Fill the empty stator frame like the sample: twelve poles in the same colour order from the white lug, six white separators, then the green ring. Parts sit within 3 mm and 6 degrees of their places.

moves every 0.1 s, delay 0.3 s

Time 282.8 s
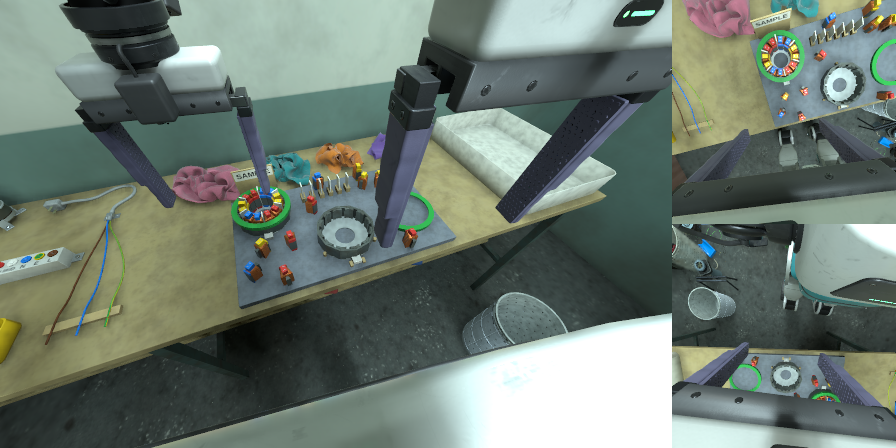C550 R530544289500600500403500477128e604487287 L457559316500600500597500523128e398507271

hold
B500500497
B500500491
B500500482
B500500472
R501500500 L501500500 B500500463
B500500455
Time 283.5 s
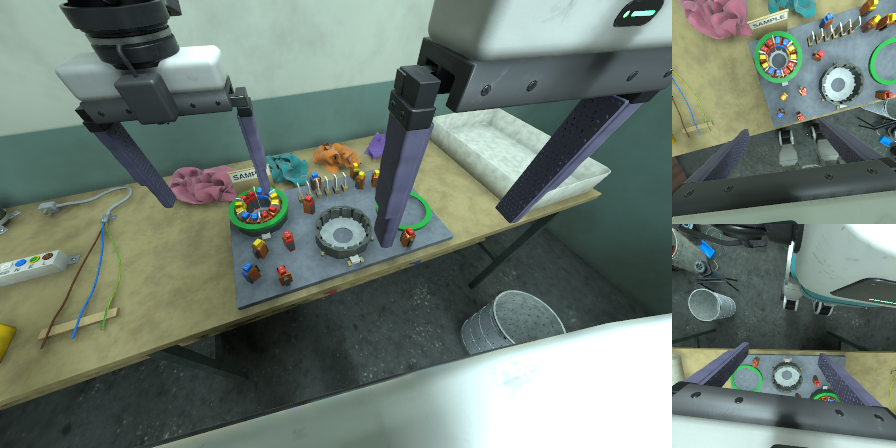C550 R530544289500600500403500477128e605487287 L457559316500600500597500523128e398507271

B500500447
B500500441
L501500501 B500500435
B500500430
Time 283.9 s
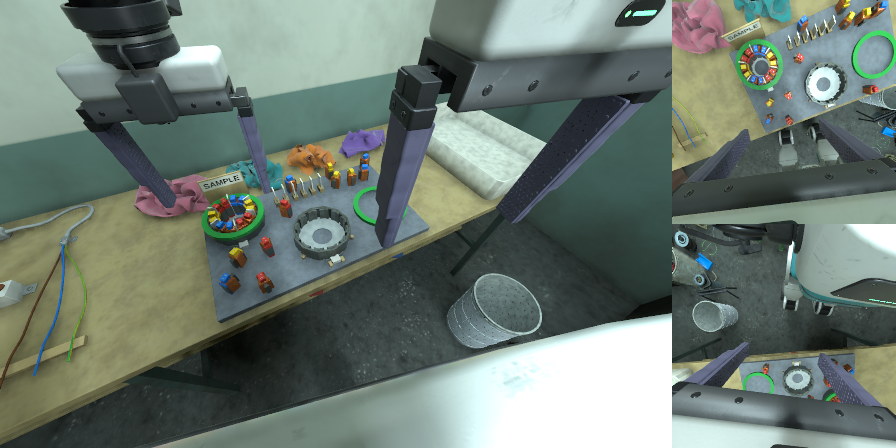C550 R530544289500600500403500477128e605487287 L457559316500600500597500523128e398507271

B500500426
B500500424
B500500422
B500500422
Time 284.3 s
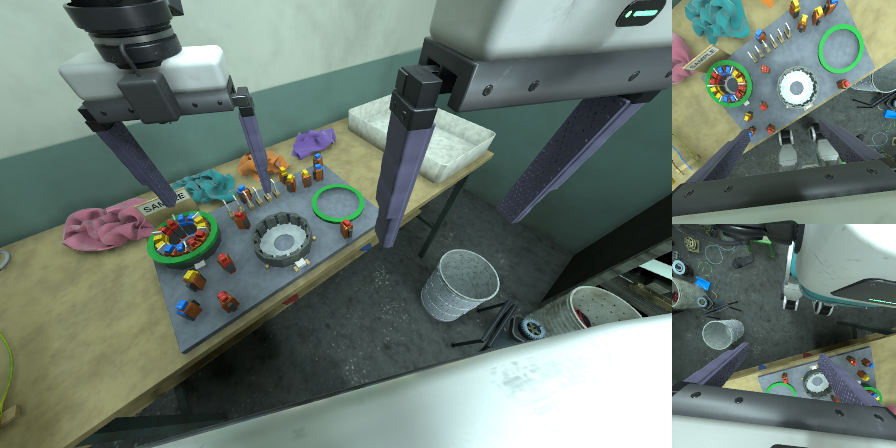C550 R530544289500600500403500477128e605487287 L457559316500600500597500523128e398507272

B500500422
B500500424
B500500426
B500500430
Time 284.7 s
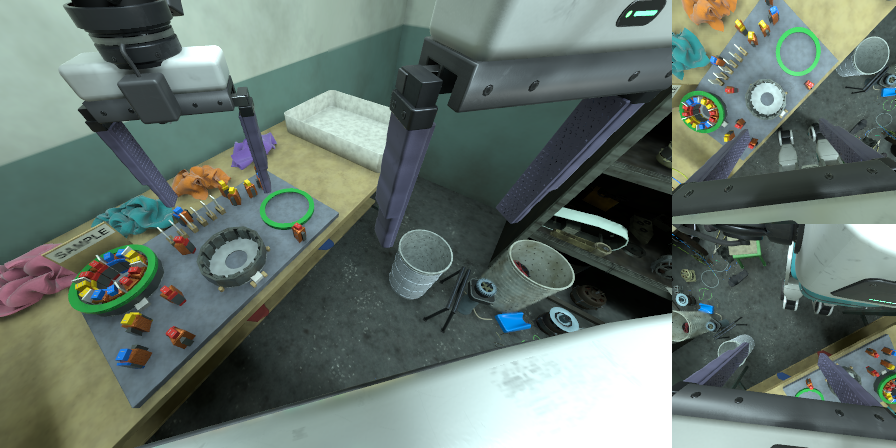C550 R530544289500600500403500477128e605487287 L457559316500600500597500523128e398507272

B500500435
B500500441
B500500448
B500500455
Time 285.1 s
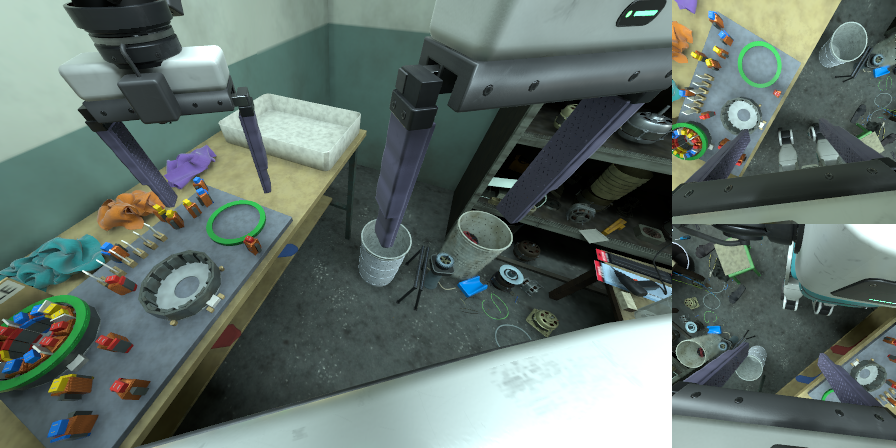C550 R530544289500600500403500477128e605487287 L457559316500600500597500523128e398507272

L499500499 B500500463
B500500472
B500500481
B500500490
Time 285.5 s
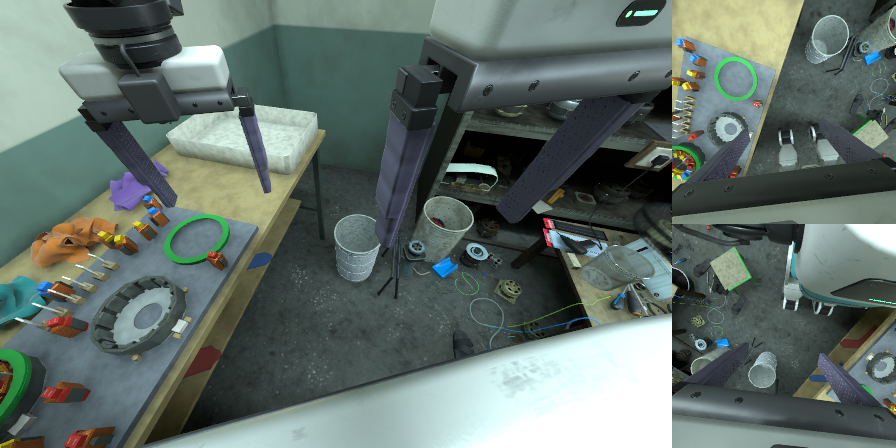C550 R530544289500600500403500477128e605487287 L457560316500600500597500523128e398507272

R499500500 L499500500 B503500497
B513500500
B526500501
B539500500
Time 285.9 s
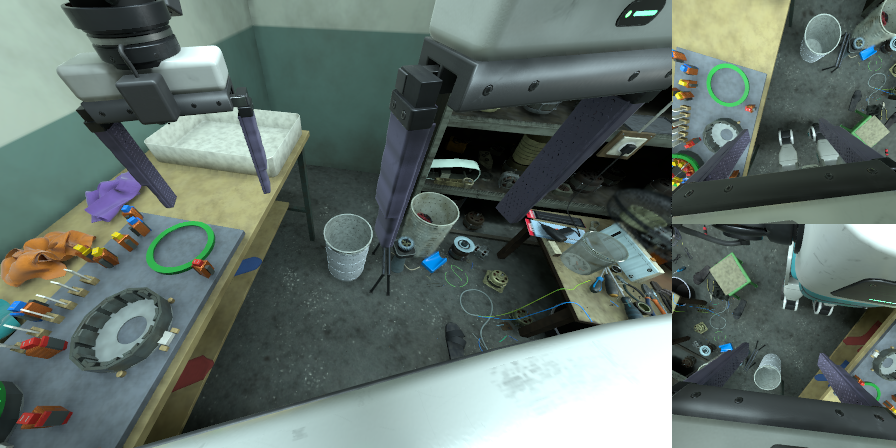C550 R530544289500600500403500477128e604487287 L457559316500600500597500523128e398507272

B549500500
B556500500
B559500500
B559500500
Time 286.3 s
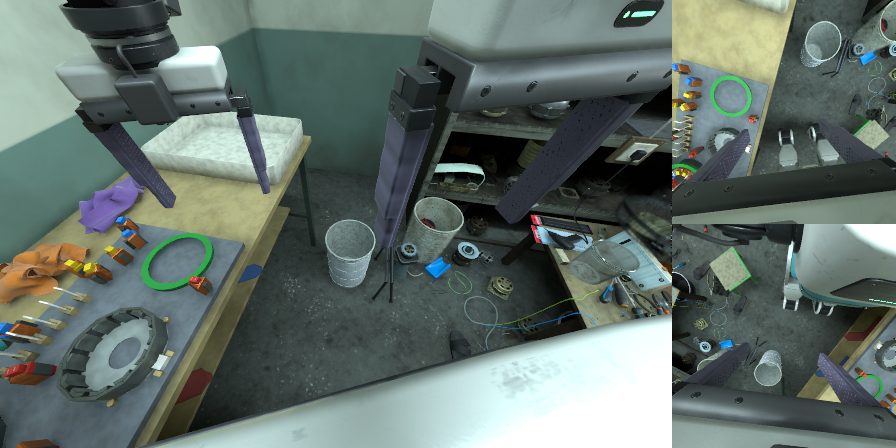C550 R530544289500600500403500477128e604487287 L457559316500600500597500523128e398507272

B556500500
B550500500
B540500500
B529500500
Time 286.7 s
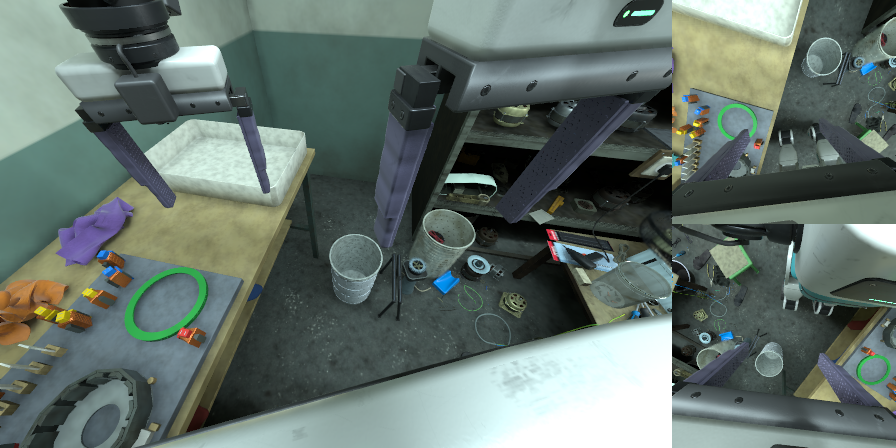C550 R530544289500600500403500477128e605487287 L457560316500600500597500523128e398507271

B516500500
B504500501
B498500507
B498500515
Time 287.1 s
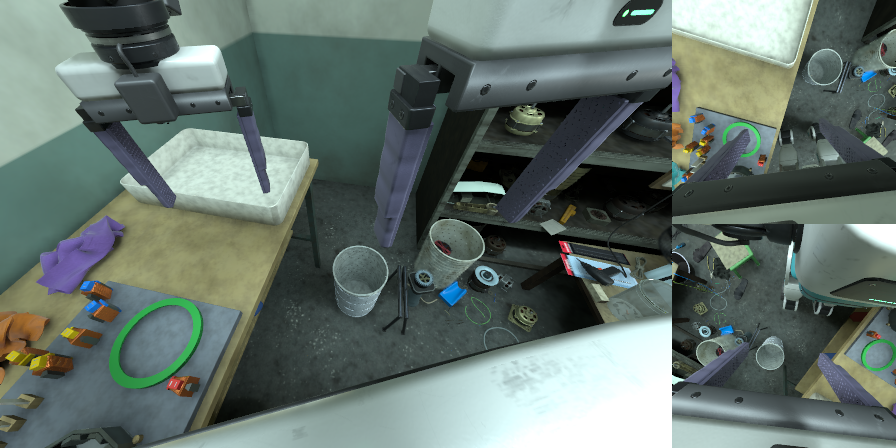C551 R530544289500600500403500477128e605487286 L457560316500600500597500523128e398507271

B500500524
B501500533
L499500500 B501500541
B501500548
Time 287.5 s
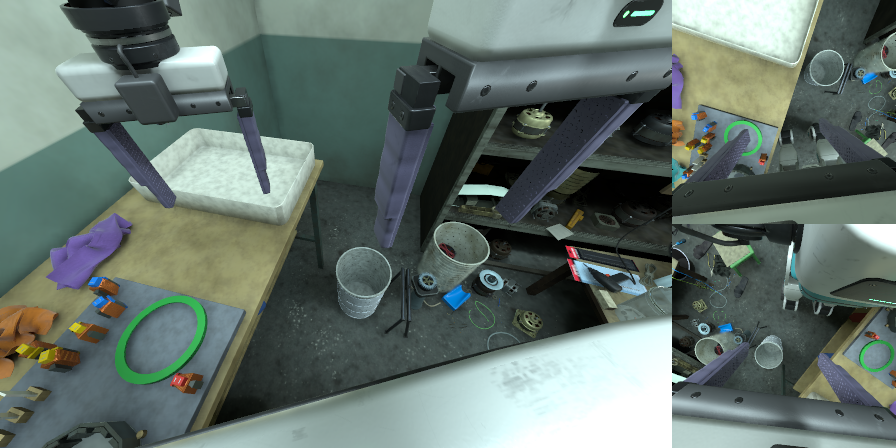C550 R530544289500600500403500477128e604487287 L457559316500600500597500523128e398507271

R499500500 B500500554
B500500560
L499500499 B500500566
B500500571
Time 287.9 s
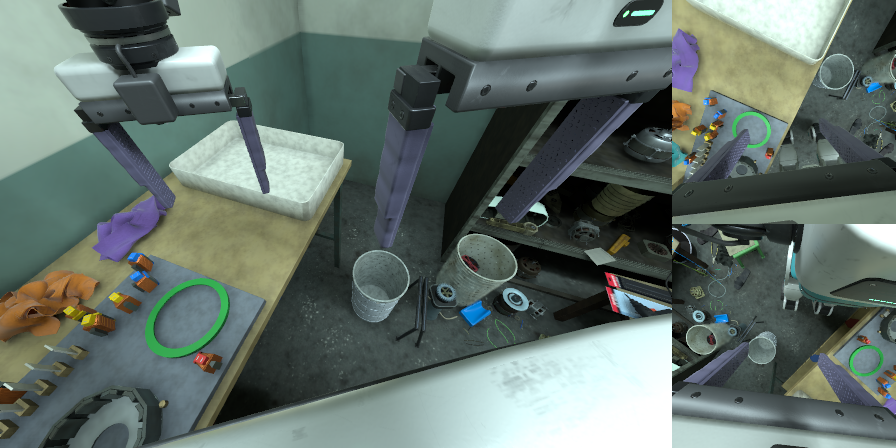C550 R530544289500600500403500477128e604487287 L457559316500600500597500523128e398507271

B500500574
B500500576
B500500578
B500500580
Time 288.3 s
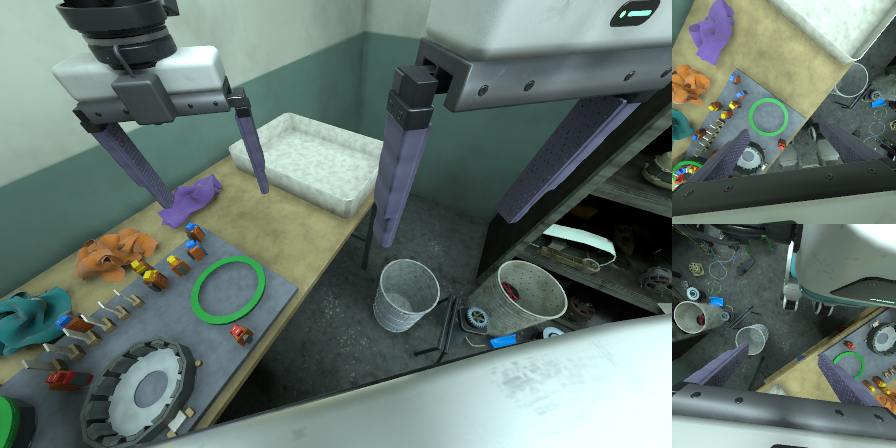C550 R530544289500600500403500477128e604487287 L457559315500600500597500523128e398507271

B500500580
B500500579
R500500500 B500500576
B500500573
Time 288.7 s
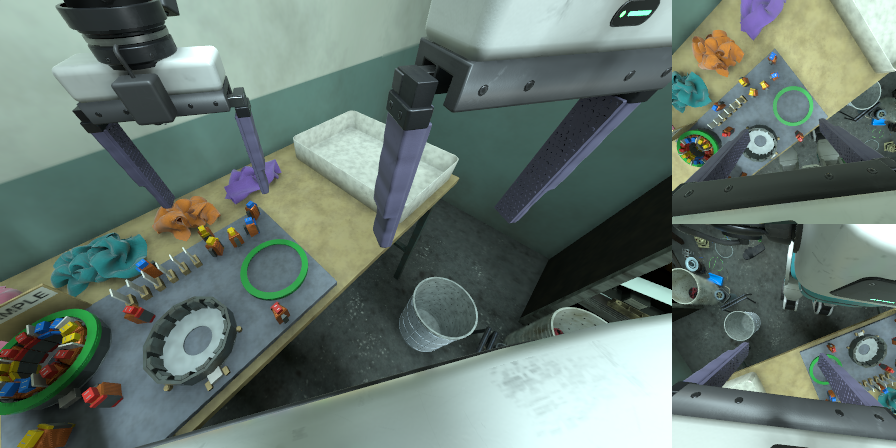C550 R530544289500600500403500477128e604487287 L457559315500600500597500523128e398507271

B500500570
B500500566
B500500560
B500500554
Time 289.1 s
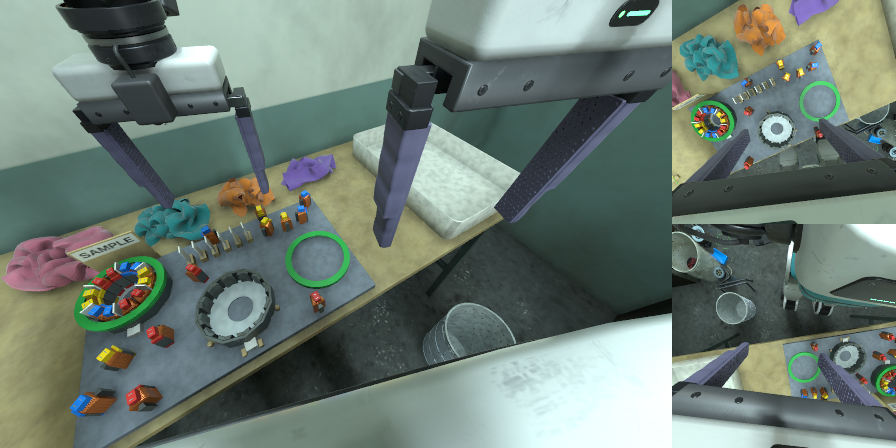C550 R530544289500600500403500477128e604487287 L457559315500600500597500523128e398507271

L501500500 B500500547
B500500539
R501500500 B500500532
B500500524
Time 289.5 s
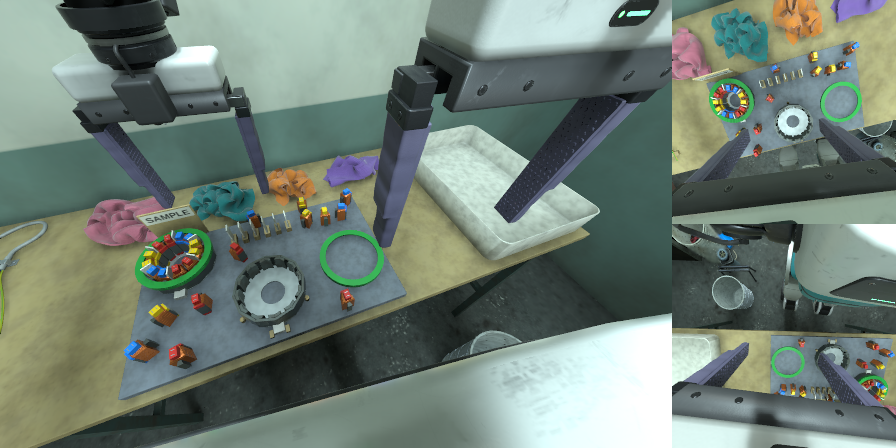C550 R530544289500600500403500477128e604487287 L457559315500600500597500523128e398507271

B500500515
L501500501 B500500507
hold
hold
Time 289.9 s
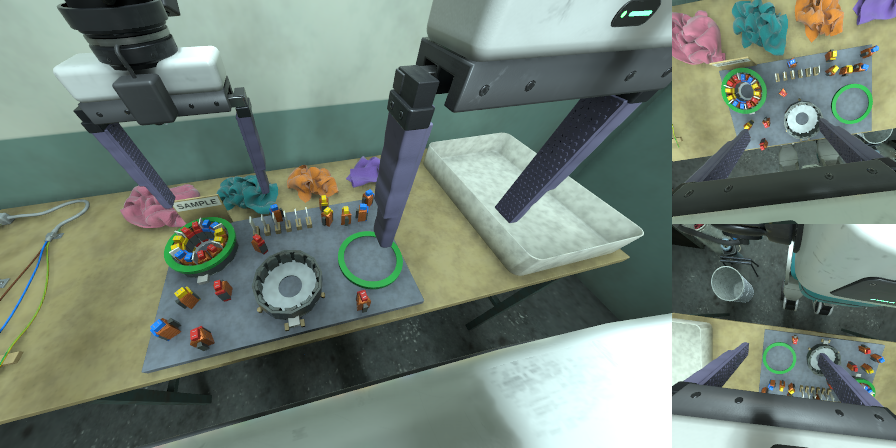C550 R530544289500600500403500477128e604487287 L457559315500600500597500523128e398507271

hold
hold
hold
R500500501500501500500
R501499502500502501500
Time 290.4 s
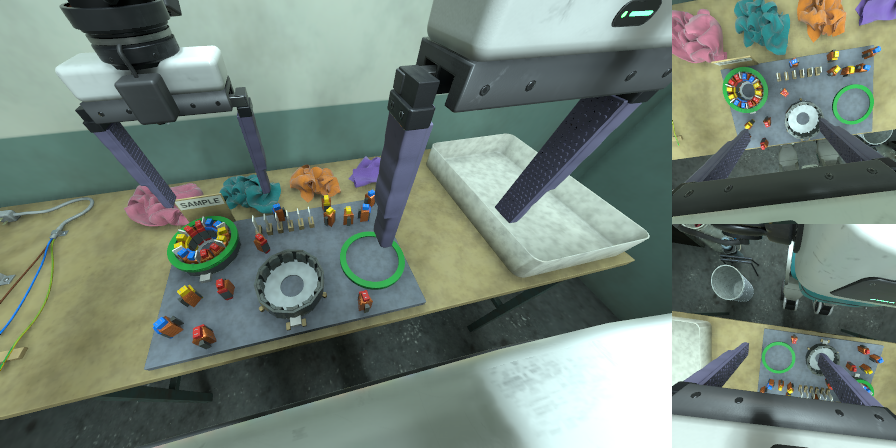C550 R530544289500600500403500477128e604487287 L457560316500600500597500523128e398507271

R502498504500504501500
R504498506500505501500e505499493
R504498508500507502500e508499491
R505497509500509503500e510501490
R507496511500510503500e511501489
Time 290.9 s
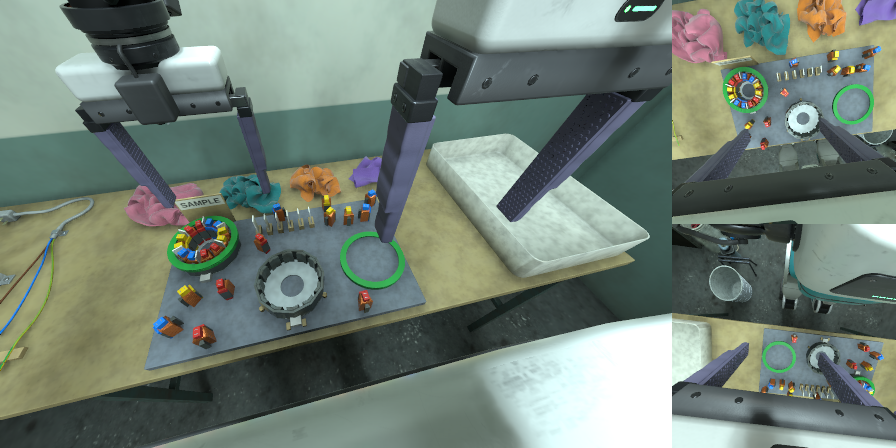C550 R531544291499600500402499482128e606487285 L457559316500600500597500523128e398507271

R508496512500512504500e512502488
R509495513500513505500e514504487
R511494515500514506500e515505485
R512494516500515507500e516507484
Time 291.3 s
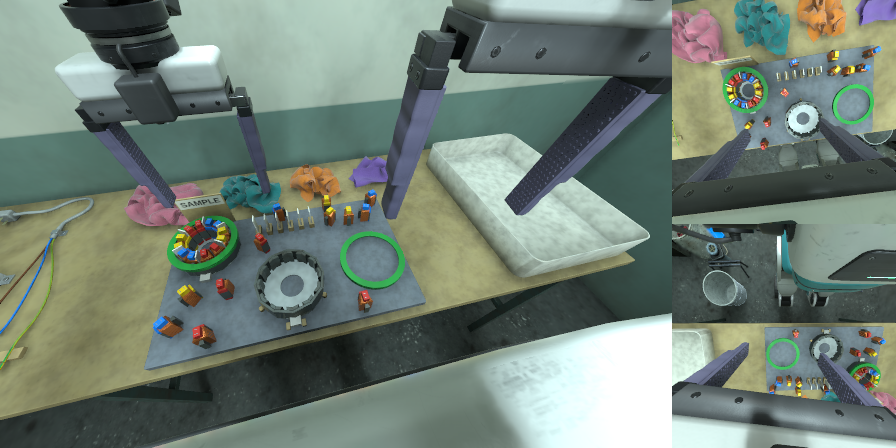C550 R533542295494600500400494496128e611488281 L457559316500600500597500523128e398507271

R513495517499516507500e516508484
R515495517498517508500e516510483
R516495518498518510500e517512482
R517495518498518511500e518515483
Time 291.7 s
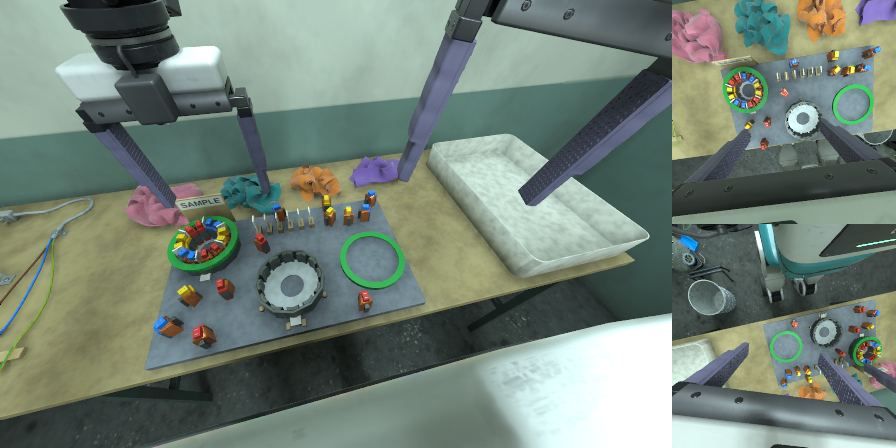C550 R538540302484599502403484518128e618491274 L457560316500600500597500523128e398507271

R518496518497518511500e517518485
R517498519496518512500e516520485
R517500519495518513500e515521486
R517502518495517514500e515525488
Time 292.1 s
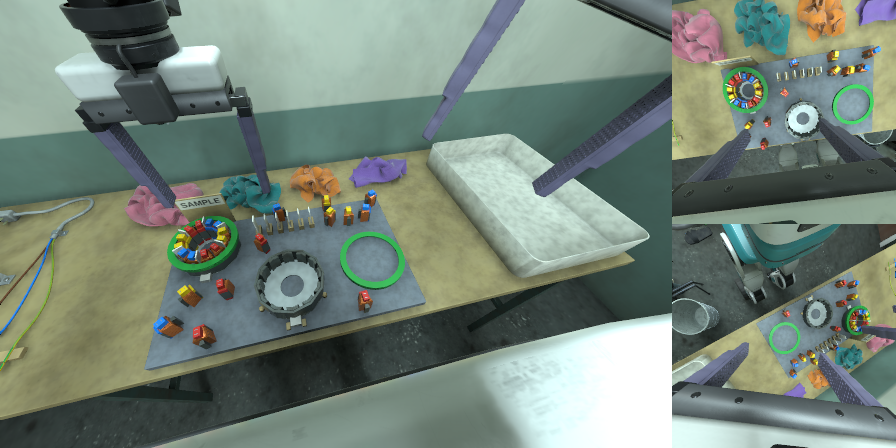C550 R545538310469595504416471545128e626498267 L457560316500600500597500523128e398508271

R516504519494517514500e514528491
R514506519493516514500e512530494
R510509518492514515500e510530496
R507511518491513515500e507529500
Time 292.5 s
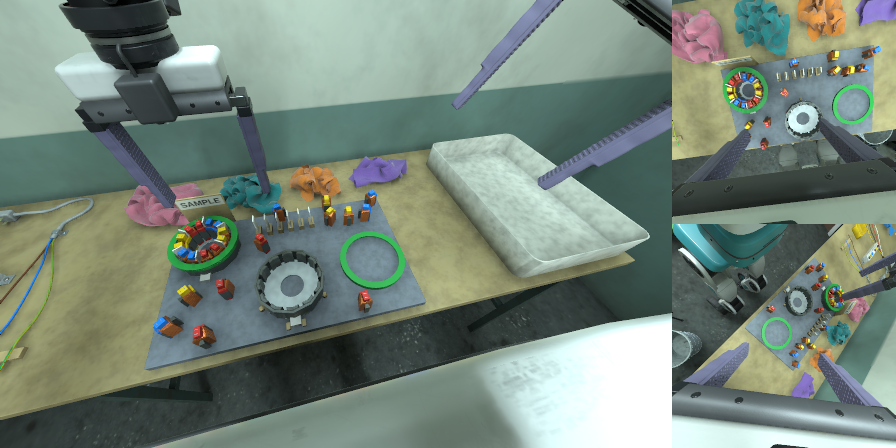C550 R553538319451587507439460568128e633510261 L457559316500600500597500523128e398507271

R503513518490512515500e505531504
R499517520489511514500e503533508
R496523525488512513500e499535515
R492533535486514511500e495541522 Le500501500
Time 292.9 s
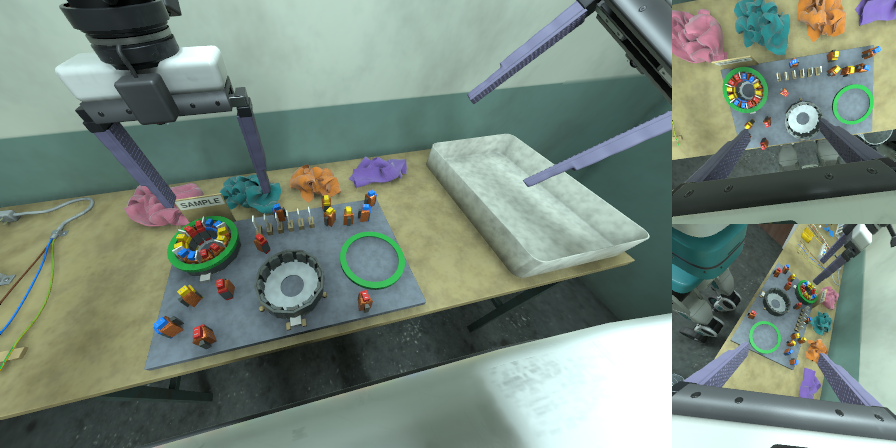C550 R557542327433574509465459584128e636524261 L457560316500600500597500523128e398507271

R488543543484517508500
R480549547483518505500
R474553544482517502500
R468551542483516500500
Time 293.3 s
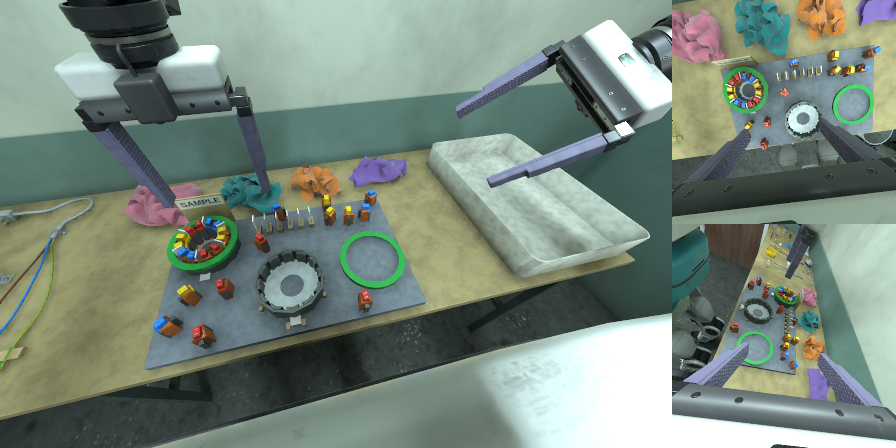C550 R554554340422562509490473596128e634541271 L457559316500600500597500523128e398507271

R463550539484516498500
R456547532486513497500e466520534
R447540520488506495500e463512535
R442531505490498494500e460504536
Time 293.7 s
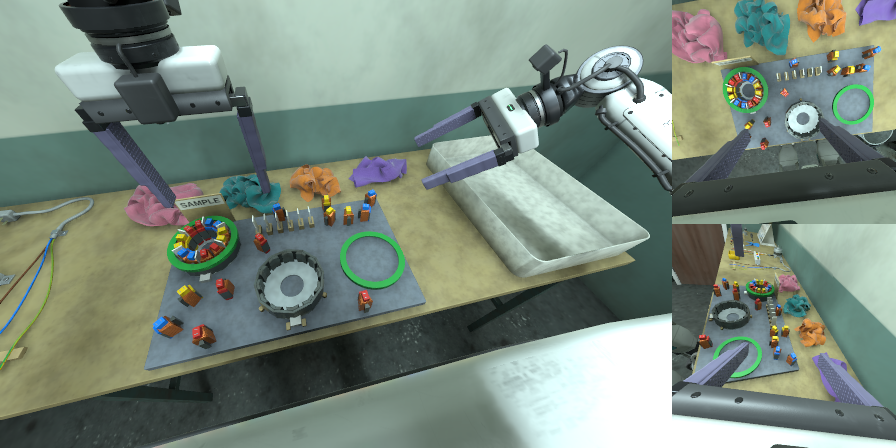C550 R541577359423563511515500599128e621558288 L457559316500600500597500523128e398507271

R443521493493491492500e460496534
R449513487495487491500e461487532
R457508485497486490500e463482528
R464505486499487489500e464479524
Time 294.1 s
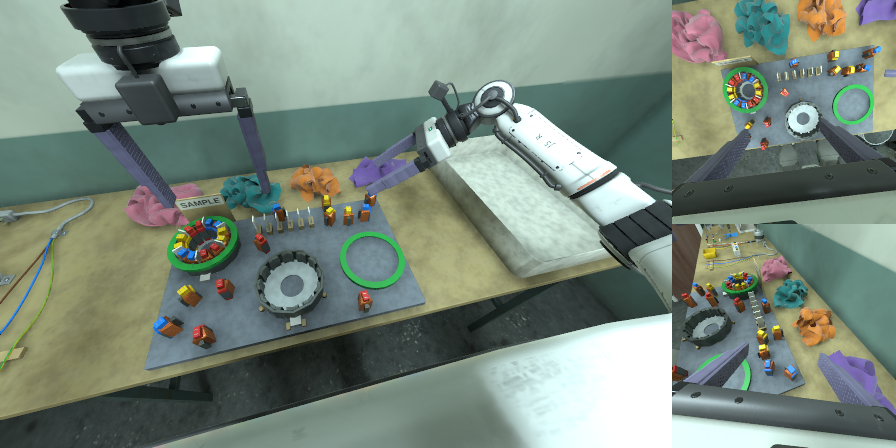C550 R517593365429570502519517597128e603561304 L457560316500600500597500523128e398507271

R470504488501488487500e465474521
R477502491502489486500e465473518
R484500494503491486500e468473514
R489499497503492486500e470471510
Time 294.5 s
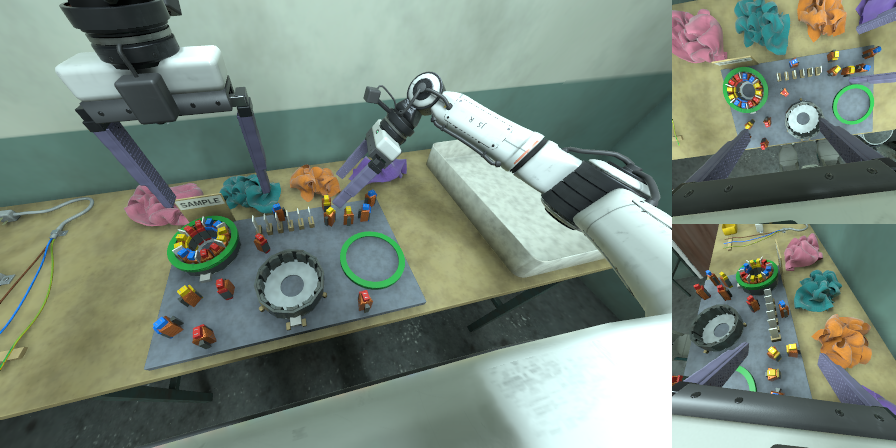C550 R499596359443581485501519598128e586551315 L457559316500600500597500523128e398507271

R493496501504493486500e471470507
R497494504505495487500e474474505
R500492505506496487500e477475502
R502491506506497488500e478475501
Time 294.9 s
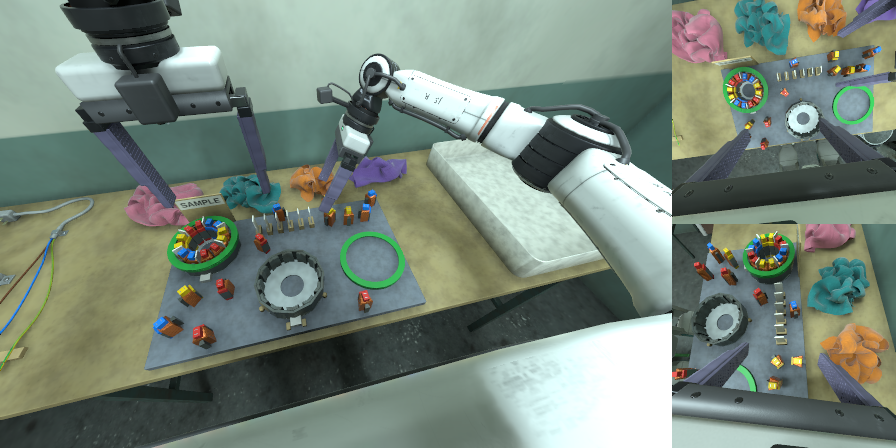C550 R492596357464592483491515598128e571538320 L457559316500600500597500523128e398507271

R502490507506497489500e480477499
R503490508506498490500e483480498
R504489508505499491500e485483497
R504490507505499493500e488486498
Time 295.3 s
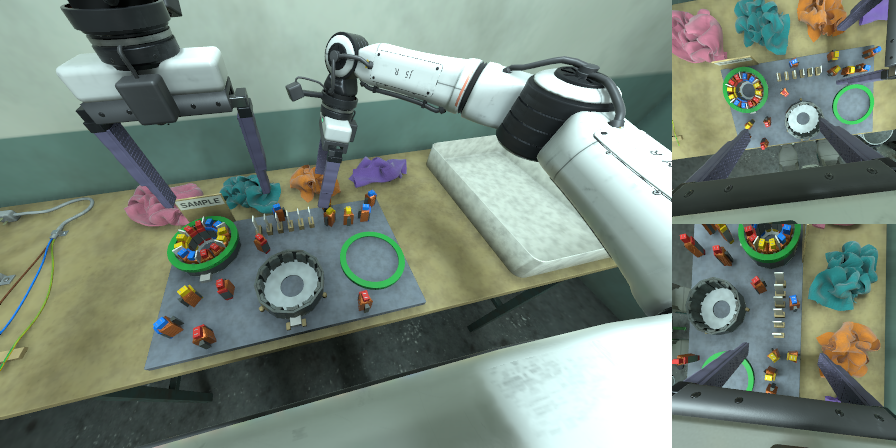C550 R492592359483598489488509599128e562527320 L457559316500600500597500523128e398507271

R503491506504499494500e491489497
R503493505503500495500e491492498
R502495504502500497500e495493498
R502497502501500498500
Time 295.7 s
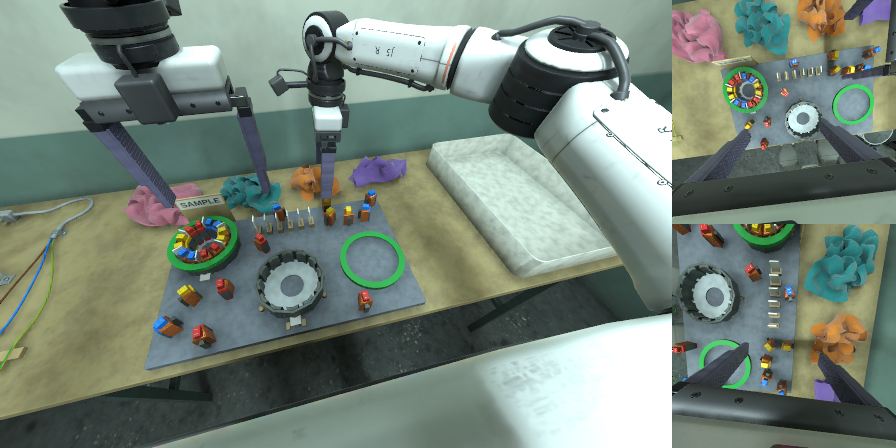C550 R493588362496600497486502599128e556521319 L457559316500600500597500523128e398507271

R501499501501500499500
hold
hold
R500503500500500500460 L496500498500498500460
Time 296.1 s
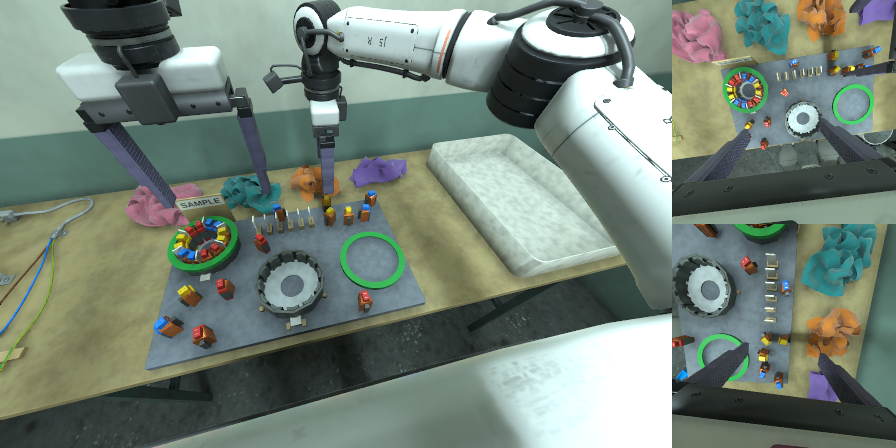C550 R494586364500600500486500599128e554519319 L457560316500600500597500523128e398507271

R500508500500500500460 L488500495500496500460
R500517499500500500460 L473500488500491500460
R500525499 L460500481500486500460
R500527499499501501460 L451500477500483500460
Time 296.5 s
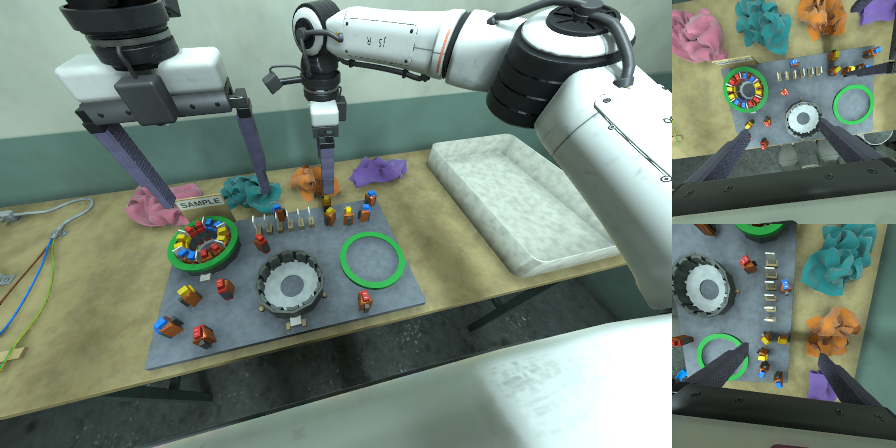C550 R494587364500600500486500599128e554520319 L456560315500600500597500525128e396508270

R500524500500501501460 L448500476500481500460e466508458
R500517500500501500460 L447502475499481500460e469509455
R500508500500500500469 L447506474499481500470e473513455
R500503500 L448515476499481500500e476519455
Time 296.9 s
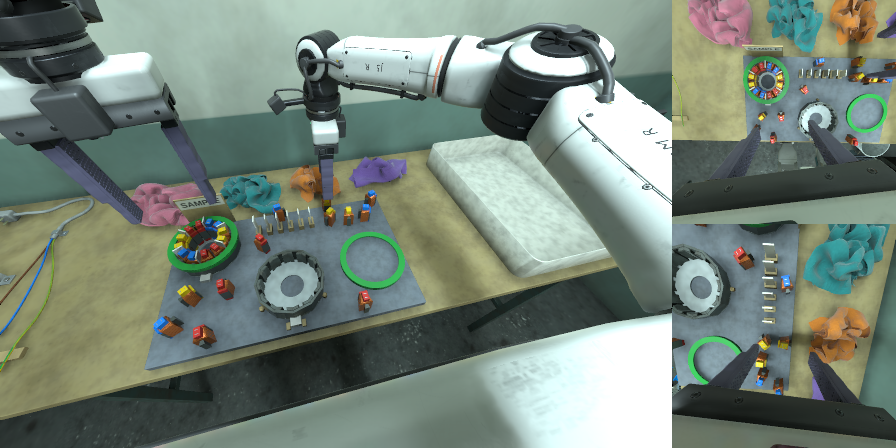C550 R495597364500600499487500599074e555525320 L437560306500600501589499546073e381511254

L451523478499483501500e481521458
L462526482499487501500
L475523488499491501500
L488516494500495501500
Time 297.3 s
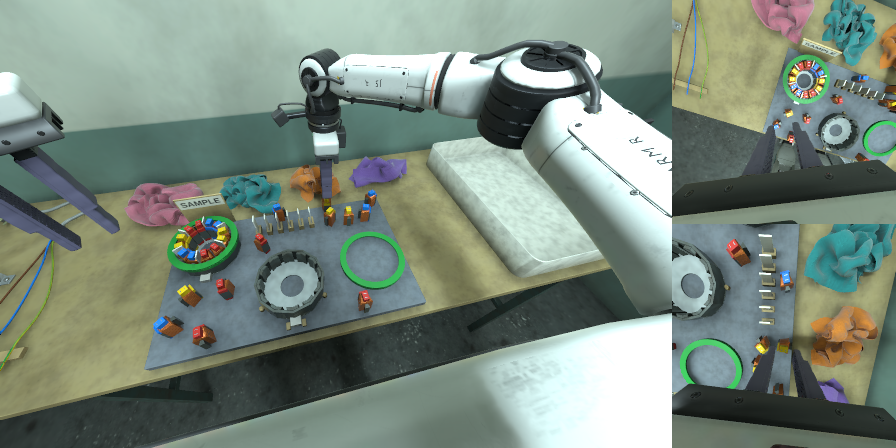C550 R495601364500600500487500599032e555526320 L414564295501600500572499570033e371519234

L496508499
L499503500500500500500
hold
hold
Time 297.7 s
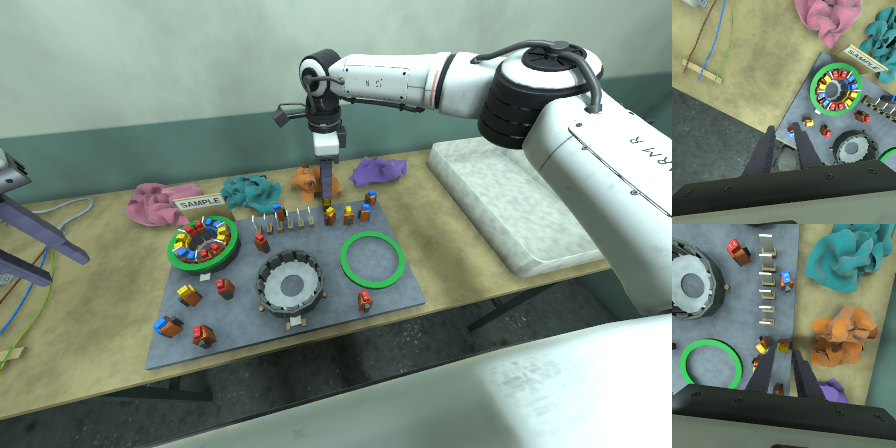C550 R495601364500600500487500599032e555526320 L404573291500600500563500578033e368523227

hold
R499504500
R499508500
R500512500
R500514500500500499476
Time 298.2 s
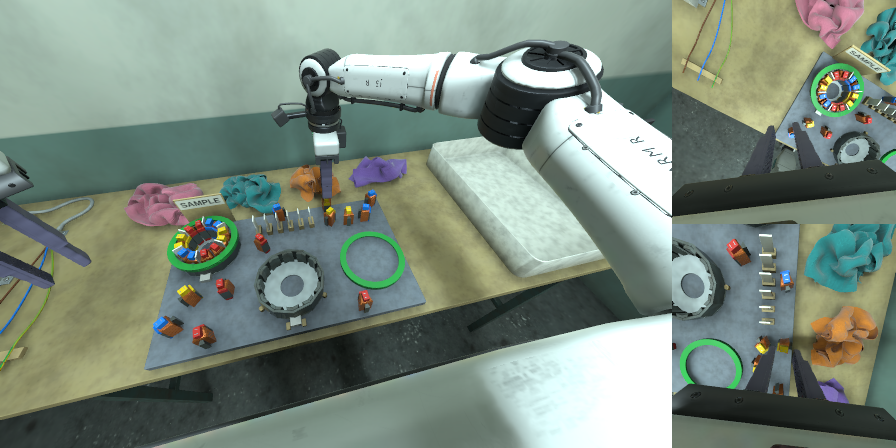C550 R494601364500600500487500599032e555527320 L404573291500600500563500578033e368523227

R500512499
R500508500
R500504500
hold
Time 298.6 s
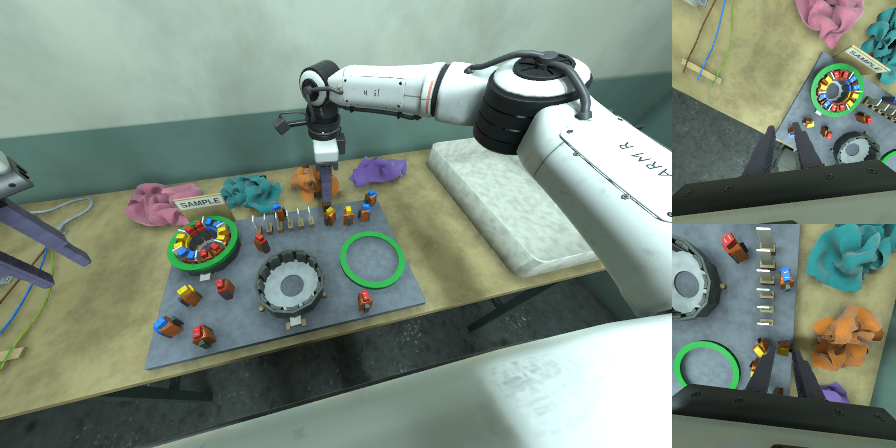C550 R494606363500600500487501599032e554529320 L404573291500600500563500578033e368523227

hold
hold
hold
R500494500
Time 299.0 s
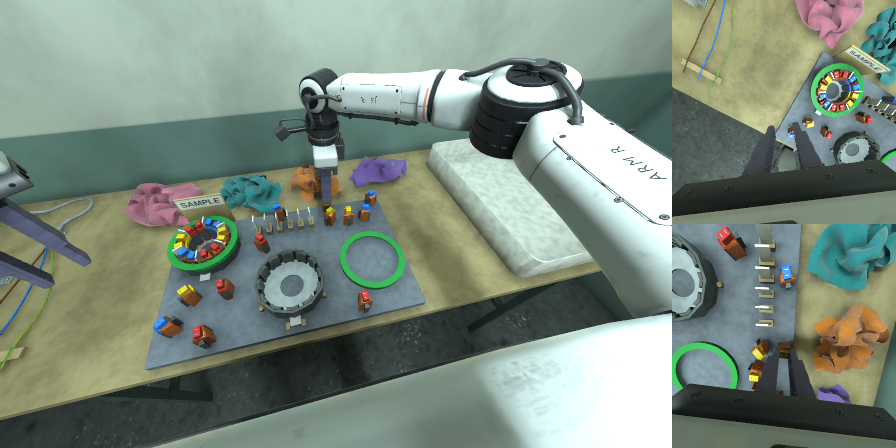C550 R494608363501600500487500599016e554530320 L404573291500600500563500578033e368523227

R500486500
R500470501
R500459498500501500500
R498461490500507500500
R497472479500514500500
R495484465500523500500
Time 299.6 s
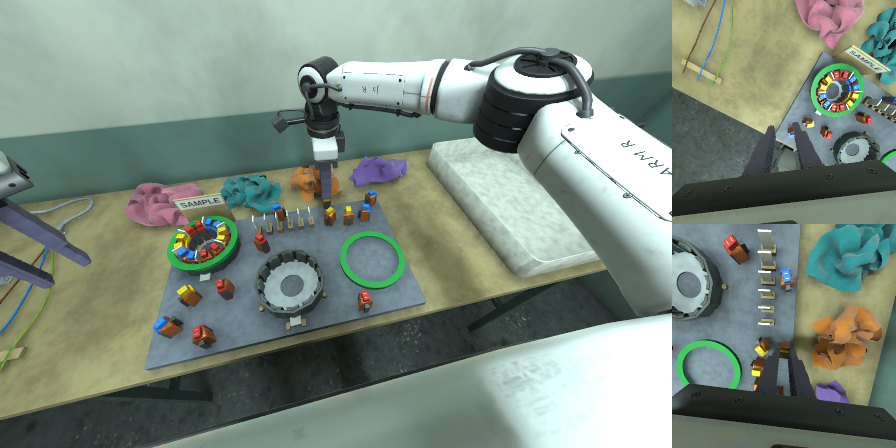C550 R494599363500600500487500599016e555524319 L404573291500600500563500578033e368523226

R493494453500531500500e516485497
R492499447499536500500e512484496
R492499445499537500500
R492500445499537500500
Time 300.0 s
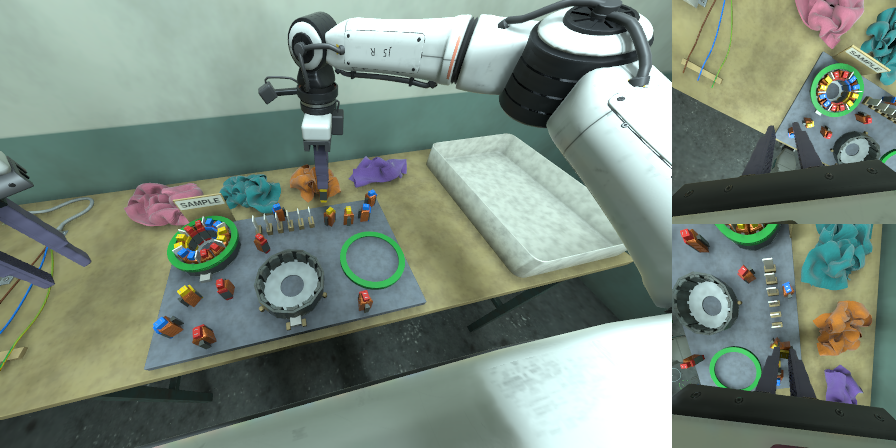C550 R492588351500600501515499599016e561516318 L404573291500600500563500578033e368523227

R492500446499537500500
R493503451499533500500
R495506460499527500500
R496507475499518500500
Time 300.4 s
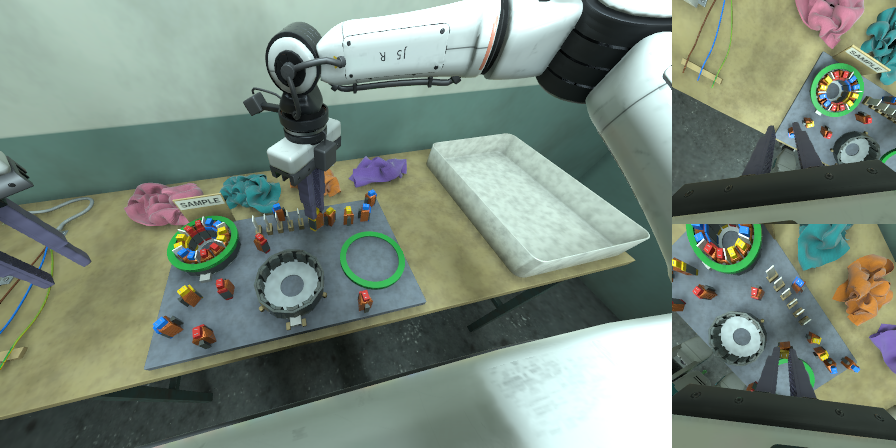C550 R489588327500600500565500576016e563510316 L404573291500600500563500578033e368523227

R498507488499509500500
R499506495500504500500
hold
hold
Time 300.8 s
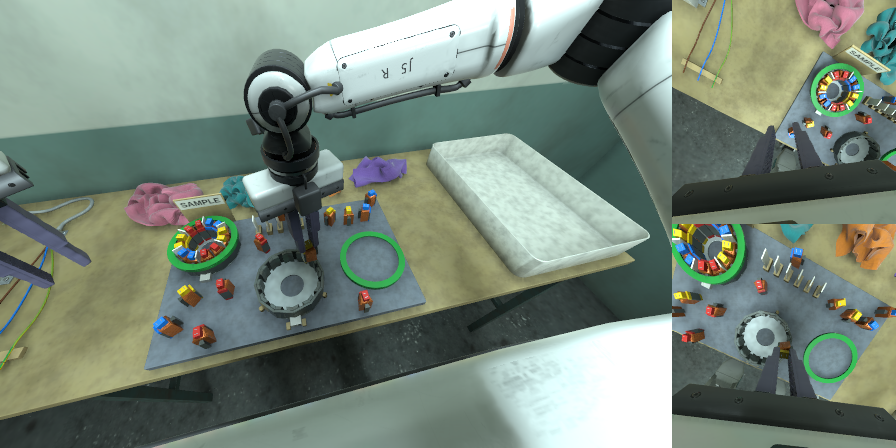C550 R487591312500600500587500549016e561508316 L404573291500600500563500578033e368523227

R500500501
hold
hold
hold
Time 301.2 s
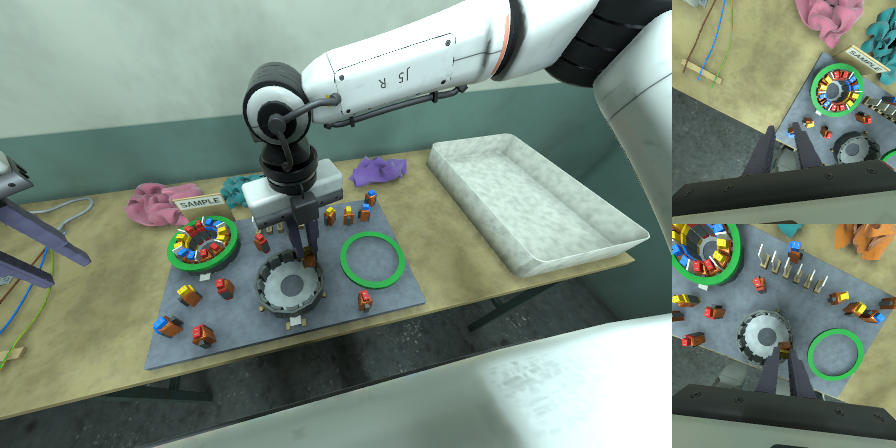C550 R487592311500600500588500547016e560508316 L404573291500600500563500578033e368523227

R500502500
R500505500
R500507500499500500500
R500508500
R500510500
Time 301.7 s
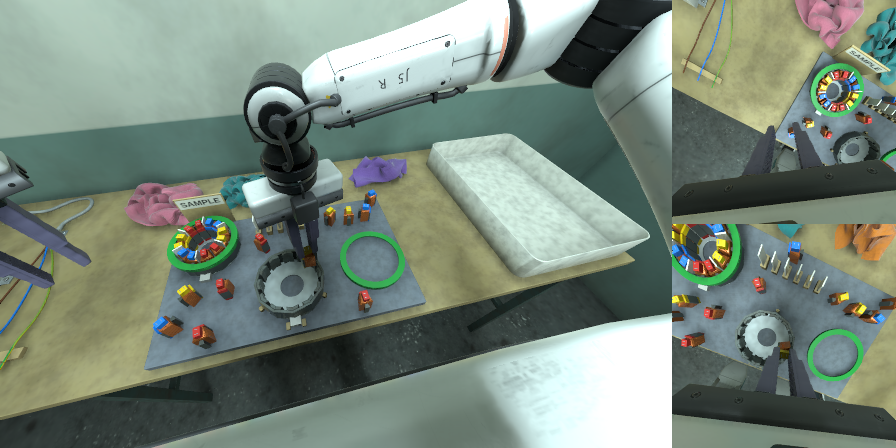C550 R487593312500600500588500547016e560508316 L404573291500600500563500578033e368523227

R500511499
R500511500
R500511500
R500511500
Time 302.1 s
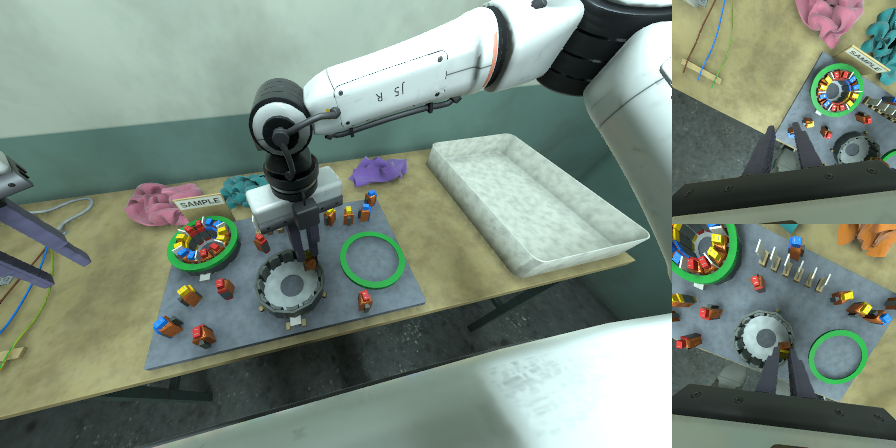C550 R487597312500600499588500547016e560511317 L404573291500600500563500578033e368523227

R500512500e497503501
R500512500e498503501
R500510500e498503501 L500500500
R500507500
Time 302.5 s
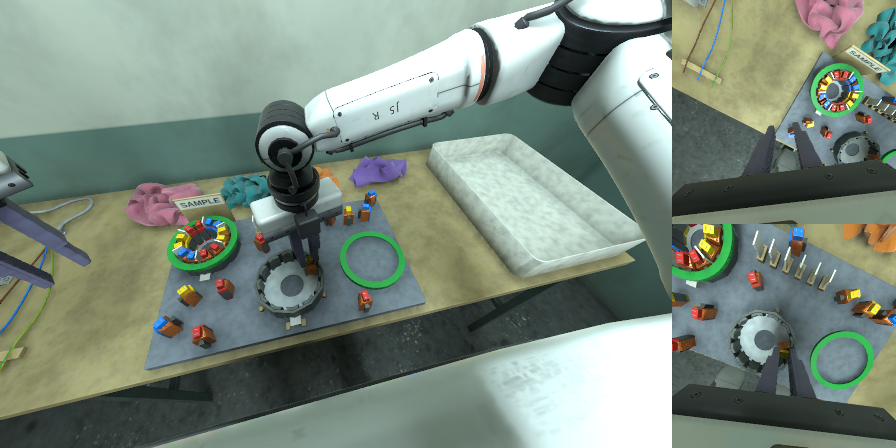C550 R487602312500600499588500547016e559513317 L404573291500600500563500578033e368523227

R500505500
hold
hold
R500501500500500500510
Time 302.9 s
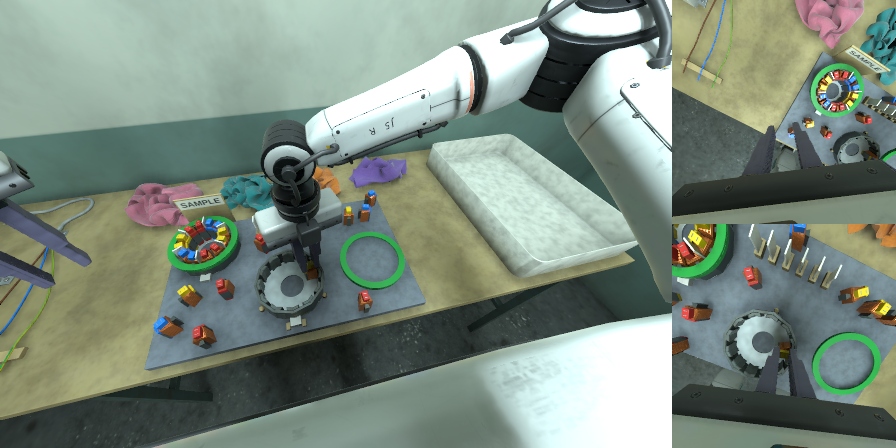C550 R487607312500600499588500547016e558515318 L404574291500600500563500578033e368523227

R500501500500500500508
hold
hold
hold
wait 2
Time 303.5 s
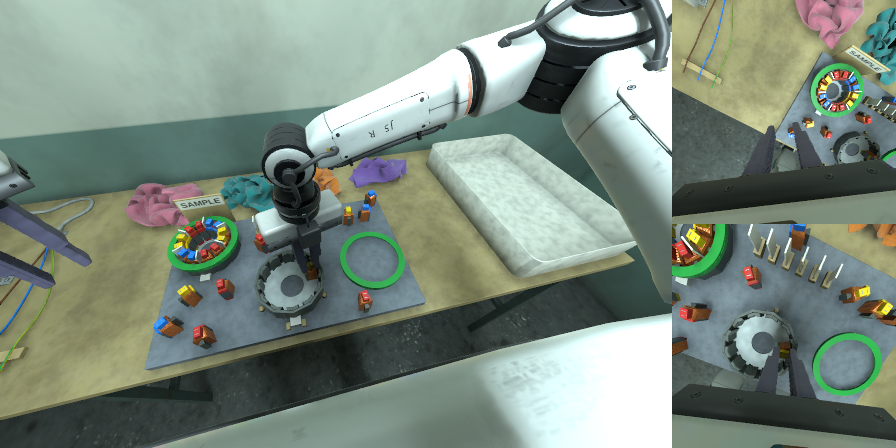C550 R487607312500600499588500547024e558515318 L404574291500600500563500578033e368523227

hold
R500495500
R500489501
R502481507500498500500
R504477515500496500508
R507482528500491500500
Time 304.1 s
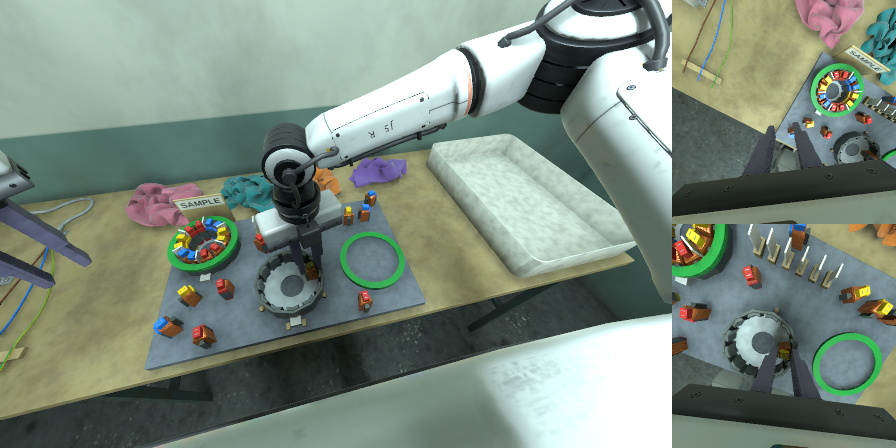C550 R487606312500600499588500547024e558514318 L404574291500600500563500578033e368523227

R510490541500487500500
R512497548500486500500
R513501550500485500500
R512503549501485500500
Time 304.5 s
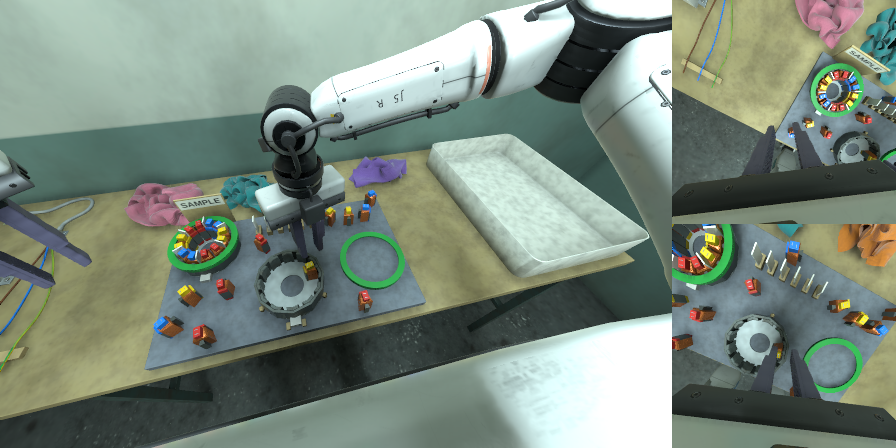C550 R489597321500600499583500556028e563513318 L404574291500600500563500578033e368523227

R511506546501486500500
R509508536501489500500
R506508524501492500500
R502505512
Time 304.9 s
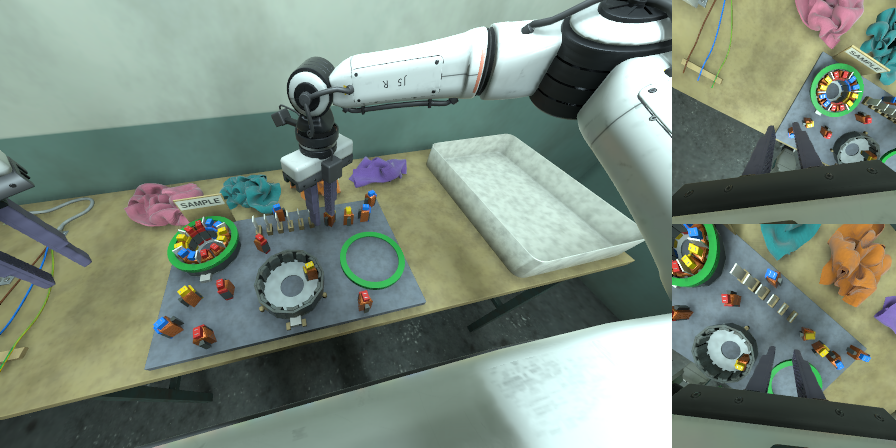C550 R495598343500600499569501573032e564519319 L404574291500600500563500578033e368523227

R500503504501498500500
hold
hold
hold
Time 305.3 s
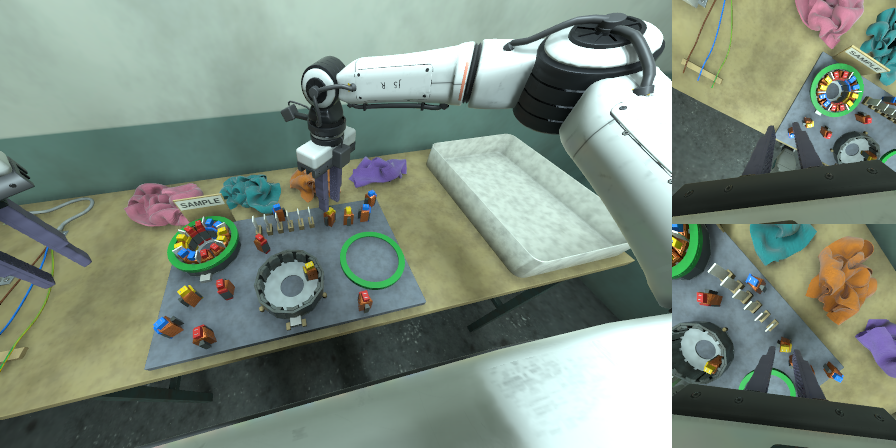C550 R497601352500600499561501579032e563521319 L404574291500600500563500578033e368523227

hold
hold
R500503500
R500507500
R501512500
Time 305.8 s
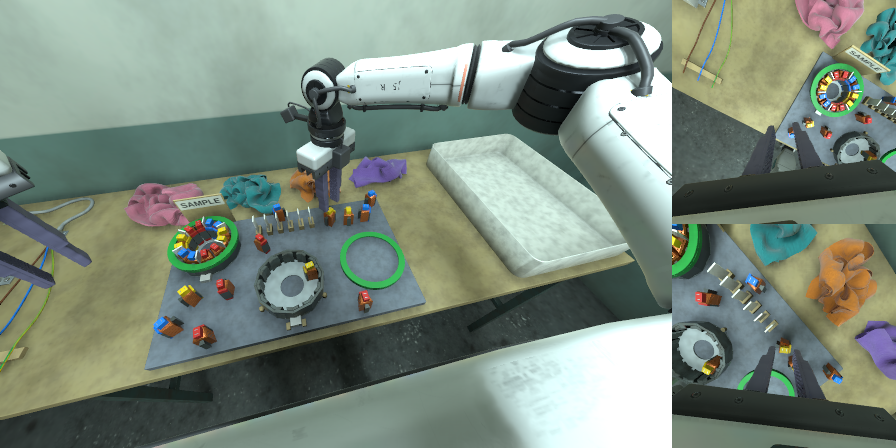C550 R497601352500600500560500580032e563521319 L404574291500600500563500578033e368523227

R501515500500500500476
R500513500
R500508500
R500504500
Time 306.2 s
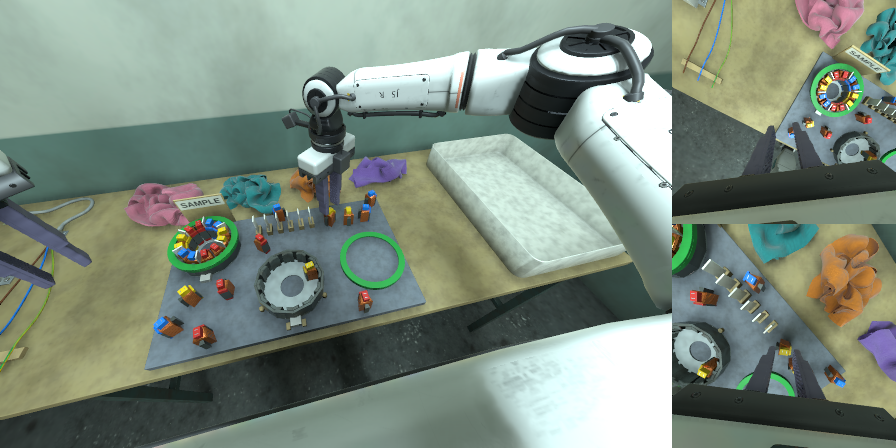C550 R497606352500600500561500580032e563524320 L404574291500600500563500578033e368523227

hold
hold
R500496500
R500488500
R500471500
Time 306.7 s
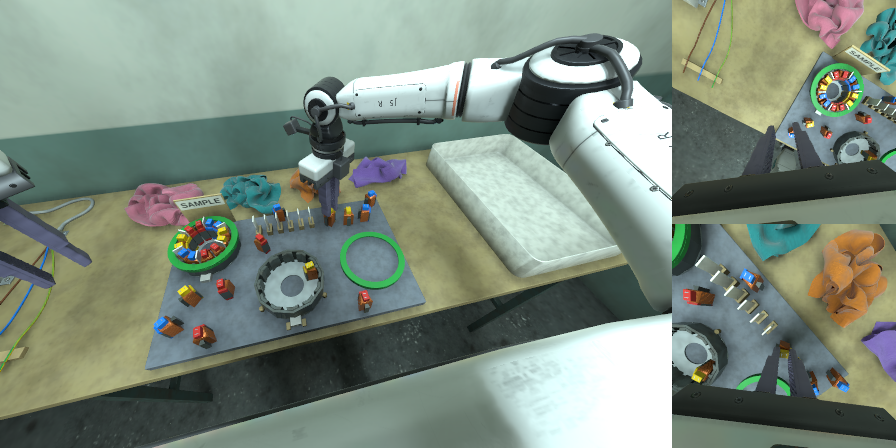C550 R497608352500600500561500580016e563525320 L404574291500600500563500578033e368524227

R499459499500501500500e500478496
R494460492500505500500e497476495
R487469482500510500500
R478482469500518500500
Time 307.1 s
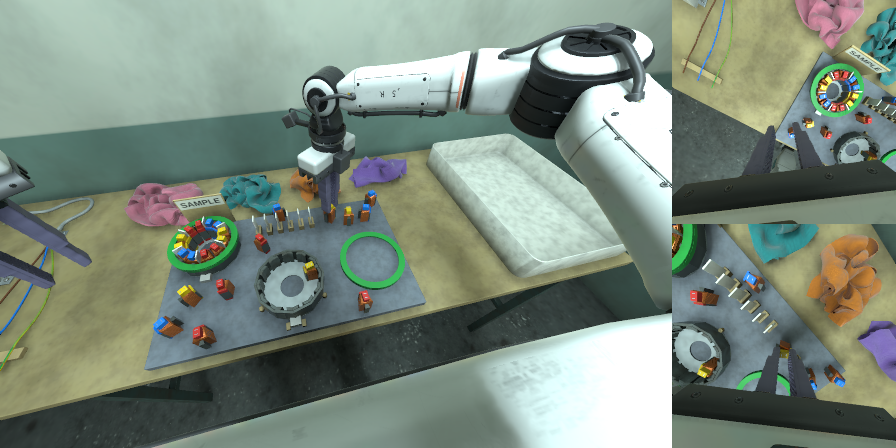C550 R497599352500600500561500579016e564519319 L404574291500600500563500578033e368524227

R471493459500525499500
R466499453500528499500
R465500452500529500500
R465500452500530501500
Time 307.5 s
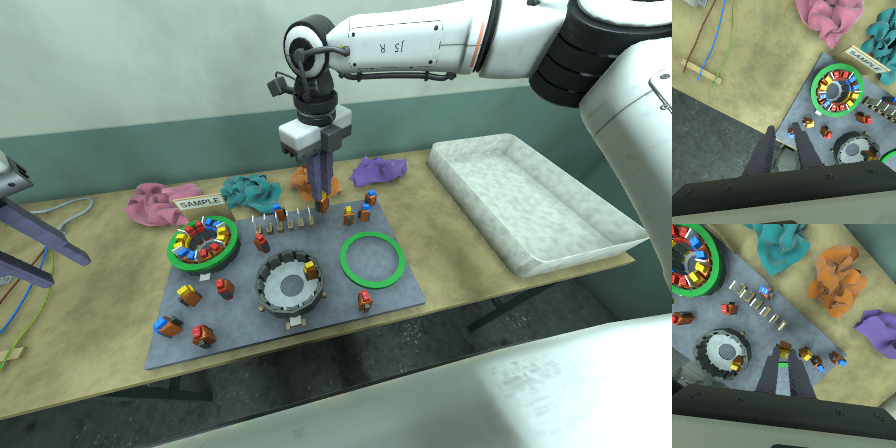C550 R490587342500600500576500565016e559511317 L404573291500600500563500578033e368523227

R466500453499529501500
R470503458499526500500
R475506465500522500500
R484507478500514500500
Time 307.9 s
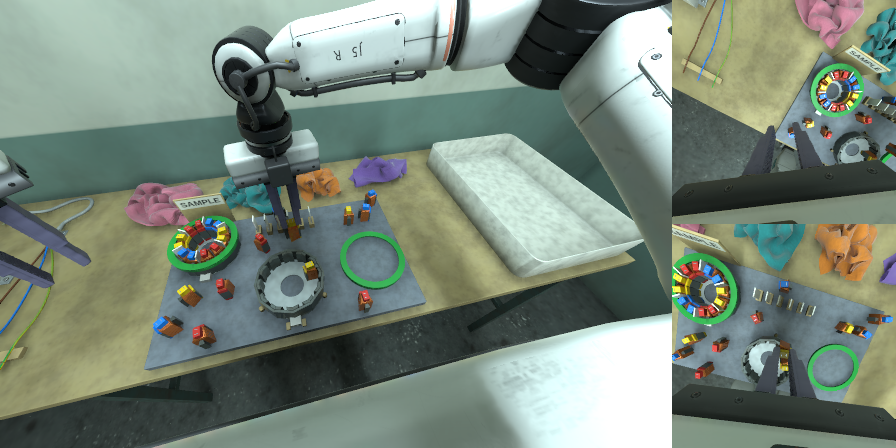C550 R474588320500600500597500525016e546506313 L404573291500600500563500578033e368523227

R492507489499507501500
R497505496
R500503499500501500500
hold
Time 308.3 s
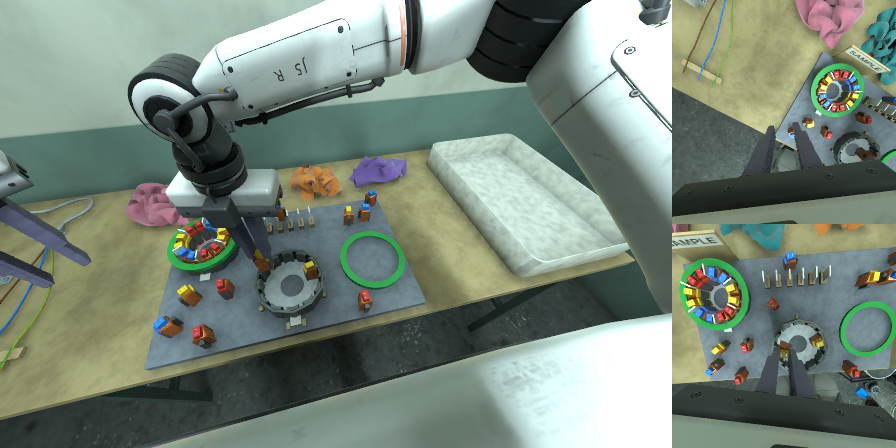C550 R465590307501600500600499498016e538506311 L404573291500600500563500578033e369523227

hold
hold
hold
hold
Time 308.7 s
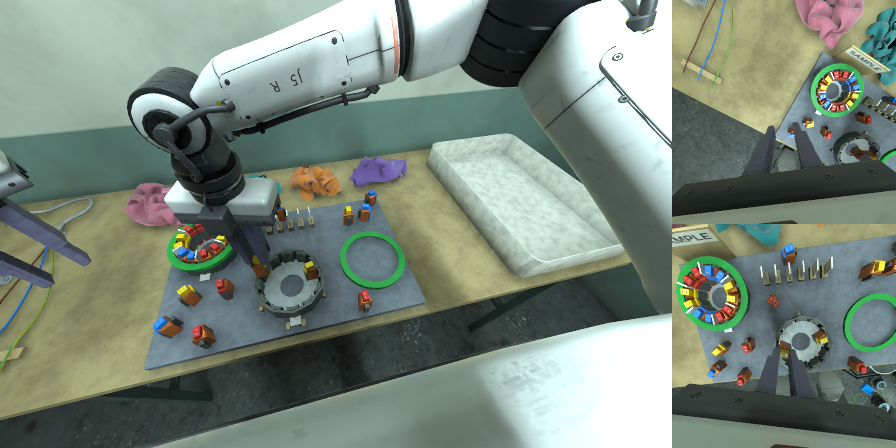C550 R465592306500600500600500497016e537506311 L404573291500600500563500578033e368523227

R500502500
R500505500500499501500
R500507500
R500508500500500501500
R500510499
R500510499
R500511500
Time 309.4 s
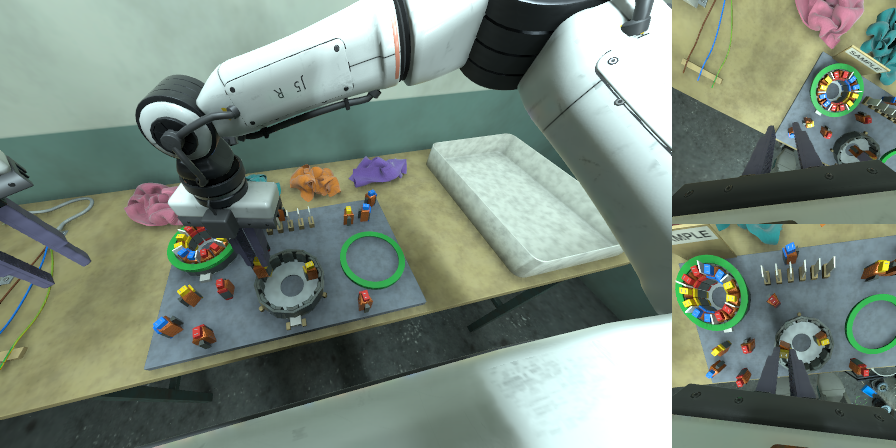C550 R465594307499600500600501497016e538507311 L404573291500600500563500578033e368523227

R500511500
R500511500
R500512500
R500512500
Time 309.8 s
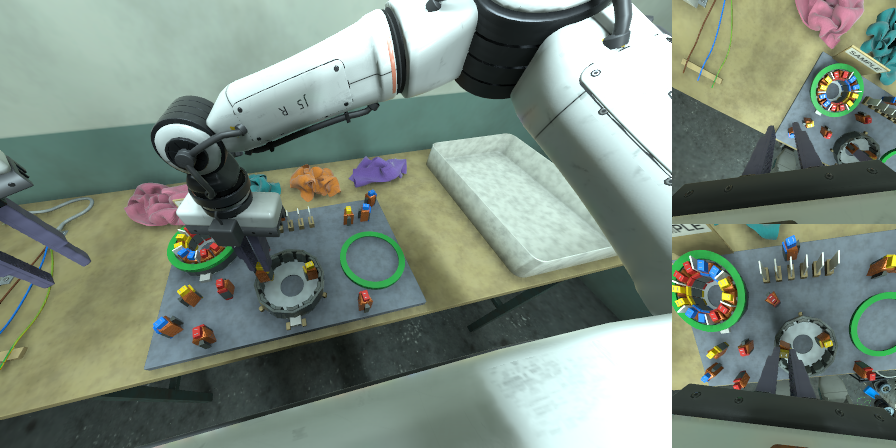C550 R465599306499600500600501497016e537510312 L404573291500600500563500578033e368523227

R500510500
R500508500e497500499
R500505500
hold
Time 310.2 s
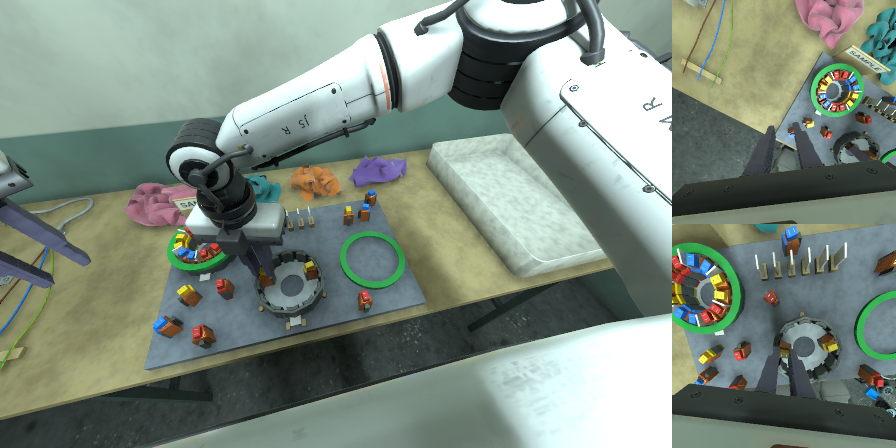C550 R465604306499600500600501497016e536512313 L404573291500600500563500578033e368523227

R500500500
hold
hold
R500500500500500500510
R500500500500500500508
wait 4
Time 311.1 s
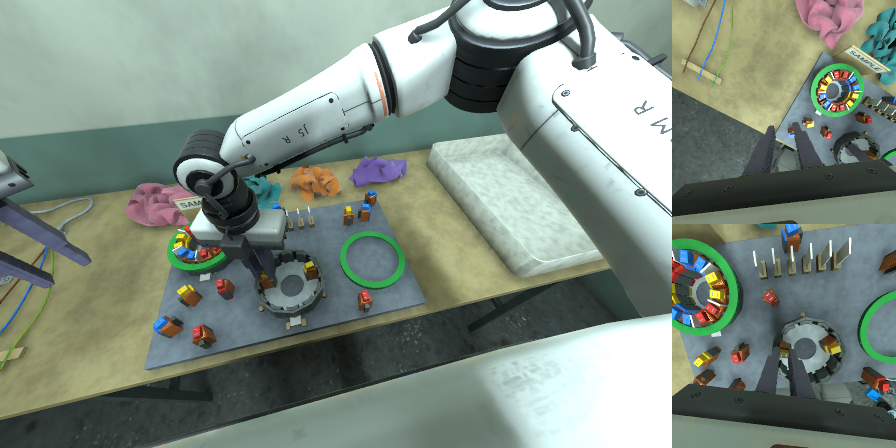C550 R465606306499600500600501497016e536512312 L404573291500600500563500578033e368523227

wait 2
R500496500
R501490501500501500500
R506483507500506500500
R514479514500512500508
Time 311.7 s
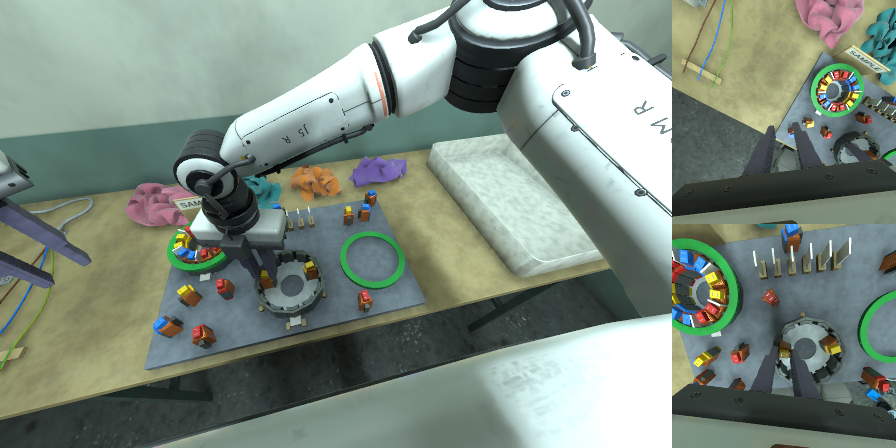C550 R465606306499600500600501497024e536512312 L404573291500600500563500578033e368523227

R526483526500523499500
R535490537500533499500
R541496543499538500500
R543499544499539500500
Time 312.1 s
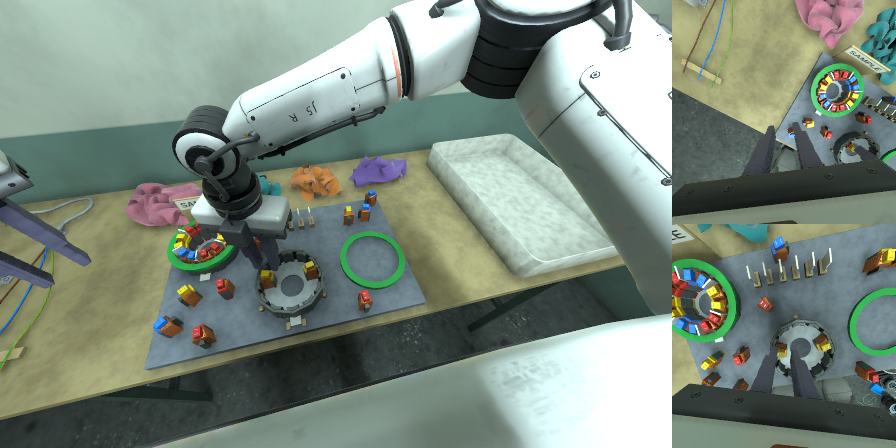C550 R469598311499600500599501483024e543507313 L404573291500600500563500578033e368523227

R543500544500540499500
R542501545500540499500
R541503544500538499500
R539506540500535499500
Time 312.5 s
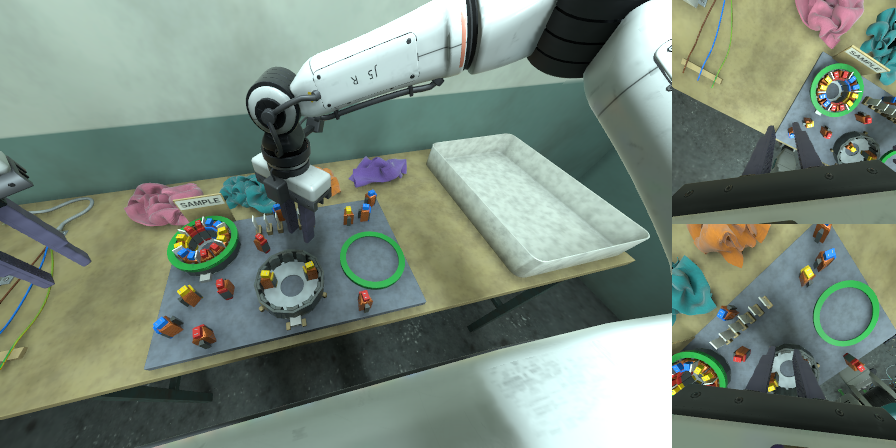C550 R487597330499600500572501431032e559505315 L404573291500600500563500578033e368523227

R530508531500528499500
R520508521501519499500
R510506511501509499500
hold
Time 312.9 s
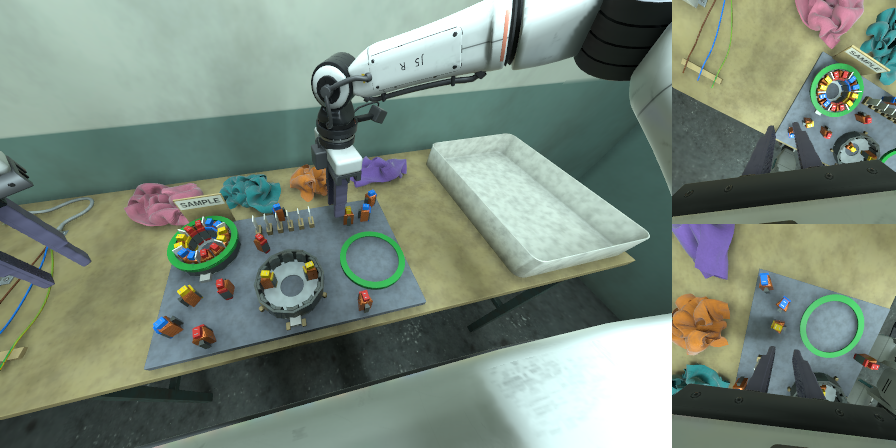C550 R505599349499600499524499403032e568507315 L404573291500600500563500578033e368523227

R500501500500500500500
hold
hold
hold
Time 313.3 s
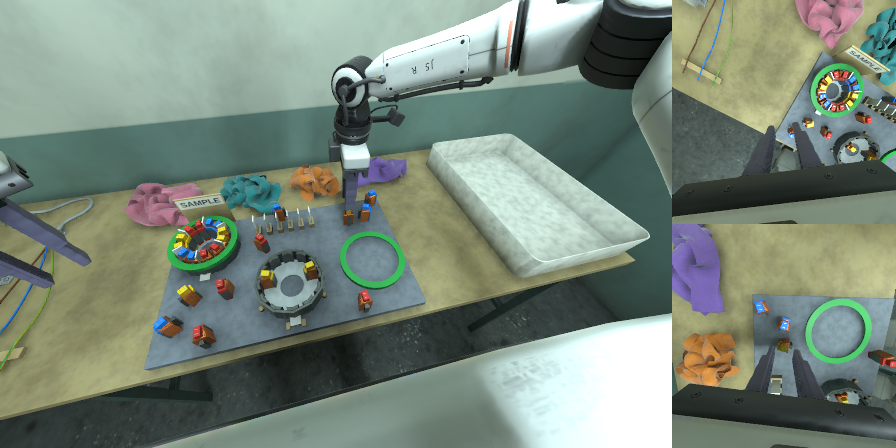C550 R509601353500600500511500401032e569508316 L404573291500600500563500578033e368523227

hold
R501503500
R501507500
R501513500
R501515500500500500476
R501513500
R500508500
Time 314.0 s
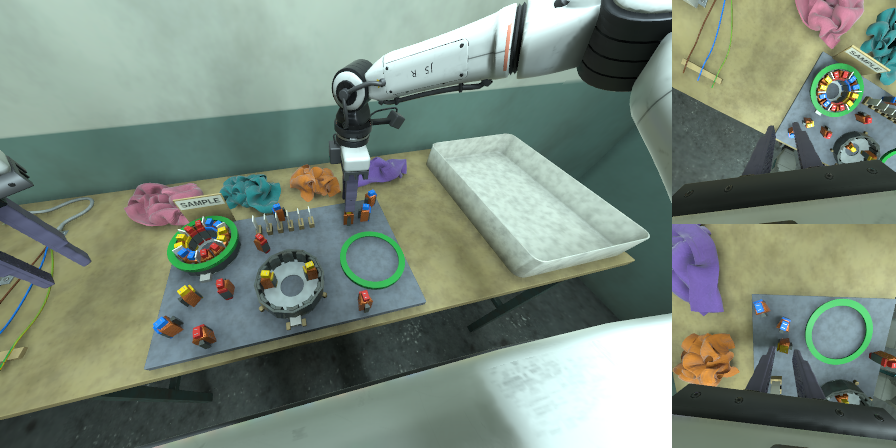C550 R509603353500600500512500401032e569509316 L404573291500600500563500578033e368523227

hold
R499503500
hold
hold
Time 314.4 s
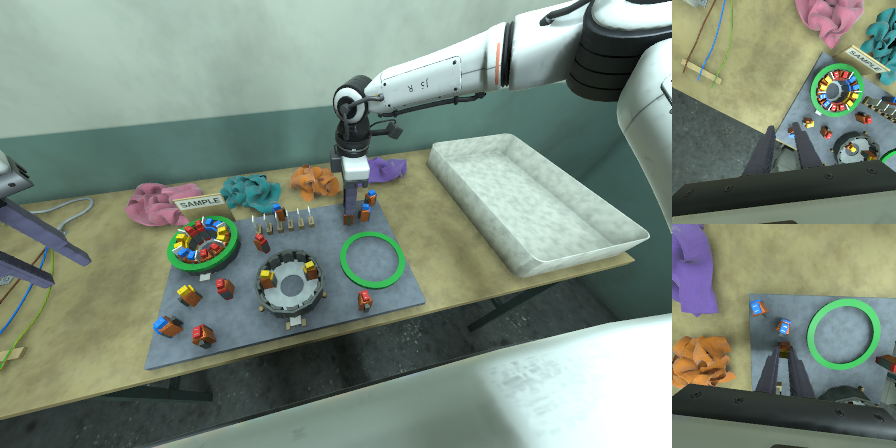C550 R509607353500600500511500401016e568511317 L404573291500600500563500578033e368523227

R500497500
R500488500
R499471501
R499459498500499500500
R496460491500493499500
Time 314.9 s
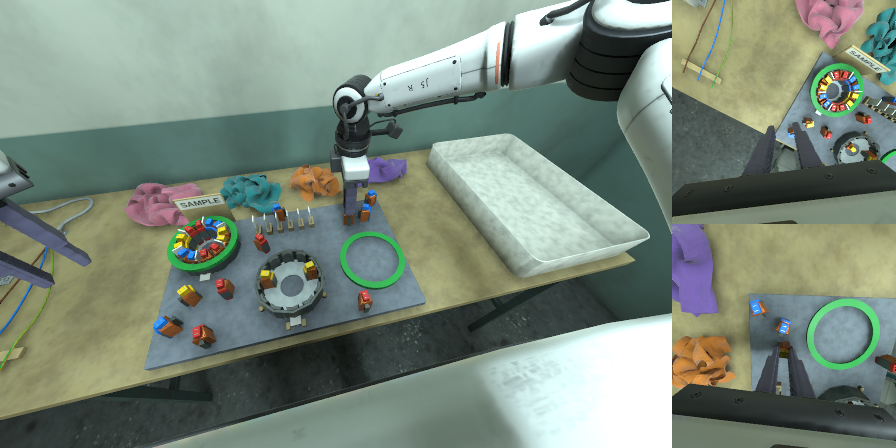C550 R509605353500600500512500401016e569510316 L404573291500600500563500578033e368523226

R492469482500485499500
R486482469500473500500e500486494
R481493457500462500500e499489495
R478498451499458500500
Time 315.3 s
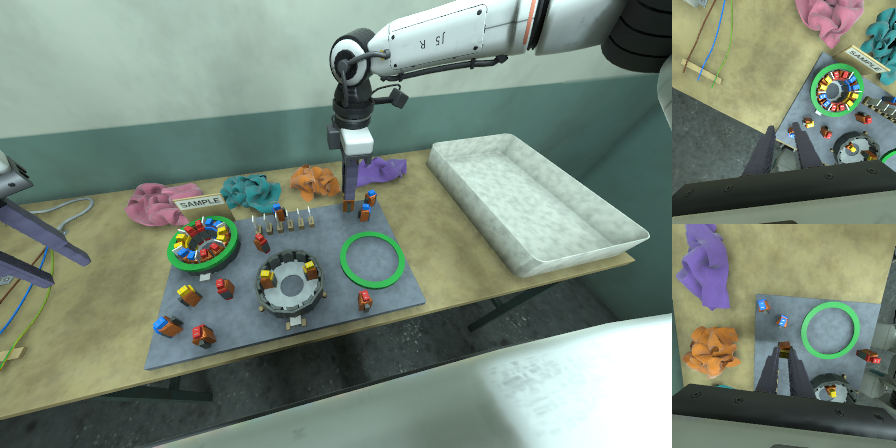C550 R507589349501600500523500403016e570502313 L404573291500600500563500578033e368523227

R477499450499457500500
R478500451499456500500
R478501451499457500500
R481503456499462500500
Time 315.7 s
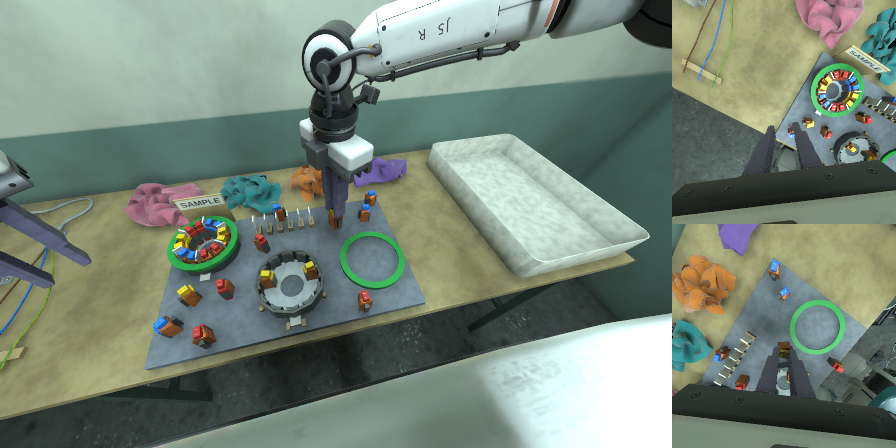C550 R498587328501600501576500435016e568499312 L404573291500600500563500578033e368523227

R484506463499469501500
R490508477499480501500
R495507489499490500500
R498505496
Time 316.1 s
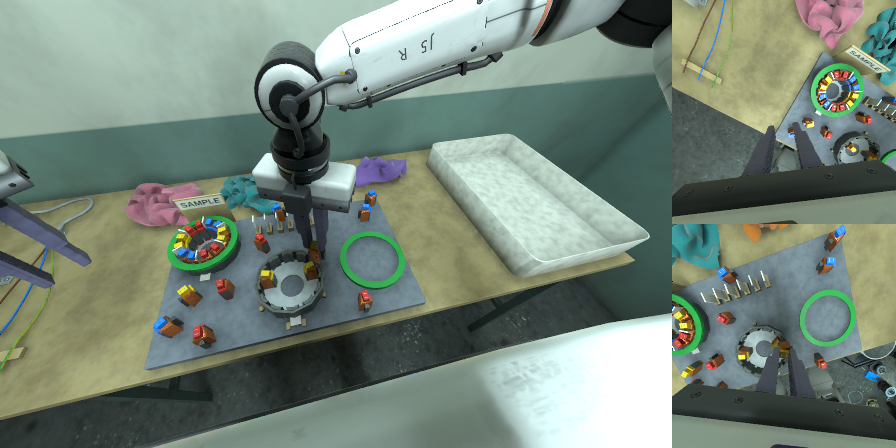C550 R490589309500600500599500488016e562500312 L404573291500600500563500578033e368523227

R499503499500499500500
hold
hold
hold
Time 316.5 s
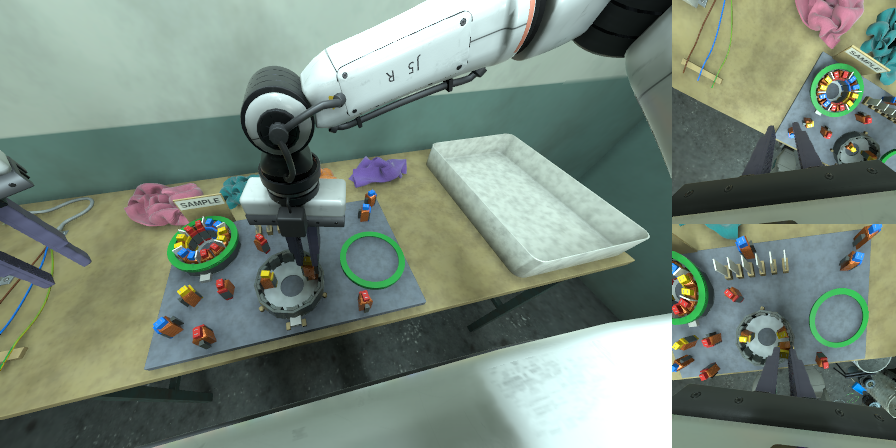C550 R488591306500600500600500497016e559501313 L404573291500600500563500578033e368523227

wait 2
R500502500
R500505500
R501507500
R501508500
R500510500
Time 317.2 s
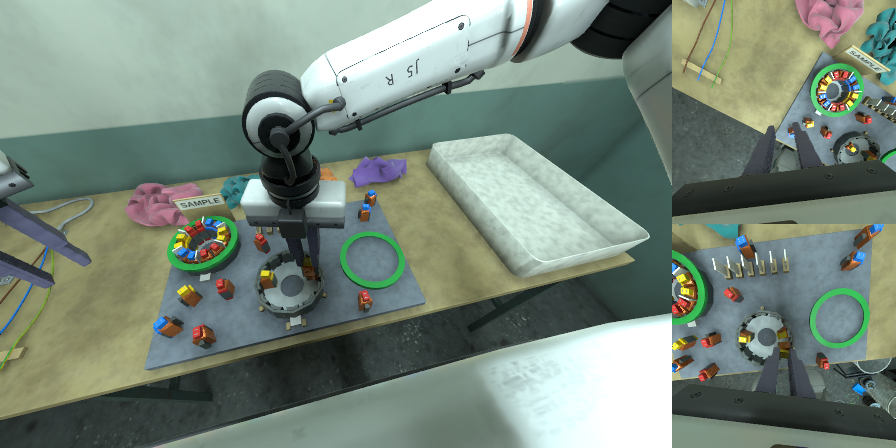C550 R488593306500600500600500497016e559502313 L404573291500600500563500578033e368523227

R500510500
R500511500500501500500
R500511499e496503501
R500512500e495501500
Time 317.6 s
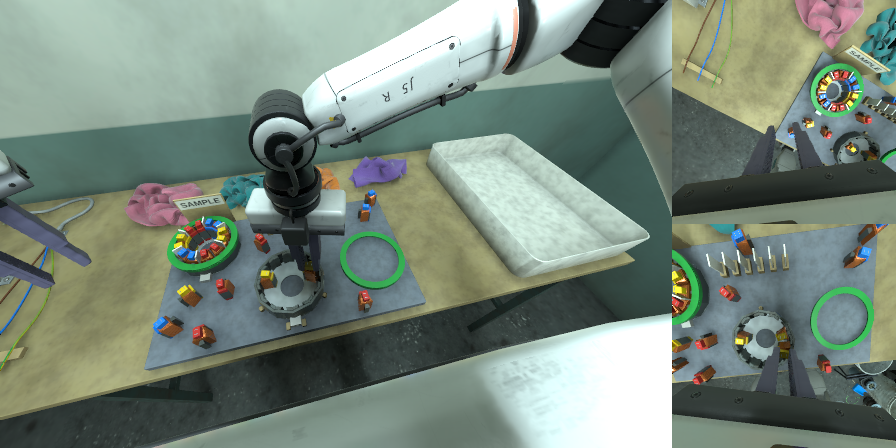C550 R489597306500600500600499497016e558504314 L404573291500600500563500578033e368523227

R500512500e495503501
R500511500e496506502
R500510500
R500508500
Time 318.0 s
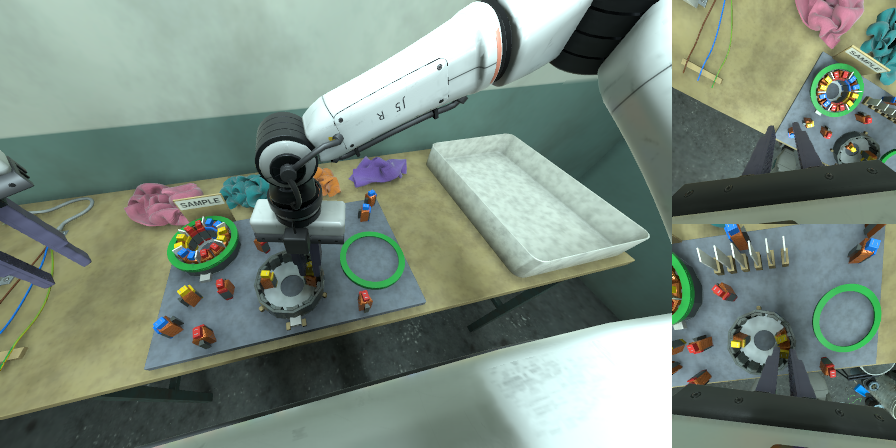C550 R489603306501600500600499496016e557505315 L404573291500600500563500578033e368523227

R500505500
hold
hold
R500500500500500500510
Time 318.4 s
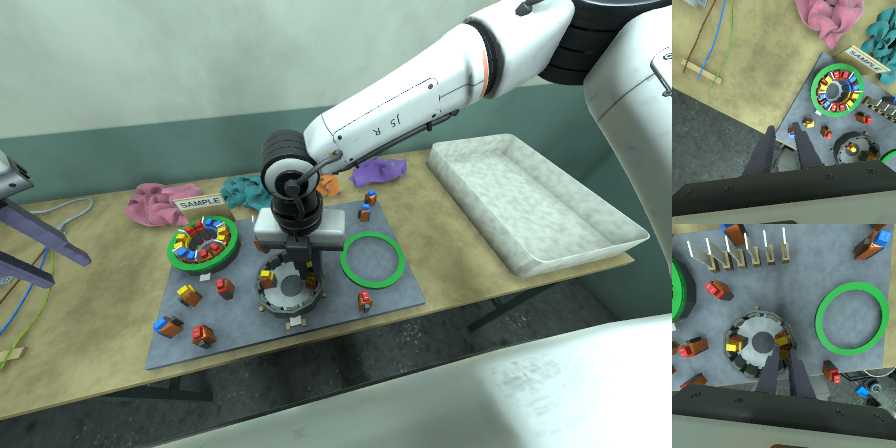C550 R489606306500600500600500496016e556507315 L404573291500600500563500578033e368523227

R500500500500500500508
hold
hold
hold
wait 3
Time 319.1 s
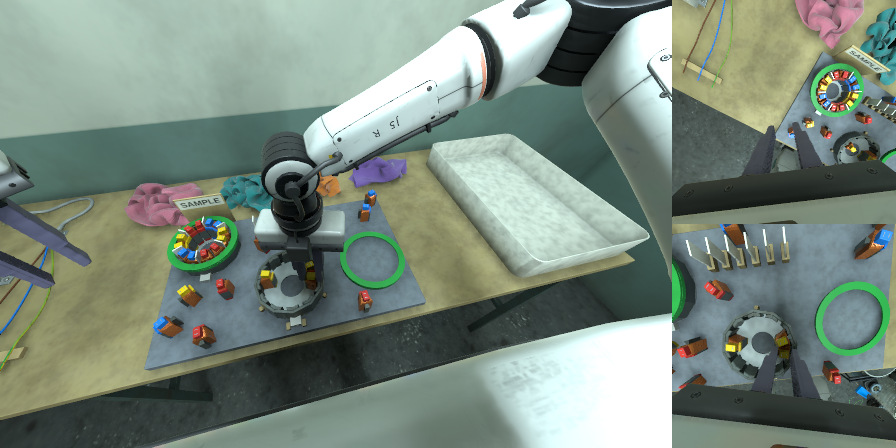C550 R489606306500600500600500496024e556507315 L404573291500600500563500578033e368523227

R500496500
R501490501
R505483507500498500500
R509479516500495500508
R517483530500492500500
R524490542500489500500
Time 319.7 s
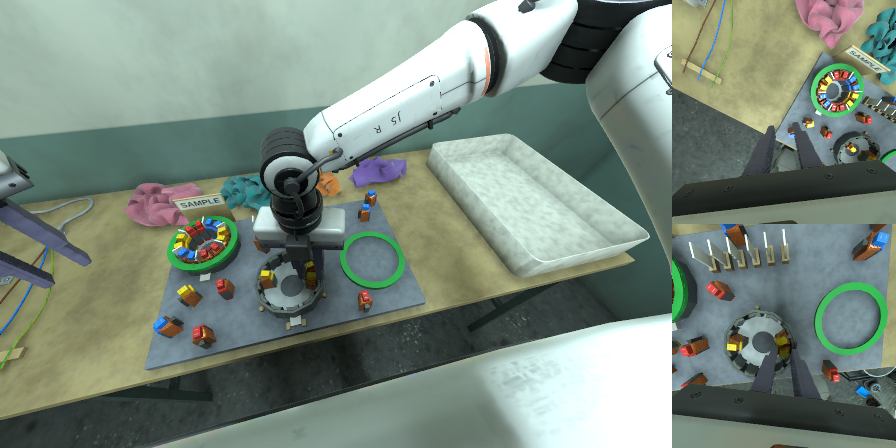C550 R489603306501600500600499497024e558505315 L404573291500600500563500578033e368523227

R528496548500487500500
R530500550500486500500
R530501550500486500500
R530500550500486500500
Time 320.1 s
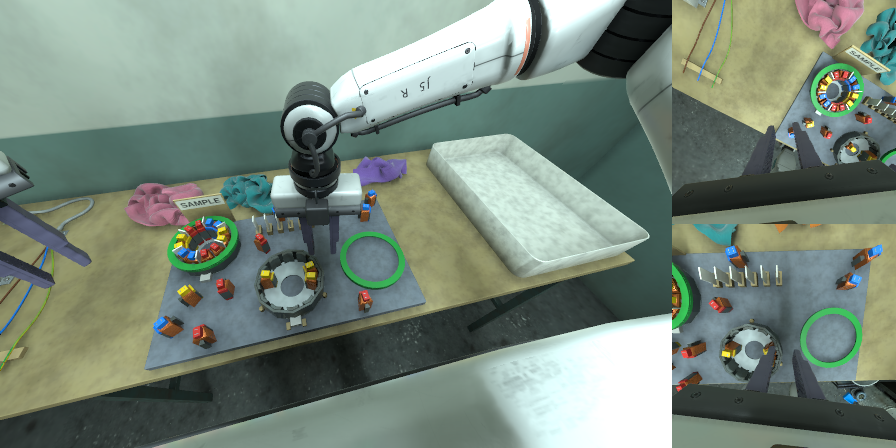C550 R497597321500600500599500511032e570507315 L404573291500600500563500578033e368523227

R530500550501486499500
R529501550501486500500
R528503548501486500500
R526506545501487500500
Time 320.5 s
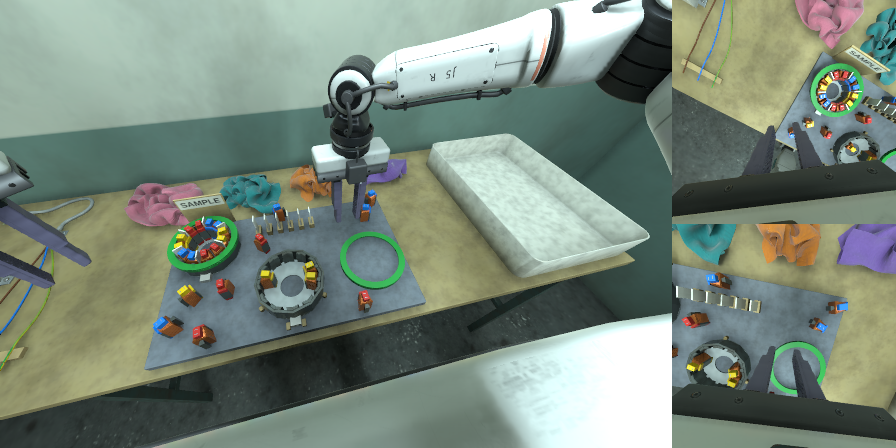C550 R511597344500600499595500532032e579513316 L404573291500600500563500578033e368523227

R520507535501490500500
R514508524501493500500
R506506513501496500500
R501503505
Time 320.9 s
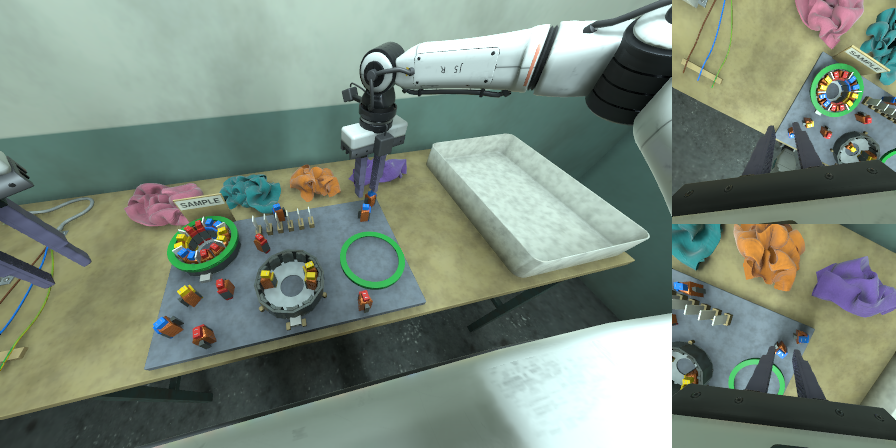C550 R523599364500600499587501549032e579519317 L404573291500600500563500578033e368523227

hold
hold
hold
hold
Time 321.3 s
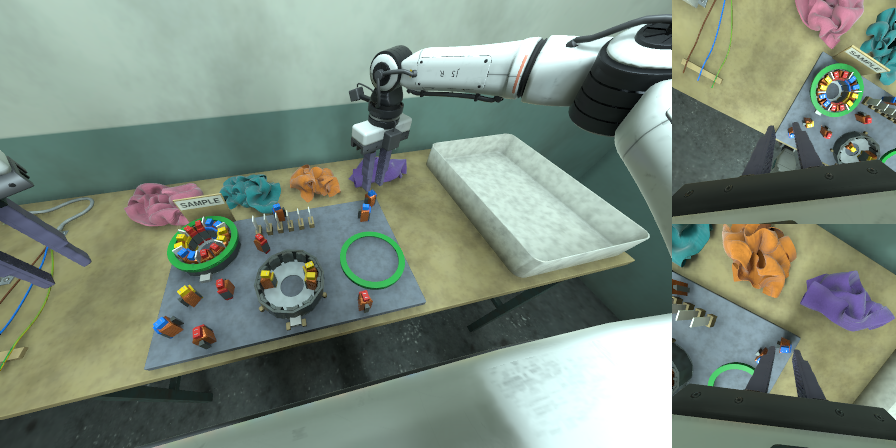C550 R525601369500600500584500554032e579521317 L404573291500600500563500578033e368523227

hold
R501503500e498496500
R501507500e498500501
R501512500
R501515500500500500476
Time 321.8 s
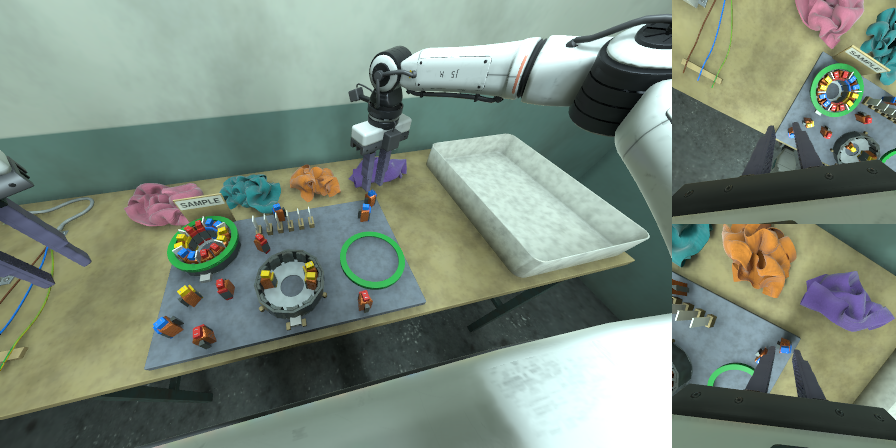C550 R525601369500600500584500554032e578520317 L404573291500600500563500578033e368523227

R501513500
R500508501
hold
hold
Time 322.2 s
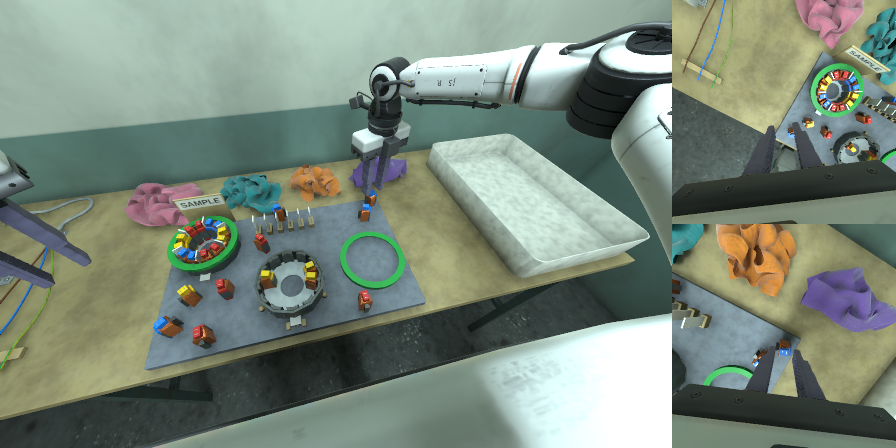C550 R526606369500600500584500554032e578523318 L404573291500600500563500578033e368523227

hold
R500495500
R500486500
R499470500
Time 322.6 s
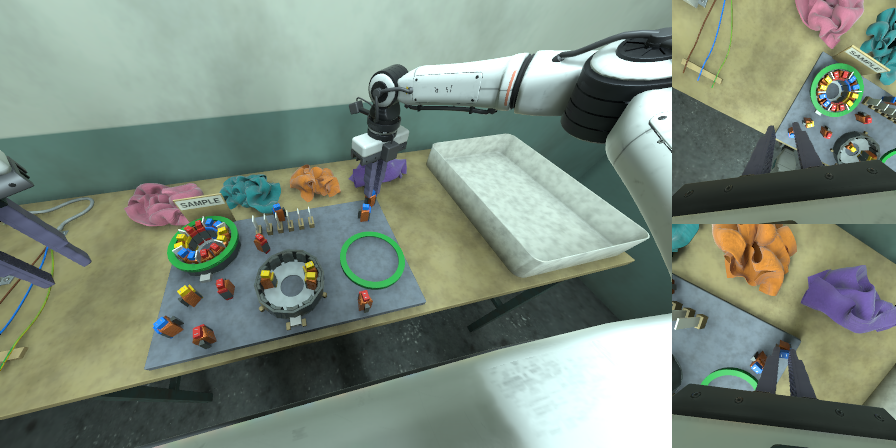C550 R526608369500600500584500554016e578523318 L404573291500600500563500578033e368523227

R498459498500499500500
R493461490500496500500
R487471480500492500500
R477484466500487499500
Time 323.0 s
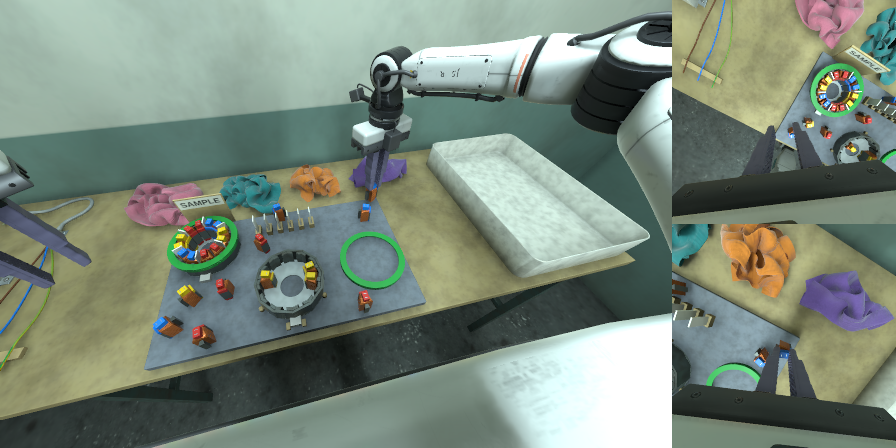C550 R525596369500600500584500554016e579518317 L404573291500600500563500578033e368523227

R469494454499483499500
R465498448499481500500e494489498
R464499446499480501500e490489499
R464500446499480500500
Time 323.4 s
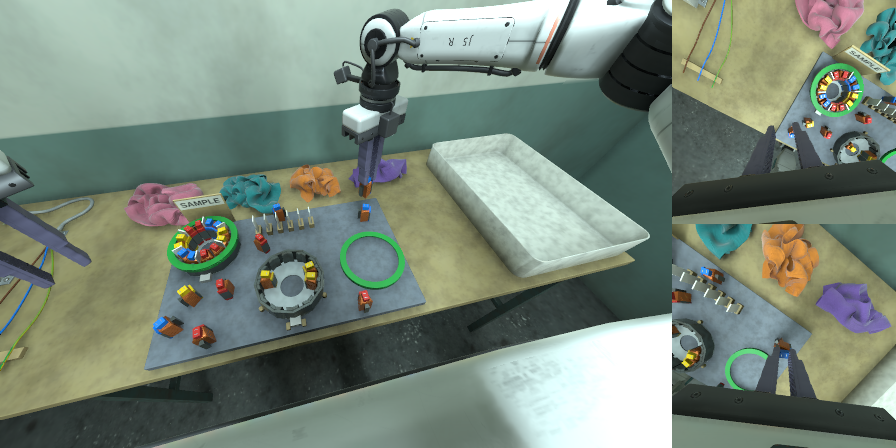C550 R516588355501600501572499569016e579512315 L404573291500600500563500578033e368523227

R464500446499480500500
R464500446499480501500
R464500446500481501500
R464500446500481500500
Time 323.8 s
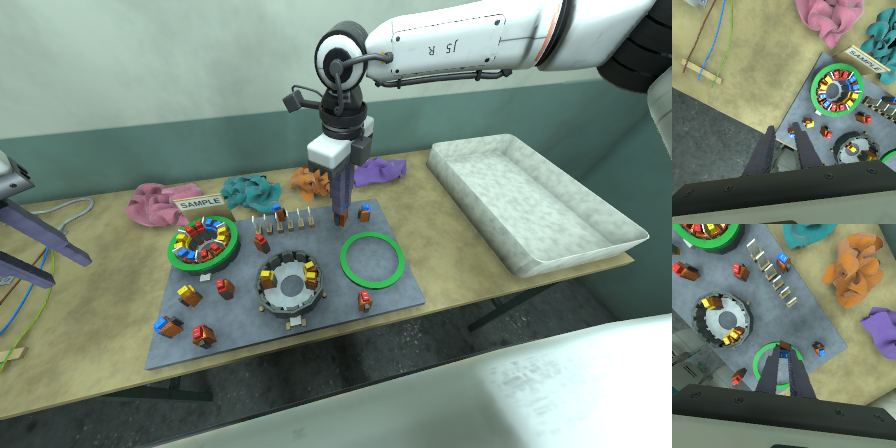C550 R500588330501600500547499588016e572508315 L404574291500600500563500578033e368523227

R465501448499481500500
R469503454499482500500e464496496
R474506461499485501500
R483507474499491501500
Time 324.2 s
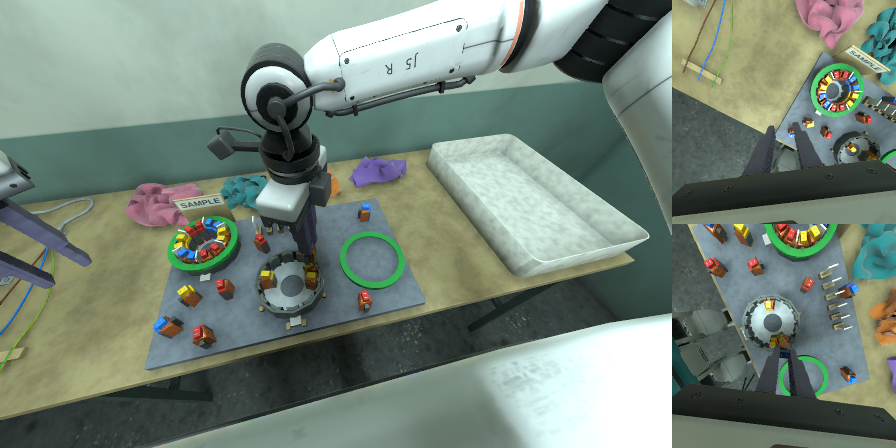C550 R485588306501600501519499598016e557507315 L404574291500600500563500578033e368523227

R492507488499496500500
R497505496
R499503499
hold
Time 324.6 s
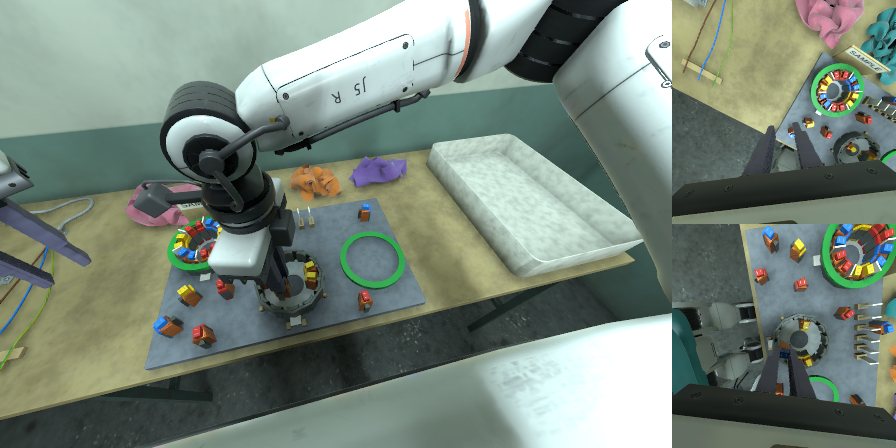C550 R477591294501600500503500600016e547506314 L404573291500600500563500578033e368523227

hold
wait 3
R500502501501499500500
R500505501
R500507500
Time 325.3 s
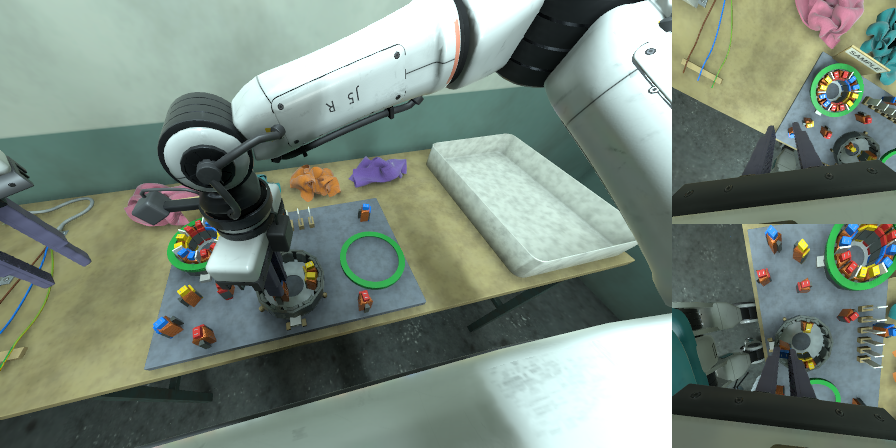C550 R476592294501600500504500600016e546507314 L404573291500600500563500578033e368523227

R500508499
R501510499
R500510500501500501500
R500511500
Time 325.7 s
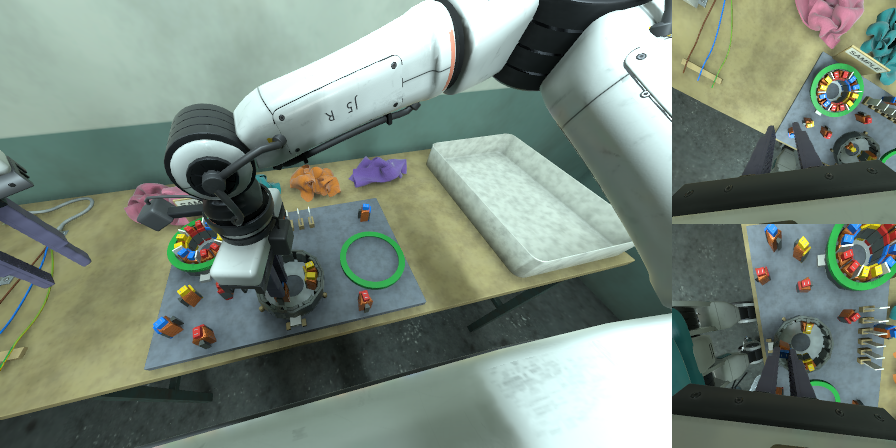C550 R476595294501600500503500600016e546508314 L404573291500600500563500578033e368523227

R500511500500500500500
R500512500
R500512500
R500511500
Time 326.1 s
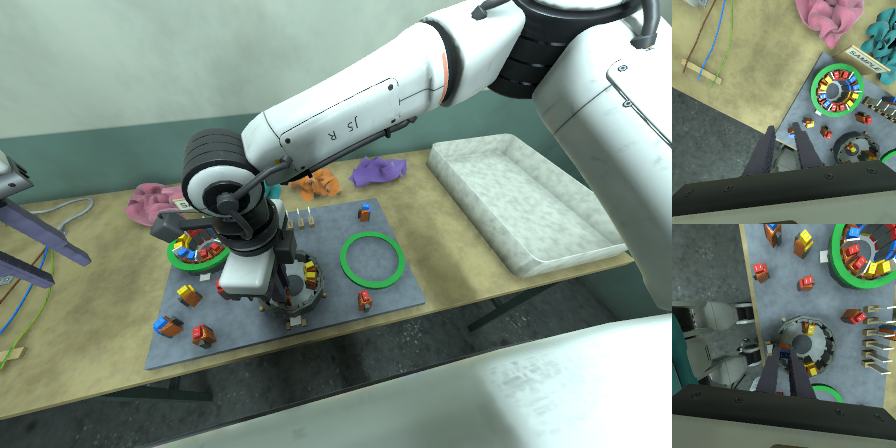C550 R476600294500600501503499600016e545511315 L404573291500600500563500578033e368523227

R500510500
R500508500
R500505500
hold
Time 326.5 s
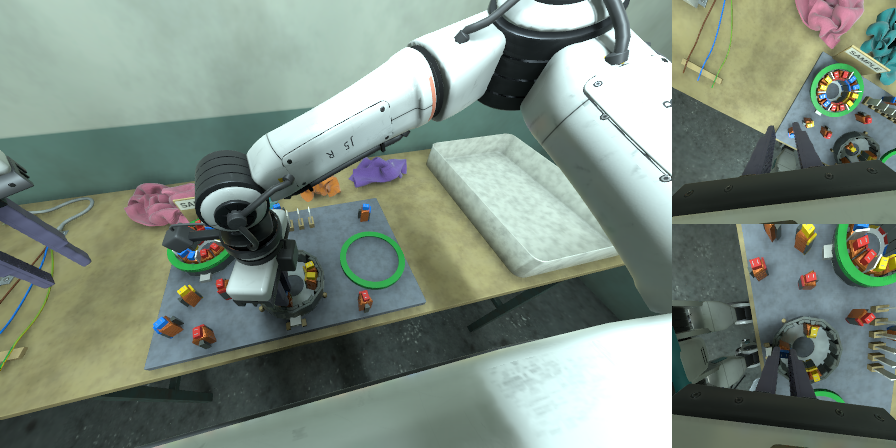C550 R476605294500600501503499600016e544513315 L404573291500600500563500578033e368523227

hold
R500501500500500500510
R500501500500500500508
hold
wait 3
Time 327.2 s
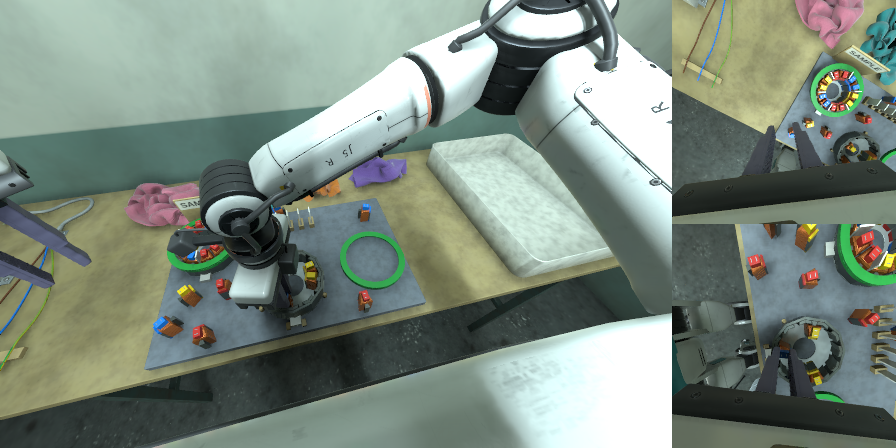C550 R476607294500600501503499600016e543514316 L404573291500600500563500578033e368523227

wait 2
R500495500
R502489500
R509482500500498500500
R519477501500496500508
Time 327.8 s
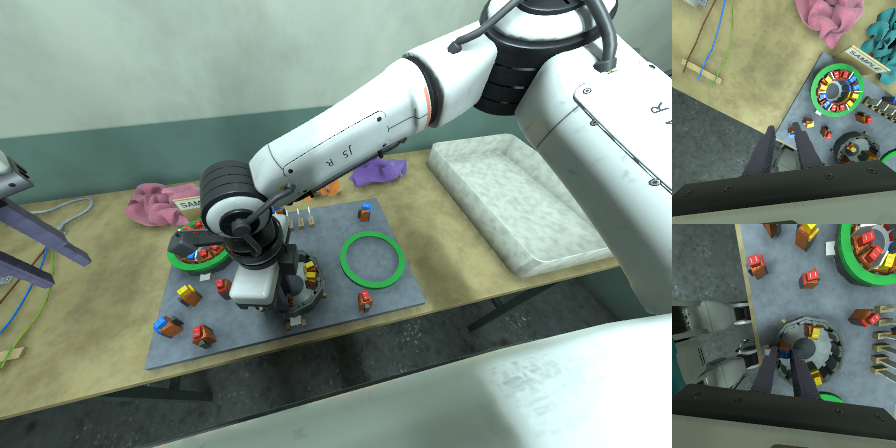C550 R476607294500600501503499600024e544514315 L404573291500600500563500578033e368523227

R538482502499492500500
R555491502499487500500
R562500501499486499500e561499499
R561505502500486499500e560501494
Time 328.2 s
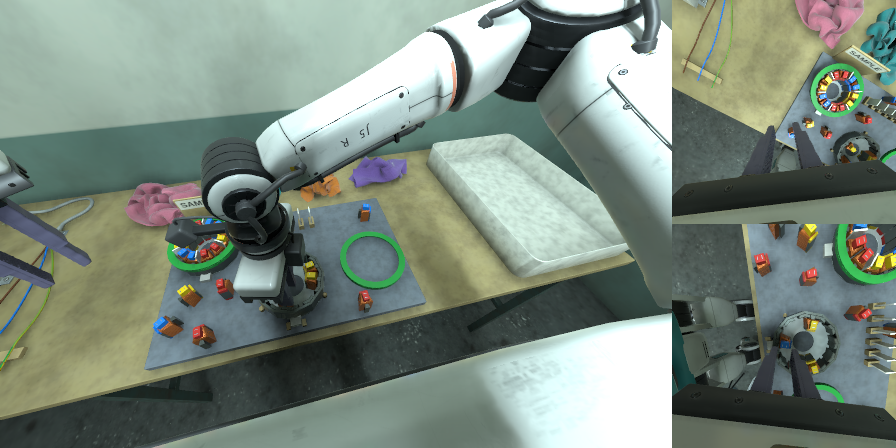C550 R483598294500600501498499600024e555509316 L404573291500600500563500578033e369523227

R548507501500489499500e547503492
R533509500499492499500
R517507501
R506503500500499499500
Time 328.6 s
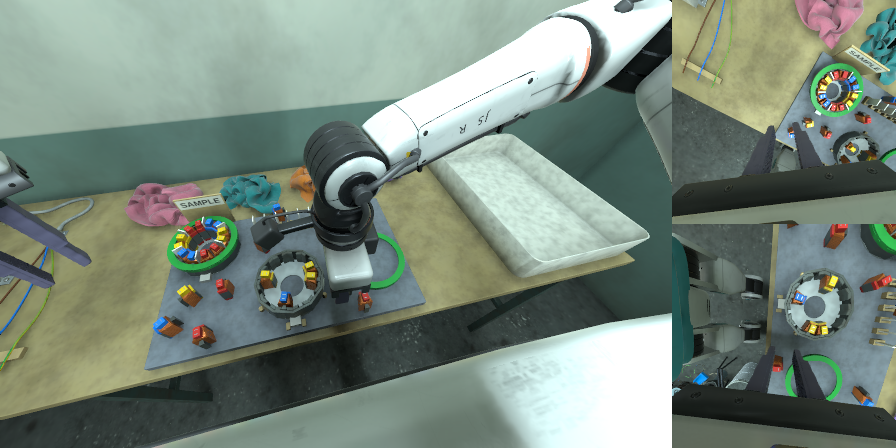C550 R509599295499600501478499597032e581510314 L404574291500600500563500578033e368524227

R501501500
hold
hold
hold
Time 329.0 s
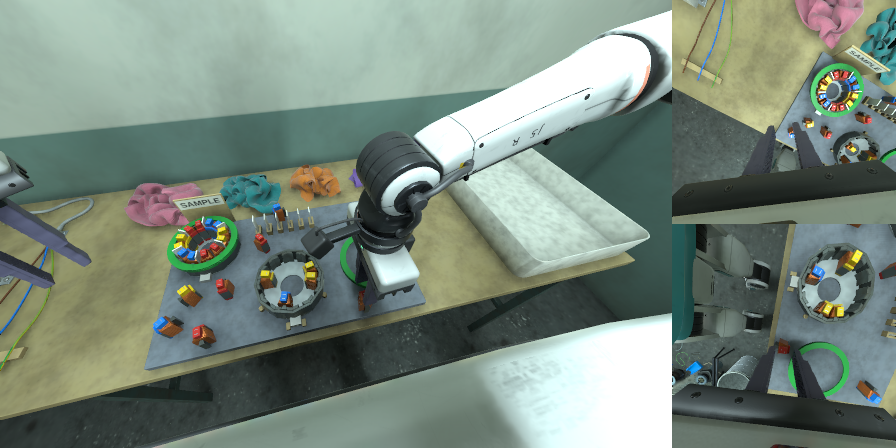C550 R515601295500600500472500596032e585511313 L404573291500600500563500578033e368523227

hold
R501504500
R501508500
R501512500500501500500
R501515500500501500476
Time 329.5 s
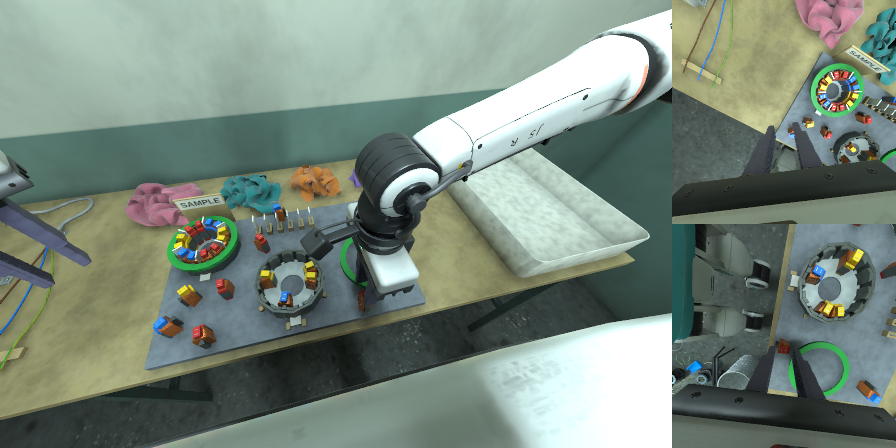C550 R515601296500600500472500596032e585511313 L404573291500600500563500578033e368523227

R501513500
R500508500
hold
hold
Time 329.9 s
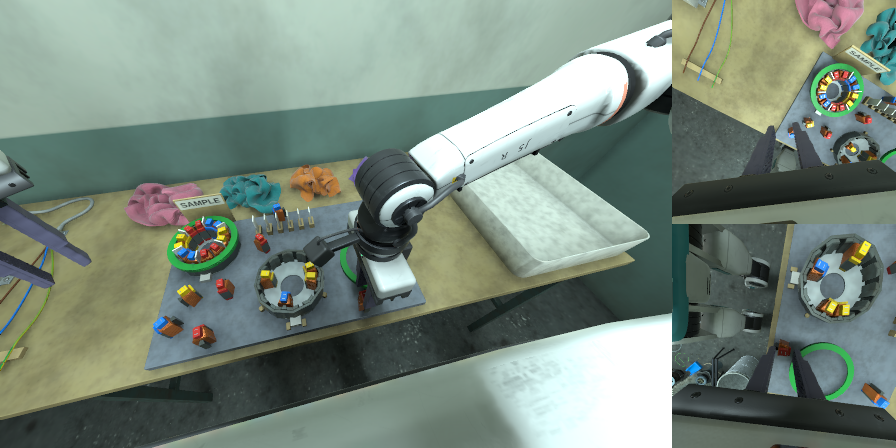C550 R516607296500600500473500596032e584515315 L404573291500600500563500578033e368523227

hold
R500500500
hold
hold
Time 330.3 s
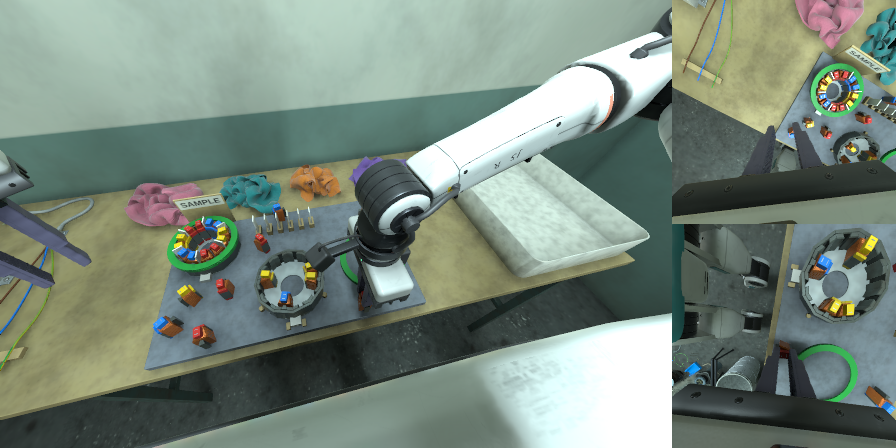C550 R516608296500600500473500596016e584515315 L404573291500600500563500578033e368523227

R500494500
R500485500
R500471500
R498460501500499500500
R489462502500492500500e496480494
R478472503500484500500e481485500
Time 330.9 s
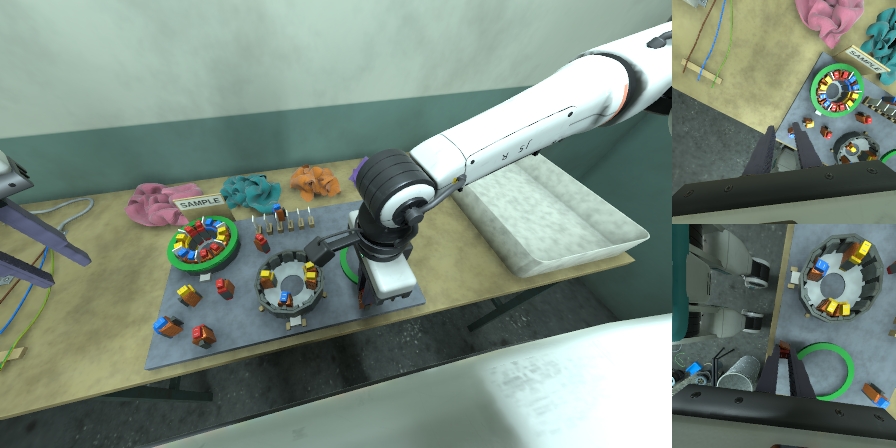C550 R516601296500600500473500596016e586512313 L404573291500600500563500578033e368523227

R462485505500472500500e464495508
R451496507499464500500e452504512
R451503508500464500500
R458506507500469501500
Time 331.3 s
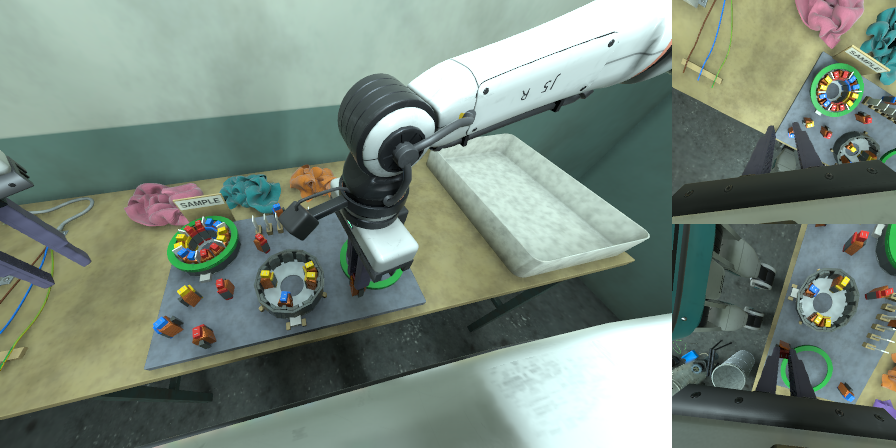C550 R506588297500600500450500586016e577506313 L404573291500600500563500578033e368523227

R473507504500479501500
R486508502501489501500
R495506501
R499503501
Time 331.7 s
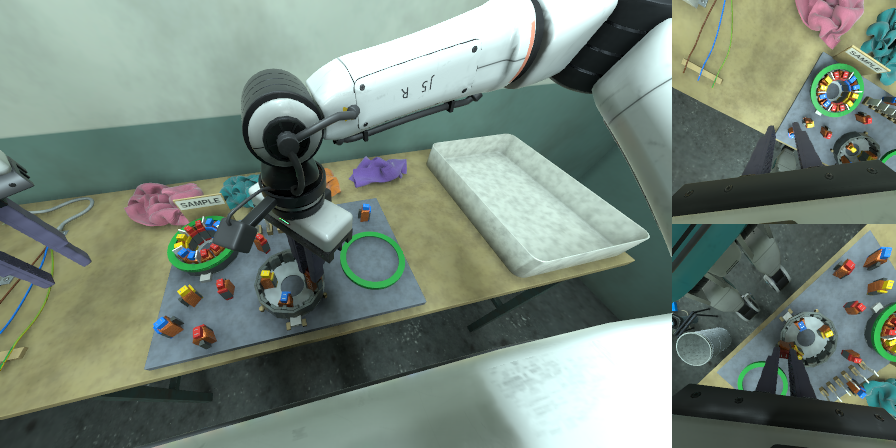C550 R488591299501600499417501555016e560510317 L404573291500600500563500578033e369523227

hold
hold
hold
hold
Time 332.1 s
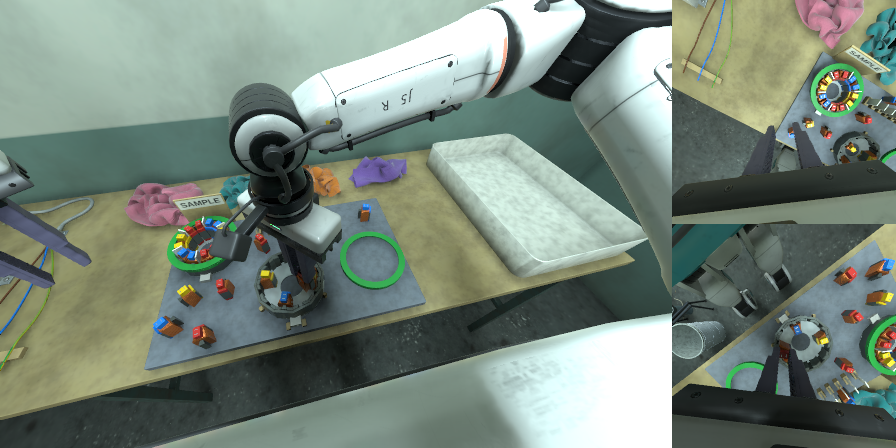C550 R487592300500600500415500553016e559511317 L404573291500600500563500578033e368523227

hold
R500502500
R500505500500500501500
R500507499
R500508499
R500509500501500500500
R501510500
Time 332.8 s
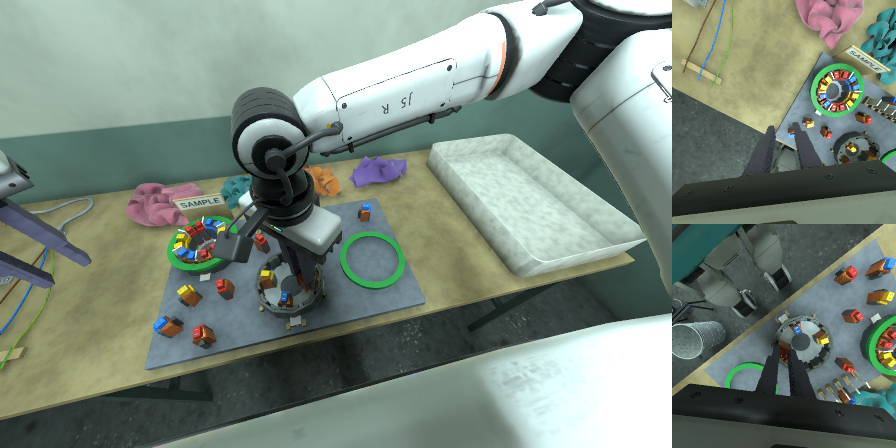C550 R487594300499600500415499553016e559512317 L404573291500600500563500578033e368523227

R501511500
R500511500
R500512500
R500512500
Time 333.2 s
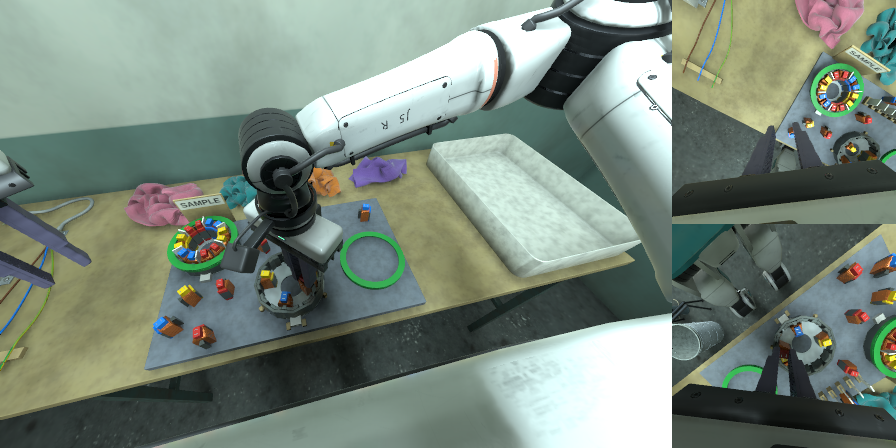C550 R487598300499600501415499553016e558515318 L404573291500600500563500578033e368523227

R500511500
R500510500
R500508500
R500505500
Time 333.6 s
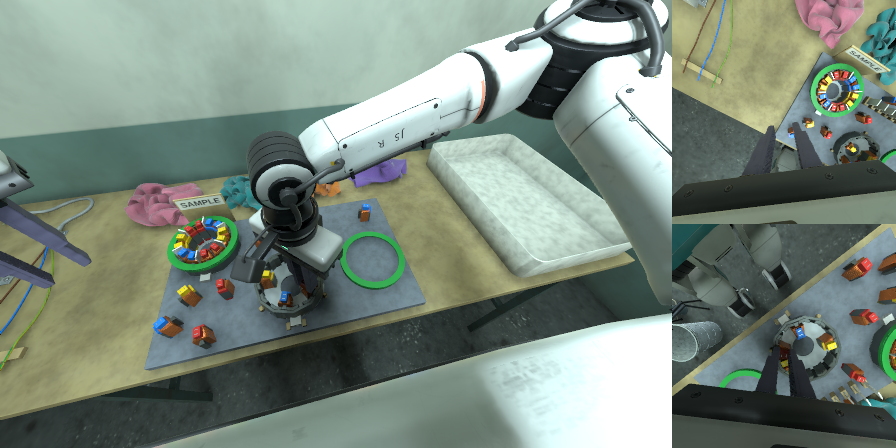C550 R487604300499600501415499553016e557518319 L404573291500600500563500578033e368523227

hold
hold
R500500500500500500510
R500500500500500500508
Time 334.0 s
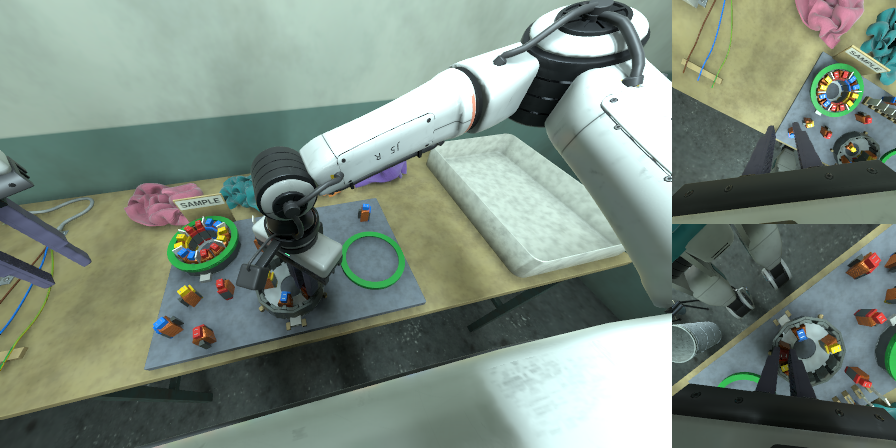C550 R487607300499600501415499553016e557519319 L404573291500600500563500578033e368523227

hold
hold
hold
hold
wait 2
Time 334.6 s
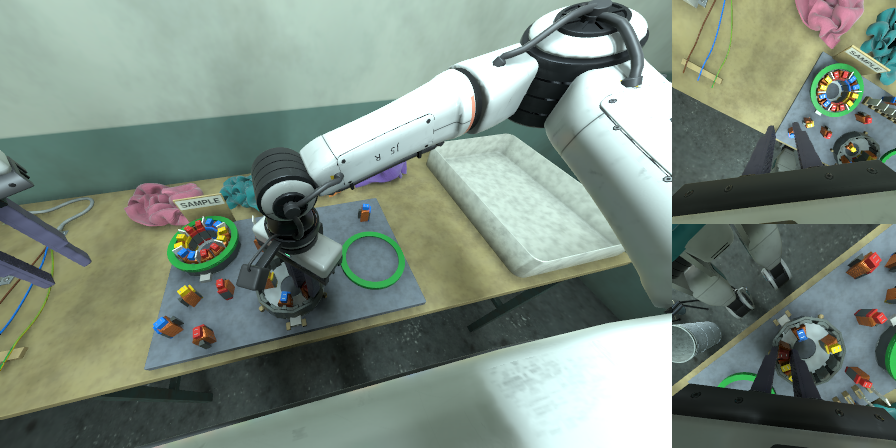C550 R487607300499600501415499553024e557519319 L404573291500600500563500578033e368523227

R500496500
R500489501500499500500
R504481507500498500500e507487497
R510477515500497500508
R519482530500493500500
R527490544499490500500
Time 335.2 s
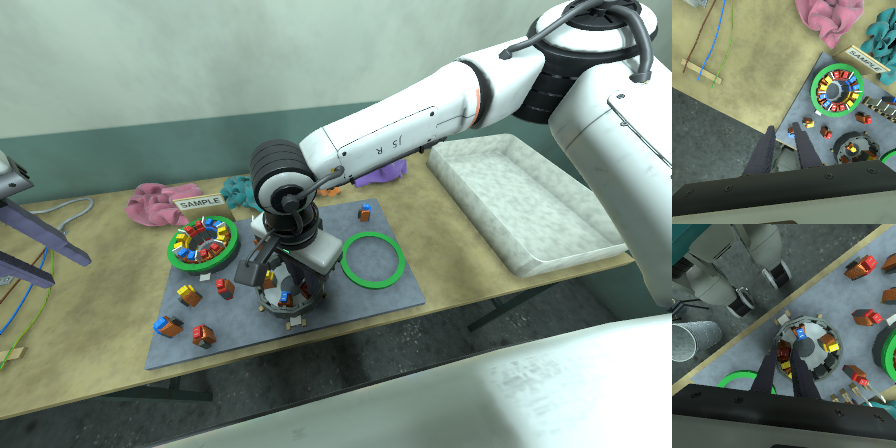C550 R488602301499600501414499551024e559516318 L404573291500600500563500578033e368523227

R531496552499488499500
R533499554500487499500
R533501555500487499500
R533502555500487499500
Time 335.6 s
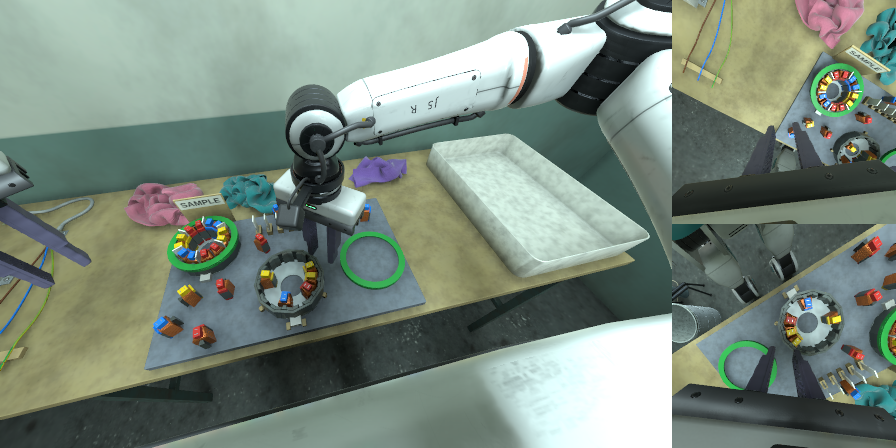C550 R498597319499600500408499539032e573516318 L404573291500600500563500578033e368523227

R532504553501488500500
R529506550501489500500e508506499
R523507538501491499500
R515507526501493499500
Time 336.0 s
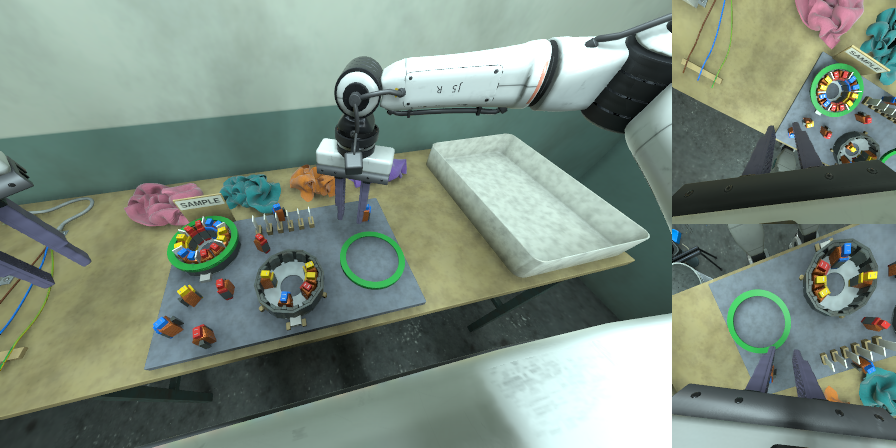C550 R513598343499600499402499521032e583521316 L404573291500600500563500578033e368523227

R508506514
hold
R499501500
R499500500
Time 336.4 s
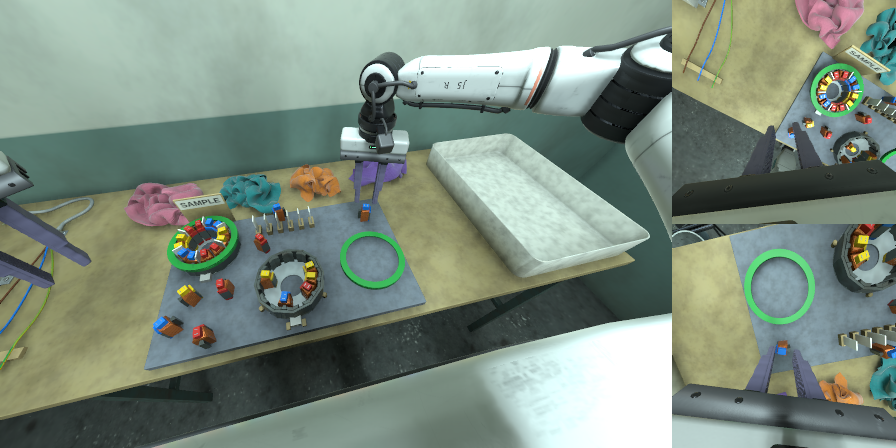C550 R520601356500600499401500511032e583523317 L404573291500600500563500578033e368523227

hold
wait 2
R500503500
R501508501
R501513501
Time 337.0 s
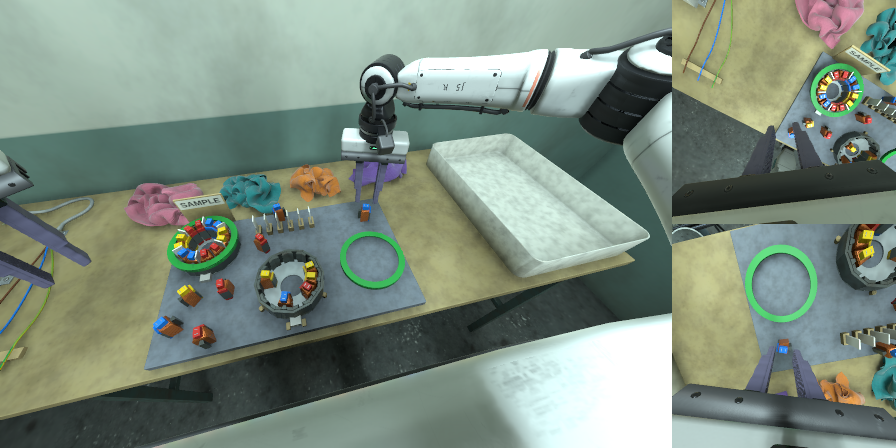C550 R520601356500600500401500511032e583523317 L404573291500600500563500578033e368523227

R501515501500500500476
R500513500
R500508499
R500503500
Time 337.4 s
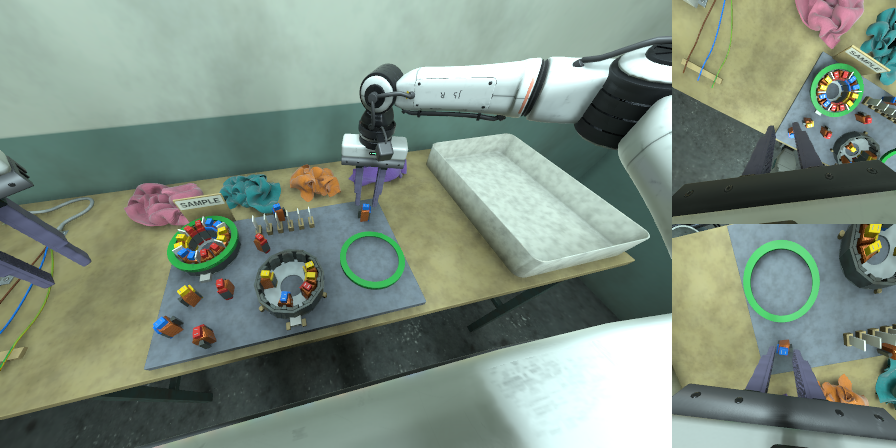C550 R521606356500600500401500511032e583526317 L404573291500600500563500578033e368523227

hold
hold
R500496500
R500487500
R500470500
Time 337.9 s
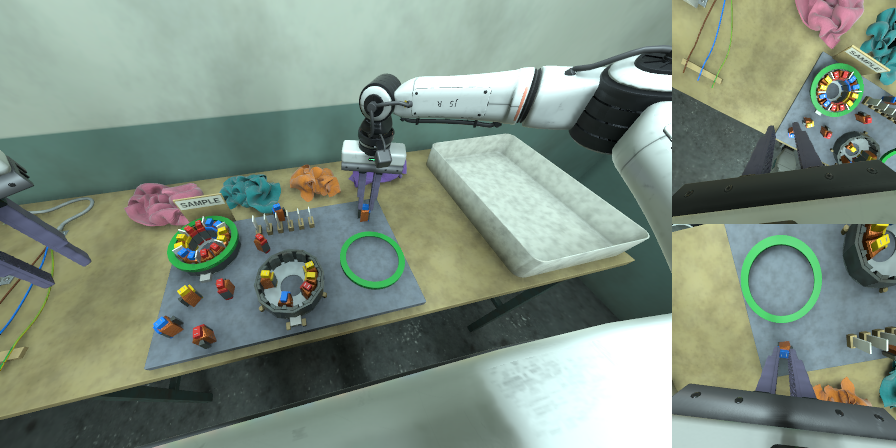C550 R520608356500600500401500511016e583526317 L404573291500600500563500578033e368523227

R499459498500499500500
R494461492500496500500
R487470484500492500500
R476483473500485500500e491488500
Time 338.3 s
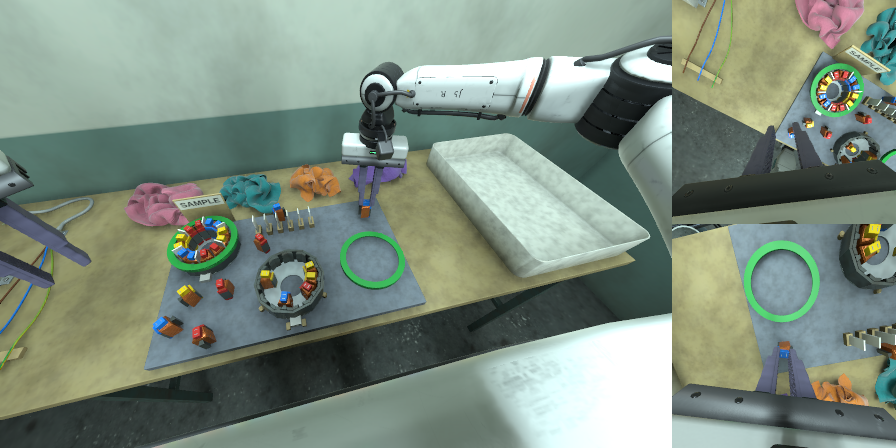C550 R520599356500600500401500511016e584522316 L404573291500600500563500578033e368523227

R468493463499480500500e486491502
R465498459499478500500e483495503
R464499458500477500500e479497504
R463500457500476500500e475497504
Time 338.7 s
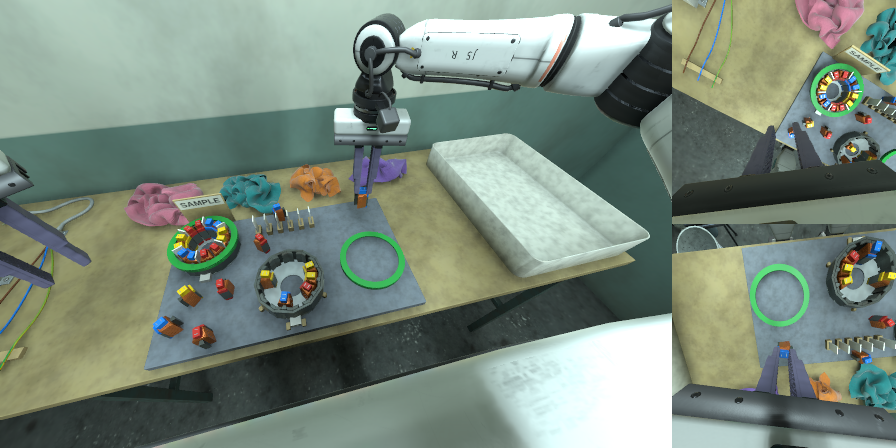C550 R513588347500600500400500493016e580516316 L404573291500600500563500578033e368523227

R463500456499476501500e472497503
R463500456499477501500
R464500457500477500500
R464500457500477500500
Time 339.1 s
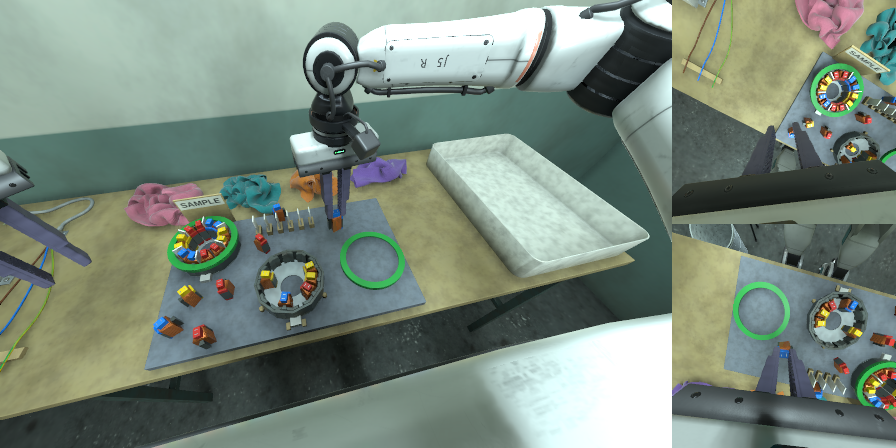C550 R497588327501600500409501458016e569515318 L404574291500600500563500578033e368524227

R464500458499478501500
R468502462499480501500
R474506469500483500500
R483507481500489500500
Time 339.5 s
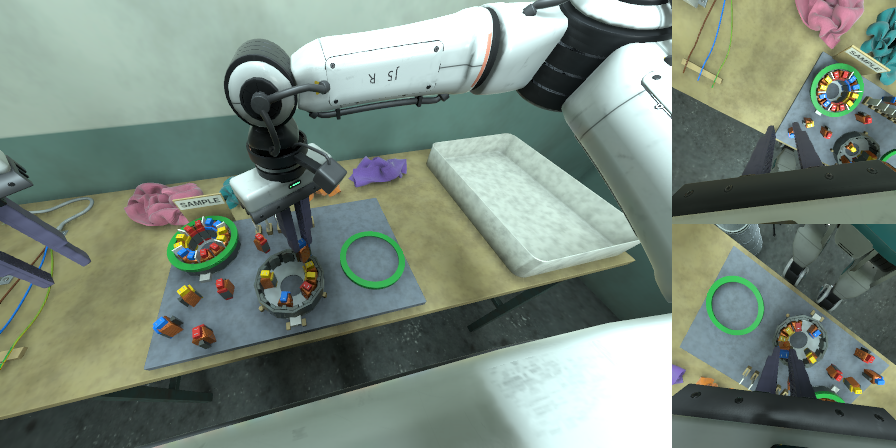C550 R481588308501600500430501429016e552515317 L404573291500600500563500578033e368523227

R492507491499495501500
R498506497
R500503499
hold
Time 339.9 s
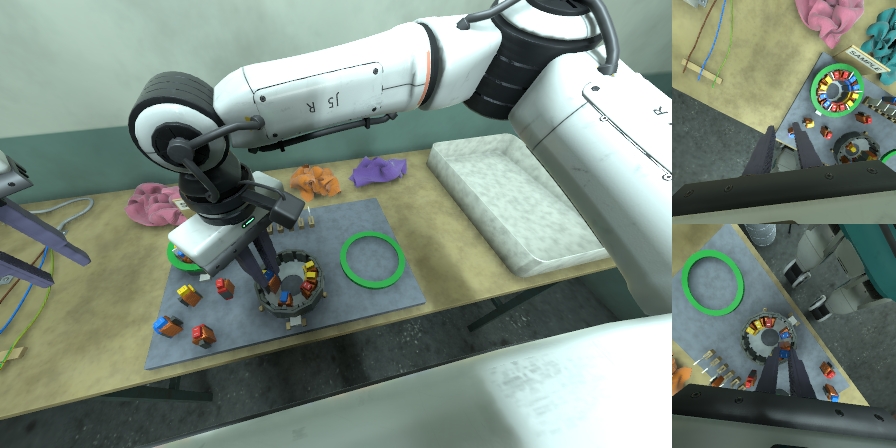C550 R471590296501600500447500415016e543516316 L404573291500600500563500578033e369523227

hold
hold
hold
hold
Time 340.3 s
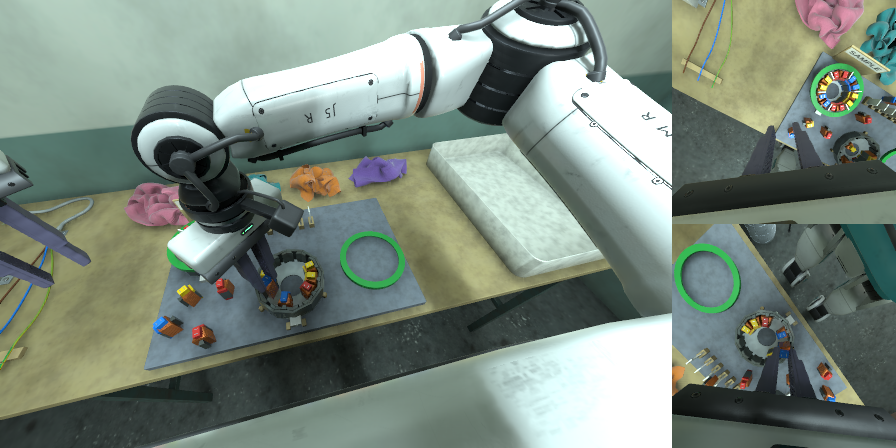C550 R471592296500600499447499415016e543517316 L404573291500600500563500578033e368523227

R500502500
R500505501
R500507500e499501500
R499509500e499501500
R500510500
R500510500
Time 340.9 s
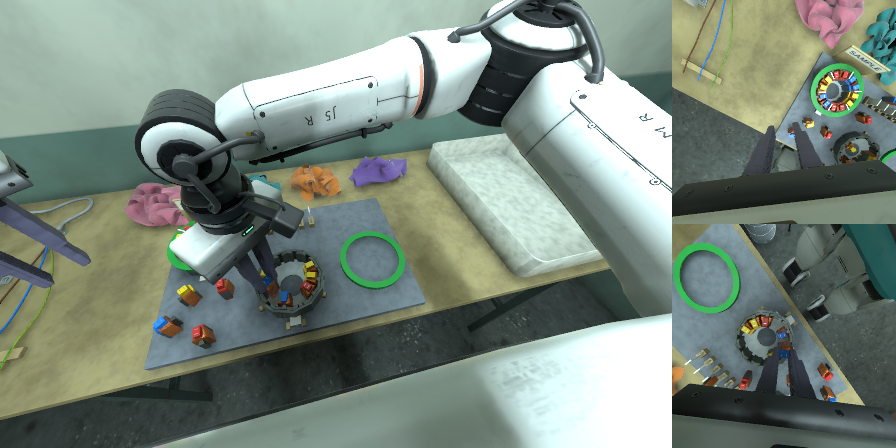C550 R470593296500600499447499415016e543518316 L404573291500600500563500578033e368523227

R500511500
R500511500
R500511500
R500512500
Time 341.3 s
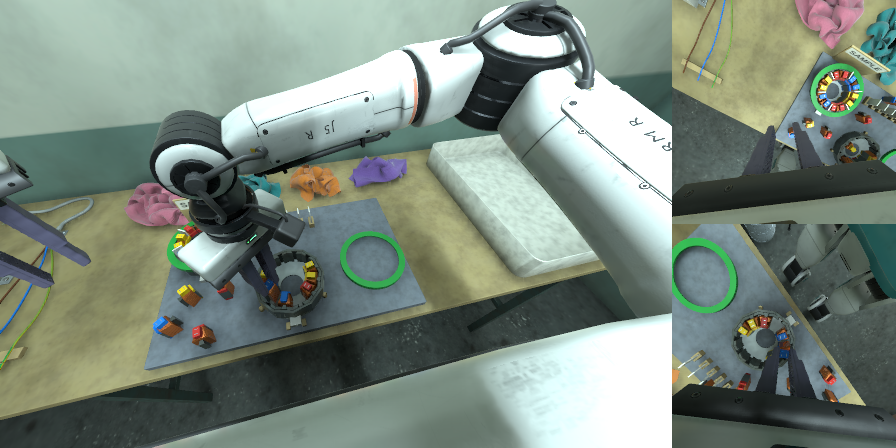C550 R470598296500600499447499415016e542520316 L404573291500600500563500578033e368523227

R500512500
R500511500
R500508500
R500505500
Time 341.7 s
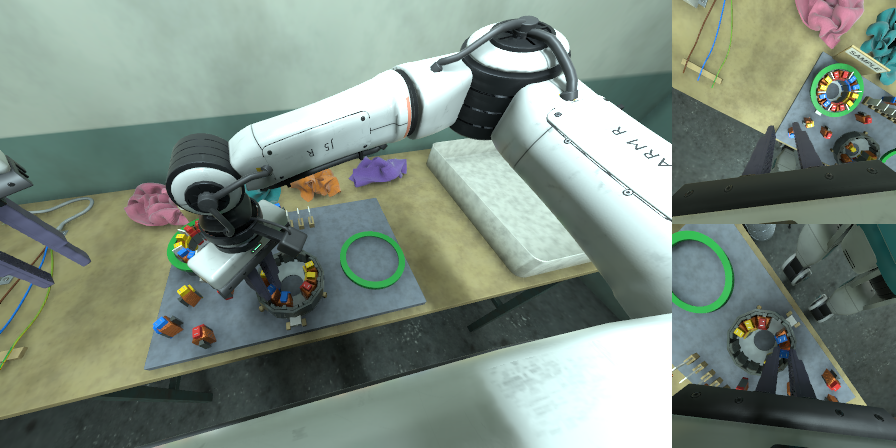C550 R470603296500600499447499415016e542523317 L404573291500600500563500578033e368523227

hold
hold
R500500500499500500510
R500500500499500500508
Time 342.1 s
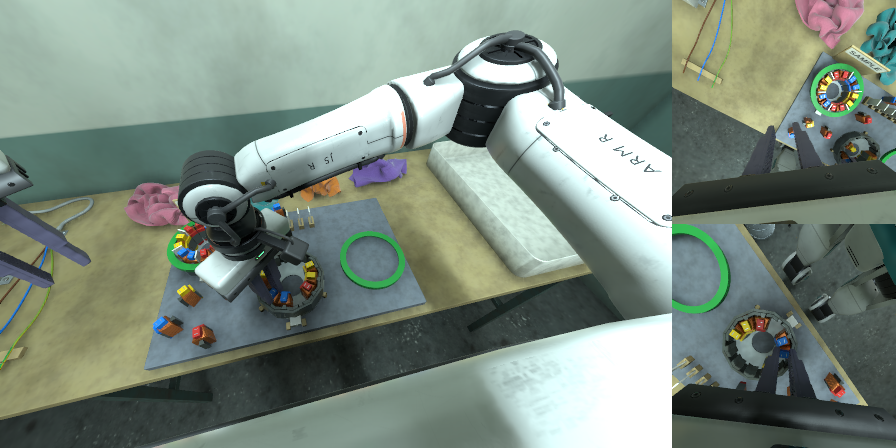C550 R470606296500600499447499415016e541524317 L404573291500600500563500578033e368523227

hold
hold
hold
hold
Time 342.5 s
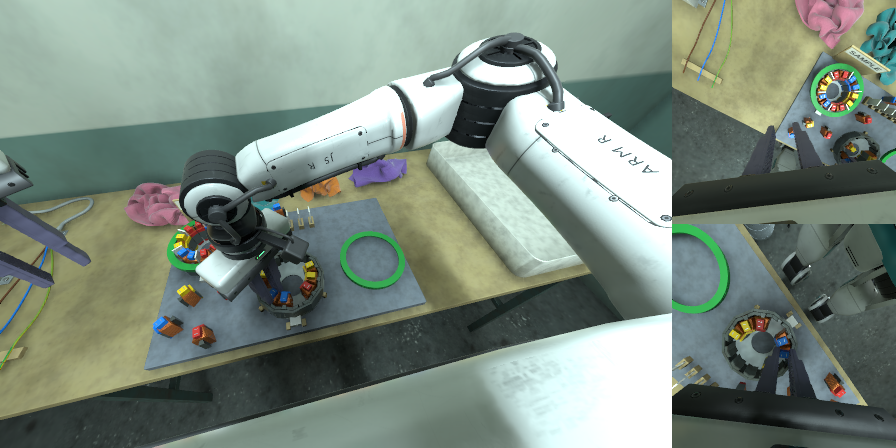C550 R470606296500600499447499415025e541524317 L404573291500600500563500578033e368523227

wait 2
R500494500
R501485500500501500500 L501500500
R504471502500507500500 L504503501
R508461503500515500508 L509509502
R514462506500526500500 L519521506
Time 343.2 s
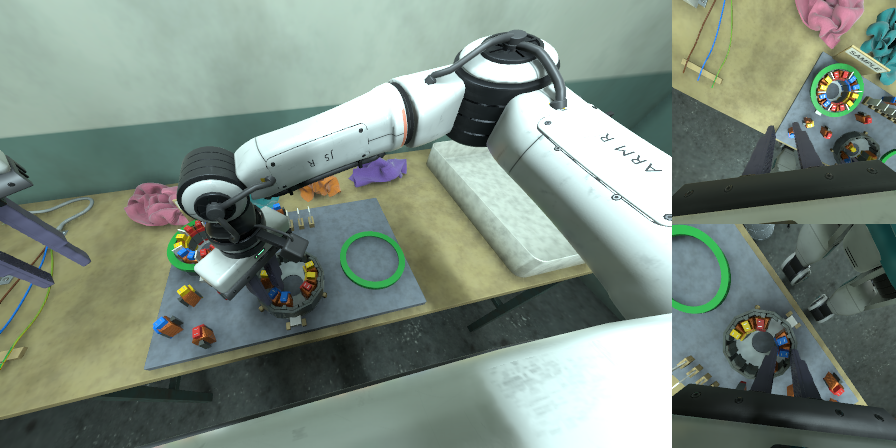C550 R471603296500600499447499415024e542523317 L404573291500600500563500578033e368523227

R519469508500535499500e522476498 L529532509
R522482510500539499500e523480498 L535539511
R523493510500540499500 L535540511
R523499510499541499500 L528536508
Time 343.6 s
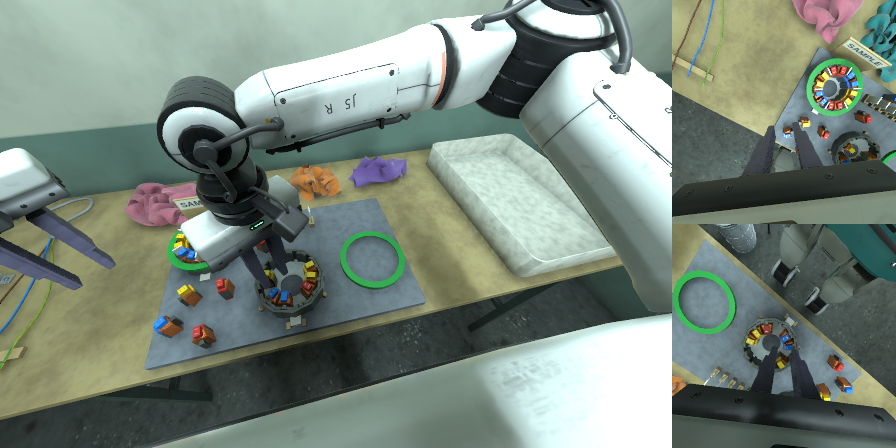C550 R476588298499600499419499441024e550513316 L413582293500600500563500578033e369524232

R522500509499541499500 L519530505
R522500509500541499500 L509519503
R522500509500541499500e522490496 L503508501
R522500509500541499500e522490495 L500503500
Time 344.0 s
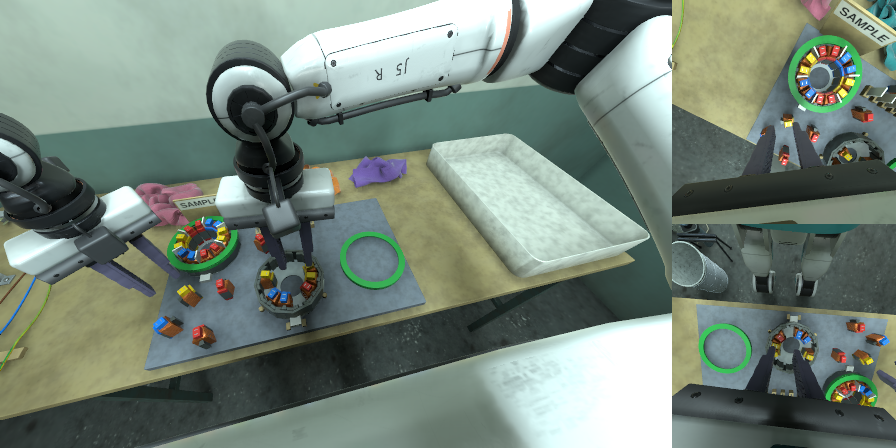C550 R486586303500600499400500500032e560509316 L425599297500600500563500578033e372528243

R522500509500541500500e522491494 L500501500
R522500510500541500500
R522500510500540499500
R523500509500540499500
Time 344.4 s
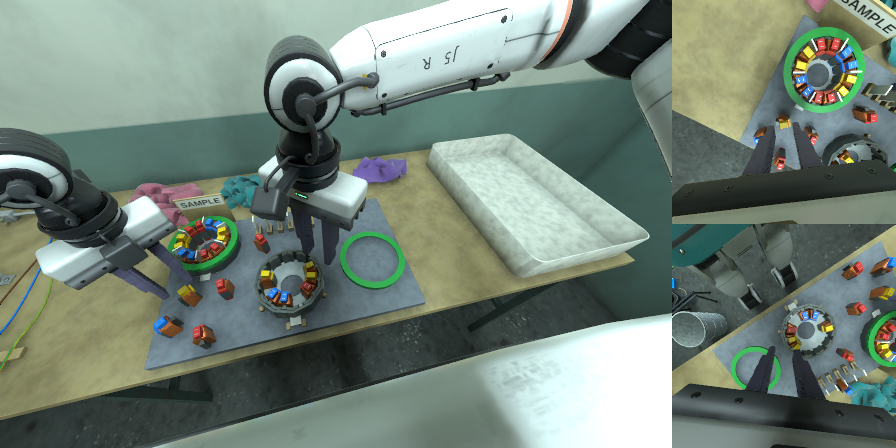C550 R496586307499600499419500559032e571505314 L426601297500600500563500578033e372529244

R523499509500541499500
R522500510500541499500
R522500510500541499500e518493491
R522500509500541500500e519492489
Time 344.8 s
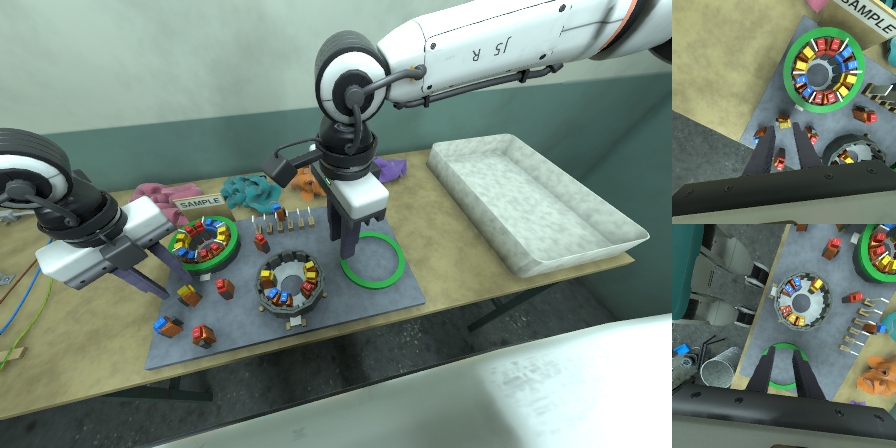C550 R507586311500600499470501595032e580503311 L426601297500600500563500578033e372529244

R522500509500541500500
R522500509500540499500
R522500510500540499500
R523500510500541499500
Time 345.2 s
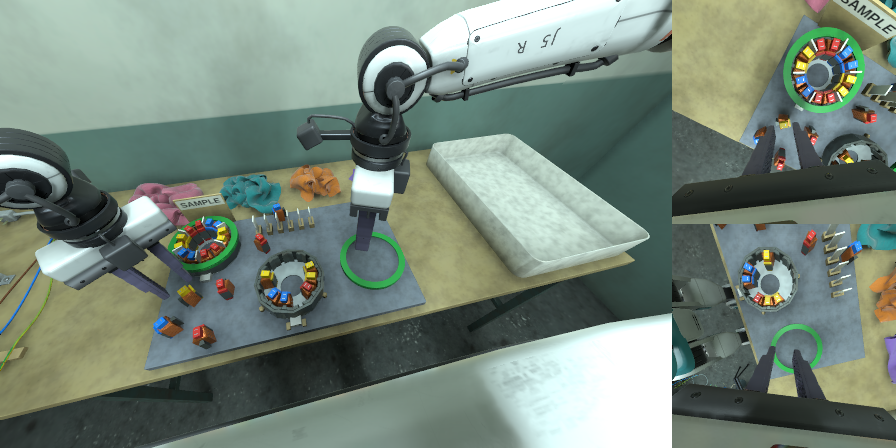C550 R516586316499600499532501595032e589501307 L426601297500600500563500578033e372529244

R523500509500541499500e516495488
R522499509501541499500 Le501496501
R522499509501541499500
R522500510500540500500e517504491
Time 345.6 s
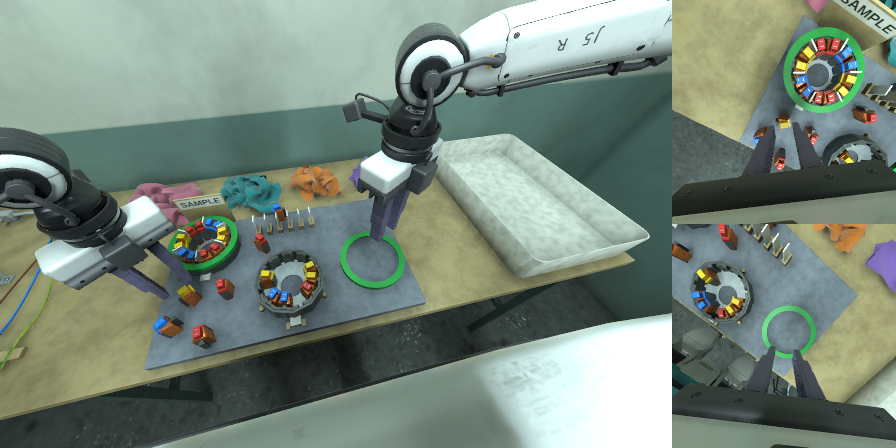C550 R526586320500600499582501557032e597500302 L426601297500600500563500578033e372529244

R522501510500540500500e518511493 L500500500
R523500510500541499500e518513493
R522500509500541499500e517514494
R521500509500539499500
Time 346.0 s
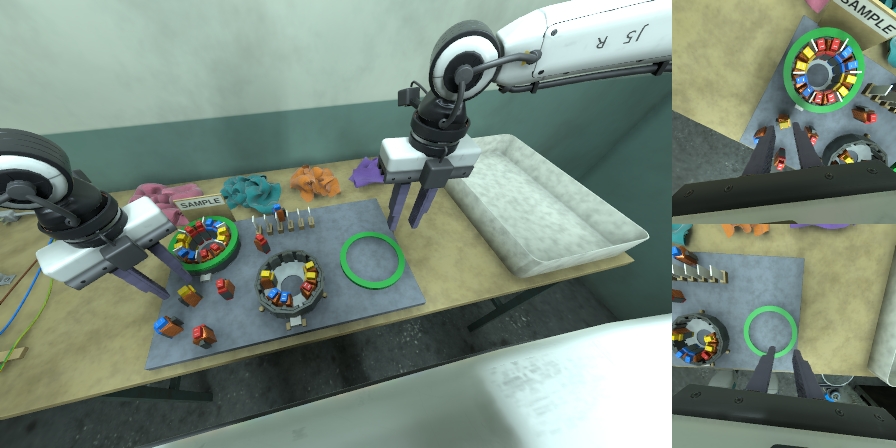C550 R536586324499600500600501498032e605501298 L426601297500600500563500578033e372528244

R520500509500537499500e513509493
R516500507500529499500e511511495
R511500504500519500500
R505500502500510500500
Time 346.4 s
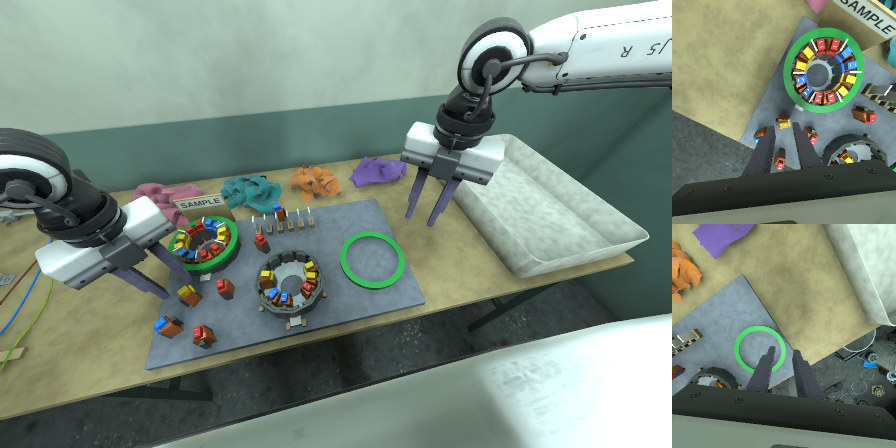C550 R546586329500600500581500441032e612506295 L426601297500600500563500578033e372528244

hold
R500500500
hold
hold
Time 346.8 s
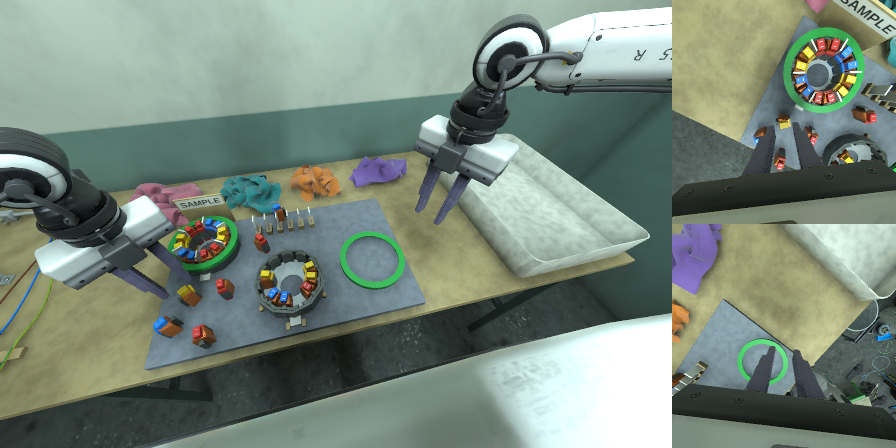C550 R549586330500600500568500427032e614508294 L426601297500600500563500578033e372528244

hold
L500504500
L500508500
L500512500
L500515500500500500476
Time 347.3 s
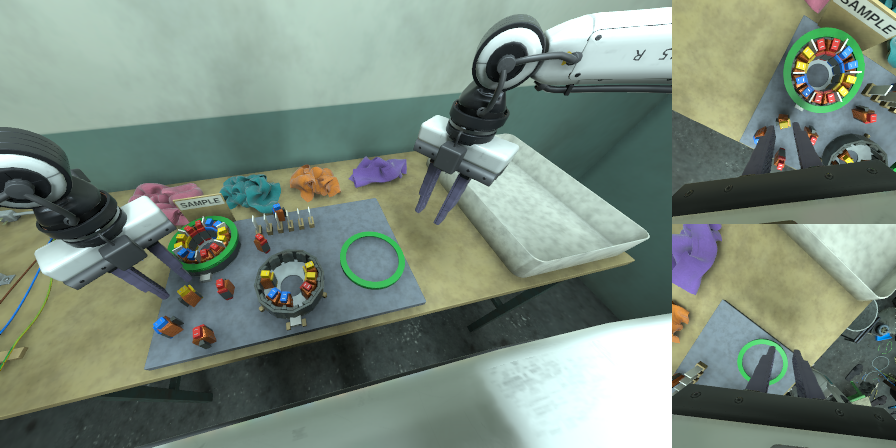C550 R549586330500600500569500427032e614508294 L426601297500600500563500578033e372528244

L500513500
L500508500
L500504500
hold
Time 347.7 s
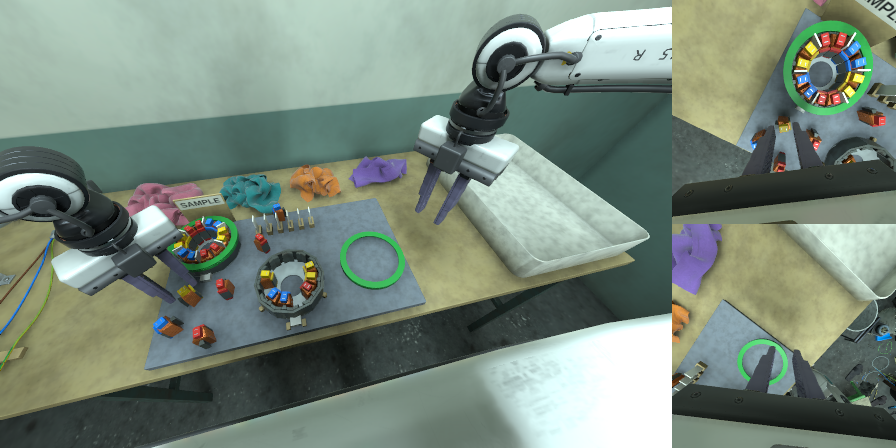C550 R549586330500600500569500427032e614508294 L426607297500600500563500578033e373530244

hold
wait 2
L500494500
L500486500
L500471500
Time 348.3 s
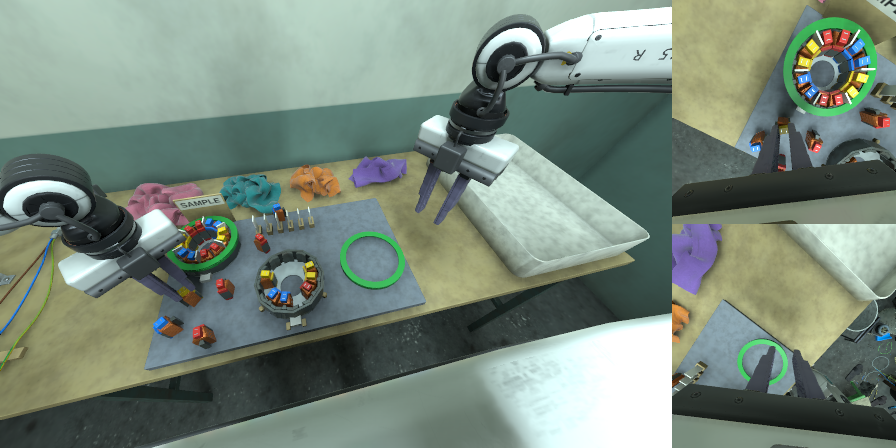C550 R549586330500600500569500427032e614508294 L426608297500600500563500578016e373530245

L502459501
L510461501499503500500
L521471501499506500500e509482515
L537484503500510500500
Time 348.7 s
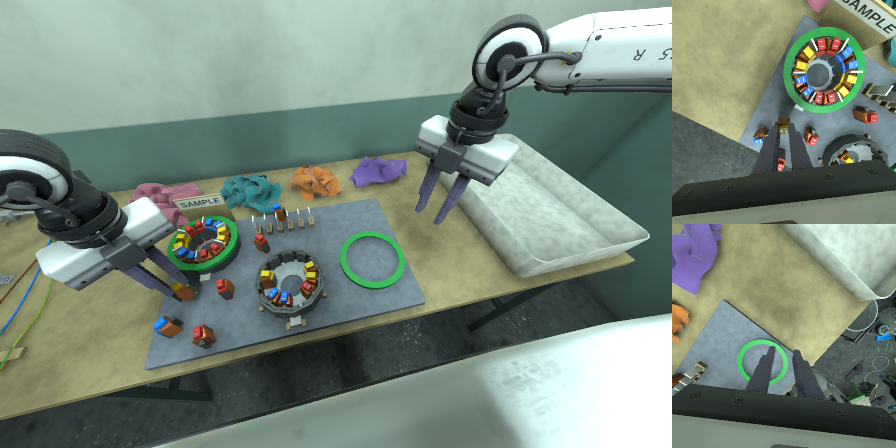C550 R549586330500600500569500427032e614508294 L426596297500600500563499578016e373527244

L550494503500514500500
L555499503500515500500
L555500504500515500500
L550503503500514499500
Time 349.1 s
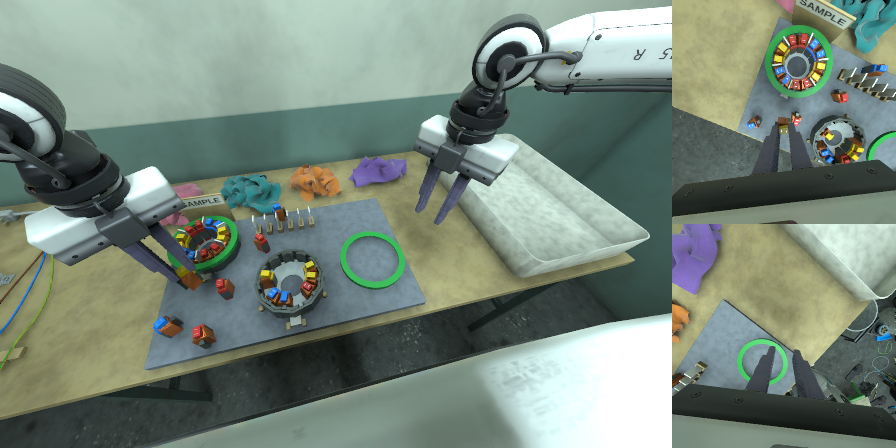C550 R549586330500600500569500427032e614508294 L441588298500600499574501567016e380520256

L542506502501512499500e527499527
L527508502501507499500e519499517
R500500500 L513508501500503499500
L505505500
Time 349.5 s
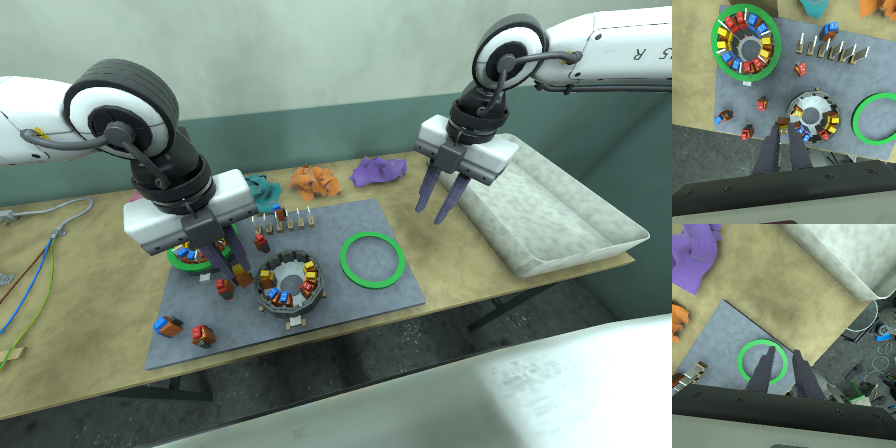C550 R549586330500600500569500427032e614508294 L463589300499600500587501550016e394519272

L501502500500501500500
hold
L499500500500500500500
hold
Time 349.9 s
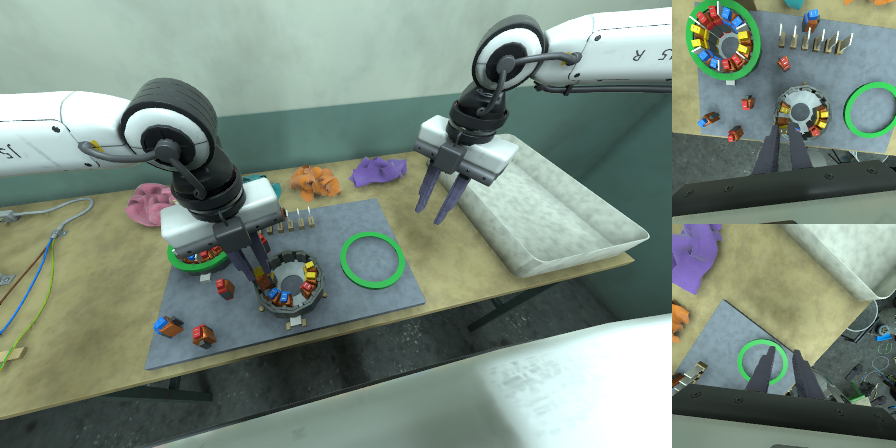C550 R549586330500600500569500427032e614508294 L467592300500600500588500547016e396520274

hold
hold
L500502500
L499505500
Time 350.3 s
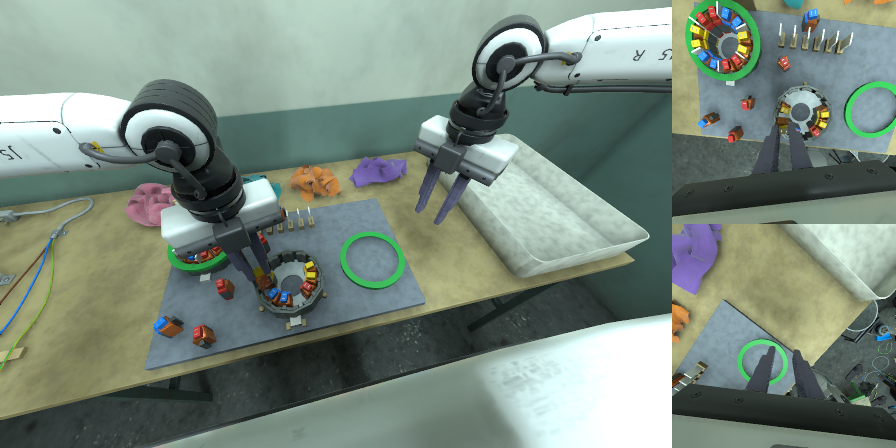C550 R549586330500600500569500427032e614508294 L467592300500600500588500547016e396520274

L499507500
L499509500
L500510499
L500510499
L500511500
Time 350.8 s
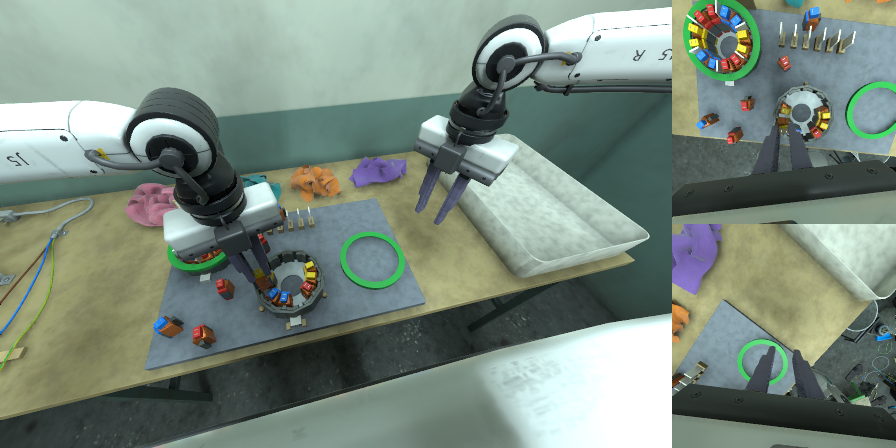C550 R549586330500600500569500427032e614508294 L466595300500600500588500547016e396522275

L500512500
L500512500
L500512500
L500511500
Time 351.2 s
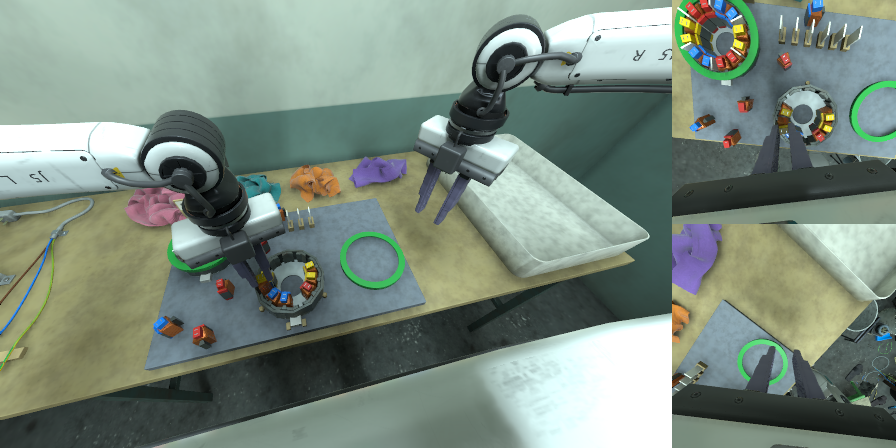C550 R549586330500600500569500427032e614508294 L466600300500600500588500547016e396524275

L500511500
L500509500
L500505500
hold
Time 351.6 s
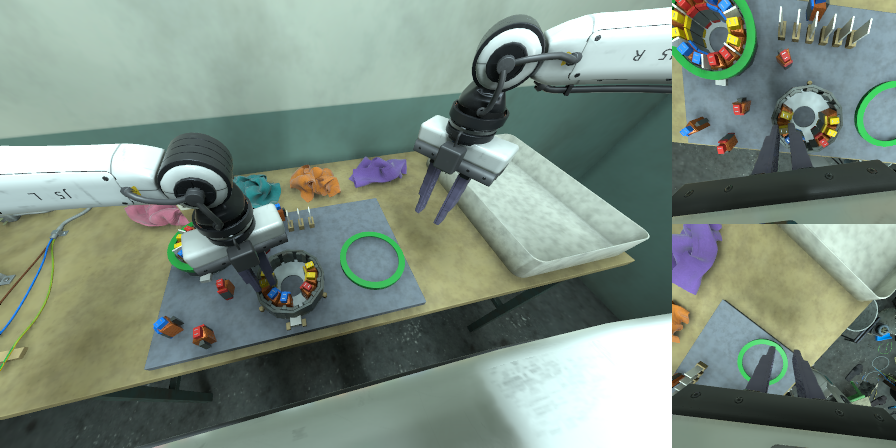C550 R549586330500600500569500427032e614508294 L466605300500600500588500547016e396527276

hold
L500501500500500500510
L500501500500500500508
hold
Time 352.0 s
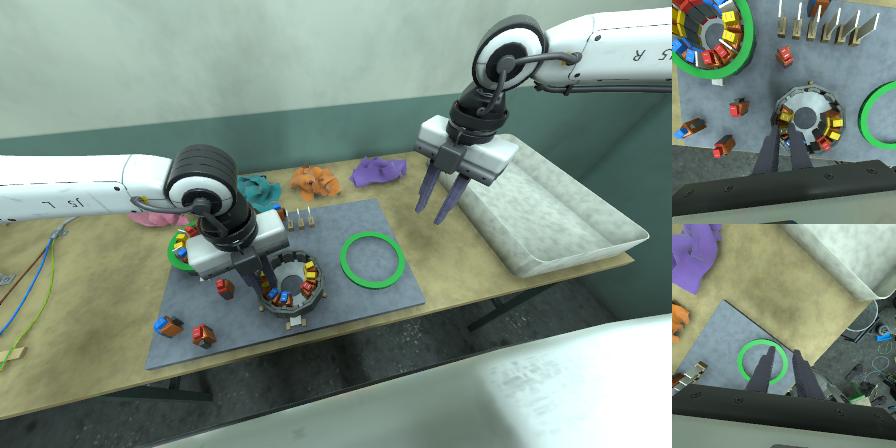C550 R549586330500600500569500427032e614508294 L466607300500600500588500547016e396528276

hold
hold
hold
hold
hold
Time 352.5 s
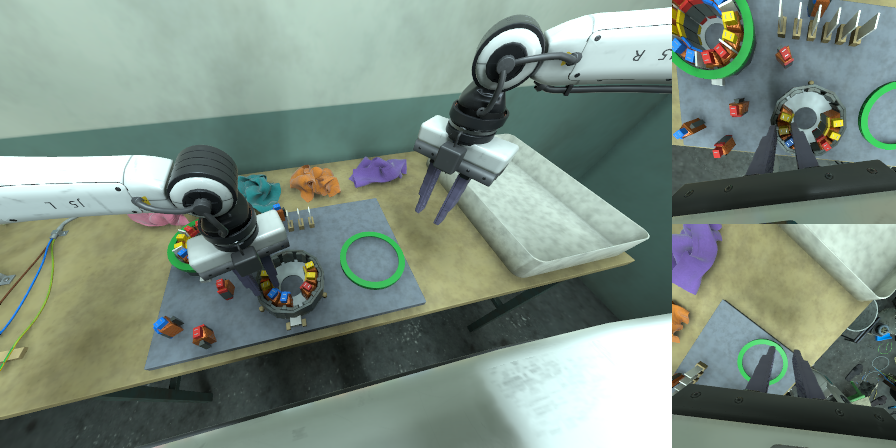C550 R549586330500600500569500427032e614508294 L466607300500600500588500547024e396528276

L499495500
L498489499
L493481497500498500500
L485477494500495500508
L469482488500490500500e475489474
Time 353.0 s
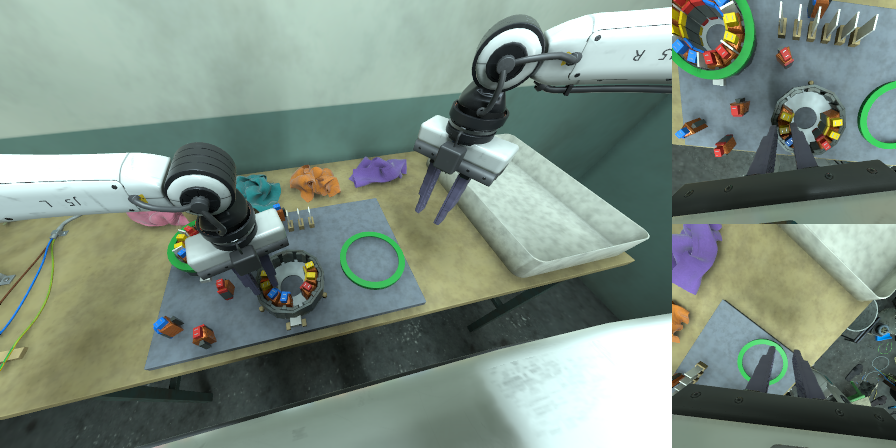C550 R549586330500600500569500427032e614508294 L466605300500600500588500547024e395527275

L454490482500486500500e463494459
L447496479499484500500e461501451
L445500478499484500500e465505446
L446503478500484501500
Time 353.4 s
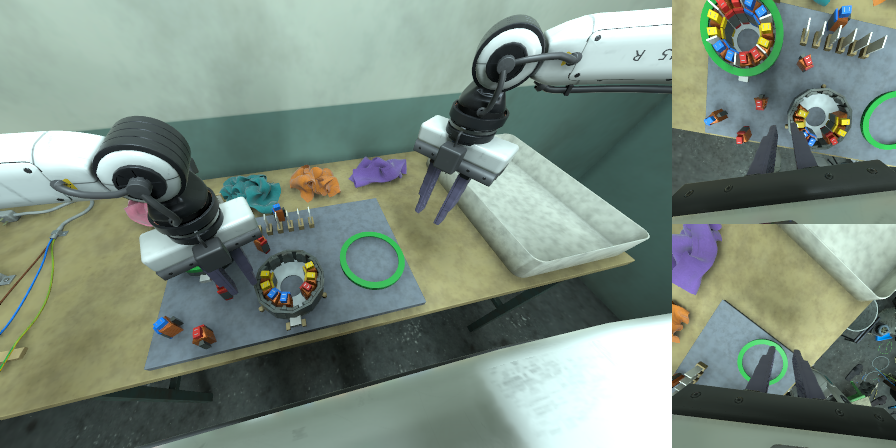C550 R549586330500600500569500427032e614508294 L453597295500600500581499559032e384523263

L449506480500485501500
L461508484499488501500
L474509489499492501500
L486506495499496501500
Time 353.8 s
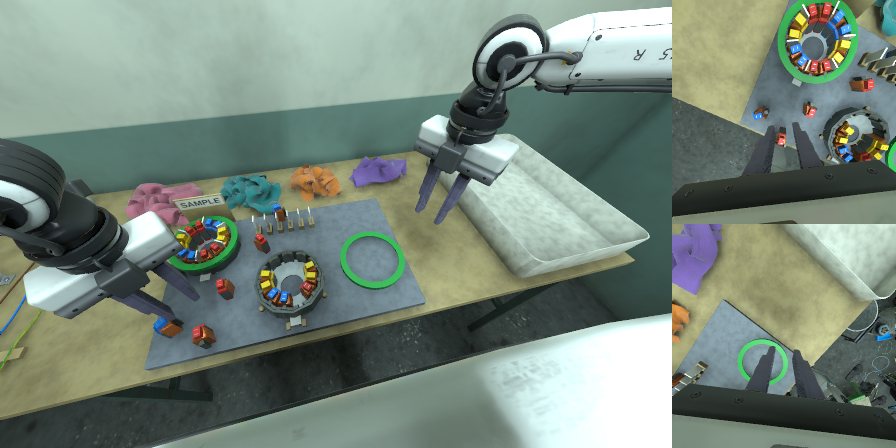C550 R549586330500600500569500427032e614508294 L429598285501600501564499577032e370527237

L495503499
hold
hold
hold
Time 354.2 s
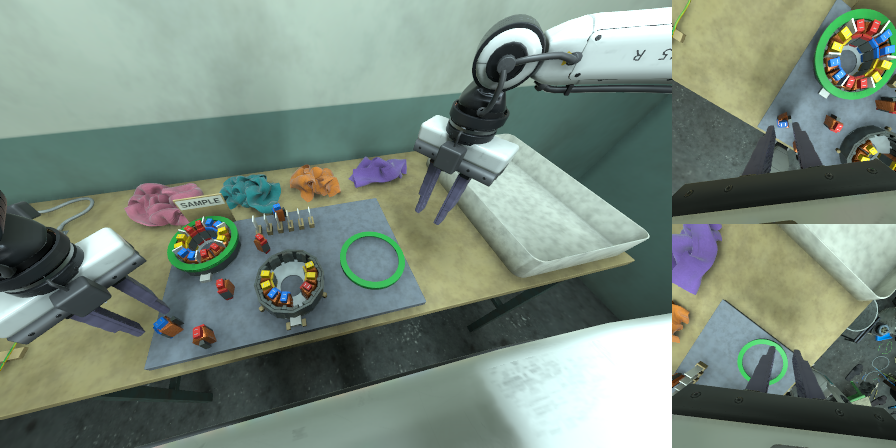C550 R549586330500600500569500427032e614508294 L422601282500600500558500582032e368529229

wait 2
L499503500
L499508500
L499513500
L500515500501500500476
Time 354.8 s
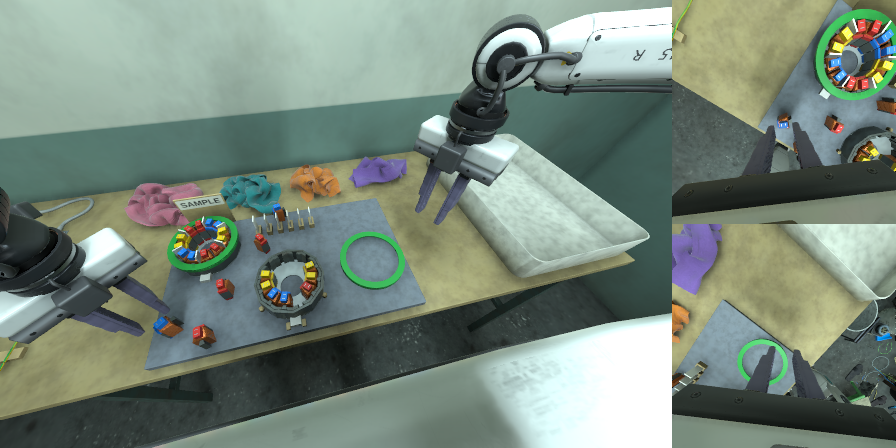C550 R549586330500600500569500427032e614508294 L422601282500600500558501582032e368529230

L500512500
L500508500
hold
hold
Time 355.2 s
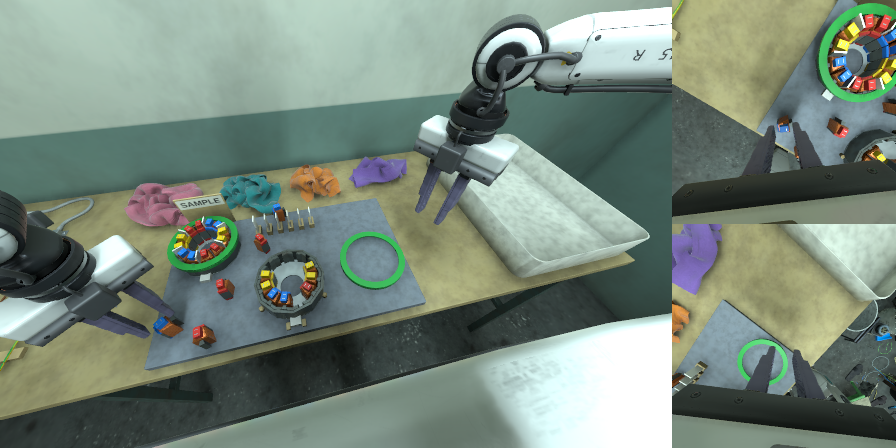C550 R549586330500600500569500427032e614508294 L422607282500600500558500581032e368531230

L500500500
hold
hold
hold
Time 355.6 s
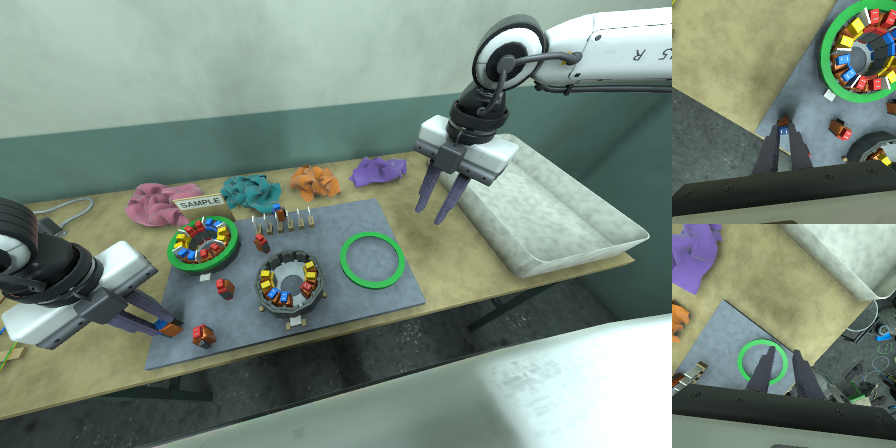C550 R549586330500600500569500427032e614508294 L422608282500600500558500582016e368532230

hold
L500494500
L500485500
L500471500
L502460501
L510462505e504484512
L520472511499499500500e508482526
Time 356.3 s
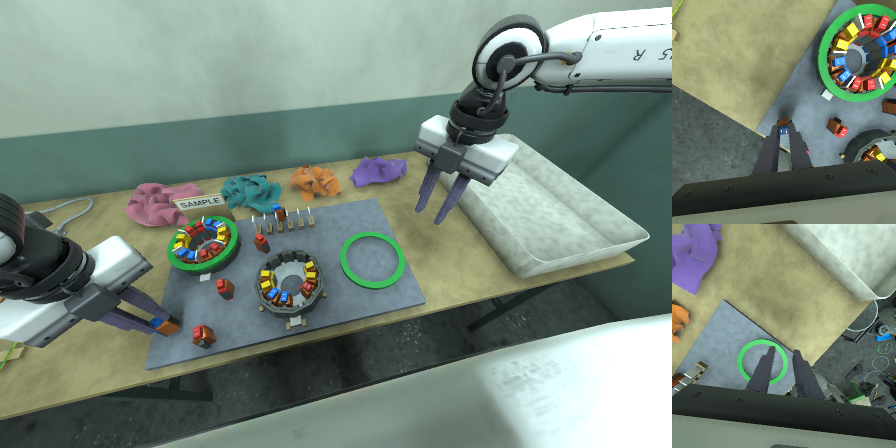C550 R549586330500600500569500427032e614508294 L422601282500600501558500582016e368530229

L533485519e514482541
L545494525500499500500
L552498528501498499500
L553500529501498499500
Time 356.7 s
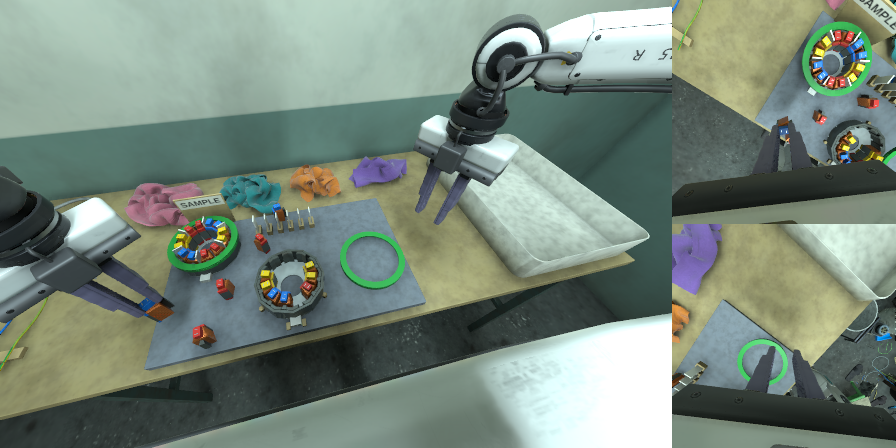C550 R549586330500600500569500427032e614508294 L431589287500600500557500582016e372522240

L553500529
L553500529501499499500e543492545
L553500529501498499500
L551500528
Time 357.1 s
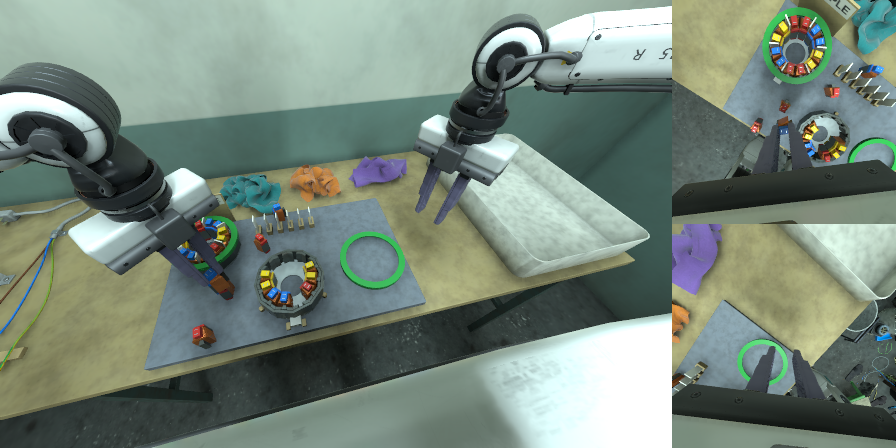C550 R549586330500600500569500427032e614508294 L454588300500600499555501583016e387518265

L546503525501499499500
L538506522501499499500
L524507515
L511508507
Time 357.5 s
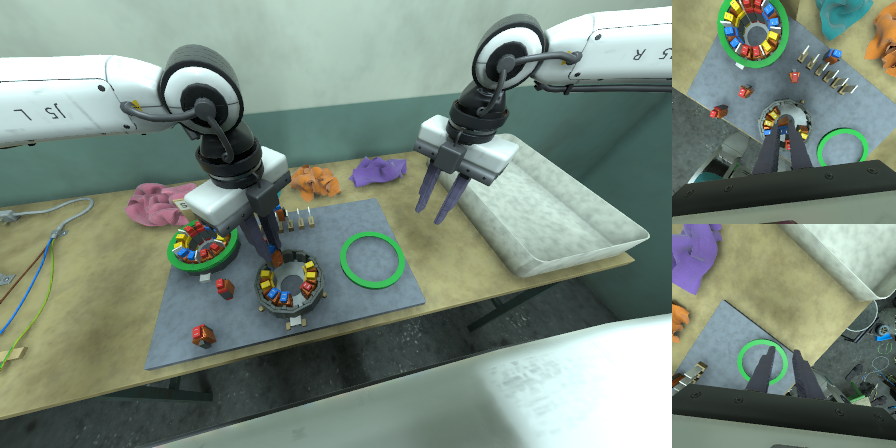C550 R549586330500600500569500427032e614508294 L476589312500600499553500585016e407517281

L503506503
L501503501500499500500
hold
hold
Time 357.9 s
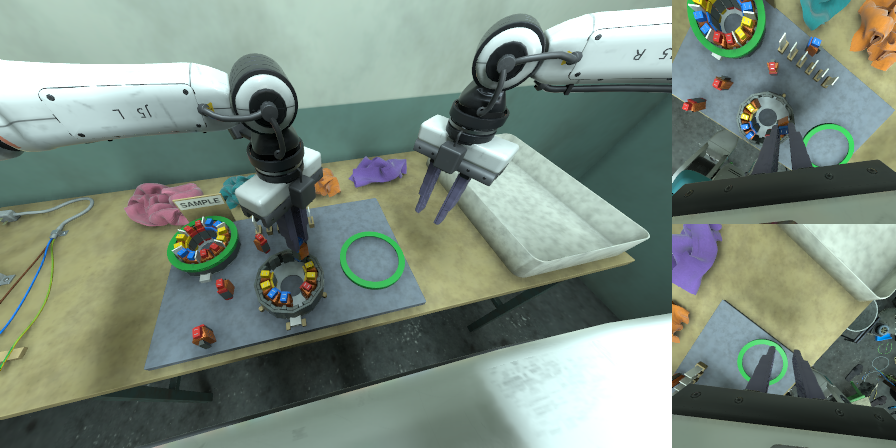C550 R549586330500600500569500427032e614508294 L483592316501600500553500585016e414519285

L499499500
hold
hold
hold
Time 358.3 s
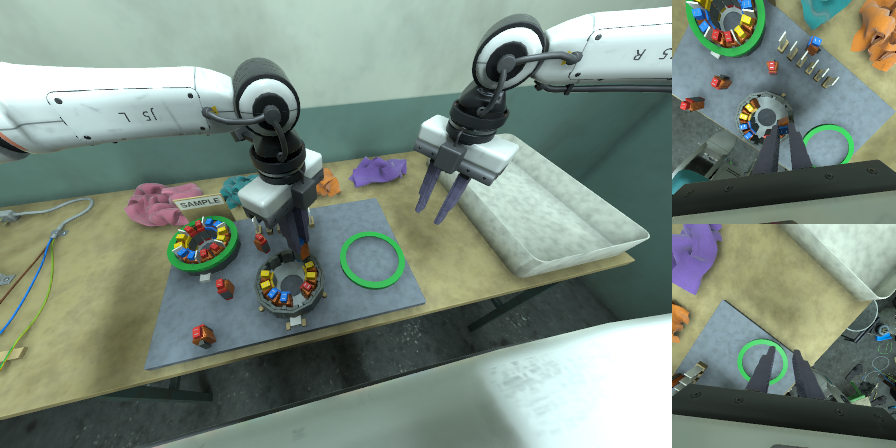C550 R549586330500600500569500427032e614508294 L483592316500600500552500585016e414519285

L500502500
L500505500
L500507500
L500509500
L500510500
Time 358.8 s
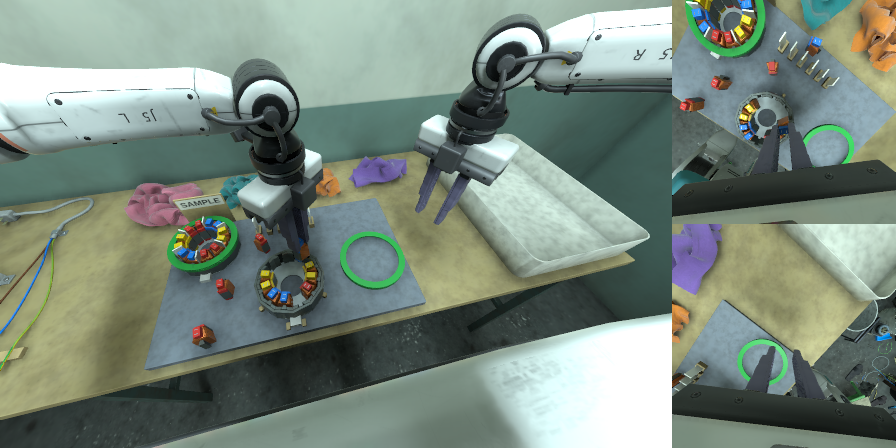C550 R549586330500600500569500427032e614508294 L483593316500600500552500585016e414520285

L500510500
L500511500
L500512500
L500512500
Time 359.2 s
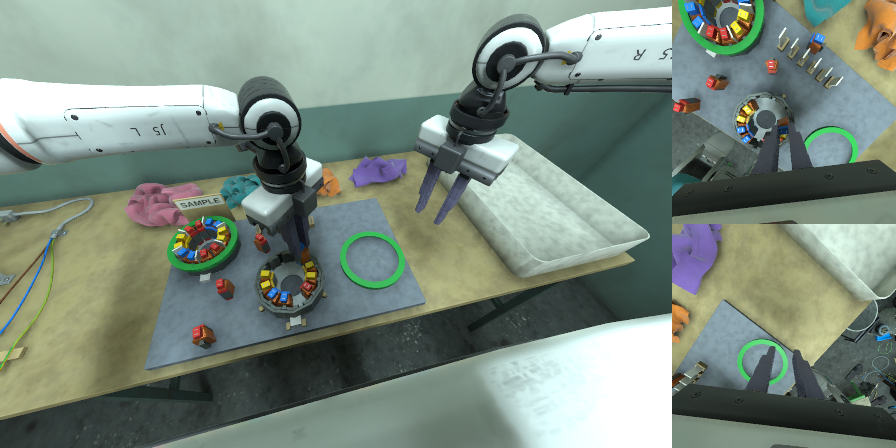C550 R549586330500600500569500427032e614508294 L483598316500600500552500585016e414522286

L500512500
L500511500
L500510500e502501501
L500508500
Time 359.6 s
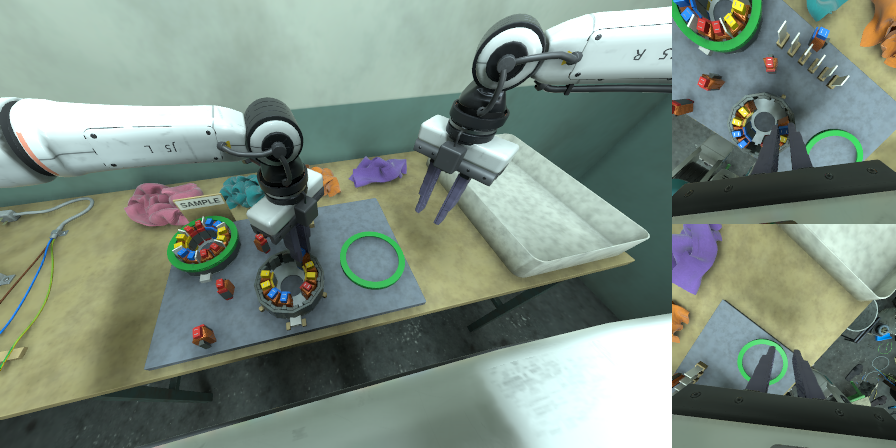C550 R549586330500600500569500427032e614508294 L483603316500600500552500585016e414525286

L500505500
hold
hold
L499500500500500501500
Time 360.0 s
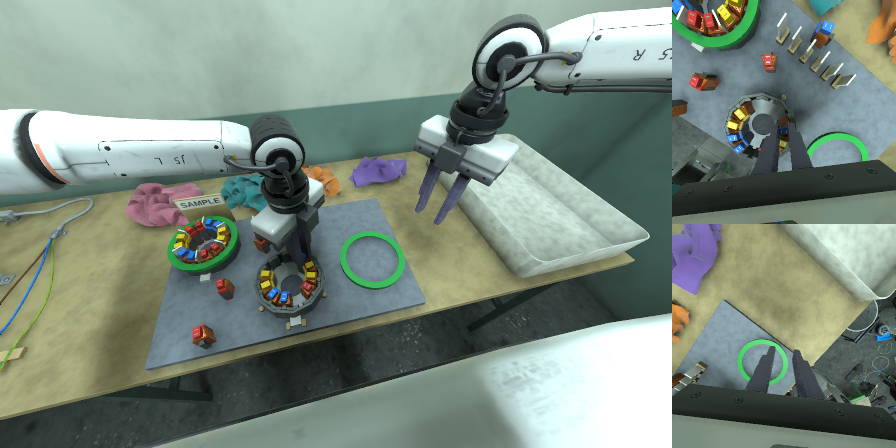C550 R549586330500600500569500427032e614508294 L483607316500600500552500585016e415526287

hold
L499500500500500500510
L499500500500500500508
hold
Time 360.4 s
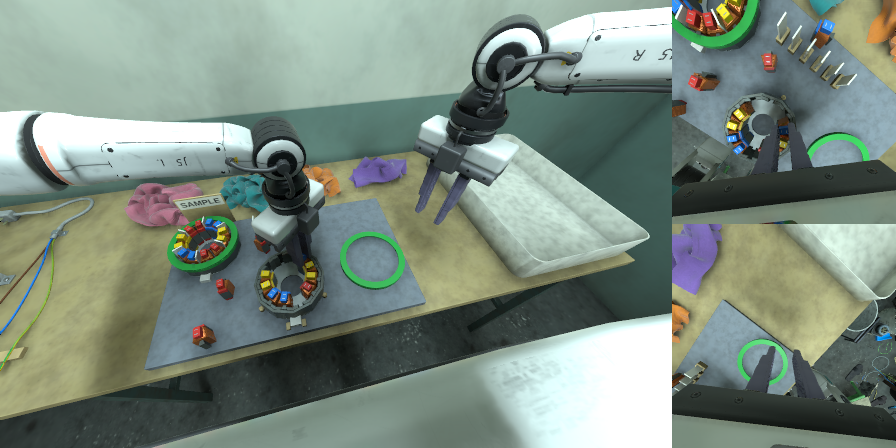C550 R549586330500600500569500427032e614508294 L483607316500600500552500585016e415526287

hold
L501500500
hold
hold
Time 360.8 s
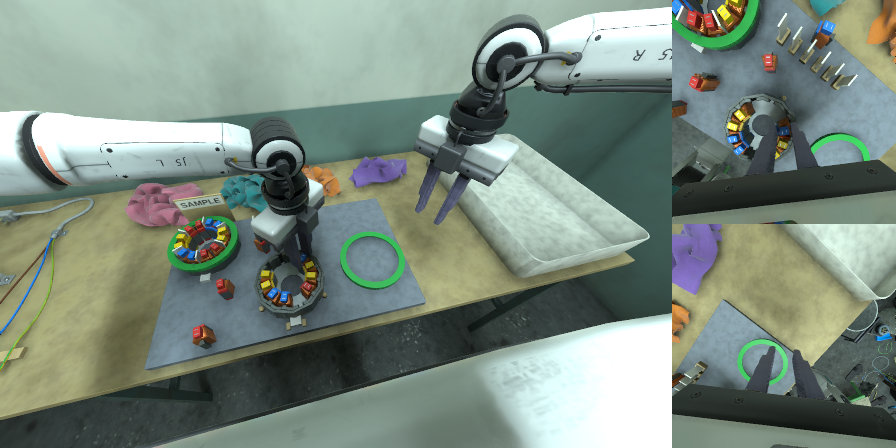C550 R549586330500600500569500427032e614508294 L483607316500600500552500585024e415526287

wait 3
L500495500
L499489501500501500500
L496482506500503500500
L493477514500505500508
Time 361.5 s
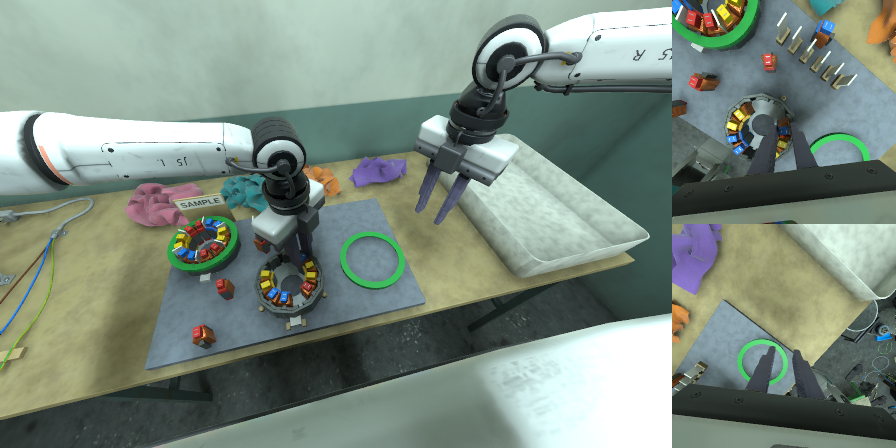C550 R549586330500600500569500427032e614508294 L483607316500600500552500585024e415525287

L486481528500510500500
L479490540500515500500
L475497546500518500500
L474500549500519500500
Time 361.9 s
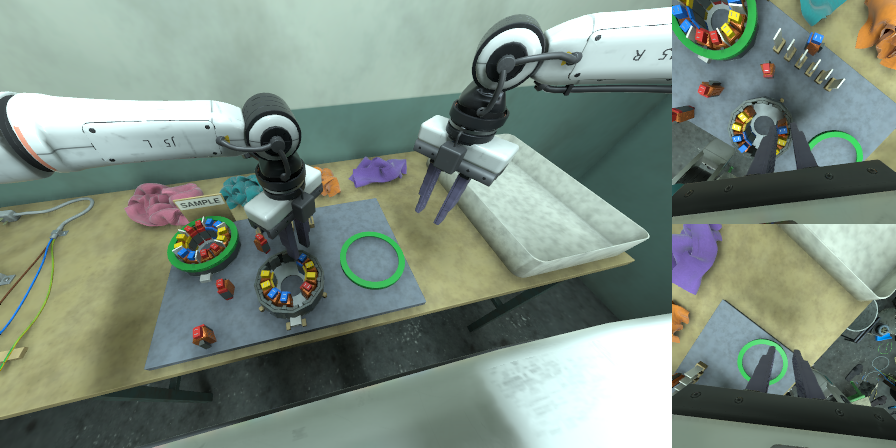C550 R549586330500600500569500427032e614508294 L481598321500600500558500582026e414522286

L474503549501518500500
L476506545501517500500
L482509535501513500500
L488509524501509501500
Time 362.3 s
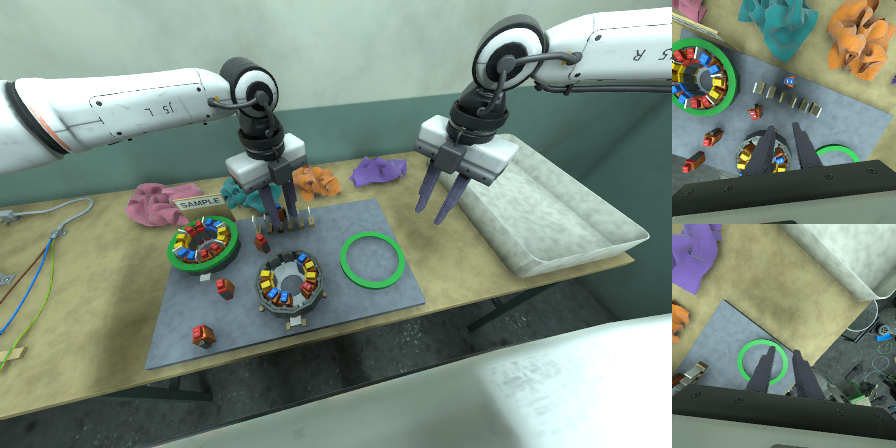C550 R549586330500600500569500427032e614508294 L469597341500600499578500563032e418526288

L494506513501505501500
L498503505
hold
hold
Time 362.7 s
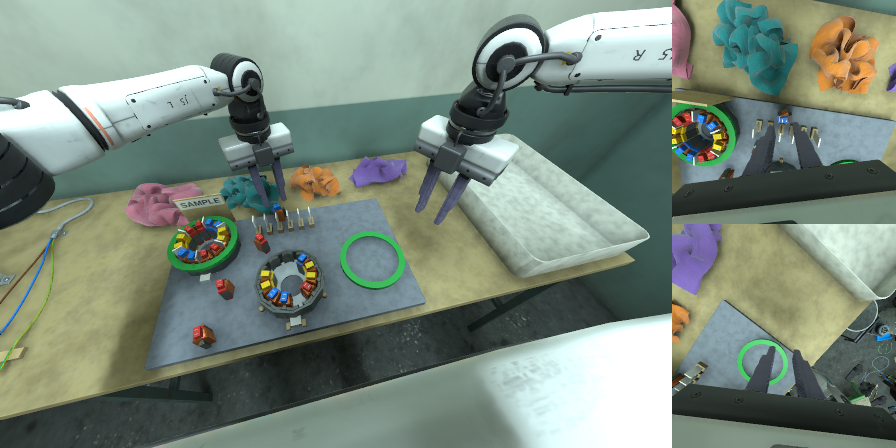C550 R549586330500600500569500427032e614508294 L462600355500600499587500549032e424530290

hold
hold
hold
L500503500500501500500
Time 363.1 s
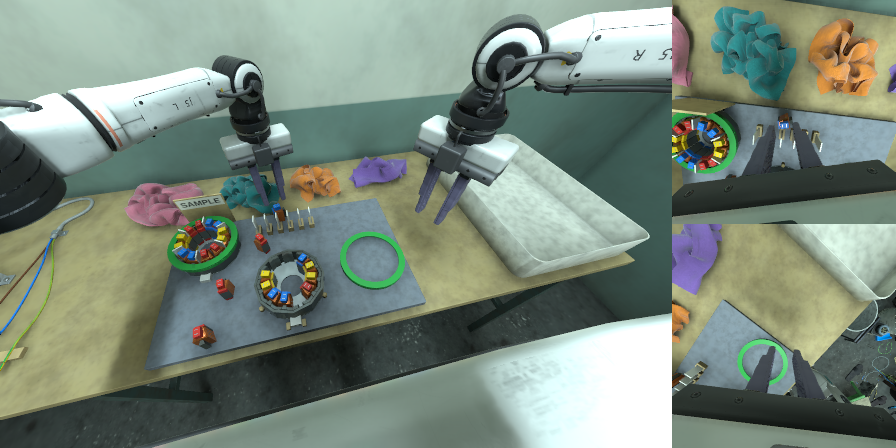C550 R549586330500600500569500427032e614508294 L462601355500600500588500548032e424530290

L501508501
L501513501
L501515500500500500476
L501513500
L500508500
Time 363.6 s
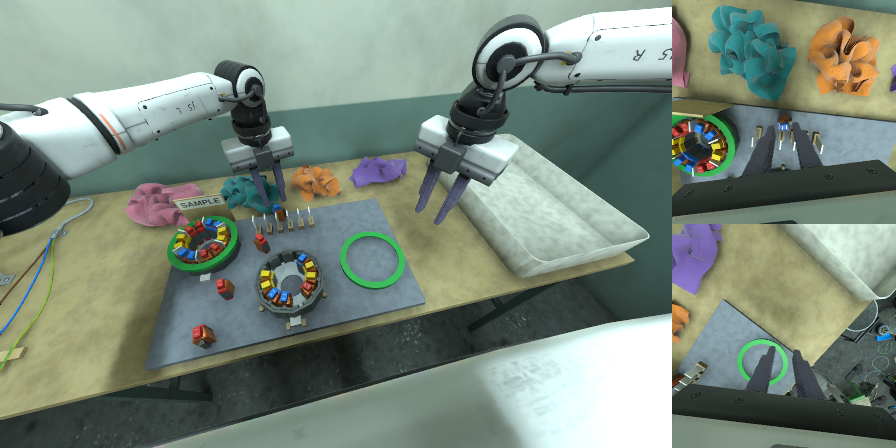C550 R549586330500600500569500427032e614508294 L462604355500600500588500547032e425531290

L500503500
hold
hold
L500496500
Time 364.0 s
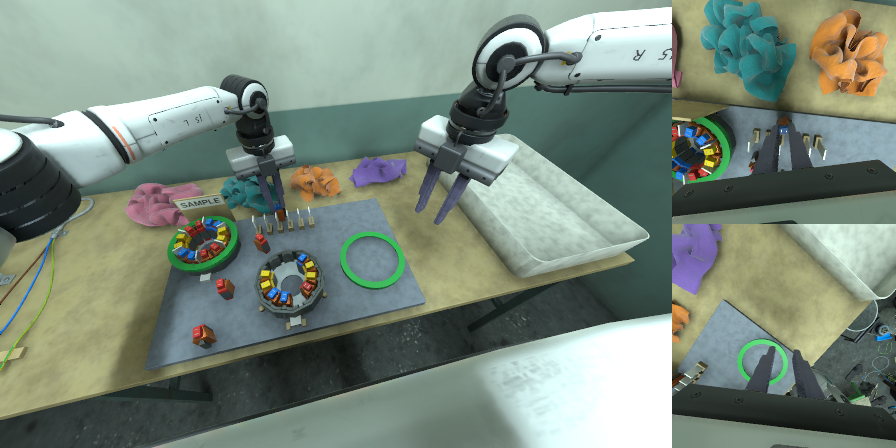C550 R549586330500600500569500427032e614508294 L462608355500600500588500547016e425533291

L500488500
L499471500
L500458498500499500500
L504459491500493500500
L508469481500485500500
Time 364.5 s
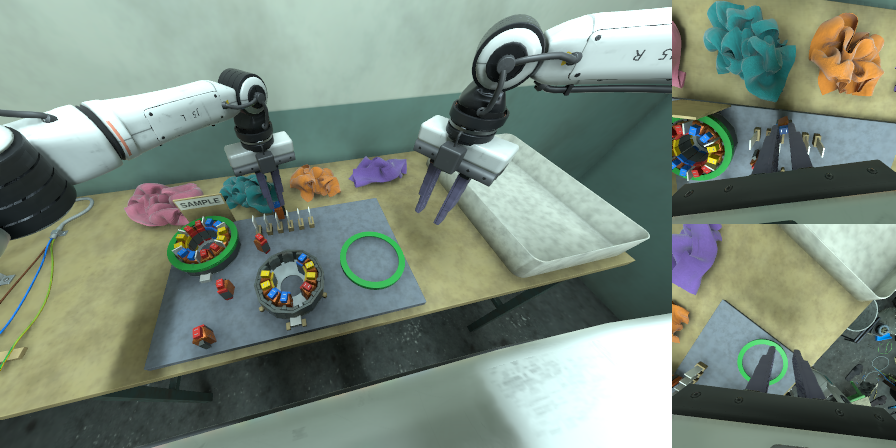C550 R549586330500600500569500427032e614508294 L462602355500600500588500547016e424530290

L513483467500474500500
L517493455499464500500e477486489
L519498449499459499500e479486489
L520500448499459499500e483488490
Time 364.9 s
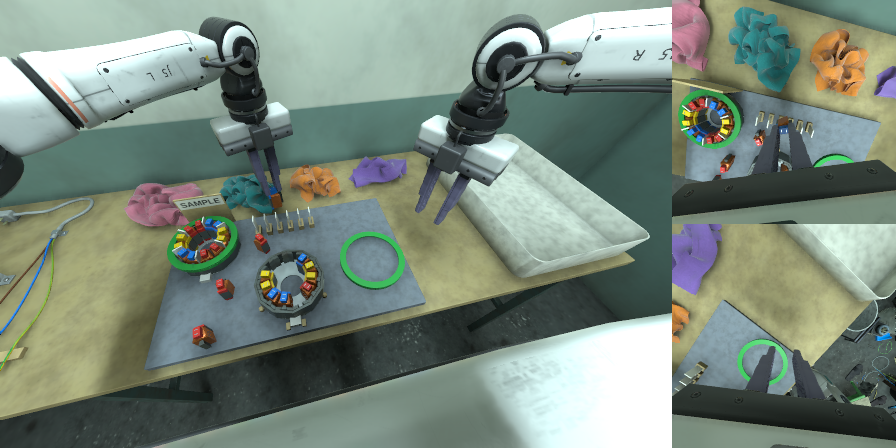C550 R549586330500600500569500427032e614508294 L466588347500600501575500567016e419522288

L518504453499463500500e490491493
L515506461499469500500
L510507475499479499500
L505508487499489499500
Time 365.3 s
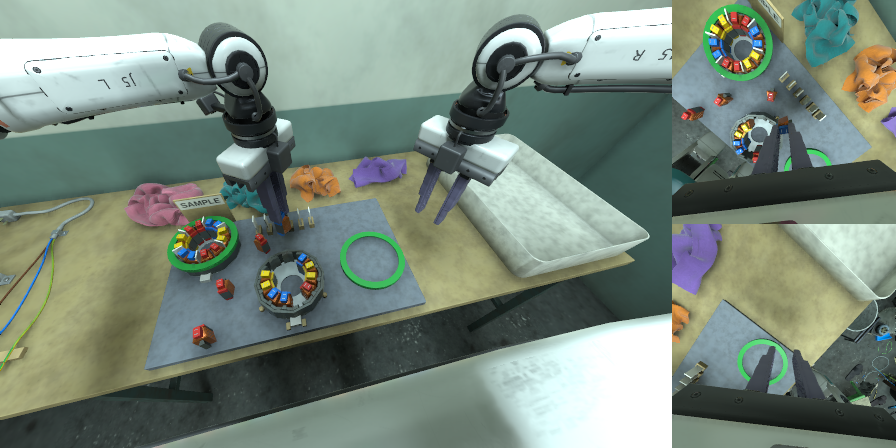C550 R549586330500600500569500427032e614508294 L474588325500600501524499597016e411516283

L502506495
L501503499
hold
hold
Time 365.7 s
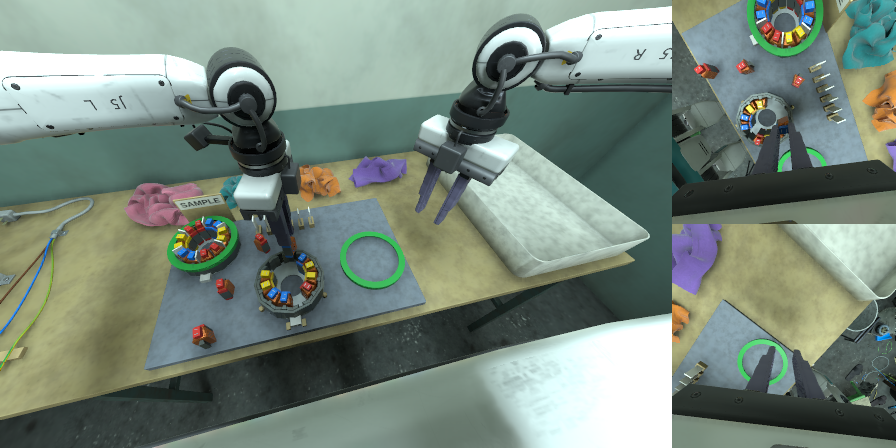C550 R549586330500600500569500427032e614508294 L477591318500600500504500600016e410516283

L500500500
hold
L500500500
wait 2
L500502500501499500500
L501505500
L501507500
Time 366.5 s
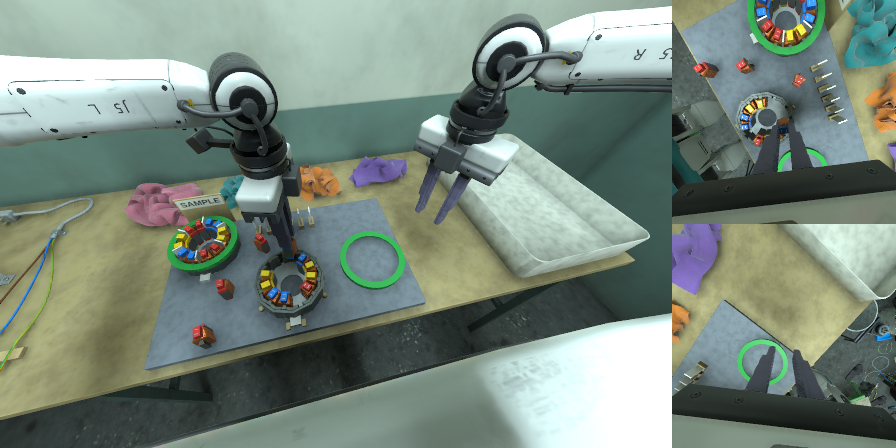C550 R549586330500600500569500427032e614508294 L477592318500600500504500600016e410516283

L500508500
L500509500501500500500
L500510500
L500511500
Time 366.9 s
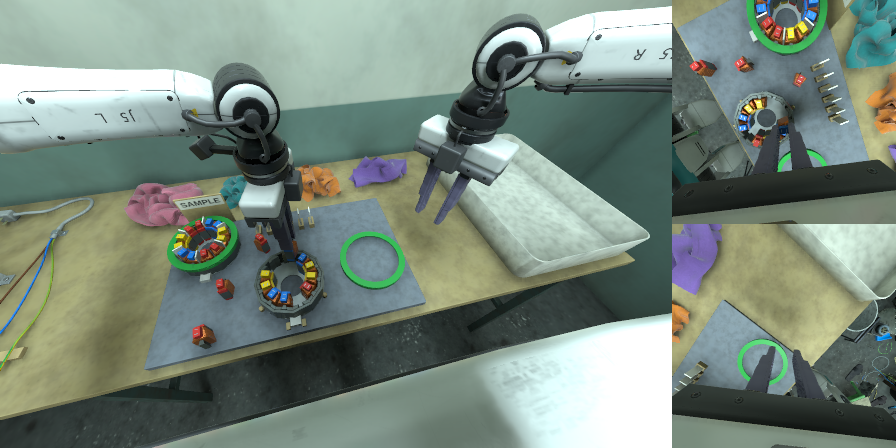C550 R549586330500600500569500427032e614508294 L477595318500600501503499600016e410518283

L500512500
L500512500
L501512500
L500512500
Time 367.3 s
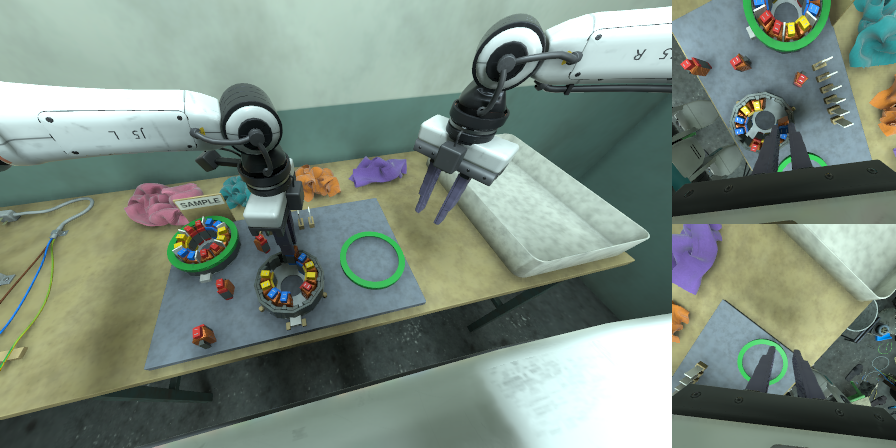C550 R549586330500600500569500427032e614508294 L477600318500600502503498600016e410520284

L500511500
L500508500
L500505500
L500502500
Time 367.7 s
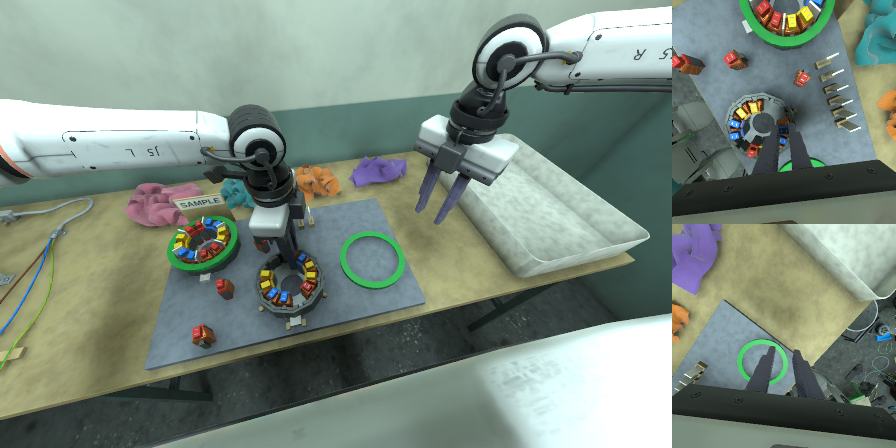C550 R549586330500600500569500427032e614508294 L477605318500600502503498600016e411523284

hold
hold
L500501500500500500510
L500501500500500500508
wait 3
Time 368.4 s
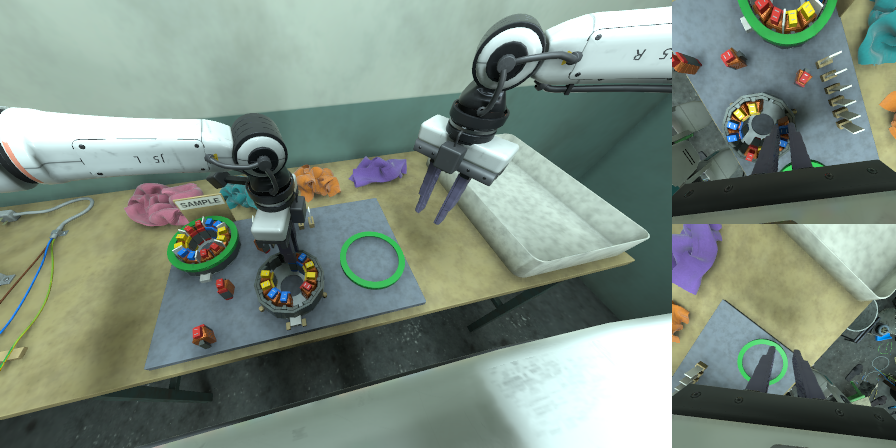C550 R549586330500600500569500427032e614508294 L477606318500600502503498600016e411524285

hold
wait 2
L500495500
L499489499500499500500
L492482496500497500500
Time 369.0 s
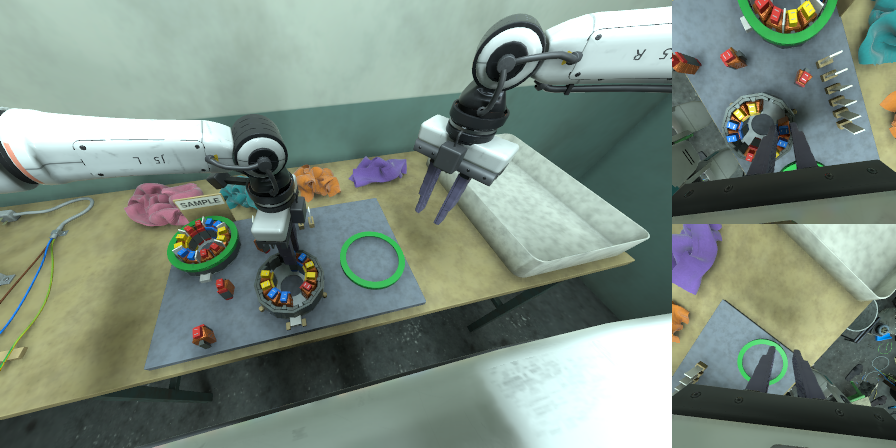C550 R549586330500600500569500427032e614508294 L477607318500600502503498600024e411524285

L483479492500495500508
L466483485499489500500e469487479
L450491478499484500500e456491468
L444499474499482500500e453498462
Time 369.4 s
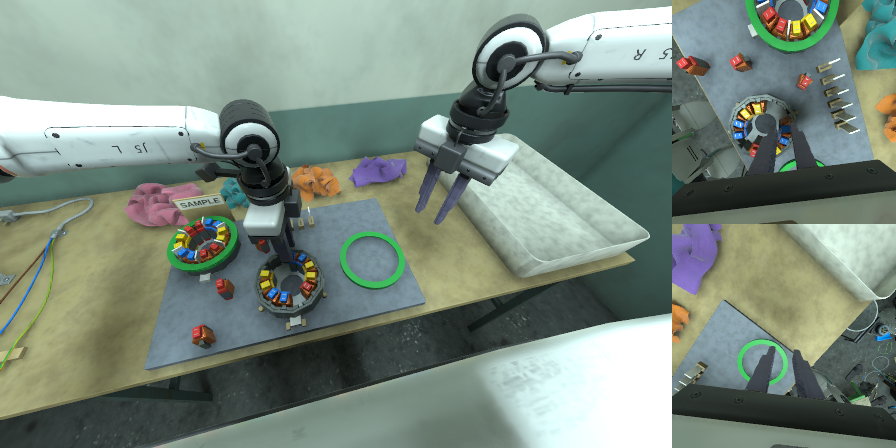C550 R549586330500600500569500427032e614508294 L474600316500600502499498600024e407520282

L446505474499483500500e458502460
L458508480498486500500
L471509487499491501500
L484507493499495501500
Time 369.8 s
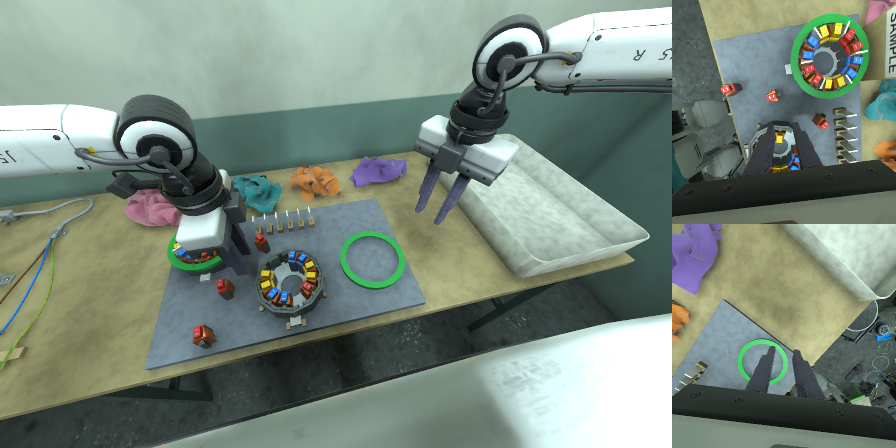C550 R549586330500600500569500427032e614508294 L451598305501600501473499596032e387518265

L494503497
hold
hold
hold
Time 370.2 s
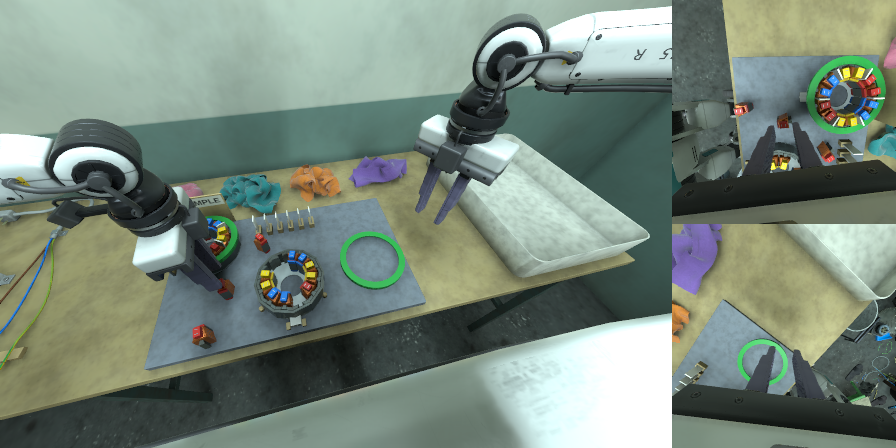C550 R549586330500600500569500427032e614508294 L442601301501600500464500593032e381520259

hold
hold
L501504500
L501508500
L500512500
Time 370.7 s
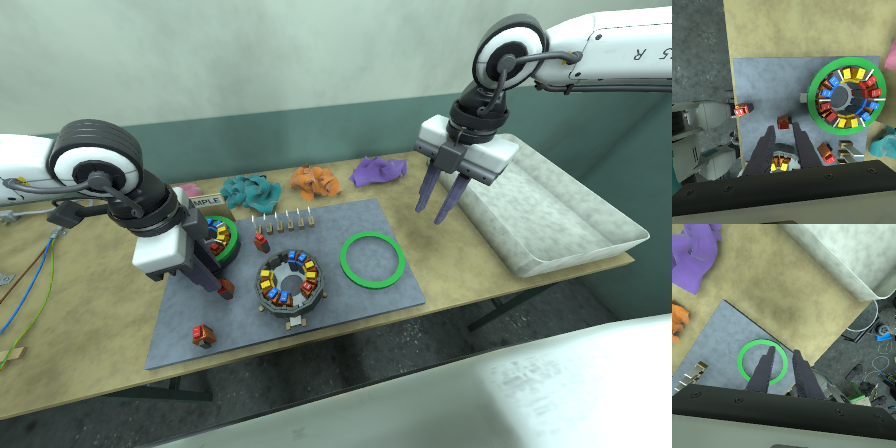C550 R549586330500600500569500427032e614508294 L442601301500600500464500593032e382520259

L500515500500500500476
L500513500
L500508500
hold
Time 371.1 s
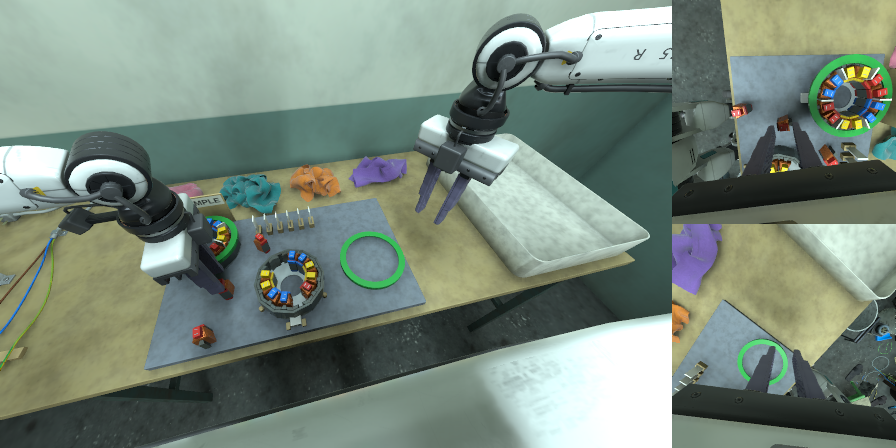C550 R549586330500600500569500427032e614508294 L443606301500600500464500593032e382523260

L500501500
hold
hold
hold
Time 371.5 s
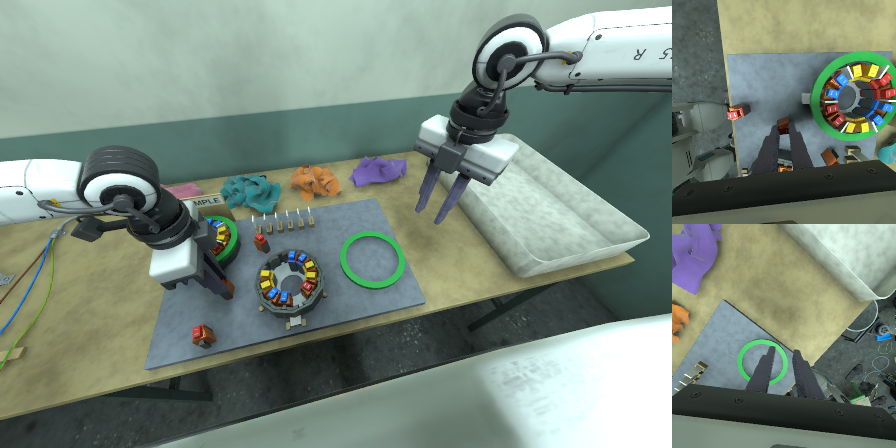C550 R549586330500600500569500427032e614508294 L443608301500600500464500593016e382524260

hold
L500494500
L500485500
L500471501
L502461501
L511462505500499500500
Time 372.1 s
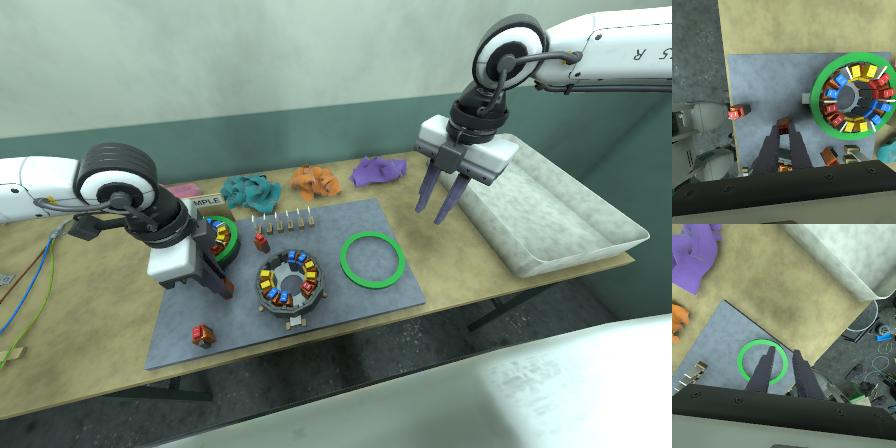C550 R549586330500600500569500427032e614508294 L443605301500600500464500593016e382522259

L522471511500497500500e517483516
L537484520500495500500e531484530
L549495526500494500500
L549502525500494500500
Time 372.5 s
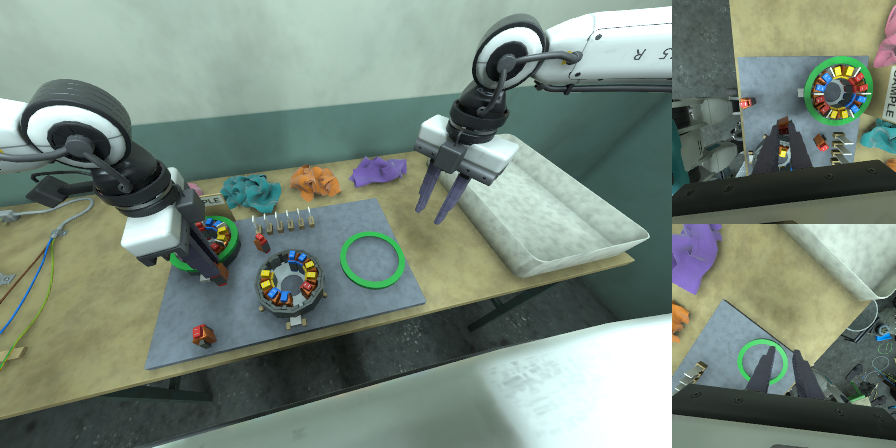C550 R549586330500600500569500427032e614508294 L448590304500600500462500593016e385515262

L541506521501495500500
L527508514501496499500
L513508507
L504505503
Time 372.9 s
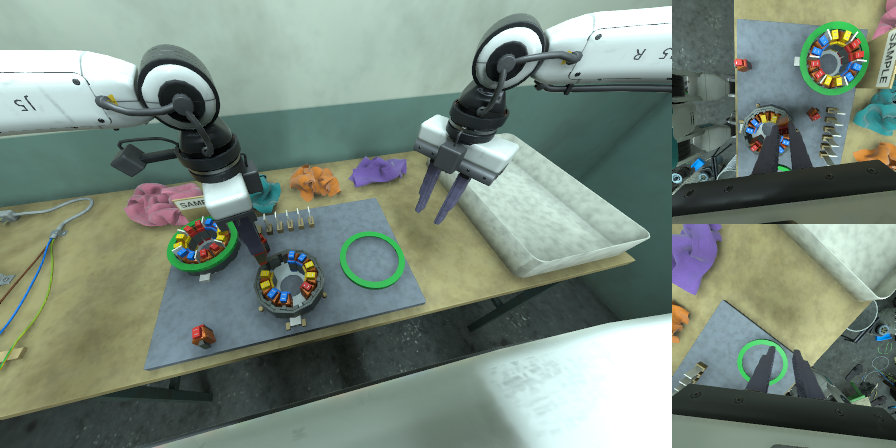C550 R549586330500600500569500427032e614508294 L468590314499600499454500589016e403513278

L501503501
hold
hold
hold
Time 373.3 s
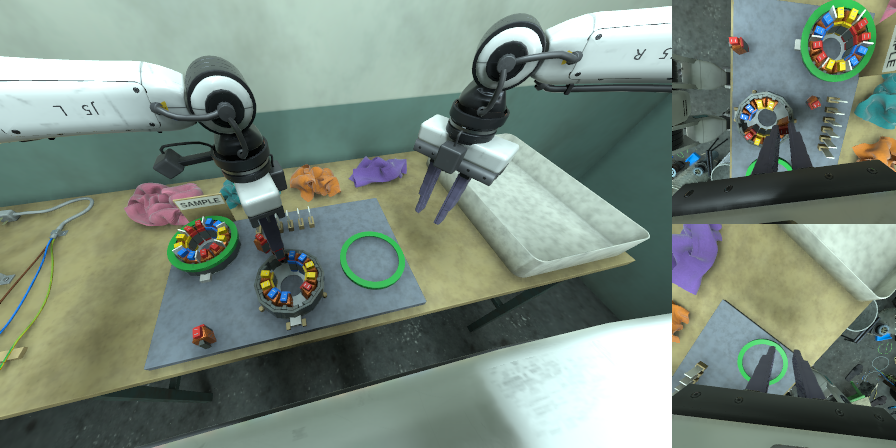C550 R549586330500600500569500427032e614508294 L471592316500600500453500588016e406515280

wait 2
L500502500
L500505500
L500507500
L500508500
L500510500
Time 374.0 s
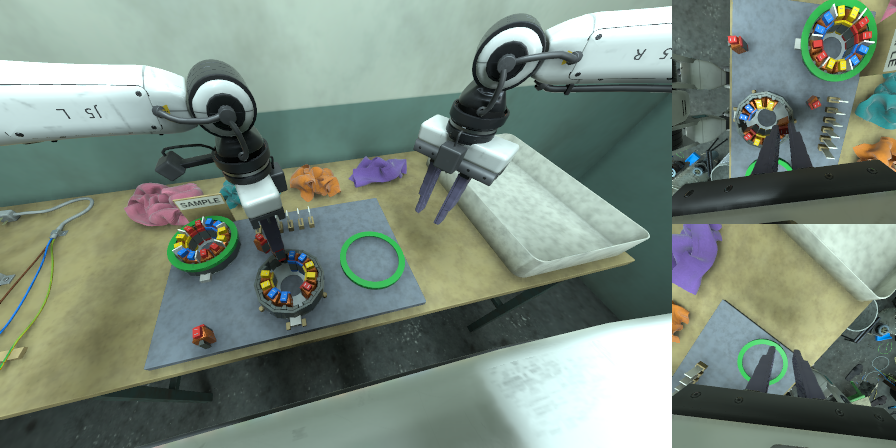C550 R549586330500600500569500427032e614508294 L471594316500600500453500588016e406515280

L500511500
L500511500
L500511500
L500511499
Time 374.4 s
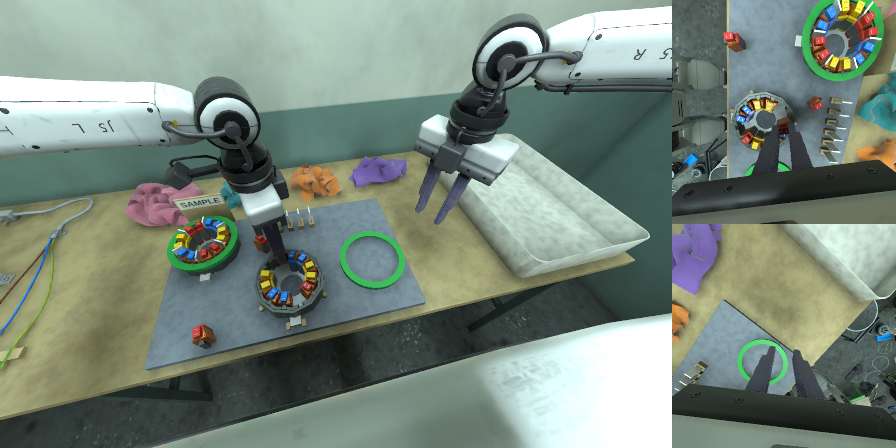C550 R549586330500600500569500427032e614508294 L471598316500600500453500588016e406518281

L500512500
L500512500
L500510500
L500507500
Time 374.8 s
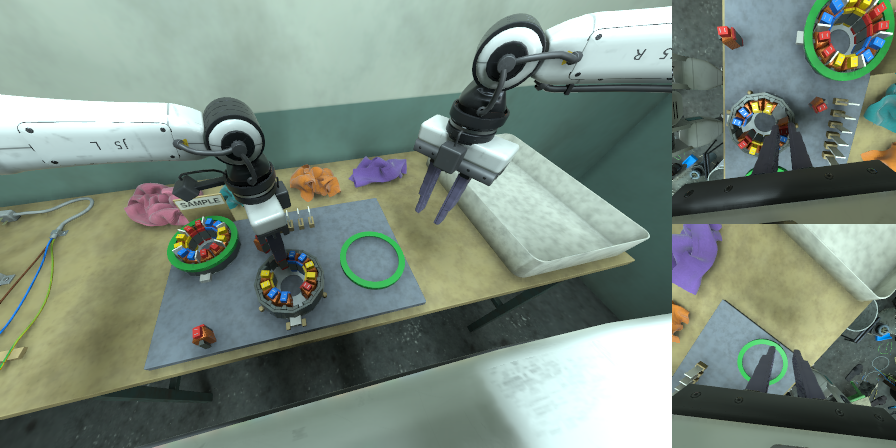C550 R549586330500600500569500427032e614508294 L471603316500600500453500588016e406520281

L500505500
hold
hold
L500501500500499500510
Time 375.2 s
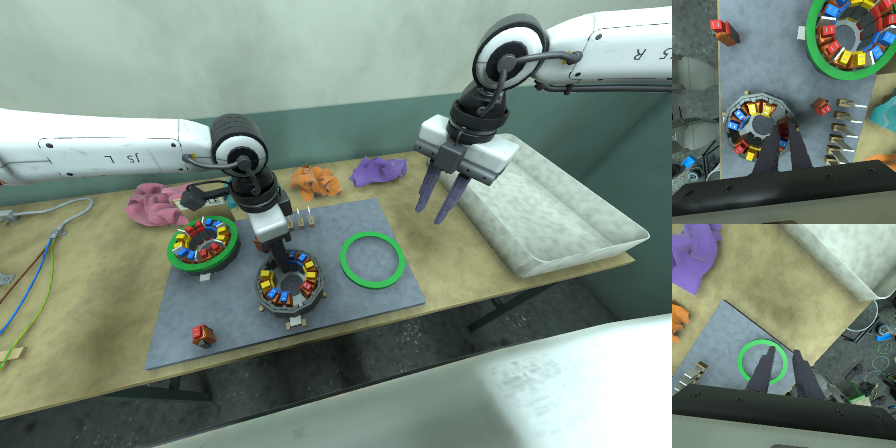C550 R549586330500600500569500427032e614508294 L471607316500600500453500588016e406522282

L500501500499499500508
Le503496501
hold
hold
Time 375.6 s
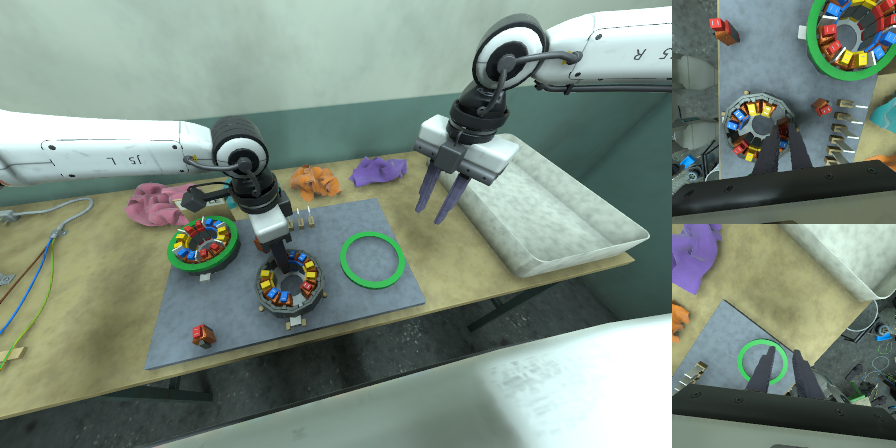C550 R549586330500600500569500427032e614508294 L471607316500600499452501588025e406522282

hold
hold
hold
hold
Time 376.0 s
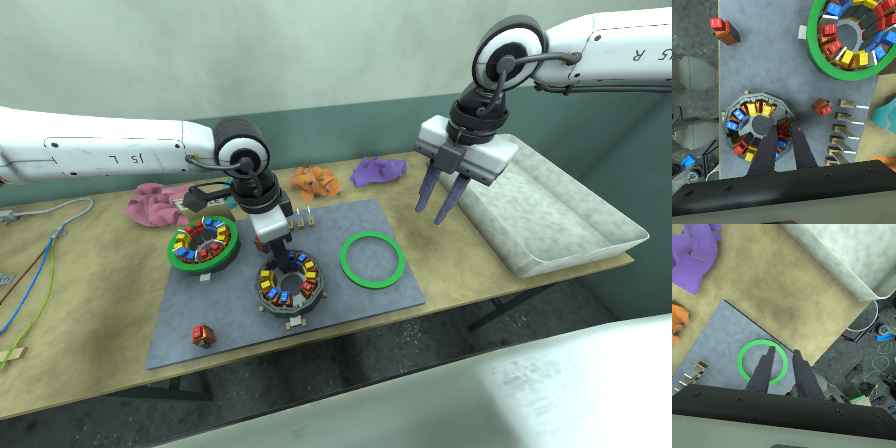C550 R549586330500600500569500427032e614508294 L471608316500600499452501588024e407521282

L500495500
L499489501
L494481506501496500500
L487478512501490501508
L478485521500483500500
L471495528500478500500
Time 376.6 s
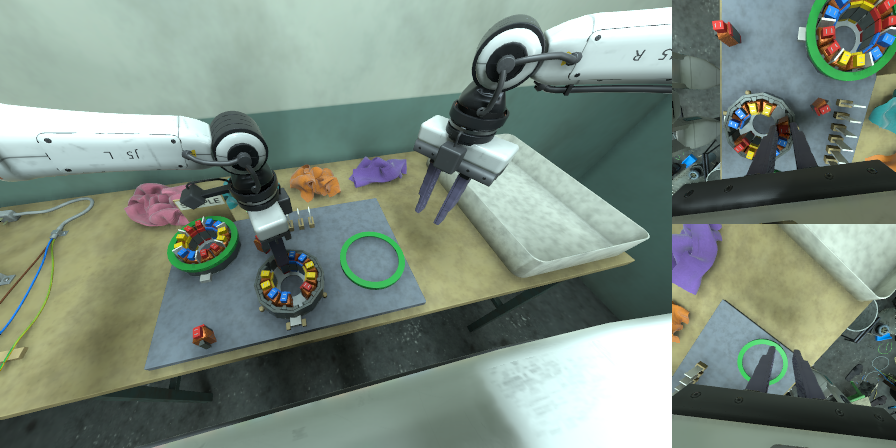C550 R549586330500600500569500427032e614508294 L471604317500600499451501587024e406519281

L472504525500480500500
L479507518500484500500
L489506510501491501500
L496503504501497501500
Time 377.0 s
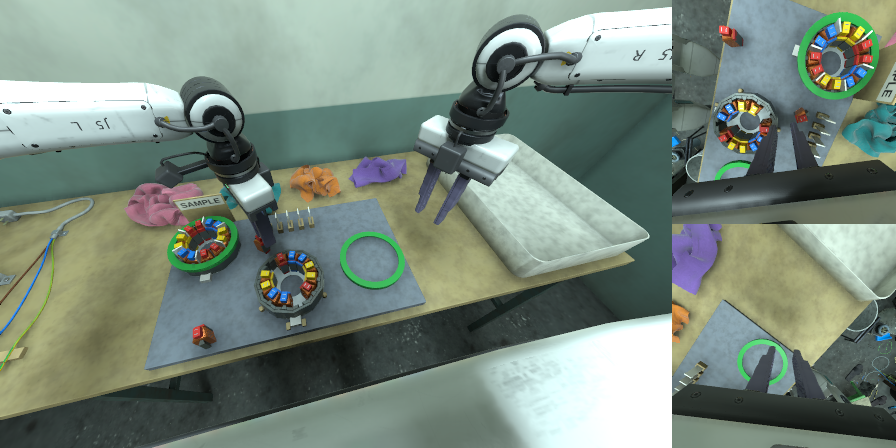C550 R549586330500600500569500427032e614508294 L460599327500600500430500571032e403519279

hold
hold
hold
hold
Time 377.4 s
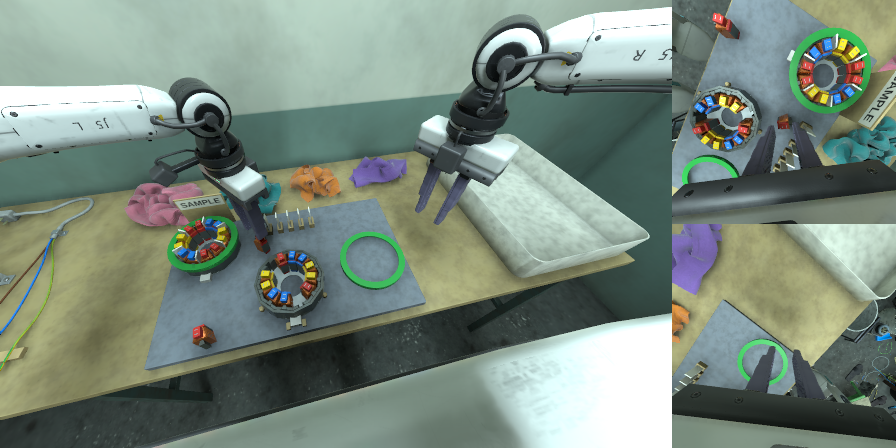C550 R549586330500600500569500427032e614508294 L456601330500600500422500562032e402520279

hold
L501504500
L501508500
L500513500
L500515500500500500476
L500512500
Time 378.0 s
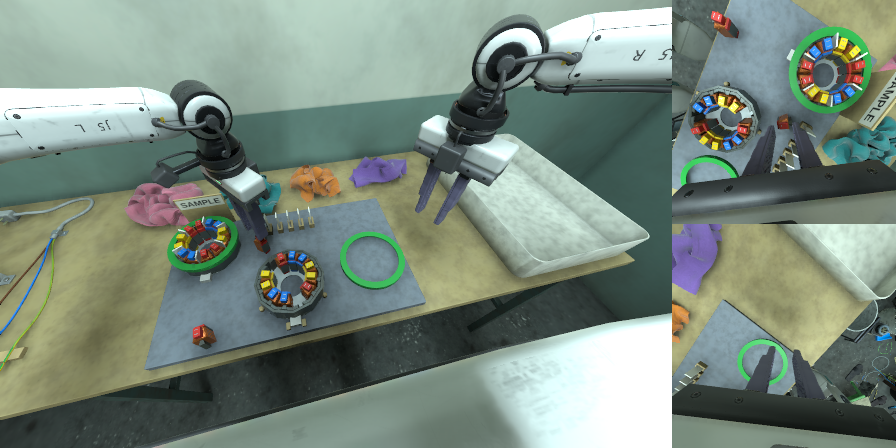C550 R549586330500600500569500427032e614508294 L456603330500600500422500563032e403521279

L500508500
hold
L500501500
hold
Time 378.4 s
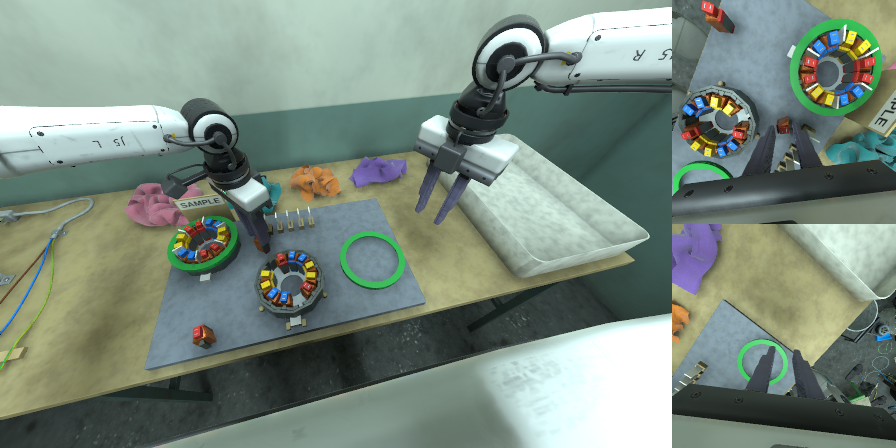C550 R549586330500600500569500427032e614508294 L456608330500600500422500563020e403523280

hold
L500494500
L500486500
L500471500
L500460499
L504461494499499500500
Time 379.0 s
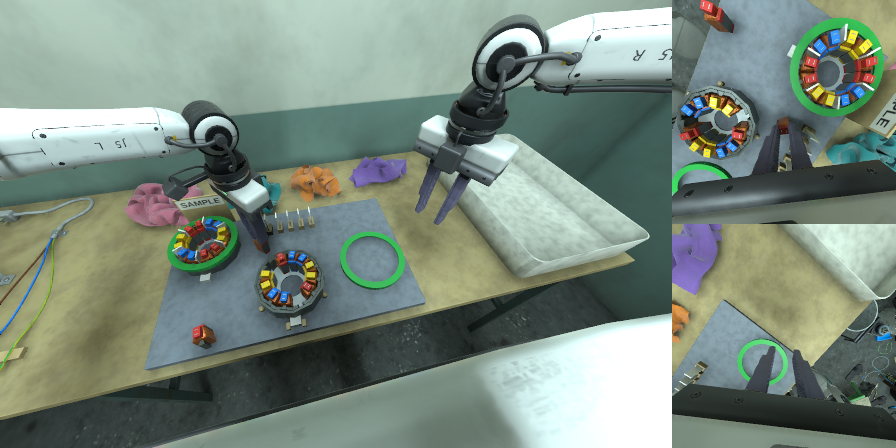C550 R549586330500600500569500427032e614508294 L456606330500600500422500563016e403522280

L508471486499498500500
L514484476500496500500e498485494
L518494469500494500500e498487494
L518502469500494500500
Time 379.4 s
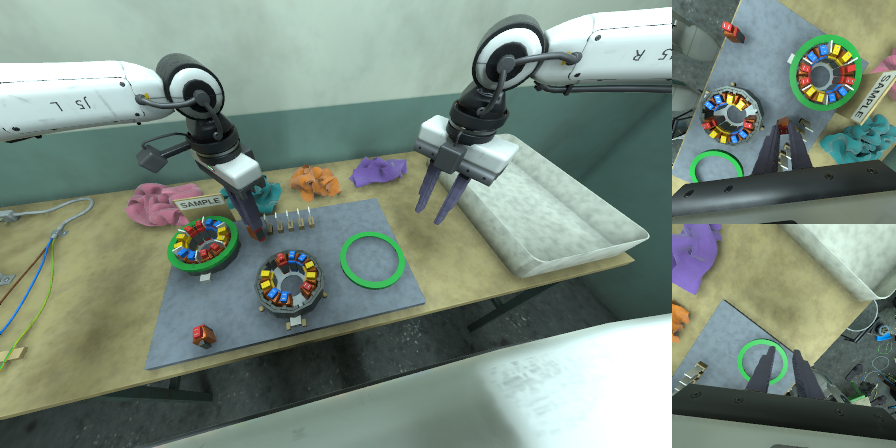C550 R549586330500600500569500427032e614508294 L457591328500600500421500562016e402515277

L515506474499495499500
L509507483499496499500
L505508491
L502506497
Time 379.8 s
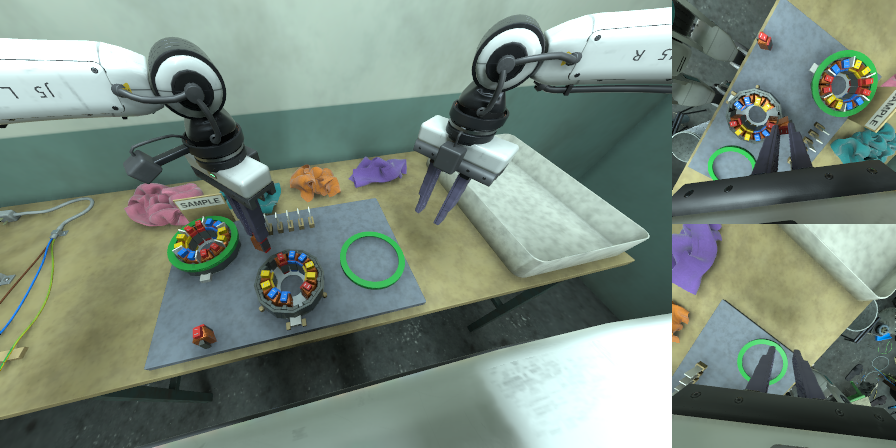C550 R549586330500600500569500427032e614508294 L465589316500600501417499555016e402511276

L501503500
hold
hold
hold
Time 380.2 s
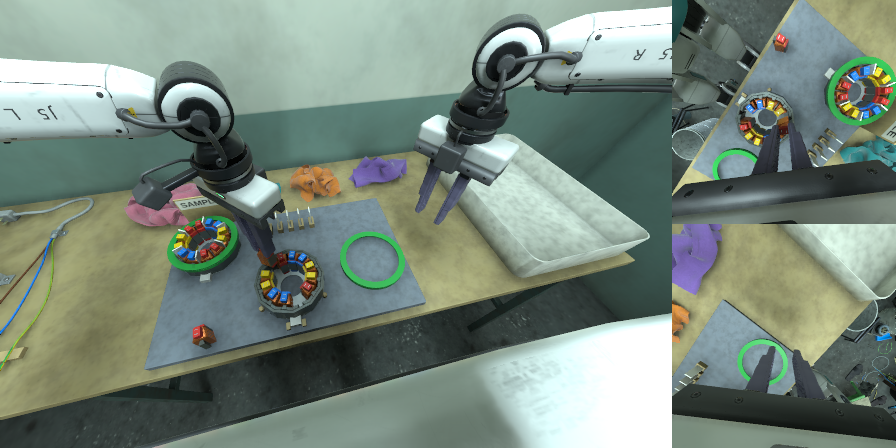C550 R549586330500600500569500427032e614508294 L467592312501600500415501553016e402512276

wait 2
L499502500
L499504500
L500507500
L501509500500499500500
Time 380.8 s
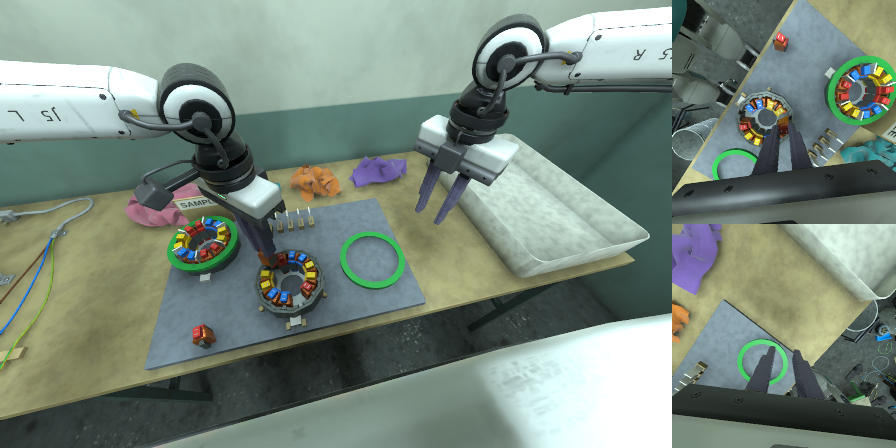C550 R549586330500600500569500427032e614508294 L467593312500600500415500553016e402512276

L501510500
L500510500
L499511500
L500511499
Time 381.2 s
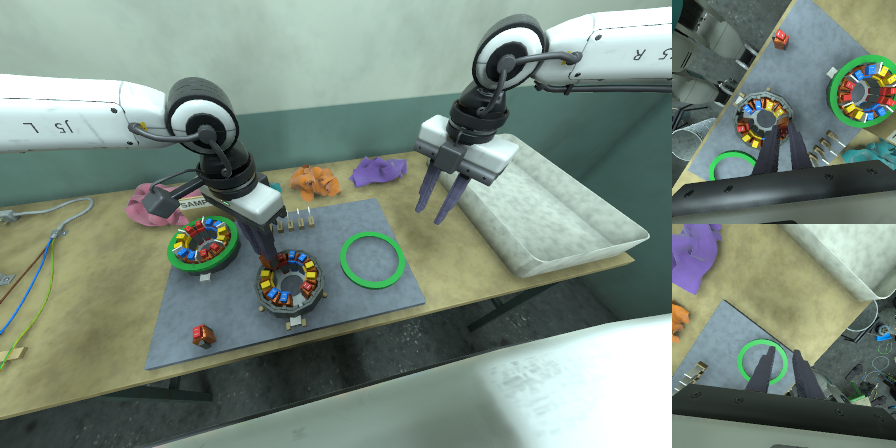C550 R549586330500600500569500427032e614508294 L467597312500600500415501552016e402514277

L500512499
L500512500
L500511500
L500510500
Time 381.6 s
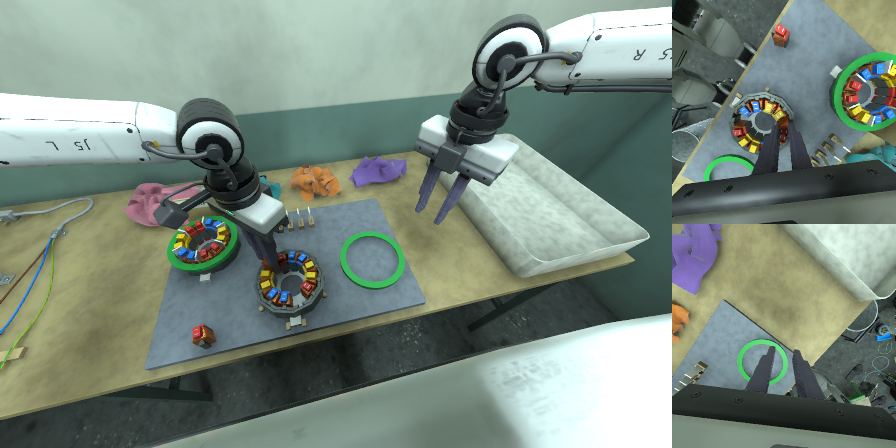C550 R549586330500600500569500427032e614508294 L467602312500600500415501552016e402517278

L500508500
L500505500
hold
hold
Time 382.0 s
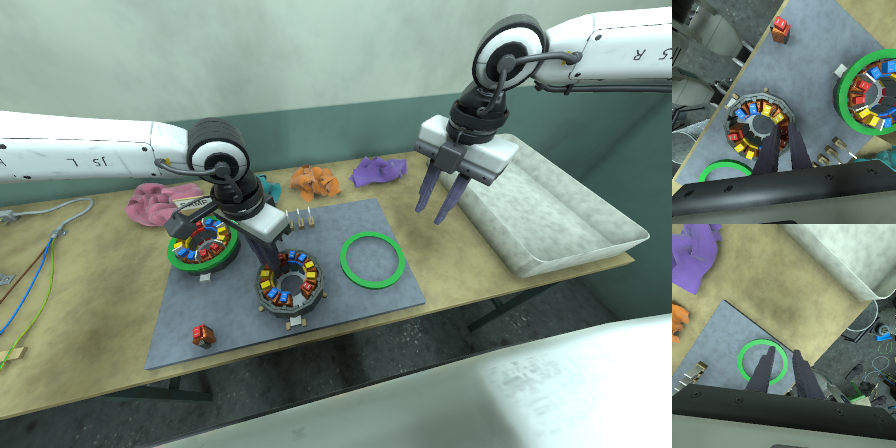C550 R549586330500600500569500427032e614508294 L467607312500600500415501552016e402519279

L500501500500500500510
L500501500500500500508
hold
hold
hold
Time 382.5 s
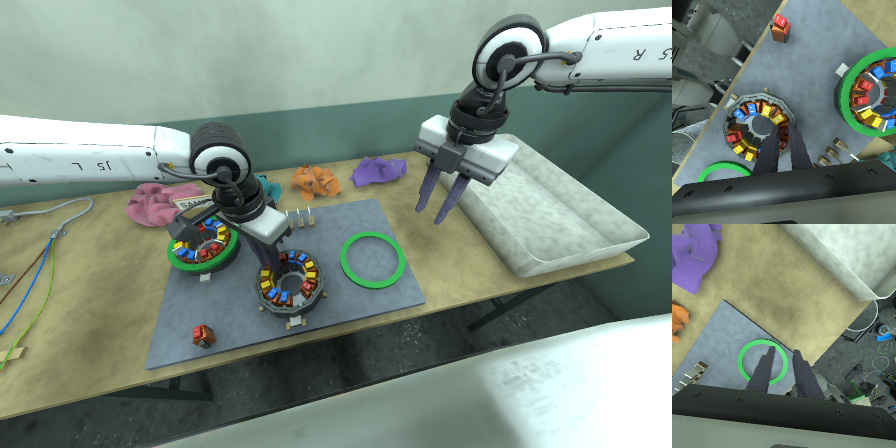C550 R549586330500600500569500427032e614508294 L467607312500600500415500552026e402519279

hold
L500495500
L499489500500501500500
L496481495500503500500
L491477488500506500508
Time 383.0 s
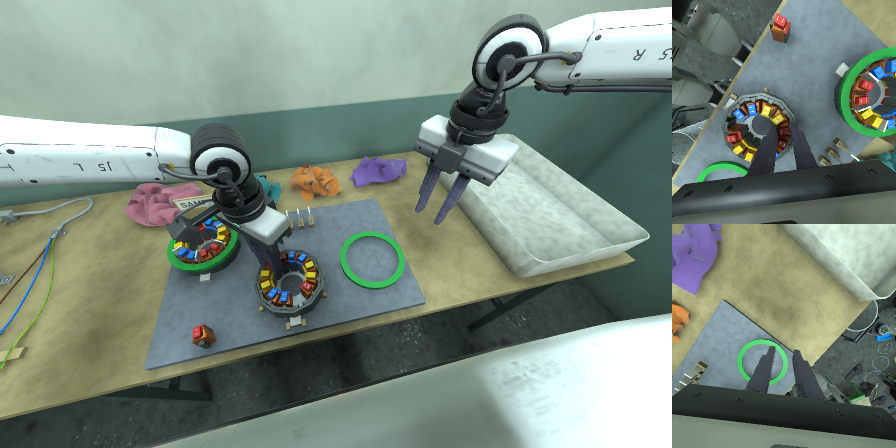C550 R549586330500600500569500427032e614508294 L467607312500600500415501552024e402519279

L481482477500512500500
L472490466500518500500e471492472
L468496460500521500500
L467499458499522500500
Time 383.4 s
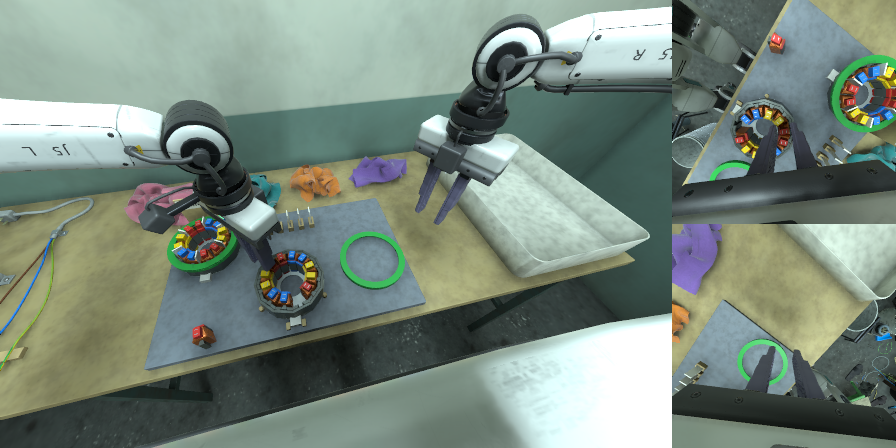C550 R549586330500600500569500427032e614508294 L462598307501600500421500561024e396515273

L467504459499521501500
L469507462499520501500
L477508470499516501500
L485508479499511500500
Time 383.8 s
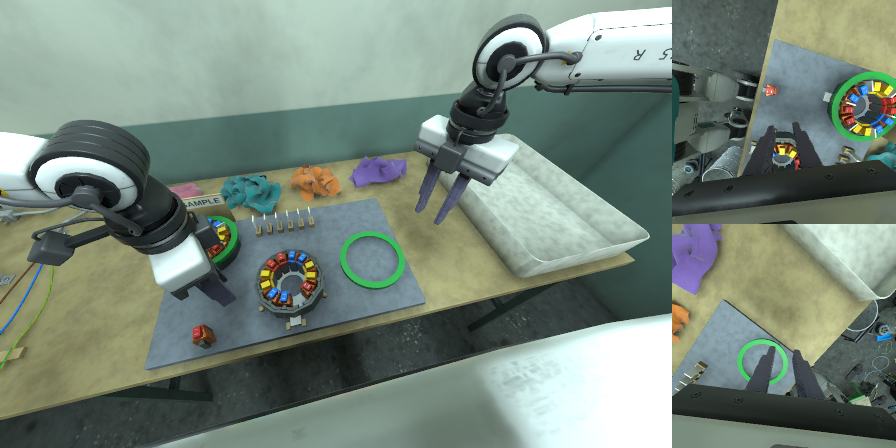C550 R549586330500600500569500427032e614508294 L448598289501600501445500583032e381516256

L492506489
L496503496500501501500
L499502500
hold
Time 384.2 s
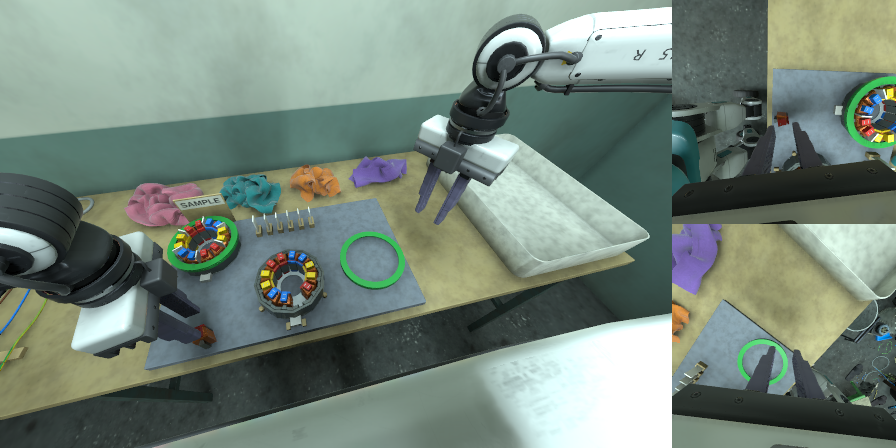C550 R549586330500600500569500427032e614508294 L441601279501600500460500592032e374520245

L500500500
hold
hold
L500503500
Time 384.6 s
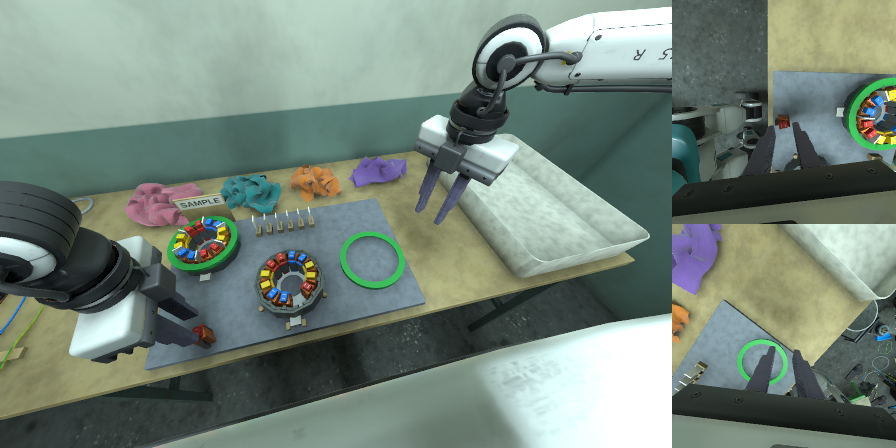C550 R549586330500600500569500427032e614508294 L440601278500600500460500592032e374520245

L500507499
L499512499
L499515500500500499476
L500513500e500504501
L500508500e502499502
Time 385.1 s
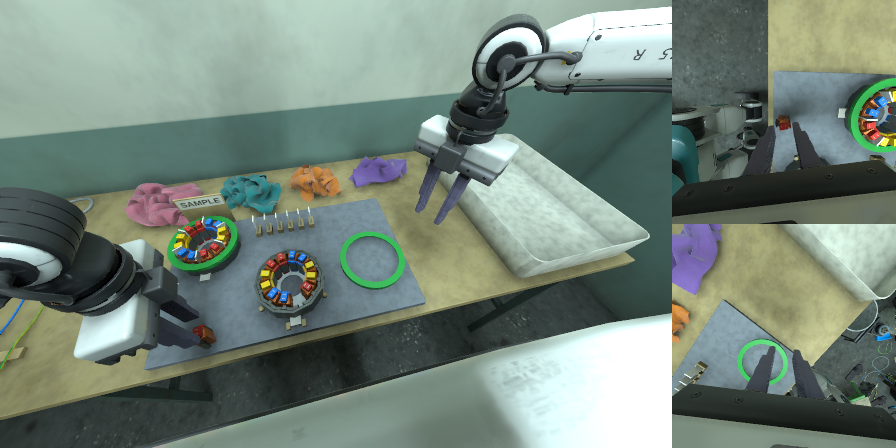C550 R549586330500600500569500427032e614508294 L440604278500600500460500592032e374522245

Le501499501
hold
hold
hold
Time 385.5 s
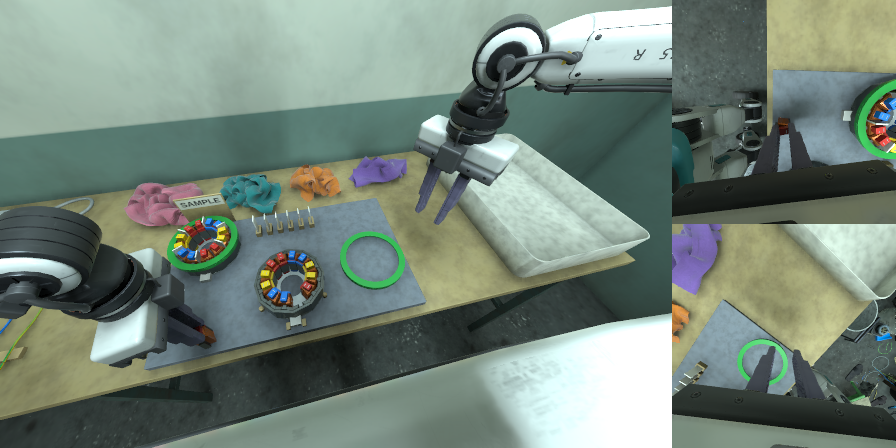C550 R549586330500600500569500427032e614508294 L440608278500600500460500592016e374522246

hold
L500494500
L500486500
L500472500
L502460501
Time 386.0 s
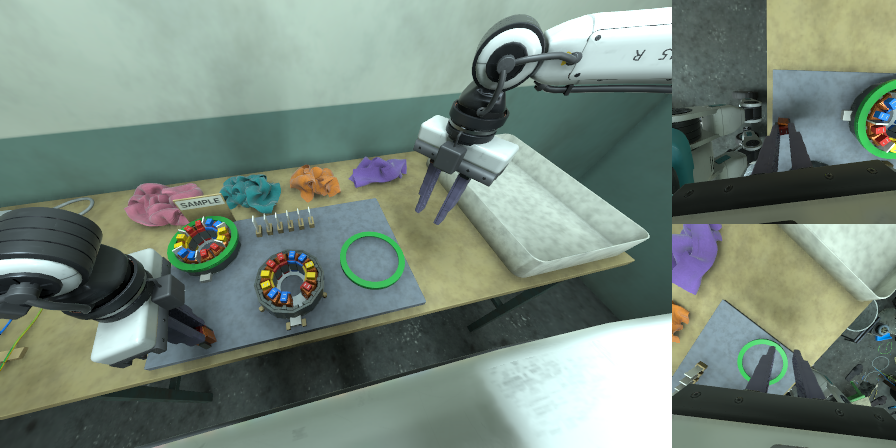C550 R549586330500600500569500427032e614508294 L440608278501600500460500592016e374522245

L511462504499499501500
L522471509
L538484516500498500500e528478539
L551494521500497499500e540480549
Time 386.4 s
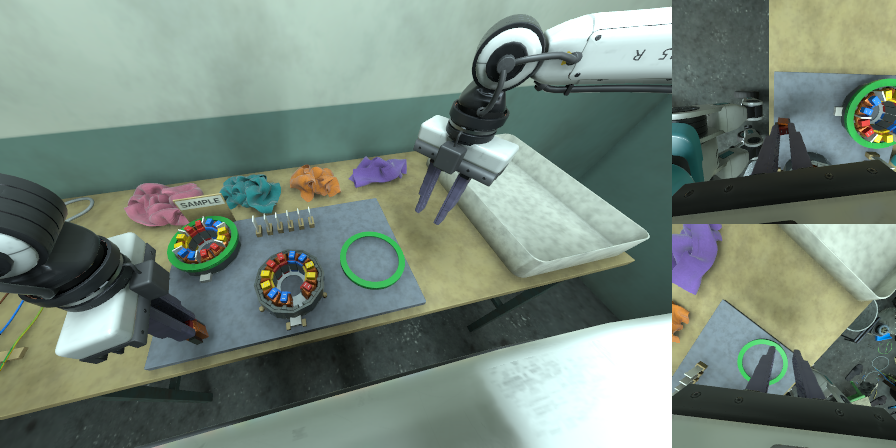C550 R549586330500600500569500427032e614508294 L441594279501600500460500592016e375516245

L558499523500497499500
L558501523501497499500
L552503520501497499500
L544506517501497499500
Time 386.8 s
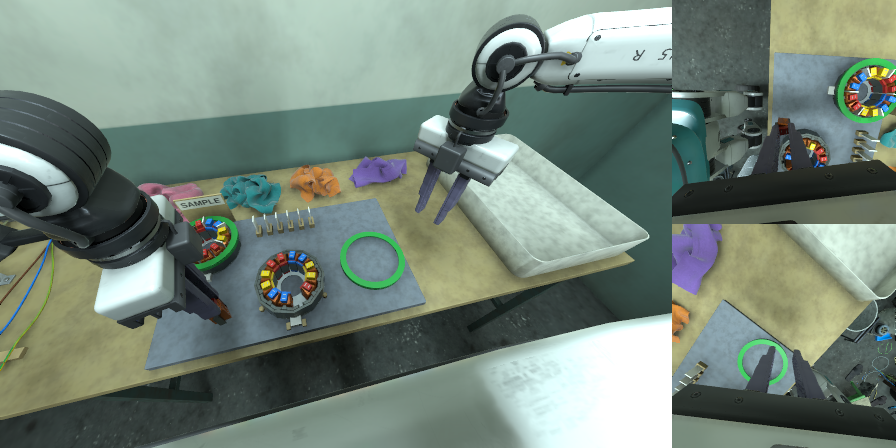C550 R549586330500600500569500427032e614508294 L459588286500600499457501590016e392507266

L529508512
L514508506
L504506502
hold
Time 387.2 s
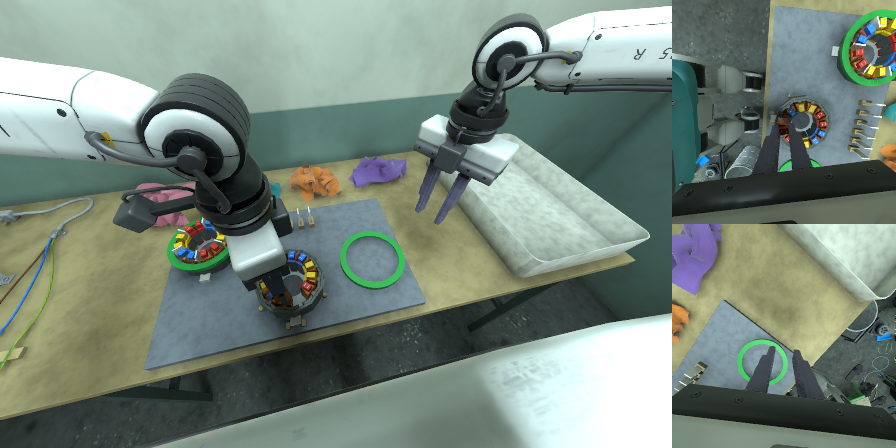C550 R549586330500600500569500427032e614508294 L480590294500600500453500588016e409507279

hold
L500500501
hold
hold
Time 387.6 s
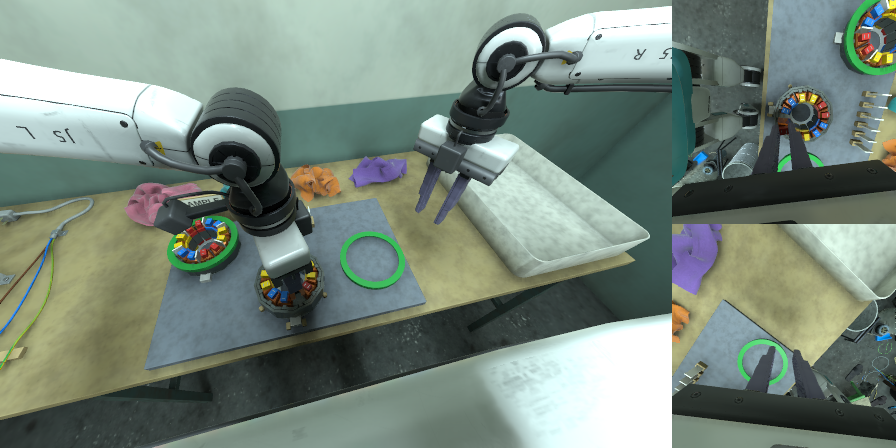C550 R549586330500600500569500427032e614508294 L483592295500600500453500588016e410508280

hold
L500502500
L499505500
L499507500e501501501
L500509500e502500501
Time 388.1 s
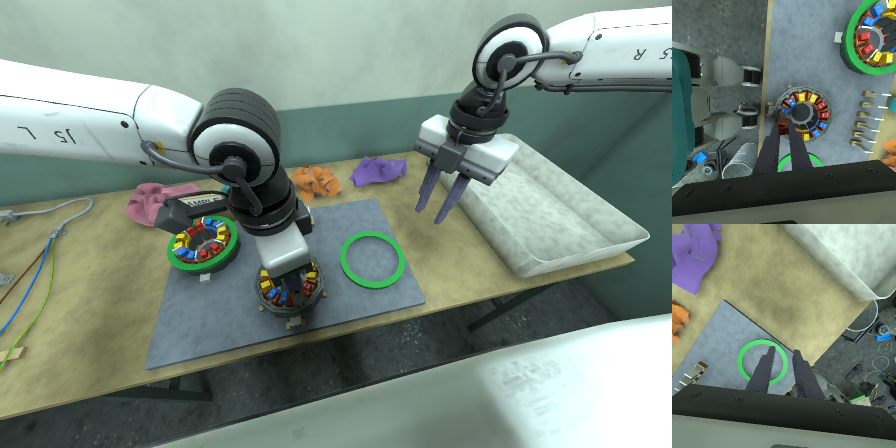C550 R549586330500600500569500427032e614508294 L483592296500600500453500588016e410509280

L500510499
L500510499
L500511500
L500511500
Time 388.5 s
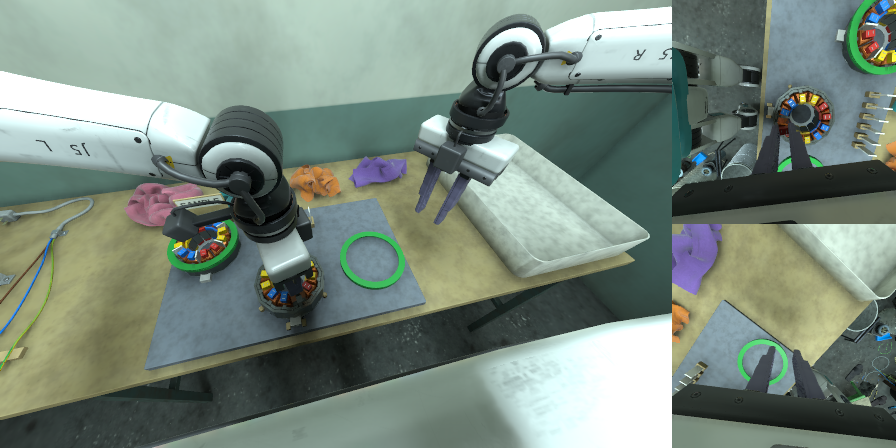C550 R549586330500600500569500427032e614508294 L482596295500600500453500588016e411509281

L500511500
L500512500
L500512500
L500511500
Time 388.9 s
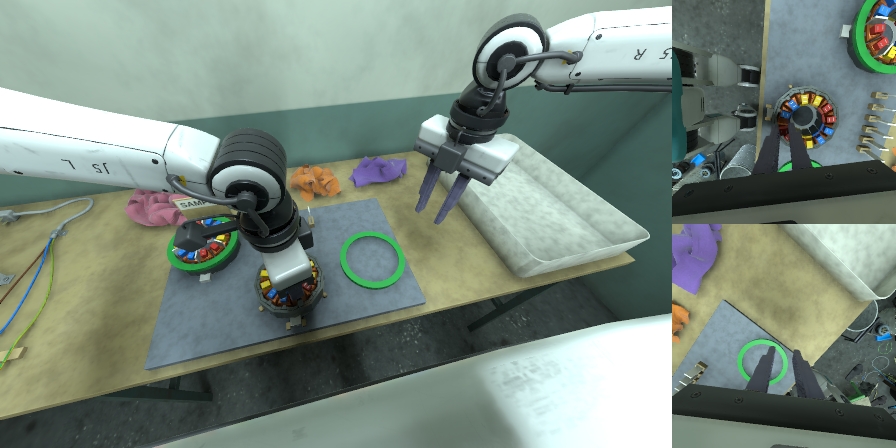C550 R549586330500600500569500427032e614508294 L482601295500600500453500588016e411512282

L500508500
L500505500
hold
hold
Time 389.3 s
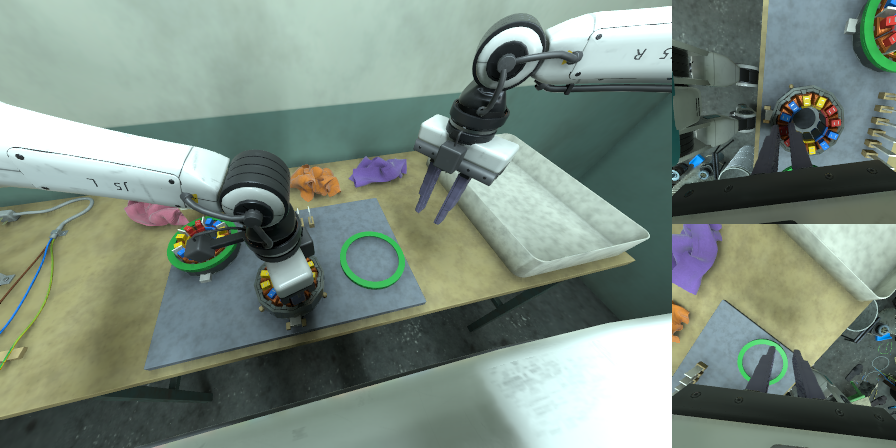C550 R549586330500600500569500427032e614508294 L482606295500600500453500588016e412515283

L500501500500500500510
L500501500500500500508
hold
hold
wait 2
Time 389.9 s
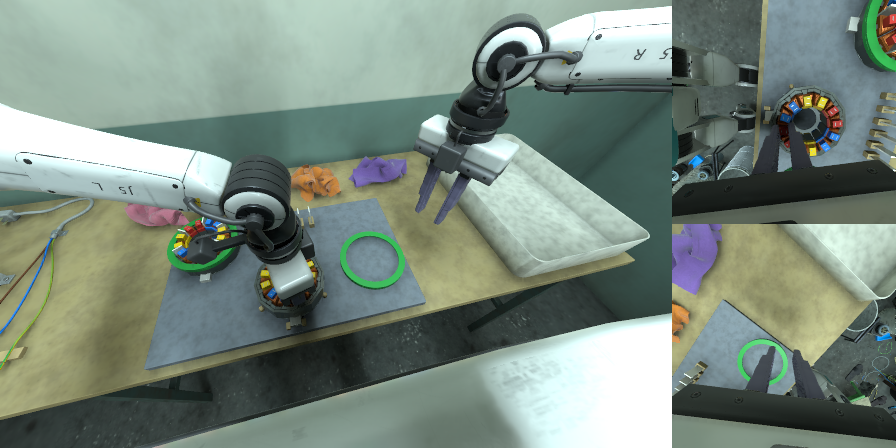C550 R549586330500600500569500427032e614508294 L482607295500600500453500588024e412515283

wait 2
L500495500
L500489501
L498481505500504500500
L496477510500511500493
L492481522500523500500
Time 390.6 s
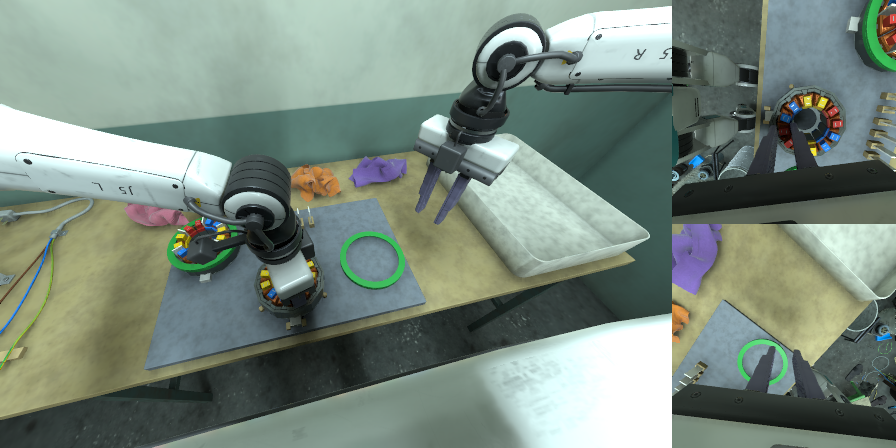C550 R549586330500600500569500427032e614508294 L482605295500600500453500588024e412514283

L489490532500534500500
L487497538500539500500
L486499541501542500500e500509503
L485500541501544501500
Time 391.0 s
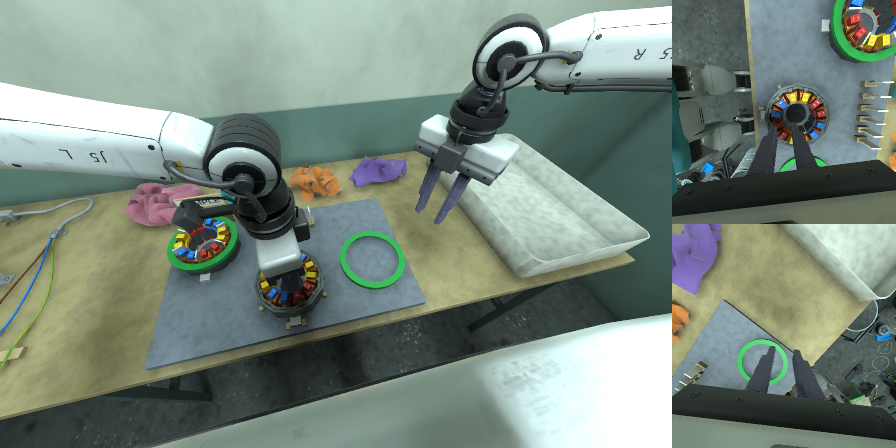C550 R549586330500600500569500427032e614508294 L480597303501600500477500597018e409514281

L485501541501544501500
L485501541500544500500
L485501541500544500500
L486503540501542500500
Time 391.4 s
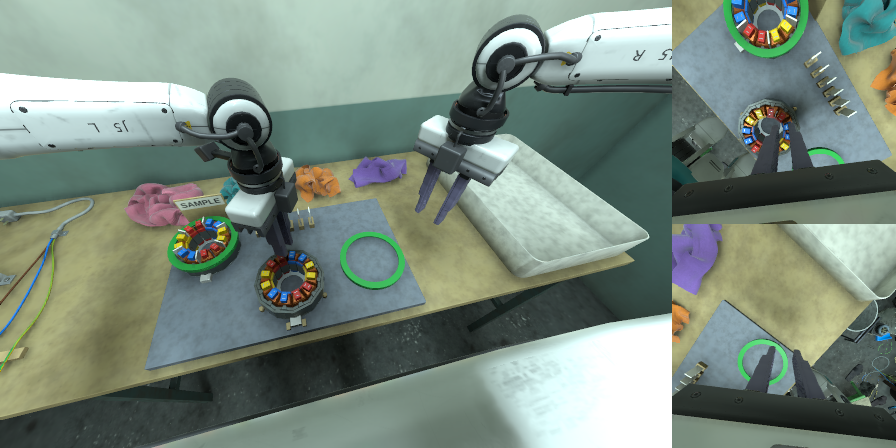C550 R549586330500600500569500427032e614508294 L473597321500600500540500592017e409519283

L487506537501539500500
L490507529501531500500
L493507520502522500500
L497505511502512500500
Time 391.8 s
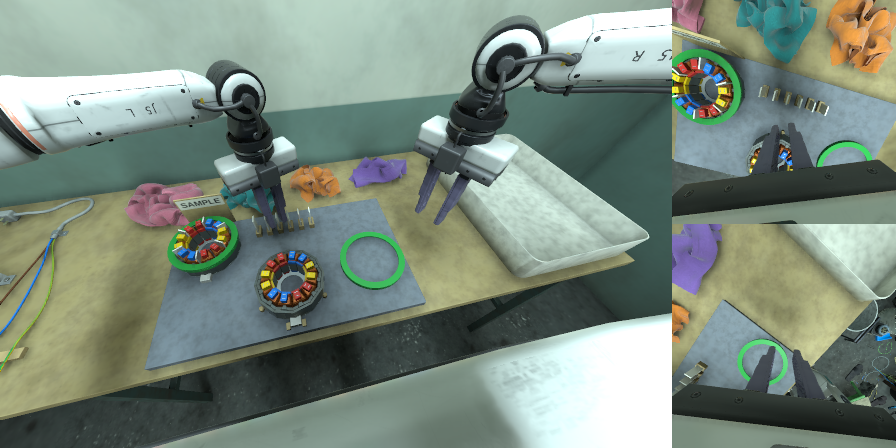C550 R549586330500600500569500427032e614508294 L466598338501600499587500549017e414525286

L499503504
hold
hold
hold
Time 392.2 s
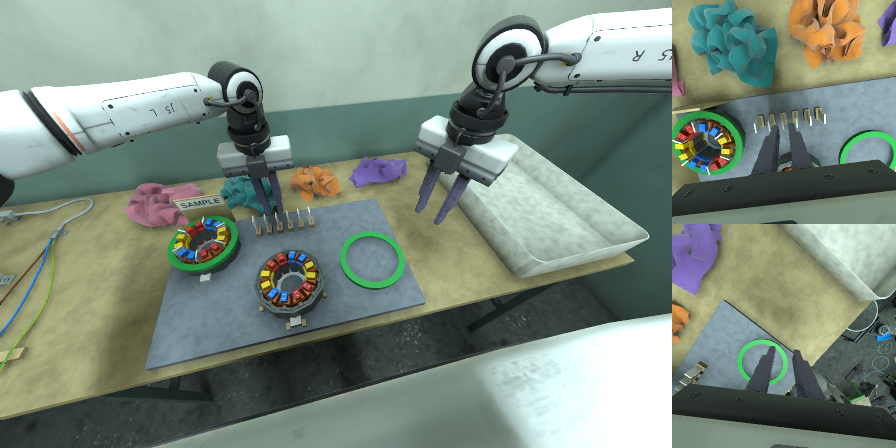C550 R549586330500600500569500427032e614508294 L464601346501600500597499523017e417527288

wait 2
L500502501
L499506501
L499510500
L499512500500500501483
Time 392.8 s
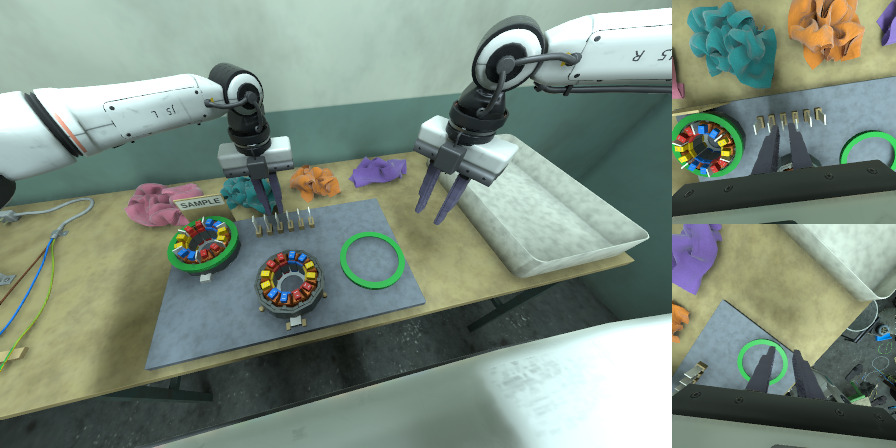C550 R549586330500600500569500427032e614508294 L464601346500600500597499523017e416527288

L500510501
L501506501500500500500
L500503500
hold
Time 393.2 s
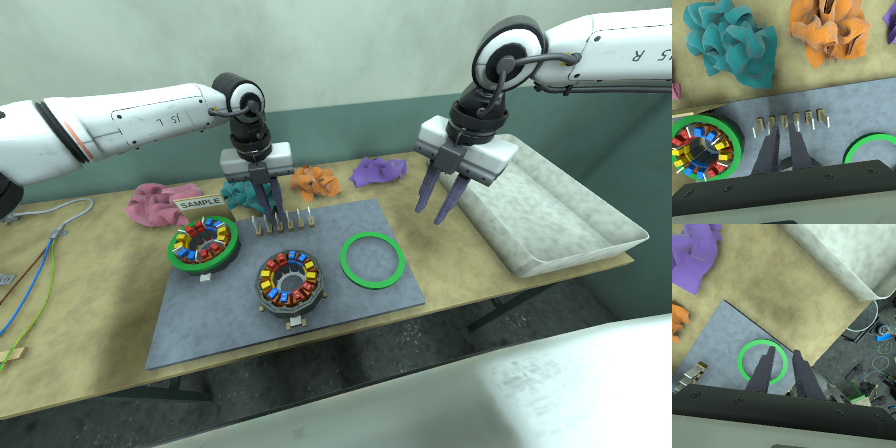C550 R549586330500600500569500427032e614508294 L464606346500600500597500523017e417530288

hold
L500495499
L500486499
L500471500
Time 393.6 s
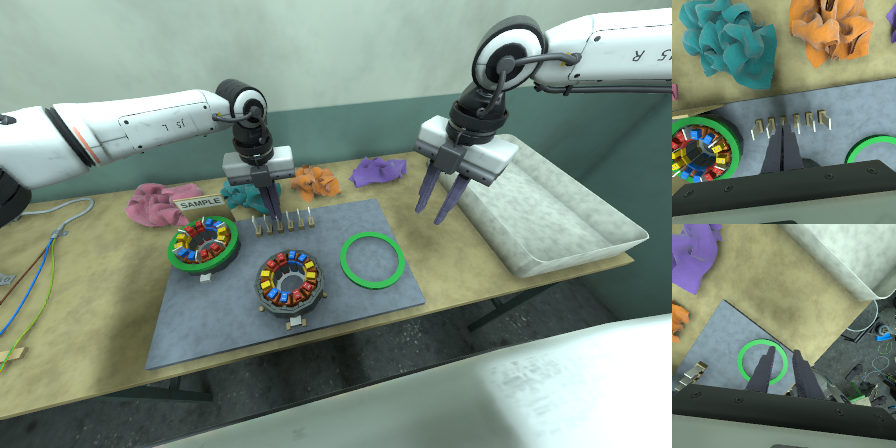C550 R549586330500600500569500427032e614508294 L464606346500600500597500523002e417530288

L501460499
L504462490e497477495
L508471479
L513484464499500500500
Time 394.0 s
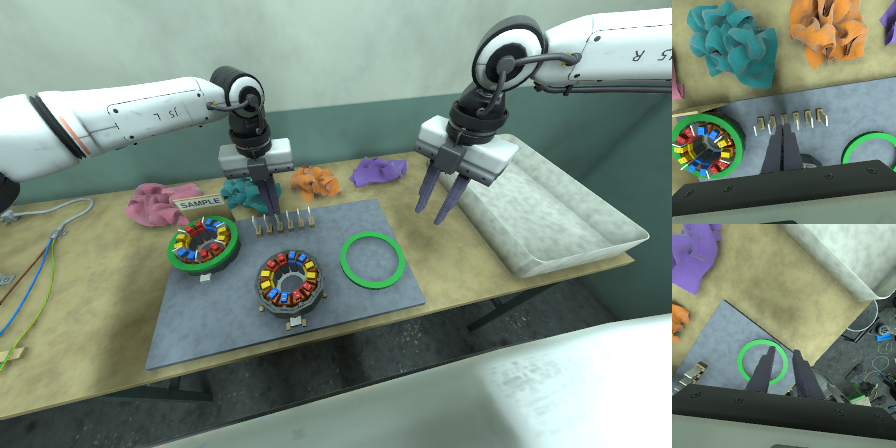C550 R549586330500600500569500427032e614508294 L464597346500600500597500523002e417524287

L517494453
L517502452
L514505459
L510507473
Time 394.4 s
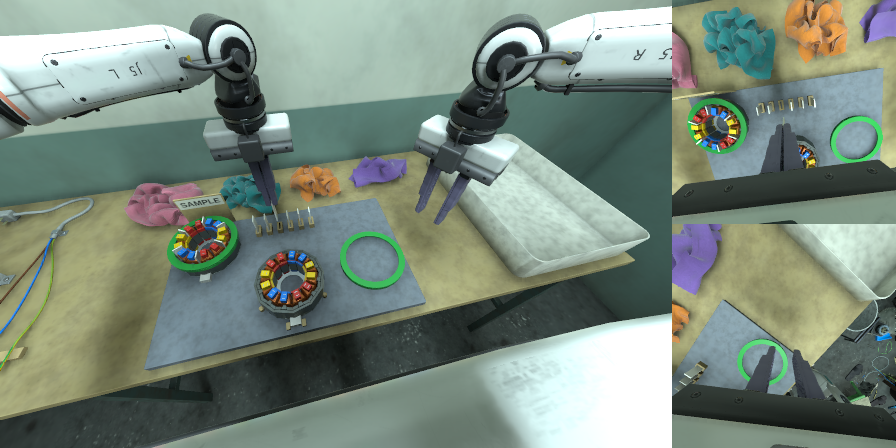C550 R549586330500600500569500427032e614508294 L468586334500600500597500523002e411517283

L505507487
L502506495
hold
L500502500
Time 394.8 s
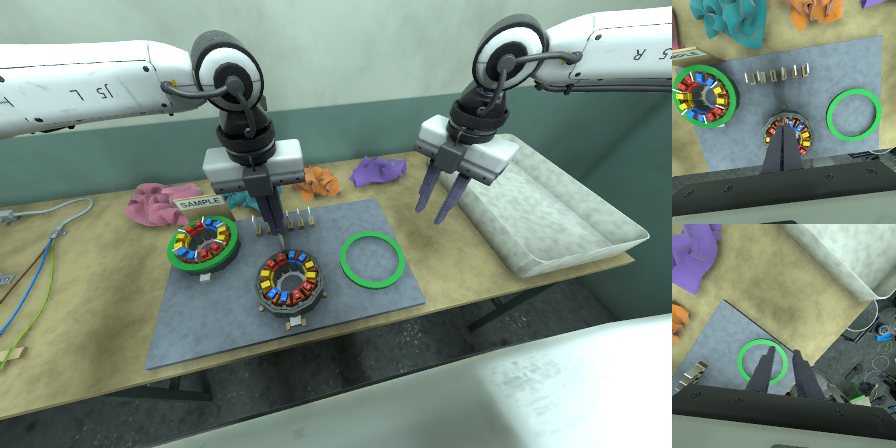C550 R549586330500600500569500427032e614508294 L474589319500600500597500523002e408517282

L500501500
hold
hold
hold
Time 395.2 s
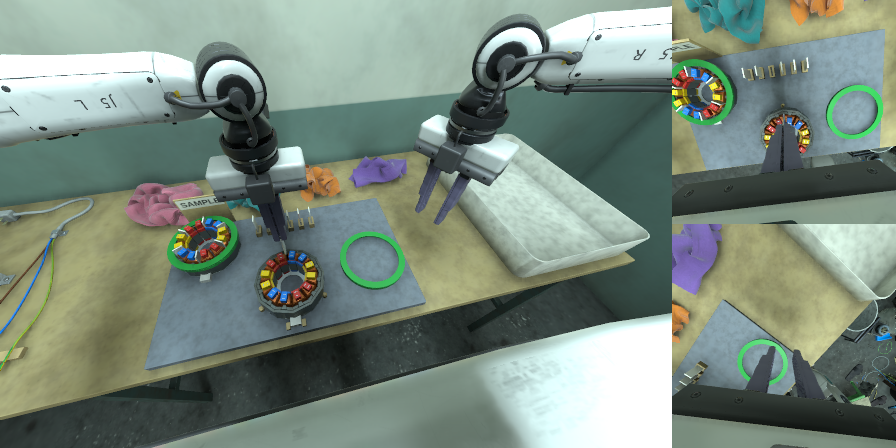C550 R549586330500600500569500427032e614508294 L474590318500600499597500523002e408518282

L500502500
L500505500499500500500
L500508499
L500510499499500500500
L500510500
L500510500e501502501
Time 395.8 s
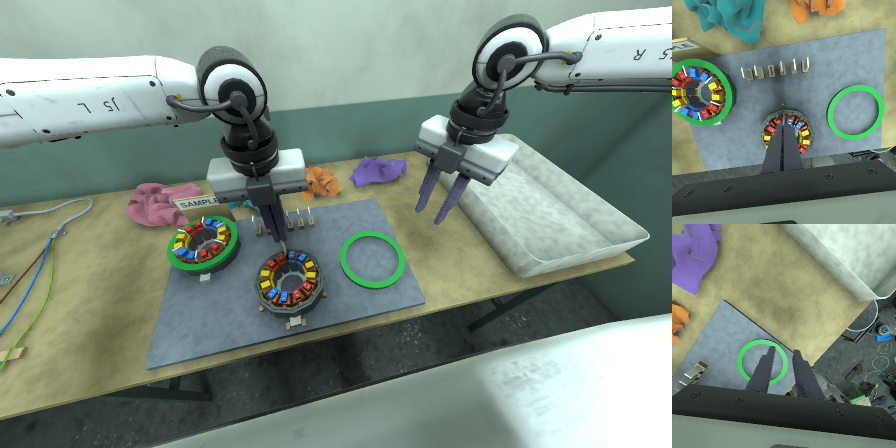C550 R549586330500600500569500427032e614508294 L474591318500600499597500523002e408519282

L500511500e502500501
L500512500e500505501
L500512500e501507502
L500512500
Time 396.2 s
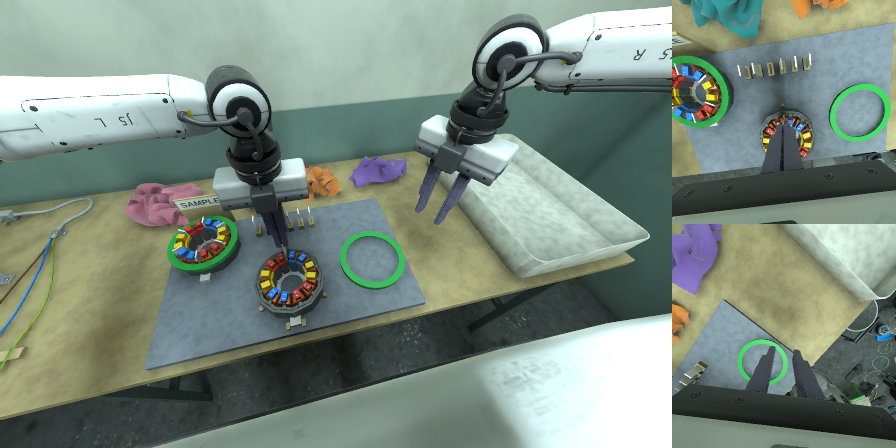C550 R549586330500600500569500427032e614508294 L474596318500600498597501523002e409520283

L500512500
L500511500
L500509500
L500506500
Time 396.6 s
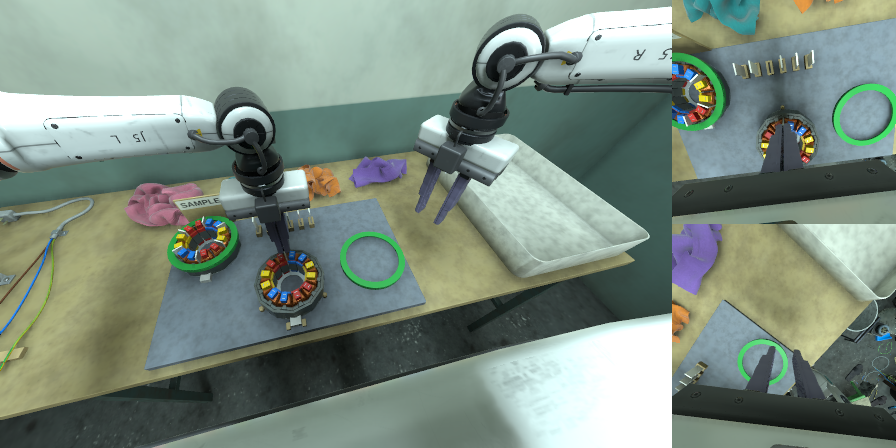C550 R549586330500600500569500427032e614508294 L474601318500600498597501523002e409523283

hold
hold
hold
L500500500500500500515
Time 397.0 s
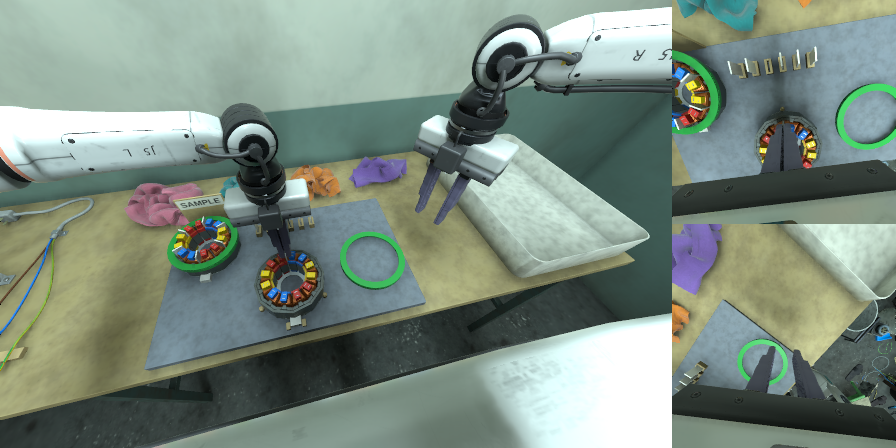C550 R549586330500600500569500427032e614508294 L474605318500600498597501523002e409525284

hold
hold
hold
hold
hold
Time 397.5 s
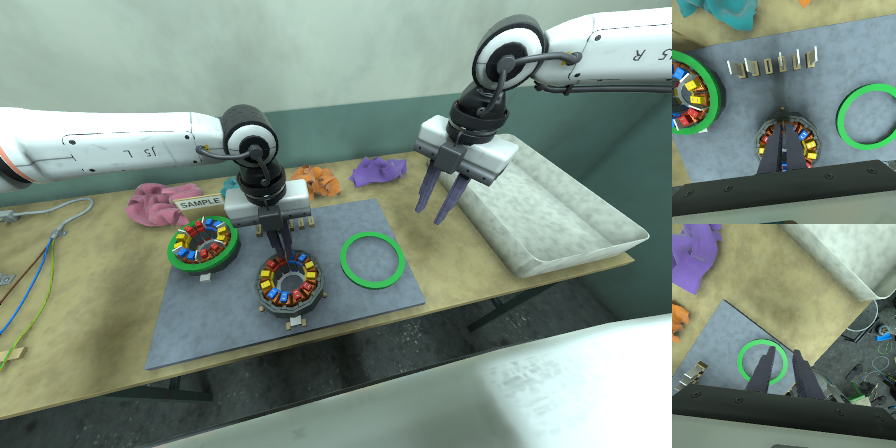C550 R549586330500600500569500427032e614508294 L474605318500600498597501523017e409525284

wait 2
L500496500
L500491502
L499485509
L498482519
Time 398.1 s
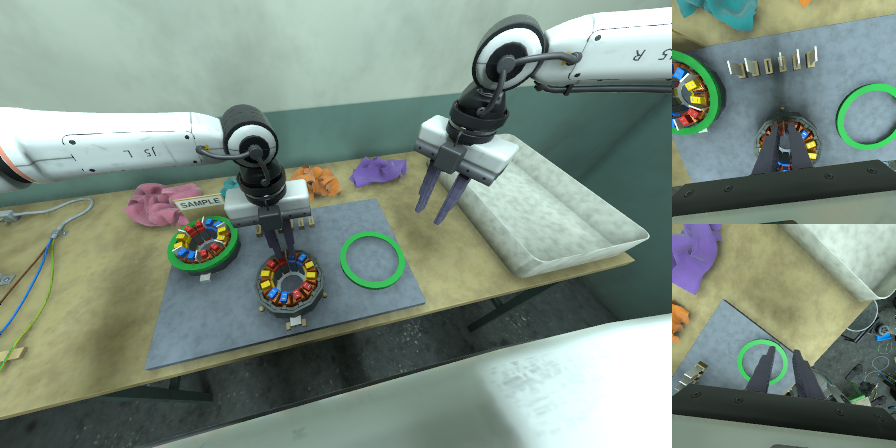C550 R549586330500600500569500427032e614508294 L474605318500600498597501523017e409524284

L497486531
L496493541501500500500
L496501545
L495505543
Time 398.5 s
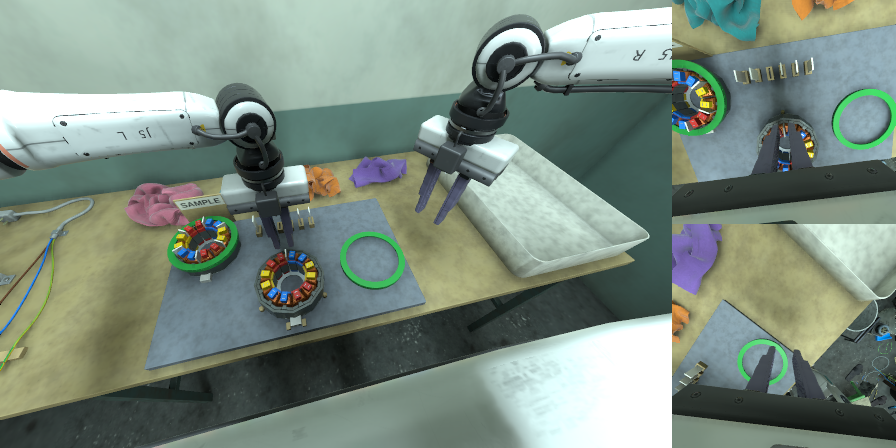C550 R549586330500600500569500427032e614508294 L473598324500600498597500523017e412522285

L496508534502500500500
L498508523
L498506513
L499503505
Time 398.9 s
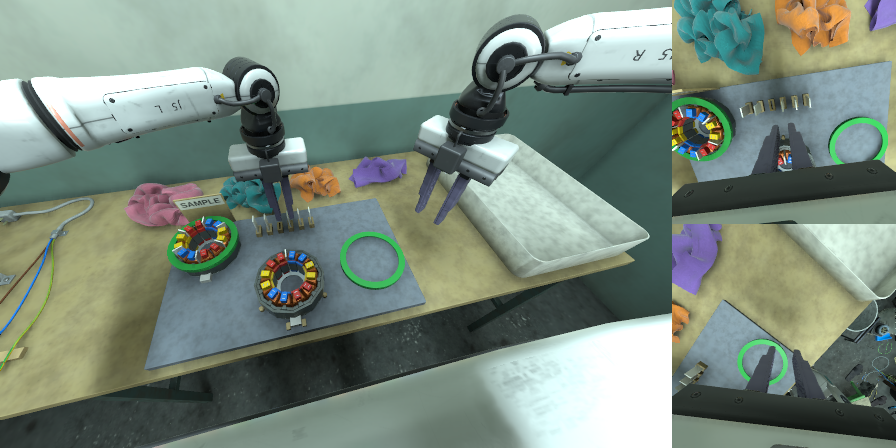C550 R549586330500600500569500427032e614508294 L471598343500600498597500523017e421526289

hold
hold
hold
hold
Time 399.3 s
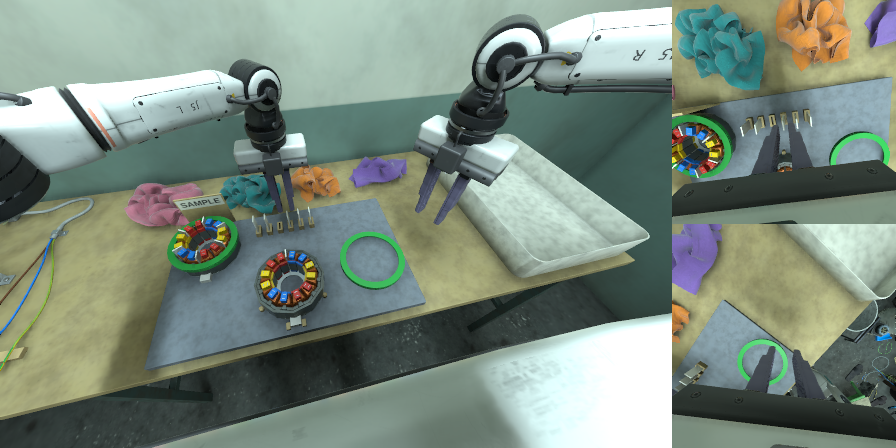C550 R549586330500600500569500427032e614508294 L471601348500600500597500523017e423527290

hold
L500503501
L500506501
L500510501
L500512501500500500483
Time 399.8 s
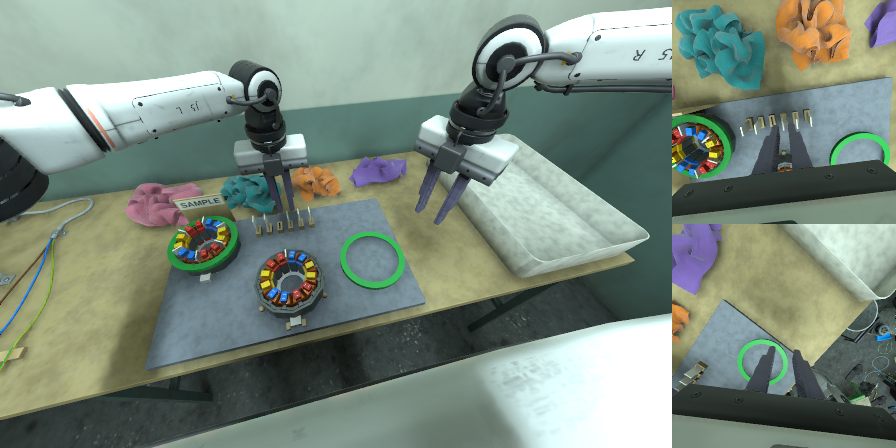C550 R549586330500600500569500427032e614508294 L471601348500600500597500523017e423527290

L500510500
L500506500
L499503500
hold
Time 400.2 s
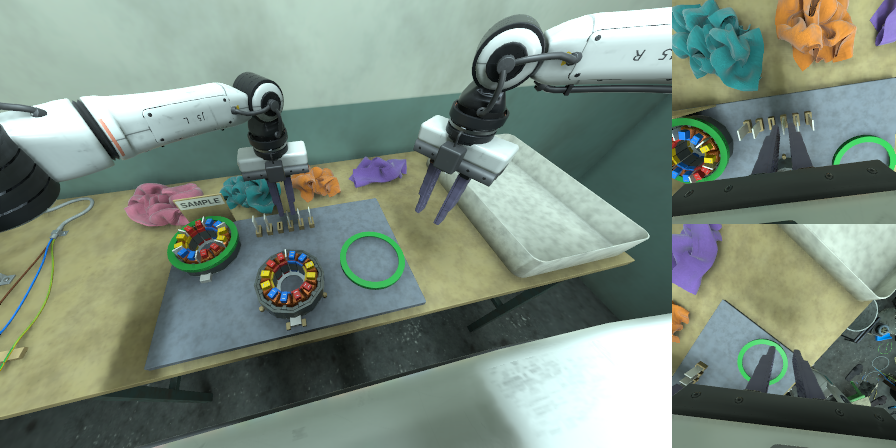C550 R549586330500600500569500427032e614508294 L471606348500600500597500523017e423530290

hold
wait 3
L500494500
L500486500
L500471500
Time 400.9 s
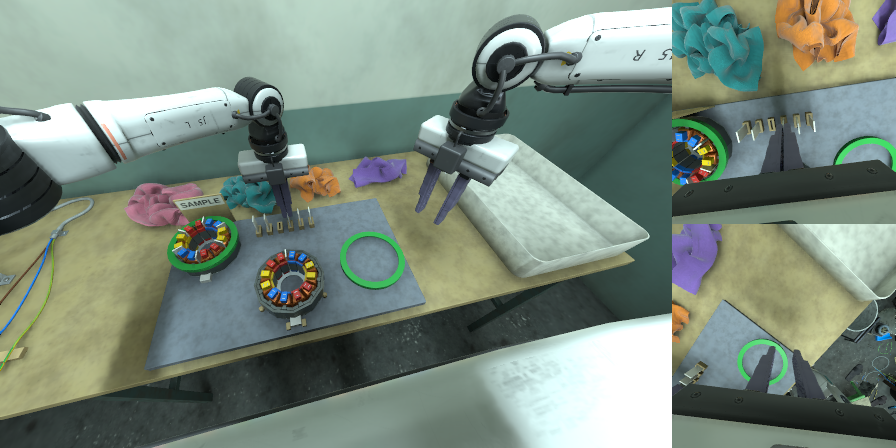C550 R549586330500600500569500427032e614508294 L470606348500600500597500523002e423530290

L501460499500501500500
L504463491499508500500
L508472482499516500500
L514484470500526500500e489487494
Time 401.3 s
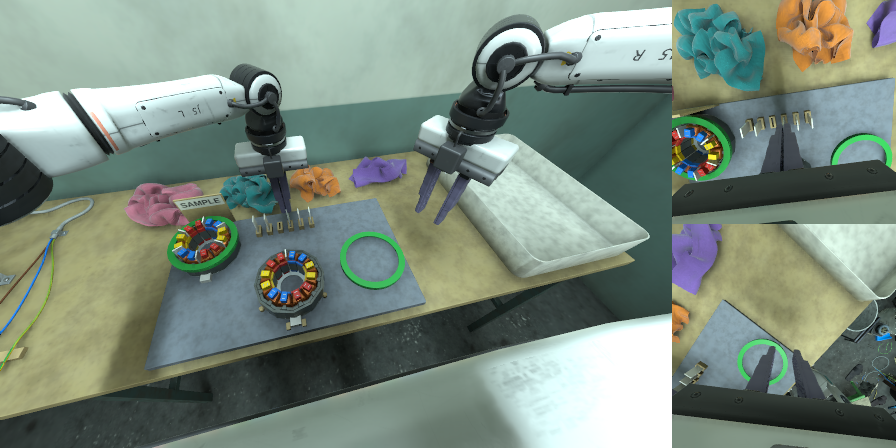C550 R549586330500600500569500427032e614508294 L470597348500600500597500523002e423524289

L519494460500536500500e488490494
L520499455499540500500
L521500455499540500500
L519503459499537500500
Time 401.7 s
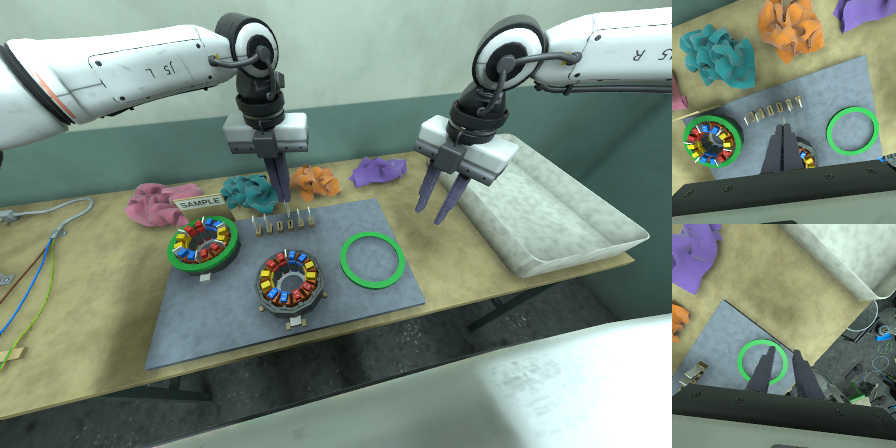C550 R549586330500600500569500427032e614508294 L475587338500600500600500491002e419518287

L515506466499531500500
L510507478499520500500
L505507489499509499500
L502505496499503499500
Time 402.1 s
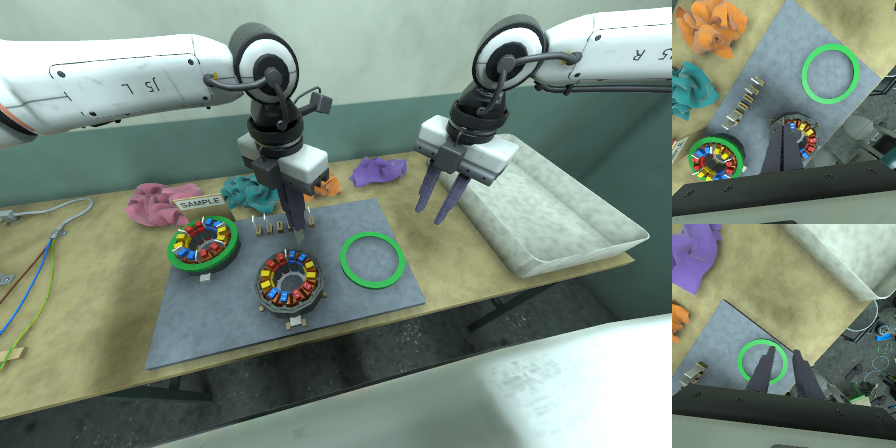C550 R549586330500600500569500427032e614508294 L484587319500600500578501437002e416519286

L500503499500501500500
hold
hold
hold
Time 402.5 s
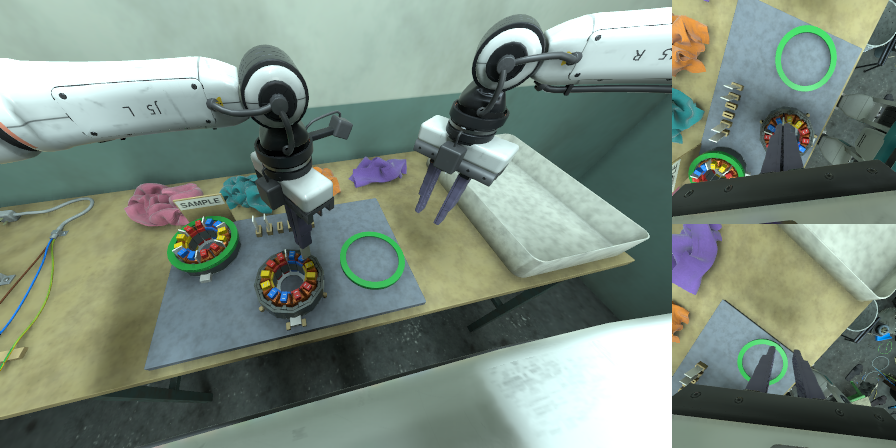C550 R549586330500600500569500427032e614508294 L486590315500600499568499427002e416520286

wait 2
L500503500
L500505500
L500508500500500501500
L500509500
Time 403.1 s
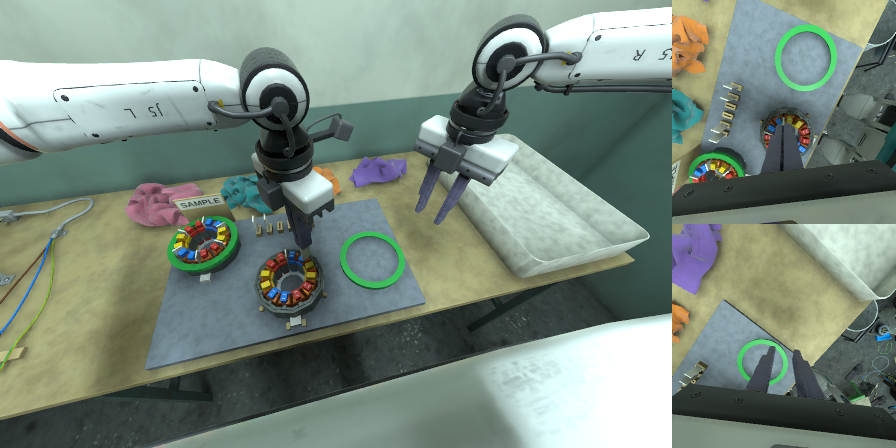C550 R549586330500600500569500427032e614508294 L486590314500600500568500427002e416520286

L500510500
L500510500
L500511500
L500512500
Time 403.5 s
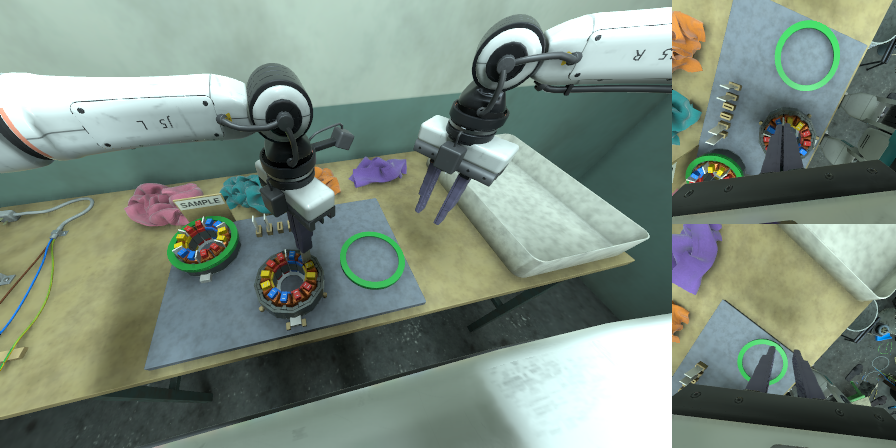C550 R549586330500600500569500427032e614508294 L486594314499600500568501427002e417522287

L500513500
L500513500
L500512500
L500510500
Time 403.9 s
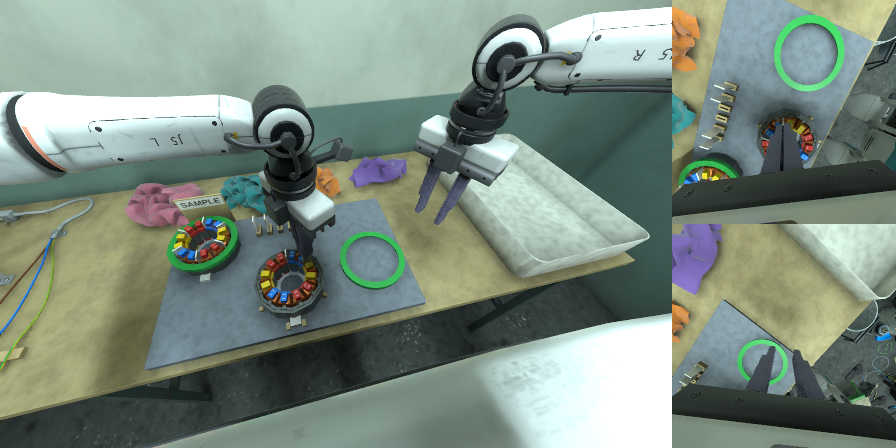C550 R549586330500600500569500427032e614508294 L486600314499600500568500427002e417525287

L501508500
L501506500
hold
hold
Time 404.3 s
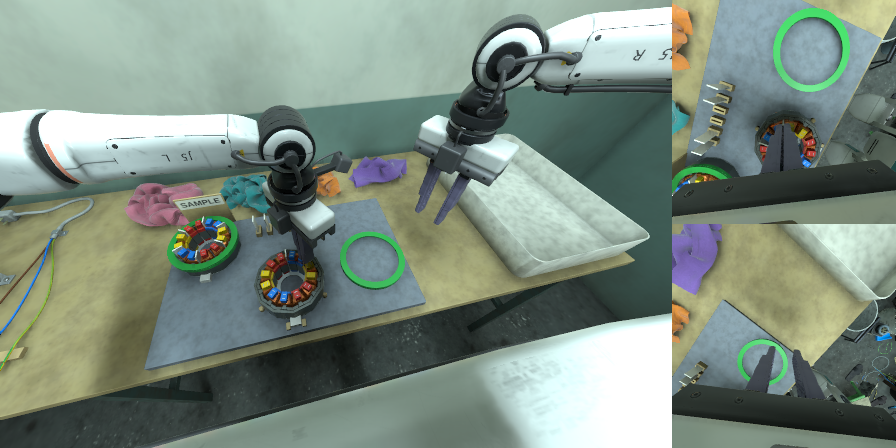C550 R549586330500600500569500427032e614508294 L486604314499600500568500427002e417527288

hold
L499500500500499500515
hold
L500500500
hold
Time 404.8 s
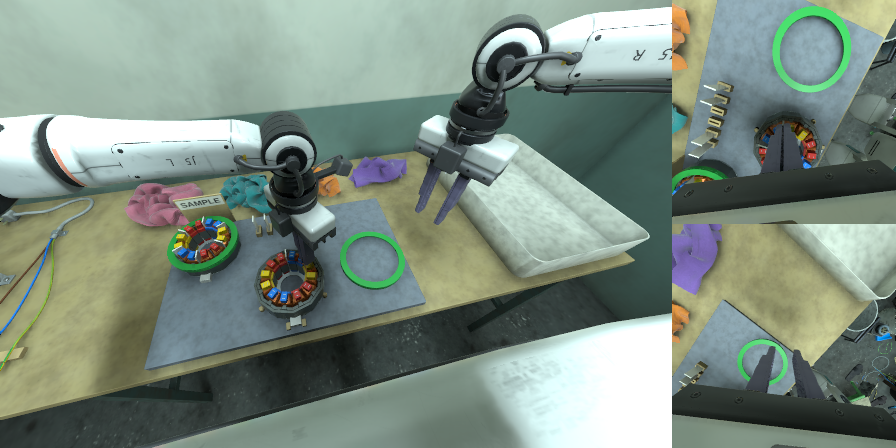C550 R549586330500600500569500427032e614508294 L486605314499600500569500427002e417528288

hold
hold
hold
hold
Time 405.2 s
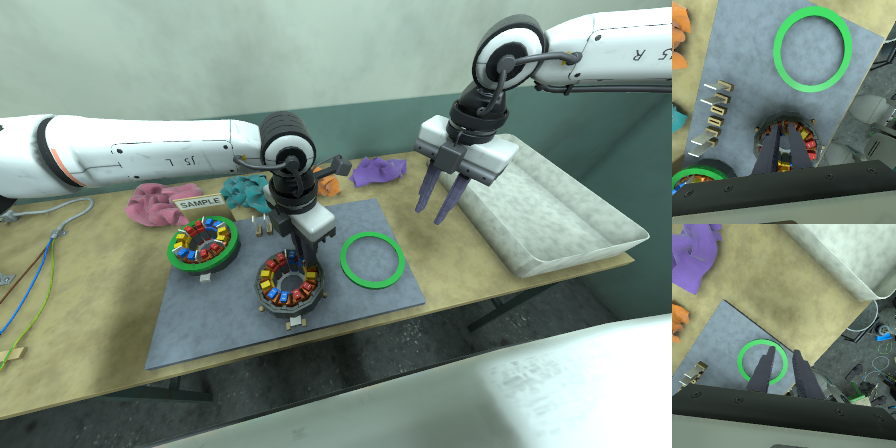C550 R549586330500600500569500427032e614508294 L486605314499600500569500428017e417528288

L500496500
L500491502500499500500
L500485508500494500500
L499482516500487500500
L499486528500477500500e510490502
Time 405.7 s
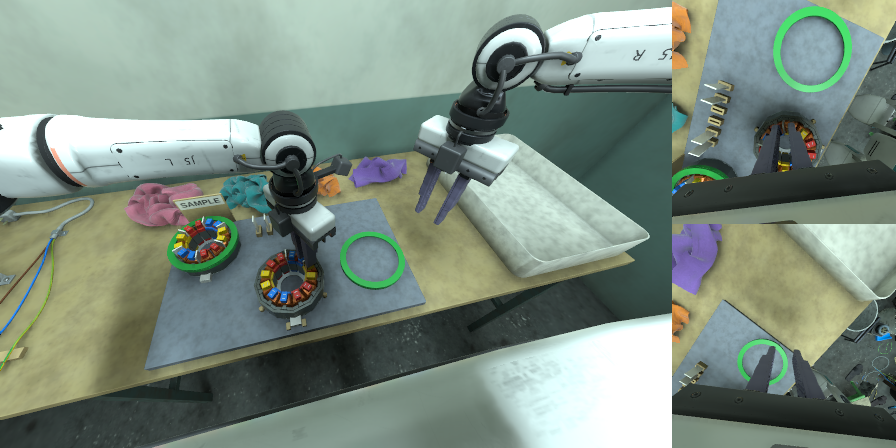C550 R549586330500600500569500427032e614508294 L486604314499600500569500428017e417527288

L499492538500469500500
L499497543501465500500
L498501543501464500500
L498504542501465499500
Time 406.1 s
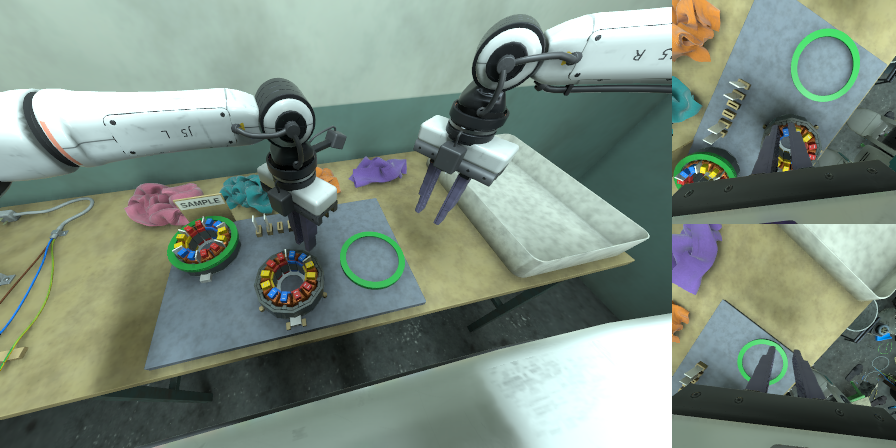C550 R549586330500600500569500427032e614508294 L486597324499600499586500449017e421523289

L498506540501468499500
L498508531501475500500
L499508521501483500500
L500506511501491500500
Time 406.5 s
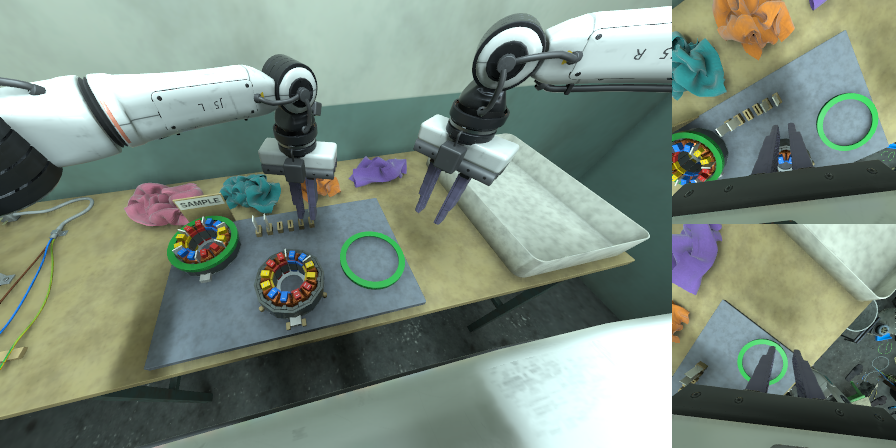C550 R549586330500600500569500427032e614508294 L485598343500600499600500500017e432526292

hold
L500501501
hold
hold
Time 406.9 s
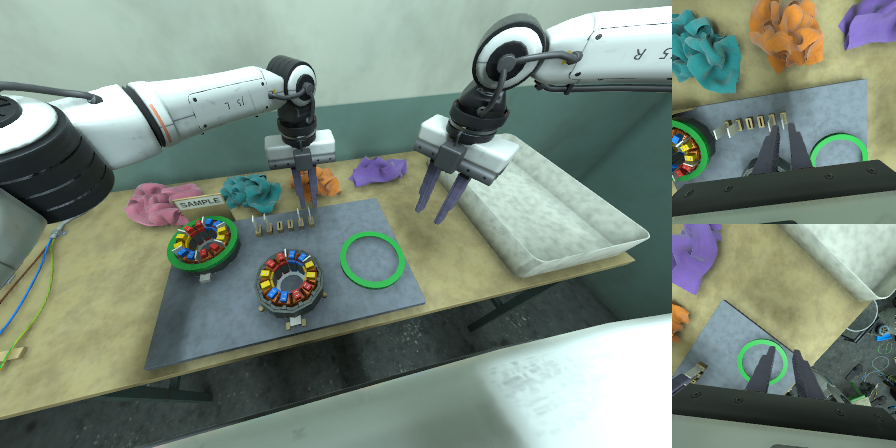C550 R549586330500600500569500427032e614508294 L484600351500600499597500523017e437528292

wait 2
L500503501
L499506501500499500500
L499510501
L500512501500500500483
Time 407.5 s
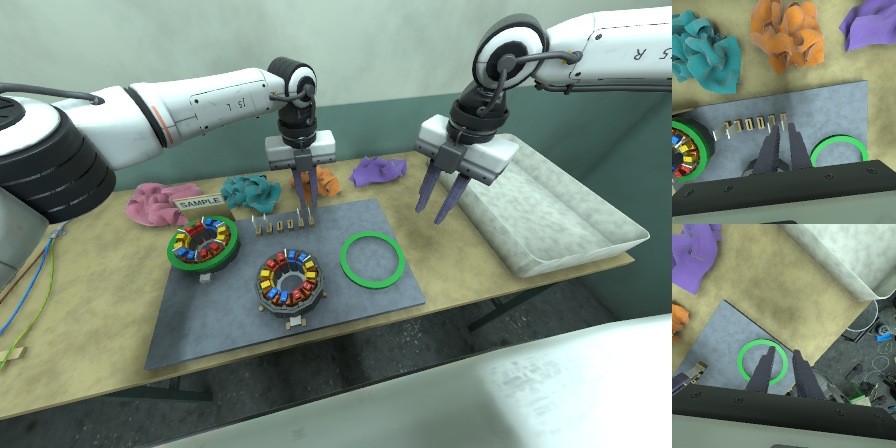C550 R549586330500600500569500427032e614508294 L484601351500600500597500522017e437529293

L500511500
L500507500
hold
hold
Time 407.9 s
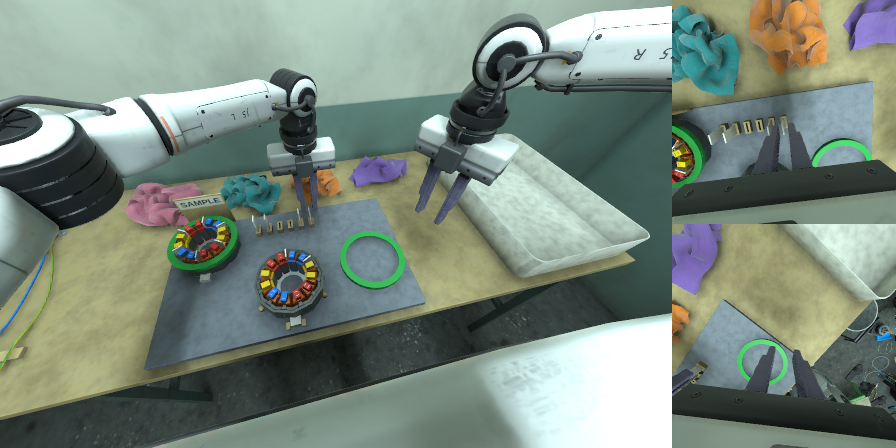C550 R549586330500600500569500427032e614508294 L484606351500600500597500523017e437531293

L500500500
hold
hold
hold
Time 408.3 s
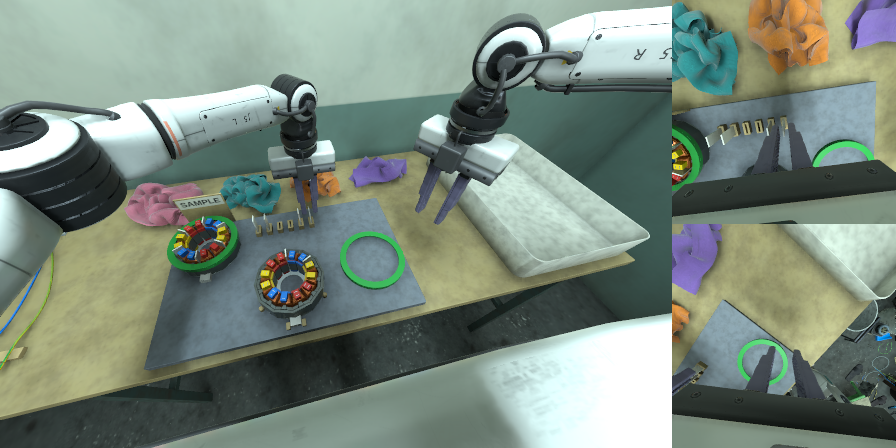C550 R549586330500600500569500427032e614508294 L484606351500600500597500523006e437531293

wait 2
L500494500
L500485500
L500471500
L500461498500499500500
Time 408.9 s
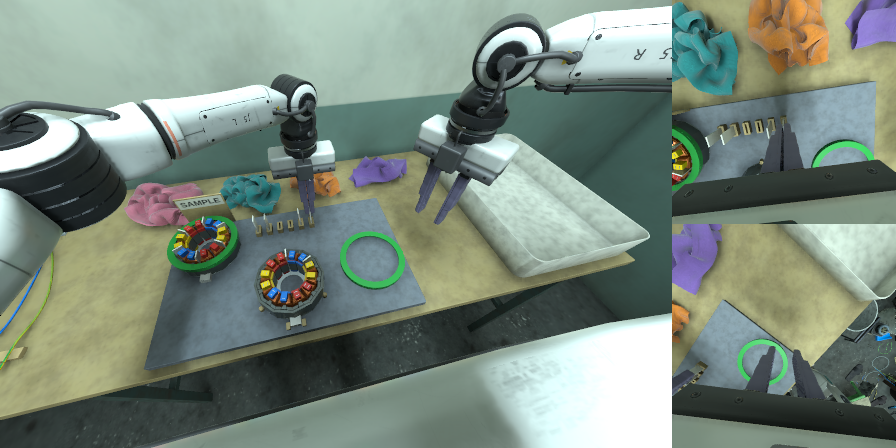C550 R549586330500600500569500427032e614508294 L484605351500600500597500523002e437531293

L501463490500494500500
L502472480499488500500
L503484466499480500500
L504494455499473500500
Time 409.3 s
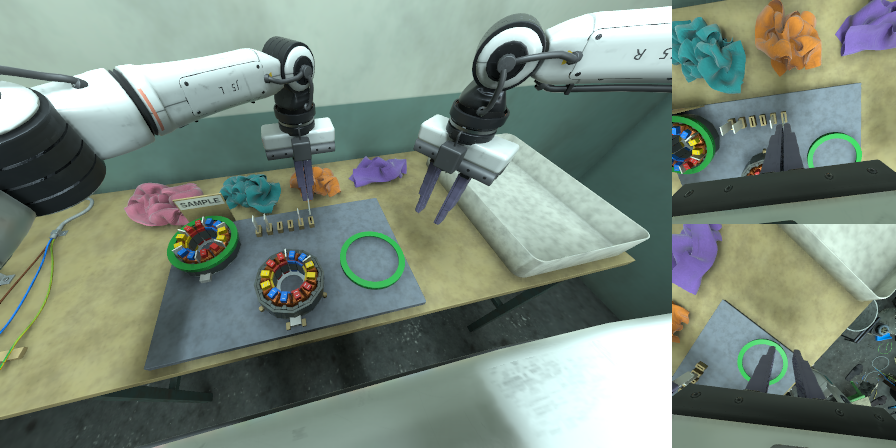C550 R549586330500600500569500427032e614508294 L484591349500600501596499527002e435523292

L504499449499469500500e474485491
L505501448499468500500
L505501448499468500500
L505502449499468500500
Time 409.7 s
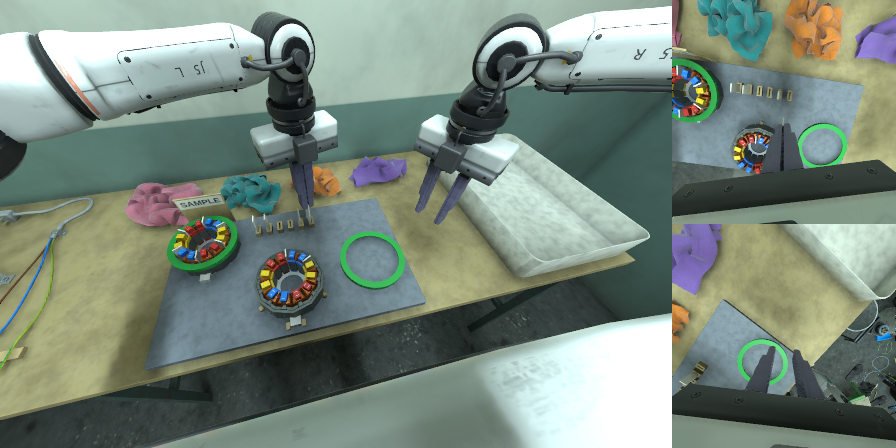C550 R549586330500600500569500427032e614508294 L486586331500600501579499561002e424516288

L504503454499471500500
L504506461499476499500
L503507475499485499500
L501507488499493500500
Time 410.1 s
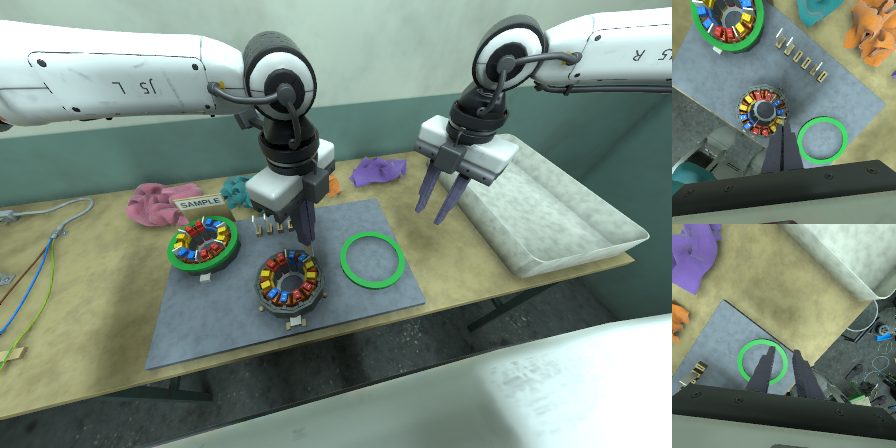C550 R549586330500600500569500427032e614508294 L488587309500600501543499590002e418511284

L500505496499497500500
L501503499
hold
hold
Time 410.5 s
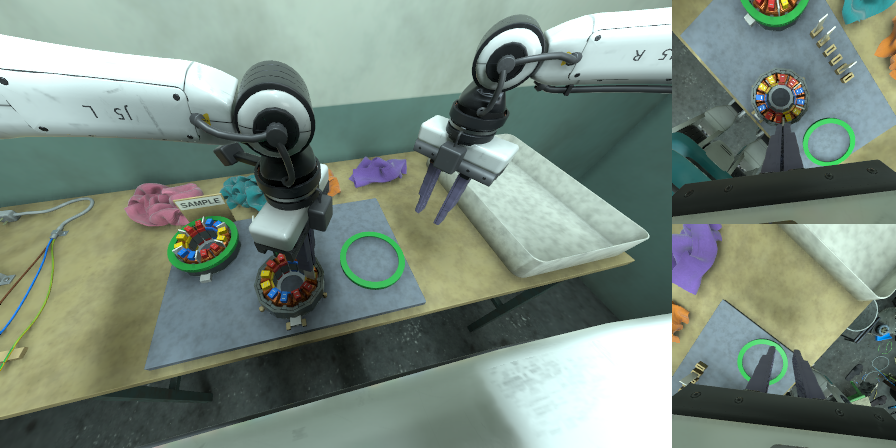C550 R549586330500600500569500427032e614508294 L489590302500600500529500596002e417511284

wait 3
L500503500
L500506500
L500508500
L500509500
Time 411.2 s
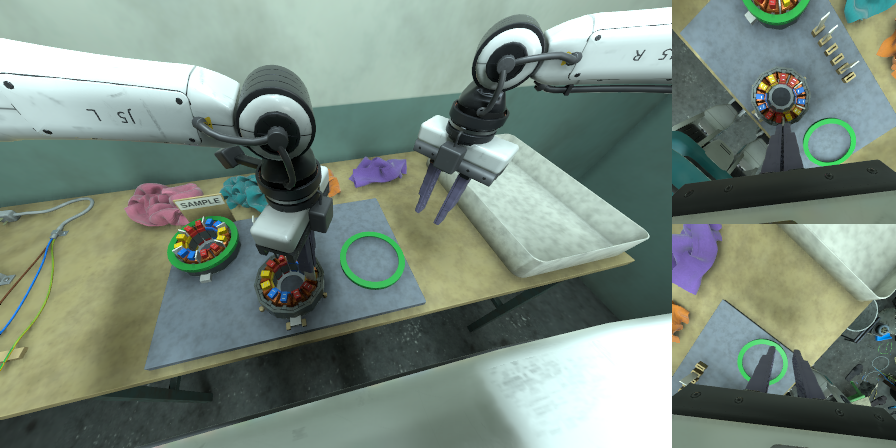C550 R549586330500600500569500427032e614508294 L489591302500600500529500596002e417511284

L500509500
L500510500
L500511500e502502501
L500512500
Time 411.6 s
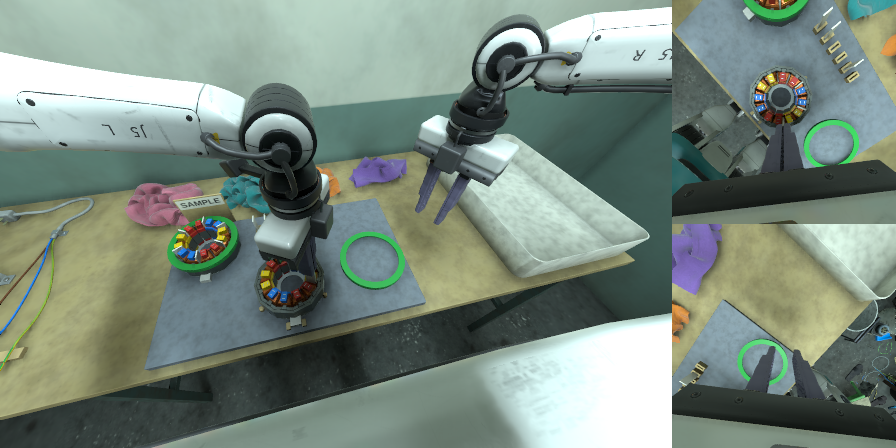C550 R549586330500600500569500427032e614508294 L489594302500600500529500596002e417513285

L500512500
L500512500
L500512500
L500511500
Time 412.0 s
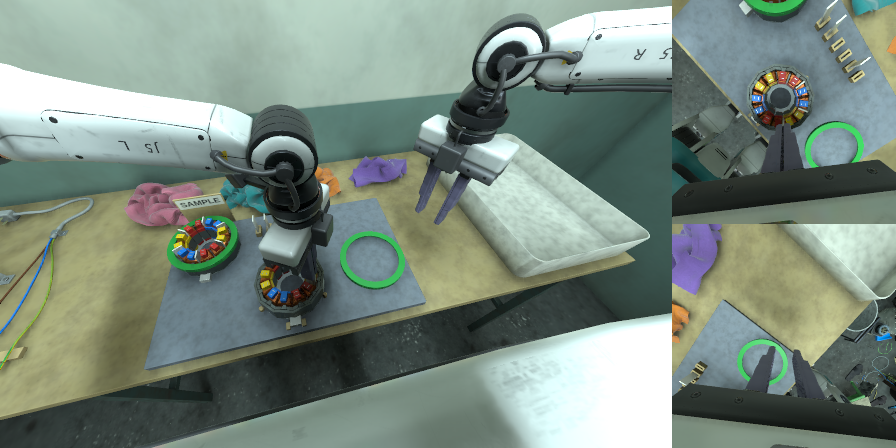C550 R549586330500600500569500427032e614508294 L489599302500600500529500596002e417515286

L500508500
L500505500
hold
L500501500
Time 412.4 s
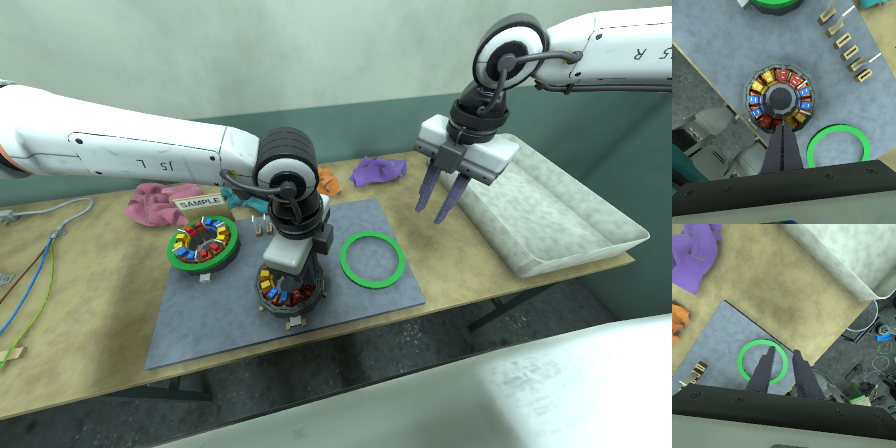C550 R549586330500600500569500427032e614508294 L489604302500600500529500596002e418517286

hold
hold
L500500500500500500515
hold
hold
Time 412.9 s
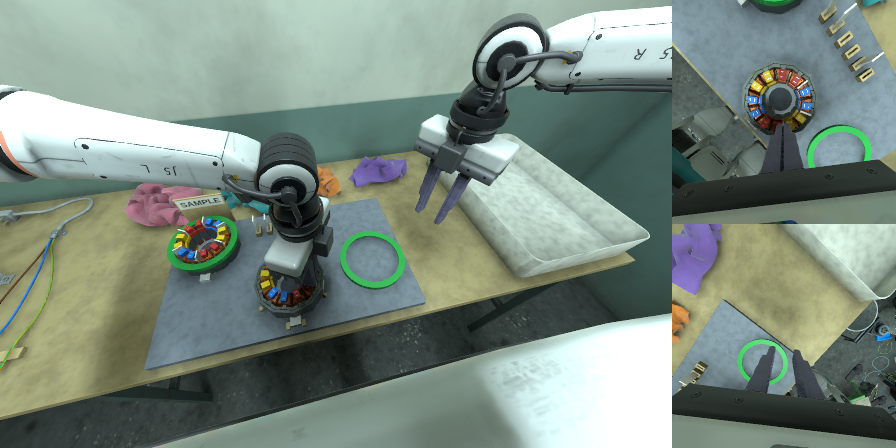C550 R549586330500600500569500427032e614508294 L489605302500600500529500596002e418518286

hold
hold
hold
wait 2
L500496500
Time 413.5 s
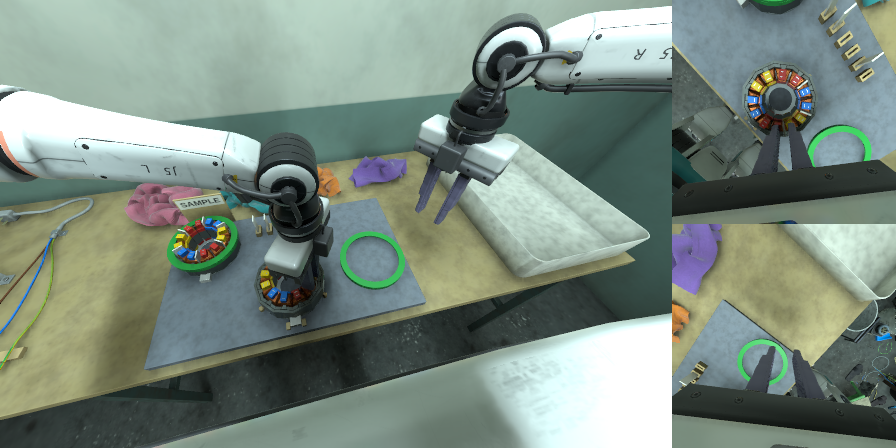C550 R549586330500600500569500427032e614508294 L489605302500600500529500596017e418518286

L500491502500501500500
L497485510500507500500
L494482522500514500500
L491486537500523500500
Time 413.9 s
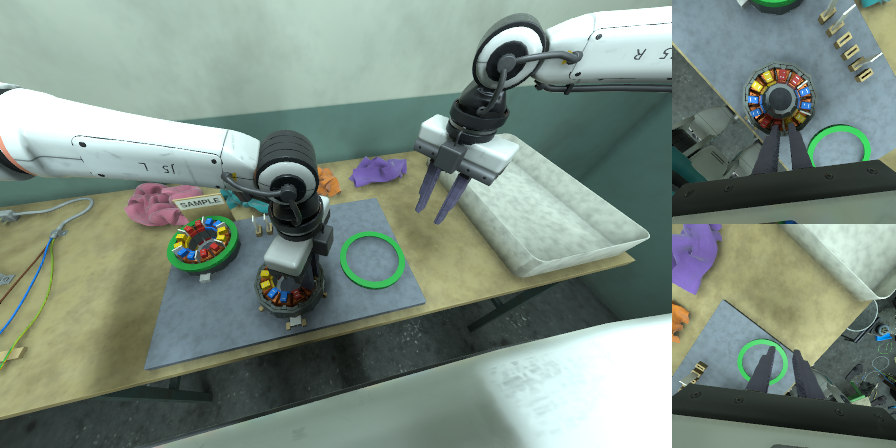C550 R549586330500600500569500427032e614508294 L489603303500600500529500596017e418517286

L489493549500531500500
L488497555500535500500
L487500556500536500500
L487504554501536500500
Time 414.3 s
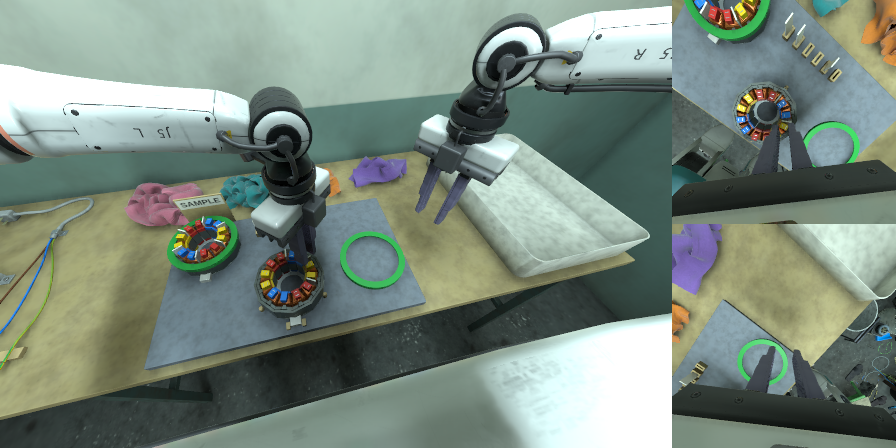C550 R549586330500600500569500427032e614508294 L485597318501600500559500581017e417518286

L488506551501533500500
L490508540501526501500
L494508527502518501500
L497506515502510500500
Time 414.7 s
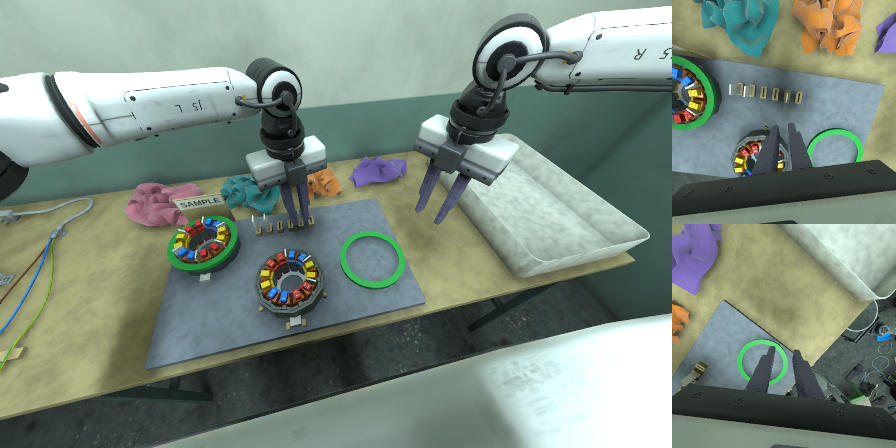C550 R549586330500600500569500427032e614508294 L479598342501600498592500540017e425525290

L499503506
hold
hold
hold
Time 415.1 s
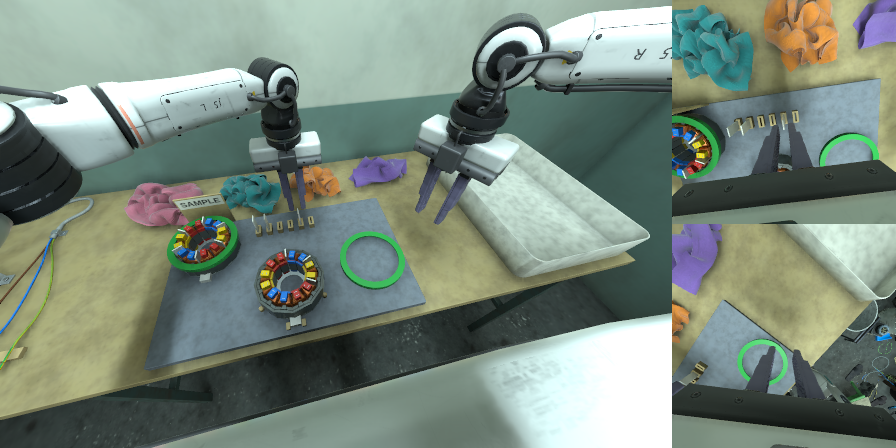C550 R549586330500600500569500427032e614508294 L477600349501600499597500523017e430528291

hold
hold
L500503501
L500506501
L500510500
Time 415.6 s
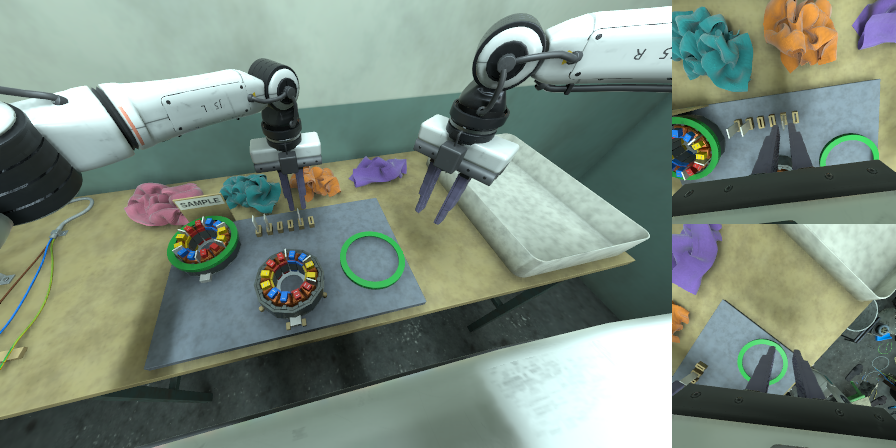C550 R549586330500600500569500427032e614508294 L477601349500600500597500523017e429528291

L500512500500500500483
L500510500
L500506500
L500503500
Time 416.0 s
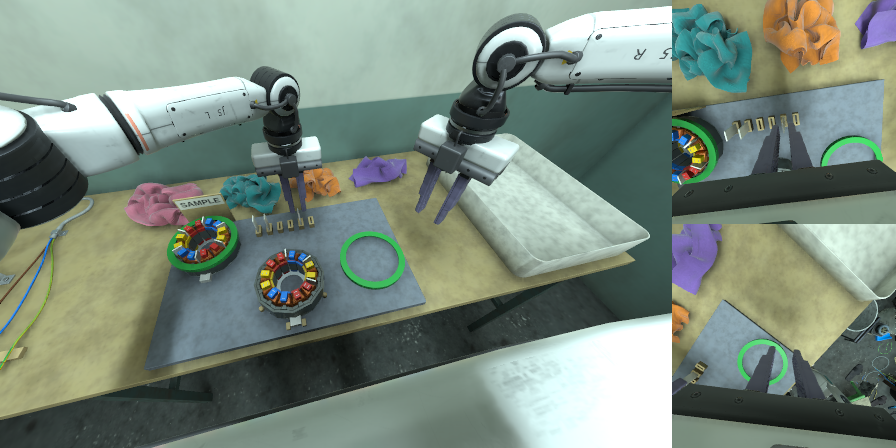C550 R549586330500600500569500427032e614508294 L477605349500600500597500523017e430530292

hold
hold
L500495500
L500487500
L500471500
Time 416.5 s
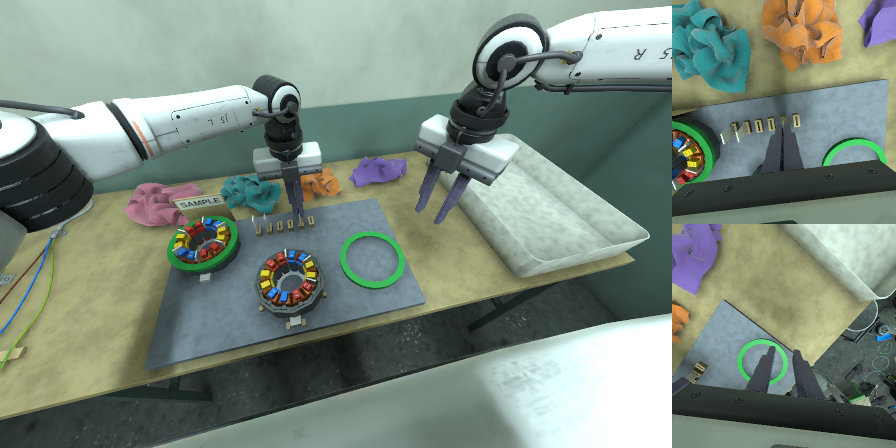C550 R549586330500600500569500427032e614508294 L477606350500600500597500523002e430531292

L500460498
L500462490e495474496
L501471478e485478493
L501484462
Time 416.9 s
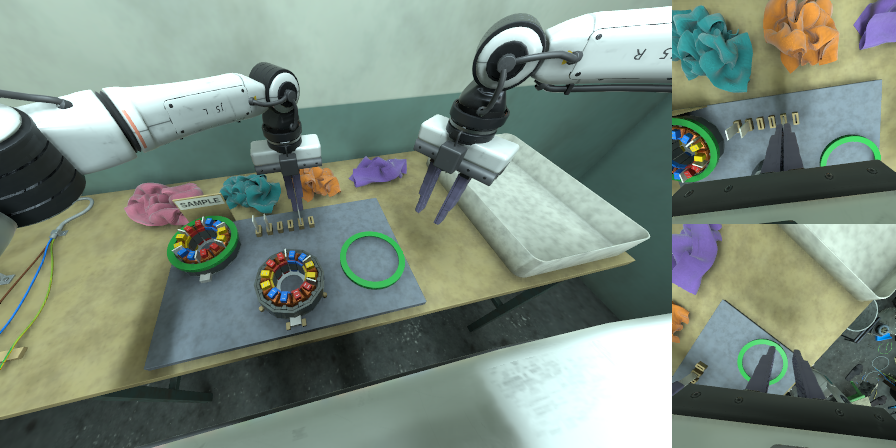C550 R549586330500600500569500427032e614508294 L477597349500600500597500523002e429525291

L502494449
L502498442
L502500440
L502501441
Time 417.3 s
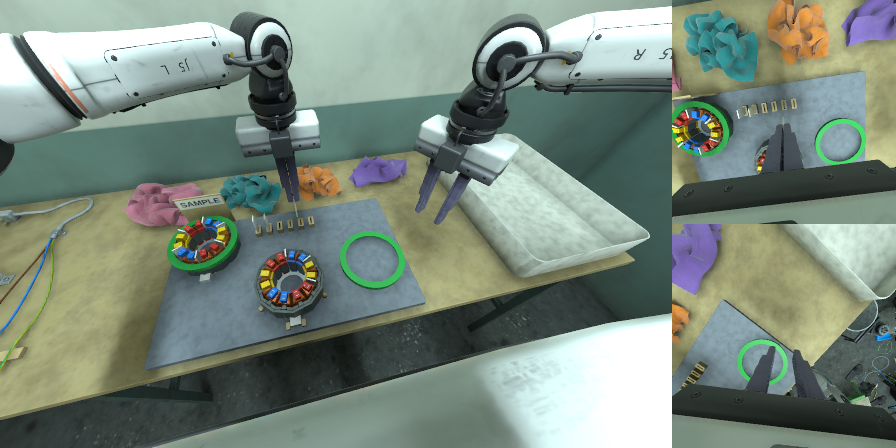C550 R549586330500600500569500427032e614508294 L478586337500600501597500523002e419517286

L502501442e485492490
L502503447e490492492
L502506456e494496495
L501507472
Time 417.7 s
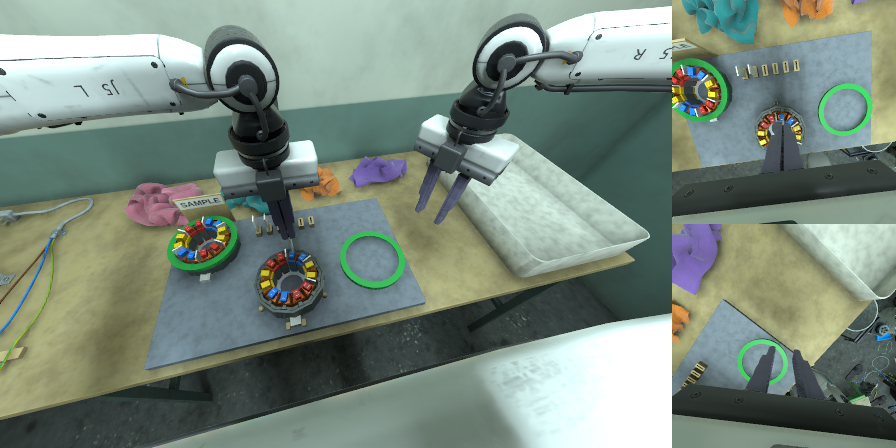C550 R549586330500600500569500427032e614508294 L479586311500600501597500523002e408514281

L501507486
L501506494
hold
L500501500
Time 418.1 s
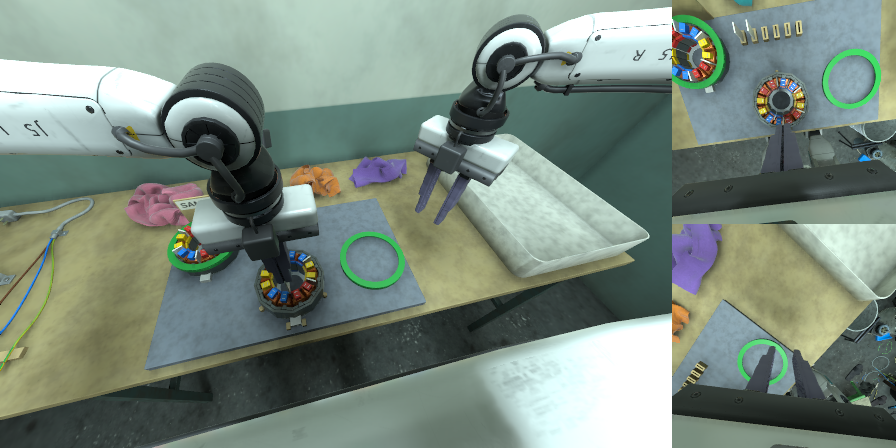C550 R549586330500600500569500427032e614508294 L480589295500600500597500523002e406513279

hold
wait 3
L500502500
L500505500499500500500
L500508500
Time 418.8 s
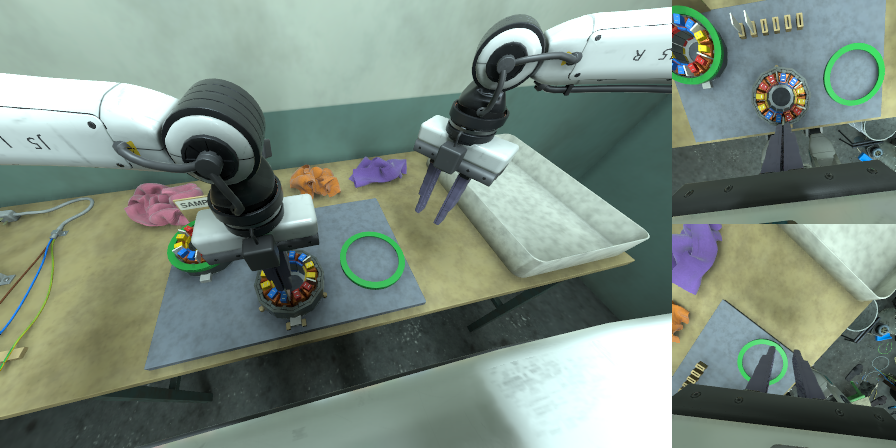C550 R549586330500600500569500427032e614508294 L480590294500600500597500523002e406513280

L500510500
L500510500
L500510500
L500511500
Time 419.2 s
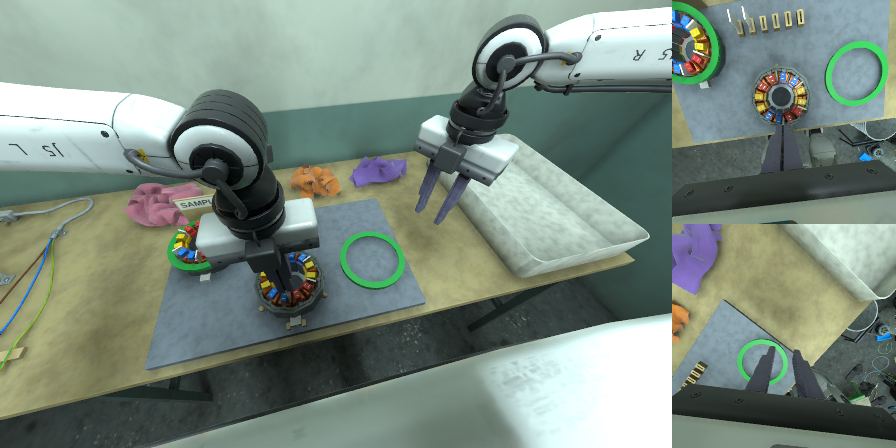C550 R549586330500600500569500427032e614508294 L480593294500600499597500523002e406515280

L500512500
L500512500
L500512500
L500512500
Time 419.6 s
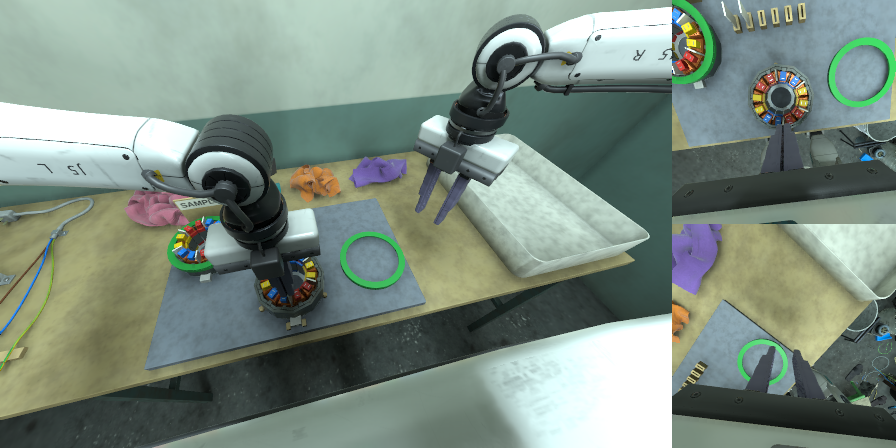C550 R549586330500600500569500427032e614508294 L480598294500600499597500523002e406518281

L500512500
L500509500
L500505500
L500502500
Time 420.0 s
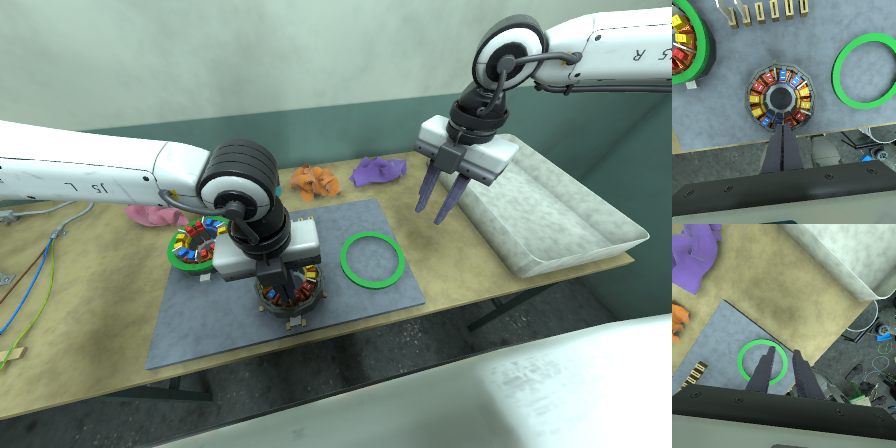C550 R549586330500600500569500427032e614508294 L480603294500600499597500523002e407521282

hold
hold
L500500500500500500515
hold
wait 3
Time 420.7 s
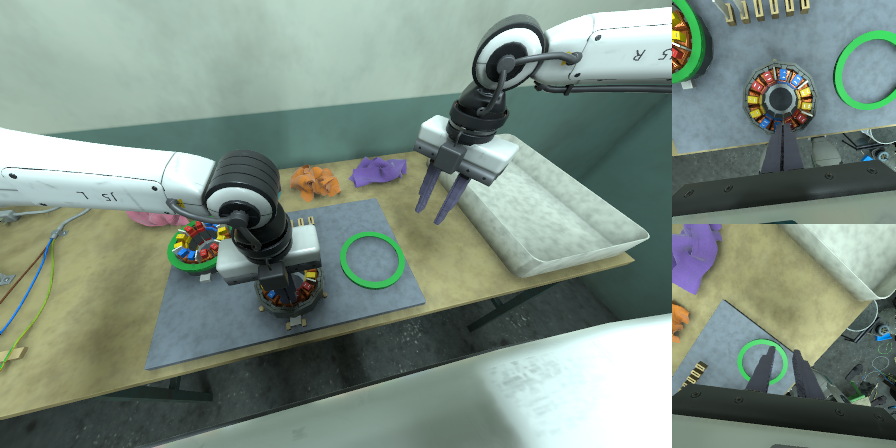C550 R549586330500600500569500427032e614508294 L480605294500600499597500523002e407522282

hold
hold
hold
L500496500
L499491502
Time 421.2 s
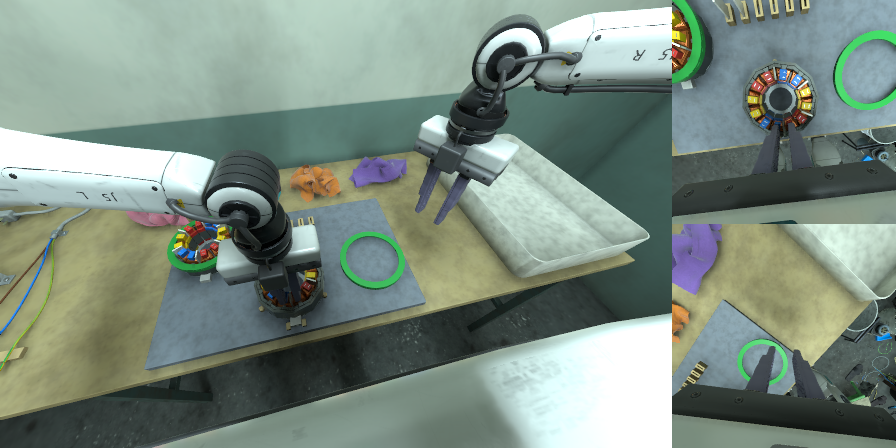C550 R549586330500600500569500427032e614508294 L480605294500600499597500523017e407522282

L495485511
L490482524
L483486540e493495495
L477492553e497500498
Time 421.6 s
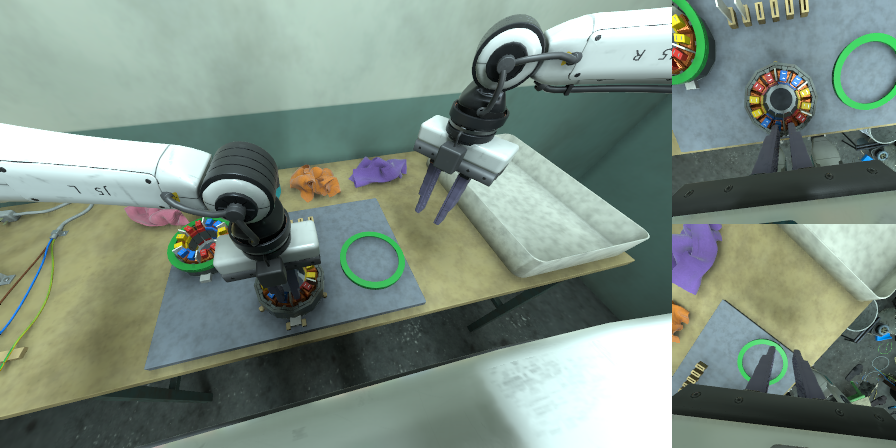C550 R549586330500600500569500427032e614508294 L479601296500600499597500523017e406520281

L474498559e500505501
L474501560e506507505
L474503559
L475506555502500501500
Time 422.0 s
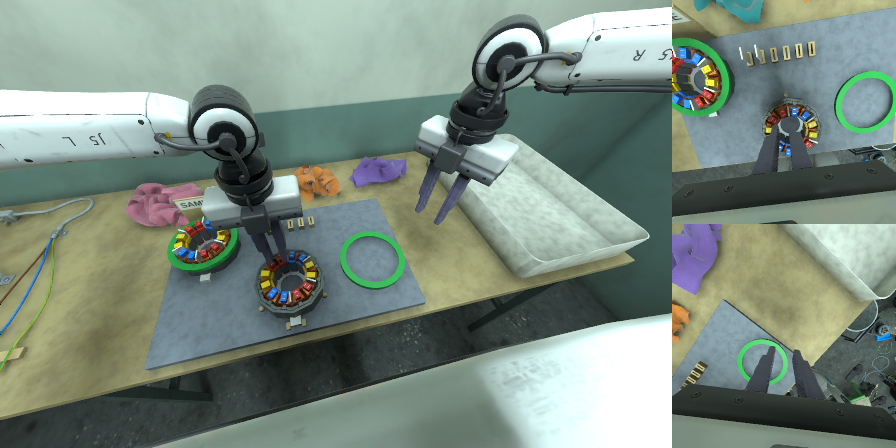C550 R549586330500600500569500427032e614508294 L469597317501600498597500523017e404520280

L481509543
L488509530
L494506516
L498503506
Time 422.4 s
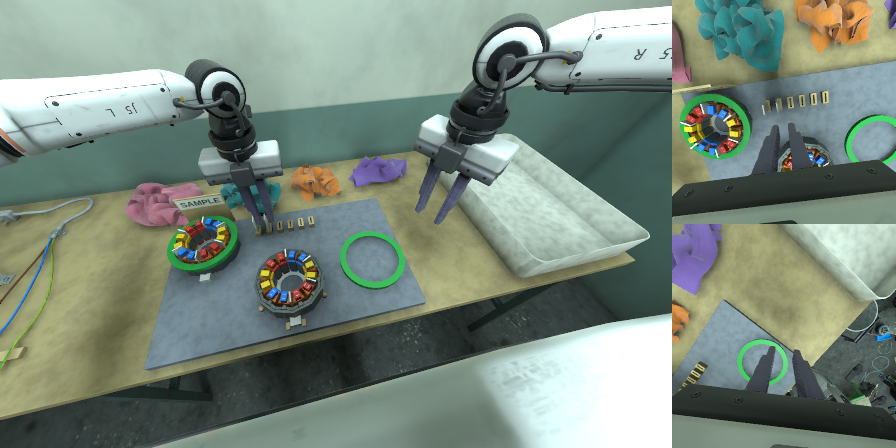C550 R549586330500600500569500427032e614508294 L459599340501600499597500523017e410524284

hold
L500501500
hold
hold
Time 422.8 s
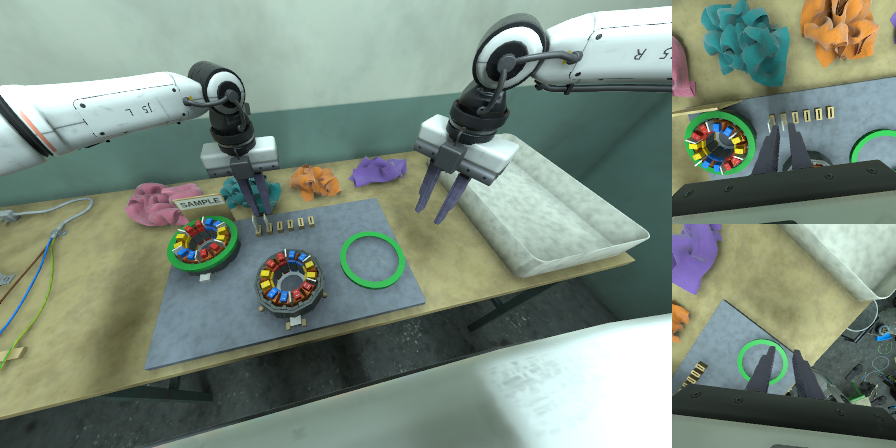C550 R549586330500600500569500427032e614508294 L457600345500600500597500523017e412526285

hold
L500503500
L500506500
L499510500
L500512500500501500483
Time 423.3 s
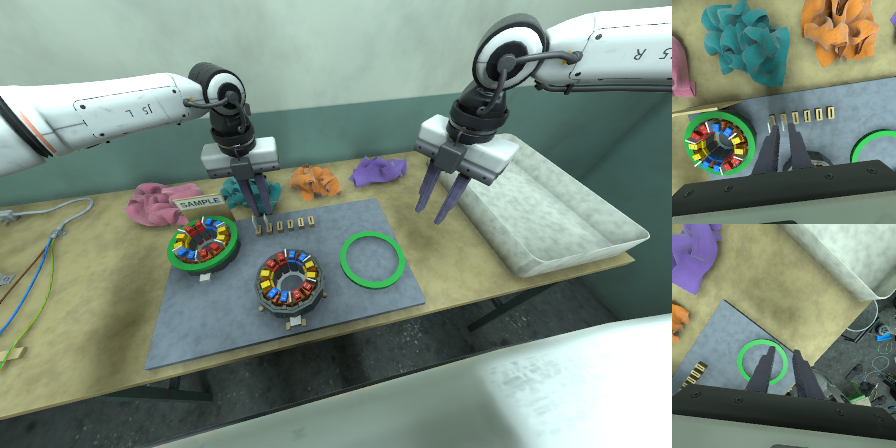C550 R549586330500600500569500427032e614508294 L457601345500600500597500523017e411526285

L500510500
L500506500
hold
hold
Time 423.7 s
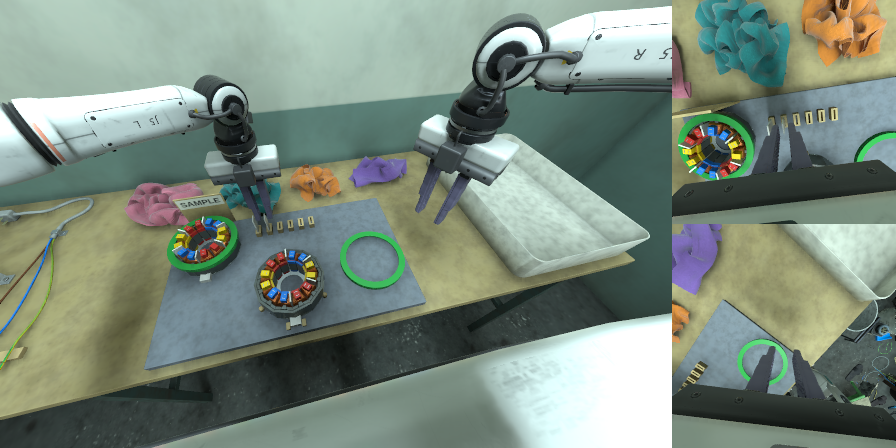C550 R549586330500600500569500427032e614508294 L457606344500600500597500522017e411528285

hold
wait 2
L500494500
L500485500
L500471500
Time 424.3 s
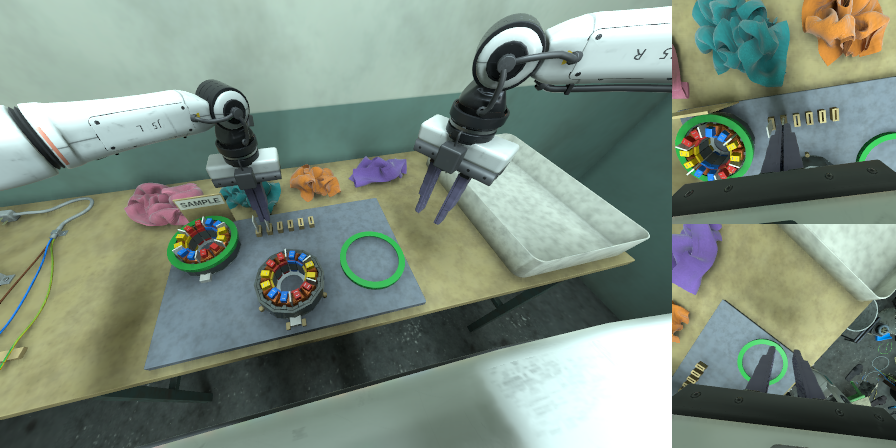C550 R549586330500600500569500427032e614508294 L457606344500600500597500522002e411528285

L501461498500498500500
L502463491500492500500
L504472482499484500500
L507484469499473500500e486482488
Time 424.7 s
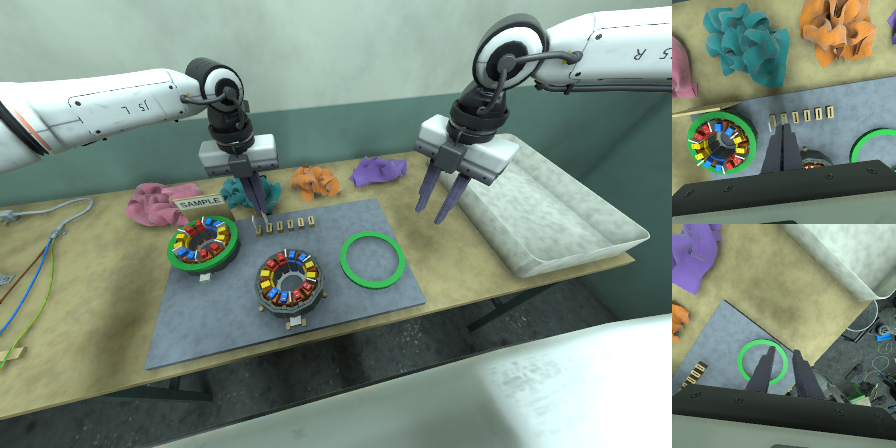C550 R549586330500600500569500427032e614508294 L457594344500600500597500524002e411523284

L509494458499464500500
L510499452499460500500
L510501452499459499500
L509504457499463499500
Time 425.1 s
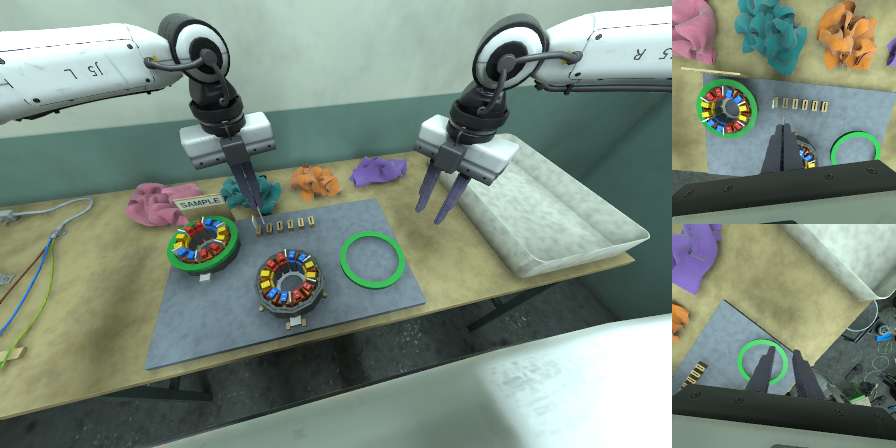C550 R549586330500600500569500427032e614508294 L460586331500600500581500559002e405515280

L508506464499469500500
L506507477499480500500
L503507489499490500500
L501505496
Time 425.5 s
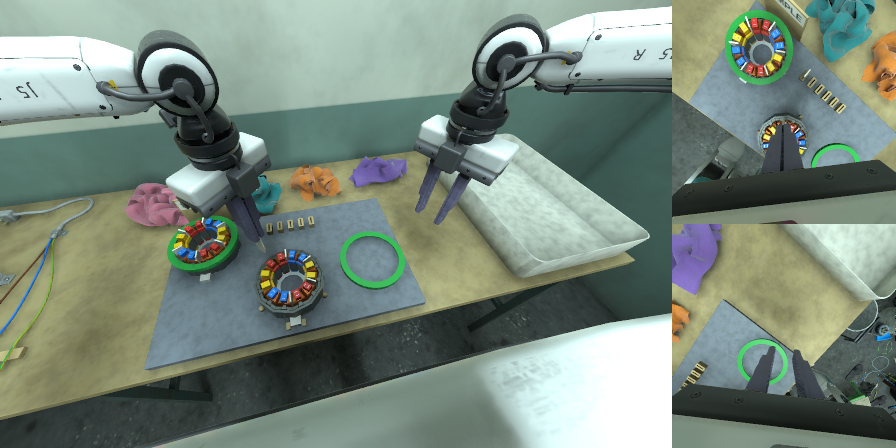C550 R549586330500600500569500427032e614508294 L464588312500600500538500593002e399512275

L500503499500499500500
hold
hold
hold
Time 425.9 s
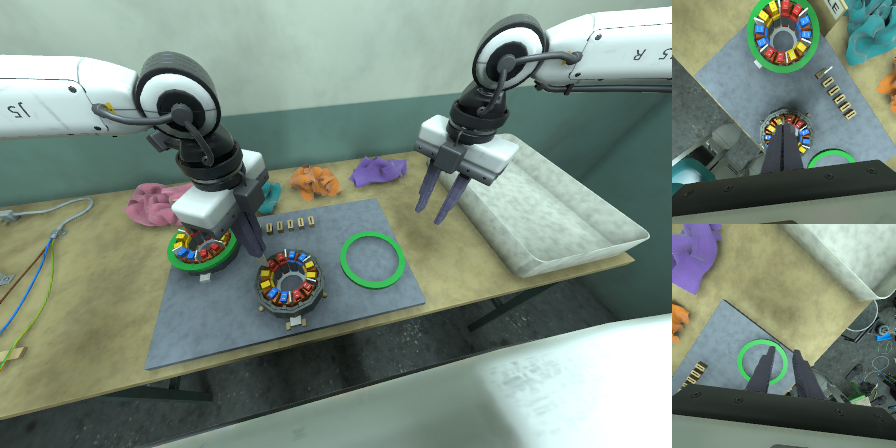C550 R549586330500600500569500427032e614508294 L465590309500600500529500596002e399512274

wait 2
L501503500500500499500
L501505500500500498500
L500508500
L500509500499500499500e499502500
L500510500
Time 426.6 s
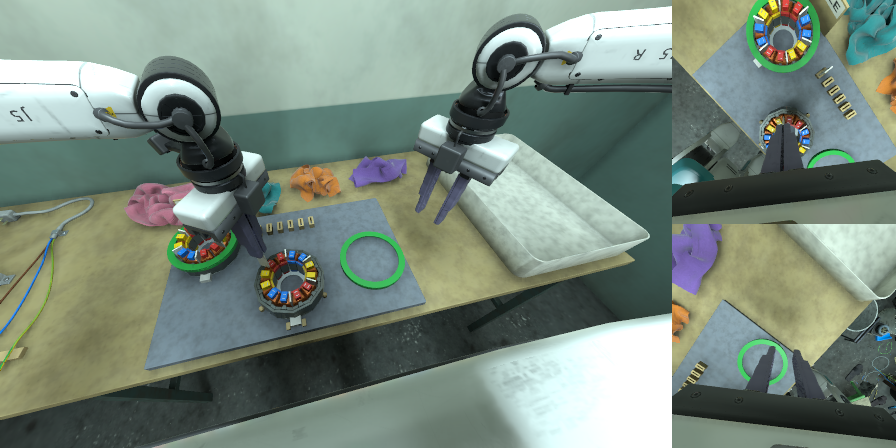C550 R549586330500600500569500427032e614508294 L465591309501600500529500596002e398513274

L500510500
L500511500
L500512500
L500512500
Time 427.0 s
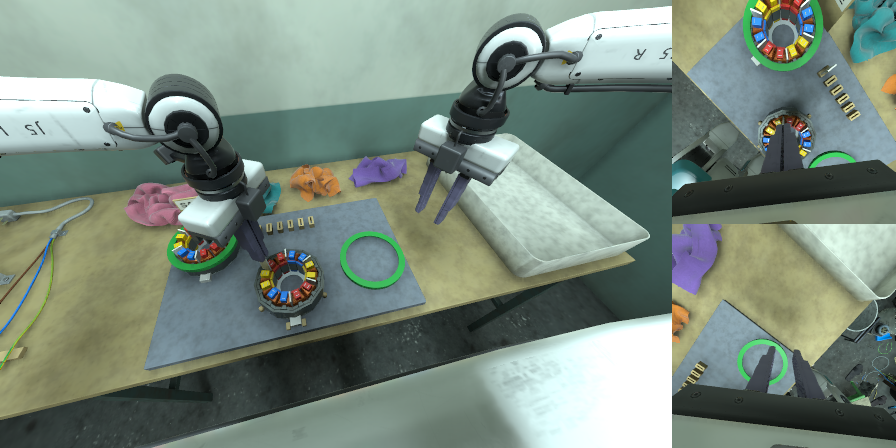C550 R549586330500600500569500427032e614508294 L465595309502600499529501596002e398515275

L500512500
L500512500
L500511500
L500508500
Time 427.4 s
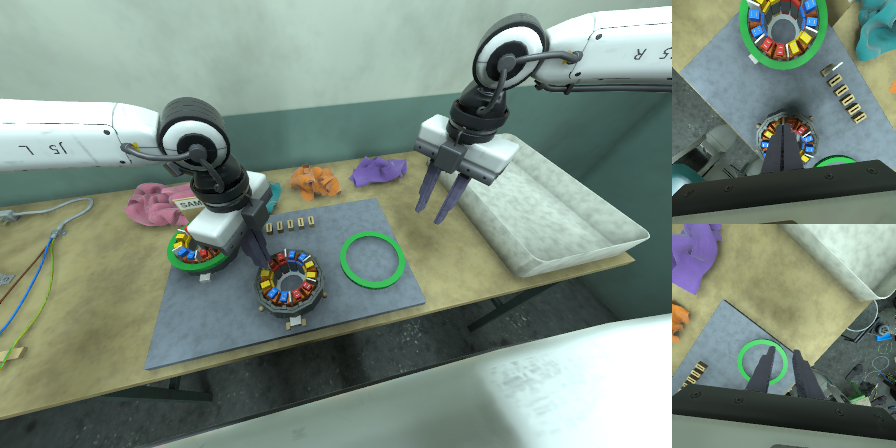C550 R549586330500600500569500427032e614508294 L465601309502600499529501596002e398517276

L500505500
hold
L500501500
hold
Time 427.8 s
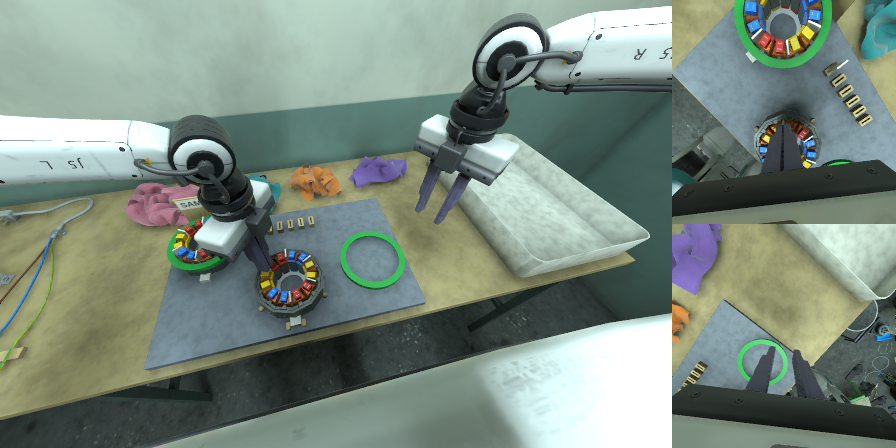C550 R549586330500600500569500427032e614508294 L465604309502600499529500596002e399519276

hold
L500500500500500500515
hold
hold
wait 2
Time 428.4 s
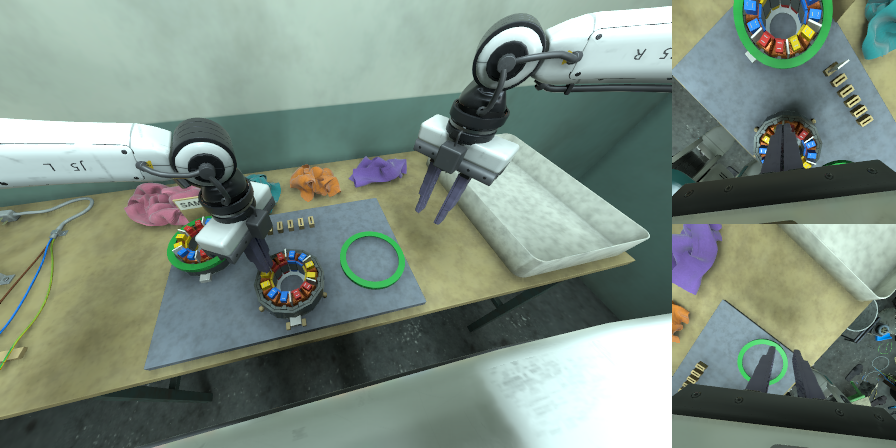C550 R549586330500600500569500427032e614508294 L465605309502600499529500596008e399519276

hold
hold
L500496500
L500491501500501500500
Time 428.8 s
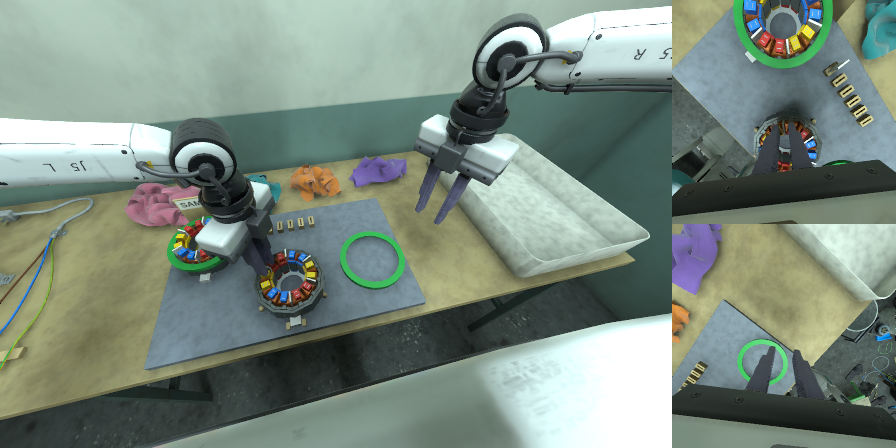C550 R549586330500600500569500427032e614508294 L465605309502600499529500596017e399519276

L497485508500507500500
L493482516501514500500
L489486526501523500500
L485492534501531501500
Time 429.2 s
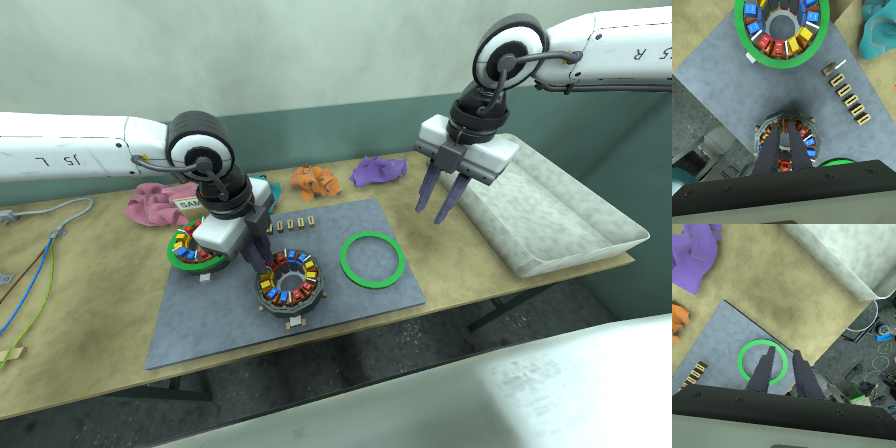C550 R549586330500600500569500427032e614508294 L464601311502600499533500594017e398518276

L483498539501535501500e508504507
L483500540501536500500
L483503538501535501500
L484506536501533501500
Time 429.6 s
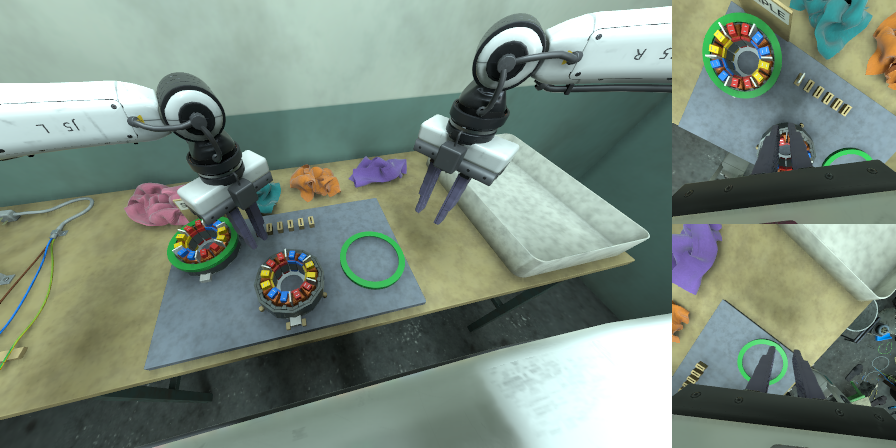C550 R549586330500600500569500427032e614508294 L458597325501600499570499571017e400519277

L488508529501526501500
L492508519501518501500
L496505510501510500500
L499502504
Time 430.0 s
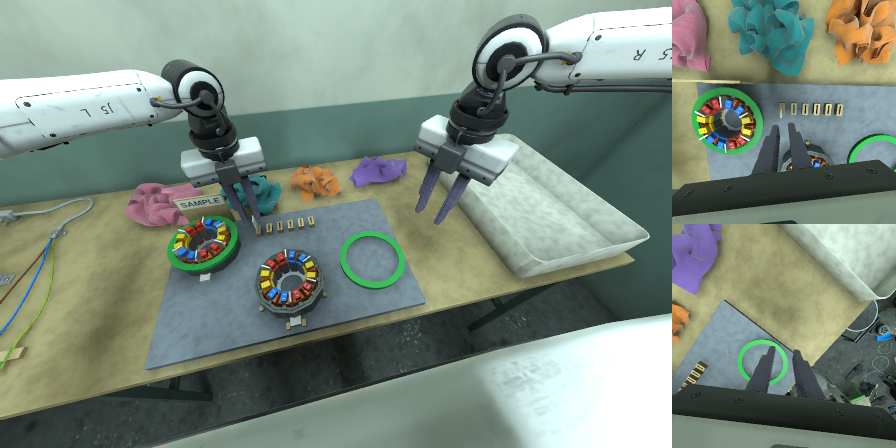C550 R549586330500600500569500427032e614508294 L451599340501600499595500531017e405524281

L500501501
hold
hold
hold
hold
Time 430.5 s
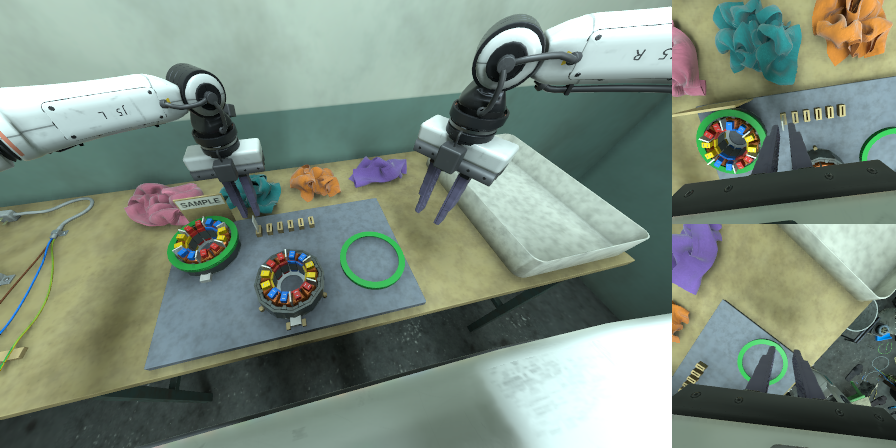C550 R549586330500600500569500427032e614508294 L450601343501600500597499523017e406525282

L500503500
L500506500
L499510500
L499512500500500501483
L500510500
L501506500
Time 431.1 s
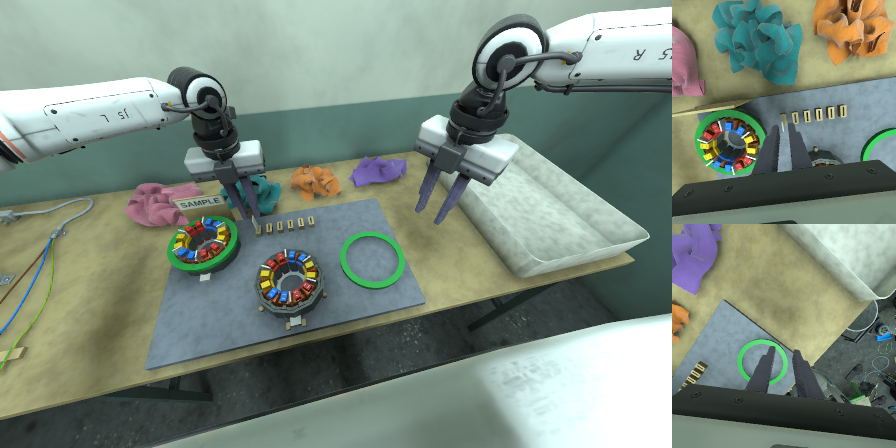C550 R549586330500600500569500427032e614508294 L450602343501600500597499523017e406526282

L500503500
hold
hold
hold
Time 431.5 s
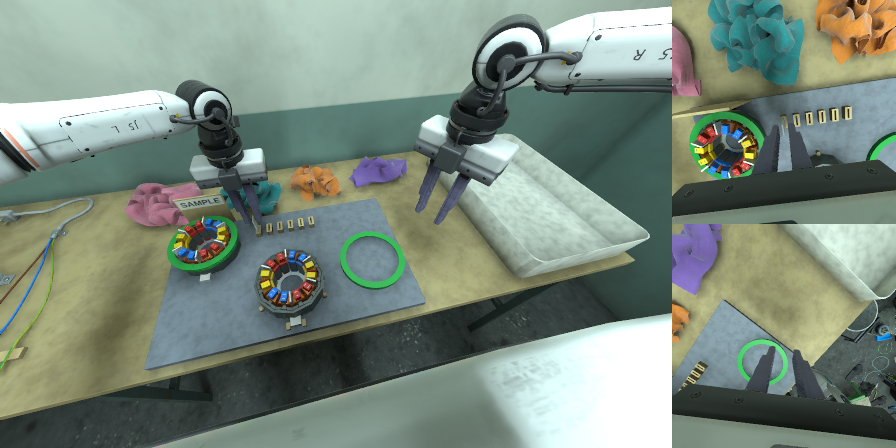C550 R549586330500600500569500427032e614508294 L450606343500600500597500523002e406528283

hold
L500495500
L500486500
L500471500
L501460498500501500500
L504462491500506500500
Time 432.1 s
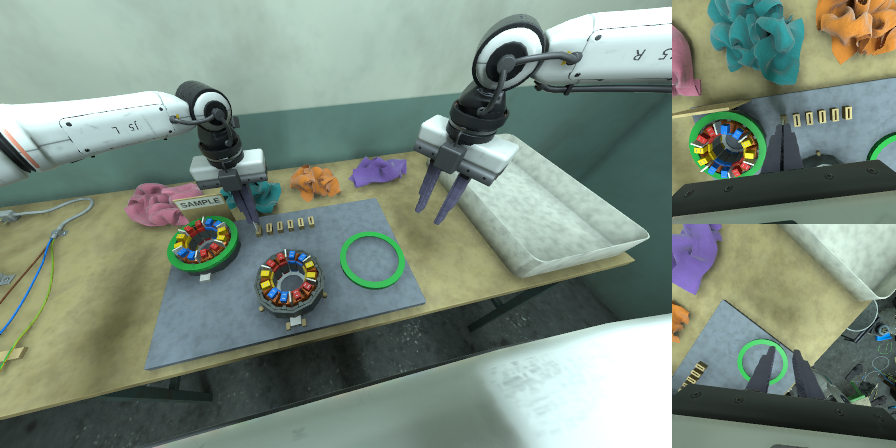C550 R549586330500600500569500427032e614508294 L450605343500600500597500523002e406526283

L507472482500512500500
L511484470500520500500e488486489
L515494458499528500500
L517499452499531500500
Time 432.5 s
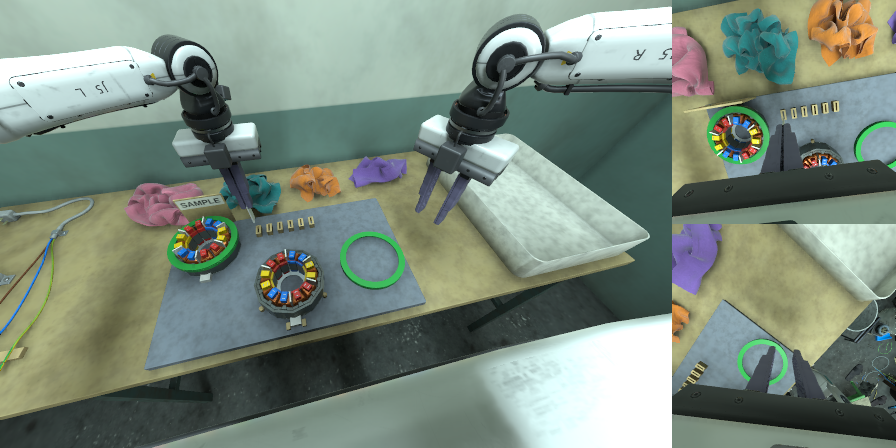C550 R549586330500600500569500427032e614508294 L451589340500600500599500517002e404519280

L518500451499531500500
L519500451499532499500
L519501452499532499500
L516504457499528500500
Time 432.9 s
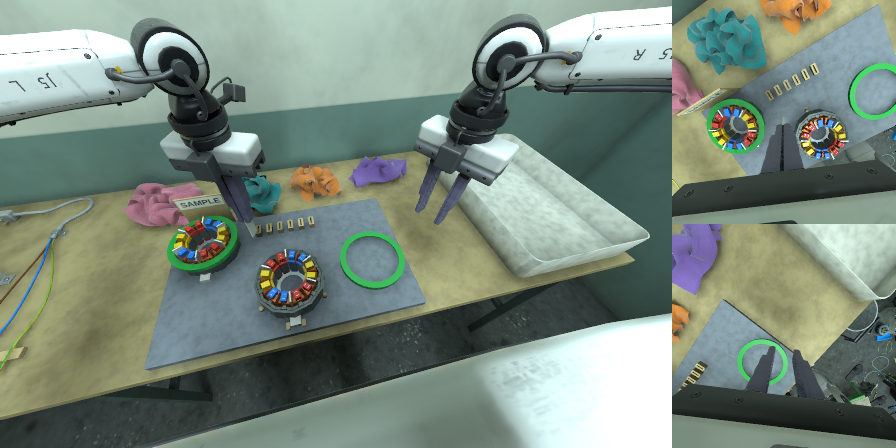C550 R549586330500600500569500427032e614508294 L458586322499600501597501475002e398516275

L513506465499523500500e501499500
L509507477499515500500
L505507488499508500500
L502505496
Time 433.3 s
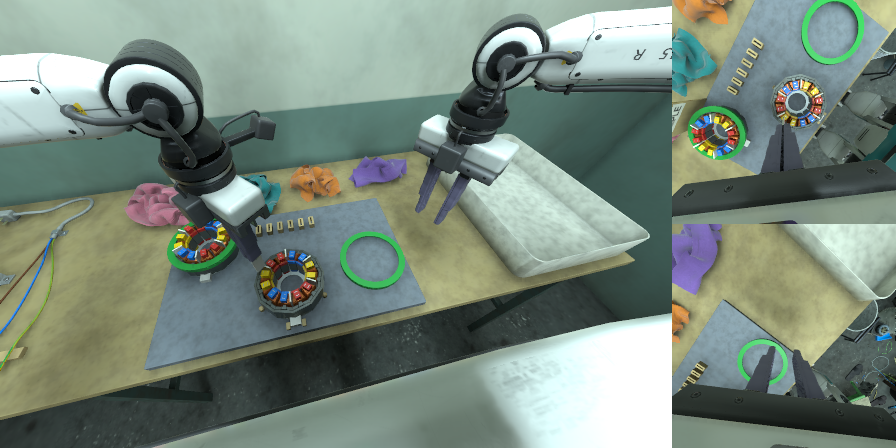C550 R549586330500600500569500427032e614508294 L466587302500600501576501435002e396516273

L501503499
hold
hold
hold
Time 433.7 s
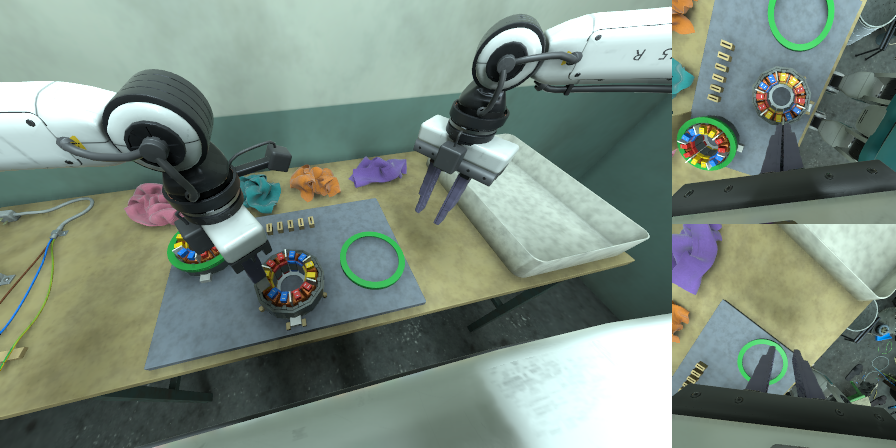C550 R549586330500600500569500427032e614508294 L468590297500600500568500427002e396517274

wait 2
L500503501
L500505501499500501500
L500507500
L500509500
L500510500
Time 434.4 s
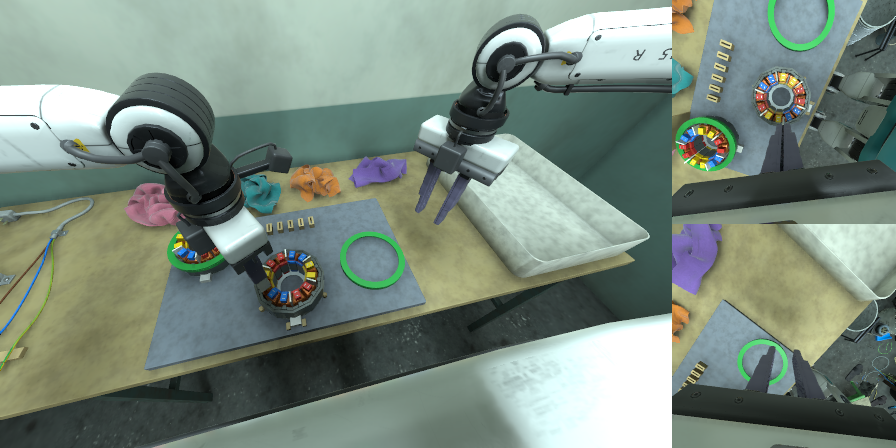C550 R549586330500600500569500427032e614508294 L468591297500600500568500427002e397518274

L500511500
L500512500
L500512499
L500512500
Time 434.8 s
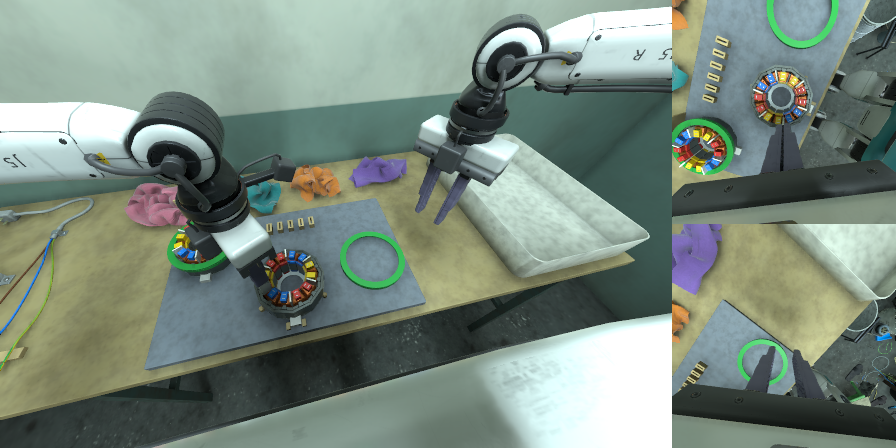C550 R549586330500600500569500427032e614508294 L468595297499600499568500427002e397520275

L500512500
L500512500
L500511500
L500508500
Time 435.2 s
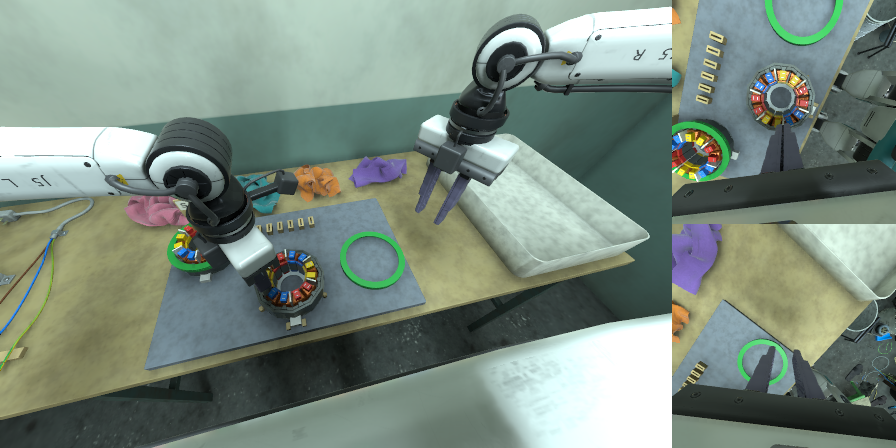C550 R549586330500600500569500427032e614508294 L468600297499600499568500427002e397523276

L500505500
L500503500
hold
hold
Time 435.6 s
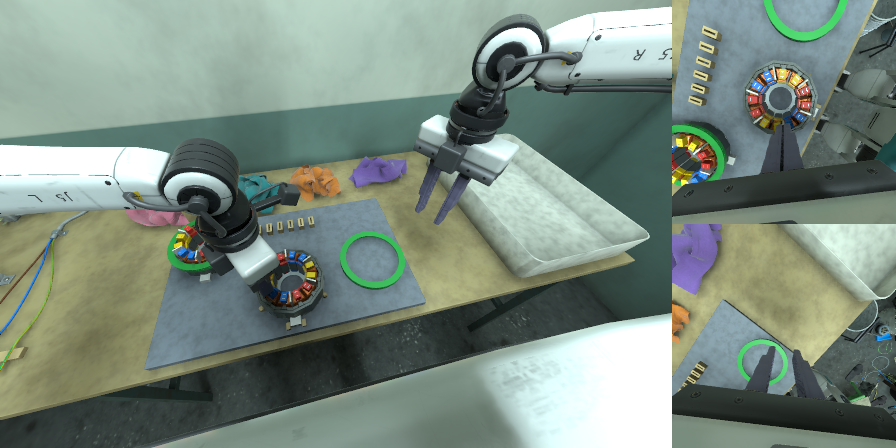C550 R549586330500600500569500427032e614508294 L468604297499600499568500427002e397525276

hold
L499500500500500500515
hold
L500500500
hold
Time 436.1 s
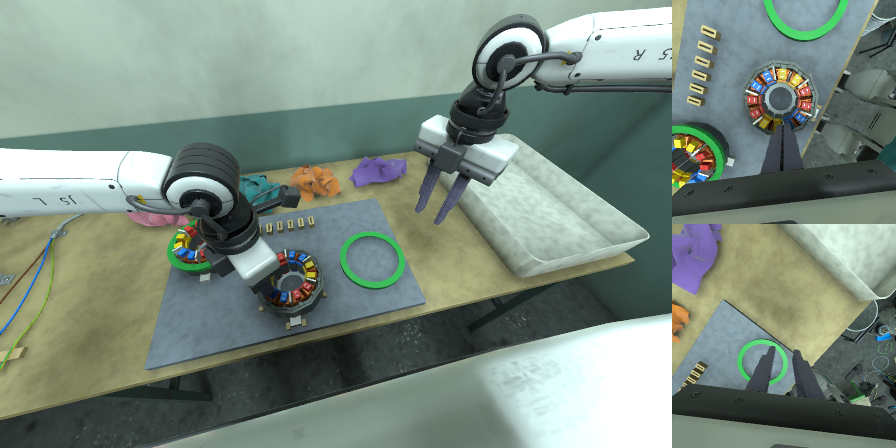C550 R549586330500600500569500427032e614508294 L468605297499600499568500427002e397525276

hold
hold
hold
hold
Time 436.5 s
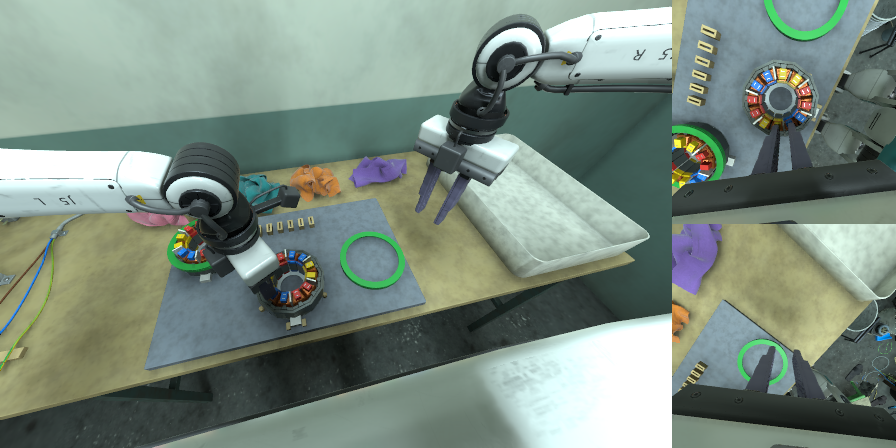C550 R549586330500600500569500427032e614508294 L468605297499600499568500427017e397525276

R499500500500501500540 L500496500
R498500501500501500540 L502491501
R494500503500502500540 L509484503500501500500
R491500505500503500540 L519480507500502500540
R490500506500503500540 L532485511500503500540e529489517
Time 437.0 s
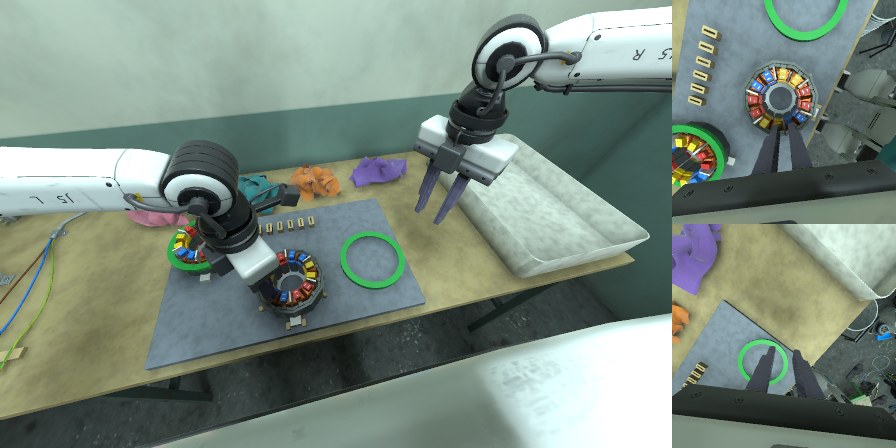C550 R548586330500600500568500427047e614508294 L468603297499600499568500427017e397524276

R490501506501504500523 L543491515500504500540e541492522
R490503506501503500500 L548497517500505500540e545498522
R489507506500503500500 L549500517500504499540
R489516506 L548503517501502499540
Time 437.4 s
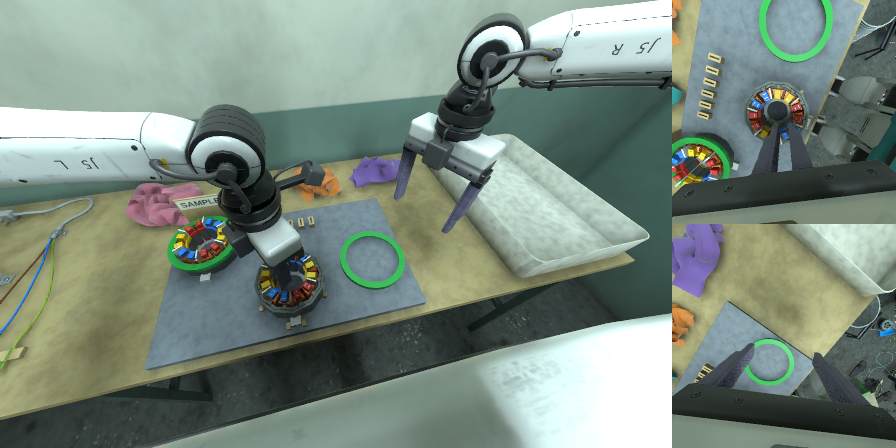C550 R544586332500600500564500423110e610507297 L481596302499600499565500424023e410520283

R490524505 L544506516501501499540
R493526504 L535507513501501499540
R495524503 L523508509501500499524
R497516501 L511506504501500499500
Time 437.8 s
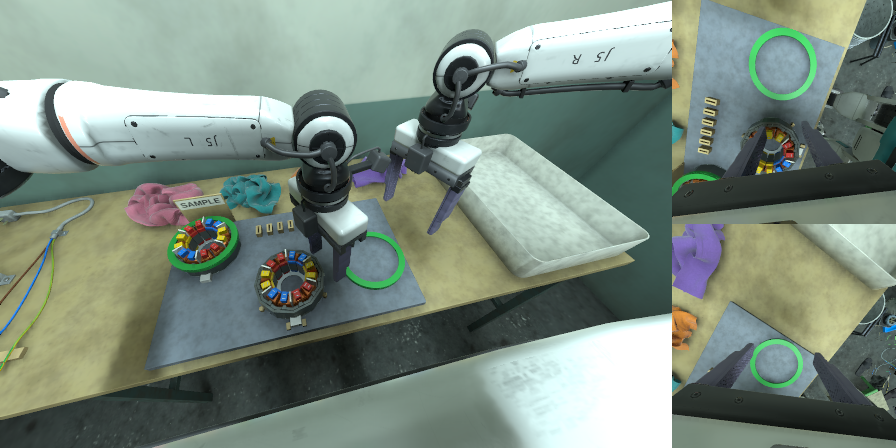C550 R539593335501600500562499422110e604508302 L502598309499600499562500421087e430522291

R499508500 L504503502
hold
hold
hold
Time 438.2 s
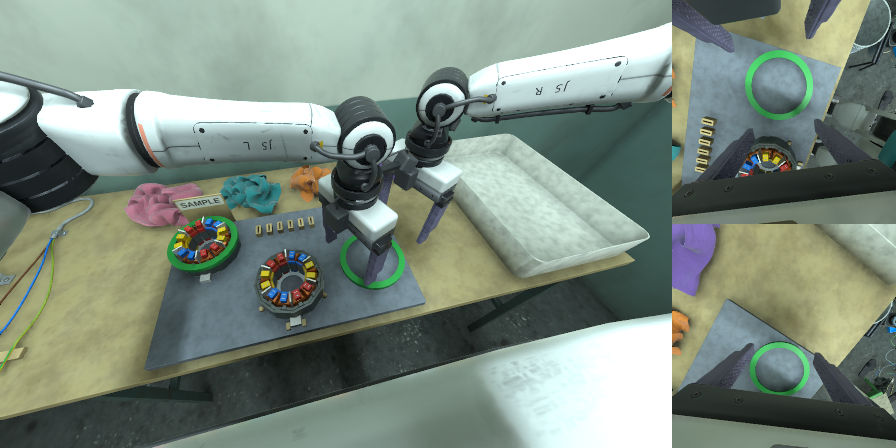C550 R538600335500600500562500422110e603511305 L509600312500600500561500421111e437524292

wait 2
R500503500 L500503500
R500506500 L499507499
R500513500 L499514499
R500520500 L500520500
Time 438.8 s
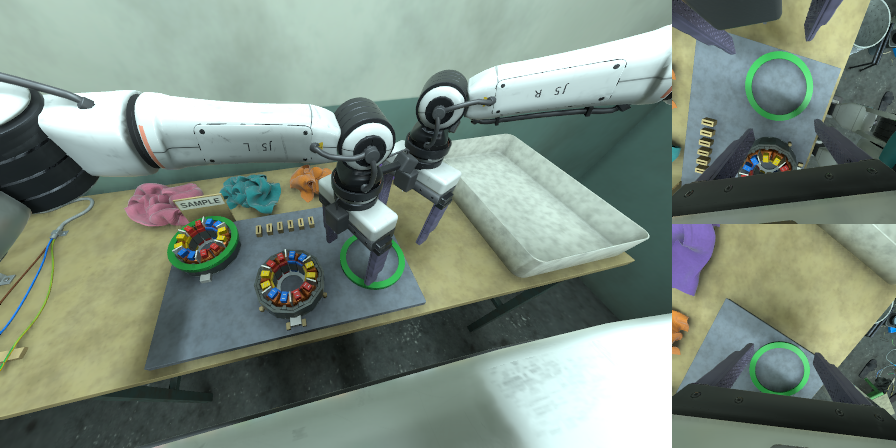C550 R538601335500600500562500422110e603511305 L509601312500600500561500421111e436525292

R500526500e498515506 L500525500
R500527500e499519506 L500527500
R500526500 L500527500
R500523500500501500473 L500523500500500499473
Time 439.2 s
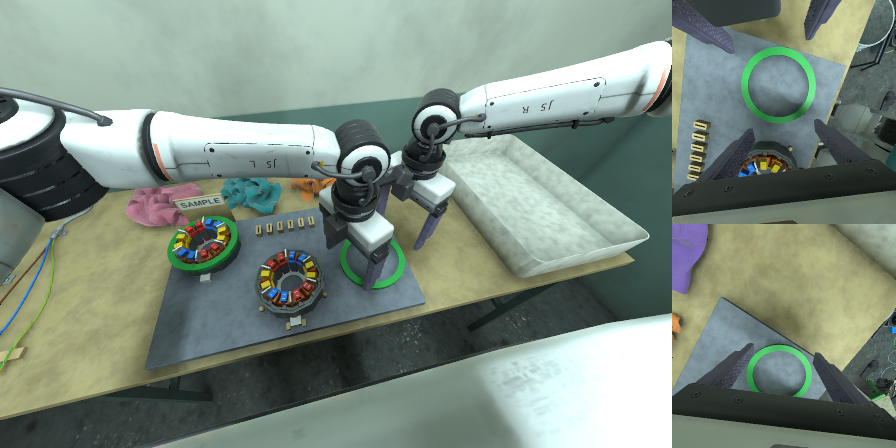C550 R538609335500600500562500422110e602515307 L508609312500600500561500421111e437529293

R500515500 L500516500
R500508501 L499509501
L500503500
R499501500
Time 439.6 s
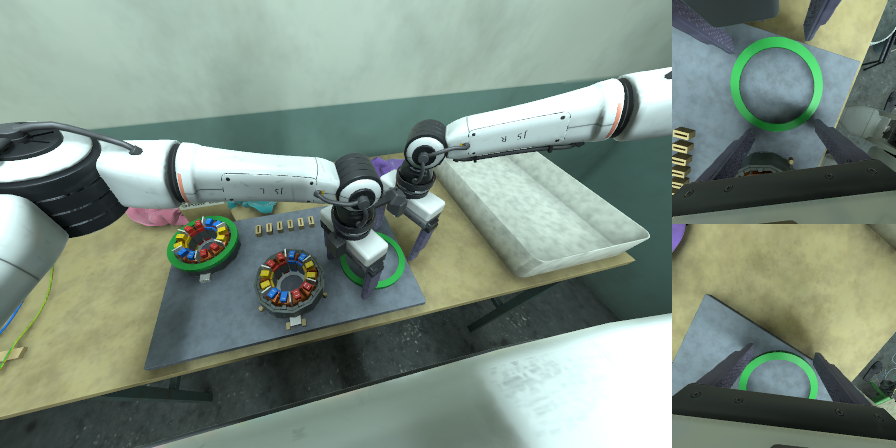C550 R538618335501600500562499421097e601520309 L508619312501600500561499421111e437534293

L502500500
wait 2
R499498499 L502497500
R499493499 L502493500
R498482499 L502482501
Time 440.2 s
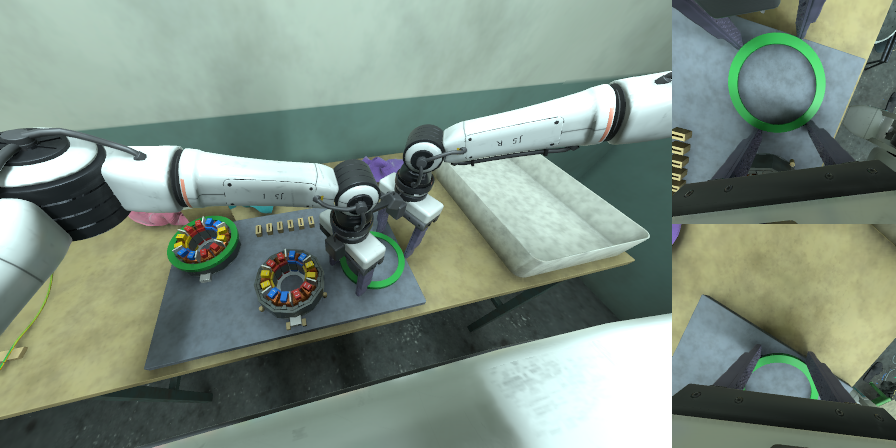C550 R538619336501600500562499421083e600520309 L508620312500600500562500421084e437535293

R498472499 L501472500
R497465499 L500465500
R495463498 L498462499
R489469496 L492468497
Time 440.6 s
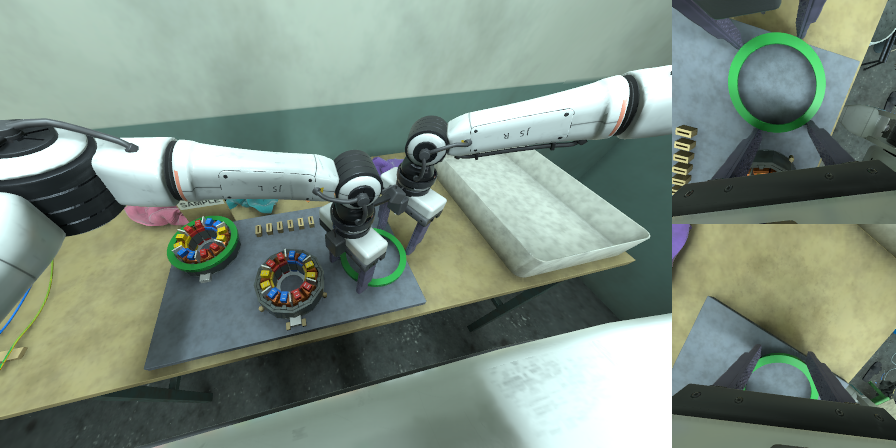C550 R538612336501600500562499421083e602518307 L508613312500600500562500421084e436531293

R481478493e489486502 L484478494e481484496
R471488489 L474488490
R463495486 L466495487500500500500
R459499484 L462499486
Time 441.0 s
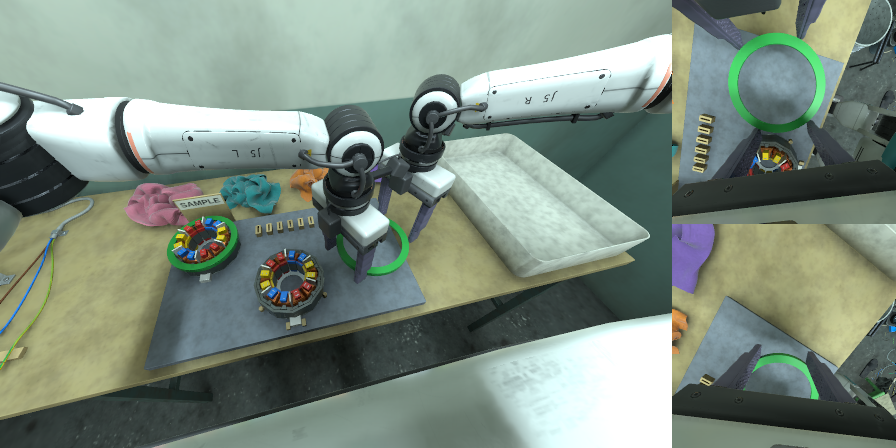C550 R534600334501600500562500421083e600512306 L504600310500600500562500421084e431524291

R458500484500500501500 L461499485
R458499484 L461499485
R458499484 L461499485
R458500484e463495507 L461499485
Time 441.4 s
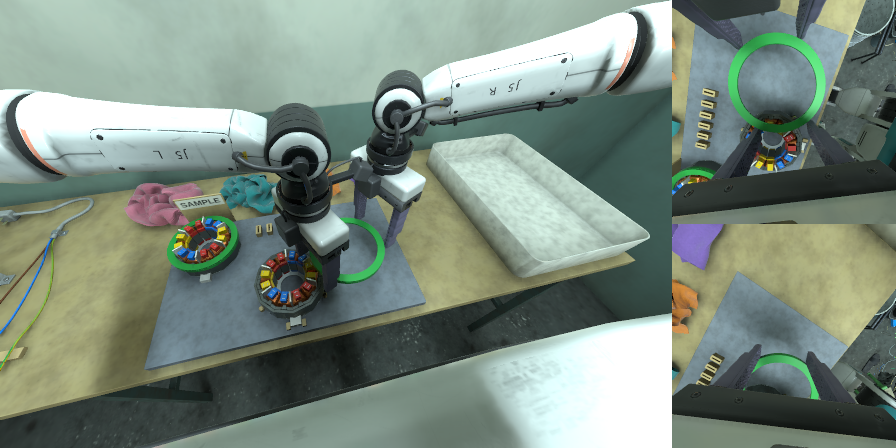C550 R518599328501600500562500421083e587509312 L487599304500600500562500421084e415522286

R460500484 L462500486
R465501486 L467502488e471499478
R471504489 L474504490
R481506493 L484505495
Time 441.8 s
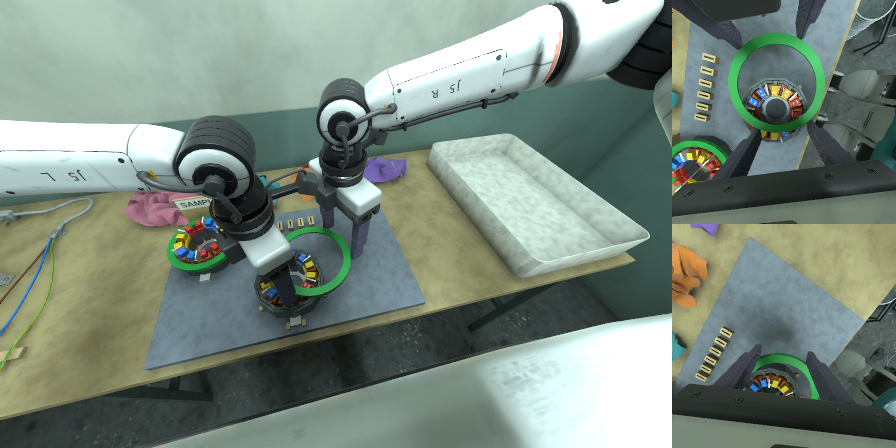C550 R500599321501600500562500421083e571507315 L470599297500600500562500421084e398523277

R490506496 L493506498
R496505498 L498504500
hold
L502500501
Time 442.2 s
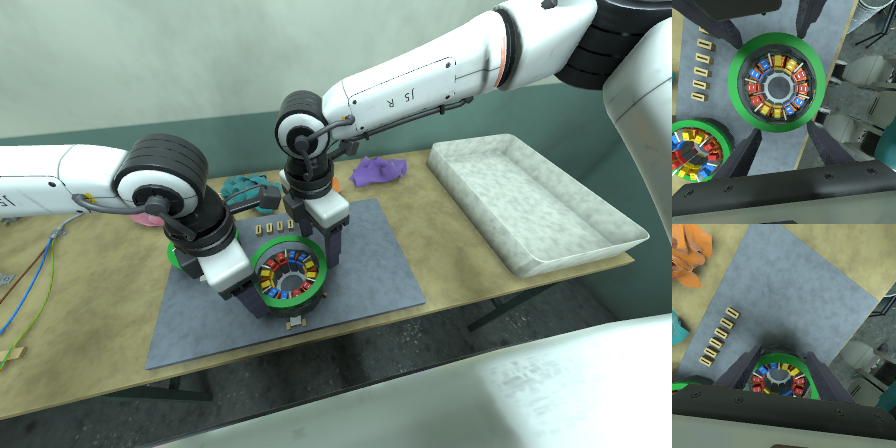C550 R492601318501600500562500421083e562509316 L462602294500600499562500421084e391523271

R499500500
hold
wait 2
R500500500 L502500501
R500501500499500500500
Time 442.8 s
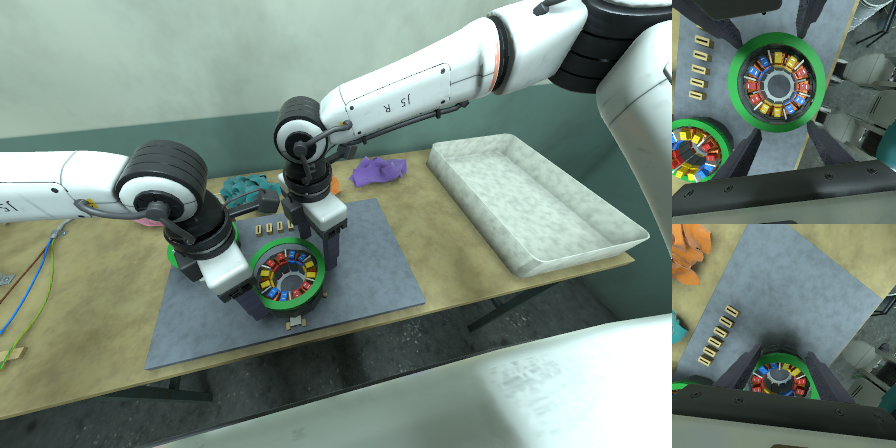C550 R492602318501600500562500421083e562509316 L461602294500600499562500421084e391524271

R500503500 L503502501
R500504500 L503503502
R500505500 L502505502
R499507499 L502507501
R499509499 L501508501500500499500
R499509499 L501509501
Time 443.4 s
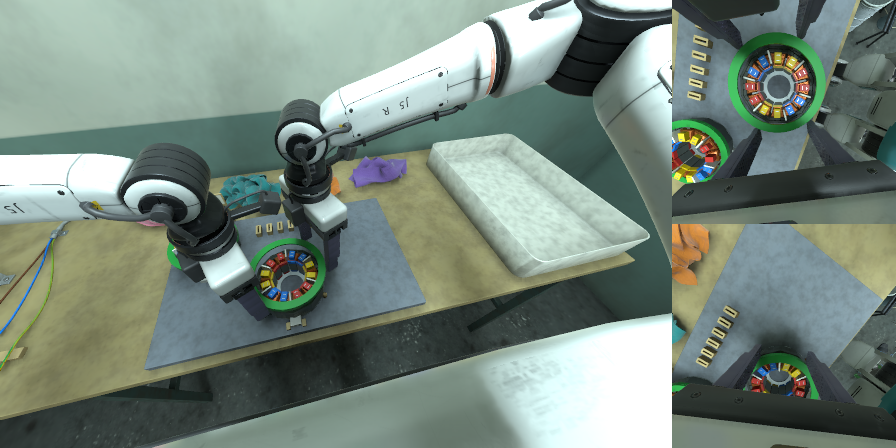C550 R492603318501600500562499421083e562510317 L462604294500600499562500421084e391525271

R499509499 L502509501
R499508500 L502508501
R499506500 L502506502
R499505500 L502504501
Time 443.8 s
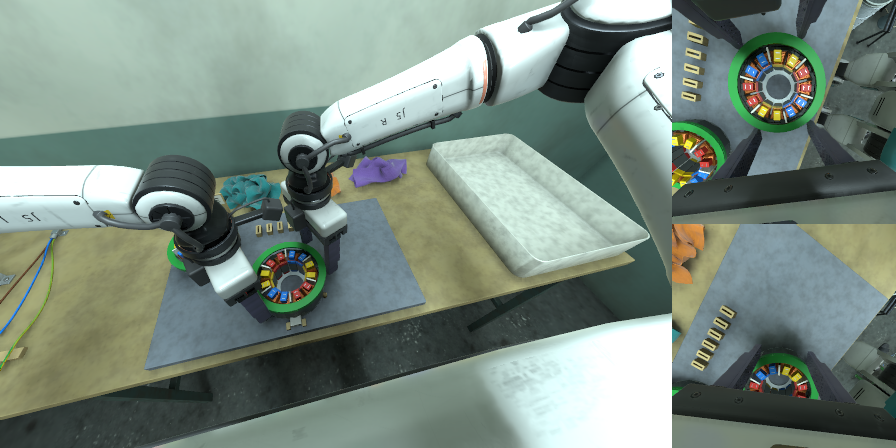C550 R492607318501600499562499421083e561512317 L462608294500600499562499421084e391527272

R499504499 L502503501
R499503499 L502502501
R499502499 L501501501
L501501501
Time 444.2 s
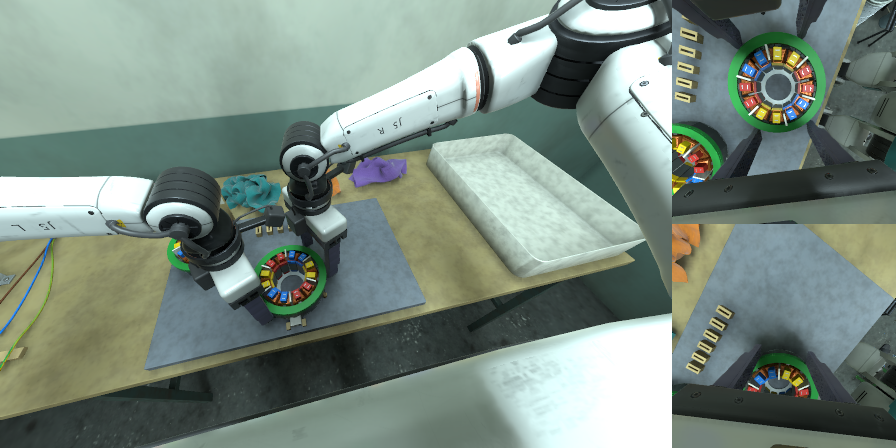C550 R492610318501600500562499422083e560514318 L462611294500600499562499422084e392529272

R499500500
hold
hold
R499500500500500501527 L502500501500500499526
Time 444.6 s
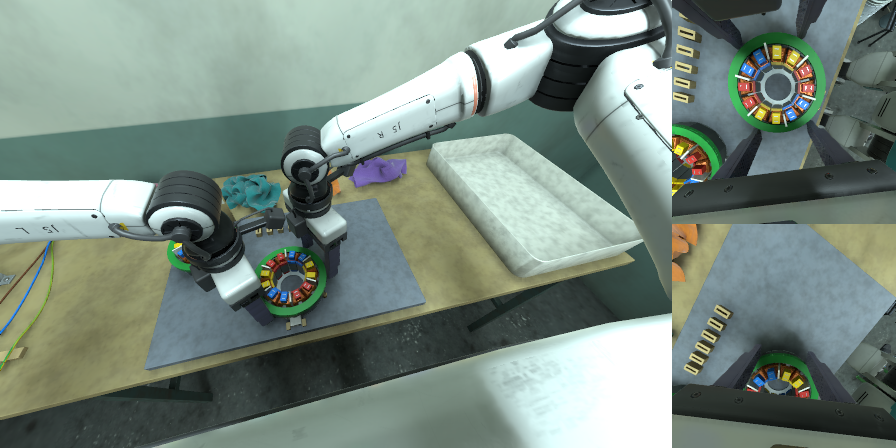C550 R492611318501600500562499421083e560514318 L462611294500600499562499421084e391529272

hold
hold
hold
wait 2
R501499500 L500499500
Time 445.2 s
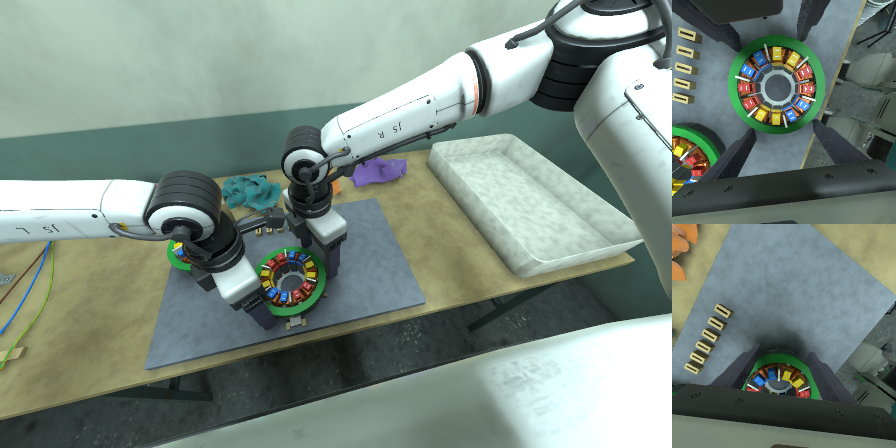C550 R492611318500600499562499422109e560514318 L462611294501600499562499422110e391529272

R501497500 L500498500
R500492500 L499492500
R500485500 L499485500
R502478502 L498478498
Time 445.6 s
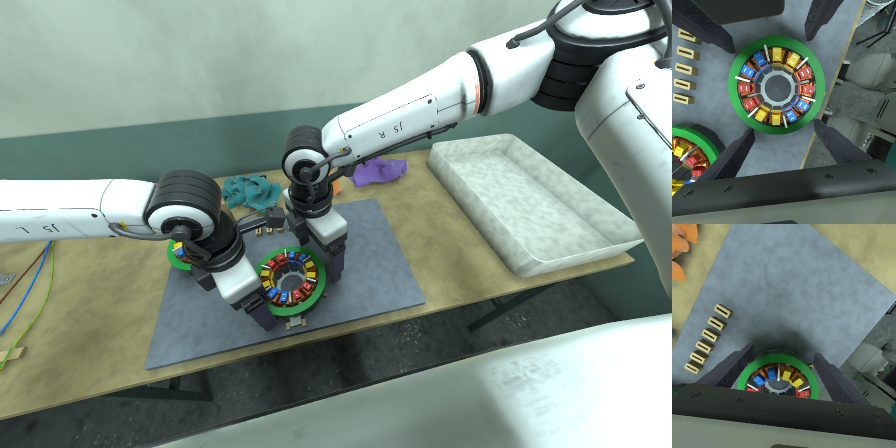C550 R492610318500600500562500421110e561514318 L462611294501600499562499421110e391529272

R505473504 L495472496
R510469507 L490469493e491481487
R515468511 L485468489
R518468514 L482469486
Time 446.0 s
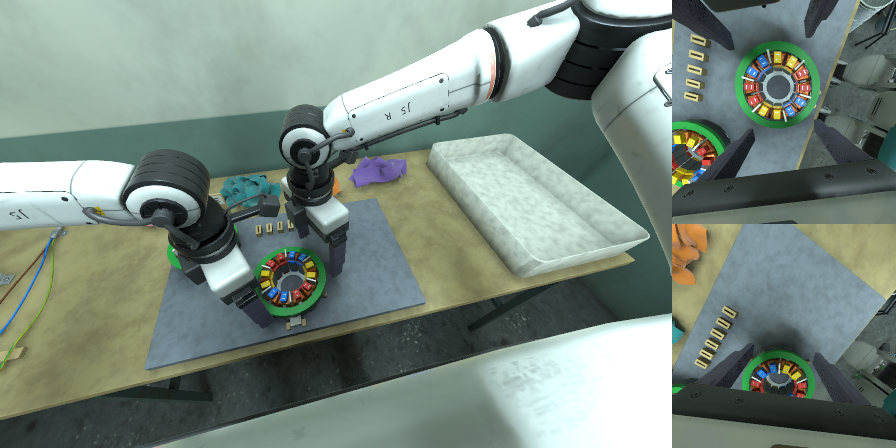C550 R493601319500600500562500421110e564509316 L461602293501600499562499421110e390524270

R520470516 L480470484
R520473516 L479473484
R520477515 L480477484
R518483514 L482483486
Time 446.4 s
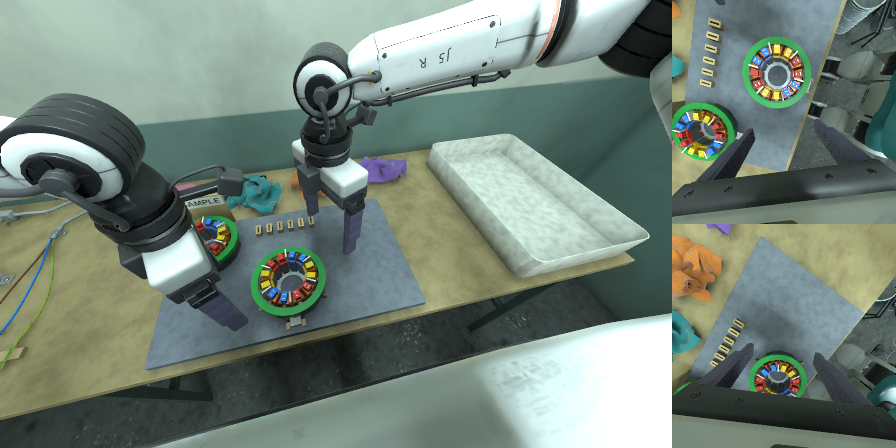C550 R500587325500600500562500422110e573504313 L453587287501600500562499421110e383518260

R514489511 L486489490
R509494508 L491495494
R504498504 L495498497
R502500502
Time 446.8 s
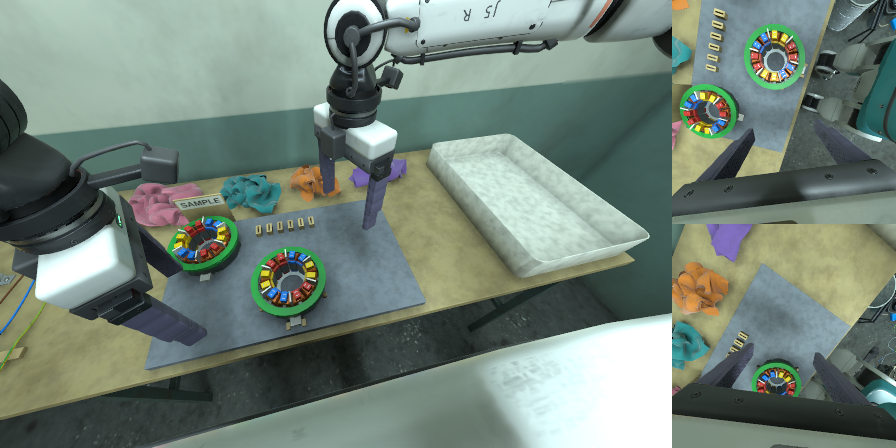C550 R508579331500600499562499421110e580503311 L446579281501600500562499421110e377517249

L499500499
hold
hold
hold
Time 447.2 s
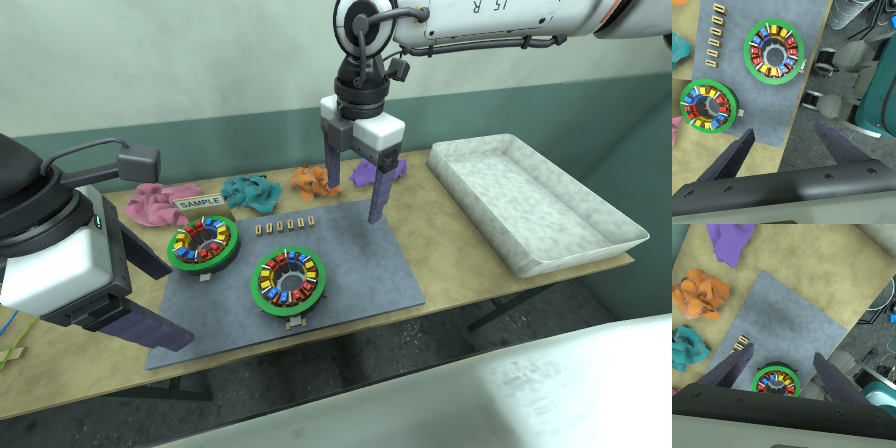C550 R509578332500600500562499421110e581503311 L444579280501600499562499421110e376517248

hold
hold
hold
hold
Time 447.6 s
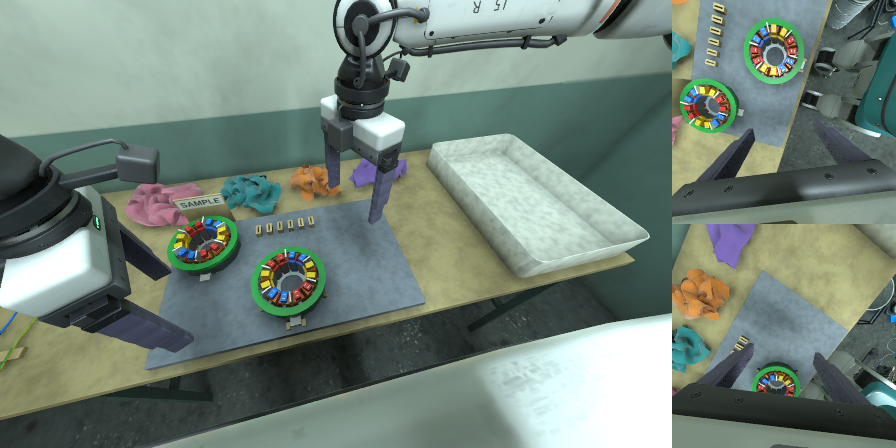C550 R509578332500600500562499421110e581503311 L444579280501600499562499421110e376517248

hold
hold
hold
hold
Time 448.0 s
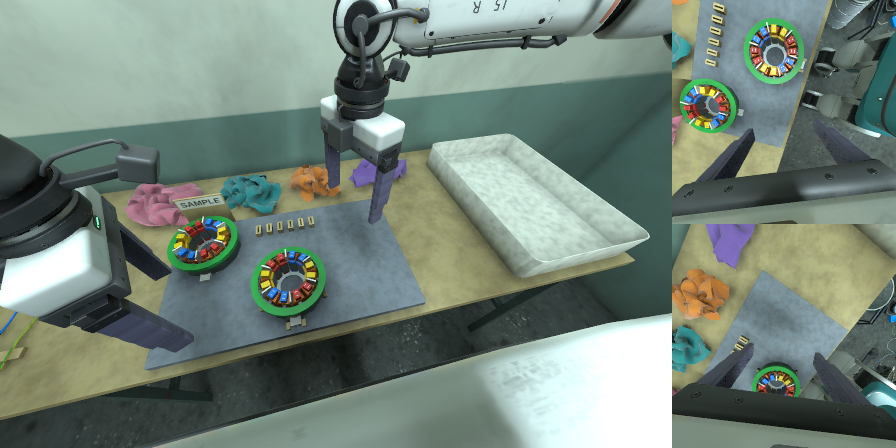C550 R509578332500600500562499421110e581503311 L444579280501600499562499421110e376517248

done
